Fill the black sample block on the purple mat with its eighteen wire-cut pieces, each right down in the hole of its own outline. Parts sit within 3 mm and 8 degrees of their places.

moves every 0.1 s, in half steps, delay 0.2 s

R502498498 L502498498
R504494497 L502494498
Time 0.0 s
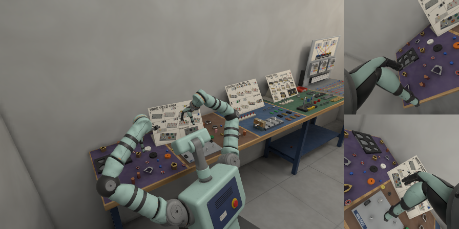C525 R516644529500600500432500573081t513490603i518589604m503590605e588642536 L446648470500600500569500427080t513510603i518411604m503410605e430641397

R503484495e502490498 L503486495e505488497
R503476495e505476493 L505476495e510474490
R505468493502500502500e509468492 L507466492502500502500e510464488
R507462494e511460492 L505462493e510458488
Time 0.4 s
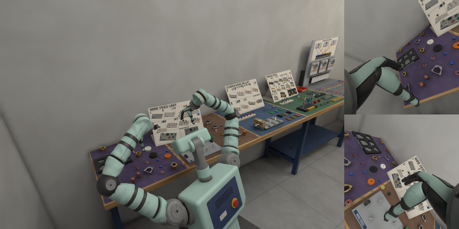C525 R516641529500600500432500573081t513490603i518589604m503590605e589640535 L446645470500600500569500427080t513510603i518411604m503410605e432637395

R505456497e510454490 L503456495e512452489
R502450498e508450488 L502450498e513450493
R500446498e503448487 L502446500e515448495
R500452498e506450489 L500452500e513452493
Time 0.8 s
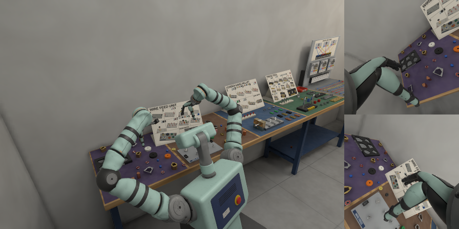C525 R517631528499600501431499573081t513490603i518589604m503590605e592629532 L447635469500600501569501427080t513510603i518411604m503410605e435626392

R502456498e508454490 L502456498e511454494
R502456500e506456491 L502458498e509456494
R502460500e507458492 L502462498e509458494
R500460498e506458491 L500460498e509458494
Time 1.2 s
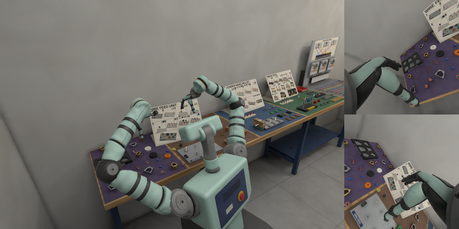C525 R517622528500600500432499573081t513490603i518589604m503590605e593621530 L447626469500600501569500427080t513510603i518411604m503410605e437618391

R500460498e504458491 L500460500e507460496
R500462498e505460493 L502460498e507460496
R502460498e505458493 L502458498e507458496
R502456500e504456491 L502456498e509456496
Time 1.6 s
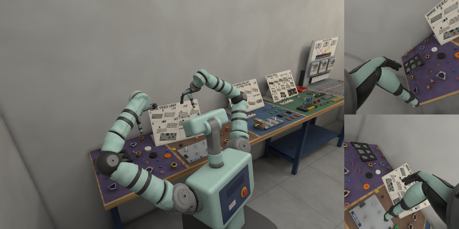C525 R517613528500600500431499573081t513490603i518589604m503590605e595608527 L447617469500600500569500427080t513510603i518411604m503410605e440606389

R502456500e504456491 L502458498e507458496
R502460498e503458493 L500462500e506460499
R500458498e503458493 L500458500e508458498
R500460500e503458493 L500460498e508458498
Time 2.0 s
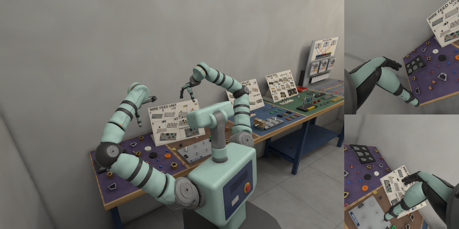C525 R517605528500600501432499573081t513490603i518589604m503590605e595601525 L447609469500600501569500427080t513510603i518411604m503410605e442598388

R500460498e503458493 L502458498e508458498
R500456498e500456492 L502456500e508458500
R502458500e501460494 L500460498e506462499
R502460500e501462496 L500462498e504462499
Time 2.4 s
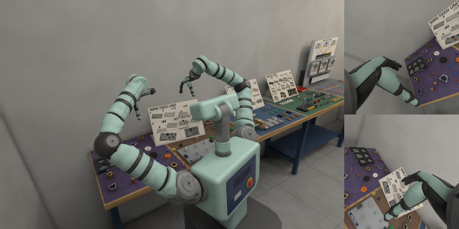C525 R517595528500600500431499573081t513490603i518589604m503590605e596589523 L447599470500600501569500427080t513510603i518411604m503410605e444586387

R500460498e501458496 L500460500e504460501
R500458498e501456494 L500458500e506458501
R500460500500500500500e501458496 L502460498e506460499
R500460500e501460496 L502460498500500500500e504460501
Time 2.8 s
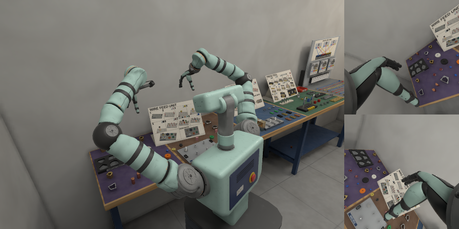C525 R517586528500600500432499573081t513490603i518589604m503590605e597579521 L447590470500600501569500427080t513510603i518411604m503410605e445577387

R502458498e501458496 L500458500e504458501
R502458498e501458496 L500458500e504458501
R500460500500500500500e499458496 L502460498500500500500e502460500
R500466500e500462500 L500464498e500462500
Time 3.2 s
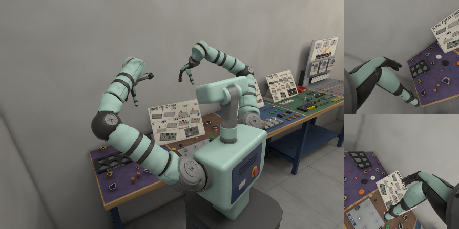C525 R516577529500600500432500573081t513490603i518589604m503590605e597570520 L447581470500600500569500427080t513510603i518411604m503410605e447568386

R500472498e502466502 L500472498e500464498
R502480498e502476500 L502482498e500476498
R502488498e500488500 L502488498e498490502
hold
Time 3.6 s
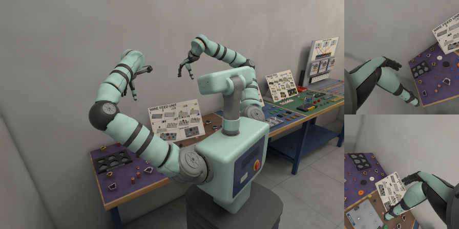C525 R516572529500600500432500573081t513490603i518589604m503590605e598562520 L446576470500600500569500427080t513510603i518411604m503410605e447560386

L500496500500500500500
hold
hold
L503494495
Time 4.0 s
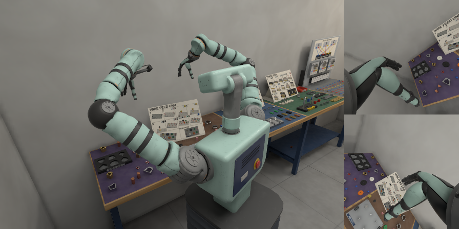C525 R516572529500600500432500573081t513490603i518589604m503590605e598562520 L446576470500600500569500427080t513510603i518411604m503410605e446560386

hold
R501496496496500501500
R496500491493500504500
R493504485489498506500e500502502
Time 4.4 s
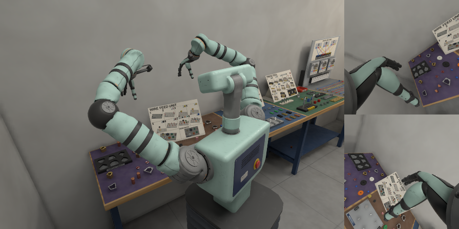C525 R516571529500600499432501573081t513490603i518589604m503590605e598562520 L446575470500600500569500427080t513510603i518411604m503410605e446560386

R492504479481498508500e504502501
R488504472476500511500e503506504
R486504464470500514500e505508505
R485502456463500518500e508510507
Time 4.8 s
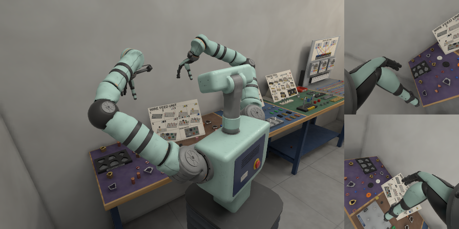C525 R513573524493599486431506572081t513490603i518589604m503590605e598563521 L446575470500600500569500427080t513510603i518411604m503410605e446560386

R483498450455502520500e508510507
R482494444447504519500e506512509
R481486441439506519500e508514509
R481474439429508521500e510516508
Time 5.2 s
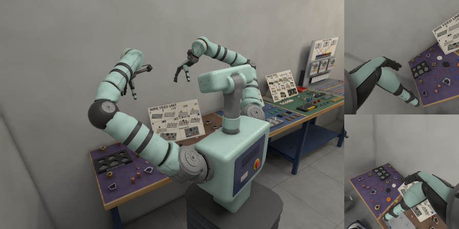C525 R509573513480587455430520569081t513490603i518589604m503590605e600565522 L446575470500600500569500427080t513510603i518411604m503410605e446560386

R483462440420512519500e510518510
R488448443411514515500e512518510
R490434451402516512500e514518509
R493424467395520508500e514520509
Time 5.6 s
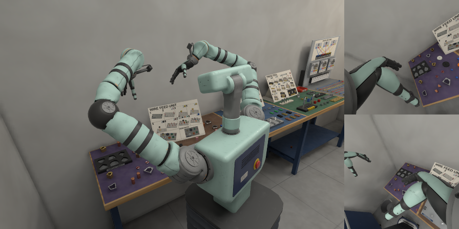C525 R504564499465544417431548555081t513490603i518589604m503590605e602568524 L446575470500600500569500427080t513510603i518411604m503410605e446560386

R495414485386520502500e516522509
R497410507377520497500e516522509
R499412533370520493500e518522508
R498422560364518486500e520520506
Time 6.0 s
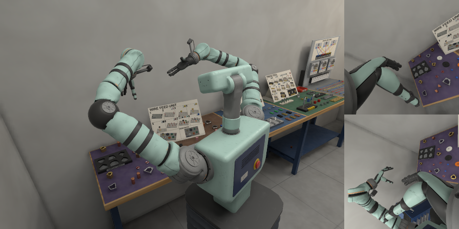C525 R502547495452478415435574517081t513490603i518589604m503590605e605571525 L446575470500600500569500427080t513510603i518411604m503410605e446561386

R498438580359514481500e518520506
R496456597354512478500
R486476601352512476500
R474494589353512474500
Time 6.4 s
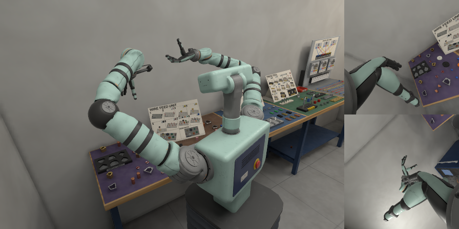C525 R500529515435424491443556439081t513490603i518589604m503590605e610576527 L446575470500600500569500427080t513510603i518411604m503410605e446560386

R460508562364512475500
R456520534379514477500e459496509
R460534515386516475500e458490505
R472546502390518474500e458490505
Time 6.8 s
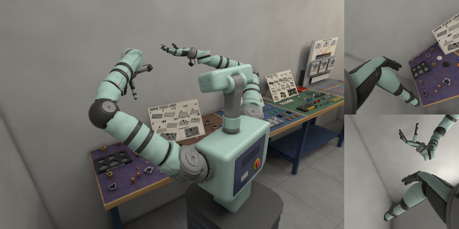C525 R492532533427467560441488420081t513490603i518589604m503590605e605576528 L446575470500600500569500427080t513510603i518411604m503410605e446560386

R485556499393520476500e462492504
R502564502395526475500e467492501
R518566506401532476500e473494499
R530564506407538477500e480494500
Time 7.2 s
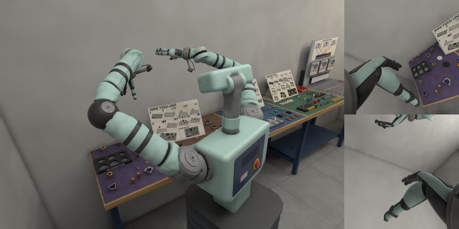C525 R489547535438538569424448461081t513490603i518589604m503590605e597575529 L446575470500600500569500427080t513510603i518411604m503410605e446560386

R539558502413540477500e484494499
R544550495424540479500e485494499
R545542489436540479500e483496497
R544534487446538479500e483494497
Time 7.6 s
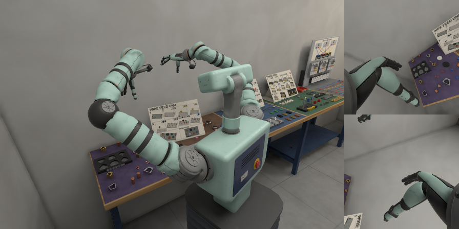C525 R497563535465584541413454520081t513490603i518589604m503590605e594574529 L446575470500600500569500427080t513510603i518411604m503410605e446560386

R542526485457536478500e487496499
R540516485465532481500e485494499
R536512488472528483500e487496499
R533506491479524486500e489498498
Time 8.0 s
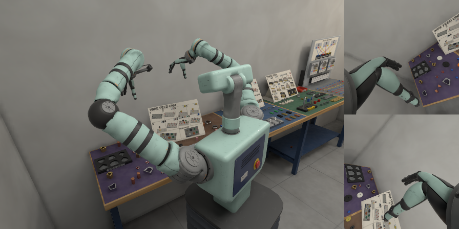C525 R507570531486598515419480555081t513490603i518589604m503590605e592573529 L446575470500600500569500427080t513510603i518411604m503410605e446560386

R529502492483520487500e489498498
R523500495488516490500e492498500
R518500496492514491500e492498500
R513498495494510493500e494498499
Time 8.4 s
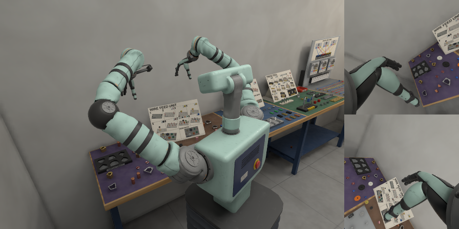C525 R514572530496600503428495569081t513490603i518589604m503590605e590573528 L446575470500600500569500427080t513510603i518411604m503410605e447560386

R511498496497506496500e496498499
R507498496500504498500e498500500
hold
R502496498
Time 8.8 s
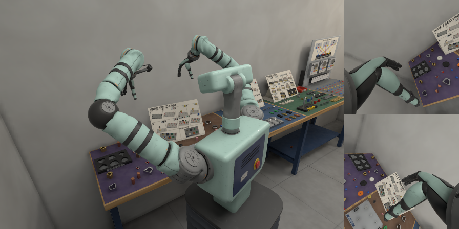C525 R516572529500600500432500573081t513490603i518589604m503590605e590572528 L446575470500600500569500427080t513510603i518411604m503410605e446560386

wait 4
R503496495
R503494495
hold
hold
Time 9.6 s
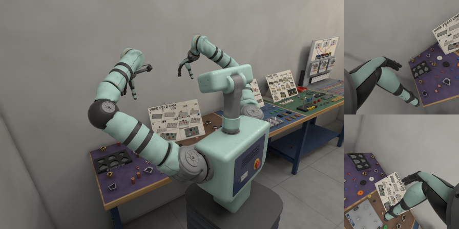C525 R516572529500600500432500573081t513490603i518589604m503590605e590572528 L446575470500600500569500427080t513510603i518411604m503410605e446560386

hold
R513516512t500505501i500495501m500495500
R524536526500502500500
R535554542500506500500t500504501i500495501m500495500
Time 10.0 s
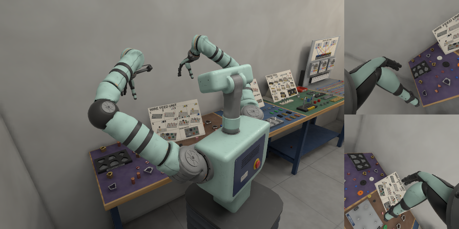C525 R516572530500600500432500573081t513490603i518589604m503590605e590572528 L446575470500600500569500427080t513510603i518411604m503410605e446560386

R544566552498506500500t500505500i500496500m500495500
R551572550498506500500t500506501i500497501m500499500
R557572547500508500500t500519501i500489501m500495500
R558570541500506498500t500504500i500497500m500498500e569550498
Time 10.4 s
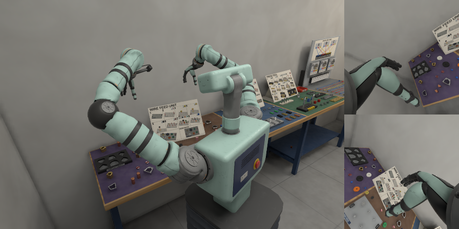C525 R526588541499600500435500576072t513498605i518581606m503583605e604584532 L446575470500600500569500427080t513510603i518411604m503410605e446560386

R559570537500506498500t500513500i500491500m500494500
R562570534500506500500t500491499i500505499m500501500
R564570532500506500500m500501500
R565570529500508498500
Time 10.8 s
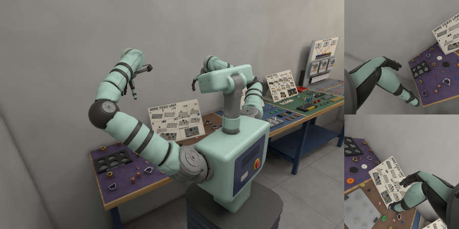C525 R537603549500600500438500579055t513509605i518574606m504578605e616591530 L446575470500600500569500427080t513510603i518411604m503410605e446560386

R565572527500508498500
R566572523500506500500
R566572521500506500500
R566572521500506500500
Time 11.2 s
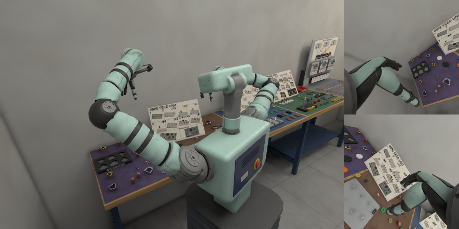C525 R552620556500600500443500582069t513499605i518580605m504580605e634591520 L446575470500600500569500427080t513510603i518411604m503410605e446560386

R564572521500506500500
R563572528500508500500
R560574532500508502500
R560572534500506502500
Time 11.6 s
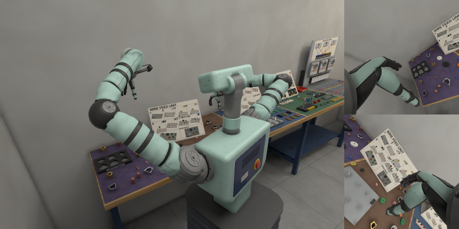C525 R568639563500600499447501585069t513498605i518580605m504580605e643582505 L446575470500600500569500427080t513510603i518411604m503410605e446561386

R560572534500506500500
R560572534502506500500
R561572536502508500500
R559572537500508500500
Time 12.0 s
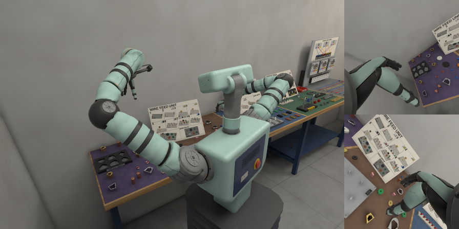C525 R582656571500600499451500587070t513498605i518580605m504580605e643583505 L446575471500600500569500427080t513510603i518411604m503410605e446561386

R558572535500506500500
R558572535502506500500
R559572537502508500500
R559570537502508500500
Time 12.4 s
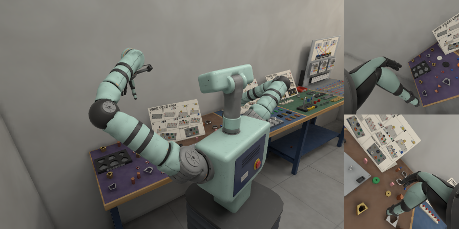C525 R595674580499600499456500590070t513498605i518580605m504580605e642588510 L446575470500600500569500427080t513510603i518411604m503410605e446561386

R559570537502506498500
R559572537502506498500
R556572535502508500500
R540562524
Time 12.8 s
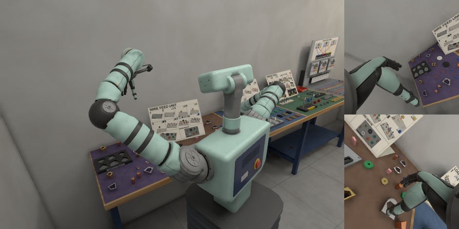C525 R609691588500600499460501592070t513498605i518580605m504580605e640599517 L446575470500600500569500427080t513510603i518411604m503410605e446561386

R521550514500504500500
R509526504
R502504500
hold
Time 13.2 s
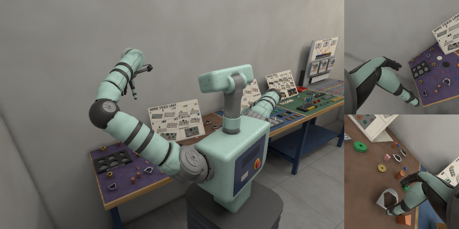C525 R615702592500600499463501593069t513498605i518580605m504580605e639608520 L446575471500600500569500427080t513510603i518411604m503410605e446561386

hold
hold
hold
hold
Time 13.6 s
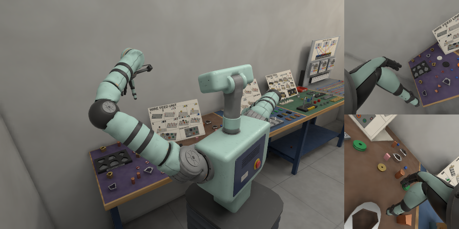C525 R615702592500600499463501593069t513498605i518580605m504580605e639608520 L446575470500600500569500427080t513510603i518411604m503410605e446561386

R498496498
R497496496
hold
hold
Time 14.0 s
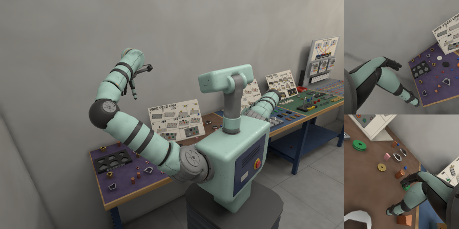C525 R614702592500600499463501593069t513498605i518580605m504580605e639608520 L446575470500600500569500427080t513510603i518411604m503410605e446561386

R501484494500490500500
R502474489500478500500
R500478480500462500500
R501484473500448502500
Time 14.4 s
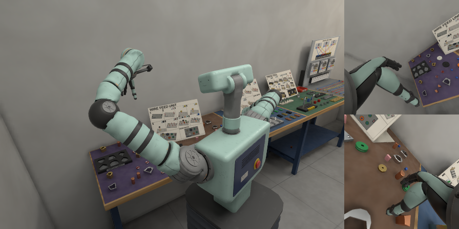C525 R615700592500600499456501590069t513498605i518580605m504580605e641608518 L446575470500600500569500427080t513510603i518411604m503410605e446561386

R502490471502440502500e530538475
R504494469502436502500e529550473
R508496468500436502500e522558479
R506498468500436500500e513566485
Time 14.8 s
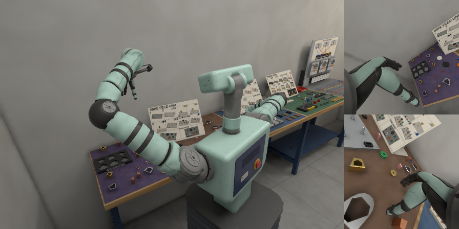C525 R615698586500600500422500562069t513498605i518580605m504580605e647615513 L446575470500600500569500427080t513510603i518411604m503410605e446560386

R505498466500438500500e506564489
R505498466498438498500e495562495
R503500467498436498500e484560503
R503500467500436498500e480556504
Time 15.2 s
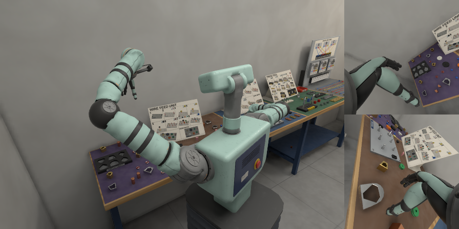C525 R616698579499600501402499518070t513498605i518580605m504580605e649628510 L446575470500600500569500427080t513510603i518411604m503410605e446560386

R503500467500438498500e478542511
R503500467498438498500e475524518
R503502467498436498500
R502506469500438498500
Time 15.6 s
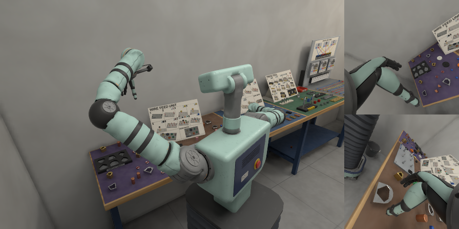C525 R617698572499600501404499471070t513498605i518580605m504580605e645637512 L446575470500600500569500427080t513510603i518411604m503410605e446561386

R500514480500450498500
R499520488497466496500
R501512494499484496500
R499502496500496498500
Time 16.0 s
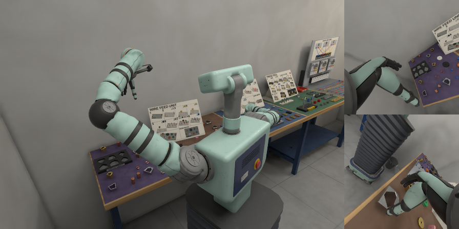C525 R617701568499600500422499437070t513498605i518580605m504580605e640640516 L446575470500600500569500427080t513510603i518411604m503410605e446561386

hold
R500496498500500500500
R500496498
R500500498t500502500i500498500m500498500
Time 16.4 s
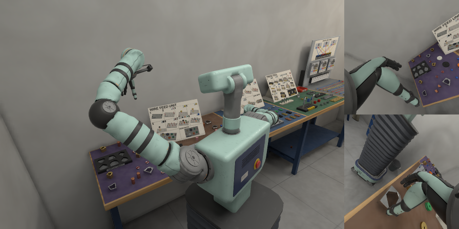C525 R617702568500600500423500436070t513498605i518580605m504580605e639640516 L446575470500600500569500427080t513510603i518411604m503410605e446561386

R502516498t500505500i500495500m500495500
R503534495m500495500
R503534495t500504500i500496500m500495500
R502524498t500504500i500495500m500495500
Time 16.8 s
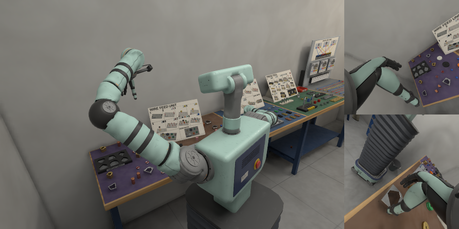C525 R618707568500600499423499436061t513502605i518576605m504576605e637643517 L446575470500600500569500427080t513510603i518411604m503410605e446561386

R500512498t500504500m500495500
R500500498502498500500t500504500i500495500m500495500
Rt500504500i500501500m500501500
Rt500505500i500497500m500499500
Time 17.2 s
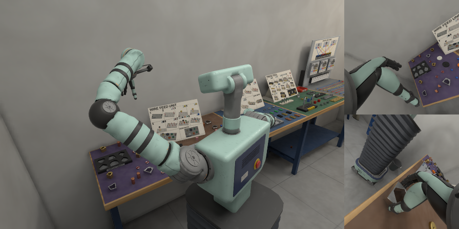C525 R618711568500600499424499436054t513505605i518572605m504572605e635645517 L446575470500600500569500427080t513510603i518411604m503410605e446561386

Rt500511500i500493500m500497500
Rt500517499i500488499m500493499
hold
Rt500517498i500488499m500493499
hold
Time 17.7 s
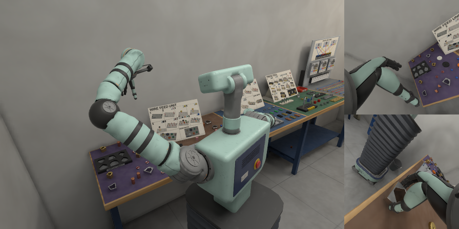C525 R618710568500600500424500435052t513507605i518571605m504571605e635645517 L446575470500600500569500427080t513510603i518411604m503410605e446561386

Rt501517498
R499494496
R499488496
R499464496500502500500
R497440496500504500500
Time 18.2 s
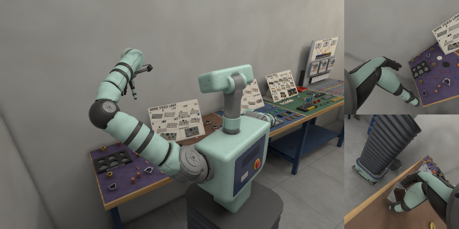C525 R618710568500600500424500435051t513507605i518571605m504571605e635645517 L446575471500600500569500427080t513510603i518411604m503410605e446561386

R476430493500510500500
R449430490500518500500
R424448487500524500500
R405470487500524502500
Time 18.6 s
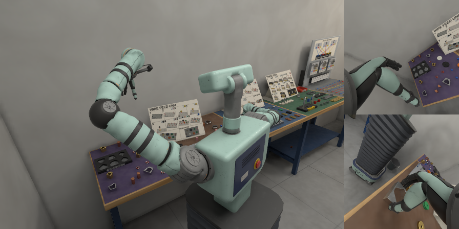C525 R612697568501600500419501441051t513507605i518571605m504571605e642637514 L447575470500600500569500427080t513510603i518411604m503410605e446561386

R397480487500524502500
R397484487498524502500
R397482487498524502500
R397482487500524502500
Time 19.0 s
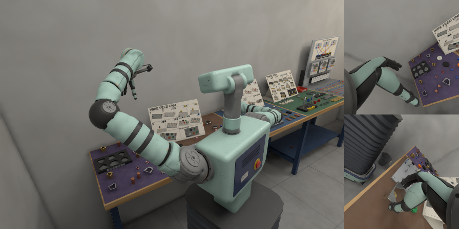C525 R590693565501600500410501457051t513507605i518571605m504571605e642636515 L446575471500600500569500427080t513510603i518411604m503410605e446561386

R397482485502524502500
R395480485500524502500
R395480485500524502500
R395482487503524504500
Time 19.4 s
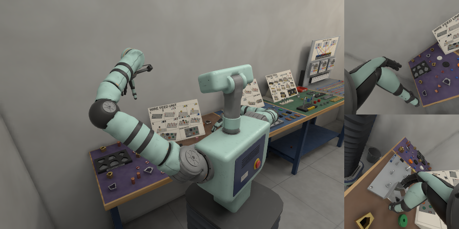C525 R568690563501600499403501474051t513507605i518571605m504571605e637638518 L446575470500600500569500427080t513510603i518411604m503410605e446561386

R395482487501524504500
R397480487500524502500
R397480485502524502500
R397480485502524502500
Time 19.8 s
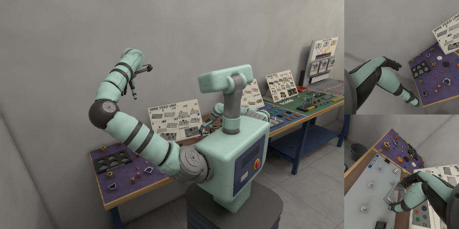C525 R545687561501600499400501492051t513507605i518571605m504571605e627641524 L446575471500600500569500427080t513510603i518411604m503410605e447561386

R414482488500520502500
R434486489500516502500
R462490494
hold
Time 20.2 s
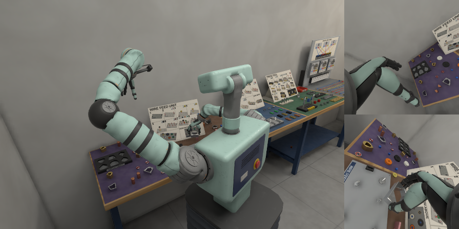C525 R528685559501600499400501506051t513507605i518571605m504571605e618642529 L446575470500600500569500427080t513510603i518411604m503410605e447560386

hold
hold
hold
hold
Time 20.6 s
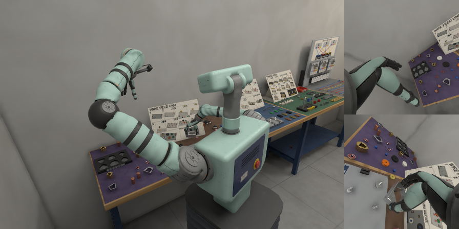C525 R525684559500600500400500508051t513507605i518571605m504571605e614643530 L446575470500600500569500427080t513510603i518411604m503410605e447560386

B502501504
R499494496 B511505517
L497498496 B521511535
B529515548
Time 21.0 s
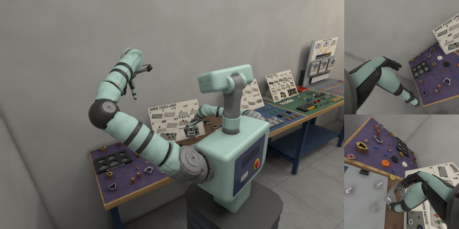C525 R520684558500600500400500506051t513507605i518571605m504571605e609643532 L445575468500600500570500429080t513510603i518411604m503410605e445561384

B532517552
B529516548
B521511535
B510505517
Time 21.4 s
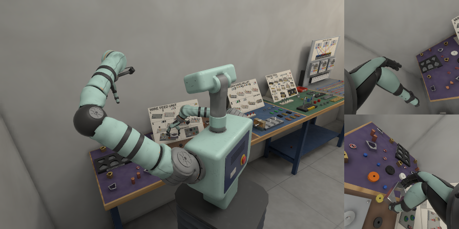C525 R483685557501600500400501491051t513507605i518571605m504571605e578643544 L420576457501600500580499440080t513510603i518411604m503410605e437561373

hold
B500500501
B501500503
B503501504
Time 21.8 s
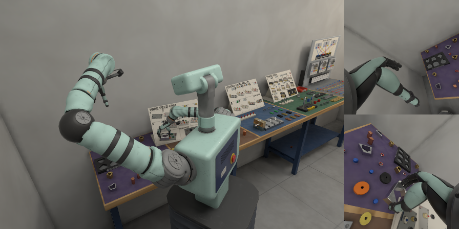C525 R478684555500600500401500488051t513507605i518571605m504571605e572643546 L420574452500600500582501443080t513510603i518411604m503410605e437560370

B504502505
B505502507
B505503508
B506503509
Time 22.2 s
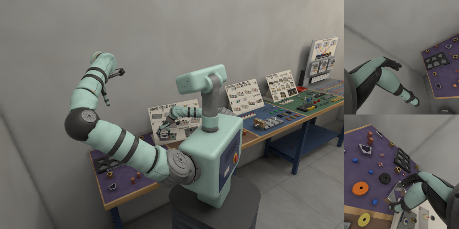C525 R472685555501600500401501486051t513507605i518571605m504571605e567643547 L415576452501600500583499444080t513510603i518411604m503410605e435561370

B506503510
B506503511
B507503512
B508504513
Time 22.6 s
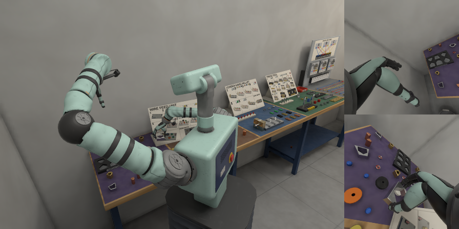C525 R467684553500600500401500483051t513507605i518571605m504571605e561643548 L414575448500600500585500447080t513510603i518411604m503410605e434560367

B509504514
B509504515
B509505515
B509505515
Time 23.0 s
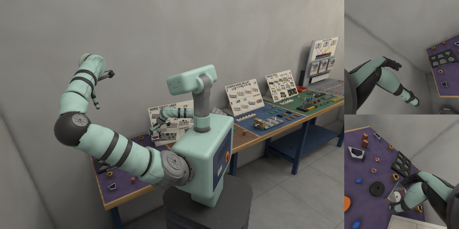C525 R456685551501600500402500479051t513507605i518571605m504571605e551643550 L407575445500600500587500451080t513510603i518411604m503410605e432561364

B509504515
B510504515
B510505515
B509505516
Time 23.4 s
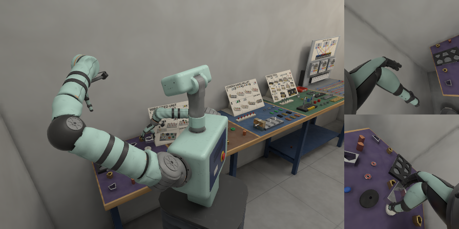C525 R446684548500600500403500474051t513507605i518571605m504571605e540643551 L403575439500600500589500455080t513510603i518411604m503410605e431560360

B509505515
B509504515
B509504514
B508504514
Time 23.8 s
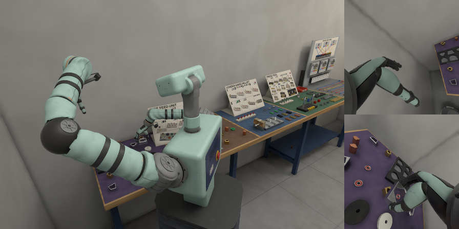C525 R437684545500600500405500470051t513507605i518571605m504571605e532643552 L397575434500600500591500458080t513510603i518411604m503410605e429560356

B508504513
B508504512
B507503511
B506503510
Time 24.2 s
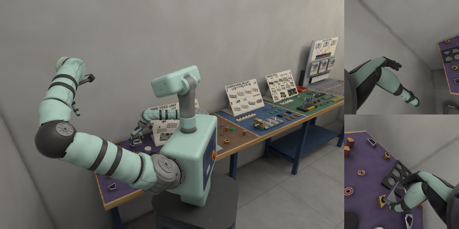C525 R427684541500600500406500466051t513507605i518571605m504571605e520643553 L393575429500600500593500463080t513510603i518411604m503410605e428560352

B505503509
B505503508
B505502507
B504501506
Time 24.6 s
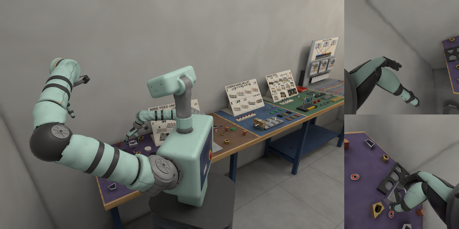C525 R420684538500600500407500463051t513507605i518571605m504571605e514643553 L390575425500600500594500465080t513510603i518411604m503410605e427560349

B502501505
Rt502517498i499489499 B501501503
hold
hold
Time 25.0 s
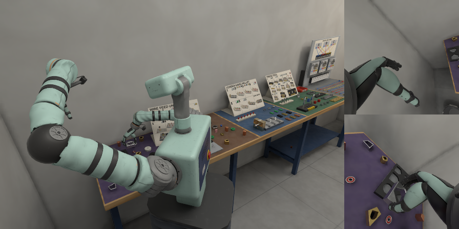C525 R417684537501600500408500462051t513507605i518571605m504571605e511643553 L388575423500600500594500467080t513510603i518411604m503410605e427560348

hold
hold
hold
hold
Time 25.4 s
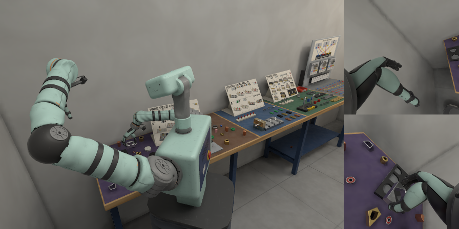C525 R418684537500600500408500462051t514507605i517571605m503571605e511643553 L389575423500600500594500467080t513510603i518411604m503410605e427560348

hold
hold
Rt499517498m501494499
hold
hold
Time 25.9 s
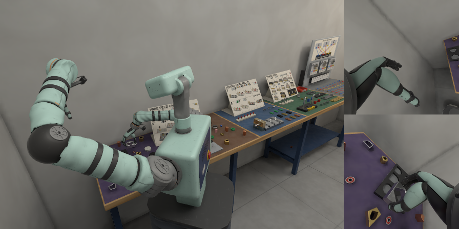C525 R417684537500600500408500462051t514507605i517571605m503571605e511643553 L388575423500600500594500467080t513510603i518411604m503410605e427560348

hold
hold
hold
hold
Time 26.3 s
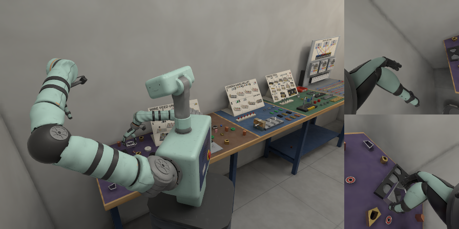C525 R418684537500600500408500462051t513507605i517571605m504571605e511643553 L388575423500600500594500467080t513510603i518411604m503410605e427560348

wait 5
R483502487500498500500
R464510475500496500500
R446518466500494502500
R432522459502492502500
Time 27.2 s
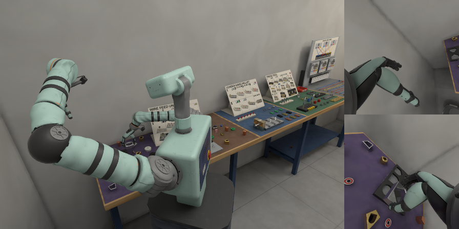C525 R414686535501600499408500460051t513507605i517571605m504571605e506645551 L389575423500600500594500467080t513510603i518411604m503410605e427560348

R425524454502490502500
R427526454500490502500
R434534459500490502500
R444542465502492502500
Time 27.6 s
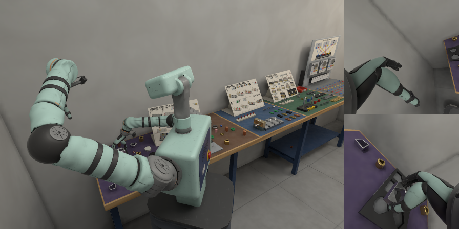C525 R399692527500600500411500455051t513507605i517571605m504571605e494649546 L388575423500600500594500467080t513510603i518411604m503410605e427560348

R467544478502494502500
R490540490t502517499m500494499
R502524498500500502500
hold
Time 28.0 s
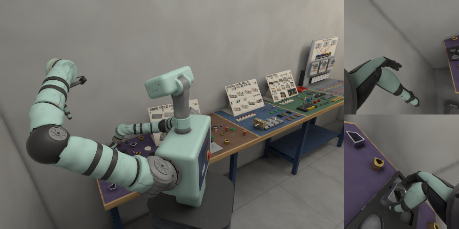C525 R389702521501600500414501449051t513507605i517571605m504571605e481654536 L388575423500600500594500467080t513510603i518411604m503410605e427560348

hold
hold
hold
hold
R502498498507498505500
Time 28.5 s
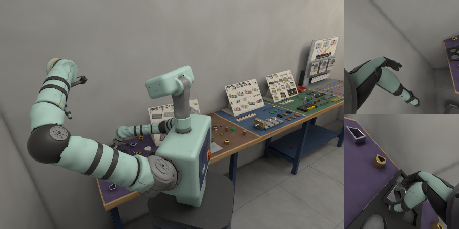C525 R389705521500600500414500450051t514507605i517571605m504571605e481655535 L388575423500600500594500467080t513510603i518411604m503410605e427560348

R503502495511498506500
R503504495507500505500
R504504497
R504504499
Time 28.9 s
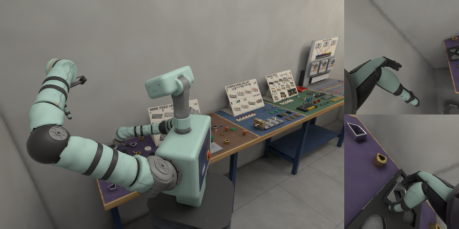C525 R389706521497600505414500449051t514507605i517571605m504571605e482656535 L388575423500600500594500467080t513510603i518411604m503410605e427560348

R502504500
R502502498
hold
hold
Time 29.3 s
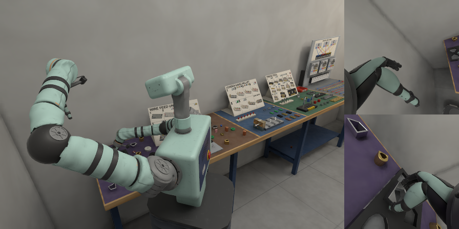C525 R389707521497600505414500449051t513507605i517571605m504571605e482657535 L388575423500600500594500467080t513510603i518411604m503410605e427560348

hold
Rt500517498
hold
R504494499
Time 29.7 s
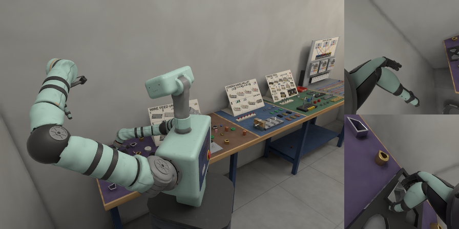C525 R389708521497600505414500449051t513507605i517571605m504571605e482657534 L388575423500600500594500467080t513510603i518411604m503410605e427560348

hold
hold
R504498499t500513499i500492500m500495499
R504500499t500504500i500497500m500498500
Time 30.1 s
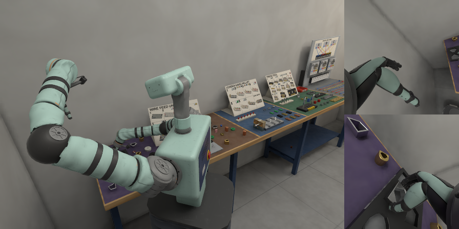C525 R389707521497600505414500449051t513507605i517571605m504571605e482657535 L388575423500600500594500467080t513510603i518411604m503410605e427560348

Rt500499500i500501500m500501500
Rt500499500i500501500m500501500
Rt500498500i500501500m500502500
R502492500t500498500i500502500m500502500
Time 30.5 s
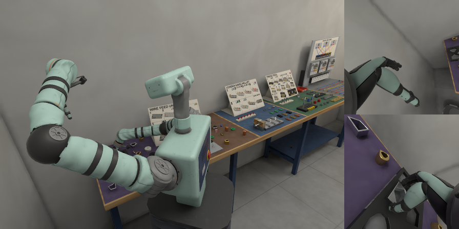C525 R389708521497600505414500449055t513505605i517573605m504573605e482657535 L388575423500600500594500467080t513510603i518411604m503410605e427560348

R502486498t500494500i500506500m500506500
R502478498t500494500i500507500m500507500
R502466500498498498500
R502454500
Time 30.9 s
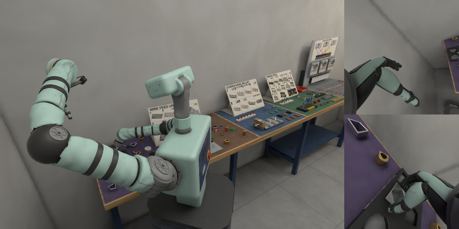C525 R389706521497600505414500449065t513501605i517579605m504578606e482656535 L388575423500600500594500467080t513510603i518411604m503410605e427560348

R502438500495500497500
R502426500495502497500
R502432500495502497500
R502448500495500497500
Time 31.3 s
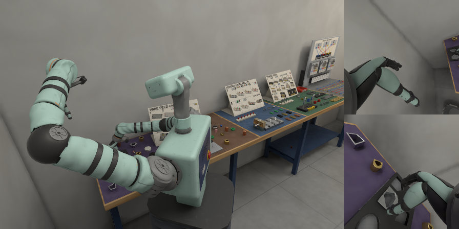C525 R389693521499600503414500449070t513498605i517581605m504580605e481651539 L388575423500600500594500467080t513510603i518411604m503410605e427560348

R502472498
R502488498m499500500
hold
R502498500
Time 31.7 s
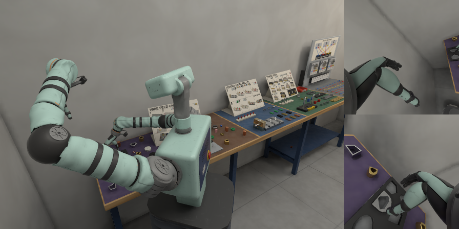C525 R389686521500600500414500449070t513498605i517581605m504580605e481647540 L388575423500600500594500467080t513510603i518411604m503410605e427560348

hold
B497498501
B492493504
B487488506
B481484508
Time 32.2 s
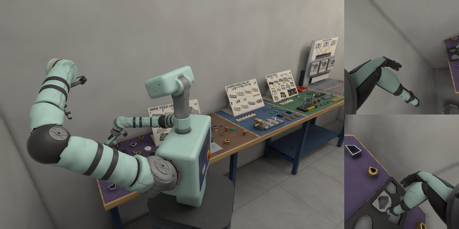C525 R389687521500600500414500449070t513498605i517581605m503580605e481647540 L388575423500600500594500467080t513510603i518411604m503410605e428560348

B475480511
B471475513
B467471515
B462467517
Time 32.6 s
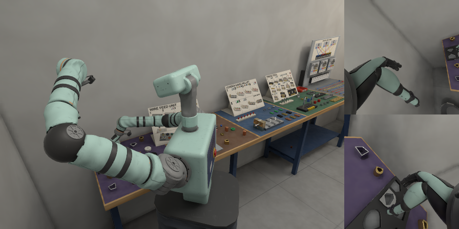C525 R399686522500600501416500446070t513498605i517581605m503580605e491647545 L401575423500600500595500470080t513510603i518411604m503410605e445560351

B458464519
B455461520
B453459521
B451457522
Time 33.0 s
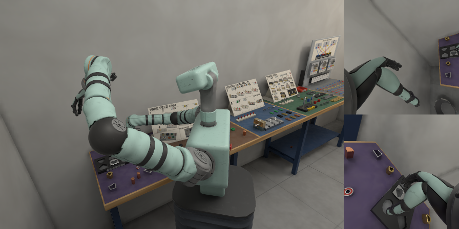C525 R414687525500600501419501442070t513498605i517581605m503580605e507647553 L422575426500600500597500475080t513510603i518411604m503410605e472560356

B449455523
B447454524
B447454524
B448454524
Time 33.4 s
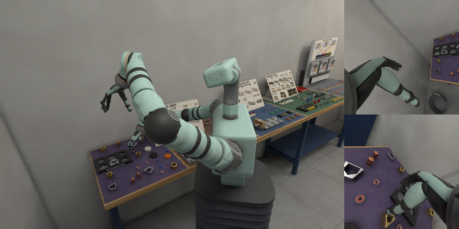C525 R435686530500600501423500436070t513498605i517581605m503580605e525647564 L450575432500600500598500482080t513510603i518411604m503410605e504560366

B448455523
B449456523
B451457522
B454460521
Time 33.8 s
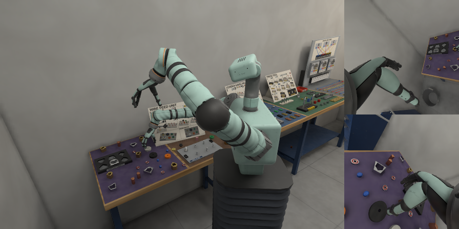C525 R457686536500600500428500431070t513498605i517581605m503580605e543647577 L478575440500600500599500489080t513510603i518411604m503410605e537560378

B457462520
B460465518
B464469516
B468473514
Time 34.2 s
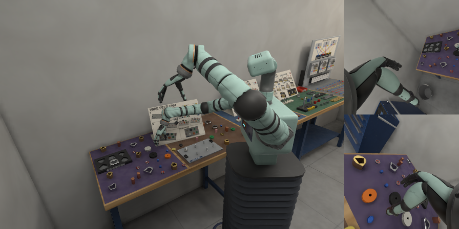C525 R475686543500600500432500426070t513498605i517581605m503580605e558647589 L502575449500600500600500496080t513510603i518411604m503410605e564561390

R499496496500500500500 B472476512
B477481510
B483485508
B489490505
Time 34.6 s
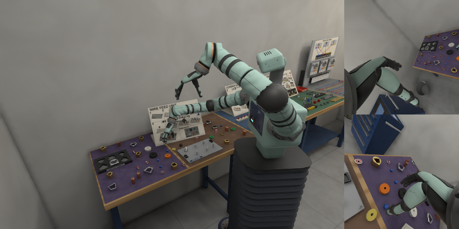C525 R486686549500600500436500423070t513498605i517581605m503580605e566647596 L518575456500600500600500500080t513510603i518411604m503410605e580561398

B494495503
hold
R499498494
hold
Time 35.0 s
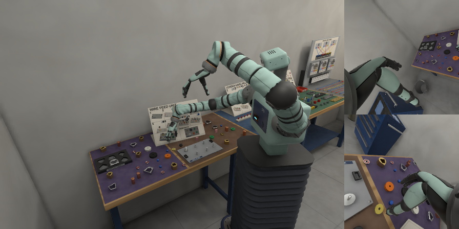C525 R490686551500600500437500423070t513498605i517581605m503580605e569647599 L523575458500600500600500501080t513510603i518411604m503410605e585561400

hold
hold
hold
hold
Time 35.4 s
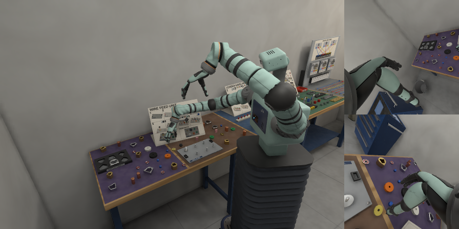C525 R489686550500600500437500423070t513498605i517581605m503580605e569647599 L522575457500600500600500501080t513510603i518411604m503410605e585560400

hold
hold
hold
R525498511500498500500
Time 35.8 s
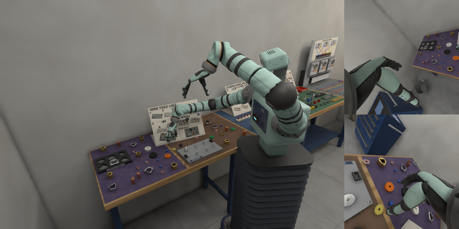C525 R490686550500600500437500423070t513498605i517581605m503580605e569647599 L523575457500600500600500501080t513510603i518411604m503410605e585560400

R552500526500496500500
R576502539500494500500
R590504549500492500500
R597506551500492498500
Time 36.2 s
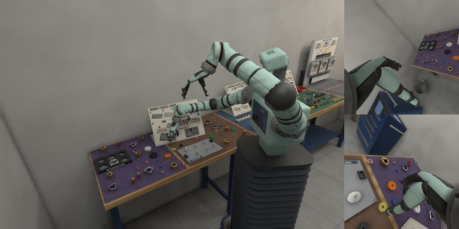C525 R497687553500600500438500421070t513498605i517581605m503580605e577648607 L522575457500600500600500501080t513510603i518411604m503410605e585560400

R597506551500492498500
R596506549500492498500
R598508547500492498500
R598510547500490498500
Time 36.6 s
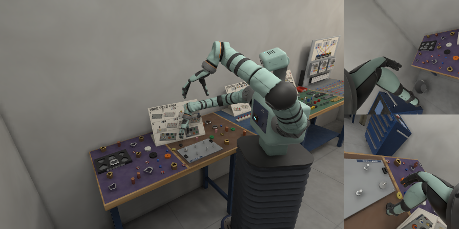C525 R517689565499600501443500418070t513498605i517581605m503580605e595646621 L523575458500600500600500501080t513510603i518411604m503410605e585560400

R598510549500490498500e589472536
R598510549500492498500e592470530
R596508549500492498500e591458526
R597506551500492498500e590450520
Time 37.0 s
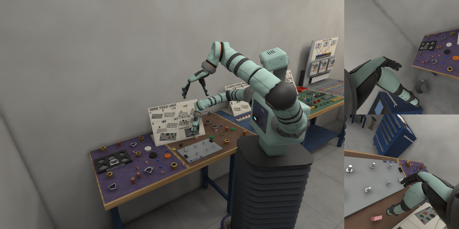C525 R539691576499600500448500415070t513498605i517581605m503580605e616640630 L523575457500600500600500501080t513510603i518411604m503410605e585560400

R597506551500492498500e588450512
R593504554502490498500e589460504
R586504560502490498500
R567504576502492498500
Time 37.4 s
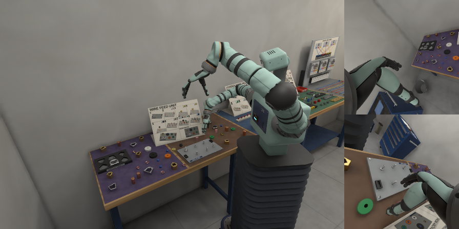C525 R560693587499600499453499412070t513498605i517581605m503580605e637630633 L523575458500600500600500501080t513510603i518411604m503410605e585561400

R546504594502492498500
R532504604500492498500
R522504606500492500500
R514506605502492500500
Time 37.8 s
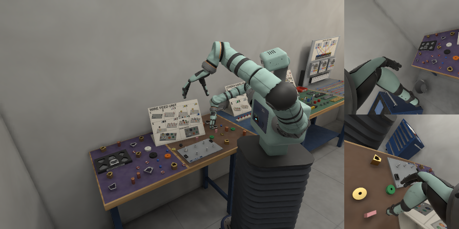C525 R573695605500600499459499409070t513498605i517581605m503580605e649629630 L523575457500600500600500501080t513510603i518411604m503410605e585561400

R508506607502492500500
R504504607504492499500
R498502605504492499500
R484504599502492500500
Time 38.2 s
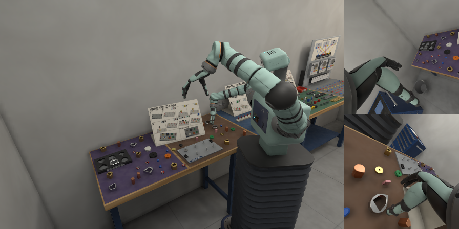C525 R575696629499600499465499406070t513498605i517581605m503580605e645631631 L523575458500600500600500501080t513510603i518411604m503410605e585561400

R471508588502492500500
R468518550504494499500
R472526512504496499500
R485516499
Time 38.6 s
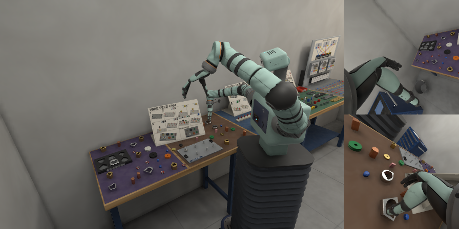C525 R571699649500600498470498405070t513498605i517581605m503580605e629637632 L523575458500600500600500501080t513510603i518411604m503410605e585561400

R497502496
R502496498
hold
R502500498t500502500i500497500m500497500
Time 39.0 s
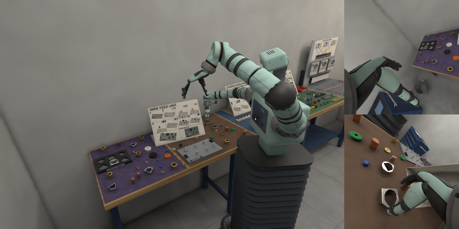C525 R568702650500600500472500404070t513498605i517581605m503580605e627639631 L522575457500600500600500501080t513510603i518411604m503410605e585561400

R502518498t500504500i500495500m500495500
R504534497i500495500
R504534499t500504500i500495500m500495500
R504524497t500504500i500495500m500495500
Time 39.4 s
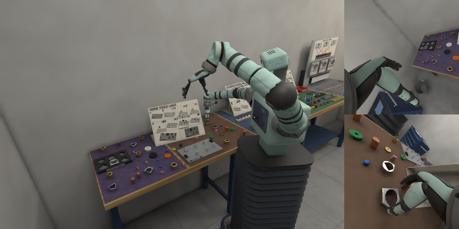C525 R568706650500600500471500404063t513501605i517577605m503577605e626642630 L523575457500600500600500501080t513510603i518411604m503410605e585561400

R504510497i500495500m500495500
Rt499504500i501495500m500495500
Rt499500500i501500500m501500500
Rt500505500i500497500m501499500
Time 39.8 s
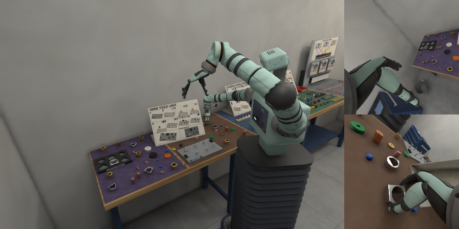C525 R568711650500600500472500404055t513505605i517572605m503572605e624644629 L522575457500600500600500501080t513510603i518411604m503410605e585561400

Rt501512500i499493500m500497500
Rt501517499i499490499m500494499
hold
Rt501517498i499489499m501492499
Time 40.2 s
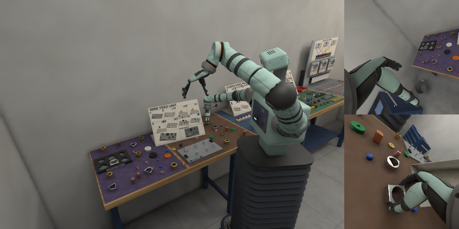C525 R568711650500600500472500404052t513506605i518570605m503572606e624644629 L523575458500600500600500501080t513510603i518411604m503410605e585561400

hold
hold
R502494498
R502486498
R502462500
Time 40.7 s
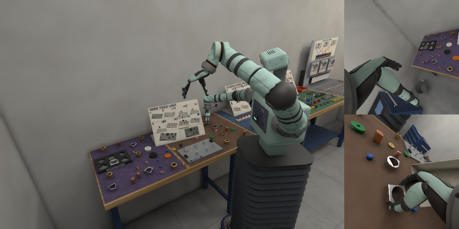C525 R568711650500600500472500404051t513507605i518569605m503571605e625644629 L522575457500600500600500501080t513510603i518411604m503410605e585561400

R506440499500498500500
R523430495500490500500
R540432485500480500500e541460510
R535452452500478500500
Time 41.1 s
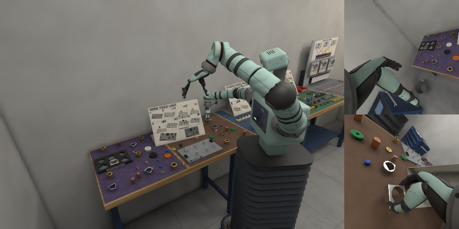C525 R570700650500600500475500403051t513507605i518569605m503571605e629637632 L522575458500600500600500501080t513510603i518411604m503410605e585561400

R522474418498478500500
R514484401498476500500
R507486398498476500500
R501488398498478498500
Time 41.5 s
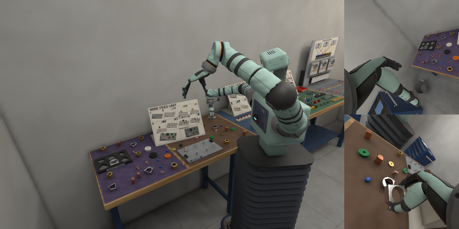C525 R575693635499600501492501400051t513507605i518569605m503571605e639631632 L523575457500600500600500501080t513510603i518411604m503410605e585561400

R495488399498478498500
R491486400498478500500
R485486399498478500500
R479486400498478500500
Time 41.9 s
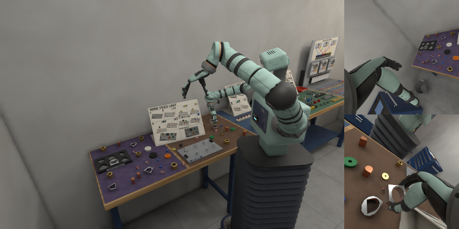C525 R575692615500600501507501400051t513507605i518569605m503571605e640631632 L523575457500600500600500501080t513510603i518411604m503410605e585561400

R474486405498478500500
R454488418498478500500
R434486430498478500500
R420484441498478500500
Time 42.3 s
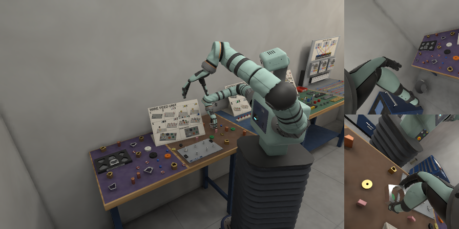C525 R567690593500600501526501404051t513507605i518569605m503571605e626633632 L523575457500600500600500501080t513510603i518411604m503410605e585561401

R414484449498478502500
R412482453498478502500
R417480454498478502500
R431480461500482502500
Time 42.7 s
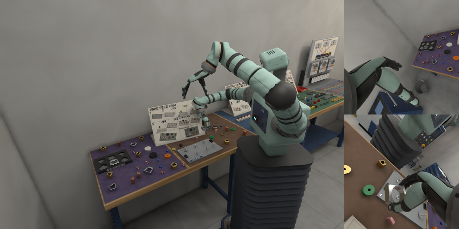C525 R548687582501600500543499409051t513507605i518569605m503571605e603640627 L522575458500600500600500501080t513510603i518411604m503410605e585561401

R449480472500488502500t502517499
R474486485501492504500
R495492495
hold
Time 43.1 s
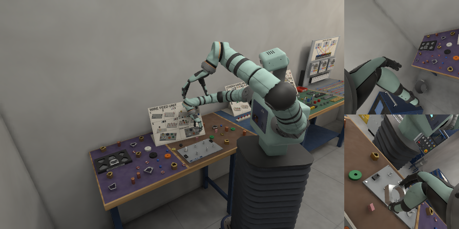C525 R536684576500600500552500415051t514507605i518569605m503571606e589641620 L522575457500600500600500501080t513510603i518411604m503410605e585561400

hold
hold
hold
hold
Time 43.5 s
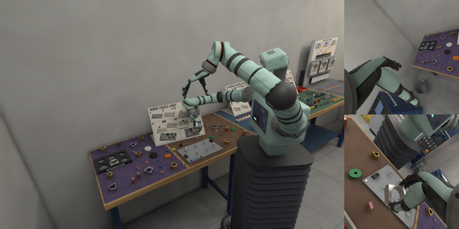C525 R536684576499600500552500415051t514507605i518569605m503571606e589641620 L523575458500600500600500501080t513510603i518411604m503410605e585561400

R501498496
R502498498
Rt500517498
hold
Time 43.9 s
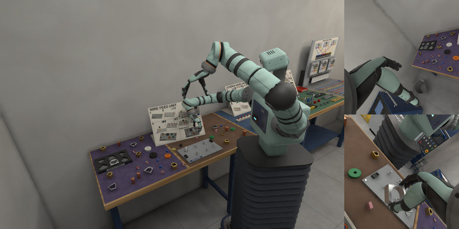C525 R536685576499600500552500415051t514507605i518569605m503571606e589641620 L522575457500600500600500501080t513510603i518411604m503410605e585561400

hold
B501501500
B506503501
B513506503
B520509505
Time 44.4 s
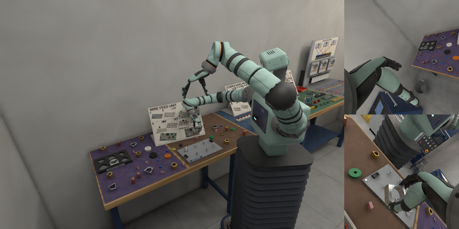C525 R536684575499600500552500415051t514507605i518569605m503571606e588641619 L522575457500600500600500501080t513510603i518411604m503410605e584561400

B527512507
Rt499517498 B533515508
B539518509
B544521510
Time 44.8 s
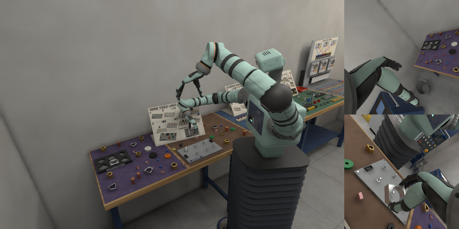C525 R522684568499600500554500416051t514507605i518569605m503571606e574641613 L512575449500600500600500503080t513510603i518411604m503410605e574561393

B548523511
B552525512
B556527513
B559528514
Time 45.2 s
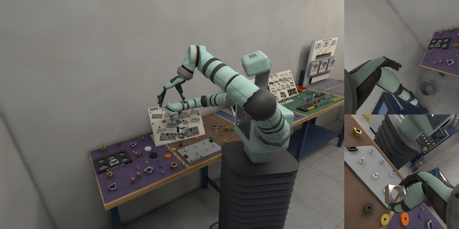C525 R499685554499600500557500418051t513507605i518569605m503571606e549641600 L492575435500600500600500507080t513510603i518411604m503410605e557561381

B561529515
B563529515
B564530515
B563530515
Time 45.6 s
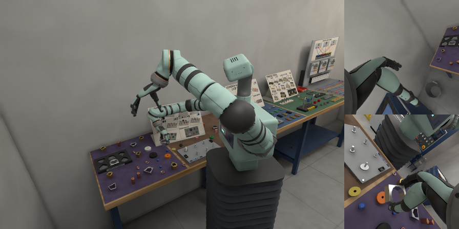C525 R473685537499600500560500420051t513507605i518569605m503571606e525641588 L471575418500600500599500511080t513510603i518411604m503410605e541561369

B562529514
B560529514
B558528514
B555526513
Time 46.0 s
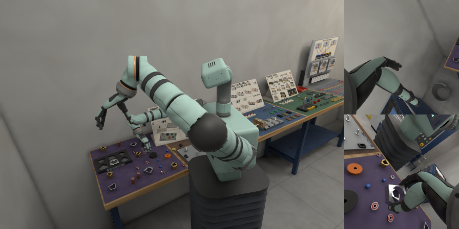C525 R440685513500600500564500423051t513507605i518569605m503571606e486641564 L444575394500600500599500516080t513510603i518411604m503410605e514561346

B551524512
B546522511
B541519510
B536516508
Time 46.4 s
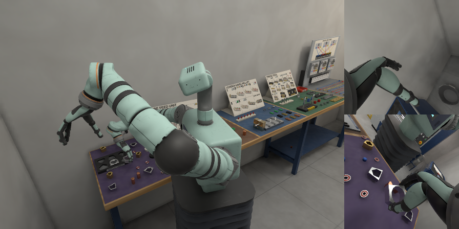C525 R417685494500600500567500426051t513507605i518569605m503571606e461641547 L425576375500600500598500519080t513510603i518411604m503410605e497560331

B530514507
B524511506
B517508504
B510505502
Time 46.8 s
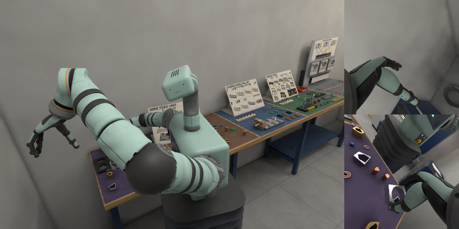C525 R403685482500600500569500427051t513507605i518569605m503571606e447641537 L414575364500600500598500522080t513510603i518411604m503410605e488560321

hold
hold
hold
hold
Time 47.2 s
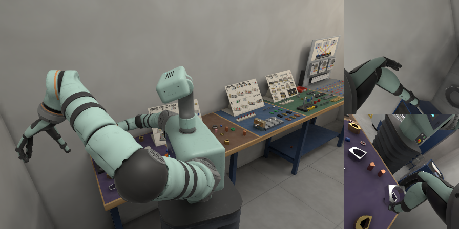C525 R401684480499600500569500427051t513507605i518569605m503571606e444641535 L413575362500600500598500522080t513510603i518411604m503410605e486560319

hold
hold
hold
hold
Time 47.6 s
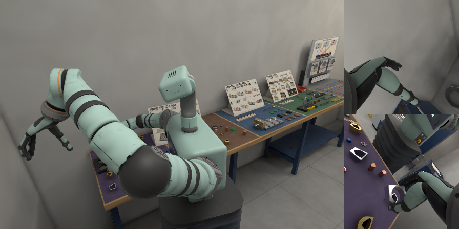C525 R401685481500600500569500427051t513507605i518569605m503571606e443641535 L412575362500600500598500522080t513510603i518411604m503410605e485561319

Rt502517499
hold
R501496504500502500500
R487502515500514500500
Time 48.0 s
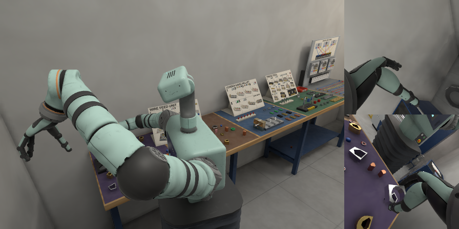C525 R401685481499600500569500427051t514507605i518569605m503571606e444641535 L413575362500600500598500522080t513510603i518411604m503410605e485561319

R472508530500528500500
R457514550500540500500
R448516562500550500500
R447518566502554500500t499517498
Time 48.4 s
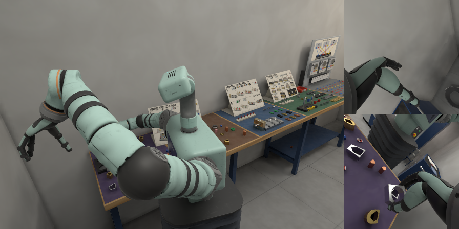C525 R396686486500600500557500418051t514507605i518569605m503571606e445642536 L413575362500600500598500522080t513510603i518411604m503410605e485561319

R444518565502554502500
R444518565500554502500
R446520563500554502500
R449530558502554502500
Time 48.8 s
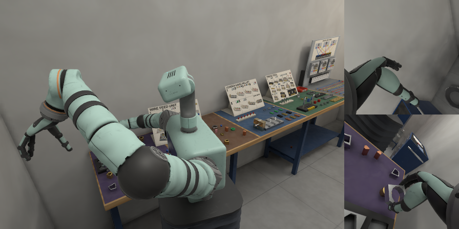C525 R382692503501600499515499401051t513507605i518569605m503571606e447643537 L413575362500600500598500522080t513510603i518411604m503410605e485561319

R457538550502550502500
R478542529502534502500
R494538509503520504500
R502520500
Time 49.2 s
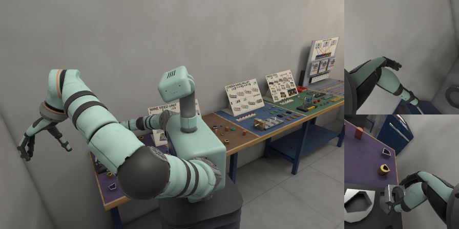C525 R373701513501600499480500402051t513507605i518569605m503571606e446646534 L412575362500600500598500522080t513510603i518411604m503410605e485561319

R504502497
hold
hold
hold
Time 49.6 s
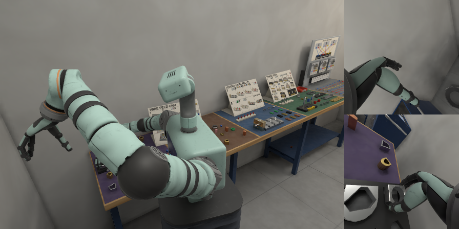C525 R373704513500600500477500403051t513507605i518569605m503571606e447648534 L413575362500600500598500522080t513510603i518411604m503410605e485561319

hold
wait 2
R504498497500500498500
R503502495
R501504496t502517499i498490499
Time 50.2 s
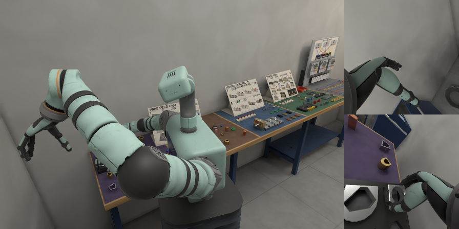C525 R373705513500600500477500403051t513507605i518569605m503571606e447648534 L413575362500600500598500522080t513510603i518411604m503410605e485561319

R502504498
R504504497
R504504499
R504502499
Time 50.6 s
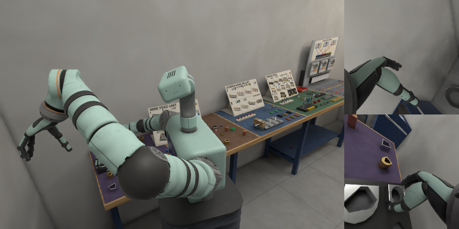C525 R372707513501600500477500403051t514506605i517569605m503571606e446649533 L413575362500600500598500522080t513510603i518411604m503410605e485561319

hold
hold
hold
R504498499t501513499i499492499m501495499
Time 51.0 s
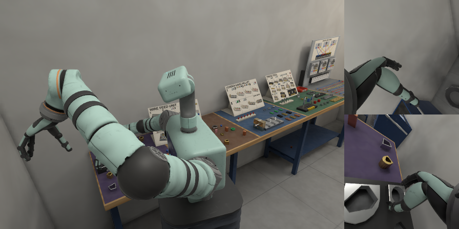C525 R373708513501600500477500403051t513507605i517569605m503571606e446649533 L412575362500600500598500522080t513510603i518411604m503410605e485561319

Rt500504500i500497500m501498500
Rt500499500i500501500m500501500
R502496498t500499500i500501500m500501500
Rt500498500i500502500m500502500
R504492499t500498500i500502500m500503500
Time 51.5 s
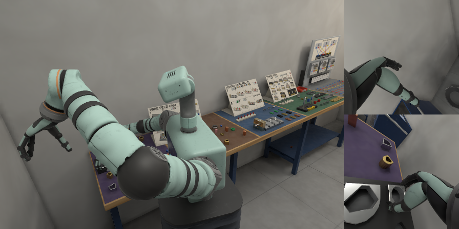C525 R373708513501600500477500403053t513505605i517570605m503572606e446650532 L413575362500600500598500522080t513510603i518411604m503410605e485561319

R504486499t500495500i500507500m500506500
R502478498t500496500
R504462497t500498500m501503500
R511452492500498500500
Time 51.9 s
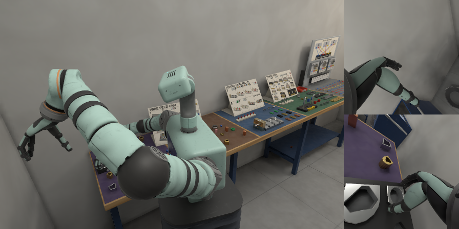C525 R373706513501600500477500403062t513501605i517575605m503576606e446649533 L413575362500600500598500522080t513510603i518411604m503410605e485561319

R531452471500492500500
R550456449500486500500
R562464436498484500500
R566472433498484500500
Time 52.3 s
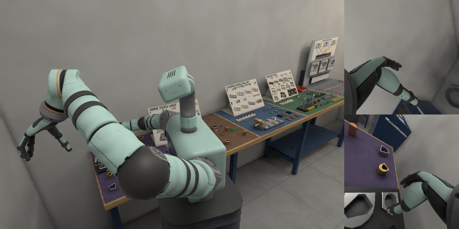C525 R377697509500600501481501402065t513500605i517578605m503578606e451645539 L412575362500600500598500522080t513510603i518411604m503410605e485561319

R566474433500486498500
R565474431500486498500
R565474431498484498500
R564476435498484498500
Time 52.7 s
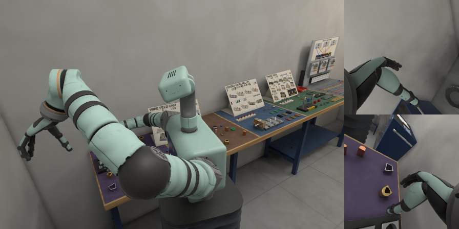C525 R391691494500600501492501400065t513500605i517578605m504578606e457642544 L413575362500600500598500522080t513510603i518411604m503410605e485561319

R554480446498486498500
R540482459498490498500
R524490477
R509496492
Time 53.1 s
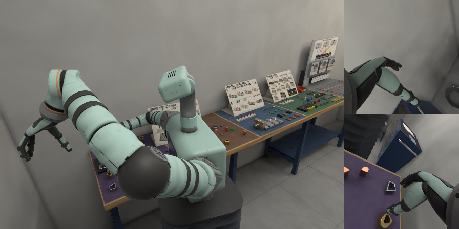C525 R403687481500600501502501400065t513500605i517578605m504578606e459641546 L413575362500600500598500522080t513510603i518411604m503410605e485561319

hold
hold
hold
hold
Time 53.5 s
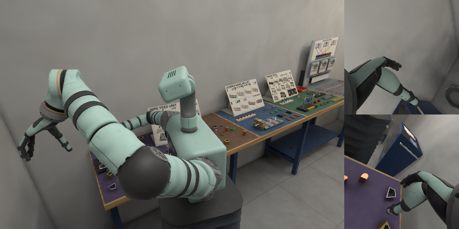C525 R404686479500600500503500400065t513500605i517578605m504578606e459641546 L413575362500600500598500522080t513510603i518411604m503410605e485561319

B497498499
B490496498
B483493496
B477489495
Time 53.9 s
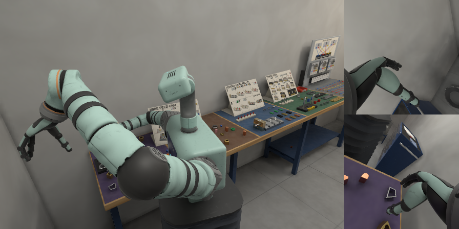C525 R405687480501600500503500400065t513500605i517578605m504578606e461641547 L413576363500600500598499522080t513510603i518411604m503410605e487561321

B471486493
B464483492
B458481491
B454479489
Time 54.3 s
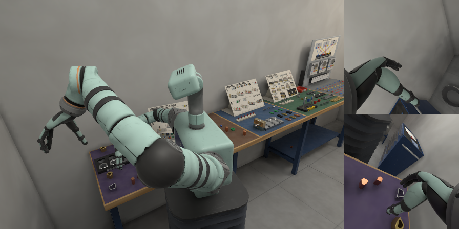C525 R419686491500600500501500400065t513500605i517578605m504578606e475640557 L424575374500600500598500520080t513510603i518411604m503410605e496560330

B449477488
B445475487
B442474487
B440473486
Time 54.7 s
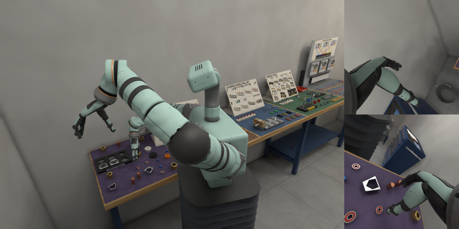C525 R441686510500600500498500400065t513500605i517578605m504578606e499641573 L442575392500600500599500516080t513510603i518411604m503410605e512561345

B438472486
B437471486
B436471485
B437471485
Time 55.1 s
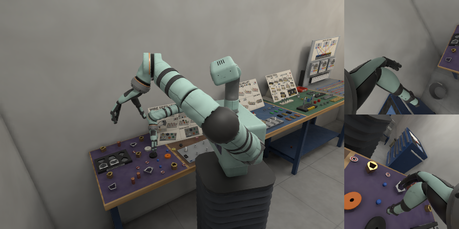C525 R469686531500600500493500400065t513500605i517578605m504578606e530641591 L465575413500600500599500512080t513510603i518411604m503410605e533561363

B439472486
B440473486
B443474487
B447476488
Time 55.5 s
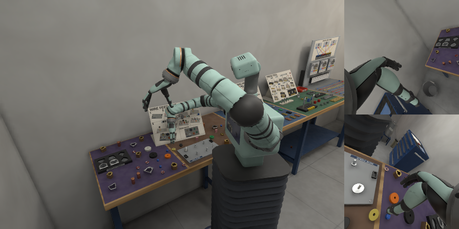C525 R498686551500600500489500401065t513500605i517578605m504578606e562641608 L489575434500600500600500507080t513510603i518411604m503410605e554561380

B451478489
B455480490
B461482491
B467484492
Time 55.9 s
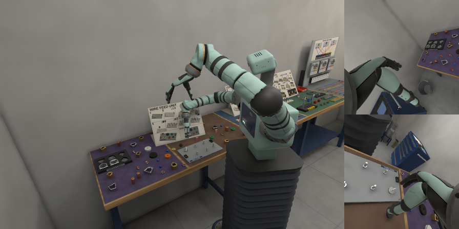C525 R523686566500600500485500401065t513500605i517578605m504578606e588641621 L510575449500600500600500504080t513510603i518411604m503410605e573561393

B472487493
B479491495
B486494497
B492496499
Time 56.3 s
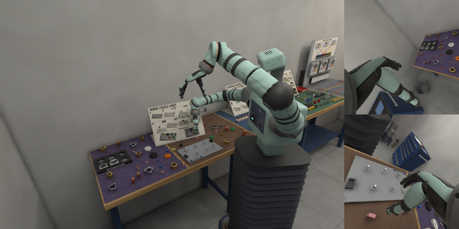C525 R537686574500600500483500401065t513500605i517578605m504578606e603641628 L522575458500600500600500502080t513510603i518411604m503410605e583561401

hold
hold
hold
hold
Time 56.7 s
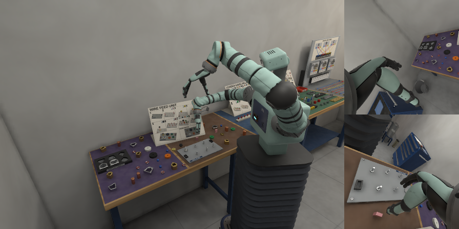C525 R539686575500600500483500401065t513500605i517578605m504578606e605641629 L523575458500600500600500502080t513510603i518411604m503410605e585561402

hold
hold
R524502509500496500500t500501500
R543510522500490500500t500504500i500497500m500499499 L502498498
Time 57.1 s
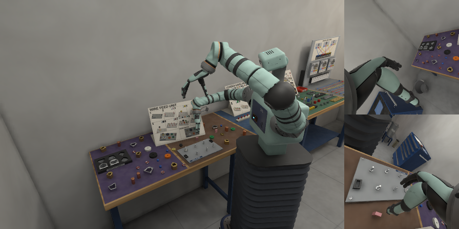C525 R538686575500600500483500401065t513500605i517578605m504578606e605641629 L522575459500600500600500502080t513510603i518411604m503410605e585561402

R562514532500484500500t500501500i500498500m500498500
R578516541500482500500t500502500m500499500
R587516543500480500500t500509500i500494500m500497500
R589514545500480500500t500501500i500499500m500499500
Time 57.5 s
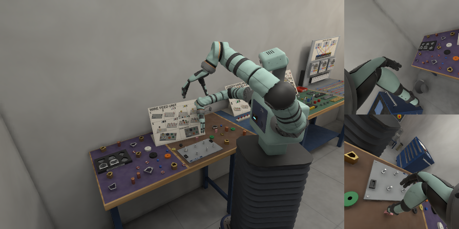C525 R551690582500600500493500400062t513502605i517576605m504577605e617637632 L522575458500600500600500502080t513510603i518411604m503410605e585561402

R588512547500480500500t500506500i500495500m500496500
R582510550502480498500t499497500i500502500m499500500
R564510562502480498500m500501500e547482500
R545512578502480498500
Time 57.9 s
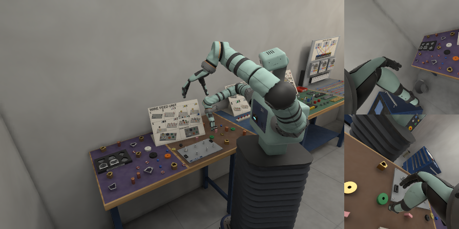C525 R570693593499600500508500400053t513507605i517572605m503574605e632629634 L523575459500600500600500502080t513510603i518411604m503410605e585561402

R533512589502478498500
R524510593502478498500
R520510594502480500500
R519514588502482500500
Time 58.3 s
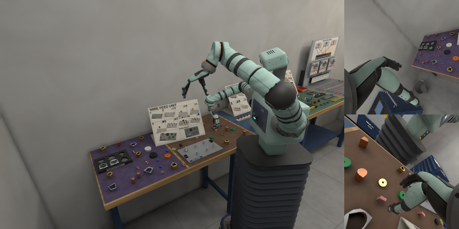C525 R578696612500600499524499403058t512504605i517575605m504576605e637628634 L522575459500600500600500502080t513510603i518411604m503410605e585561402

R515522562502486500500
R509528535502490500500
R505518515502494500500
hold
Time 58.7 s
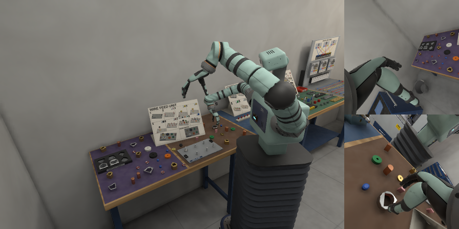C525 R581701627500600499535499406059t512504605i517575605m504576605e635631634 L522575459500600500600500502080t513510603i518411604m503410605e585561402

hold
hold
R502518498t500503500i500495500m500495500
R502540498
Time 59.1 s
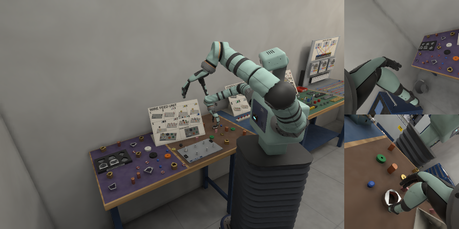C525 R581702627500600500536500407059t512504605i517575605m504576605e635631634 L522575458500600500600500502080t513510603i518411604m503410605e585561402

R502538500m500495500
R502524500502498500500t500503500i500495500m500495500
R502510498m500495500
Rt500503500i500495500m500495500
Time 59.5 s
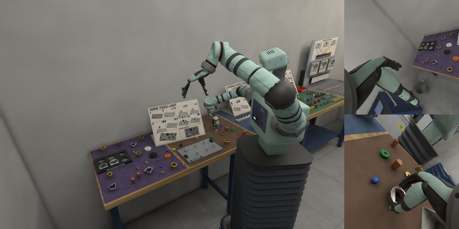C525 R581710627500600500536500407050t513507605i517569605m504570605e633638633 L522575459500600500600500502080t513510603i518411604m503410605e585561402

Rt500503500i501500500m500495500
Rm500495500
Ri500497500m500499500
Rt501509499i500492499m500498499
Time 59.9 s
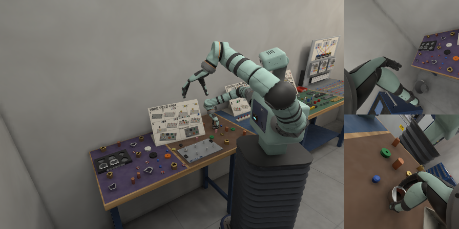C525 R581711627500600500536500407045t513509605i518566605m504565606e633638632 L522575458500600500600500502080t513510603i518411604m503410605e585561402

Rt501515498i499489498m500495498
Rt501515498
Rt501517497i499489498m500492498
R502494498t500517497i500488498
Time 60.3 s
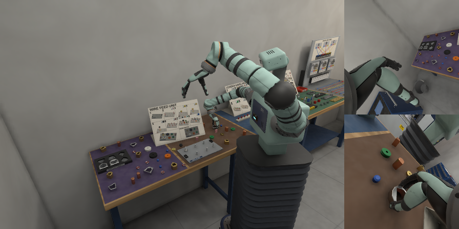C525 R581711627500600500536500407041t513511605i518564605m503565605e633638632 L522575459500600500600500502080t513510603i518411604m503410605e585561402

R502492498
R502486498500502500500t500514498i500490499m501493499
R502462498500504500500t500512499i499493499m501494499
R503438493500508500500
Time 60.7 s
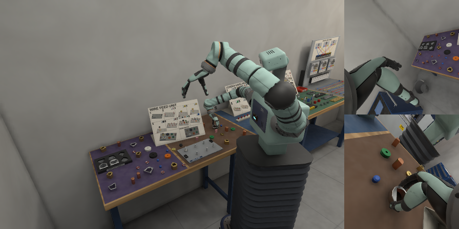C525 R581710627500600500536500407041t513510604i518563605m503564605e633637633 L522575459500600500600500502080t513510603i518411604m503410605e585561402

R500430469500528500500t500513499i499492499
R494434440500546500500t500516498i500491499
R487454417500554500500t500518497i500490498
R481476402498556500500m500493498
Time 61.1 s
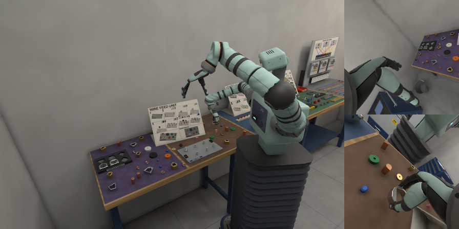C525 R580696621500600501516501401041t513510605i518563606m504564605e639626634 L522575459500600500600500502080t513510603i518411604m503410605e585561402

R474484397498556500500t501518497
R467486401498556500500
R450486410498556502500
R432486420496556503500
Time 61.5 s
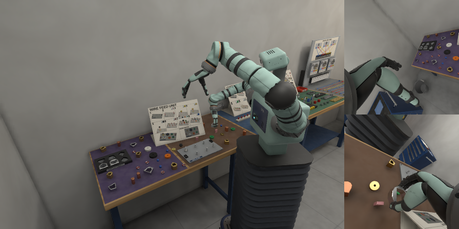C525 R575693602501600502479502402041t512510605i518563605m504564605e644625634 L523575459500600500600500502080t513510603i518411604m503410605e585561402

R419486433498556502500
R410486443498556502500
R407482446498556502500e429526501
R409480446499556504500e435568491
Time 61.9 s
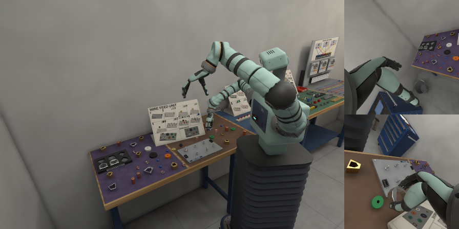C525 R557691585502600501436502423041t513510605i518563605m504564605e629621635 L522575459500600500600500502080t513510603i518411604m503410605e585561402

R409480446499556504500
R408478450499556504500
R409476468501556504500
R416474491501554504500
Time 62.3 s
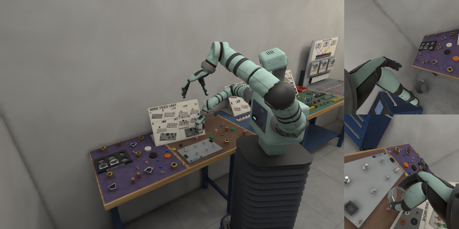C525 R536688574502600500410501456040t513510605i518563605m504564605e613638632 L522575459500600500600500502080t513510603i518411604m503410605e585561402

R441478519500546502500
R467486538500534502500
R487490527500518502500
R498494509500506502500
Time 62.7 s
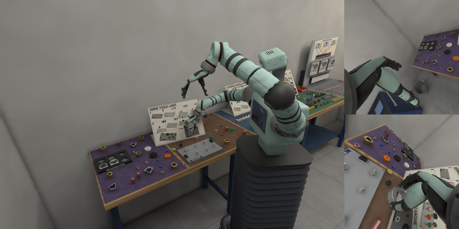C525 R522685577501600499401501489040t513510605i518563605m504564605e603642628 L522575458500600500600500502080t513510603i518411604m503410605e585561402

hold
R502496498
hold
B503503500
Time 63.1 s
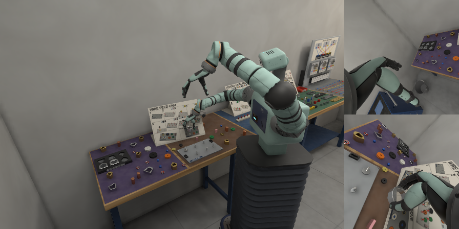C525 R522684579501600499400500491040t513510605i518563605m504564605e603642628 L522575459500600500600500502080t513510603i518411604m503410605e585561402

B509508500
B516514499
B523520499
R492498491502500500500 B529525499
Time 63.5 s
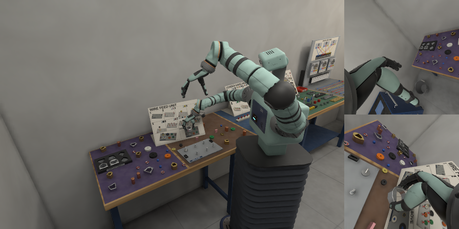C525 R519684576500600499400500491040t513510605i518563605m504564605e599642624 L520575457500600500600500501080t513510603i518411604m503410605e581561398

B534530499
B539534499
R502496498 B543538499
B546541499
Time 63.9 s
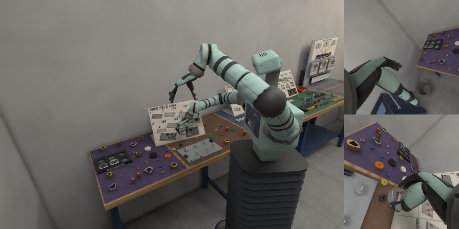C525 R506684565500600500400500492040t513510605i518563605m504564605e589642615 L506575444500600500600500501080t513510603i518411604m503410605e570561389

R502496498 B548543499
B550544499
B551545499
B551545499
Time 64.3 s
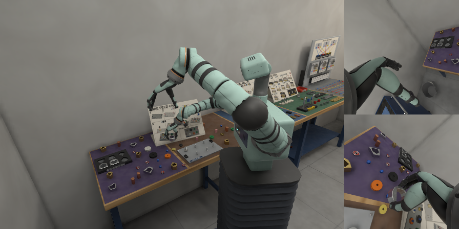C525 R483684544500600500400500492040t513510605i518563605m504564605e564642592 L482575424500600500600500501080t513510603i518411604m503410605e544561366

B550544499
B548542499
B545539499
B542537499
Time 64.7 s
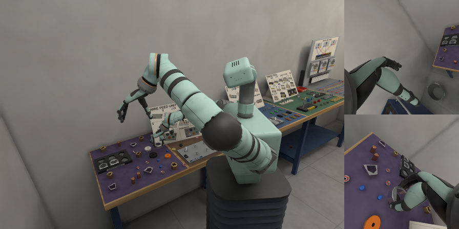C525 R460684524500600500400500492040t513510605i518563605m504564605e543642572 L459576404500600500600500501080t513510603i518411604m503410605e522561347

B537533499
B532528499
B527523499
B520518500
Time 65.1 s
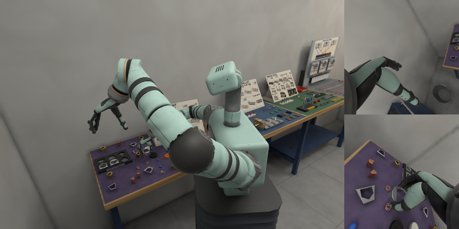C525 R445684511500600500400500493040t513510605i518563605m504564605e530642561 L444576390500600500600500500080t513510603i518411604m503410605e508561335

B514513500
B507506500
hold
hold
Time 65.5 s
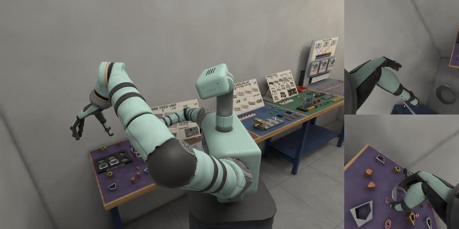C525 R437684503500600500400500493040t513510605i518563605m504564605e520642552 L436576383500600500600500500080t513510603i518411604m503410605e499561326

hold
hold
hold
hold
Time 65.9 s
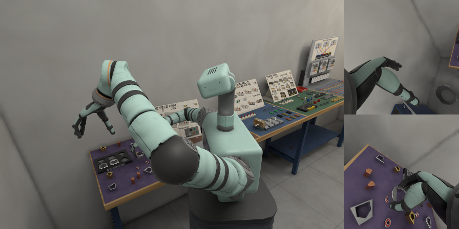C525 R438684505500600500400500493040t513510605i518563605m504564605e520642552 L437575385500600500600500500080t513510603i518411604m503410605e498561326

hold
hold
hold
hold
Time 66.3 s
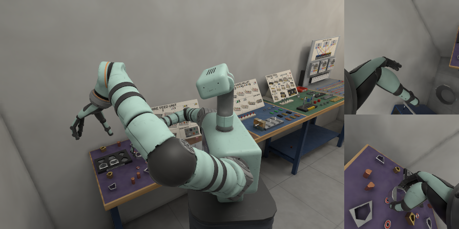C525 R437684504500600500400500493040t513510605i518563605m504564605e520642552 L436575384500600500600500500080t513510603i518411604m503410605e498561326

R486502511500502500500
R467508525500504500500
R451514537500504500500
R439518548500506502500
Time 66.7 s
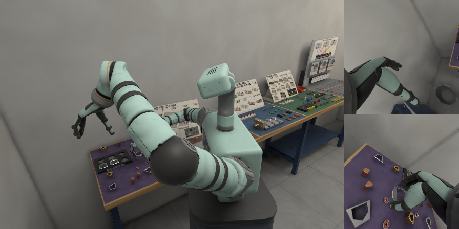C525 R434686507500600499400500494040t513510605i518563605m504564605e518643551 L437575384500600500600500500080t513510603i518411604m503410605e498561326

R435518552500508502500
R436518554502508502500
R436518554502508502500
R437520552500508502500
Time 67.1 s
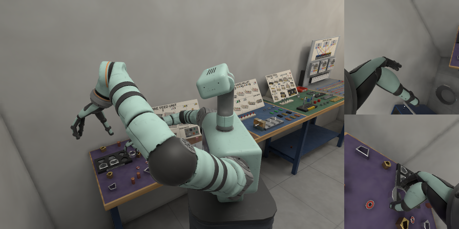C525 R420691519501600500400501499041t513510605i518563605m504564605e511646547 L436575384500600500600500500080t513510603i518411604m503410605e498561326

R440528547500508502500
R449536539502508502500
R470542523
R491540506
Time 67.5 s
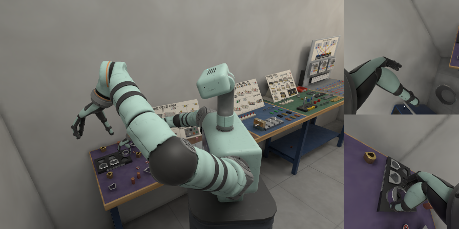C525 R407697529501600499400501504040t513510605i518563605m504564605e504648542 L437575384500600500600500500080t513510603i518411604m503410605e498561326

R502524500
R506504499500502502500
hold
hold
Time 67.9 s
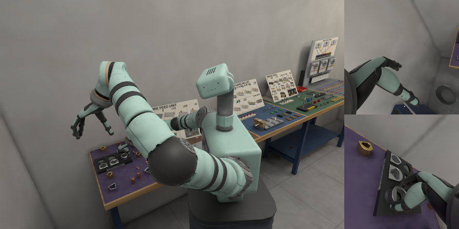C525 R405705531500600500400500506040t513510605i518563605m504564605e501652538 L437575384500600500600500500080t513510603i518411604m503410605e498561326

R499496494502496502500
R496496491502494502500
R496500493500496502500
R499502496500498502500
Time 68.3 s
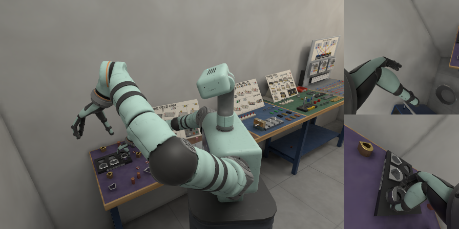C525 R404705530500600501400500504040t513510605i518563605m504564605e501652538 L436575384500600500600500500080t513510603i518411604m503410605e498561326

R504504497
R504504499
R502504500
R502504498
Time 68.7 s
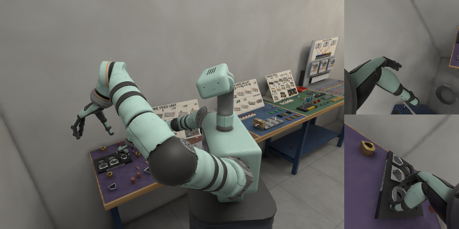C525 R404707530499600501400499503040t513510605i518563605m504564605e501653537 L437575384500600500600500500080t513510603i518411604m503410605e498561326

hold
hold
hold
hold
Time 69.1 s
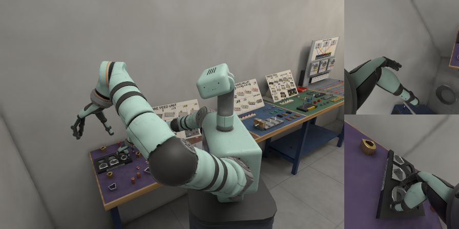C525 R404708530499600501400499503040t513510604i518563605m503564605e500653537 L436575384500600500600500500080t513510603i518411604m503410605e498561326

R504496497t501513499i499492499m500494499
R504498497t500504500i500497500m500498500
Rt500499500i500501500m500501500
Rt500499500i500501500
Rt500498500i500502500m500502500
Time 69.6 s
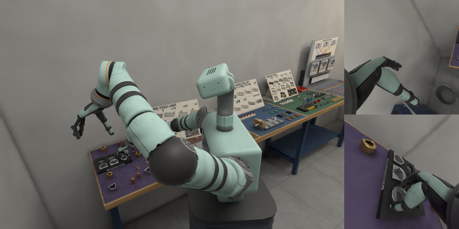C525 R404708530499600501400499503042t513510605i518564606m503565606e500654537 L436575384500600500600500500080t513510603i518411604m503410605e498561326

R502492500t500498500i500502500m500502500
R502486500t500495500i500507500m500506500
R502478498t500497500i500507500m500506500
R505462497500496500500t500499500
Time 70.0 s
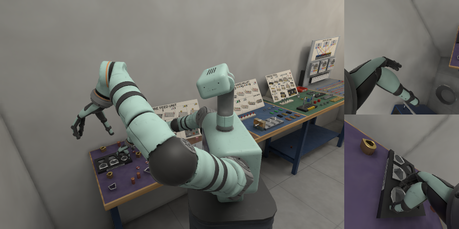C525 R404707530499600501400499503047t513507605i518566606m503567606e500653537 L437575384500600500600500500080t513510603i518411604m503410605e498561326

R518450496500492500500
R552460485500482498500
R587478476500472498500
R604490472500468498500
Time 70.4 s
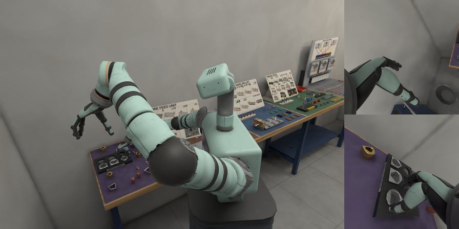C525 R405701529499600501400499500055t513505605i518572606m503573606e502650540 L436575384500600500600500500080t513510603i518411604m503410605e498561326

R608494471498468498500
R606498470498466498500
R606500470498466498500
R606498470500466498500
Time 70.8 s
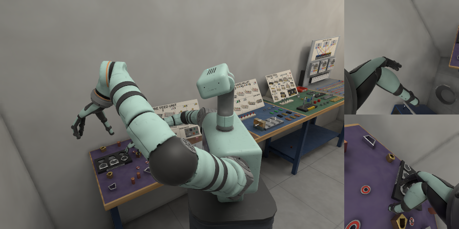C525 R429698523499600501403499475055t513505605i518573606m503573606e523644552 L437575384500600500600500500080t513510603i518411604m503410605e498561326

R606498468500466498500
R608500467497466496500e561454518
R608498469497466496500e560452514
R606498470500466498500e553444511
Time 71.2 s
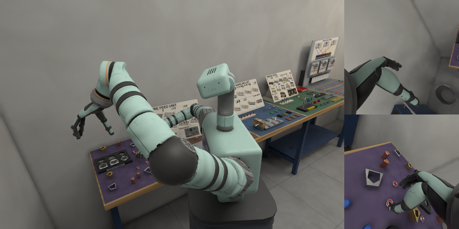C525 R452698516499600501413499451055t513505605i518573606m503573606e538634557 L436575384500600500600500500080t513510603i518411604m503410605e498561326

R606498470500466498500
R608498469500466498500
R604500470500468498500
R581506475500474498500
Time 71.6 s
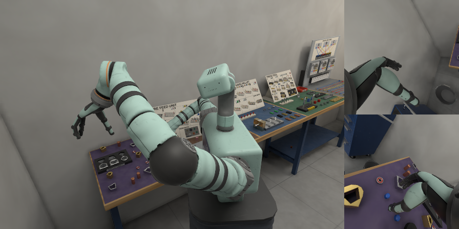C525 R475698510499600500428499430055t513505605i518573606m503573606e549620559 L437575384500600500600500500080t513510603i518411604m503410605e498561326

R556512482500482498500
R531506491500490498500
R510500498
hold
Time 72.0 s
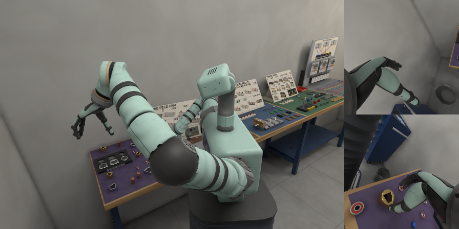C525 R491700505499600500441500419055t513505605i518573606m503573606e553616559 L437575384500600500600500500080t513510603i518411604m503410605e498561326

hold
R504518497t500503500i500499500m500497500
R504540497t500505500i500497500m500495500
R502536498m500495500
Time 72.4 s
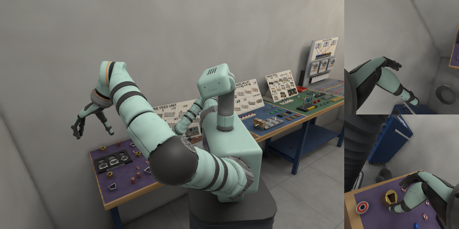C525 R491701505500600500442500419055t513506605i518573606m503573606e553618559 L437575384500600500600500500080t513510603i518411604m503410605e498561326

R502524500t500504500i500496500m500495500
R502512500t500504500i500496500m500494500
R502500498t500504500i500496500m500494500
Rt500504500i500495500m500494500
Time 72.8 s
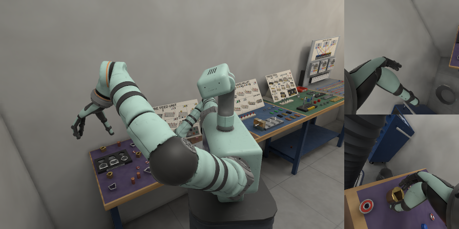C525 R491708505500600500442500419046t513510605i518569606m503567606e554625558 L437575384500600500600500500080t513510603i518411604m503410605e498561326

Rt500504500i500494500m500499500
Rt500501500i500494500
Rt500499499i500494499m500501499
Rt500504499i499497499m500496499
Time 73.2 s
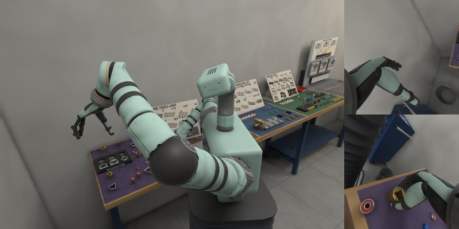C525 R491708505500600500442500419036t513514605i518563606m503563606e554626558 L437575384500600500600500500080t513510603i518411604m503410605e498561326

Rt501511499i499494499m500494499
Rt501513498
Ri500494499
R502494498i500493498
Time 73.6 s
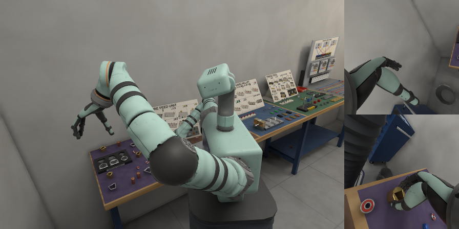C525 R491708505500600500442500419034t513514604i518561606m503561605e554626558 L437575384500600500600500500080t513510603i518411604m503410605e498561326

R502486498
R502462500e498466502
R498438500e488434502 Le498500500
R477430499500498500500
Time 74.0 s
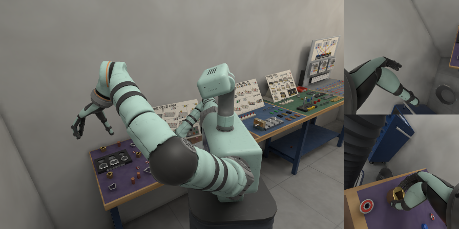C525 R491705505500600500442500419034t513515604i518561605m503561606e554622558 L436575384500600500600500500080t513510603i518411604m503410605e498561326

R451430500500496500500t500513498i499492499m501494498
R426448505500496500500t500515497i499491498
R406468510500496500500t500516497
R398476509500494500500m500494498
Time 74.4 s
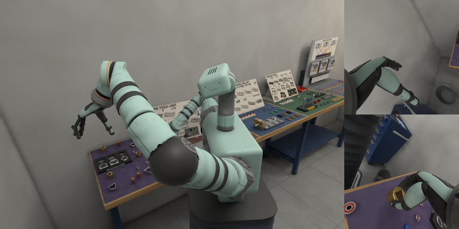C525 R483692506500600500443500418034t513515604i518561605m503561606e549611559 L437575384500600500600500500080t513510603i518411604m503410605e498561326

R400476509t501516497
R399474507498496502500
R401472506500494502500
R401472506500496502500
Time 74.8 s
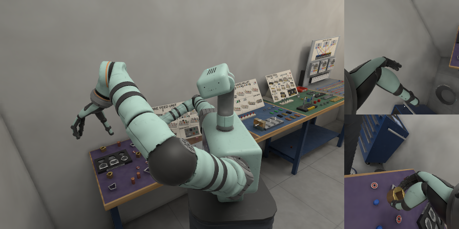C525 R458687509501600499447500415033t512515604i518560605m503561605e533627558 L436575384500600500600500500080t513510603i518411604m503410605e498561326

R403474504501496504500
R419478505
R442482504502498502500
R470486502
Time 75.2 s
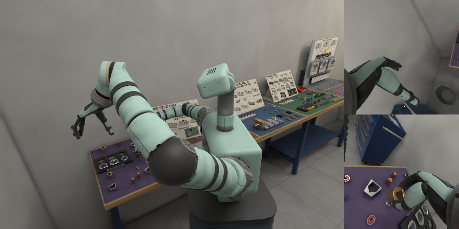C525 R437683510501600499450500413033t513515604i518560605m503561605e516635553 L436575384500600500600500500080t513510603i518411604m503410605e498561326

hold
hold
hold
hold
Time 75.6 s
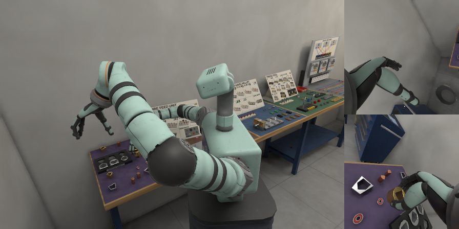C525 R433682511501600500451500413033t513515604i518560605m503561605e512636551 L437575384500600500600500500080t513510603i518411604m503410605e498561326

R500496498
B504500500
B514501500
B527503501
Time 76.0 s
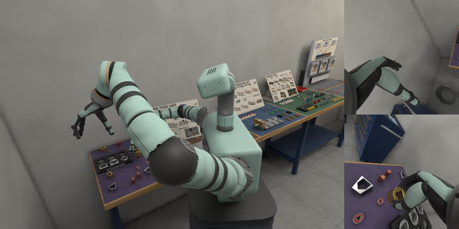C525 R432682511500600500451500413033t513515604i518560605m503561605e511636551 L437575384500600500600500500080t513510603i518411604m503410605e497561326

R491500496500500500500 B540504501
B548505501
B551506502
B549505502
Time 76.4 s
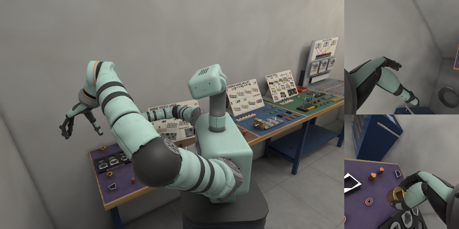C525 R416682509500600500451500413033t513515604i518560605m503561605e494636549 L421575382500600500600500500080t513510603i518411604m503410605e481561325

B542504501
B531503501
B517502501
hold
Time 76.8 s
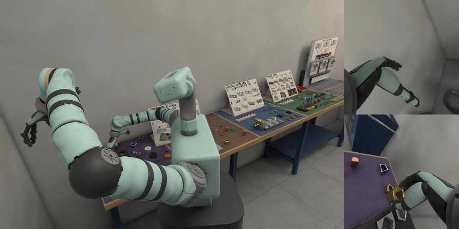C525 R395683506501600500451500413033t513515604i518560605m503561605e476635548 L399576379501600500600499501080t513510603i518411604m503410605e464561322

hold
hold
hold
hold
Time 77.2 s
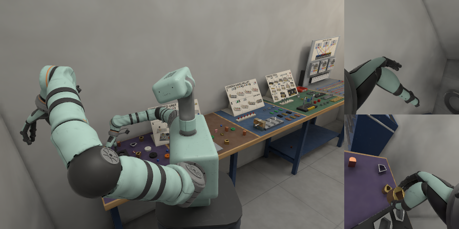C525 R397681506499600500451500413033t513515604i518560605m503561605e475635547 L403574379499600500600501501080t513510603i518411604m503410605e463561322

hold
hold
R508492498
hold
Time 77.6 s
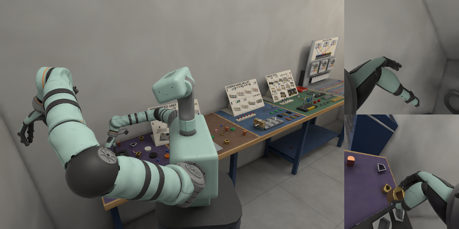C525 R394683506500600500451500413033t513515604i518560605m503561605e474636547 L399576379501600500600499501080t513510603i518411604m503410605e462561322

hold
R484506503
R459518511
R440526517500502500500
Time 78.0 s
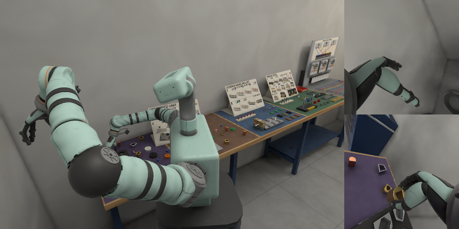C525 R395682506500600500451500413033t513515604i518560605m503561605e475636547 L401575379500600500600500501080t513510603i518411604m503410605e462561322

R431532523
R429538523502502502500
R437540521
R464542512
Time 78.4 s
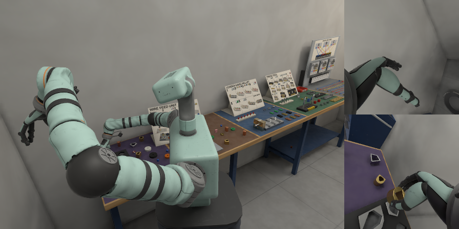C525 R381690511501600499451500413033t513515604i518560605m503561605e464641540 L400575379500600500600500501080t513510603i518411604m503410605e462561322

R488540502502502502500
R500522500
hold
hold
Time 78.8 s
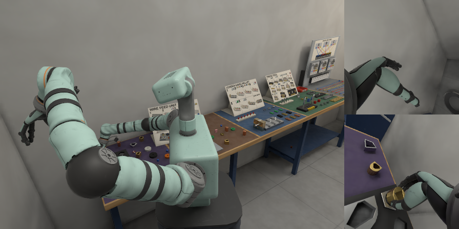C525 R374700513501600500450500414033t513515604i518560605m503561605e455646530 L400575379500600500600500501080t513510603i518411604m503410605e462561322

hold
R500494498503498504500t500516497m500493497
R499494496504498507500
R499500496504498507500
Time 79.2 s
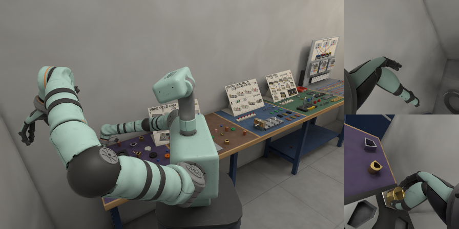C525 R374700513499600501450500413033t513515604i518560605m503561605e455646530 L400575379500600500600500501080t513510603i518411604m503410605e462561322

R501504496
R502504498
R502504498
R504506497
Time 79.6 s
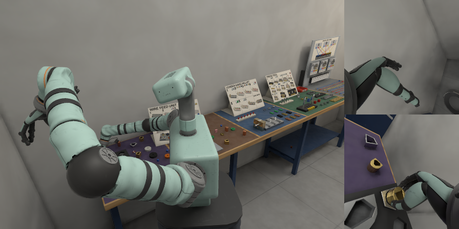C525 R373701513496600502451500413033t512515604i518560605m503560605e456647530 L400575379500600500600500501080t513510603i518411604m503410605e462561322

R504510497
R502512500
R502514500
R500512500
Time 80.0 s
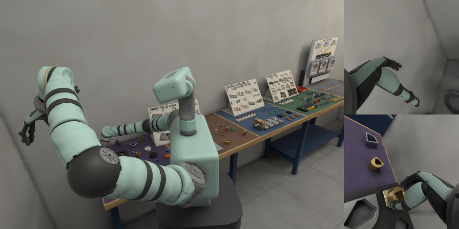C525 R373703513496600502451500413033t512514604i518560605m503560604e455648530 L401575379500600500600500501080t513510603i518411604m503410605e462561322

Rt500516497i500493499m501496500
hold
hold
R500500500
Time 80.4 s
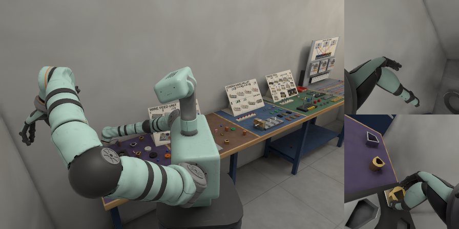C525 R373704513496600502451500413033t513514604i518560605m503559604e455649529 L401575379500600500600500501080t513510603i518411604m503410605e462561322

R502492500
R502488500
R502484500t499517497
R504480497
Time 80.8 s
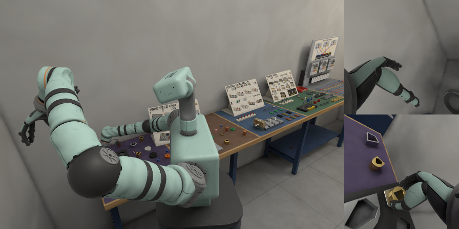C525 R373703513496600502451500413033t513514604i519560605m503560605e455648530 L400575379500600500600500501080t513510603i518411604m503410605e462561322

R505480497
R505486497i499491498m501493498
hold
hold
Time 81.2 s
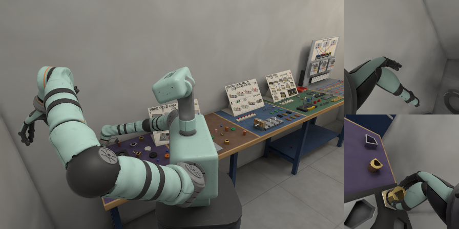C525 R373701513496600502451500413033t512515604i519561605m503561605e456647531 L400575379500600500600500501080t513510603i518411604m503410605e462561322

hold
R500494500498502492500
R498492500499504486500
R497492496499506484500
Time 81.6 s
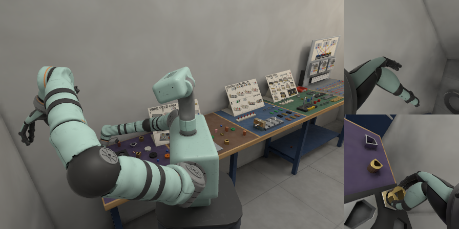C525 R373701513499600502450501413033t511515604i519561605m503561605e455647530 L400575379500600500600500501080t513510603i518411604m503410605e462561322

R497496496499506484500t502516497
R500500498499506488500
R502504498500504492500
R502504500
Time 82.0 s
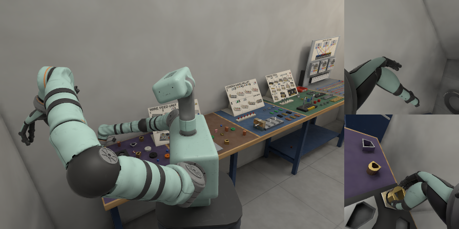C525 R373701513510599500447506415033t512515604i519561605m503561605e450645526 L400575379500600500600500501080t513510603i518411604m503410605e462561322

R502504500
R504504499
R504504497
R504506497
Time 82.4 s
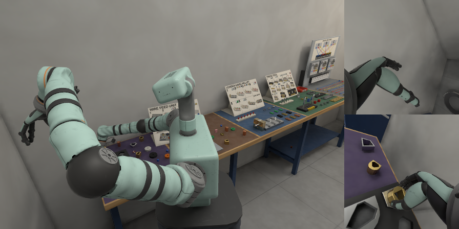C525 R373703513512599500447507416033t512515604i519561605m503561605e448645524 L400575379500600500600500501080t513510603i518411604m503410605e462561322

R502506500
hold
Rt503516497
hold
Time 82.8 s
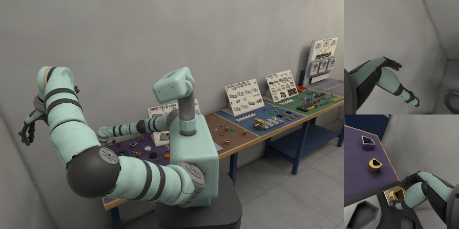C525 R373705513512599500447507416033t512515604i519561605m503561605e448646523 L400575379500600500600500501080t513510603i518411604m503410605e462561322

hold
hold
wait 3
R504498499t501508499i499495499m500496499
Rt499500500i500499500m500499500
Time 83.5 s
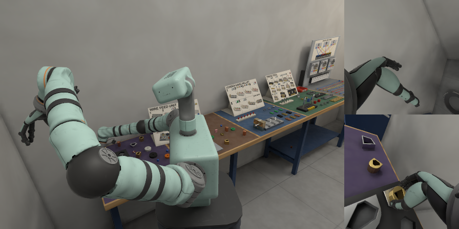C525 R373705513512599500447507416033t513515604i519561605m503561605e448646523 L400575379500600500600500501080t513510603i518411604m503410605e462561322

R504498499t500499500i500501500m500501500
Rt500499500i500502500m500502500
R504494499t500498500i500502500m500503500
R504492499t500497500i500502500m500503500
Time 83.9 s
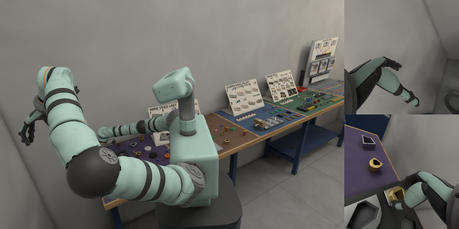C525 R373705513512599500447507416036t513513605i519562606m503561605e448646523 L400575379500600500600500501080t513510603i518411604m503410605e462561322

R502488498t500496500i500506500m500506500
R504480497i499505500
R509468492499498504500t500499500
R517462484498494509500
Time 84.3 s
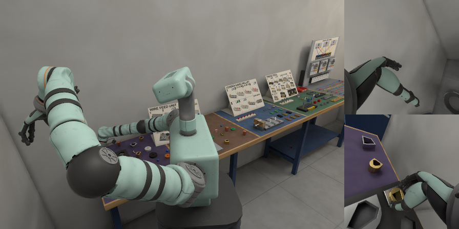C525 R373704513512599500447507416043t513511605i519566606m503566605e448645523 L400575379500600500600500501080t513510603i518411604m503410605e462561322

R537474464498490511500
R555488441498486511500
R561494432498482511500e549506537
R559496432498482509500e540506526
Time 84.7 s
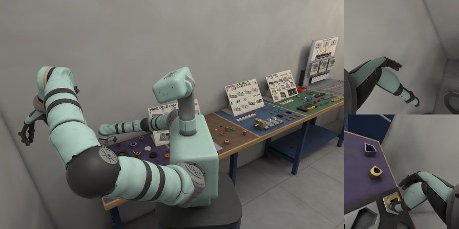C525 R378698507505600500451503413047t513510605i518569606m503569605e459647533 L400575379500600500600500501080t513510603i518411604m503410605e462561322

R548504445499486504500
R531510463498490500500
R517508482
R507502494
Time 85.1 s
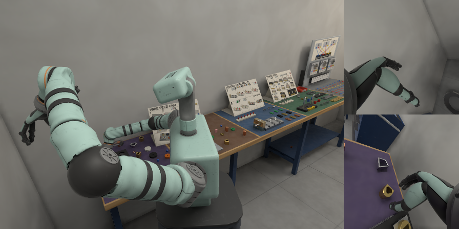C525 R389699495499600501462501408047t513510605i518569606m503569605e465648537 L401575379500600500600500501080t513510603i518411604m503410605e462561322

hold
hold
R504518497t500504500i500497500m500497500
R504538497t500506500i500495500m500495500
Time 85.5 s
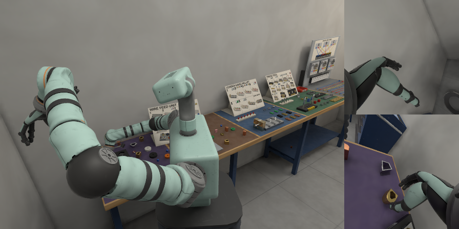C525 R390700493500600500463500407047t513510605i518569606m503569605e465649537 L400575379500600500600500501080t513510603i518411604m503410605e462561322

R504536497m500495500
R502524500t500505500i500495500m500495500 L502498498
R502510498t500504500i500494500m500495500
R502500498t500504500i500494500m500495500
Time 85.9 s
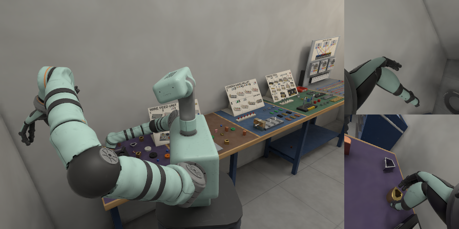C525 R390707493500600500463500407037t513515605i518564606m503564605e466653535 L400575379500600500600500501080t513510603i518411604m503410605e462561322

Rt500504500i500494500m500495500
Rt500499500i500500499m500495500
Rt500504499i500496499m500499499
Rt501511498i499493499m500498499
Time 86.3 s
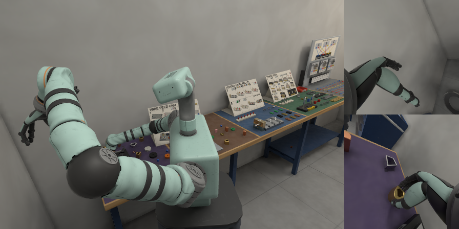C525 R390708493500600500463500407030t513517605i518559606m503559606e466653535 L400575379500600500600500501080t513510603i518411604m503410605e462561322

Rt501517496i499490498m500497498
hold
Rt501516496i500489497m500495498
hold
R502494500
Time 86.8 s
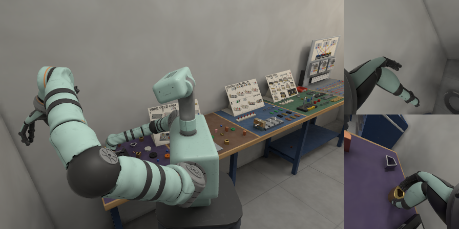C525 R390708493500600500463500407027t513519604i518558606m503559605e466653535 L400575379500600500600500501080t513510603i518411604m503410605e462561322

R502486500
R502464500500498502500
R505442503500492502500
R513434522500474500500
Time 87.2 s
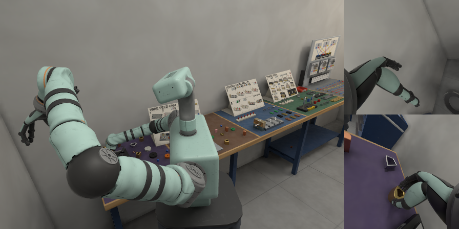C525 R390707493500600500463500407027t513519604i518558606m503559605e466652535 L400575379500600500600500501080t513510603i518411604m503410605e462561322

R520438547500456498500
R525460570500448498500
R533484587500444500500
R536496593500444500500
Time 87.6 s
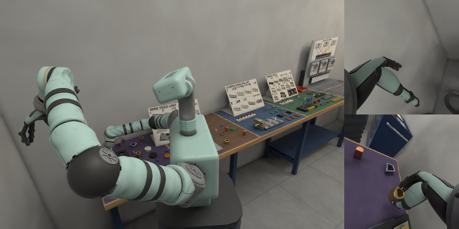C525 R393694501500600500486500401027t512519604i518558606m503559605e464644539 L400575379500600500600500501080t513510603i518411604m503410605e462561322

R536498593502446500500
R534500593502446500500
R532508585502448498500
R524524554502462498500
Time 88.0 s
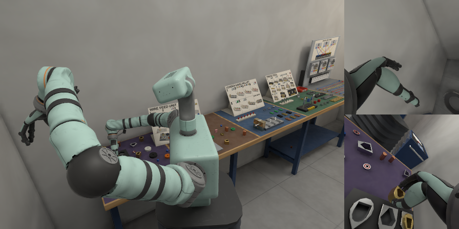C525 R400694521499600499527500404027t512519604i518558606m503559605e462641539 L400575379500600500600500501080t513510603i518411604m503410605e462561322

R513536522502478500500
R507526505502488500500
hold
hold
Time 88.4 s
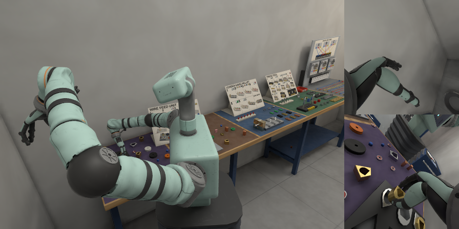C525 R404700532500600499550499413027t512519604i518558606m503559605e459642535 L400575379500600500600500501080t513510603i518411604m503410605e462561322

hold
R504500499504504497500
R502502498503506495500
R502504498502504498500
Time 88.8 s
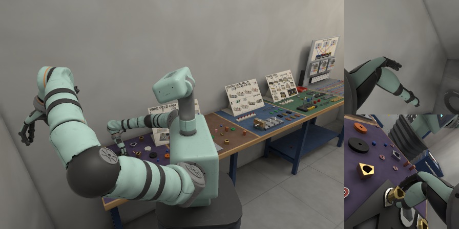C525 R404700532500600500550500414027t512519604i518558606m503559605e458642535 L400575379500600500600500501080t513510603i518411604m503410605e462561322

R502504498
R502506498
R504510497
R504510497
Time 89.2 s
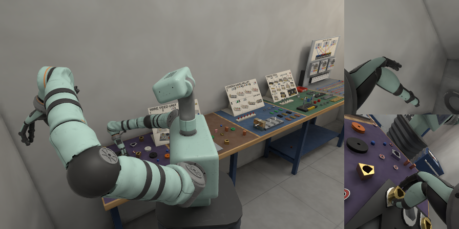C525 R404702532502600501548500412027t512519604i518558606m503559605e458643534 L400575379500600500600500501080t513510603i518411604m503410605e462561322

R502508500
R502502498
hold
R504496497
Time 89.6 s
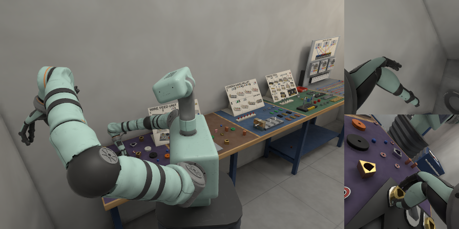C525 R404705532502600501548500412027t512519604i518558606m503559605e457644533 L400575379500600500600500501080t513510603i518411604m503410605e462561322

hold
Rt502512497i499491498m501496499
R502498498t501504500i500497500m500499500
Rt500499500i500501500m500501500
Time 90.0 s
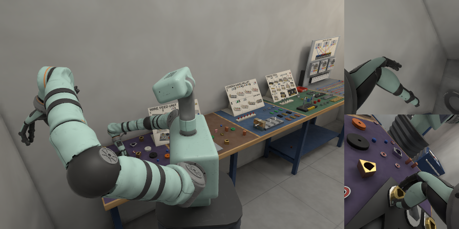C525 R404706532502600501548500412027t512519604i518558606m503559605e457645533 L400575379500600500600500501080t513510603i518411604m503410605e462561322

Ri500501500m500501500
Rt500499500i500502500m500502500
Rt500498500i500503500m500503500
R504494499t500495500i500507500m500506500
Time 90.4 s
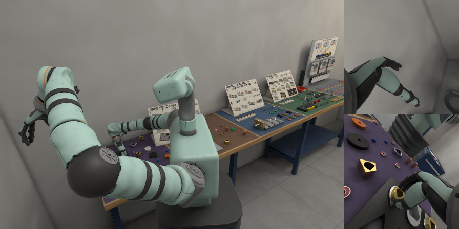C525 R404706532502600501548500412031t513517605i518560606m503560605e457645533 L400575379500600500600500501080t513510603i518411604m503410605e462561322

R504486499t500490500i500512500m500511500
R504478497500502500500t500487500i500514500m500513500
R507466494500506502500
R516460488500510502500
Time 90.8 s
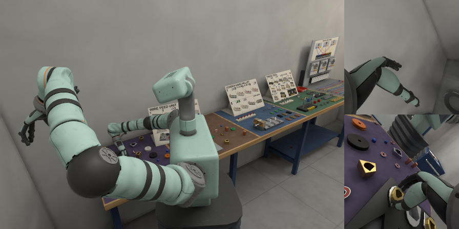C525 R404704532502600501548500412047t513510605i518570606m503569605e458644534 L400575379500600500600500501080t513510603i518411604m503410605e462561322

R543472473500524502500
R569486457498538502500
R581494448496542501500
R583496446496542501500
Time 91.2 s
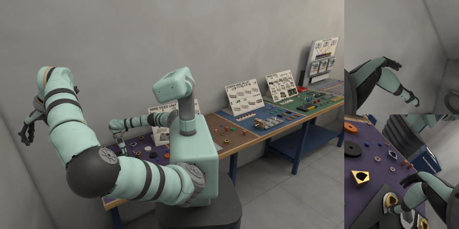C525 R410698527501600502535502406062t512502605i518577606m503576605e473641545 L400575379500600500600500501080t513510603i518411604m503410605e462561322

R581496446498542500500
R580498444498542500500
R578498445496544501500
R579498447496544499500
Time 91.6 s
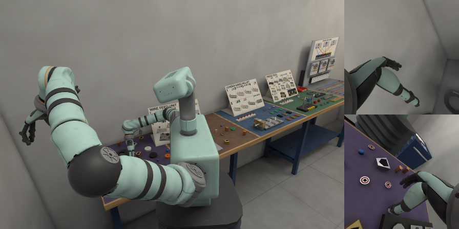C525 R426698517500600502508502400062t512502605i518577606m503576605e490638551 L401575379500600500600500501080t513510603i518411604m503410605e462561322

R581498446498544498500e568442510
R577500449498540500500e552440505
R555514462498530500500e533470501
R530526477498520500500e520508498
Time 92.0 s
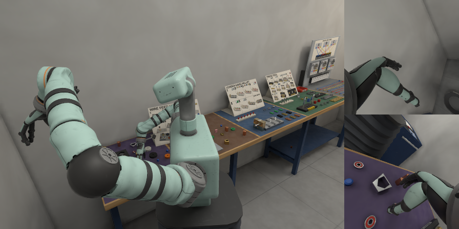C525 R445698504500600501470501405062t513502605i518577606m503576605e511623555 L400575379500600500600500501080t513510603i518411604m503410605e462561322

R512516489498510500500
hold
hold
hold
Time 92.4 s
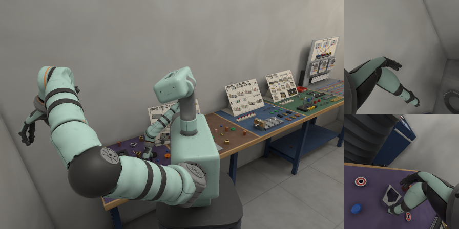C525 R451702500500600500458500409062t513502605i518577606m503576605e513624555 L400575379500600500600500501080t513510603i518411604m503410605e462561322

R502518498t500502500i500500499m500497500
R502538498t500504500i500497499m500495500
R502536500t500504500i500496500m500495500
R502524500t500504500i500494500m500495500
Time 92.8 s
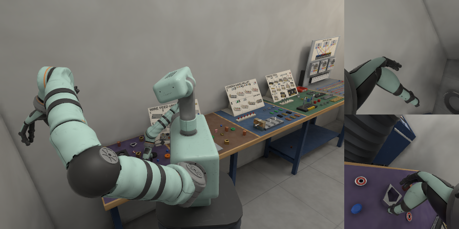C525 R451706500500600500458500409060t513502605i518576605m503575605e514629554 L400575379500600500600500501080t513510603i518411604m503410605e462561322

R502510498t500504500i500494500m500495500
Rt500504500i500495500m500495500
Rt500504500i500495500m500498500
Rt500504500i500495500m500501500
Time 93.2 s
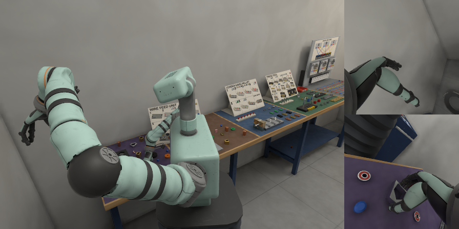C525 R451711500500600500458500409051t513507605i518570605m503569605e514633553 L400575379500600500600500501080t513510603i518411604m503410605e462561322

Rt500501500i500499500m500499500
Rt500507500i499496500m500497500
Rt501513499i499492499m500495499
Rt501517498i499489499m500494499
R502498500
Rt501517497i500488498m500493498
R502494500
R502486500
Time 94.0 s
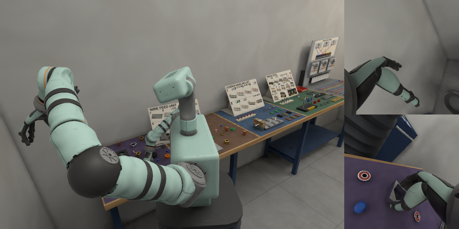C525 R451711500500600500458500409043t513511605i517567605m503567605e514633553 L400575379500600500600500501080t513510603i518411604m503410605e462561322

R502462498m501494499
R502436498
R502412500
R502402498e498406500
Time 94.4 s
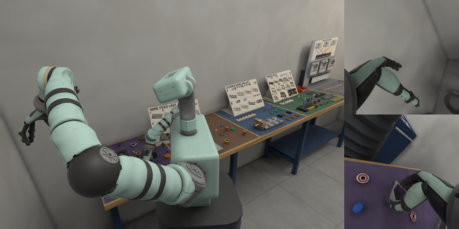C525 R451703500500600500458500409043t513510604i518566605m504566605e513625555 L400575379500600500600500501080t513510603i518411604m503410605e462561322

R503414495e507436494
R503436495e515472495
R502464498e512494498
Re504500499
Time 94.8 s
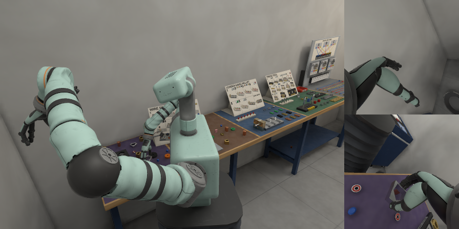C525 R451687500500600500458500409043t513510604i518566605m504566605e514611555 L400575379500600500600500501080t513510603i518411604m503410605e462561322

hold
hold
hold
hold
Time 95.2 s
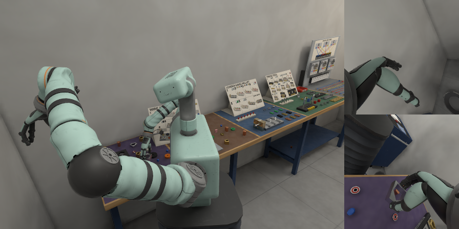C525 R451684500500600500458500409043t513510604i518566605m504566605e515610554 L400575379500600500600500501080t513510603i518411604m503410605e462561322

hold
R501496496
hold
hold
hold
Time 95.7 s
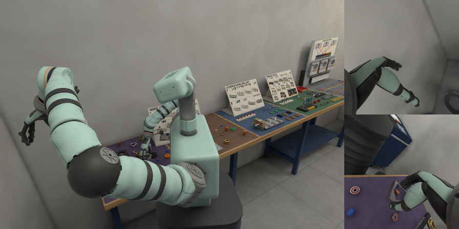C525 R450684500500600500458500409043t513510604i518566605m504566605e515610554 L400575379500600500600500501080t513510603i518411604m503410605e462561322

B502498505
B507492519
B514484536
B519478548
R489502508500500498500 B521477553
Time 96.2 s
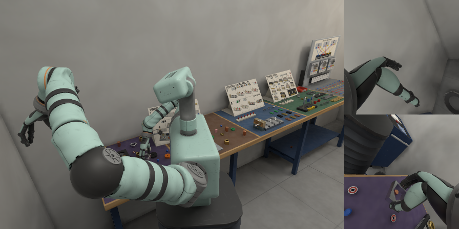C525 R448684499500600500461500408043t513510604i518566605m504566605e510610556 L401575377500600500600500504080t513510603i518411604m503410605e463561322

B519478550
B514483538
B507491520
hold
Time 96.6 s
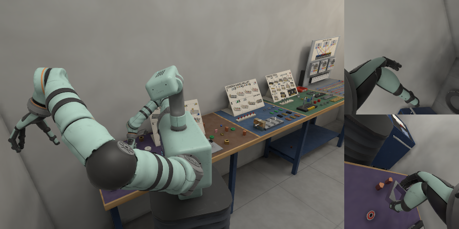C525 R424685499501600500476500403043t513510604i518566605m504566605e475609565 L397576372501600500598500520080t513510603i518411604m503410605e471561326

hold
hold
hold
hold
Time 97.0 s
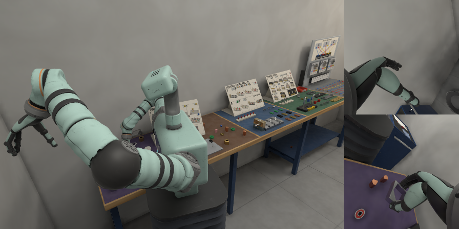C525 R422684497500600500479500402043t513510604i518566605m504566605e473609565 L399575368500600500597500522080t513510603i518411604m503410605e472561326

hold
hold
hold
hold
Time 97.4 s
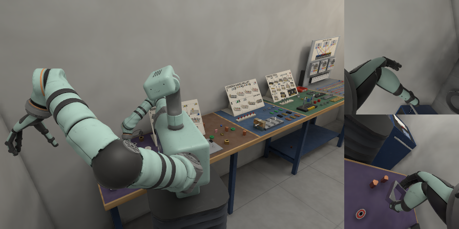C525 R422685498501600500478500402043t513510604i518566605m504566605e473610565 L398575370500600500598500522080t513510603i518411604m503410605e471561327

R490498512500492500500
R466506532500484500500 L504498499
R445512550500476502500
R434514563500470502500
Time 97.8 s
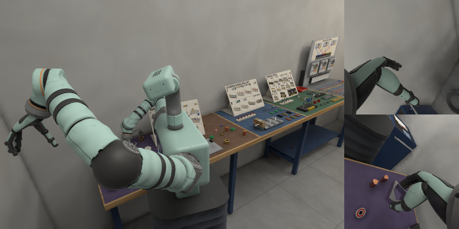C525 R420685500501600500483500402043t513510604i518566605m504566605e471611565 L400575369500600500598500522080t513510603i518411604m503410605e471561327

R430514566500468500500
R432512565500468500500
R436512563502468502500
R436514563502468502500
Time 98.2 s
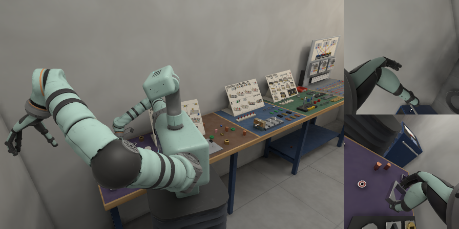C525 R405689514500600499506499400043t513510604i518566605m504566605e462621563 L398575370500600500598500522080t513510603i518411604m503410605e471561327

R436514567502468502500t502517497m499494499
R436516567502468502500
R437524562504468501500
R444534555504470501500
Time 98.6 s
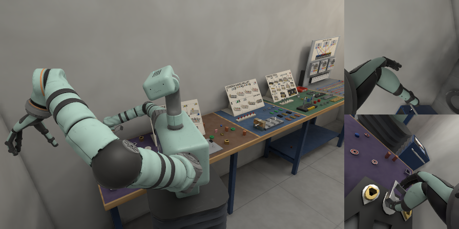C525 R390693529500600498531498405043t513510604i518566605m503566605e448634556 L399575369500600500598500522080t513510603i518411604m503410605e471561327

R470542531504478501500
R493542508504486501500
R504524501
R506506501
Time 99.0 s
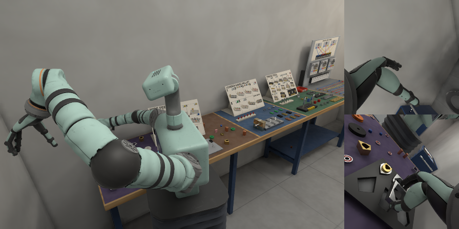C525 R380702538500600498549499413043t513510604i518566605m503566605e435641546 L398576370500600500598500522080t513510603i518411604m503410605e471561326

hold
hold
hold
R502496498
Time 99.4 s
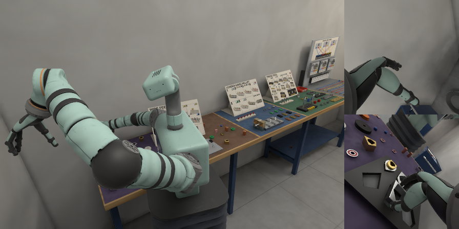C525 R381704539500600500550500414043t513510604i518566605m503566605e435642546 L399575369500600500598500522080t513510603i518411604m503410605e471561327

hold
R502494500
Rt500518498
hold
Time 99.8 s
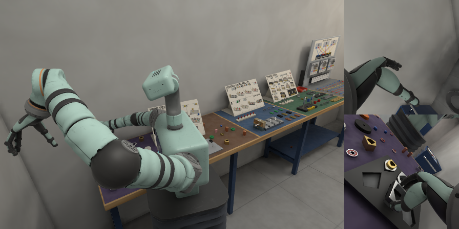C525 R380704539500600500550500414043t513510604i518566605m503566605e435642546 L398575369500600500598500522080t513510603i518411604m503410605e471561327

hold
hold
R502500498500498500500
R500506498498496500500
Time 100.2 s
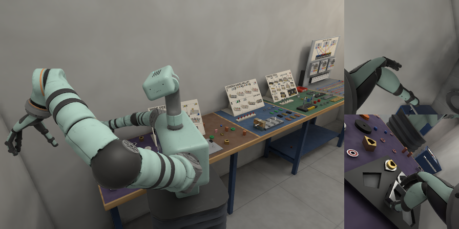C525 R380704539500600500550500414043t513510605i518566605m503566605e435642546 L399575369500600500598500522080t513510603i518411604m503410605e471561327

R500506498
R502504500500498500500
R504504499
R504504497
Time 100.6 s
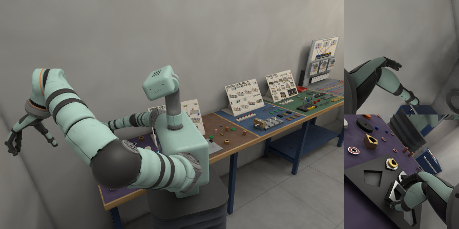C525 R380706539500600499552499414043t513510605i518566605m503566605e433643544 L399575369500600500598500522080t513510603i518411604m503410605e471561327

hold
R504498499
hold
hold
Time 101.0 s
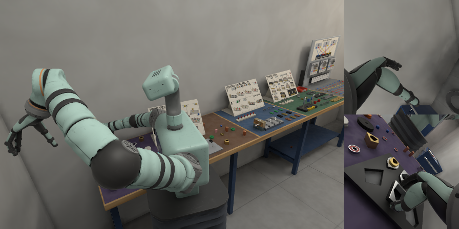C525 R380708539500600499552499415043t513510605i518566605m503566605e433644543 L399575369500600500598500522080t513510603i518411604m503410605e471561327

hold
hold
R504494499
hold
R504494499
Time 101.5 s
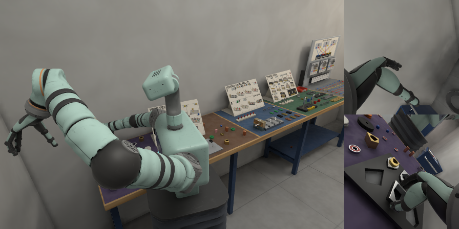C525 R380708539500600499552499415043t513510605i518566605m503566605e433644543 L399575369500600500598500522080t513510603i518411604m503410605e471561327

hold
hold
R504498499t500513498i500492499m501496499
Rt500505500i500497500m500499500
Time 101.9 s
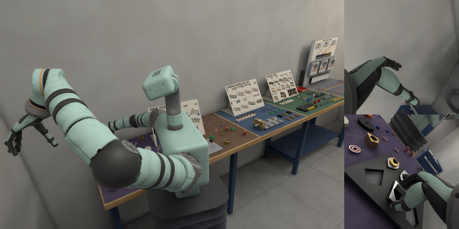C525 R380708539500600499552499415043t513510605i518566605m503566605e433644544 L399575369500600500598500522080t513510603i518411604m503410605e471561327

Rt500499500i500501500m500501500
R504496499t500499500i500501500m500501500
Rt500498500i500502500m500502500
R504492497t500498500i500502500m500502500
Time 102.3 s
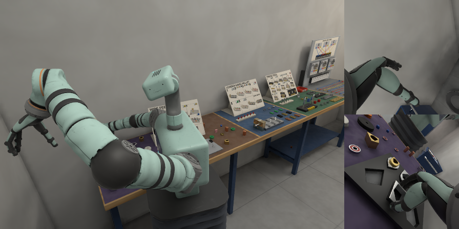C525 R380708539500600499552499415046t512508605i518567605m503567605e433644543 L399575369500600500598500522080t513510603i518411604m503410605e471561327

R504486497t500495500i500506500m500506500
R502478498t500496500m500506500
R503462493t500498500
R505450485500498500500m501502500
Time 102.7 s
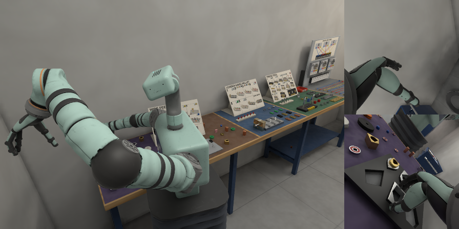C525 R380707539500600499552499415052t512506605i518570605m503570605e433644544 L399575369500600500598500522080t513510603i518411604m503410605e471561327

R514460452500490500500t500501500
R521476414500484500500
R517488396500484500500
R512496391500484500500
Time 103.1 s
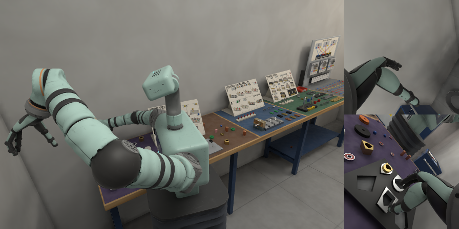C525 R382699531500600500557500418057t512504605i518574605m503574605e437640548 L399575370500600500598500522080t513510603i518411604m503410605e471561327

R514498391500482500500
R521498393498482498500
R529496396498482498500
R535496396498482500500
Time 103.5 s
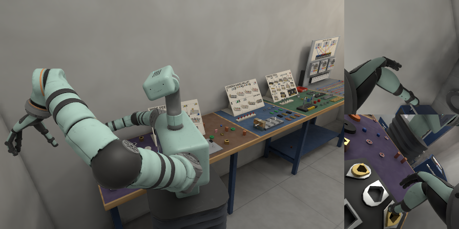C525 R385698508500600501567501426057t512504605i518574605m504574605e434643545 L399575369500600500598500522080t513510603i518411604m503410605e471561327

R542498399498484500500
R546498400498484500500
R551496403500482500500
R553500411500484498500
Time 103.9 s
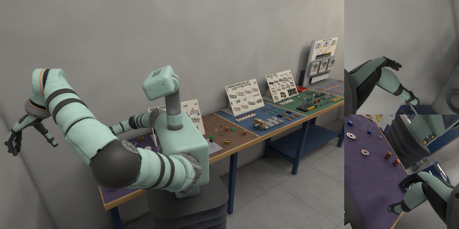C525 R391698488500600501575501434057t512504605i518574605m504574605e431646541 L399575369500600500598500522080t513510603i518411604m503410605e471561327

R542514436498488498500
R525526464498492500500
R513518485
hold
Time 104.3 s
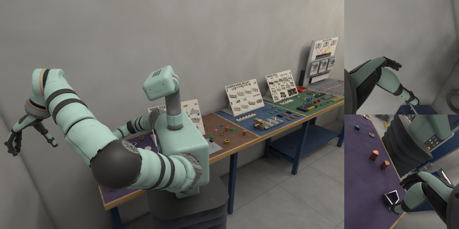C525 R402700469500600500583501444057t512504605i518574605m504574605e428653533 L399575369500600500598500522080t513510603i518411604m503410605e471561327

hold
hold
R502498500500498500500
hold
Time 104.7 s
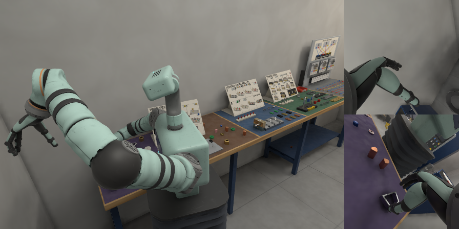C525 R403702468500600500583500445057t512504605i518574605m504574605e428653533 L399575369500600500598500522080t513510603i518411604m503410605e471561327

Rt500504500i500495500m500495500
R500498500
R500510500t500504500i500495500m500495500
R502530500t500504500i500495500m500495500
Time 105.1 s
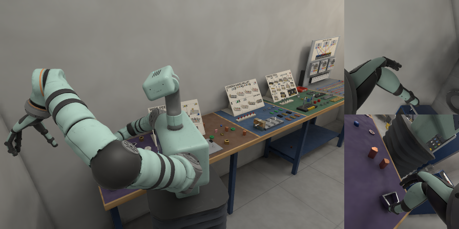C525 R403702468500600500584500446053t512506605i518571605m504572605e428653533 L399575369500600500598500522080t513510603i518411604m503410605e471561327

R502536500t500504500i500495500m500495500
R502528500500500500500t500504500i500495500m500495500
R504516499t500504500i500495500m500495500
Rt500504500i500495500m500495500
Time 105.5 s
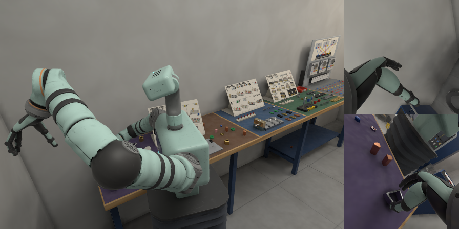C525 R402709468500600500584500446042t513511605i518565605m504565605e429657531 L399575369500600500598500522080t513510603i518411604m503410605e471561327

R502498500t500499500i500495500m500499500
Rt500501500i500499500m500499500
Rt500508499i500497499m500497499
Rt501514498i500494499m500495499
R502498500i500494499
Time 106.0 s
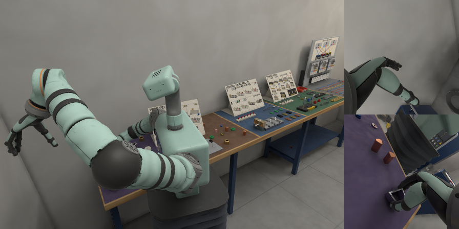C525 R402710468500600500584500446036t513513605i518560605m503562606e429658531 L399575369500600500598500522080t513510603i518411604m503410605e471561327

Rt501513498i500493499m500494499
Rm500493498
hold
R502496500
R502494500
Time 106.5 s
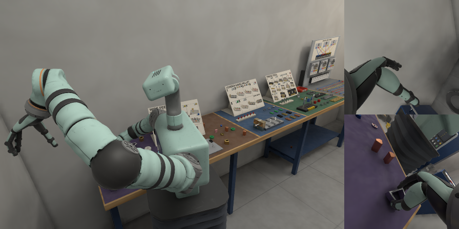C525 R402710468500600500584500446033t513514604i518558605m503562605e429658531 L399575369500600500598500522080t513510603i518411604m503410605e471561327

R502478500500502500500
R502452500500504500500
R498438509500518500500
R490436522500540500500t500513498e517472541
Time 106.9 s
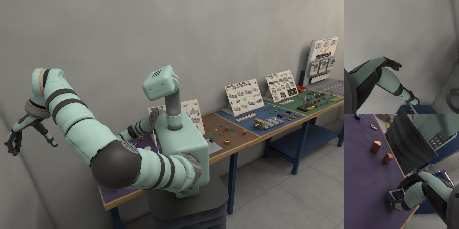C525 R402705468500600500583500444033t513514604i518558605m503562605e429655532 L399575369500600500598500522080t513510603i518411604m503410605e471561327

R482450541500556498500t500515497i499494498m501493498
R474476559500560498500t500517497i499493498m501492498
R472494571500560500500i499492498
R475498575500560500500
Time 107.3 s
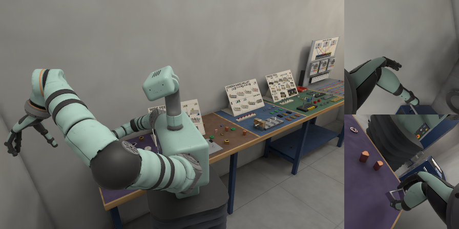C525 R398696476500600500557500418033t513514604i518558605m503562606e435649543 L399575369500600500598500522080t513510603i518411604m503410605e471561327

R477498574500560500500
R481498576500560502500
R487496574500558502500
R491496575500558500500
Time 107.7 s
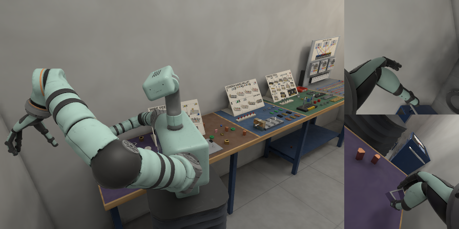C525 R392696493500600500513500401033t512515604i518557605m503562606e448644553 L399575369500600500598500522080t513510603i518411604m503410605e471561327

R494498577500560500500
R498498576502560500500e559474526
R500496576502560500500e558472523
R504496577500560502500e556462521
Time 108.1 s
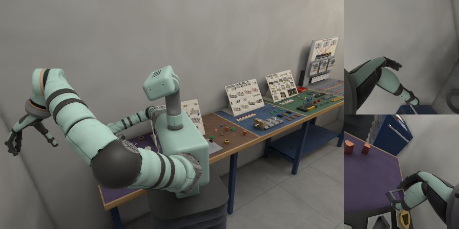C525 R390696511501600500467500406033t512515604i518557605m503562606e461637561 L399575369500600500598500522080t513510603i518411604m503410605e471561327

R506498576500558502500e551460518
R510498576502558500500e544462513
R512496577502560500500
R514496575500560500500
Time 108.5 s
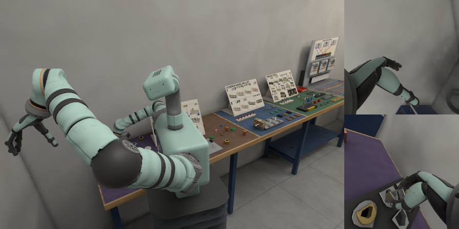C525 R391696529500600500428500430033t512515604i518557605m503562606e473629564 L399575369500600500598500522080t513510603i518411604m503410605e471561327

R517504570500560500500
R518518564502560500500
R514530546502550500500
R508542521502532500500
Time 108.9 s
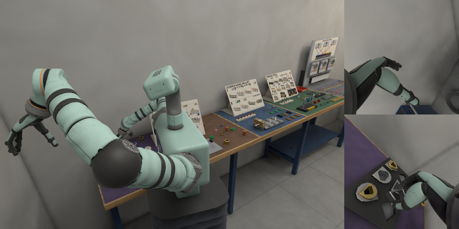C525 R394698545500600499405500470033t512515604i518557605m503562606e479620566 L399575369500600500598500522080t513510603i518411604m503410605e471561327

R503534504502516502500
R502514498
hold
hold
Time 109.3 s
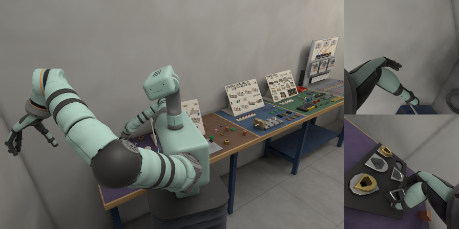C525 R395705548500600500401500485033t512515604i518557605m503562606e480626565 L399575370500600500598500522080t513510603i518411604m503410605e471561327

hold
hold
R501498494504502499500
R498498492508504500500t502517497m501491497
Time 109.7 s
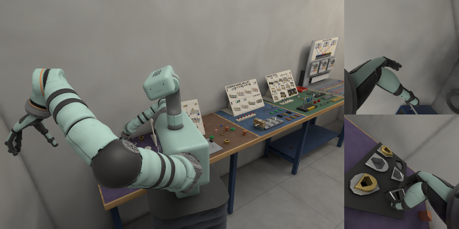C525 R395705548500600500401500485033t512515604i518557605m503562606e481626565 L399575369500600500598500522080t513510603i518411604m503410605e471561327

R499498494506504501500
R501498496504502499500
R503500495
R504502497
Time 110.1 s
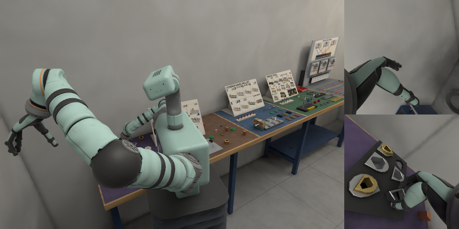C525 R394706547500600504401500487033t513515605i518557605m503562605e481629565 L399575370500600500598500522080t513510603i518411604m503410605e471561327

R502506498
R502508498
hold
hold
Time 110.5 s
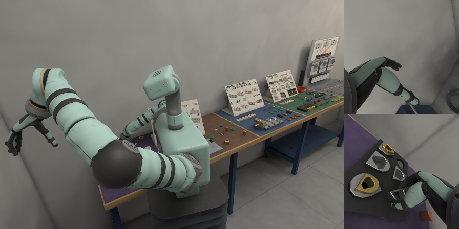C525 R394707547501600505401501487033t512515605i518557605m503562605e481630565 L399575369500600500598500522080t513510603i518411604m503410605e471561327

hold
hold
R504498499t501513498i499494499m501493498
R502500500t500504500i500498500m500498500
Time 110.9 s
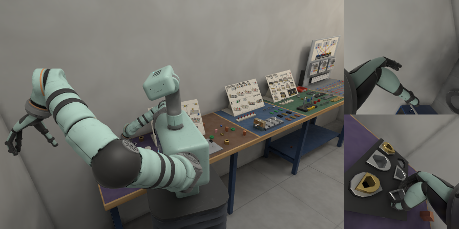C525 R394708547500600504401501487033t512515605i518557605m503562605e481631565 L399575370500600500598500522080t513510603i518411604m503410605e471561327

Rt500499500i500501500m500501500
Rt500499500
Rt500499500i500503500m500502500
R502494498t500498500i500503500m500503500
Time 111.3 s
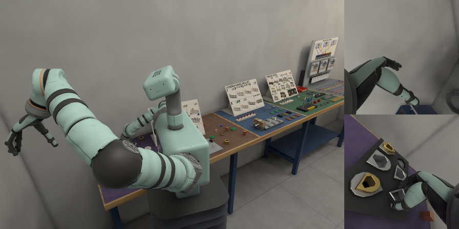C525 R394708547500600504401501487036t512512605i518558605m503564606e481632565 L399575369500600500598500522080t513510603i518411604m503410605e471561327

R502488498t500495500i500509500m500506500
R502478500t500491499i500514500m501511499
R504464499498504500500t500493499m501508499
R505454503498510500500t500496500i499507500
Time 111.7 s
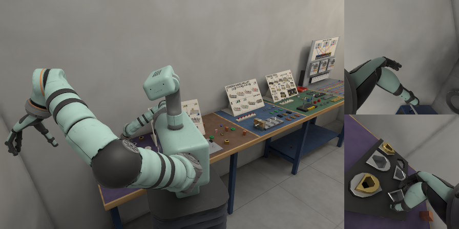C525 R394706547500600504401501488048t512508605i518567605m503570605e481630565 L399575370500600500598500522080t513510603i518411604m503410605e471561327

R513462516496530501500m500501500
R522474528496548501500
R526484537496556503500
R527492541498560500500
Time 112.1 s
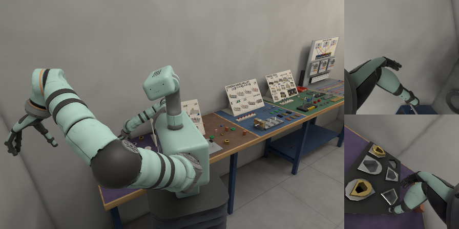C525 R396699549501600502400501504058t512504604i518574605m504575605e484627565 L399575369500600500598500522080t513510603i518411604m503410605e471561327

R527498543498560500500
R527498541500560500500
R529498539502560500500
R527496539502558500500
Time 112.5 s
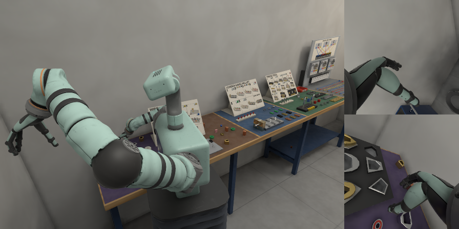C525 R403698560500600499415501552058t512504605i517574605m503575605e493636563 L399575370500600500598500522080t513510603i518411604m503410605e471561327

R527496541502558500500
R529498541502560500500
R527500541502560500500
R526504537502556500500
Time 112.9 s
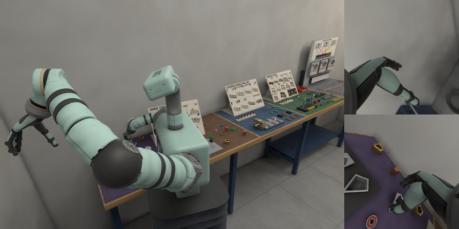C525 R408698568500600499441501581058t512504605i517574605m503575605e494639562 L399575369500600500598500522080t513510603i518411604m503410605e471561327

R518514525502544498500
R508522511502530498500
R505514503500514500500
R504502499
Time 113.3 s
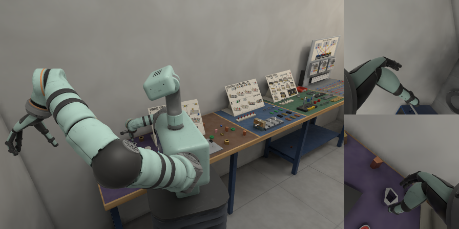C525 R412702575500600500478500597058t512504605i517574605m503575605e491645560 L399575370500600500598500522080t513510603i518411604m503410605e471561327

hold
hold
R502518498t501504500i500495500m500495500
R500538498502500500500
R500534498t500504500i500495500m500495500
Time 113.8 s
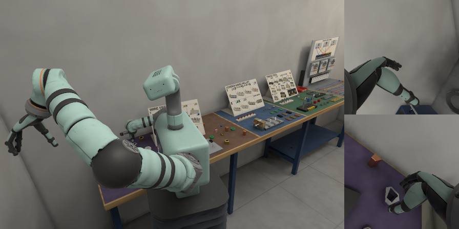C525 R412703575500600499479501598058t512504605i517574605m503575605e491647560 L399575369500600500598500522080t513510603i518411604m503410605e471561327

R502522500t500504500i500495500m500495500
R502510500t500504500i500495500m500495500
Rt500504500i500495500m500495500
Rt500504500i500495500m500495500
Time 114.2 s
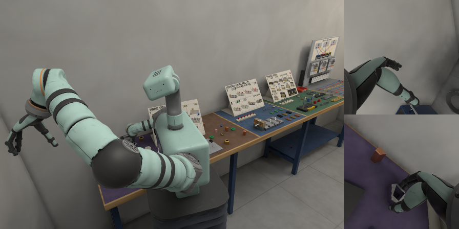C525 R412710576500600500479500598048t513508605i517568605m503569605e490650558 L399575370500600500598500522080t513510603i518411604m503410605e471561327

Rt500499500i500501500m500495500
Rt500504500i500498500m500499500
Rt500511499i500494499m500499499
Rt501518497i500490498m500497498
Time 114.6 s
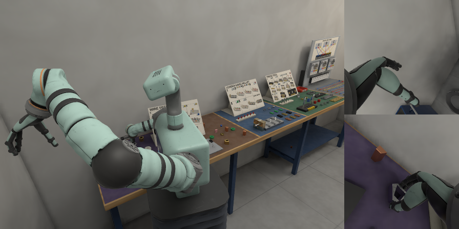C525 R412711576500600500479500598042t513510605i517565605m503564605e490650558 L399575370500600500598500522080t513510603i518411604m503410605e471561327

Ri500490498m500496499
Rt501518497i500488498m500493499
Rt501517497
R502492498
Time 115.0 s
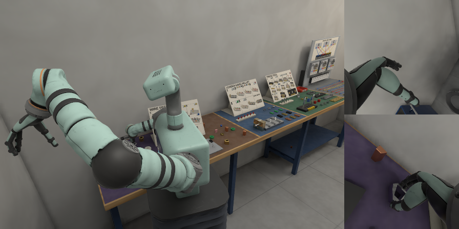C525 R412711576500600500479500598040t513512604i518564605m503564605e490650558 L399575369500600500598500522080t513510603i518411604m503410605e471561327

R502486498e497490505
R502462498e502478510
R499438494500498500500e502472512
R481432477500494500500e486476511
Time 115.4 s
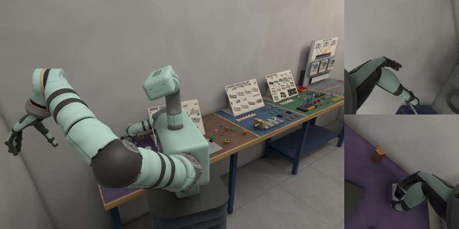C525 R412707576500600500479500598039t513512604i518564605m503564605e491648559 L399575370500600500598500522080t513510603i518411604m503410605e471561327

R461440459500490500500e463482510
R441462443500488500500
R428486431500488500500
R423494426500486500500
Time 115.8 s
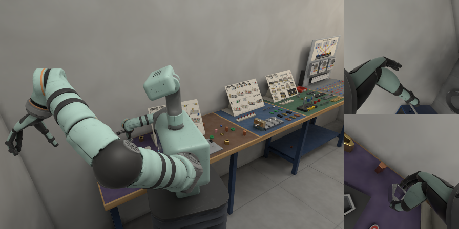C525 R406696569500600500474500596039t513512604i518564605m503564605e487644561 L399575369500600500598500522080t513510603i518411604m503410605e471561327

R423494426500486500500
R425494426498488500500
R427494425498488500500
R427494425500486502500
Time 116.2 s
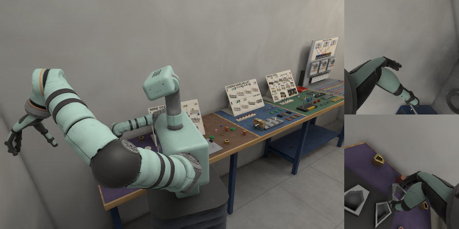C525 R386696552501600501463500593039t513512604i518564605m503564605e465650557 L398575370500600500598500522080t513510603i518411604m503410605e471561327

R427496425498486502500
R429506427498486502500
R435518436500488502500
R463534461500492502500
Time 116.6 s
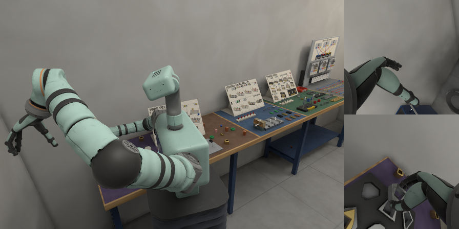C525 R369697536501600500454500589039t513512604i518564605m503564605e448656547 L399575369500600500598500522080t513510603i518411604m503410605e471561327

R491544486498494502500
R504528499
R507506503
hold
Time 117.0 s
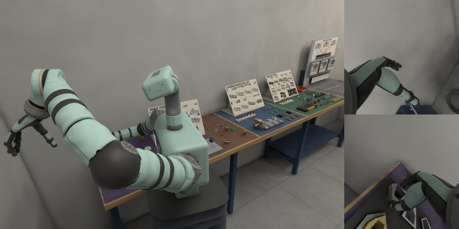C525 R364705530500600500450500586039t513512604i518564605m503564605e444660542 L398575369500600500598500522080t513510603i518411604m503410605e471561327

hold
R500500500
R500502500502502500500
R502504500
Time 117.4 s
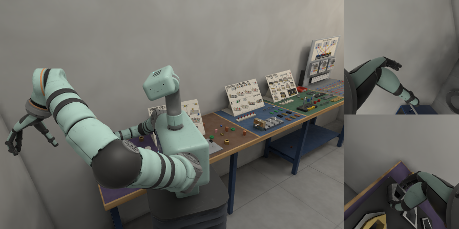C525 R364705531500600500450500586039t513512604i518564605m503564605e444660542 L399575369500600500598500522080t513510603i518411604m503410605e471561327

R504504499
R504504499
R504504499
hold
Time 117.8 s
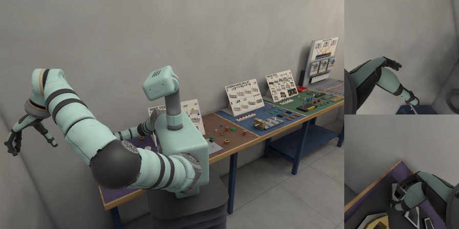C525 R364707531500600501451499587039t513512604i518564605m503564605e444660541 L399575369500600500598500522080t513510603i518411604m503410605e471561327

hold
hold
hold
R502498500t501513499i499491499m500495499
R502500500t500504500i500497500m500498500
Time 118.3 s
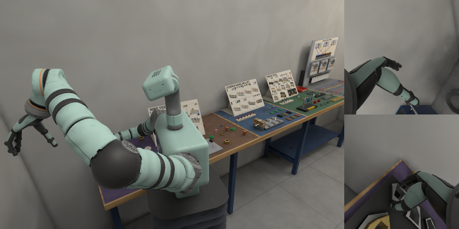C525 R364708531500600501451499587039t513512604i518564605m503564605e444661541 L399575369500600500598500522080t513510603i518411604m503410605e471561327

Rt500499500i500501500m500501500
Ri500502500m500502500
R504496499t500499500i500502500m500502500
R504494499t500498500i500502500m500503500
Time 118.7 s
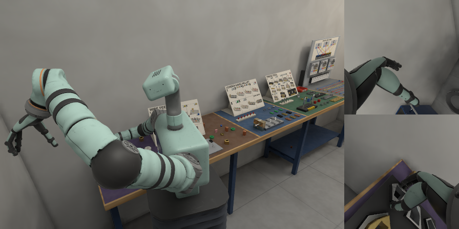C525 R364708531500600501451499587042t513510605i518565606m503565606e444661541 L399575369500600500598500522080t513510603i518411604m503410605e471561327

R502486500t500495500i500506500m500506500
R502478498
R500464500500502500500t500498500
R500454510500506500500
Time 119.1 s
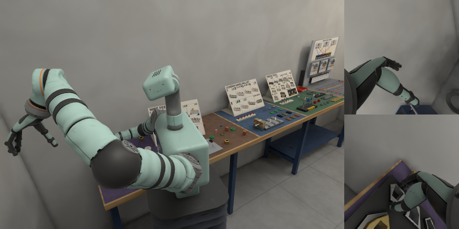C525 R364707531500600501450499587050t513507605i518569606m503570606e444660542 L399575369500600500598500522080t513510603i518411604m503410605e471561327

R492462540500516500500t500501500
R484474571500526500500e483476506
R479486586498530500500
R478494590500530500500
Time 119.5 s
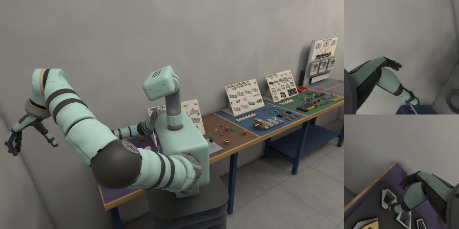C525 R362699537500600501458500591053t513506605i518572606m503572605e442657543 L399575369500600500598500522080t513510603i518411604m503410605e471561327

R480496590502532502500
R481496584502530502500
R485502566500524502500
R493508544502516502500
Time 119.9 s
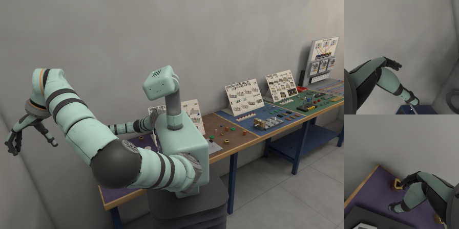C525 R357699557501600500481501598053t513507605i518572606m503572605e435652541 L399575370500600500598500522080t513510603i518411604m503410605e471561327

R498504521502508502500
R501498504
hold
hold
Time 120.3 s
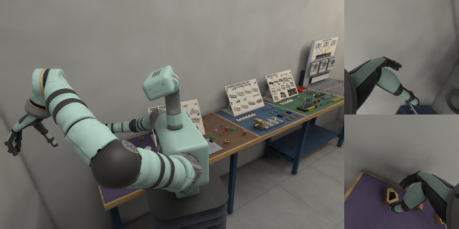C525 R355700566500600499492501600053t513507605i518572606m503572605e432651539 L399575369500600500598500522080t513510603i518411604m503410605e471561327

R502516500t500505500i500496500m500495500
R500536500
R500534500500502500500i500496500m500495500
R502524500t500504500i500495500m500495500
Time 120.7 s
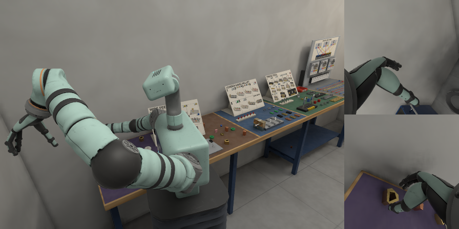C525 R355703566500600500492500600048t513509605i518570606m503569606e432652538 L399575369500600500598500522080t513510603i518411604m503410605e471561327

R504510497502500502500t500504500i500495500m500495500
Rt500504500i500495500m500494500
Rt500504500i500494500m500494500
Rt500499500i500494500m500497500
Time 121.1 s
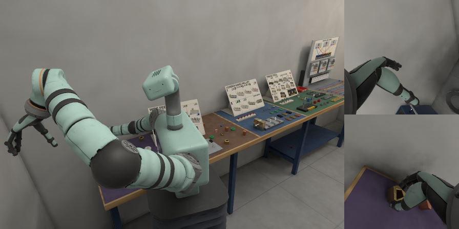C525 R355708566500600501492499600038t513513605i518564606m503563606e431653537 L399575369500600500598500522080t513510603i518411604m503410605e471561327

Rt500501499i500498499m500499499
Rt500508499i500496499m500498499
Rt501515497i499494498m500496498
Rt501518497i499491498m500495499
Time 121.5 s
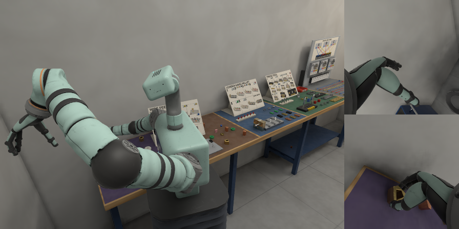C525 R355708566500600501492499600035t513512604i518560605m503560605e431653537 L399575369500600500598500522080t513510603i518411604m503410605e471561327

Rt501516497
Ri500490498m500494498
R504492499
R504486499
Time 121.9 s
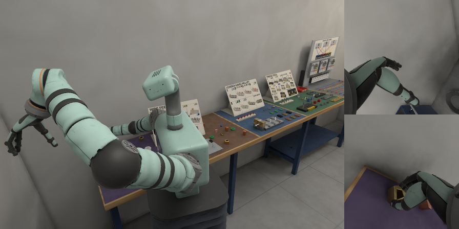C525 R355708566500600501492499600033t513515604i517560605m503560605e431653537 L399575369500600500598500522080t513510603i518411604m503410605e471561327

R502462500
R505438495500496500500
R521430475500488500500e527488533
R537438453500482500500e545496540
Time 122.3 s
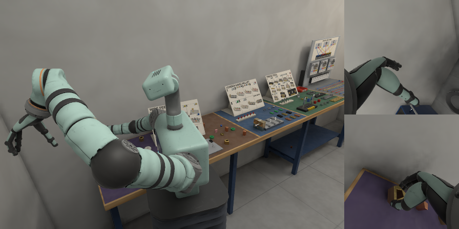C525 R355701566500600500491499600033t513515604i518560605m503560605e433652539 L398575370500600500598500522080t513510603i518411604m503410605e471561327

R553462434500480500500e552508534
R565484421500480498500
R568494414500480498500
R566496415498478498500
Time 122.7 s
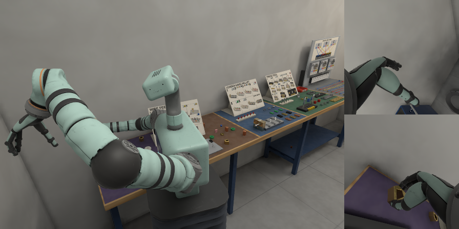C525 R366693553499600501476499597033t513515604i518560605m503560605e445653547 L399575369500600500598500522080t513510603i518411604m503410605e471561327

R566498415498478498500
R566498415500480498500
R568500414500480498500
R563506419498480498500
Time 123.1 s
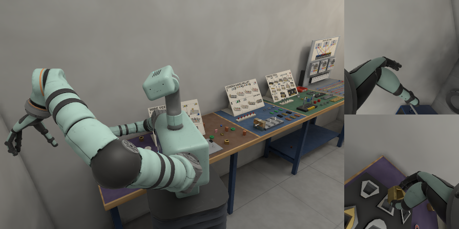C525 R380693534499600501461498592033t513515604i518560605m503560605e454658549 L399575369500600500598500522080t513510603i518411604m503410605e471561327

R542524446498484498500
R519538475500490498500
R507528492
hold
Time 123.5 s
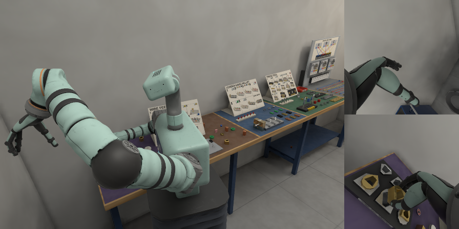C525 R389698522499600501451499587033t513515604i518560605m503560605e459661548 L399575369500600500598500522080t513510603i518411604m503410605e471561327

R502498500
hold
hold
R502498500
R500500500500498502500
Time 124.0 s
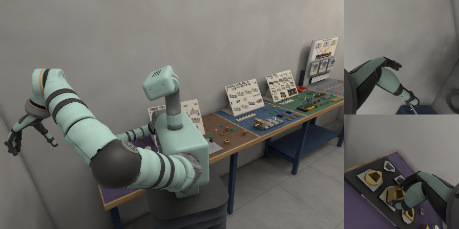C525 R389701522500600501450499587033t513515604i518560605m503560605e460662548 L399575369500600500598500522080t513510603i518411604m503410605e471561327

R500502500
R500504500
R502508498
R504510497
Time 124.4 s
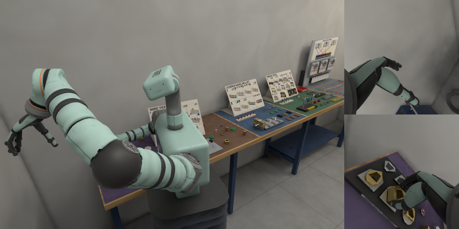C525 R388701522499600501449499586033t513515604i518560605m503560605e460662548 L399575369500600500598500522080t513510603i518411604m503410605e471561327

R502510500
R502508500
R502504500
Rt500516497m500495499
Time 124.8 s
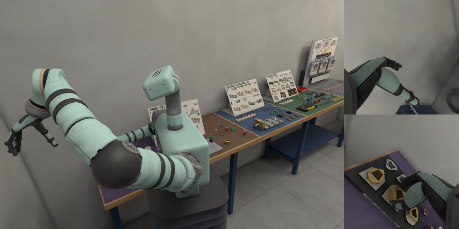C525 R388704522499600501449499586033t513515604i518560605m503560605e460662548 L399575369500600500598500522080t513510603i518411604m503410605e471561327

hold
hold
R502498500t500508499i500495499m500497499
Rt501500500i500499500m500499500
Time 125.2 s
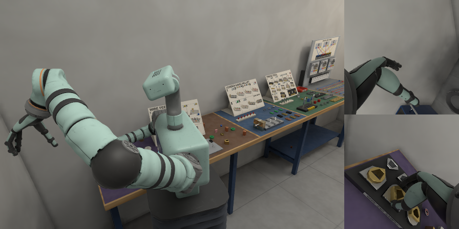C525 R388706522499600501449499586033t513515604i518560605m503560605e460663548 L399575369500600500598500522080t513510603i518411604m503410605e471561327

R504498499t501499500i500501500m500501500
Rt500499500i500502500m500502500
Rt500499500i500502500m500503500
R502492500t500498500i500503500m500503500
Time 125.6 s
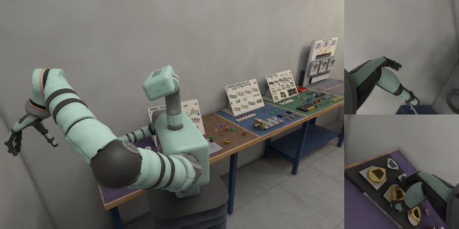C525 R388706522499600501449499586036t513513605i518561605m503560605e460663548 L399575369500600500598500522080t513510603i518411604m503410605e471561327

R502486500t500494500i500508500m500508500
R502480500t500495500i500507500e495492505
R504468507500504500500t500498500e495488507
R504460520500512500500e497488507
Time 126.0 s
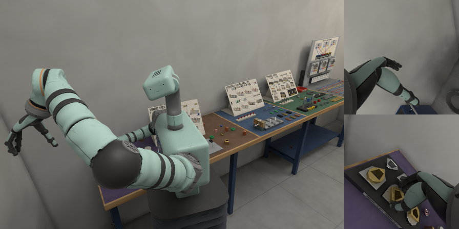C525 R388705522499600501449499586043t513510605i518565606m503565605e460663548 L399575369500600500598500522080t513510603i518411604m503410605e471561327

R511470551500524498500e509486512
R521486579498534498500
R531496590500538498500
R539496590502540500500
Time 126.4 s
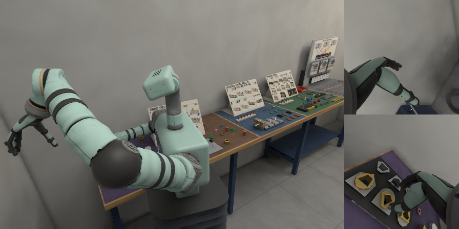C525 R390698531500600500461500592049t513508605i518570605m503570605e463659551 L399575369500600500598500522080t513510603i518411604m503410605e471561327

R551498585502540500500
R559498577500538500500
R561496577502540500500
R559496577502540500500
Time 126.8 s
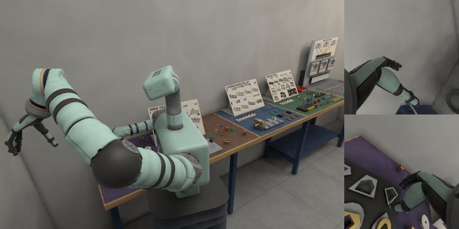C525 R399698550500600499490501600049t513508605i518570605m503570605e473654556 L399575370500600500598500522080t513510603i518411604m503410605e471561327

R556498580502540498500
R551498585502540498500
R547498588502540500500
R547498586502540500500
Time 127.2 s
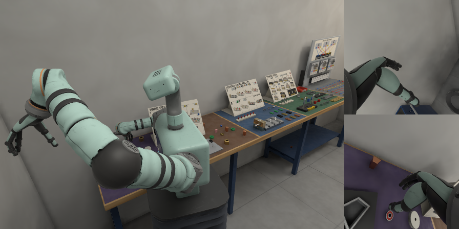C525 R410698566500600499517501599049t513508605i518570605m503570605e479651558 L399575369500600500598500522080t513510603i518411604m503410605e471561327

R547498586502540500500e513496501
R544498583502538500500
R536504564502530500500
R527510541502520500500
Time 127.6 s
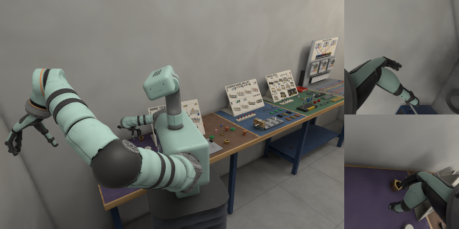C525 R421698588500600499549501587049t513508605i518570605m503570605e484649559 L399575370500600500598500522080t513510603i518411604m503410605e471561327

R515506521502510500500
R505500505502504500500
hold
hold
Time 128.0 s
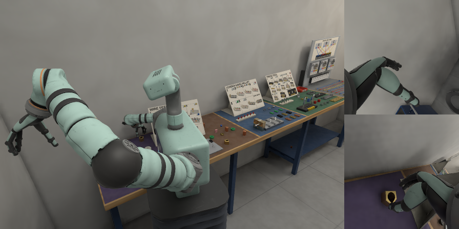C525 R425700596500600499560501580049t513508605i518570605m503570605e484649559 L399575370500600500598500522080t513510603i518411604m503410605e471561327

hold
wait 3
R500496498
hold
hold
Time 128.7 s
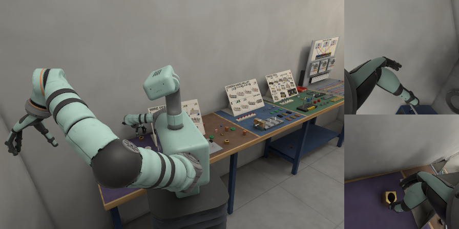C525 R425700596500600500560500580049t513508605i518570605m503570605e484649559 L399575370500600500598500522080t513510603i518411604m503410605e471561327

hold
R502518500t500506500i500495500m500495500
R502536500
R502534500t499506500i500495500m500495500
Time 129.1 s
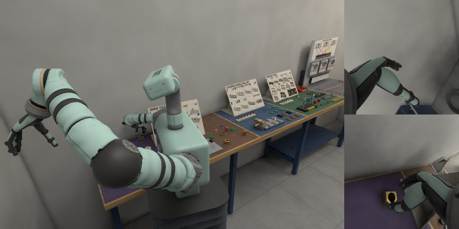C525 R425702596500600500560500580047t513509605i518569605m503569605e483650559 L399575369500600500598500522080t513510603i518411604m503410605e471561327

R502524500t499504500i500495500m500495500
R504512497t500504500i500495500m500495500
Rt500499500i500494500m500495500
Ri500494500m500494500
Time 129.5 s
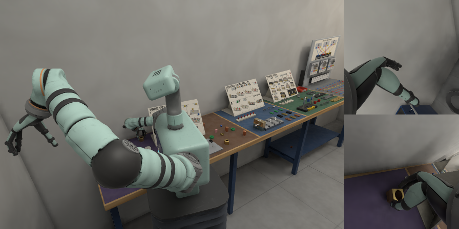C525 R425708596500600500560500580035t513515605i518562605m503562605e482653557 L399575370500600500598500522080t513510603i518411604m503410605e471561327

R502496498t500501500i500499500m500499500
Rt501508499i500498499m501499499
Rt501515498i499495499m501498499
Rt501517496i499491497m500496498
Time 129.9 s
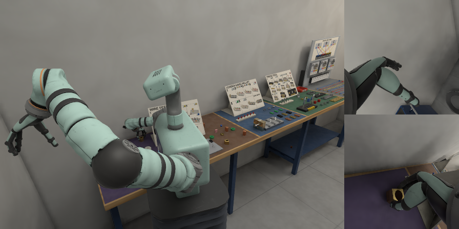C525 R425708596500600500560500580033t513514605i518559605m503560606e482653557 L399575369500600500598500522080t513510603i518411604m503410605e471561327

Rt501515497
Rt501515497i500489497m500493498
hold
R502492500
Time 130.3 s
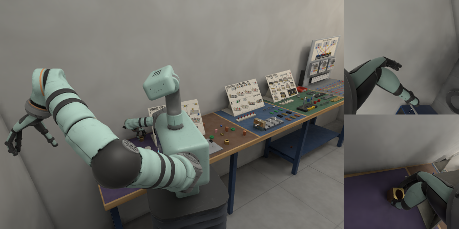C525 R425708596500600500560500580030t513517604i518558605m503560605e482653557 L399575370500600500598500522080t513510603i518411604m503410605e471561327

R502486500
R502464498500496500500
R502444498500490500500
R501440494500468500500
R496446489500446500500
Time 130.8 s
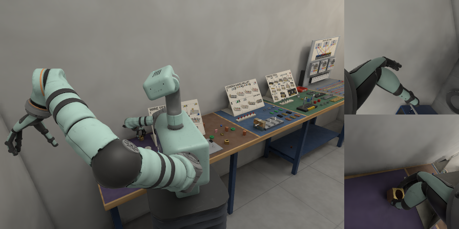C525 R425704596500600500558500581029t513517604i519558605m503560605e484649559 L399575370500600500598500522080t513510603i518411604m503410605e471561327

R487462478500438500500
R479476468500438500500
R473488461500438500500
R471494459500436500500
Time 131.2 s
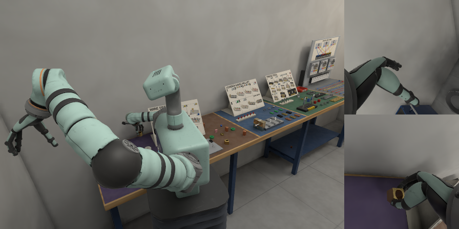C525 R423694592500600500522500598029t513517604i519558605m503560605e493645560 L399575369500600500598500522080t513510603i518411604m503410605e471561327

R469498460500436500500
R471498459498438500500
R473496459498438500500
R471496457498436502500
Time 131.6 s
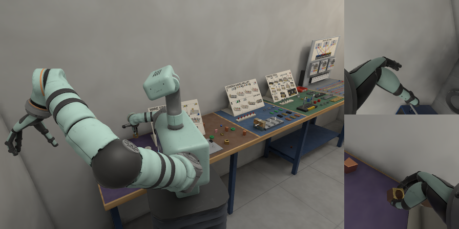C525 R416694584501600500473500596029t513517604i519558605m503559605e497643560 L399575369500600500598500522080t513510603i518411604m503410605e471561327

R471496457498436502500
R471496459498438502500
R471496459498436500500
R471498459500436500500
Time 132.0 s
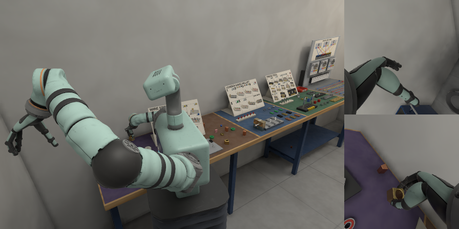C525 R409693575500600500431500573029t513517604i519557605m503559605e499641560 L399575369500600500598500522080t513510603i518411604m503410605e471561327

R469496460498438502500
R471496459498438500500
R471496459498436500500
R471496459498436500500
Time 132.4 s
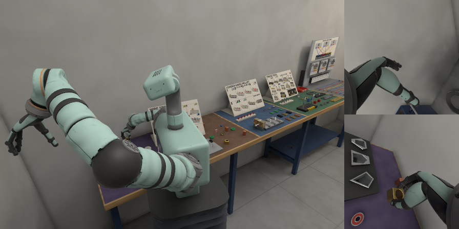C525 R402694566500600500405500532029t513517604i519557605m503559605e496636563 L399575370500600500598500522080t513510603i518411604m503410605e471561327

R469494460498438500500
R469494460498438500500
R469496460498436500500e454522497
R469496460498436500500
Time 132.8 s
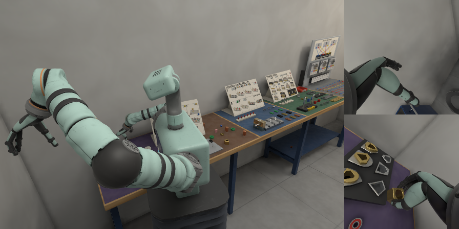C525 R395694557501600501401501483029t513517604i519557605m503559605e487632564 L399575369500600500598500522080t513510603i518411604m503410605e471561327

R471494457498438500500
R471494459500438500500
R471494459500436500500
R471496459500436500500
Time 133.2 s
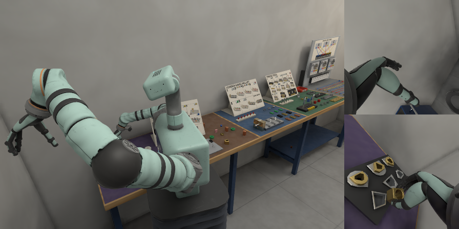C525 R388694548500600500421500439029t513517604i519557605m503559605e474639563 L399575370500600500598500522080t513510603i518411604m503410605e471561327

R473504461500438500500
R478512466500440500500
R488522480500456500500
R498528492500474500500
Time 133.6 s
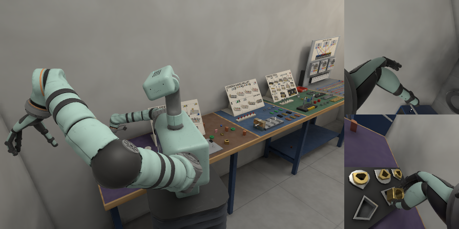C525 R381695540501600500460500408029t513517604i519557605m503559605e458644557 L399575369500600500598500522080t513510603i518411604m503410605e471561327

R504518497500488502500
hold
hold
hold
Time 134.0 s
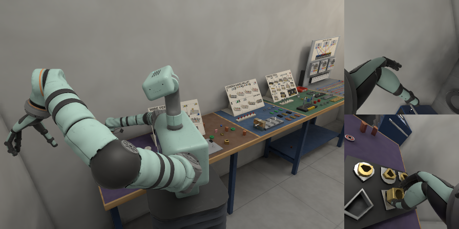C525 R380701538500600500477500403029t513517604i519557605m503559605e454647555 L399575369500600500598500522080t513510603i518411604m503410605e471561327

R502498498500498500500
R501500496502496502500
R504502497t500516496i498491498m501494498
R504504499500500500500
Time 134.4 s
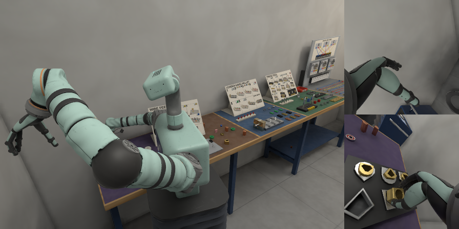C525 R380701538500600500478500402029t513517604i519557605m503559605e454647554 L399575369500600500598500522080t513510603i518411604m503410605e471561327

R504506497
R504510497
R502514500
R500512500
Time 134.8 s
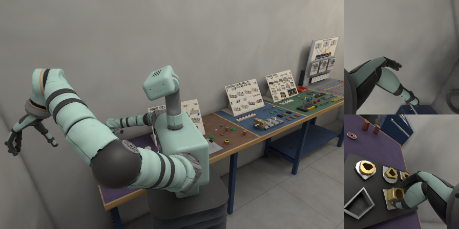C525 R380703538499600501479500402029t513517604i518558605m503560605e454649554 L399575369500600500598500522080t513510603i518411604m503410605e471561327

hold
hold
hold
R504498497t500508499i500495499m501496499
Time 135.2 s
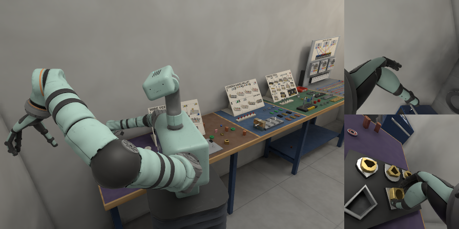C525 R380706538500600500478500402029t513517604i518558605m503560605e453650553 L398575370500600500598500522080t513510603i518411604m503410605e471561327

R502500500t501500500i500500501m500499500
R502498500t500499500i500501500m500501500
Rt500499500i500502500m500502500
Rt500498500i500502500m500502500
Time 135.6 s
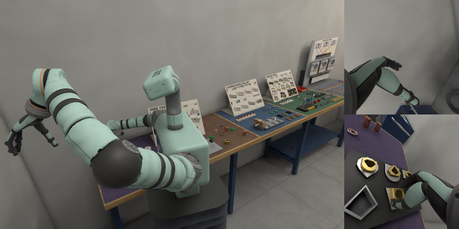C525 R380706538500600500478500402031t513516604i518559606m503560605e453650553 L399575369500600500598500522080t513510603i518411604m503410605e471561327

R502494498t500498500i500503500m500503500
R504486497t500495500i499508500m500507500
R504478499t500497500i500506500
R510468500500496500500m501503500
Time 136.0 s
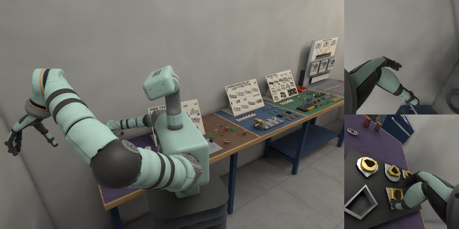C525 R380705538500600500478500402037t513513604i518562606m503563605e453649553 L399575369500600500598500522080t513510603i518411604m503410605e471561327

R523460501500492500500
R550470506500482500500
R580484510500470498500
R593492513498466498500
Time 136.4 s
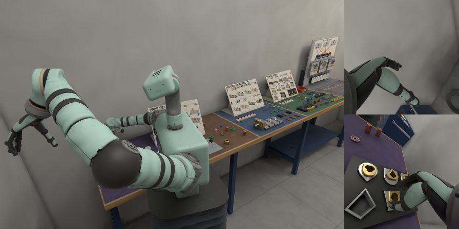C525 R384699538499600501483501401044t513511604i518567606m504568605e458645557 L399575369500600500598500522080t513510603i518411604m503410605e471561327

R595496513498466498500
R596498508500466498500
R595498507500466498500
R595498505500466498500
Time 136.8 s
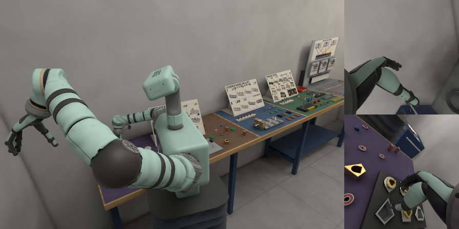C525 R401698541499600500505500400044t513511604i518567606m504568605e468641561 L399575369500600500598500522080t513510603i518411604m503410605e471561327

R591500505500468498500
R572506503500474498500
R549510502500482498500
R527508501500490498500
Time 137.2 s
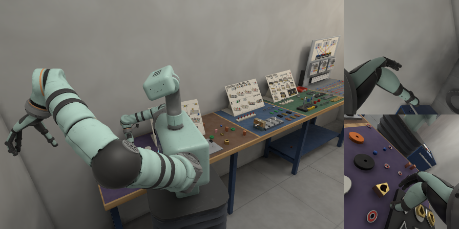C525 R423698542499600501532501405044t513511604i518567606m504568605e483636564 L399575369500600500598500522080t513510603i518411604m503410605e471561327

R510500500500496498500
hold
hold
R502518498t500504500i500497500m500497500
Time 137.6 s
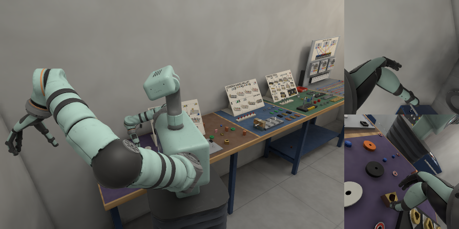C525 R428700543500600500538500408044t513511604i518567606m504568605e485636564 L399575370500600500598500522080t513510603i518411604m503410605e471561327

R504538497t500506500i500494500m500495500
R504536497m500495500
R502524498t500505500i500493500m500495500
R502510498t500504500i500493500m500495500
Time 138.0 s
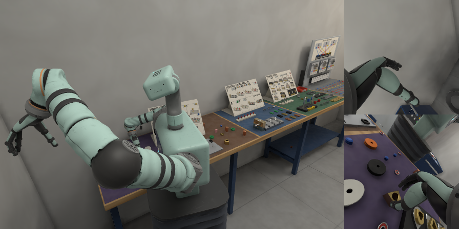C525 R428706543501600500538500408036t513515605i518563606m504564605e484641562 L399575369500600500598500522080t513510603i518411604m503410605e471561327

Rt500504500i500493500m500495500
Rt500504500i500493500m499500500
Rt500505499i499496498m500499499
Rt501511497i499494497m500497498
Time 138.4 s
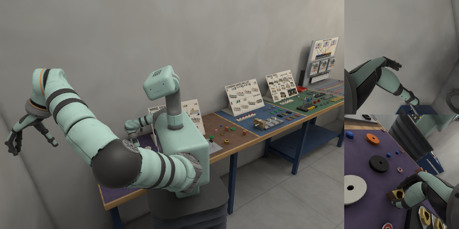C525 R428708542500600500538500408028t513518605i518557606m504560606e484642562 L399575369500600500598500522080t513510603i518411604m503410605e471561327

Rm500496499
hold
hold
Rt500508498i500494499
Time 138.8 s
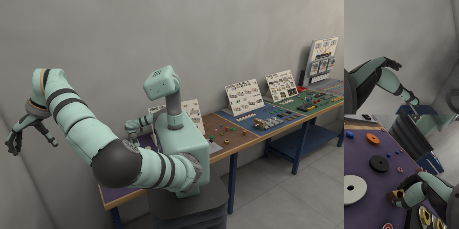C525 R428709543500600500538500408025t513520604i518555605m503560605e484642562 L399575370500600500598500522080t513510603i518411604m503410605e471561327

hold
R502492500
R502486500
R502466498500502500500e507486505
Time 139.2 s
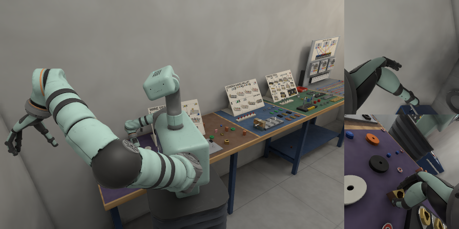C525 R428708543500600500538500408025t513520604i518555605m503560605e484642562 L399575369500600500598500522080t513510603i518411604m503410605e471561327

R502446498500510500500
R498442498500530500500
R490448500500552500500t501510498m501495498
R476462503500560500500t501512497i499494498m501494498
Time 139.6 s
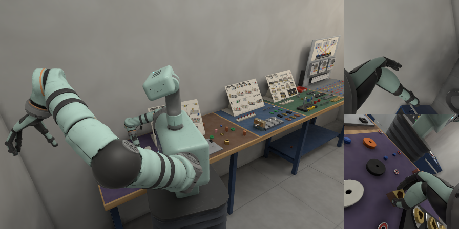C525 R427700543500600500532500405025t513520604i518554605m503560605e487637563 L399575370500600500598500522080t513510603i518411604m503410605e471561327

R464476505500562500500t501513497i499493498
R457488507498562502500
R453494508500562502500
R452496506500562500500
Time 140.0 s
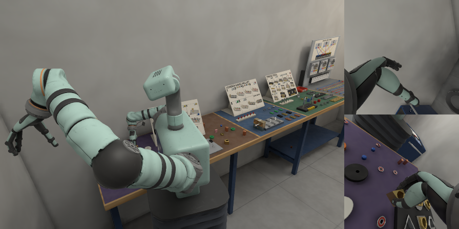C525 R421694544501600500486500401024t513520604i518554605m503560605e492636563 L399575369500600500598500522080t513510603i518411604m503410605e471561327

R454496506500562502500
R454496506500562502500
R454496506500560502500
R454496506502562502500
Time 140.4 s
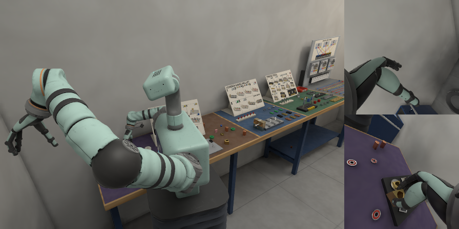C525 R410694546501600500442500419024t513520604i518554605m503560605e492637563 L399575370500600500598500522080t513510603i518411604m503410605e471561327

R454498504502562502500
R456506503500562502500
R460514504500558502500e482498502
R476524501500544502500
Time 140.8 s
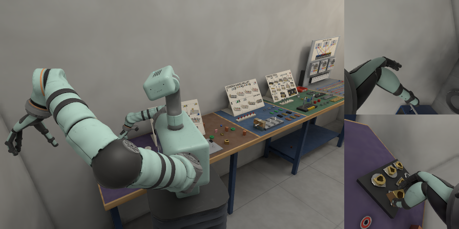C525 R399694547501600500411501454024t513520604i518554605m503560605e489634564 L399575369500600500598500522080t513510603i518411604m503410605e471561327

R493530497502526502500
R502520498502512502500
hold
hold
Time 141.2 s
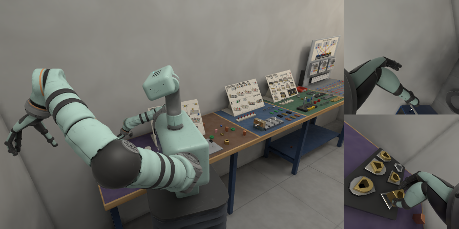C525 R395700548501600500402501481024t513520604i518554605m503560605e487638563 L399575369500600500598500522080t513510603i518411604m503410605e471561327

hold
R505500495505500503500
R505502493508500507500
R503502495
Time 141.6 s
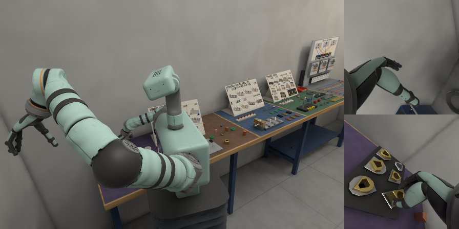C525 R395701548500600500402500482024t513520604i518554605m503560605e488638563 L399575369500600500598500522080t513510603i518411604m503410605e471561327

R504504497502500502500
R504508497
R502510498
R502508500
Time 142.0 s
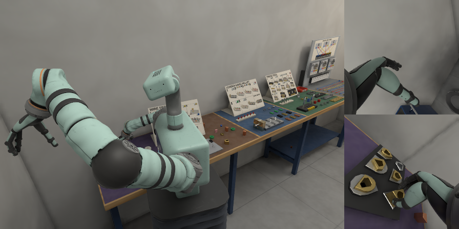C525 R395703547497600503402498482024t513520604i518554605m503560605e489641562 L399575369500600500598500522080t513510603i518411604m503410605e471561327

R502506498
R504502497
R504498497
hold
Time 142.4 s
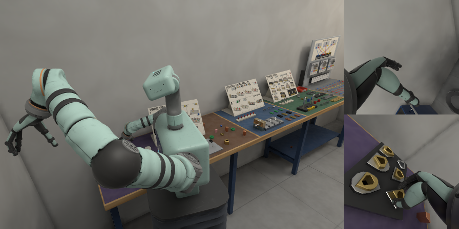C525 R395705547497600503402498482024t513520604i518554605m503560605e488642562 L399575370500600500598500522080t513510603i518411604m503410605e471561327

hold
hold
hold
hold
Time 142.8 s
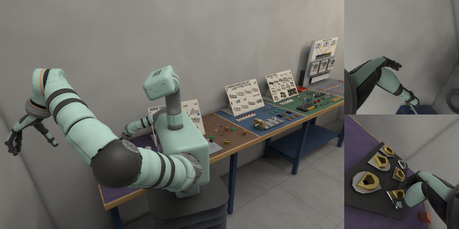C525 R395706547497600503402498482024t513520604i518554605m503560605e488643562 L399575370500600500598500522080t513510603i518411604m503410605e471561327

R504494499
hold
hold
R502498498t501509498i499495499m501495498
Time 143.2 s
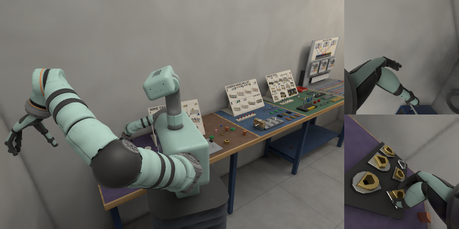C525 R395705547497600504402498482024t513521604i518554605m503560605e489642562 L399575369500600500598500522080t513510603i518411604m503410605e471561327

Rt500503500i500498500m500498500
Rt500499500i500501500m500501500
R504496499t500499500i500501500m500501500
Rt500499500i500502500m500502500
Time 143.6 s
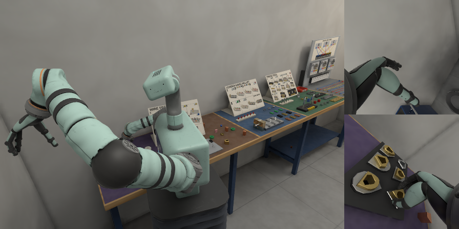C525 R395706547497600503402498482026t512519604i518555606m503561605e488643561 L399575369500600500598500522080t513510603i518411604m503410605e471561327

R502492498t500498500i500502500m500502500
R502486498t500495500i500507500m500505500
R502478498i500508500
R498464490500502498500m500501500
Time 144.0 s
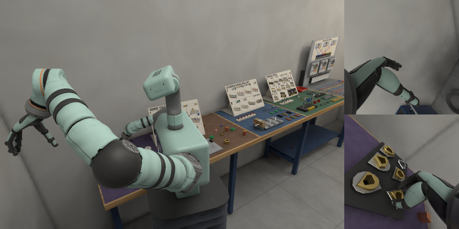C525 R395705547497600504402498482032t512517604i518559606m503564606e489642562 L399575369500600500598500522080t513510603i518411604m503410605e471561327

R493454477497502496500
R477456450498504498500
R463462422498508498500
R458466407496508499500
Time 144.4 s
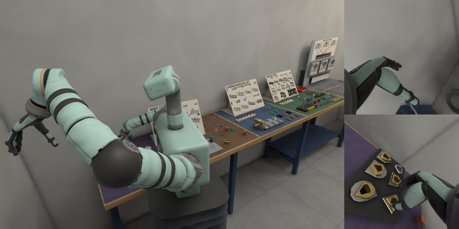C525 R392697541499600503401499484039t512514604i518565606m503566606e485638563 L399575370500600500598500522080t513510603i518411604m503410605e471561327

R456468405496508499500
R457468405498508498500
R462468408500506500500e424526477
R470472425498506500500
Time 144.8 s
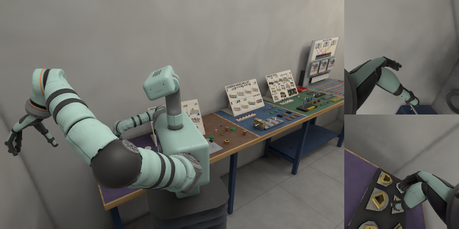C525 R382690521500600501400500491039t512514604i518565606m503565606e469641561 L399575369500600500598500522080t513510603i518411604m503410605e471561327

R480478443498504500500
R491488469
R500494490
hold
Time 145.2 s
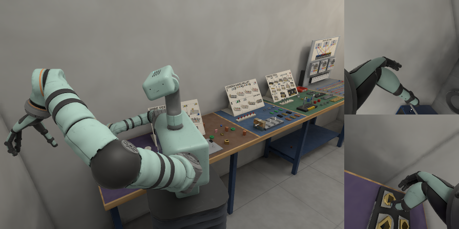C525 R377687508500600501400500494039t512514604i518565606m503565606e458645557 L399575369500600500598500522080t513510603i518411604m503410605e471561327

hold
hold
hold
R502498498
hold
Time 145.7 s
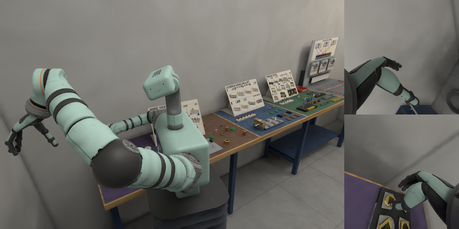C525 R377687508500600500400500494039t512514604i518565606m503565606e458645557 L399575369500600500598500522080t513510603i518411604m503410605e471561327

R502498500
hold
hold
hold
B498500493
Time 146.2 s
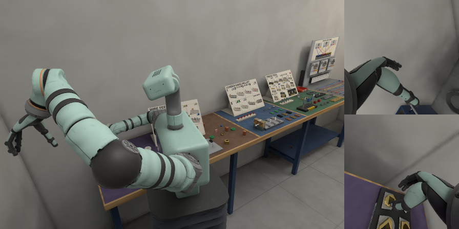C525 R377687508500600500400500494039t512514604i518565606m503565606e458645557 L399575369500600500598500522080t513510603i518411604m503410605e471561327

B493499482
B488499469
B484500457
B480500447
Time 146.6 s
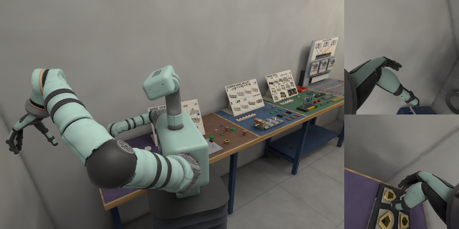C525 R383687515501600500400501499039t512514604i518565606m503565606e468645560 L397576375500600500599500517080t513510603i518411604m503410605e469561329

B476500439
B474500432
B473500428
B472500426
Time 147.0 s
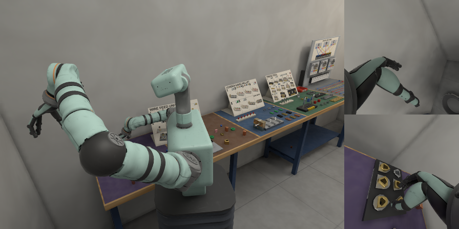C525 R411687537500600500402500517039t512514604i518565606m503565606e502645565 L400575397500600500600500498080t513510603i518411604m503410605e460561338

B472500427
B473500430
B475500436
B478500443
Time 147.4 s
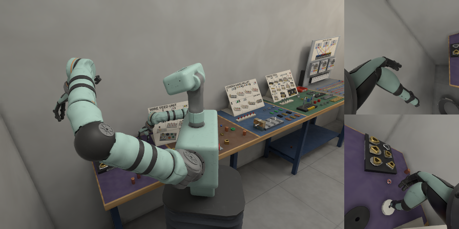C525 R449687556500600500408500539039t512514604i518565606m503565606e543645563 L406575422500600500597500476080t513510603i518411604m503410605e452561351

B482500452
B486499463
B490499475
B495500488
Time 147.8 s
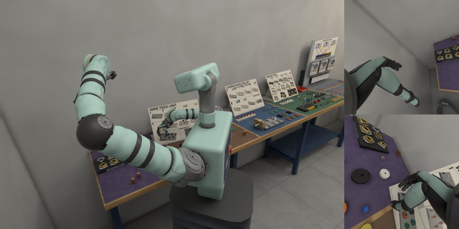C525 R477687563500600500415500552039t512514604i518565606m503565606e570645556 L415575437500600500592500462080t513510603i518411604m503410605e448561361

hold
hold
hold
hold
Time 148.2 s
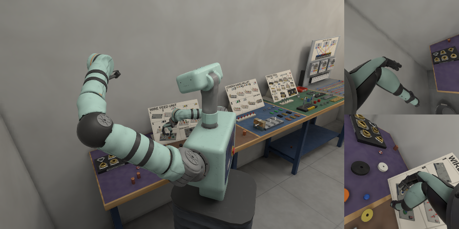C525 R480687564500600500416500554039t512514604i518565606m503565606e574645555 L415575439500600500592500460080t513510603i518411604m503410605e448561362

hold
hold
hold
hold
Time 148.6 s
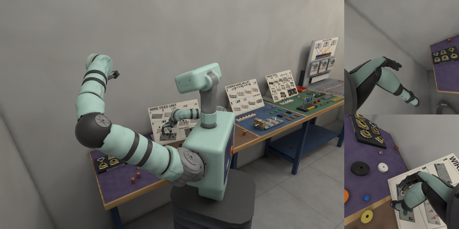C525 R480687564500600500416500554039t512514604i518565606m503565606e574645555 L415575439500600500592500460080t513510603i518411604m503410605e448561362

hold
R516498478500502500500t500503501i499496500m500496500
R536500458500504500500t501505500m500498500
R558502445500508500500t500503500i500498500m500498500
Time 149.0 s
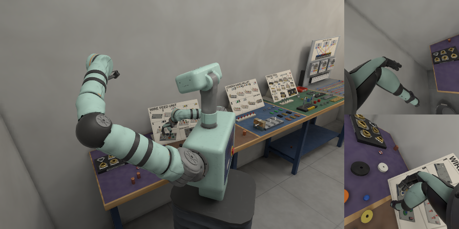C525 R481687562500600500416500555038t512514604i518564606m503564606e575645554 L415576440500600500592500460080t513510603i518411604m503410605e448561362

R576504443500510500500i500499500m500499500
R589504477500514500500e579482467
R594504517500518500500e583478458
R594504539500520498500
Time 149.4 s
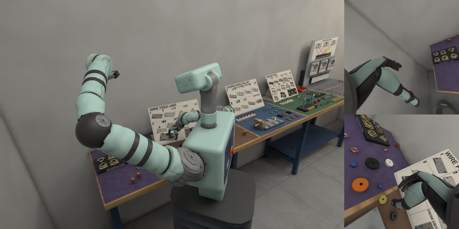C525 R497688554500600500421500561032t513517605i518562606m503562606e590642549 L415575439500600500592500460080t513510603i518411604m503410605e448561362

R594504548500524498500
R593504552500528500500
R593504552502532500500
R594504550502534498500
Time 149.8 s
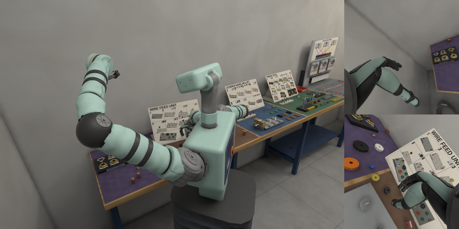C525 R517689564499600499433500574032t513517604i518561606m503562606e607638537 L415575439500600500592500460080t513510603i518411604m503410605e448561362

R594502550502536498500
R594502550502540498500
R594502550502544500500e526522448
R592504550502548500500e516538450
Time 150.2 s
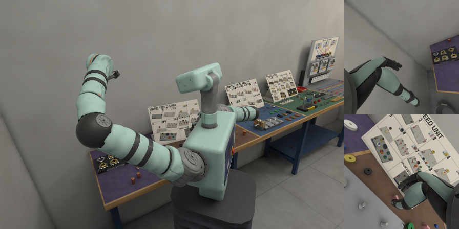C525 R538691575500600500456500590032t513517604i518561606m503562606e617637526 L415575439500600500592500460080t513510603i518411604m503410605e448561362

R592506550500550498500e509532463
R594504550500554498500e506516478
R594504548502556498500
R594504548502558498500
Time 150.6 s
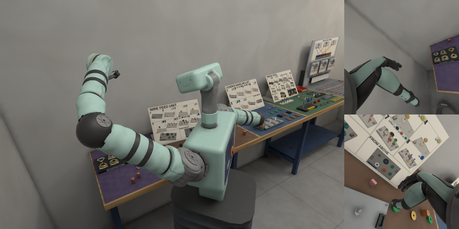C525 R559692586499600499492501600032t513517604i518561606m503562606e620642517 L415575439500600500592500460080t513510603i518411604m503410605e448561362

R593506542500562498500
R593506523500564500500
R593504505502562498500
R589504487502562498500
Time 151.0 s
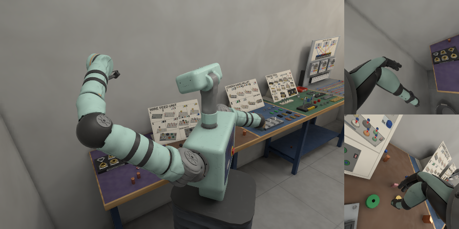C525 R576693594499600499532501595032t513517604i518561606m503562606e619644516 L415575439500600500592500460080t513510603i518411604m503410605e448561362

R584504474502564498500
R580506473500564498500
R579506477500562498500
R578506484500562498500e496506501
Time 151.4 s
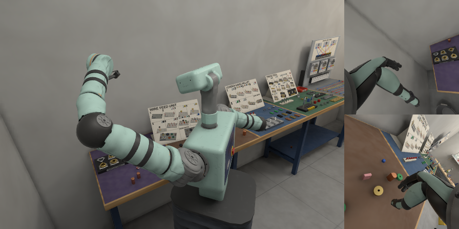C525 R596695591500600500572500570032t513517604i518561606m503562606e620647512 L415575439500600500592500460080t513510603i518411604m503410605e448561362

R576506492500564500500
R574504503500564500500
R571504509498562498500
R568502514498562498500
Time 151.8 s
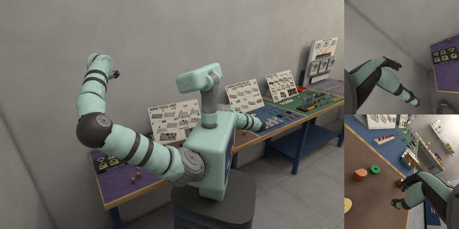C525 R615697589499600501597501523032t513517604i518561606m503562606e618649513 L415575439500600500592500460080t513510603i518411604m503410605e448561362

R563502517500560498500
R552502514500550498500
R539500508500538498500
R519498504502522498500
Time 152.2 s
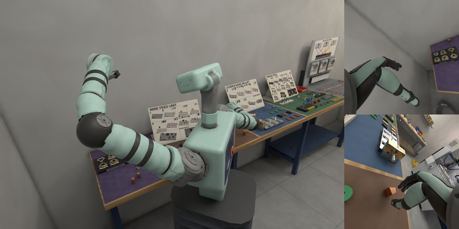C525 R629698593499600499598500480032t513517604i518561606m503562606e613649523 L415575439500600500592500460080t513510603i518411604m503410605e448561362

hold
R499496496500500500500
hold
R500498498
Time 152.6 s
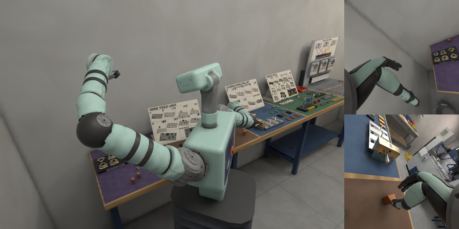C525 R632698593500600500596500470032t513517604i518561606m503562606e611649526 L415575439500600500592500460080t513510603i518411604m503410605e448561362

R500502500t500502500i500496500m500496500
R500518500t500505500i500494500m500494500
R500534498i500494500m500494500
R498534498t500505500i500494500m500494500
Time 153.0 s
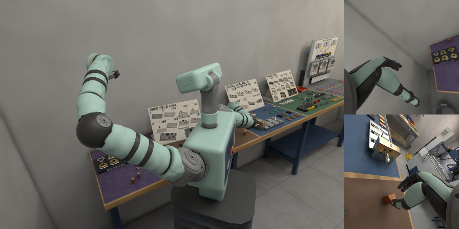C525 R632700594500600499596500471027t513519605i518558606m503559606e611650526 L415575439500600500592500460080t513510603i518411604m503410605e448561362

R500524498t500504500i500494500m500494500
R499510496t500504500i500494500m500494500
R499500496502502500500t500502500i500494500m500499500
Ri500498499m500498499
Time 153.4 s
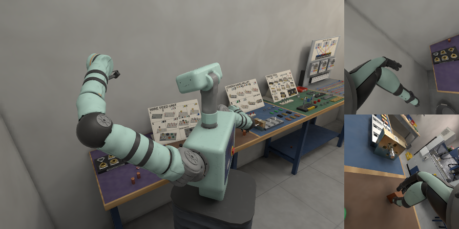C525 R632706594500600499596500471016t513523605i518552606m503553606e609652526 L415575439500600500592500460080t513510603i518411604m503410605e448561362

Rt500506498i500496498m500497498
Rt501509498i500496498
Rm501497499
Ri499495499m501496499
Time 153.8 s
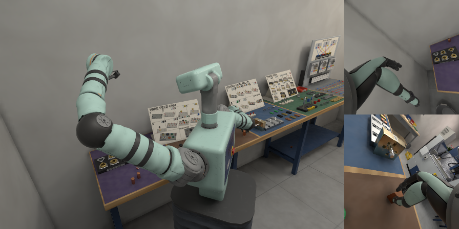C525 R632706593500600500595500470014t513524604i518549605m503552605e609652526 L415575439500600500592500460080t513510603i518411604m503410605e448561362

Rt500508498
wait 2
R500494498
R500488498500498500500
R500464498500496500500
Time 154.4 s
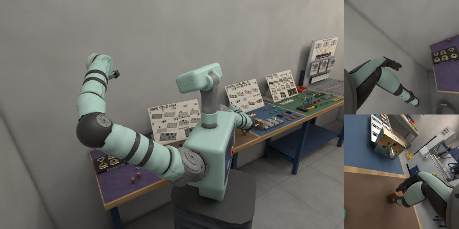C525 R632706593500600500595500470013t513525605i517549606m504552606e609652526 L415575439500600500592500460080t513510603i518411604m503410605e448561362

R497442496500490500500
R486434493500468500500
R471440488500448500500t500509498i500495498m500495498
R453458481500440500500t501510497i500494498
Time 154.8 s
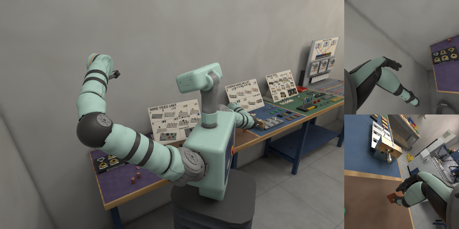C525 R631696593500600500598500482013t513525605i517549606m504552606e614649522 L415575440500600500592500460080t513510603i518411604m503410605e448561362

R440478478500438500500t501511497m500494498
R432490478498436500500e514518450
R428492480498436502500e507522456
R425492491498438502500e506512468
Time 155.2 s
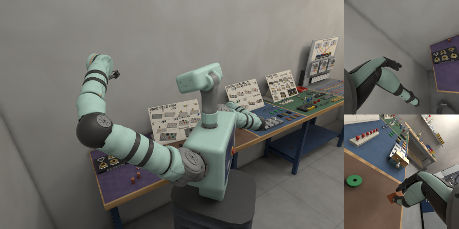C525 R618690589501600500596499529013t513525605i518549605m503552606e620649511 L415575439500600500592500460080t513510603i518411604m503410605e448561362

R421492502500436500500e496520480
R421492513500436500500e492518493
R420490519500438502500
R416488520500436502500
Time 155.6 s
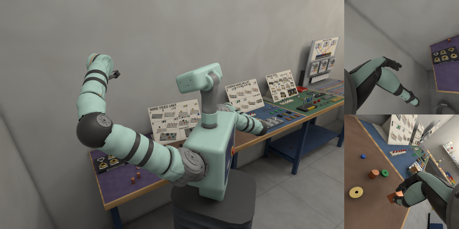C525 R602689589501600500571499570012t513525605i518549605m503552606e619652506 L415575439500600500592500460080t513510603i518411604m503410605e448561362

R414490518500436502500
R409490513500436502500
R407490503500436502500
R405488485500436502500
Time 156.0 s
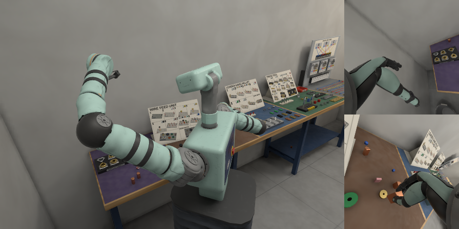C525 R583688594500600500530500595012t513525605i518549605m503552606e619650510 L415575439500600500592500460080t513510603i518411604m503410605e448561362

R405488467500436502500
R405488457500436502500
R405490448500438502500
R405492446498440500500
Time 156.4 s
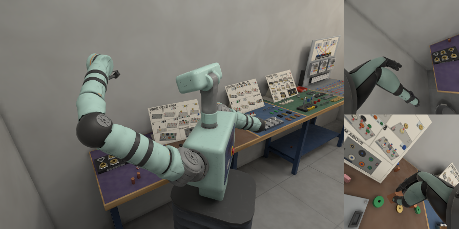C525 R562686588500600500482500598012t513525605i518549605m503552606e619648513 L415575439500600500592500460080t513510603i518411604m503410605e448561362

R405492446498442500500
R405492448500446502500
R403490449498448502500
R403490447498450502500e471502547
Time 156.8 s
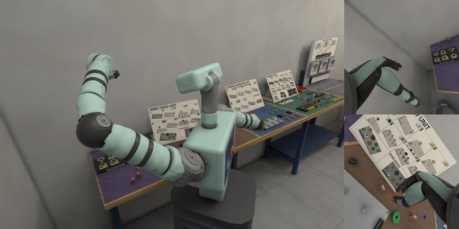C525 R541685577501600500442500582012t513525605i518549605m503552606e617647518 L415575439500600500592500460080t513510603i518411604m503410605e448561362

R405492446500452502500e462504551
R405492446500458502500e457502556
R405490446498460500500e448500562
R405490446498462500500
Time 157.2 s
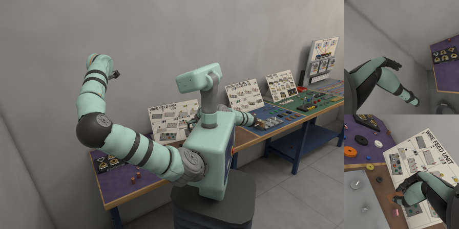C525 R520684565500600501418500557012t513525605i518549605m503552606e609647530 L415575439500600500592500460080t513510603i518411604m503410605e448561362

R405490446498464502500
R405490446498468502500
R412490451500472502500
R446490468500482502500
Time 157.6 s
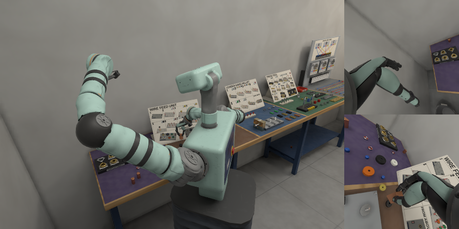C525 R499683554501600500405501533012t513525605i518549605m503552606e594646544 L415575439500600500592500460080t513510603i518411604m503410605e448561362

R483492487
hold
hold
hold
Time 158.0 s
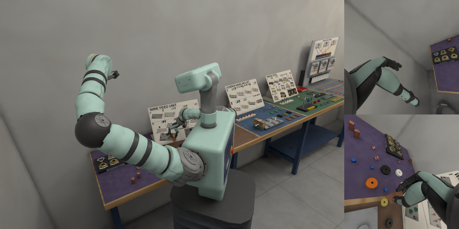C525 R492683550500600500403500525012t513525605i518549605m503552606e588646548 L415576439500600500592500460080t513510603i518411604m503410605e448561362

hold
R456494477500492500500e455514518
R417492454500482500500e410524531
R405490448500480500500e394524529
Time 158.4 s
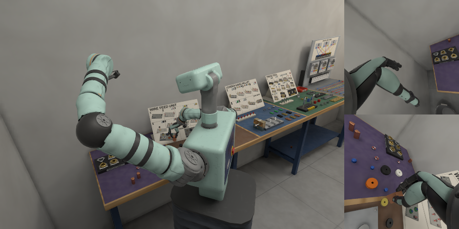C525 R489683548500600500403500523012t513525605i518548605m503552606e584648549 L416575439500600500592500460080t513510603i518411604m503410605e448561362

R405488457500482500500e396522520
R416486499500484502500e413512512
R431484543500488502500e435502510
R455488557500492502500t499511497m501494497
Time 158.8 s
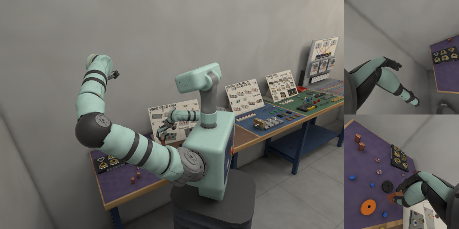C525 R468681542501600500400501509012t513525605i518548605m503552606e562652554 L414576439500600500592500460080t513510603i518411604m503410605e448561362

R474490550500496502500
R488492531500498502500
hold
hold
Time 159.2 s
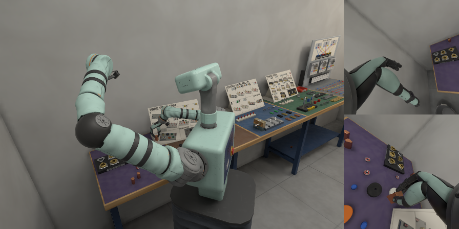C525 R461680552500600499400500504012t512525604i518548605m503552606e555651556 L415575439500600500592500460080t513510603i518411604m503410605e448561362

hold
R502496498
B500501501
B502509510
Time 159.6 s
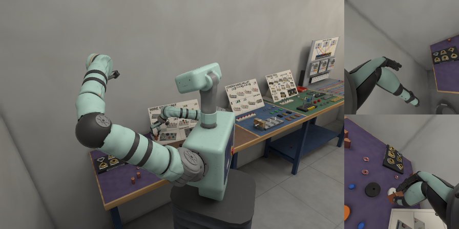C525 R461680553500600500400500505012t512525604i518548605m503552606e555651556 L415575439500600500592500460080t513510603i518411604m503410605e448561362

Rt501511497 B504523525
B506537539
B507546548
B507549551
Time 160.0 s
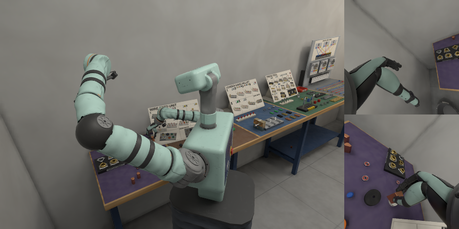C525 R452681545499600499400499499012t512525604i518548605m503552606e548651552 L413575430500600499594500465080t513510603i518411604m503410605e448561354

B506544546
B505533534
B503517517
hold
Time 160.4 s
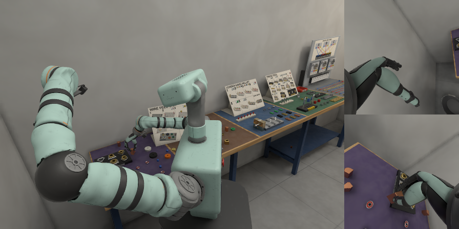C525 R423679510501600501401501485012t512525605i518548605m503552606e520651536 L400576388501600501598499479080t513510603i518411604m503410605e450561325

hold
hold
hold
hold
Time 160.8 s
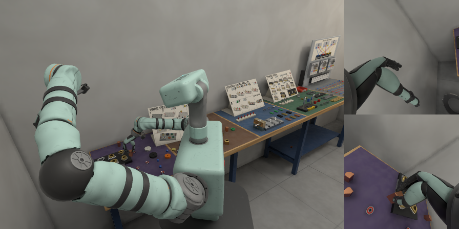C525 R423680511500600499401499483012t512525605i518548605m503552606e515651532 L403575391500600499598500480080t513510603i518411604m503410605e450560320

hold
hold
Rt502511497
hold
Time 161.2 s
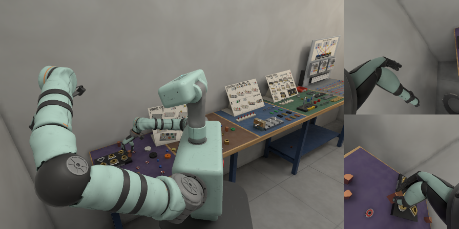C525 R422680507500600500401500483012t513525605i518548605m503552606e514651532 L401576386500600501598500480080t513510603i518411604m503410605e451561319

hold
R487502505
R467506507
R448512515
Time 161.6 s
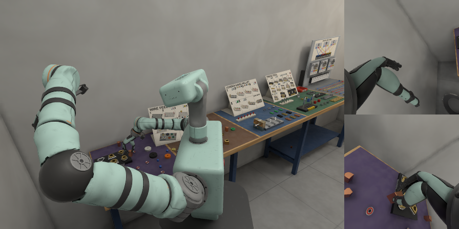C525 R421681510500600499401500483012t513525605i518548605m503552606e513652532 L402575389500600500598500480080t513510603i518411604m503410605e450561320

R432520525
R425522532500498500500
R423522534
R425524534
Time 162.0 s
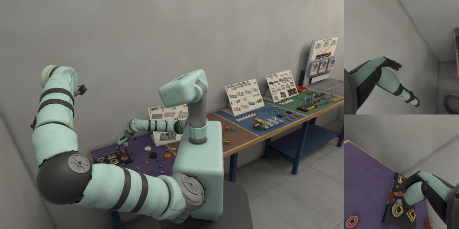C525 R407685515501600499402501482012t514525605i518548605m503552606e501654527 L402575388500600500598500480080t513510603i518411604m503410605e450561320

R425524532
R443528522
R467532509
R486522503503500504500
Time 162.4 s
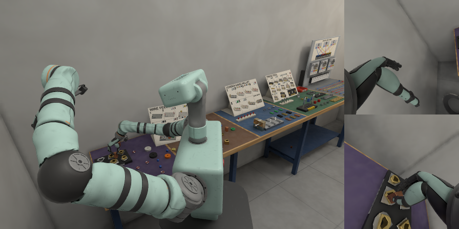C525 R391693523501600499402501482012t514525605i518548605m503552606e486653520 L402575389500600500598500480080t513510603i518411604m503410605e451561319

hold
hold
hold
hold
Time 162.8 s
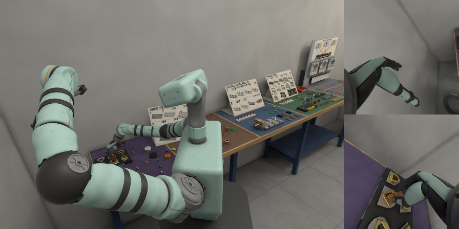C525 R389696523500600500402500482012t514525605i518548605m503552606e484654518 L402575388500600500598500480080t513510603i518411604m503410605e451561319

hold
hold
R499494496
hold
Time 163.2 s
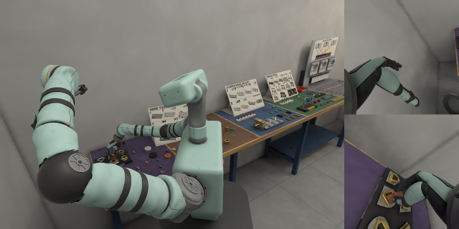C525 R389696523500600500402500482012t514525605i518548605m503552606e484654518 L402575388500600500598500480080t513510603i518411604m503410605e451561319

hold
R501494496
R501496494
R501496494
R500496492502498500500
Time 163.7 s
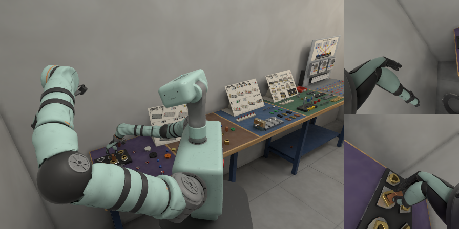C525 R389696523500600500402500482012t514525605i518548605m503552606e483654518 L402575388500600500598500480080t513510603i518411604m503410605e451561319

R501498494
R501500496
R502502498
R502504498
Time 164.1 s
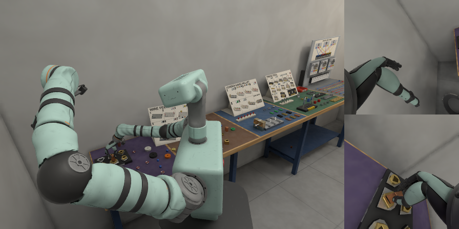C525 R388696522500600500402500481012t514525605i518548605m503552606e483654517 L402575388500600500598500480080t513510603i518411604m503410605e451561319

R502508498
R504512499t500511497
R504512499500500502500
R502512498
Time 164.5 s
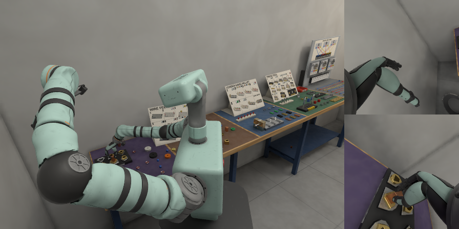C525 R388699522500600500402500481012t514525605i518548605m503552606e483655516 L402575388500600500598500480080t513510603i518411604m503410605e451561319

R502512498
R502512498
R502506498
hold
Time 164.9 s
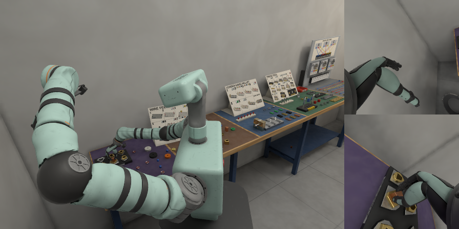C525 R388702522499600500402499481012t513525605i518548605m503552606e483656515 L402575388500600500598500480080t513510603i518411604m503410605e451561319

hold
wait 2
R504496499
hold
hold
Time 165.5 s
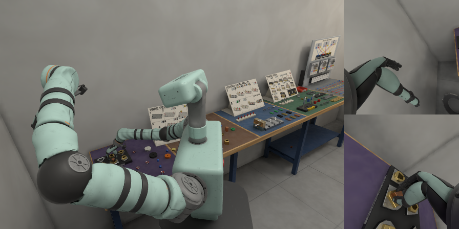C525 R388703522499600500402499481012t513525605i518548605m503552606e483656515 L402575388500600500598500480080t513510603i518411604m503410605e451561319

Rt500509497i499496498m500496498
R504498499t500503499i500499499m500498499
Rt500499500i500501500m500501500
Rt500499500i500501500m500501500
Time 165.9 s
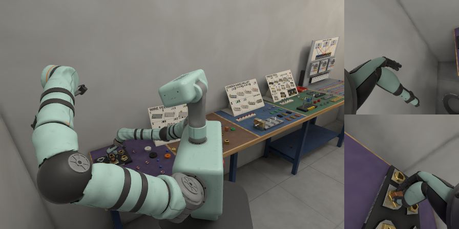C525 R388703522499600500402499481013t513525604i518549605m503552606e483657515 L402575388500600500598500480080t513510603i518411604m503410605e451561319

R502496498t500498500i500502500m500502500
R502494498t500498500i500502500m500503500
R502486498t500495500i500507500m500506500
R504478499t500490500i500513500m500510500
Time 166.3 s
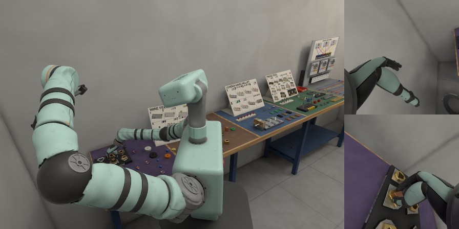C525 R388703522499600500402499481017t513523605i518551605m503554606e483657515 L402575388500600500598500480080t513510603i518411604m503410605e451561319

R519474502500508500500t500490500i500513500m500510500
R540474506500518498500t500494500
R570480510498530498500
R595490513498540500500e597522533
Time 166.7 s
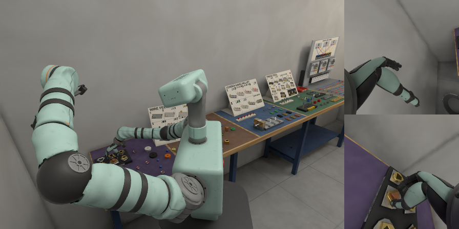C525 R390700522499600501401499484036t513515605i518562605m503563606e485656517 L402575388500600500598500480080t513510603i518411604m503410605e451561319

R605496515500546500500
R606498517500546500500
R606498517498546498500
R605498515498546498500
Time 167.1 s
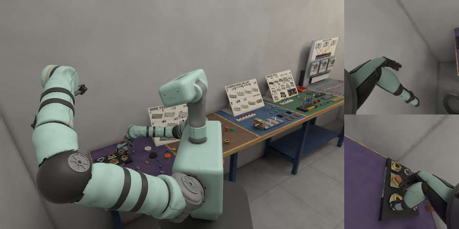C525 R411698525499600500401499517041t513512605i518566605m503566606e511660526 L402575388500600500598500480080t513510603i518411604m503410605e451561319

R603500515500546498500
R604498519500548498500e583506495
R605498523500548498500
R604498527500546498500
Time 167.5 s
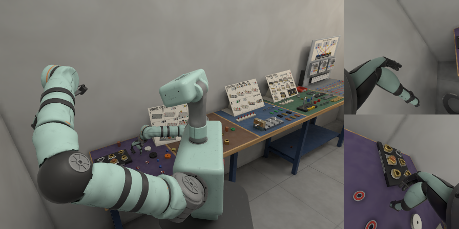C525 R434698529499600500413500550041t513512605i518566605m503566606e531661527 L402575388500600500598500480080t513510603i518411604m503410605e450561320

R603498532502546498500
R603500532502548498500
R602500536500548498500
R600498538500548498500
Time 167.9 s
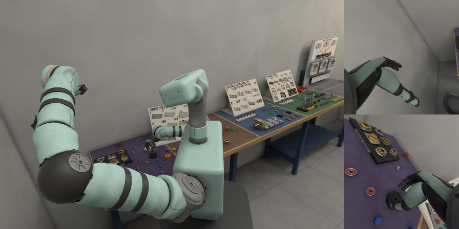C525 R454698534499600500433500574041t513512605i518566605m503566606e545660525 L402575388500600500598500480080t513510603i518411604m503410605e450561320

R600498538502548498500
R600500538502546498500
R599498543500546498500
R597498545500548498500
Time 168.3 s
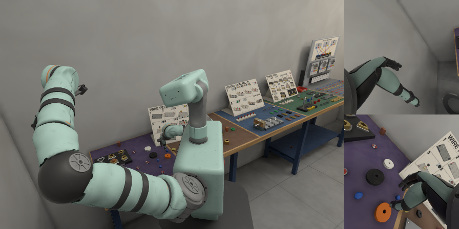C525 R479698544499600500467500595041t513512605i518566605m503566606e564659517 L402575388500600500598500480080t513510603i518411604m503410605e450561320

R598500547502548498500
R596500549502548498500
R596498547500548498500e530494477
R599498543500548498500e530494477
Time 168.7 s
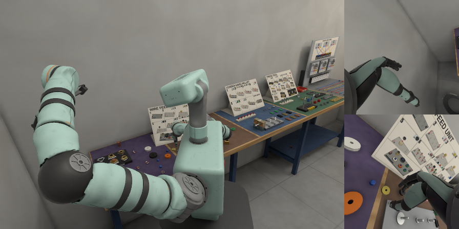C525 R500698554499600500502500600041t513512605i518566605m503566606e573658509 L402575388500600500598500480080t513510603i518411604m503410605e450561320

R602500528502548498500e530498469
R605500513502548498500
R607498504500548498500
R610498499500548498500
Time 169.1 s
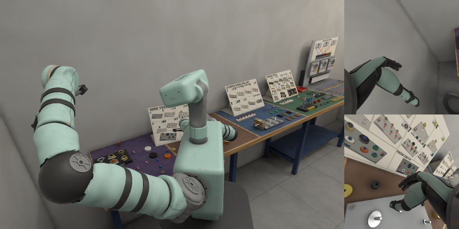C525 R522698562499600500538500593041t513512605i518566605m503566606e580657503 L402575389500600500598500480080t513510603i518411604m503410605e450561320

R610498497500548498500
R607500494500546498500e527494462
R607500492500548498500e525492464
R607498494500548500500e510512461
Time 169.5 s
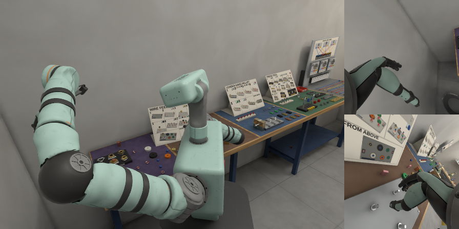C525 R545698562499600500568500573041t513512605i518566605m503566606e586657493 L402575388500600500598500480080t513510603i518411604m503410605e450561320

R607498502500546498500e495526468
R606500510500546498500
R604500519500548498500
R599502522500546498500
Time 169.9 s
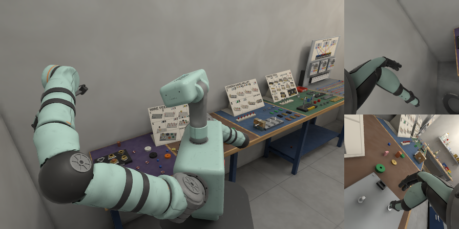C525 R566698562499600500587500549041t513512605i518566605m503566606e587659488 L402575388500600500598500480080t513510603i518411604m503410605e450561320

R577508518500536498500
R553512511500526498500
R527508502500514498500
R508500498
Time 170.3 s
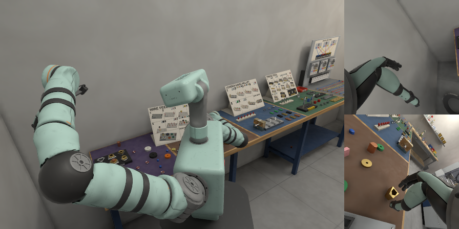C525 R587699566500600500598500519041t513512605i518566605m503566606e587658490 L402575388500600500598500480080t513510603i518411604m503410605e450561320

hold
hold
hold
hold
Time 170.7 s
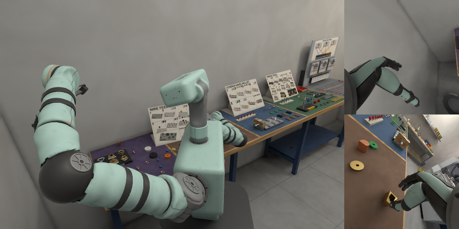C525 R590700567500600500599500512041t513512605i518566605m503566606e586658491 L402575388500600500598500480080t513510603i518411604m503410605e450561320

R498498500
R496498501
hold
hold
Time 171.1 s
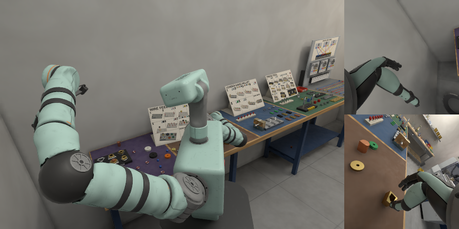C525 R590700567500600500599500512041t513512605i518566605m503566606e586658492 L402575388500600500598500480080t513510603i518411604m503410605e450561320

hold
R497518496t500506500i500495500m500494500
R497538496
R498534498t500506500i500495500m500494500
R500524498t500505500i500495500m500494500
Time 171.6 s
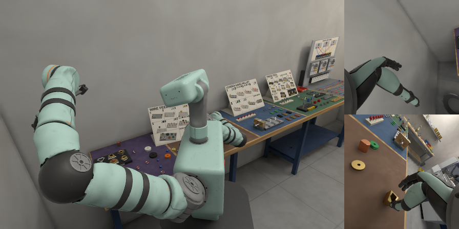C525 R590702567500600500599500512039t513513605i518565605m503565606e585659492 L402575388500600500598500480080t513510603i518411604m503410605e450561320

Rt499505500i500495500m500494500
R500500498t499500500i500495500m500494500
Rt500501500i500499500m500498499
Rt500508498i499496499m500497498
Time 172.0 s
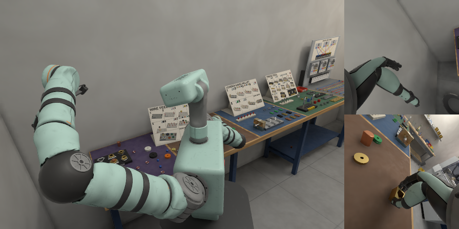C525 R590708567500600500599500512026t513518605i518557606m503556606e584661491 L402575388500600500598500480080t513510603i518411604m503410605e450561320

Rt501515496i499494498m500496498
Rt501517495i499491497m501495498
Rt501516496m501494498
hold
Ri500491498
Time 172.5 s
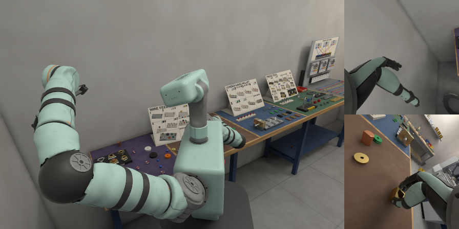C525 R590708567500600500599500512023t513521604i517557605m503556605e584661491 L402575388500600500598500480080t513510603i518411604m503410605e450561320

hold
R500494498
R500486498
R500462498500498502500
R493438497500492502500e518480496
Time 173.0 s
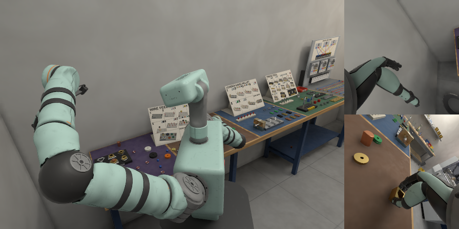C525 R590708567500600500599500512023t513521604i517557605m504556606e584661491 L402575388500600500598500480080t513510603i518411604m503410605e450561320

R468430494500474500500e523476491
R440434494500456500500e520478490
R416454497500450500500
R401478505500450500500
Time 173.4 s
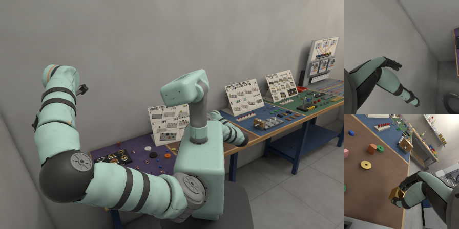C525 R583694567500600500595500531023t513521604i517557605m504556606e589656490 L402575388500600500598500480080t513510603i518411604m503410605e450561320

R397488517500452500500
R396488530500452500500
R396488530500454500500
R394488520498456502500
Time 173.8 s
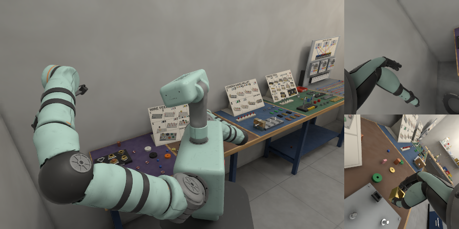C525 R561691570501600501577499564023t513521604i517557605m504556606e586656495 L402575388500600500598500480080t513510603i518411604m503410605e450561320

R393488508500460502500
R395488496500462502500e477498536
R399486474500462502500
R403488457500464500500
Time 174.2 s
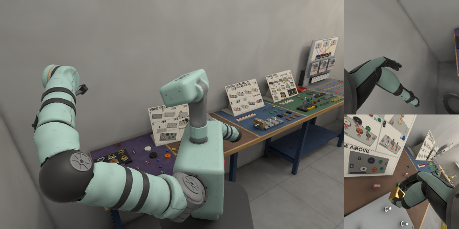C525 R538689573500600500554500584023t513521604i517557605m504556606e580656504 L402575389500600500598500480080t513510603i518411604m503410605e450561320

R405488448500468500500
R407488446498470502500
R407490446498470502500
R407490448500472502500
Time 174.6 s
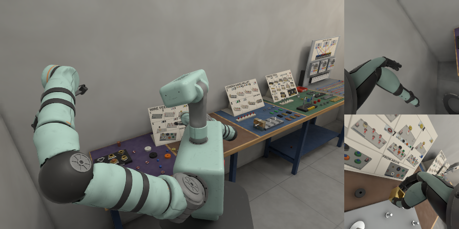C525 R516688563500600500531500595023t513521604i517557605m504556606e575658508 L402575388500600500598500480080t513510603i518411604m503410605e450561320

R405490448498474500500
R405490446498476500500
R407490446498480502500
R407490448500482502500
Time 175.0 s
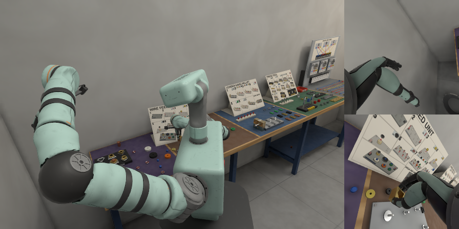C525 R495686552500600500511500599023t513521604i517557605m504556606e564660515 L402575388500600500598500480080t513510603i518411604m503410605e450561320

R406490452500482500500
R403488457498484500500
R400488472498486502500
R397488485498488502500
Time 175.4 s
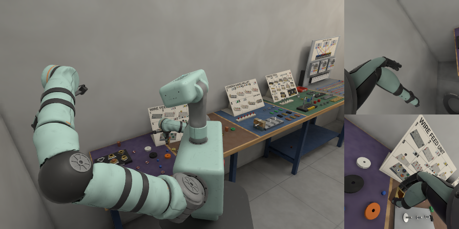C525 R474685542501600500498500600023t513521604i517557605m504556606e546663523 L402575388500600500598500480080t513510603i518411604m503410605e450561320

R395488496498490502500
R400486503500492502500
R420484509
R443486512500498502500
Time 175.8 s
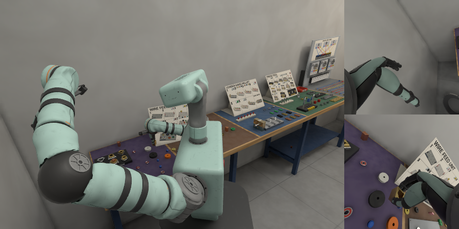C525 R451684541501600500491500600023t513521604i517557605m504556606e524663526 L402575389500600500598500480080t513510603i518411604m503410605e450561320

R471490506498498502500
hold
R502496500
R502496500
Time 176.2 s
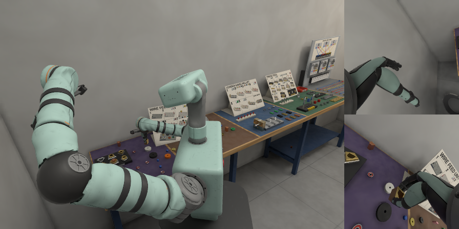C525 R443682543500600499489501599023t513521604i517557605m504556606e516662526 L402575388500600500598500480080t513510603i518411604m503410605e450561320

B500500501
B503497509
B508491522
B513484537
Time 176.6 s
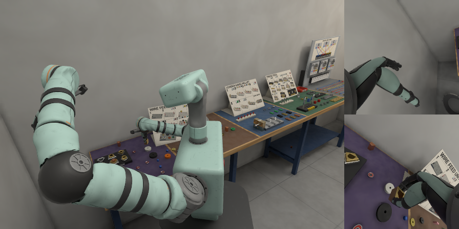C525 R441682542500600500488500599023t513521604i517557605m504556606e514662527 L402575387500600500598500481080t513510603i518411604m503410605e451561319

R497500505500500500500 B517479550
B521475560
B523472566
B523471568
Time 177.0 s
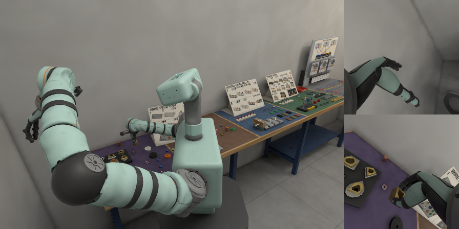C525 R416682539499600500474500596023t513521604i517557605m504556606e491662535 L400575380500600500600500496080t513510603i518411604m503410605e458561321

R502496498 B522473565
B521476558
B517480548
B512485535
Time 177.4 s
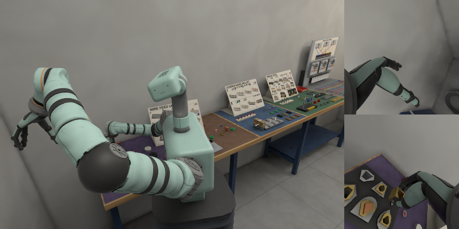C525 R386683532500600499457501590023t513521604i517557605m504556606e465662540 L398575373500600500599500514080t513510603i518411604m503410605e466561323

B507492520
hold
hold
hold
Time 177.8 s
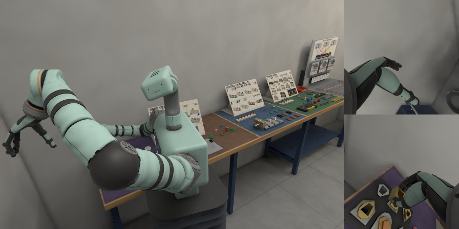C525 R372683525500600500449500586023t513521604i517557605m504556606e446662540 L398576368500600500597500523080t513510603i518411604m503410605e472561325

hold
hold
hold
hold
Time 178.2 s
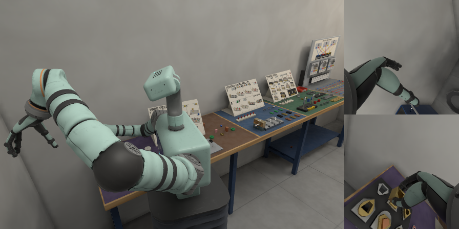C525 R373682525500600500449500586023t513521604i517557605m504556606e446662540 L399575368500600500597500522080t513510603i518411604m503410605e472561325

hold
hold
R493510506
R477530515
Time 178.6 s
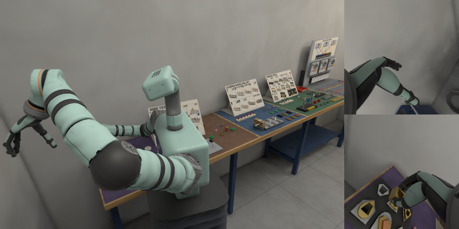C525 R372682525500600500449500586023t513521604i517557605m504556606e447662540 L399575368500600500597500522080t513510603i518411604m503410605e472561325

R464548522
R460560525
R475558518
R493544506
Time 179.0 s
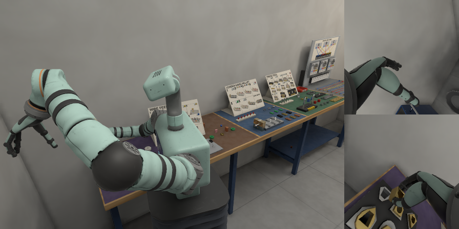C525 R365693530500600500449501586023t513521604i517557605m504556606e445662539 L399575368500600500597500522080t513510603i518411604m503410605e472561325

R502522500
R504504499
hold
hold
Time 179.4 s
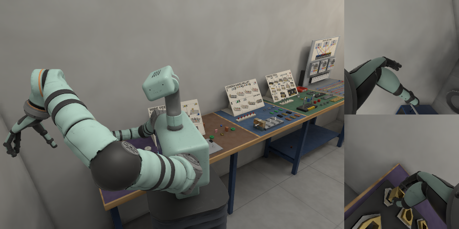C525 R364700531500600500449500586023t513521604i517557605m504556606e445663539 L399575368500600500597500522080t513510603i518411604m503410605e472561325

hold
hold
hold
R504494499
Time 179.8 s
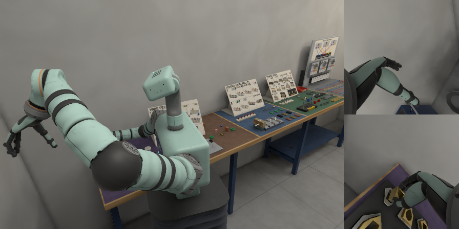C525 R364700531500600500449500586023t513521604i517557605m504556606e445663539 L399575368500600500597500522080t513510603i518411604m503410605e472561325

hold
hold
hold
hold
R500496498502500500500
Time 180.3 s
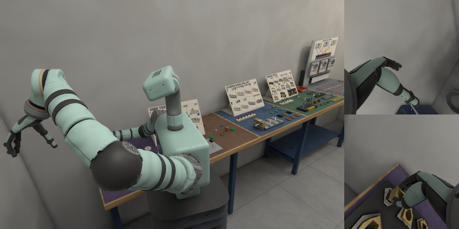C525 R364700531500600500449500586023t513521604i517557605m504556606e445663539 L399575368500600500597500522080t513510603i518411604m503410605e472561325

R497496496504498499500
R499500496
R500506498
R502506500
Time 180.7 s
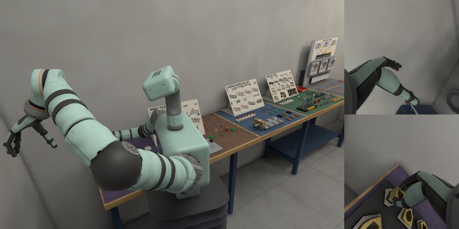C525 R363700531500600501448499586023t513521604i517557605m504556606e445663539 L399575368500600500597500522080t513510603i518411604m503410605e472561325

R502504500
R502506498500500500500
R502510498
R504512499
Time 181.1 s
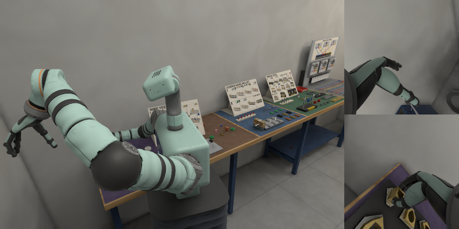C525 R363702531500600501448499586023t513521604i518557605m504556606e445663538 L399575368500600500597500522080t513510603i518411604m503410605e472561325

R504510499
hold
hold
hold
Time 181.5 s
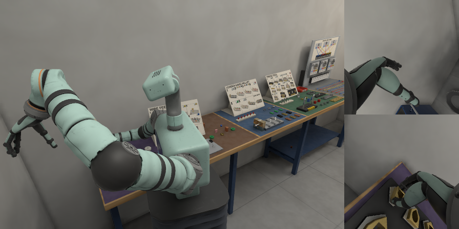C525 R363705531501600501448499586023t513521604i518557605m504556606e445664538 L399575368500600500597500522080t513510603i518411604m503410605e472561325

hold
hold
R504496499
hold
hold
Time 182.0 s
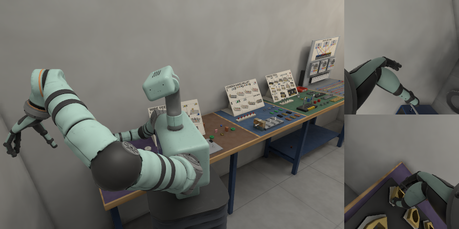C525 R363705531500600501448499586023t513521604i518557605m504556606e445664538 L399575368500600500597500522080t513510603i518411604m503410605e472561325

R504498499t501508499i500495499m499497499
Rt500501500i500499500m500499500
R504498499t500499500i500501500m500501500
Rt500499500i500502500m501502500
Rt500498500i500502500m500502500
R502492498t500497500i500503500m500503500
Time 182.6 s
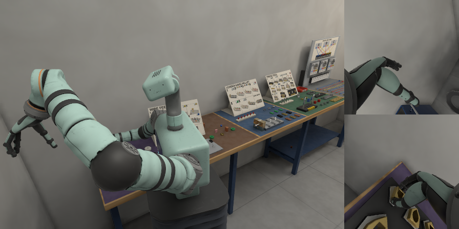C525 R363706531500600501448499586026t513519605i518558606m504557606e445664538 L399575368500600500597500522080t513510603i518411604m503410605e472561325

R502486498t499495500i500505500m500506500
R502478500t499497500i500504500
R506466507500502500500e498488511
R510458518500504500500m500500499
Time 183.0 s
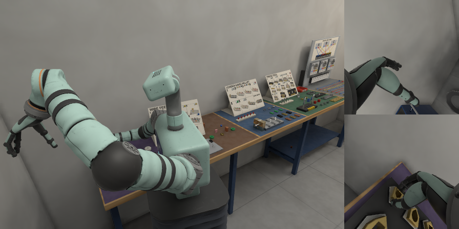C525 R363704531500600501448499586035t513515605i518563606m504563606e445663538 L399575368500600500597500522080t513510603i518411604m503410605e472561325

R523470550498508500500
R535488578498510500500
R540494592500512500500
R540496594500514500500
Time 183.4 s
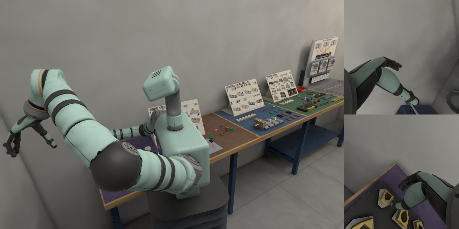C525 R366698539500600500452500588037t513515605i518564606m504564605e450660544 L399575368500600500597500522080t513510603i518411604m503410605e472561325

R540496594500514502500
R540496594500512500500
R538494592500512500500e534470528
R537494588502512500500e527472523
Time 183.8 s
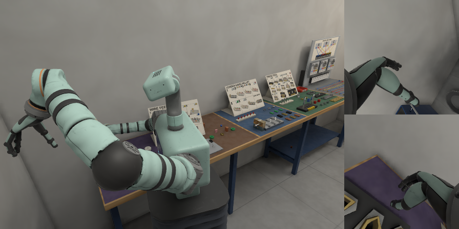C525 R375698560500600500461500592037t513515605i518564606m504563605e460654552 L399575368500600500597500522080t513510603i518411604m503410605e472561325

R534496573502510500500e524480515
R526496554502508500500
R514496528
R506496507
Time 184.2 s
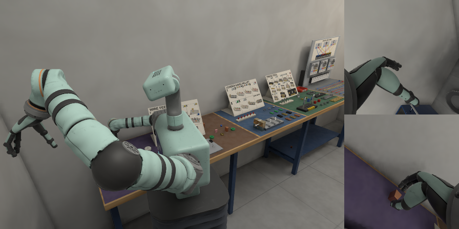C525 R382698578500600500469500595037t513515605i518564606m504563605e465649556 L399575368500600500597500522080t513510603i518411604m503410605e472561325

hold
hold
hold
hold
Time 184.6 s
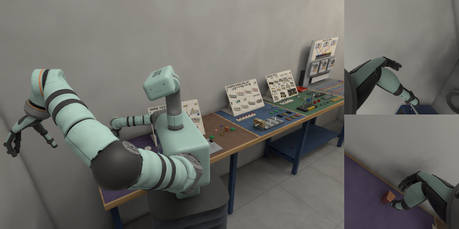C525 R383698581500600500470500595037t513515605i518564606m504563605e465649556 L399575368500600500597500522080t513510603i518411604m503410605e472561325

R501518496t500506500i500494500m500495501
R499538496
R499536496500500502500t500506500i500494500m500495500
R502524498t500505500i500494500m500494500
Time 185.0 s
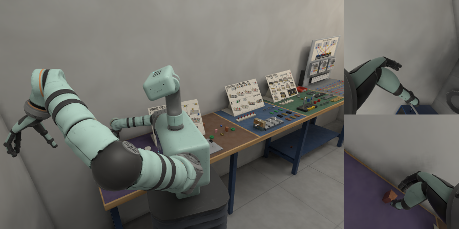C525 R383701580501600500470500595031t513517605i518561606m504561606e465650555 L399575368500600500597500522080t513510603i518411604m503410605e472561325

R504510497t500505500i500494500m500494500
Rt500505500i500493500m500494500
Rt500502499i500497499m500499499
R502496500t500506498i500495498m500498498
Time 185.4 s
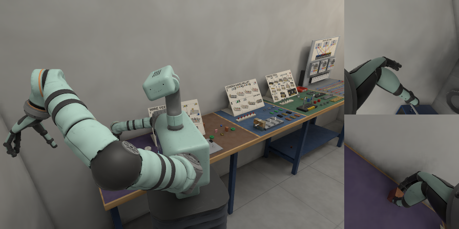C525 R383706580500600500470500595020t513522605i518555606m504555606e465653554 L399575368500600500597500522080t513510603i518411604m503410605e472561325

Rt501511496i499494497m500497498
Rt501513497i499493498
hold
hold
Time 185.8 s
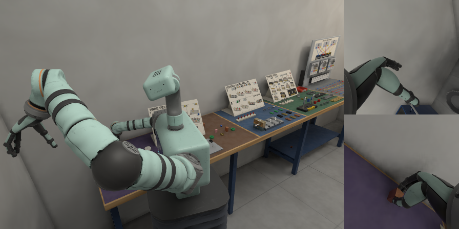C525 R382706580500600500470500595019t513523604i517554605m504554605e465653554 L399575368500600500597500522080t513510603i518411604m503410605e472561325

Rt501511497i500492498
Rm500496499
R502494500
R502486498
R504464497500496500500
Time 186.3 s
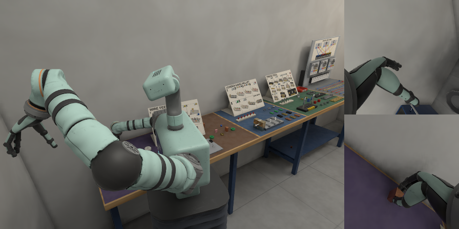C525 R383706580500600500470499595018t513523604i518554606m504554605e465653554 L399575368500600500597500522080t513510603i518411604m503410605e472561325

R504444497500488500500
R503438493500468500500
R501444487498448500500
R499462476498438500500
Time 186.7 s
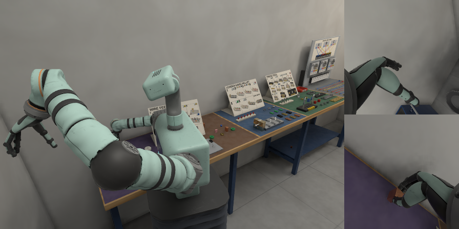C525 R382698580500600500462499593018t513523604i518554606m504554605e468648557 L399575368500600500597500522080t513510603i518411604m503410605e472561325

R498476462500434500500
R496486454500434500500
R494492452500436500500
R494496450498436500500
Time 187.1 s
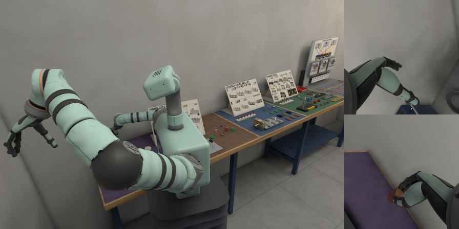C525 R382691574500600500424500565018t513523604i518554606m504554605e475642560 L399575368500600500597500522080t513510603i518411604m503410605e472561325

R496496450498436500500
R496496450498434500500
R496496450498434500500
R496494450498436502500
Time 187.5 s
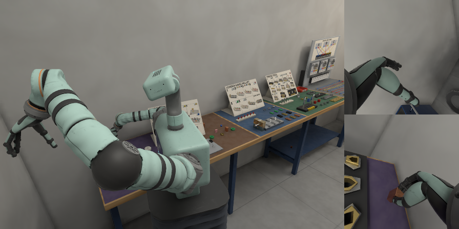C525 R380691563500600500402500521018t513523604i518554606m504554605e476640561 L399575368500600500597500522080t513510603i518411604m503410605e472561325

R496496450498436500500
R494496450500436500500
R494496450498434500500
R496496450498434500500
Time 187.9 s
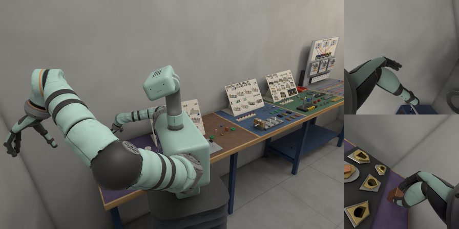C525 R379691552500600500404500472018t513523604i518554606m504554605e472641560 L399575368500600500597500522080t513510603i518411604m503410605e472561325

R495494448498436500500
R495496448500436500500
R496496450500436500500
R494494450498436500500 L504498497
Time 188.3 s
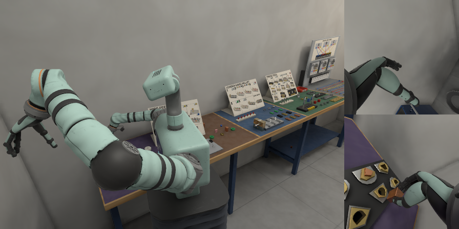C525 R377691541500600500429500430018t513523604i518554606m504554605e463644557 L399575368500600500597500522080t513510603i518411604m503410605e472561325

R494494450500436500500
R496494450500436500500
R496494450500436498500
R496496450500438500500
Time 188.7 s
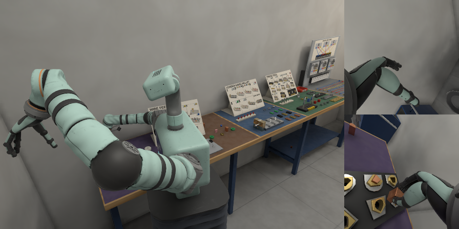C525 R375691531500600500471500404018t513523604i518554606m504554606e450646552 L399575368500600500597500522080t513510603i518411604m503410605e472561325

R496496450500438500500
R496498452500436500500
R497502456500438500500
R499512467502454500500
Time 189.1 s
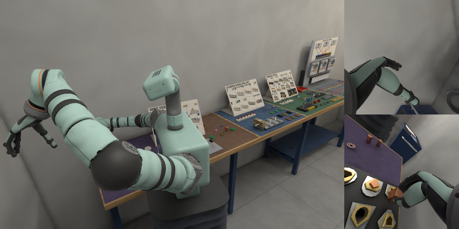C525 R374692520500600499521499402018t513523604i518554606m504554606e436646544 L399575368500600500597500522080t513510603i518411604m503410605e472561325

R501520484502470500500
R503514495500486500500
hold
hold
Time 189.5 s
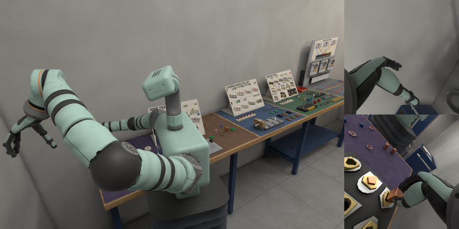C525 R373696514501600500550499413018t513523604i518554606m504554606e430647538 L399576368500600500597500522080t513510603i518411604m503410605e472561325

hold
R502496498498502500500
R502500498498504500500
R502502498498504500500
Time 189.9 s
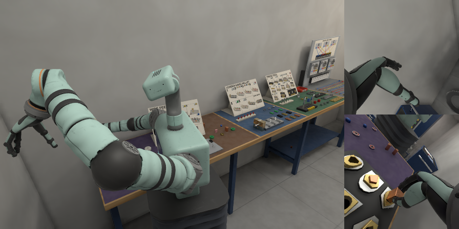C525 R373696515501600499550499413018t513523604i518554606m504554606e430648538 L399575368500600500597500522080t513510603i518411604m503410605e472561325

R502504498
R502508500
R504510499
R504512497
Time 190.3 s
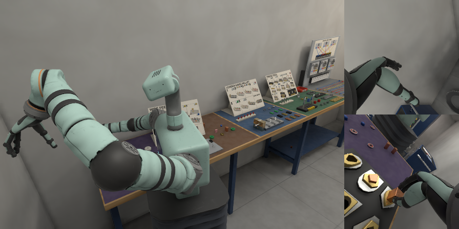C525 R373698515501600498548498412018t513523604i518554606m504554606e430649537 L399575368500600500597500522080t513510603i518411604m503410605e472561325

R504512497
R504512499
R502510500
R502504498
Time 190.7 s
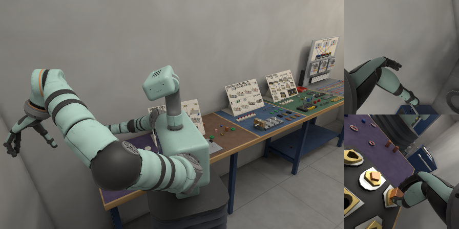C525 R373701514501600498548498412018t513523604i518554606m504554606e430651536 L399575368500600500597500522080t513510603i518411604m503410605e472561325

R504498497
hold
hold
R502498500t501508498i500494498m500497499
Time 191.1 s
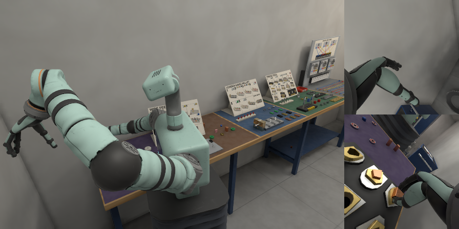C525 R373703514501600498548498412018t513523604i518554606m504554606e430651535 L399575368500600500597500522080t513510603i518411604m503410605e472561325

R502500500t500503500i500498500m500499500
Rt500499500i500501500m500501500
Ri500501500m500501500
R502496500t500498500i500502500m500502500
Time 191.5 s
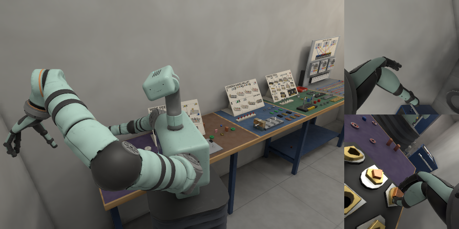C525 R373703514500600498548498412020t513523605i518555606m504555606e430651535 L399575368500600500597500522080t513510603i518411604m503410605e472561325

R502494500t500497500i500502500m500503500
R502488500t500494500i500506500m500506500
R505480497t500496500
R516472488t500498500m500502500
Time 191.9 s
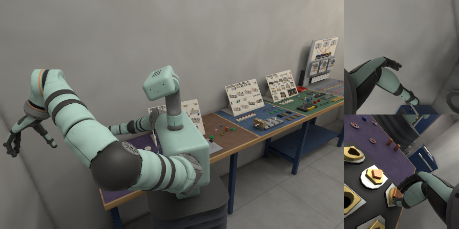C525 R373703515501600498548498412025t512520605i518557606m504558606e430651535 L399575368500600500597500522080t513510603i518411604m503410605e472561325

R532472477502500500500i500501500e527504523
R557482461i500500499m500500499
R579492447500500500500
R588494441500500500500
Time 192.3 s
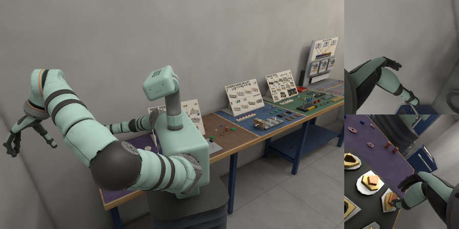C525 R377698511500600499548499412032t512517605i518562606m504561606e436651541 L399576368500600500597500522080t513510603i518411604m503410605e472561325

R589496438500502500500
R590498440
R590498440500500498500e548520512
R588496441
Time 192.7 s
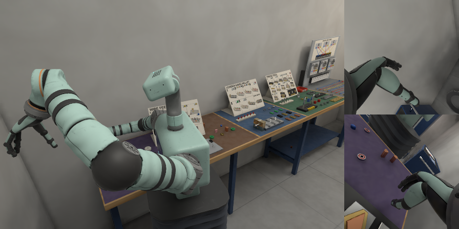C525 R396698498499600501548501412032t512517605i518562605m504561605e450654548 L399575368500600500597500522080t513510603i518411604m503410605e472561325

R588496441
R590498442
R589498447
R575498458e534520497
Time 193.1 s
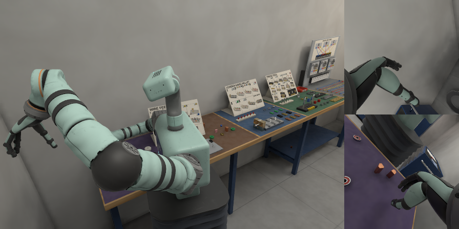C525 R415698485499600501548501412032t512517605i518562605m504561605e459658549 L399575368500600500597500522080t513510603i518411604m503410605e472561325

R557498470
R531496483
hold
R502498498
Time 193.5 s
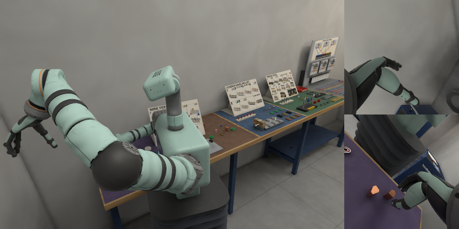C525 R430698477499600501548501412032t512517605i518562605m504561605e464661549 L399575368500600500597500522080t513510603i518411604m503410605e472561325

hold
R502500500t500503500i500498500m500498500
R504518499500502500500t500506500i500496500m500496500
R504538499m500496500
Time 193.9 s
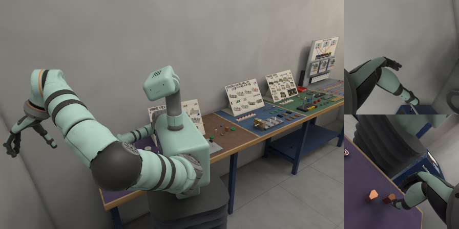C525 R430698477500600501548500412032t512517605i518562605m504561605e464661549 L399576368500600500597500522080t513510603i518411604m503410605e472561325

R504536499t500505500i500496500m500496500
R502524500t500505500i500496500m500496500
R502512500t500504500i500496500m500496500
Ri500496500m500496500
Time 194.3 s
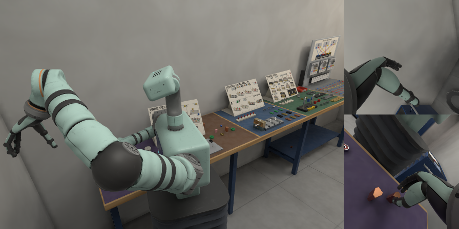C525 R430705477500600500547500412021t512523605i518557605m504557605e467665547 L399575368500600500597500522080t513510603i518411604m503410605e472561325

R502496500t500499499i500496500m500496500
Ri500496500m500501500
R502496500498500500500t500499500i500496500m500501500
Rt500501500i499500500m500499500
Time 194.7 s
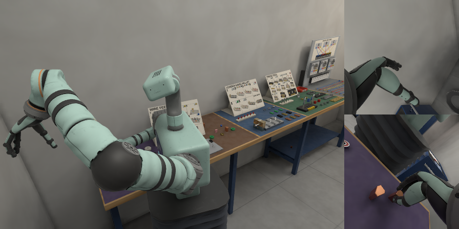C525 R430706477500600500547500412016t512524605i518552605m504553605e467665546 L399576368500600500597500522080t513510603i518411604m503410605e472561325

Rt501506499i499498499m500497499
R502498500
Ri500497499
Rt500506499i500496499m500498500
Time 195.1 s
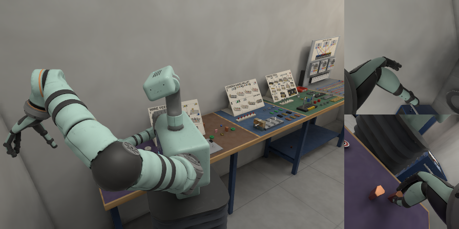C525 R430706477500600500547499412015t513524604i517551605m504552605e468665546 L399575368500600500597500522080t513510603i518411604m503410605e472561325

R502494500t500507499
R504486499t500507498m500497499
R504464499t501508498i500494499m500496499e491486508
R498440502e481472516
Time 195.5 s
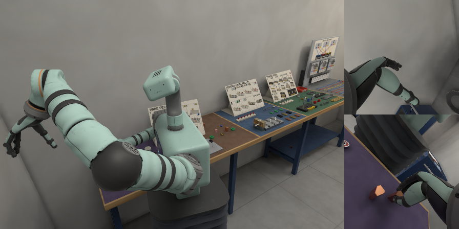C525 R430705477500600500547500412014t513525605i518551605m503552605e467665547 L399576368500600500597500522080t513510603i518411604m503410605e472561325

R482434522t500508498i500494498e474456524
R464442544500498500500t500509497m500496498e475450528
R452464563t500511497i499494498m500495498e487456523
R445488579500498500500i499494498e494464518
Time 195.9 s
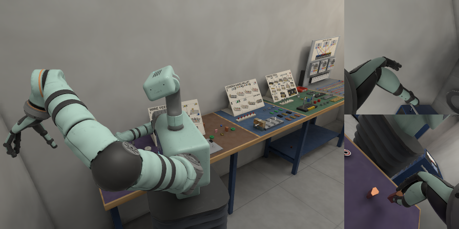C525 R426693482500600500547500412013t513526604i518550605m503552606e463656552 L399576368500600500597500522080t513510603i518411604m503410605e472561325

R447496587e497468515
R452498592502498500500e497472513
R458498593502496500500
R461498594
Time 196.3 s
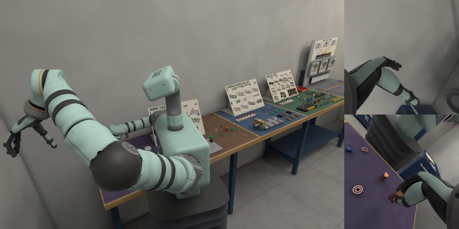C525 R413691501501600499549499413012t512526604i518550605m503552605e462649555 L399575368500600500597500522080t513510603i518411604m503410605e472561325

R463498596502498502500
R465498595502498502500
R467498597502496502500
R470496598
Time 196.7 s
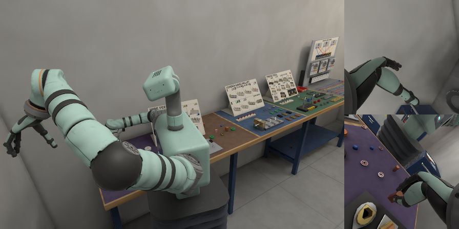C525 R405691522500600499550499414012t512526604i518550605m503552605e460643557 L399575368500600500597500522080t513510603i518411604m503410605e472561325

R470498598e468492492
R470502592504498499500
R481516563504496499500
R491528535
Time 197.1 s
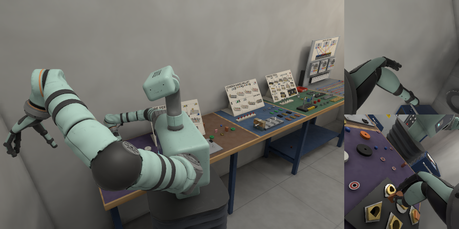C525 R397692544500600499552499414012t512526604i518550605m503552605e453640556 L399575368500600500597500522080t513510603i518411604m503410605e472561325

R499520515
R503504504502500502500
hold
hold
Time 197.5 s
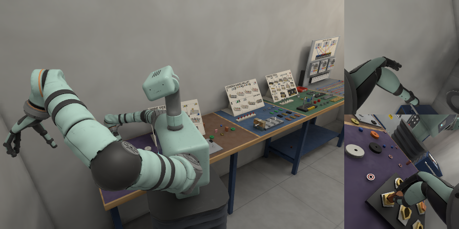C525 R396696549500600499553499415012t512526604i518550605m503552605e450642554 L399575368500600500597500522080t513510603i518411604m503410605e472561325

hold
R502498498
R502498498498496500500
R504500497494490501500
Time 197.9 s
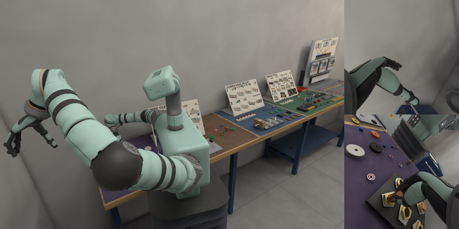C525 R396696549500600500553500415012t512526604i518550605m503552605e450642554 L399575368500600500597500522080t513510603i518411604m503410605e472561325

R505502497495490503500
R506504499
R504506499500498500500
R504510497
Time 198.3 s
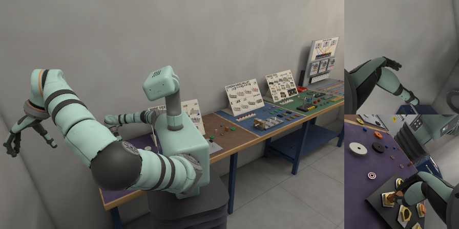C525 R396697549499600496557498418012t512526604i518550605m503552605e450643553 L399575368500600500597500522080t513510603i518411604m503410605e472561325

R502512498
R502512498
R504512497
R504512499
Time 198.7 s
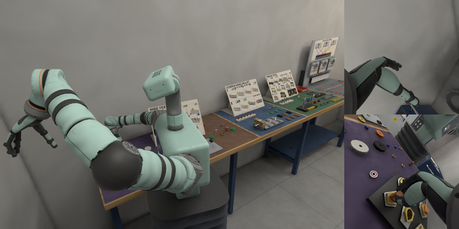C525 R396701549499600496558497418012t512526604i518550605m503552605e449645552 L399575368500600500597500522080t513510603i518411604m503410605e472561325

R504508499t499510497
hold
hold
hold
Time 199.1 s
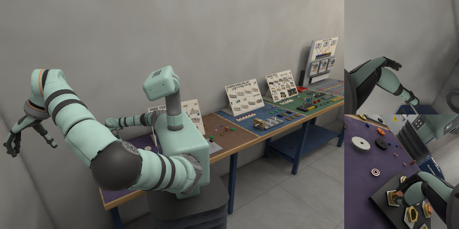C525 R396703549499600496558497418012t512526604i518550605m503552606e449647551 L399575368500600500597500522080t513510603i518411604m503410605e472561325

R502498498t500505499i500497499m501497499
R502500498t501500500i500500501m500499500
Rt500499500i500501500m500501500
Rt500498500i500501500m500502500
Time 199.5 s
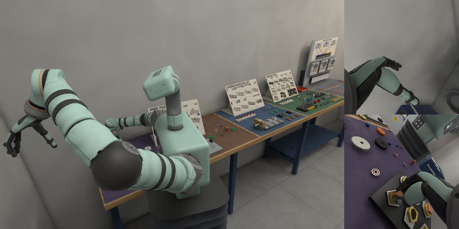C525 R396704549499600496558498418013t512526604i518550605m503552606e449647551 L399575368500600500597500522080t513510603i518411604m503410605e472561325

R502498500t500498500i500502500m500503500
R502496500t500497500i500503500m500503500
R502488500t500490500i500510499m500508499
R504478499500502500500t500489500i500510499m500508499
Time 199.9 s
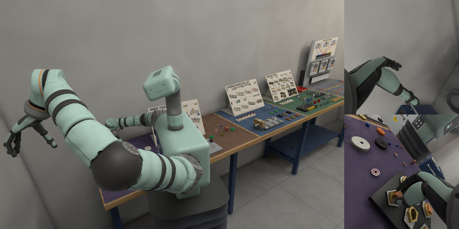C525 R396704549499600497558498418017t512524604i518552606m503555606e449647551 L399575368500600500597500522080t513510603i518411604m503410605e472561325

R512470499502510500500t500494500i500508500
R523462501502520500500
R542458505502534498500t501501500
R562460512502548498500e592470538
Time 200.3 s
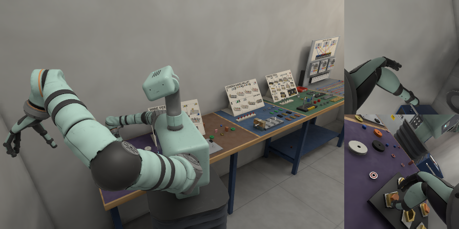C525 R398698549499600498551499414036t512515604i518563605m503563605e454643555 L399575368500600500597500522080t513510603i518411604m503410605e472561325

R570460512502554500500e603474533
R568462510502554500500
R557470506500544498500
R542476504500532498500
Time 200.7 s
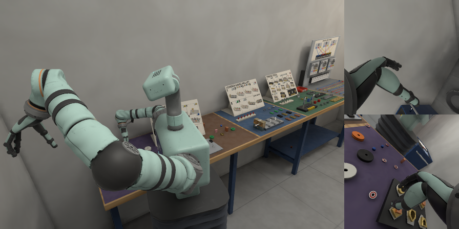C525 R412690552499600501515501401035t513515604i518563605m503563605e476636562 L399575368500600500597500522080t513510603i518411604m503410605e472561325

R523486501500518498500
hold
R500498500
hold
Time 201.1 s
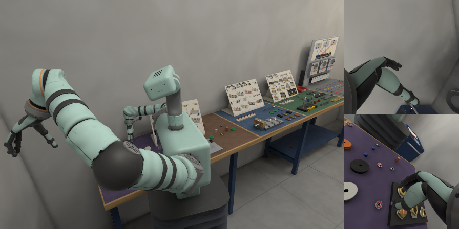C525 R417687552500600500499500400035t513515604i518563605m503563605e484635563 L399575368500600500597500522080t513510603i518411604m503410605e472561325

hold
B496500500
B488501500
B479503500
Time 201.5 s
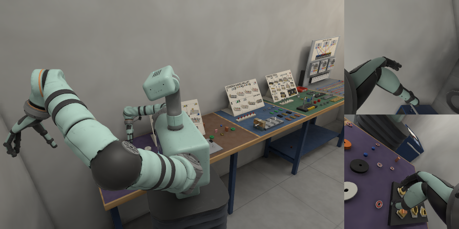C525 R417687553501600500499500400035t513515604i518563605m503563605e485635563 L399576368500600500597500522080t513510603i518411604m503410605e472561325

B471504500
B464505500
B457506500
B450506500
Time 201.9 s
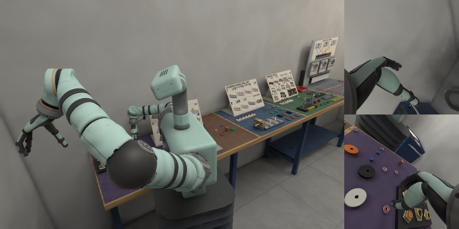C525 R427687554501600500499500400035t513515604i518563605m503563605e494634564 L409576369500600500597500522080t513510603i518411604m503410605e481561326

R502496498 B445507500
B440508499
B437508499
B434508500
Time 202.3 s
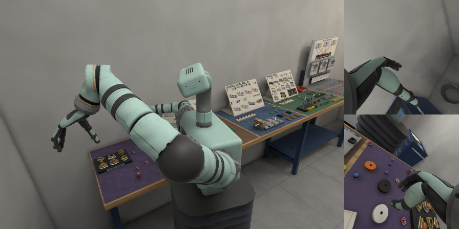C525 R454687556501600500499500400035t513515604i518563605m503563605e522634566 L436576372500600500597500522080t513510603i518411604m503410605e509561329

B432509500
B432509500
B433508499
B435508499
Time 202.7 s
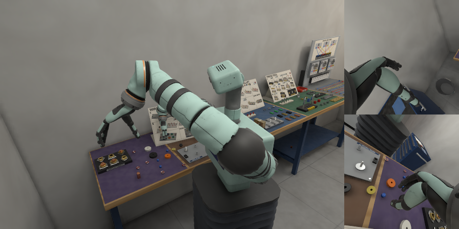C525 R485687559500600500499500400035t513515604i518563605m503563605e552634569 L467575375500600500597500522080t513510603i518411604m503410605e539561332

B438508500
B442508500
B447507500
B452506500
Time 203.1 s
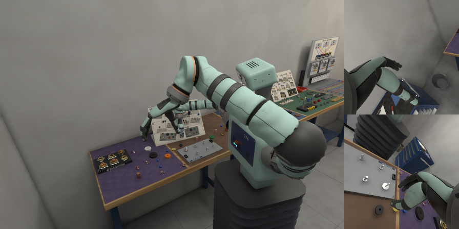C525 R513687562500600500499500400035t513515604i518563605m503563605e580635572 L495575378500600500598500522080t513510603i518411604m503410605e566561335

B459505500
B466504500
B474503500
B482502499
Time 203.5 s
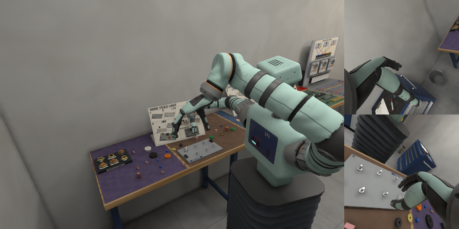C525 R533687564500600500499500400035t513515604i518563605m503563605e599635574 L515575379500600500598500522080t513510603i518411604m503410605e585561336

B491502499
hold
hold
hold
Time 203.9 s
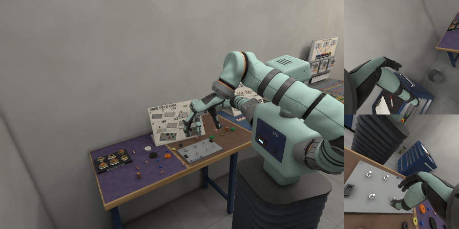C525 R538687564500600500499500400035t513515604i518563605m503563605e604635574 L519575380500600500598500522080t513510603i518411604m503410605e590561337

hold
hold
hold
R518498519500506500500
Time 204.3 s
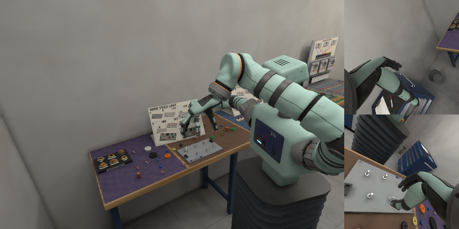C525 R537687564501600500499500400035t513515604i518563605m503563605e604635574 L517576380500600500598500522080t513510603i518411604m503410605e590561337

R531504540500514500500
R547508560500522502500
R562510573500526502500
R576510570500528500500
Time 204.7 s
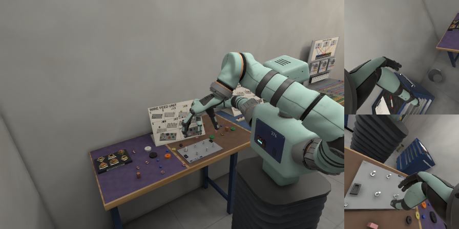C525 R543688573500600500489500401035t513516604i518563605m503563605e610635573 L518575380500600500598500522080t513510603i518411604m503410605e590561337

R587510562502528500500
R591508554502528500500
R592508548502530500500e563520477
R591510546502530498500e557538468
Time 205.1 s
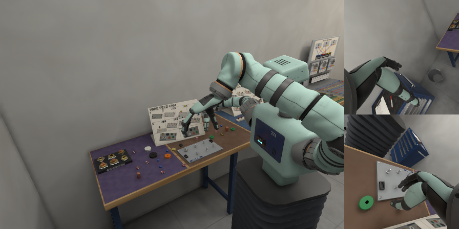C525 R561691587499600500467500406035t513516604i518563605m503563605e625636570 L518575380500600500598500522080t513510603i518411604m503410605e590561337

R591514546500528498500e545534470
R591514546500528498500e538520476
R590512549502528500500e530520477
R587512553502528500500e517516484
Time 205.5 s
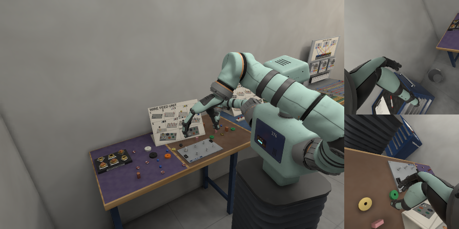C525 R582694598500600500447500416035t513516604i518563605m503563605e636642564 L518575380500600500598500522080t513510603i518411604m503410605e590561337

R581512554500528498500
R567508545500522498500
R548504533502516500500
R524500517
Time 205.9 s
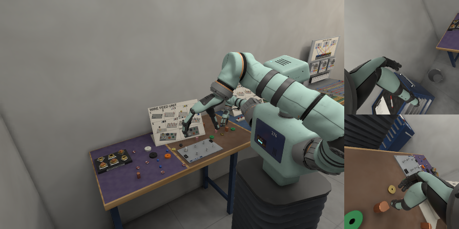C525 R600697610499600499431499428035t513516604i518563605m503563605e638643562 L518575380500600500598500522080t513510603i518411604m503410605e590561337

R505498503502502498500
hold
hold
hold
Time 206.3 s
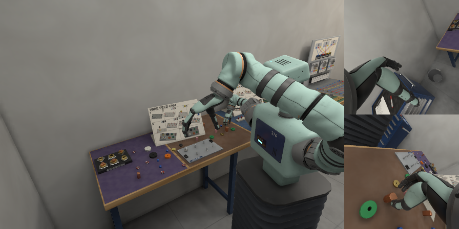C525 R603698612500600500428500431035t513516604i518563605m503563605e638643562 L518575380500600500598500522080t513510603i518411604m503410605e590561337

hold
R498498498
hold
hold
hold
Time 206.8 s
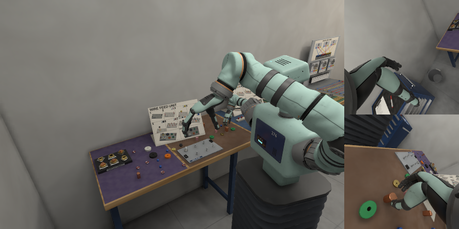C525 R603698612500600500428500431035t513516604i518563605m503563605e638643563 L518575380500600500598500522080t513510603i518411604m503410605e590561337

R497518496t500505500i500495500m500495500
R495538497
R498536498t500505500i500494500m500495500
R500524500t500504500i500494500m500495500
R500510498t500504500i500494500m500495500
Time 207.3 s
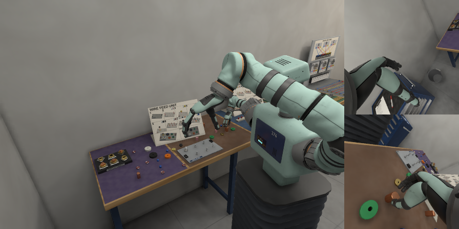C525 R602702612500600500428500431028t513519604i518560606m503560605e636646562 L518575380500600500598500522080t513510603i518411604m503410605e590561337

Rt500504500i500494500m500495500
Rt500502500i500500499m500495500
Ri500497499m501500500
Rt500506498i500495498m501500499
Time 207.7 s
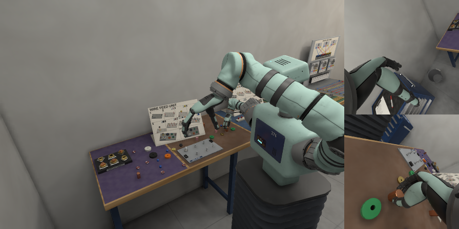C525 R602706612500600500428500431019t513522605i518554606m503554605e634648562 L518575380500600500598500522080t513510603i518411604m503410605e590561337

Rt500508498i499493499m500499499
Ri499494499m500498499
Rt501508498m500497499
Ri500494498
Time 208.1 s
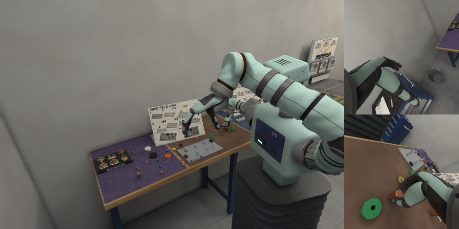C525 R602706612500600500428500431018t513523604i518553606m503554605e634648562 L518575380500600500598500522080t513510603i518411604m503410605e590561337

hold
R500494498
R500486498t501509498
R500460498i499494498
R497438495500502500500
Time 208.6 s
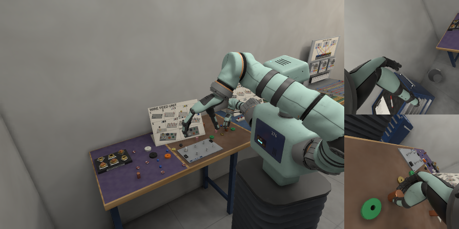C525 R602706612500600500428500431018t513523604i518553605m503553605e634647562 L518575380500600500598500522080t513510603i518411604m503410605e590561337

R475430479500506500500e528492488
R449436464500510500500t501511497i500493498m500497499
R428458450500512502500i500492498
R414480442498512502500
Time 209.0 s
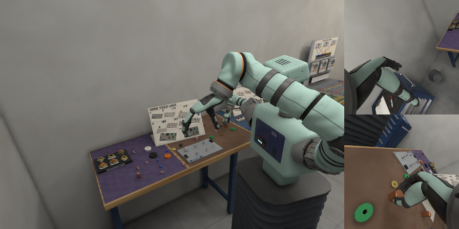C525 R598693609501600501426501433018t513523604i518553605m503553605e641644560 L518575380500600500598500522080t513510603i518411604m503410605e590561337

R410490441498512500500
R406490442498512500500e487526495
R404490443498512502500
R405490444498512502500
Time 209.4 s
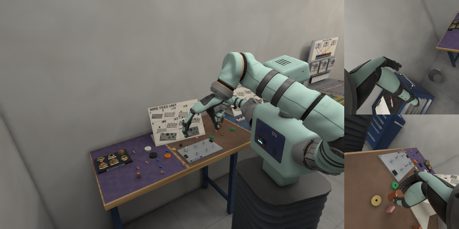C525 R579689598501600501420501440017t513523604i518553606m503553605e641648558 L518575380500600500598500522080t513510603i518411604m503410605e590561337

R405488446498510502500
R405488446500510502500
R405488446500512502500e455522509
R405490446500512502500
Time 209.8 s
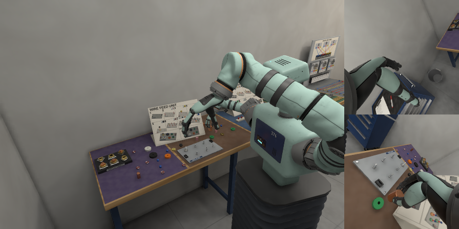C525 R558688586501600500415501447017t513523604i518553606m503553605e634651560 L518575380500600500598500522080t513510603i518411604m503410605e590561337

R405490446500512502500
R406488444500512502500
R408486442500512502500
R408486442500512502500e433510510
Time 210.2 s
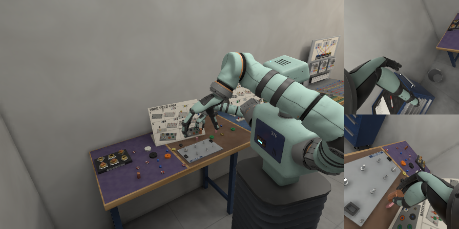C525 R537687574501600500411501455017t513523604i518553606m503554605e622654564 L518575380500600500598500522080t513510603i518411604m503410605e590561337

R410488439498512502500e426512505
R413488437500512502500e425508503
R411488437500512502500t502511498
R410488439500512502500
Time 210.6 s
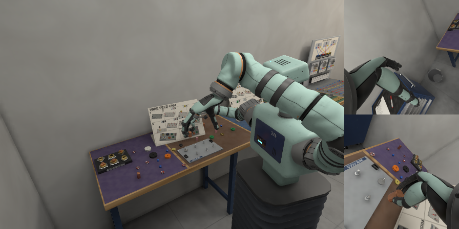C525 R517685562501600500407501463017t513523604i518553606m503554605e606655566 L518575380500600500598500522080t513510603i518411604m503410605e590561337

R408486442500510502500
R408486444500512502500e406504483
R409486446501512504500e406508473
R408486444501512504500e407506466
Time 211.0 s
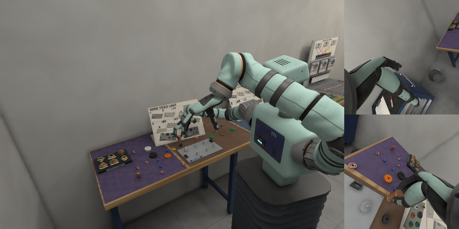C525 R496683549501600500404501472017t513523605i518553606m503554605e585655564 L518575380500600500598500522080t513510603i518411604m503410605e590561337

R408486444500512502500e405502459
R410488443500512502500e406502450
R410486441500512502500
R413486445500510502500
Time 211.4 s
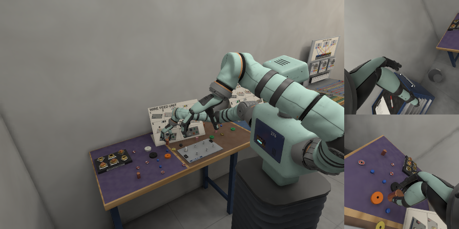C525 R476682537501600500402501481017t513523605i518553606m503553605e564655556 L518575380500600500598500522080t513510603i518411604m503410605e590561337

R427488454501508504500
R446490466501508504500
R472490481
hold
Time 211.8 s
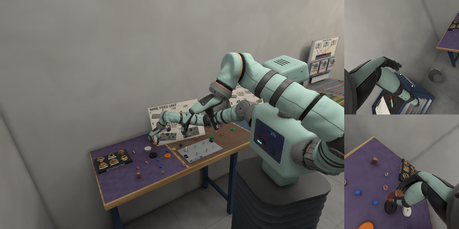C525 R459680527501600500401501487017t513523605i518553606m503553605e551654546 L517576380500600500598500522080t513510603i518411604m503410605e590561337

hold
hold
hold
hold
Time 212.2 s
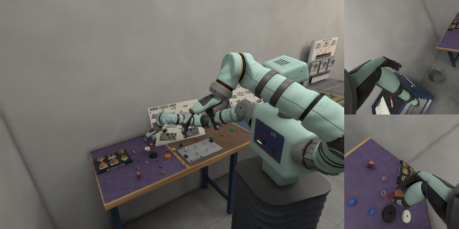C525 R455680525500600500401500489017t513523605i518553606m503553605e548653544 L518575380500600500598500522080t513510603i518411604m503410605e590561337

hold
R504496499
hold
hold
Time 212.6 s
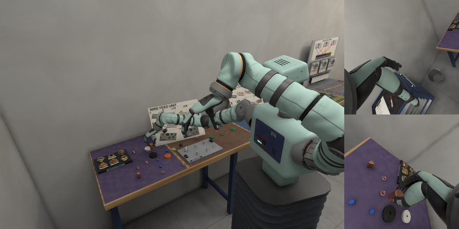C525 R455680524500600500401500489017t513523605i518553606m503553605e548653544 L517575380500600500598500522080t513510603i518411604m503410605e590561337

R504494499
hold
B502499500
B510496500
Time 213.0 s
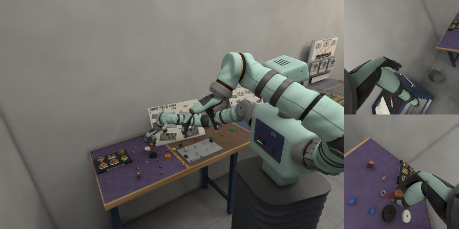C525 R455680525500600500401500489017t513523605i518553606m503553605e548653544 L518575380500600500598500522080t513510603i518411604m503410605e590561337

B520492500
B530487500
B539483500
B547481499
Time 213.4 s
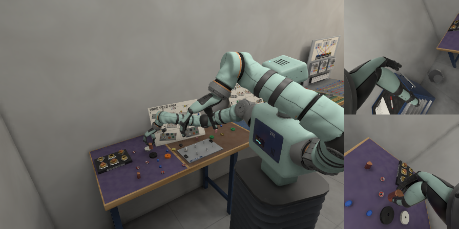C525 R451679525499600500401499489017t513523605i518553606m503553605e539653545 L514575380499600500598501522080t513510603i518411604m503410605e581561338

B553478499
B557476500
B559476500
B559476499
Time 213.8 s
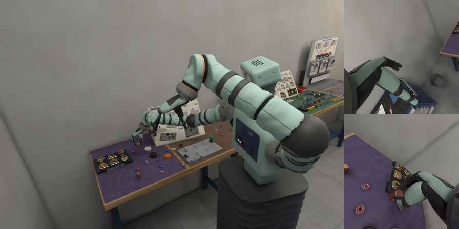C525 R426680530500600500401500489017t513523605i518553606m503553605e515653549 L488576385500600500598500522080t513510603i518411604m503410605e557561343

B557476499
B553478500
B547481500
B539484500
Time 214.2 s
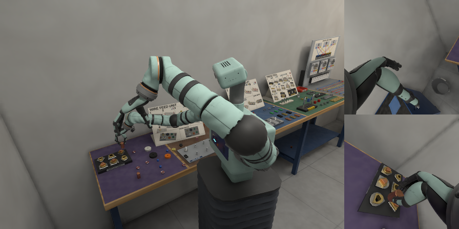C525 R398680535500600500401500489017t513523605i518553606m503553605e488653555 L460576390500600500598500522080t513510603i518411604m503410605e530561347

B530487500
B520491500
B510496500
hold
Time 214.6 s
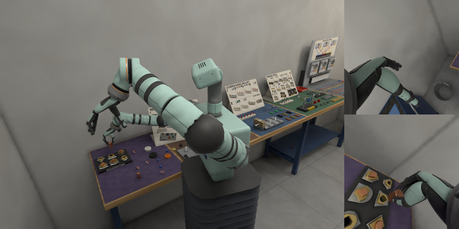C525 R380681539500600500401500489017t513523605i518553606m503553605e474654558 L442576393500600500598500522080t513510603i518411604m503410605e516561350

hold
hold
hold
hold
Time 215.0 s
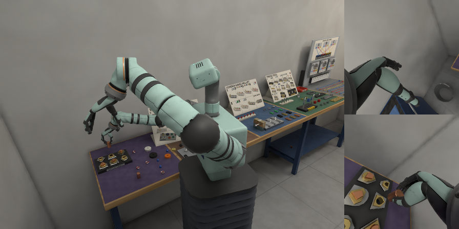C525 R380680539500600500401500489017t513523605i518553606m503553605e473654558 L443575393500600500598500522080t513510603i518411604m503410605e515561350

R495514497
R499528496
R504544497
R505554497
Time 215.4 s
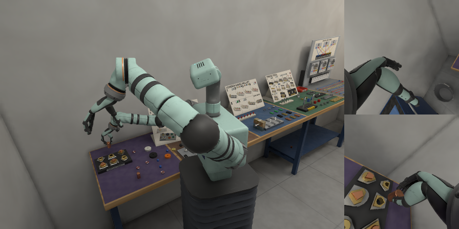C525 R379683538500600500401500489017t513523605i518553606m503553605e473655556 L441576394500600500598500522080t513510603i518411604m503410605e514561350

R505550497 L507496496
R504538499
R502518500
hold
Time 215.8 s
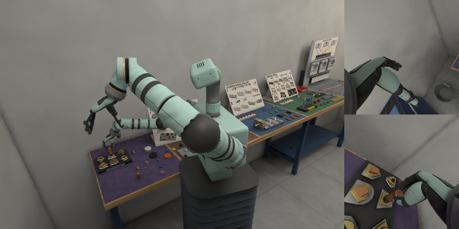C525 R380694538500600500401500489017t513523605i518553606m503553605e475659554 L442575393500600500598500522080t513510603i518411604m503410605e514561350

R502496498
hold
hold
R504496497
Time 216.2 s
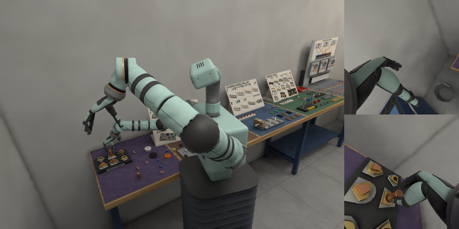C525 R379696538500600500401500489017t513523605i518553606m503553605e475659554 L442575393500600500598500522080t513510603i518411604m503410605e514561350

R504498497
R504502497498500498500
R504504497
R504506499
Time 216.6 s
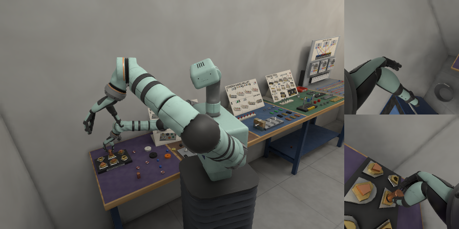C525 R380697538500600500401500489017t513523605i518553606m503553605e475659554 L442575393500600500598500522080t513510603i518411604m503410605e514561350

R504512499
R502512500
R502510500
R504510497
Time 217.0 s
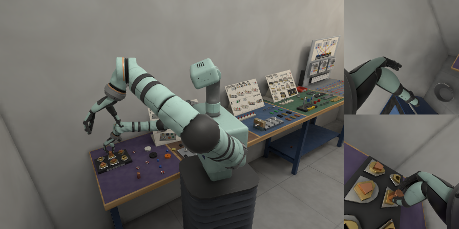C525 R380700538501600499401501489017t513523605i518553606m503553605e475660553 L442575393500600500598500522080t513510603i518411604m503410605e514561350

R504510497
R502506500
hold
hold
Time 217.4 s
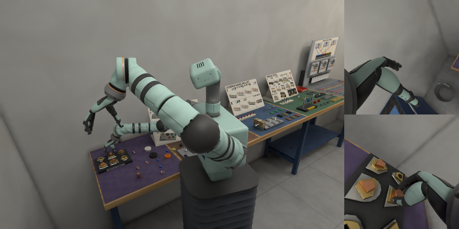C525 R380703538501600499401501489017t513523605i518553606m503553605e475661553 L442575393500600500598500522080t513510603i518411604m503410605e514561350

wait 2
R504496497t501509497i499495498m500498499
R504498497t500503500i500498500m500499500
R502498500t500499500i500501500m500501500
Rt500499500i500501500m500501500
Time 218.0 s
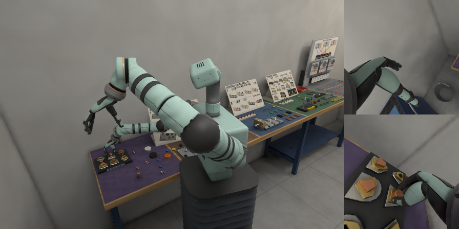C525 R380704538501600499401501489018t513523605i518553606m503554605e475661552 L442575393500600500598500522080t513510603i518411604m503410605e514561350

R502496500t500498500i500502500m500502500
R502492500t500498500i500502500m500503500
R504486499t500495500i500506500m500506500
R505480497500498502500i500507500m500506500
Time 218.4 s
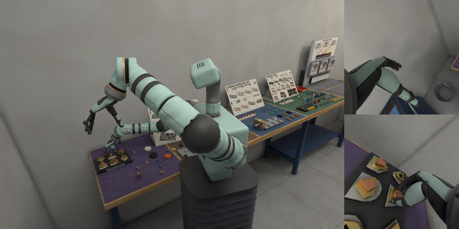C525 R380704538501600499401501489021t513521605i518555606m503555605e475661552 L442575393500600500598500522080t513510603i518411604m503410605e514561350

R512474489502490502500
R523472481502480500500
R542480465500462500500
R559492451500448500500
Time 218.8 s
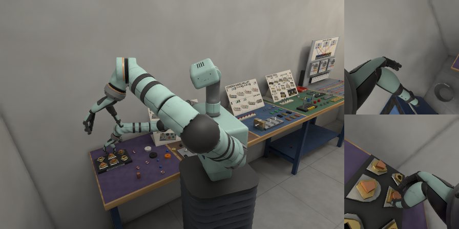C525 R381700537500600500401500486032t513517605i518562606m503561605e476661554 L442575393500600500598500522080t513510603i518411604m503410605e514561350

R568496443500442498500
R568496443500440498500
R566496443500440498500
R565498441498442498500
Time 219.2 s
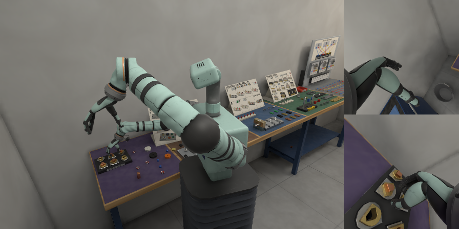C525 R394698526500600501415500448033t513516605i518562606m503562605e483662560 L442575393500600500598500522080t513510603i518411604m503410605e514561350

R567498441498440498500e510508500
R568496443498440498500e505508497
R565496441500440498500e499504494
R565498441500440498500
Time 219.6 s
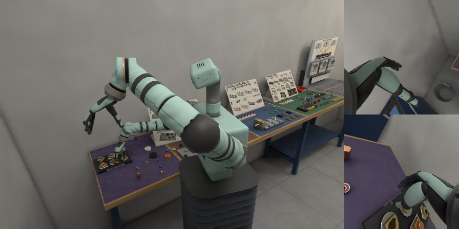C525 R408698513500600501446500416033t513516605i518562606m503562605e485663560 L442575393500600500598500522080t513510603i518411604m503410605e514561350

R565496439498440498500
R564496437500440498500
R565498439500442498500
R564498446500444498500
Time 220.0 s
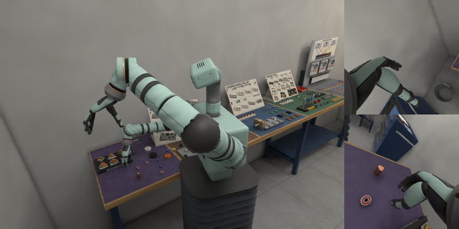C525 R422698500499600501489501401033t513516605i518562606m503562605e483663559 L442575393500600500598500522080t513510603i518411604m503410605e514561350

R556496457500452498500
R545496470500464498500
R525496482498480498500
hold
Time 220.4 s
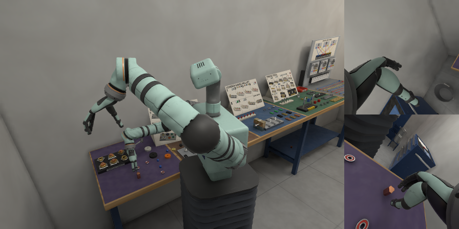C525 R434698489499600501527501404033t513516605i518562606m503562605e480663556 L442575393500600500598500522080t513510603i518411604m503410605e514561350

hold
hold
hold
R502520500t500506500i499495500m500497500e508518490
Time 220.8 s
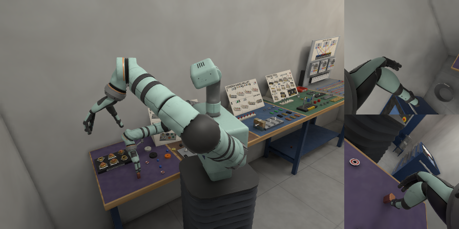C525 R436698488500600500533500405033t513516605i518562606m503562605e480663556 L442575393500600500598500522080t513510603i518411604m503410605e514561350

R504540501t500508500i499493500m500495500e515528485
R504536501t499508499i500493499m500495500
R502524500t499506499i500492499m500495500
Rt500505500i500494500m500495500
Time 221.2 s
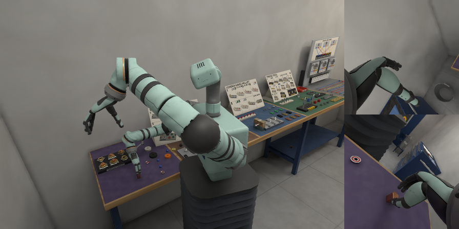C525 R436702488500600500532500405026t513521605i518558606m503559605e482667554 L442575393500600500598500522080t513510603i518411604m503410605e514561350

R502500500t500499500i500499500m500495500
Ri500501500m500495500
Rt500504499i500496499m500499500
Rt501510498i500493499m501499499
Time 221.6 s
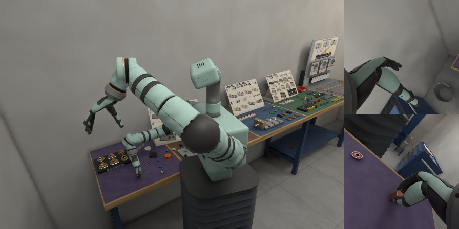C525 R436706488500600500532500405017t512524605i518554606m503553606e483668553 L442575393500600500598500522080t513510603i518411604m503410605e514561350

Rt501513497i500491498m501499499
Rt501513496m500497498
hold
Ri499491497
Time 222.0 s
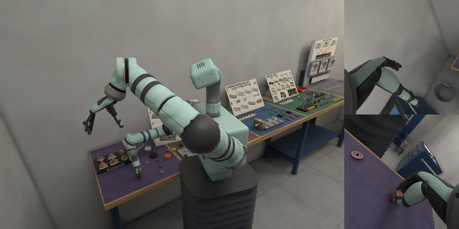C525 R436706488500600500532500405015t513525605i518552606m504553605e483668553 L442575393500600500598500522080t513510603i518411604m503410605e514561350

hold
R502494500
R502488500
R502466500500504500500
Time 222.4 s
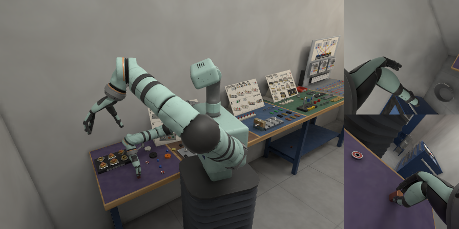C525 R436706488500600500532500405015t512525604i518552606m503553605e483668553 L442575393500600500598500522080t513510603i518411604m503410605e514561350

R502444502502510500500
R497436507500530500500
R488442513500550500500e514484528
R475462528500558500500e522494526
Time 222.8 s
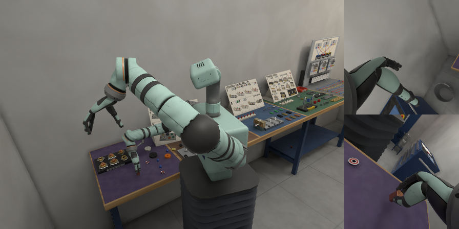C525 R436698488500600501526501403015t512525604i518552606m503553605e482665555 L442575393500600500598500522080t513510603i518411604m503410605e514561350

R464484540500560500500e525498523
R460494545500560500500e527502521
R459496547500560502500e528502517
R464498551500560502500
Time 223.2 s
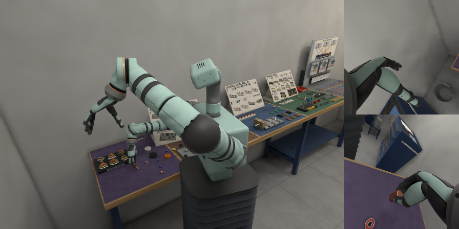C525 R429691495501600500481501402015t512525604i518552606m503553605e486663562 L442575393500600500598500522080t513510603i518411604m503410605e514561350

R468496554500562502500
R471498555500562502500
R473498555500560500500e520506508
R468498554502560500500e513508501
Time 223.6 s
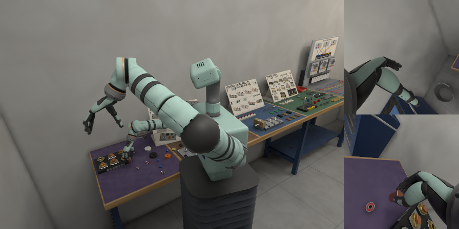C525 R421691507501600500439500421015t512525604i518552606m503553605e492662566 L442575393500600500598500522080t513510603i518411604m503410605e514561350

R464498553502560502500e505506497
R464496551502560502500t503512497e499506494
R466496550502562502500
R466500550502562502500
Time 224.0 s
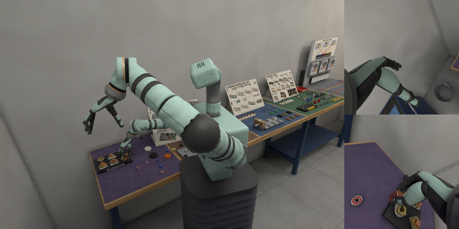C525 R412691520501600499407501462015t512525604i518552606m503553605e495663566 L442575393500600500598500522080t513510603i518411604m503410605e514561350

R467502546502558500500
R478514531502544500500
R491526514502528502500
R499518504502514502500
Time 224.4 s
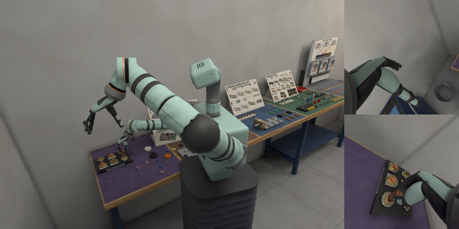C525 R405693530501600499400501503015t513525605i518552606m503553605e492665563 L442575393500600500598500522080t513510603i518411604m503410605e514561350

hold
hold
hold
R502500498498504502500
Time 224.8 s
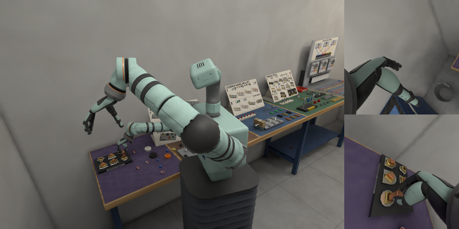C525 R405696531501600500400501509015t513525605i518552606m503553605e493667562 L442575393500600500598500522080t513510603i518411604m503410605e514561350

R499502496496506503500
R501502496
R502504498
R502508500
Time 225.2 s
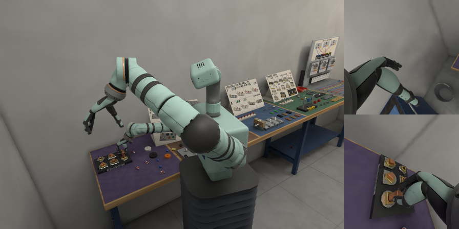C525 R404697530499600498401500512015t513525605i518552606m503553605e493668561 L442575393500600500598500522080t513510603i518411604m503410605e514561350

R504512499
R504514499
R502514500
R502512500
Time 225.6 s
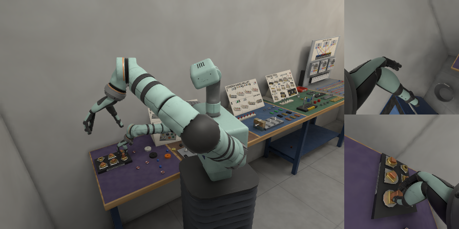C525 R404700530499600498401500512015t513525605i518552606m503553605e494669561 L442575393500600500598500522080t513510603i518411604m503410605e514561350

R504512499
Rt501512497i499491497
hold
hold
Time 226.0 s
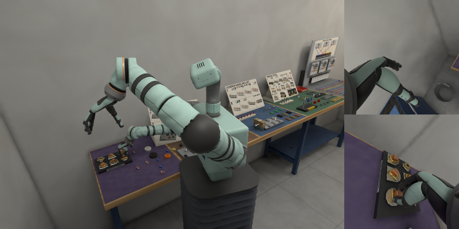C525 R404703530499600499401500512015t513525605i518552606m503553605e495670560 L442575393500600500598500522080t513510603i518411604m503410605e514561350

R502498500t501506499i500495499m500499500
R502500500t501500500i501500500m500499500
Rt500499500i500501500m500501500
Rt500499500i500502500m500502500
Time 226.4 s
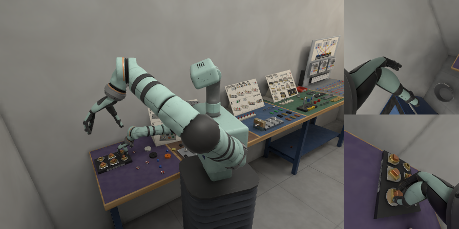C525 R404704530499600499401500512015t513525605i518552606m503553605e495670560 L442575393500600500598500522080t513510603i518411604m503410605e514561350

Rt500498500i500502500m500503500
R502494498t500497500i500503500m500503500
R502488498t500495500i500508500m500505500
R502480498t500497499i500506499m500503500
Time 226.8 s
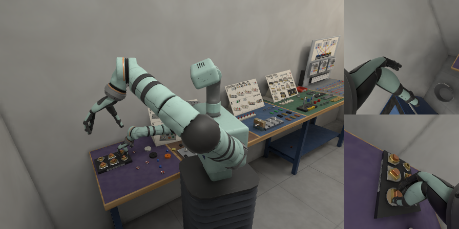C525 R404703530499600499401500512021t513522605i518555606m503556605e495670560 L442575393500600500598500522080t513510603i518411604m503410605e514561350

R509470492500494500500i500503499
R517462482502488500500
R527460464502478500500
R539460445500470500500
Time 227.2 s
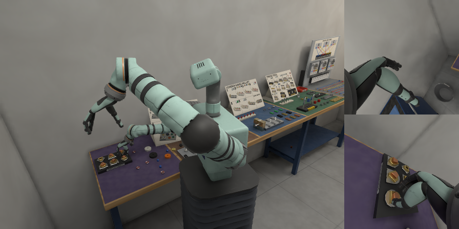C525 R406698528499600499400499507028t513519604i518560605m503559605e494668561 L442575393500600500598500522080t513510603i518411604m503410605e514561350

R544460438502466500500
R544462438502466498500
R536468449500472498500
R527476462500480498500
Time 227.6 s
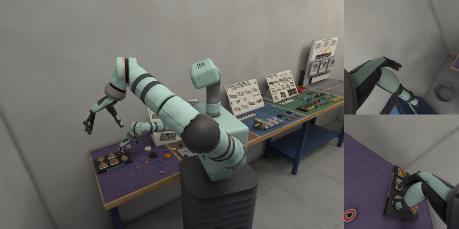C525 R415690516500600500401500483028t513519604i518560605m503559605e494666564 L442575393500600500598500522080t513510603i518411604m503410605e514561350

R516484478498488498500
hold
hold
R502498500500500500500
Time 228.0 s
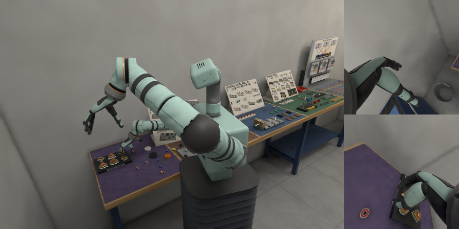C525 R418687510500600500404500473028t513519604i518560605m503559605e493665564 L442575393500600500598500522080t513510603i518411604m503410605e514561350

hold
B496499500
B488496500
B479494500
B470492500
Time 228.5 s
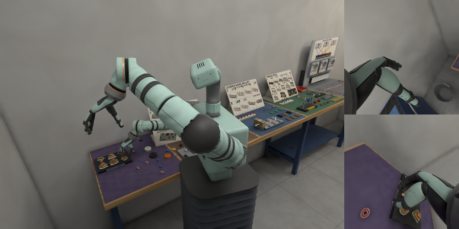C525 R418687511501600500404501473028t513519604i518560605m503559605e495665566 L442576393500600500598500522080t513510603i518411604m503410605e517561351

B463489500
B456487500
B450486500
B444485500
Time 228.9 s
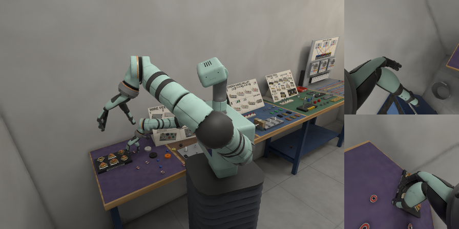C525 R432687518500600500404500473028t513519604i518560605m503559605e510665574 L456575401500600500598500522080t513510603i518411604m503410605e532561359

B440483500
B437482500
B436482501
B435482501
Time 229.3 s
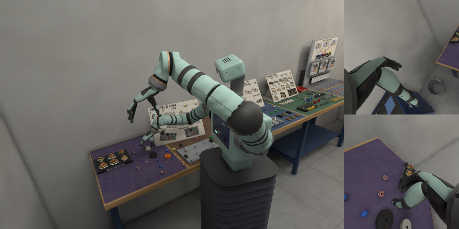C525 R455687530500600500404500473028t513519604i518560605m503559605e534665586 L479576413500600500598500522080t513510603i518411604m503410605e555561372

B435482500
B437482500
B440483500
B445484500
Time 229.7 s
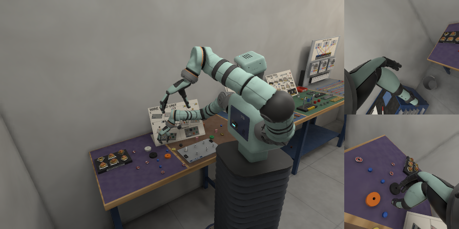C525 R479687543500600500404500473028t513519604i518560605m503559605e554665597 L503575426500600500598500522080t513510603i518411604m503410605e575561383

B450486500
B455488500
B462489500
B470491500
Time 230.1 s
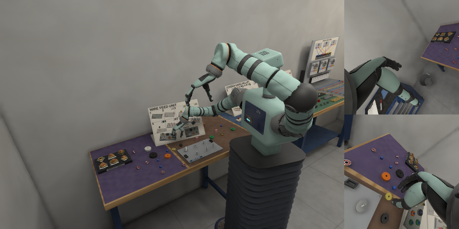C525 R502687556500600500404500473028t513519604i518560605m503559605e576665609 L527575439500600500598500522080t513510603i518411604m503410605e598561395

B479494500
B487497500
hold
hold
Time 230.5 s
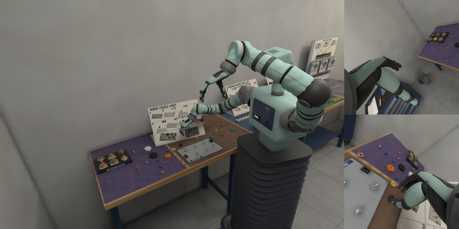C525 R516686563500600499404500473028t513519604i518560605m503559605e590665616 L541575446500600500598500522080t513510603i518411604m503410605e612561402

hold
hold
hold
hold
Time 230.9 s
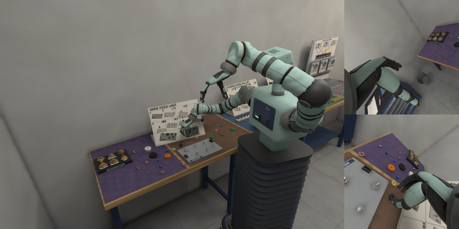C525 R515687562501600500404500473028t513519604i518560605m503559605e590665616 L539576445500600500598500522080t513510603i518411604m503410605e612561402

hold
hold
hold
hold
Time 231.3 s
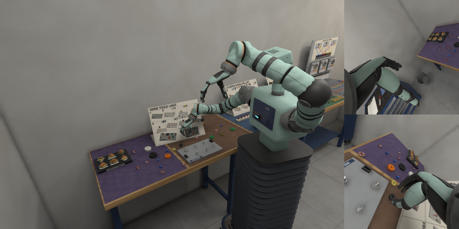C525 R516687563500600500404500473028t513519604i518560605m503559605e590665616 L540575446500600500598500522080t513510603i518411604m503410605e612561402

R523502512500492500500
R550506526500482500500
R576510539500472500500
R590512549500466500500e598480549
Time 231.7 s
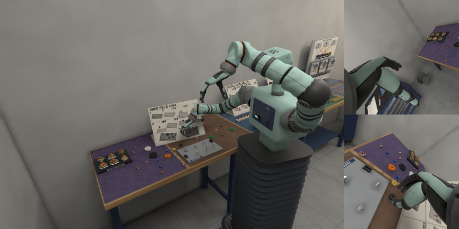C525 R517687563500600500404500471028t513519604i518560605m503559605e592664618 L539576445500600500598500522080t513510603i518411604m503410605e612561402

R595512552500464500500e605476543
R595510552500464500500e606466537
R594508550502464500500e606462529
R594504550502464498500e604462519
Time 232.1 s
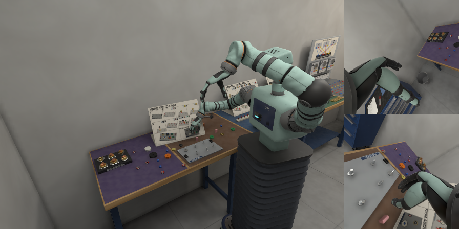C525 R538690575499600500416499446028t513519604i518560605m503559605e619658630 L540575446500600500598500522080t513510603i518411604m503410605e612561402

R597504551500464498500
R595504554500464498500
R583504566502464498500e579462498
R568506582502462498500e560470495
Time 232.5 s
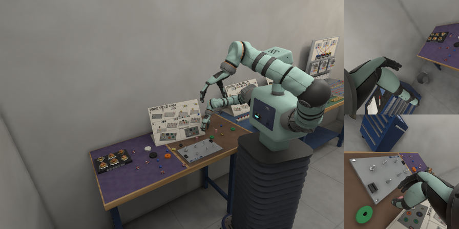C525 R556692585499600500431499427028t513519604i518560605m503559605e637652632 L539575445500600500598500522080t513510603i518411604m503410605e612561402

R554506591500462498500
R543504597500464498500
R534504601502464498500
R526506603502464500500
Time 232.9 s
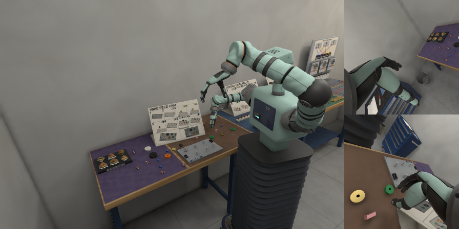C525 R572693602499600500454499411028t513519604i518560605m503559605e652645631 L540575445500600500598500522080t513510603i518411604m503410605e612561402

R520504606502464500500
R512504604502464498500
R489506594502462498500
R463506575502462500500
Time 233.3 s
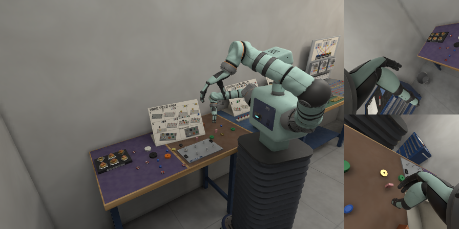C525 R578695628499600499484499401028t513519604i518560605m503559605e646638636 L540575445500600500598500522080t513510603i518411604m503410605e612561402

R433506530502464500500
R411504486504466499500
R419500472504470501500
R440498478502478502500
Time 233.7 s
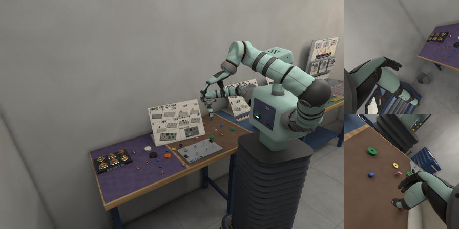C525 R568697639500600498512498401028t513519604i518560605m503559605e624638639 L540575446500600500598500522080t513510603i518411604m503410605e612561402

R471498488
R495496495
R504496499
hold
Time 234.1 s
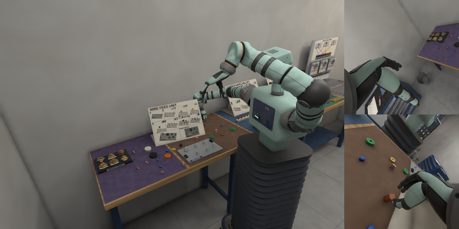C525 R556698636500600500525500403028t513519604i518560605m503559605e615639638 L539576445500600500598500522080t513510603i518411604m503410605e612561402

R502496500500498500500
hold
R502508498t500505500i499496500m500495500
R504528499
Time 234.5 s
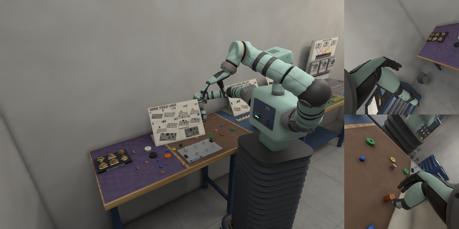C525 R557698636500600500526500403028t513519604i518560605m503559605e615639638 L540575446500600500598500522080t513510603i518411604m503410605e612561402

R504536499i500496500m500495500
R504530499t500503500i500496500m500495500
R504518499t500503500i500496500m500495500
Rt500503500i500496500m500495500
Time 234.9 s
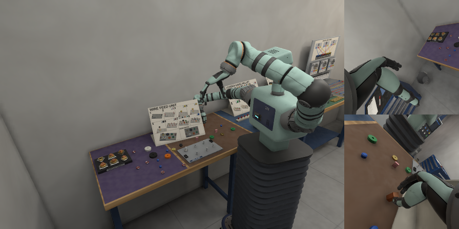C525 R557703636500600500526500403019t513523604i517556605m503554605e614642637 L539575445500600500598500522080t513510603i518411604m503410605e612561402

Rt500503500i500496500m500494499
Rt500499500i500496500m501500499
R502496500i500495500
Rt500504499i500499499m501498499
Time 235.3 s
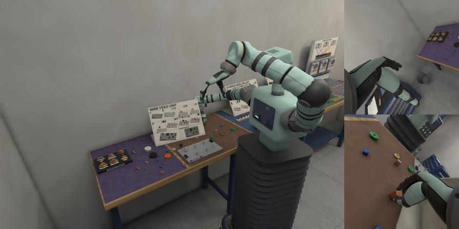C525 R557706636500600500526500403012t513525604i518551605m503549606e614644636 L540575445500600500598500522080t513510603i518411604m503410605e612561402

Rt501509498i500498499m500496499
Rt501510498
Ri500497499m500496499
Rt500507498
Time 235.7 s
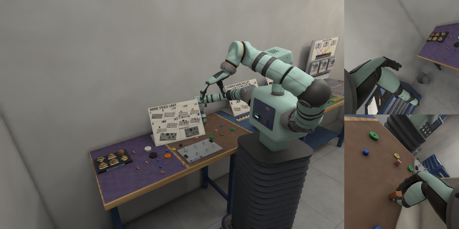C525 R557706636500600500526500403011t513526604i518550605m504549605e614644636 L540575445500600500598500522080t513510603i518411604m503410605e612561402

hold
R504492497
R504476497
R502450500
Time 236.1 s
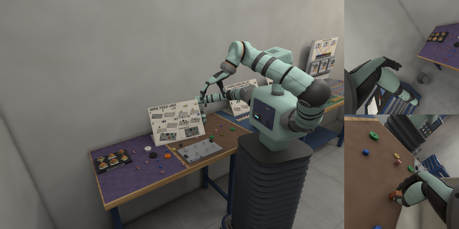C525 R557706636500600500526500403010t513527604i518550605m503549606e614644636 L540575445500600500598500522080t513510603i518411604m503410605e612561402

R517434505500510500500e528462515
R543432511500526500500t500507498i499496498
R569446518500534500500t500509497i499495498m500495498
R591468524498536500500i499494498
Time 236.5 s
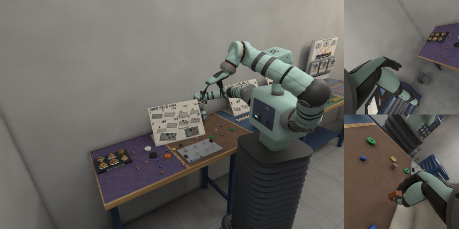C525 R558697637500600500523500403010t513527604i518550605m503549606e617638638 L539575445500600500598500522080t513510603i518411604m503410605e612561402

R586484502498536498500
R561488459500536498500
R531490422500536498500t500510497
R506490403498536500500e558532474
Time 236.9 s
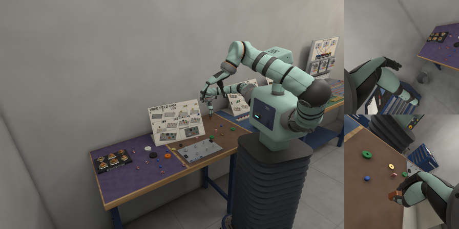C525 R576689638500600500492500400010t513527604i517550605m503548605e644633638 L540575446500600500598500522080t513510603i518411604m503410605e612561402

R488490396498536500500e541550471
R480490396498536500500e526538478
R475490399498536500500e509528486
R469490400498538500500
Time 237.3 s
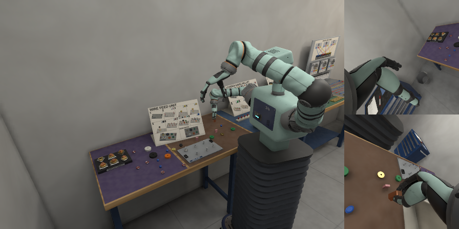C525 R577688617500600501465501406010t513527604i517550605m503548605e654640632 L540575445500600500598500522080t513510603i518411604m503410605e612561402

R459490404498538500500
R450490408498536502500
R438490417498536502500
R424490430498536502500e415526512
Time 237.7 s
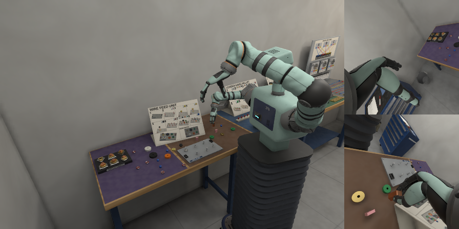C525 R569686596501600501440502420010t513527604i517550605m503548605e649644633 L540575445500600500598500522080t513510603i518411604m503410605e612561402

R414490442498536502500e401528506
R409490448498536502500e392524502
R409488448498536502500e386522493
R409486448498538502500e384524484
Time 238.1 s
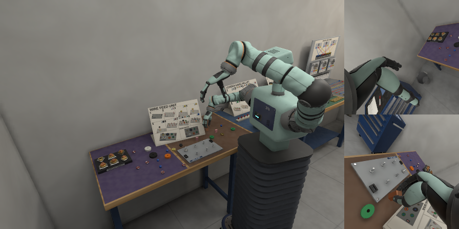C525 R551685582501600501421501439010t513527604i517550605m503548605e627648635 L540575445500600500598500522080t513510603i518411604m503410605e612561402

R410484450498538502500e384524471
R410482451500536502500e388524462
R421480484500536502500
R438480537500536502500
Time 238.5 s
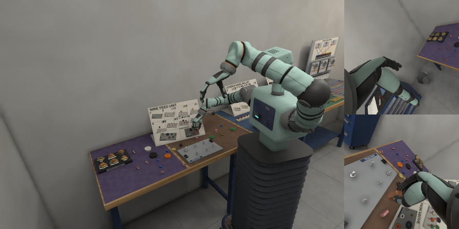C525 R531683571501600500407501463010t513527604i517550605m503548605e601653629 L539575445500600500598500522080t513510603i518411604m503410605e612561402

R457484568500534502500
R475488567500526502500
R488492548500516502500
R496494519500508502500
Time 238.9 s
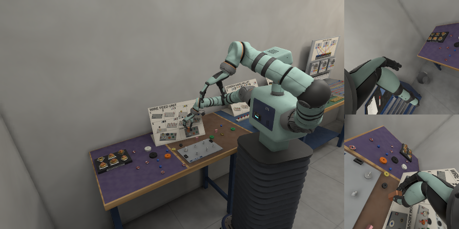C525 R518680579501600500401501488010t513527604i517550605m503548605e598651629 L539575445500600500598500522080t513510603i518411604m503410605e612561402

hold
hold
R502496498
B501501500
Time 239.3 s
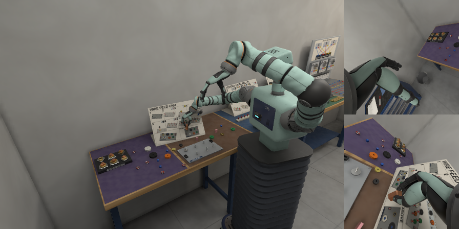C525 R517680584500600499400500493010t513527604i517550605m503548605e598650630 L540575445500600500598500522080t513510603i518411604m503410605e612561402

B506502500
B513504500
B520507500
R492500493502500500500t499509497 B526510500
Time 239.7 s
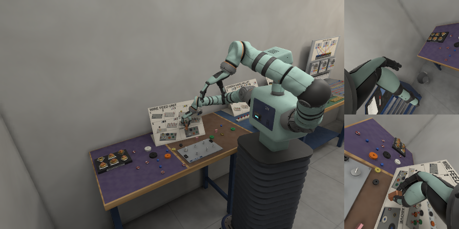C525 R516680583500600499400500493010t513527604i517550605m503548605e595650628 L539575445500600500598500522080t513510603i518411604m503410605e609561401

B532512500
B538514500
B544516500
R500496498 B549518499
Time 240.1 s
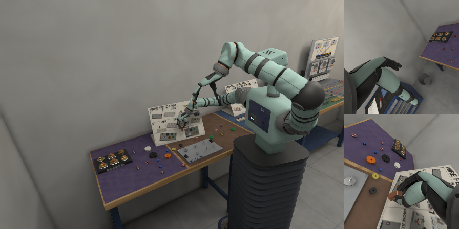C525 R504680575500600500400500493010t513527604i517550605m503548605e583650620 L527575437500600500598500522080t513510603i518411604m503410605e597561392

B553520499
B557521500
B560522500
B562523500
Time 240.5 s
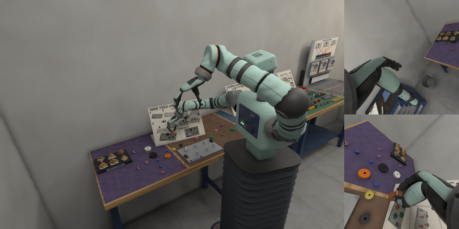C525 R484680563500600500400500494010t513527604i517550605m503548605e562650607 L507575425500600500598500522080t513510603i518411604m503410605e576561379

B564524500
B566524500
B567524499
B566524499
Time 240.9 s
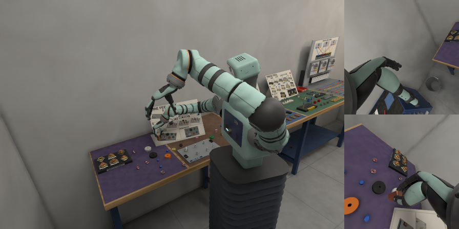C525 R459680546500600500400500494010t513527604i517550605m503548605e536650590 L481575408500600500598500522080t513510603i518411604m503410605e550561363

B565524500
B563524500
B561523500
B557521500
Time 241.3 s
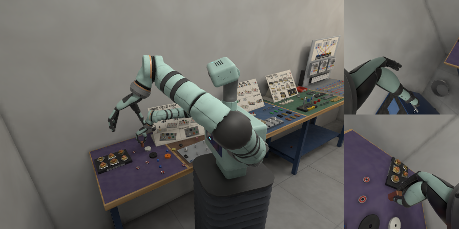C525 R432680530500600500400500494010t513527604i517550605m503548605e511650574 L454576391500600500598500522080t513510603i518411604m503410605e524561346

B554520500
B550518500
B545516499
B539514499
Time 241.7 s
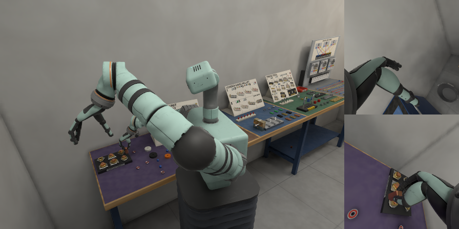C525 R410680515500600500400500494010t513527604i517550605m503548605e489650560 L432576376500600500598500521080t513510603i518411604m503410605e502561332

B534513500
B528511500
B521508500
B515505500
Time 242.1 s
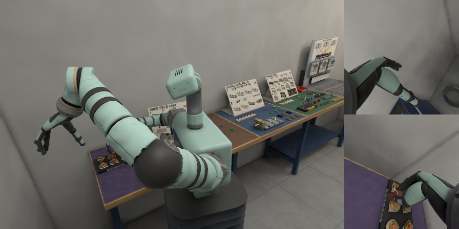C525 R394680506500600500400500494010t513527604i517550605m503548605e475650551 L416576367500600500598500521080t513510603i518411604m503410605e488561323

B508503500
hold
hold
hold
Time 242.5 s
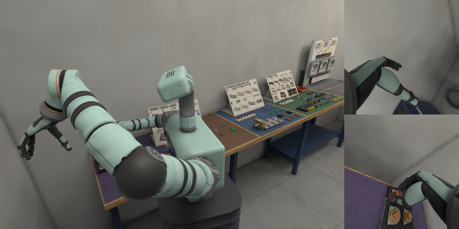C525 R390680502500600500400500494010t513527604i517550605m503548605e472650549 L411576364500600500598500521080t513510603i518411604m503410605e484561321

hold
hold
R491500504500514500500
R485502515500530500500
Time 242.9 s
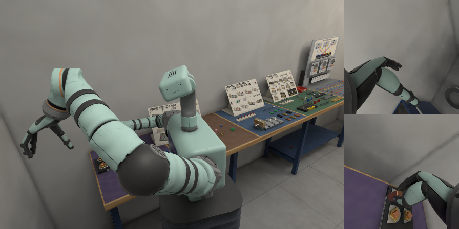C525 R390680503500600500400500494010t513527604i517550605m503548605e471650548 L412575365500600500598500521080t513510603i518411604m503410605e484561321

R481506525500544500500 L506496499
R476508530500554500500
R472508532502560500500
R470508533502560502500
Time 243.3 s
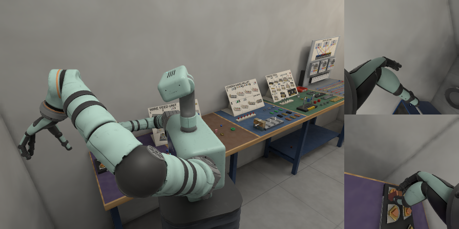C525 R386682507501600499402501520010t513527604i517550605m503548605e467652546 L412575364500600500598500521080t513510603i518411604m503410605e484561321

R470510531502560502500
R470510531502560500500
R470508531500560500500
R472508532500560502500e457522452
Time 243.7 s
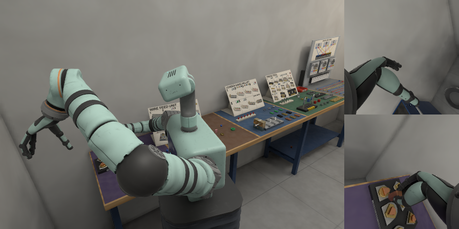C525 R379685514501600500421501562010t513527604i517550605m503548605e458655539 L412575364500600500598500521080t513510603i518411604m503410605e484561321

R472510532502560502500
R472510532502558500500
R472510532502558500500
R470510531502560502500
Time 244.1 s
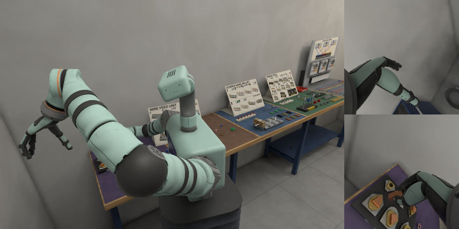C525 R373687521501600499452501588010t513527604i517550605m503548605e451659531 L412575364500600500598500521080t513510603i518411604m503410605e484561321

R470512531502560502500
R475514528502558502500
R486518519502544502500
R496522509502528502500
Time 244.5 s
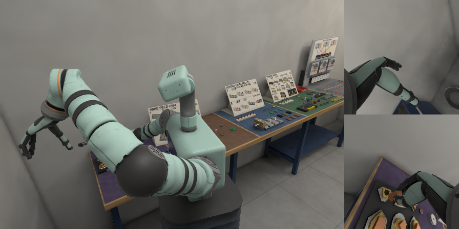C525 R364691529501600499501501600010t513527604i517550605m503548605e436656516 L412575364500600500598500521080t513510603i518411604m503410605e484561321

R500514502500514502500
Rt500509498i500495499m500495498
hold
R504496499502500500500
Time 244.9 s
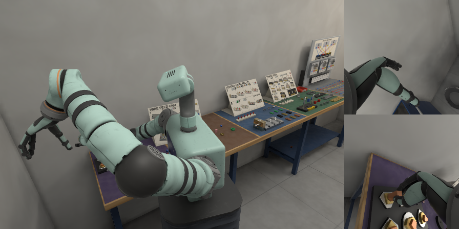C525 R363696531500600499520501598010t513527604i517550605m503548605e433654513 L412575364500600500598500521080t513510603i518411604m503410605e484561321

hold
R502496500500500500500
hold
hold
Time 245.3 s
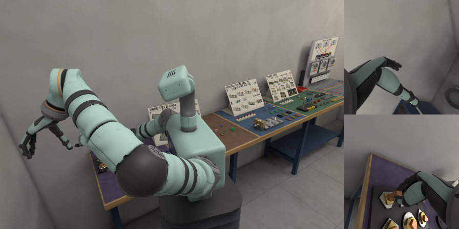C525 R363696531500600500520500598010t513527604i518550605m502548605e433654513 L412575364500600500598500521080t513510603i518411604m503410605e484561321

R504498499502494500500
R504502499504488501500
R504504499
R504504499
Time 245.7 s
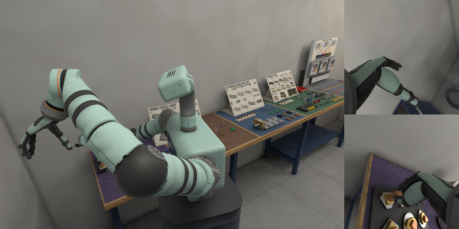C525 R363696531500600501518499598010t513527604i518550605m502548605e433654513 L412575364500600500598500521080t513510603i518411604m503410605e484561321

R504508499
R504512497
R502512498
R502510500
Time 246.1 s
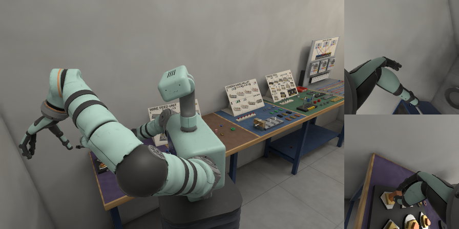C525 R363699532500600502515498599010t513527604i518550605m502548605e435656514 L412575364500600500598500521080t513510603i518411604m503410605e484561321

R504510499
R504512499
hold
hold
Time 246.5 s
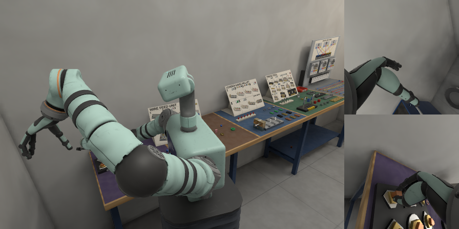C525 R363702532500600502515498599010t513527604i518550605m502548605e435656513 L412575364500600500598500521080t513510603i518411604m503410605e484561321

hold
hold
hold
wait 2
R504498499t500505499i500498499m501498499
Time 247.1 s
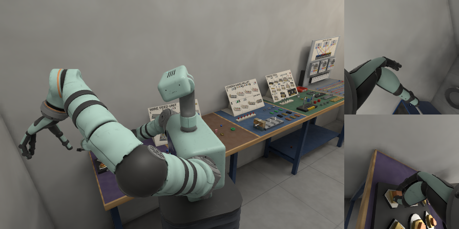C525 R363703532500600502515498599010t513527604i518550605m502548605e435656513 L412575364500600500598500521080t513510603i518411604m503410605e484561321

Rt500501500i500499500m500499500
R504498497t500499500i500501500m500501500
Rt500499500i500502500m500502500
Rt500498500i500503500m500503500
R504492499t500497500i500503500m500503500
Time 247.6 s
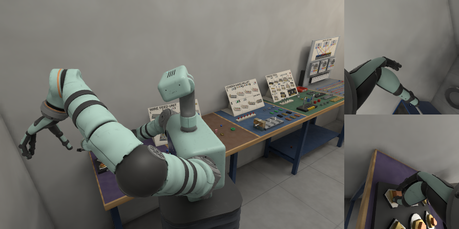C525 R363704531500600502515498599013t513525605i518551605m502550606e435656513 L412575364500600500598500521080t513510603i518411604m503410605e484561321

R502486500t500492500i500508500m500512500
R504478499t500487500i500513500m500515500e497492507
R513464495t500484500i500516500m501517500
R525450491498500498500t500482500i500517500m501517500
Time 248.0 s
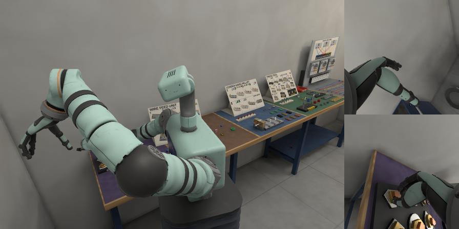C525 R363701531500600502515498599030t512517605i518560606m502561606e435656514 L412575364500600500598500521080t513510603i518411604m503410605e484561321

R543436479t500482500i500518500m501517500e523538491
R553426472498498500500t500483498i500517499m500518499e527574435
R553436481i500512498m500513499e516572392
R549458488e506544401
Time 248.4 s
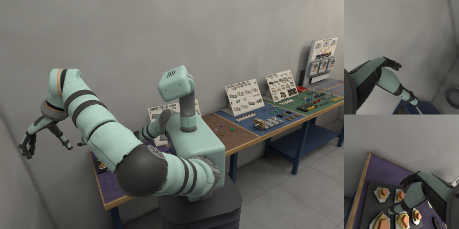C525 R370688528498600500513500599075t512495605i518583606m503582606e440665509 L412575365500600500598500521080t513510603i518411604m503410605e484561321

R529478490501504496500
R512494498
R504498501502500498500
R502498502
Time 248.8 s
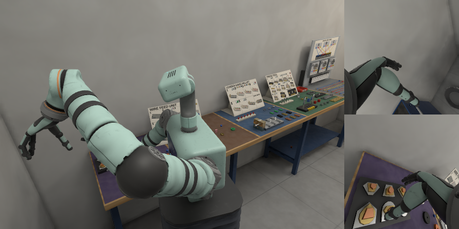C525 R377682526500600499515501599081t512490603i518589604m503589605e441671496 L412575364500600500598500521080t513510603i518411604m503410605e484561321

hold
hold
hold
hold
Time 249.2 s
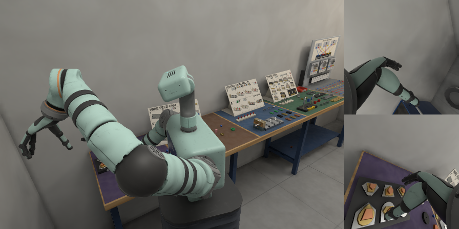C525 R377683526500600500514500599081t512490603i518589604m503589605e441671496 L412575364500600500598500521080t513510603i518411604m503410605e484561321

hold
hold
hold
hold
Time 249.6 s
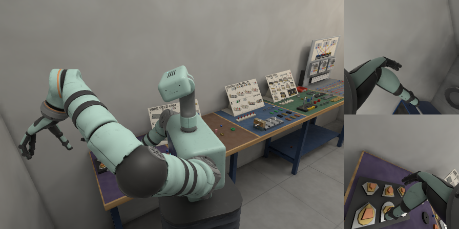C525 R377683526500600500514500599081t512490603i518589604m503589605e441671496 L412575364500600500598500521080t513510603i518411604m503410605e484561321

hold
hold
hold
hold
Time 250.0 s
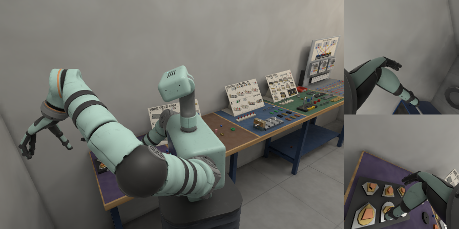C525 R377683526500600500514500599081t512490603i518589604m503589605e441671496 L412575364500600500598500521080t513510603i518411604m503410605e484561321

hold
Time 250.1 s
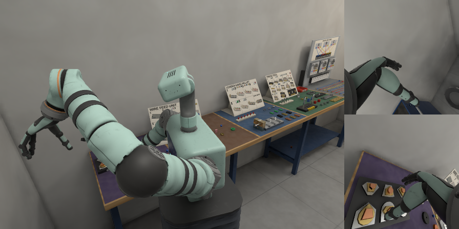C525 R377683526500600500514500599081t512490603i518589604m503589605e441671496 L412575364500600500598500521080t513510603i518411604m503410605e484561321

hold
hold
hold
hold
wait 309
done
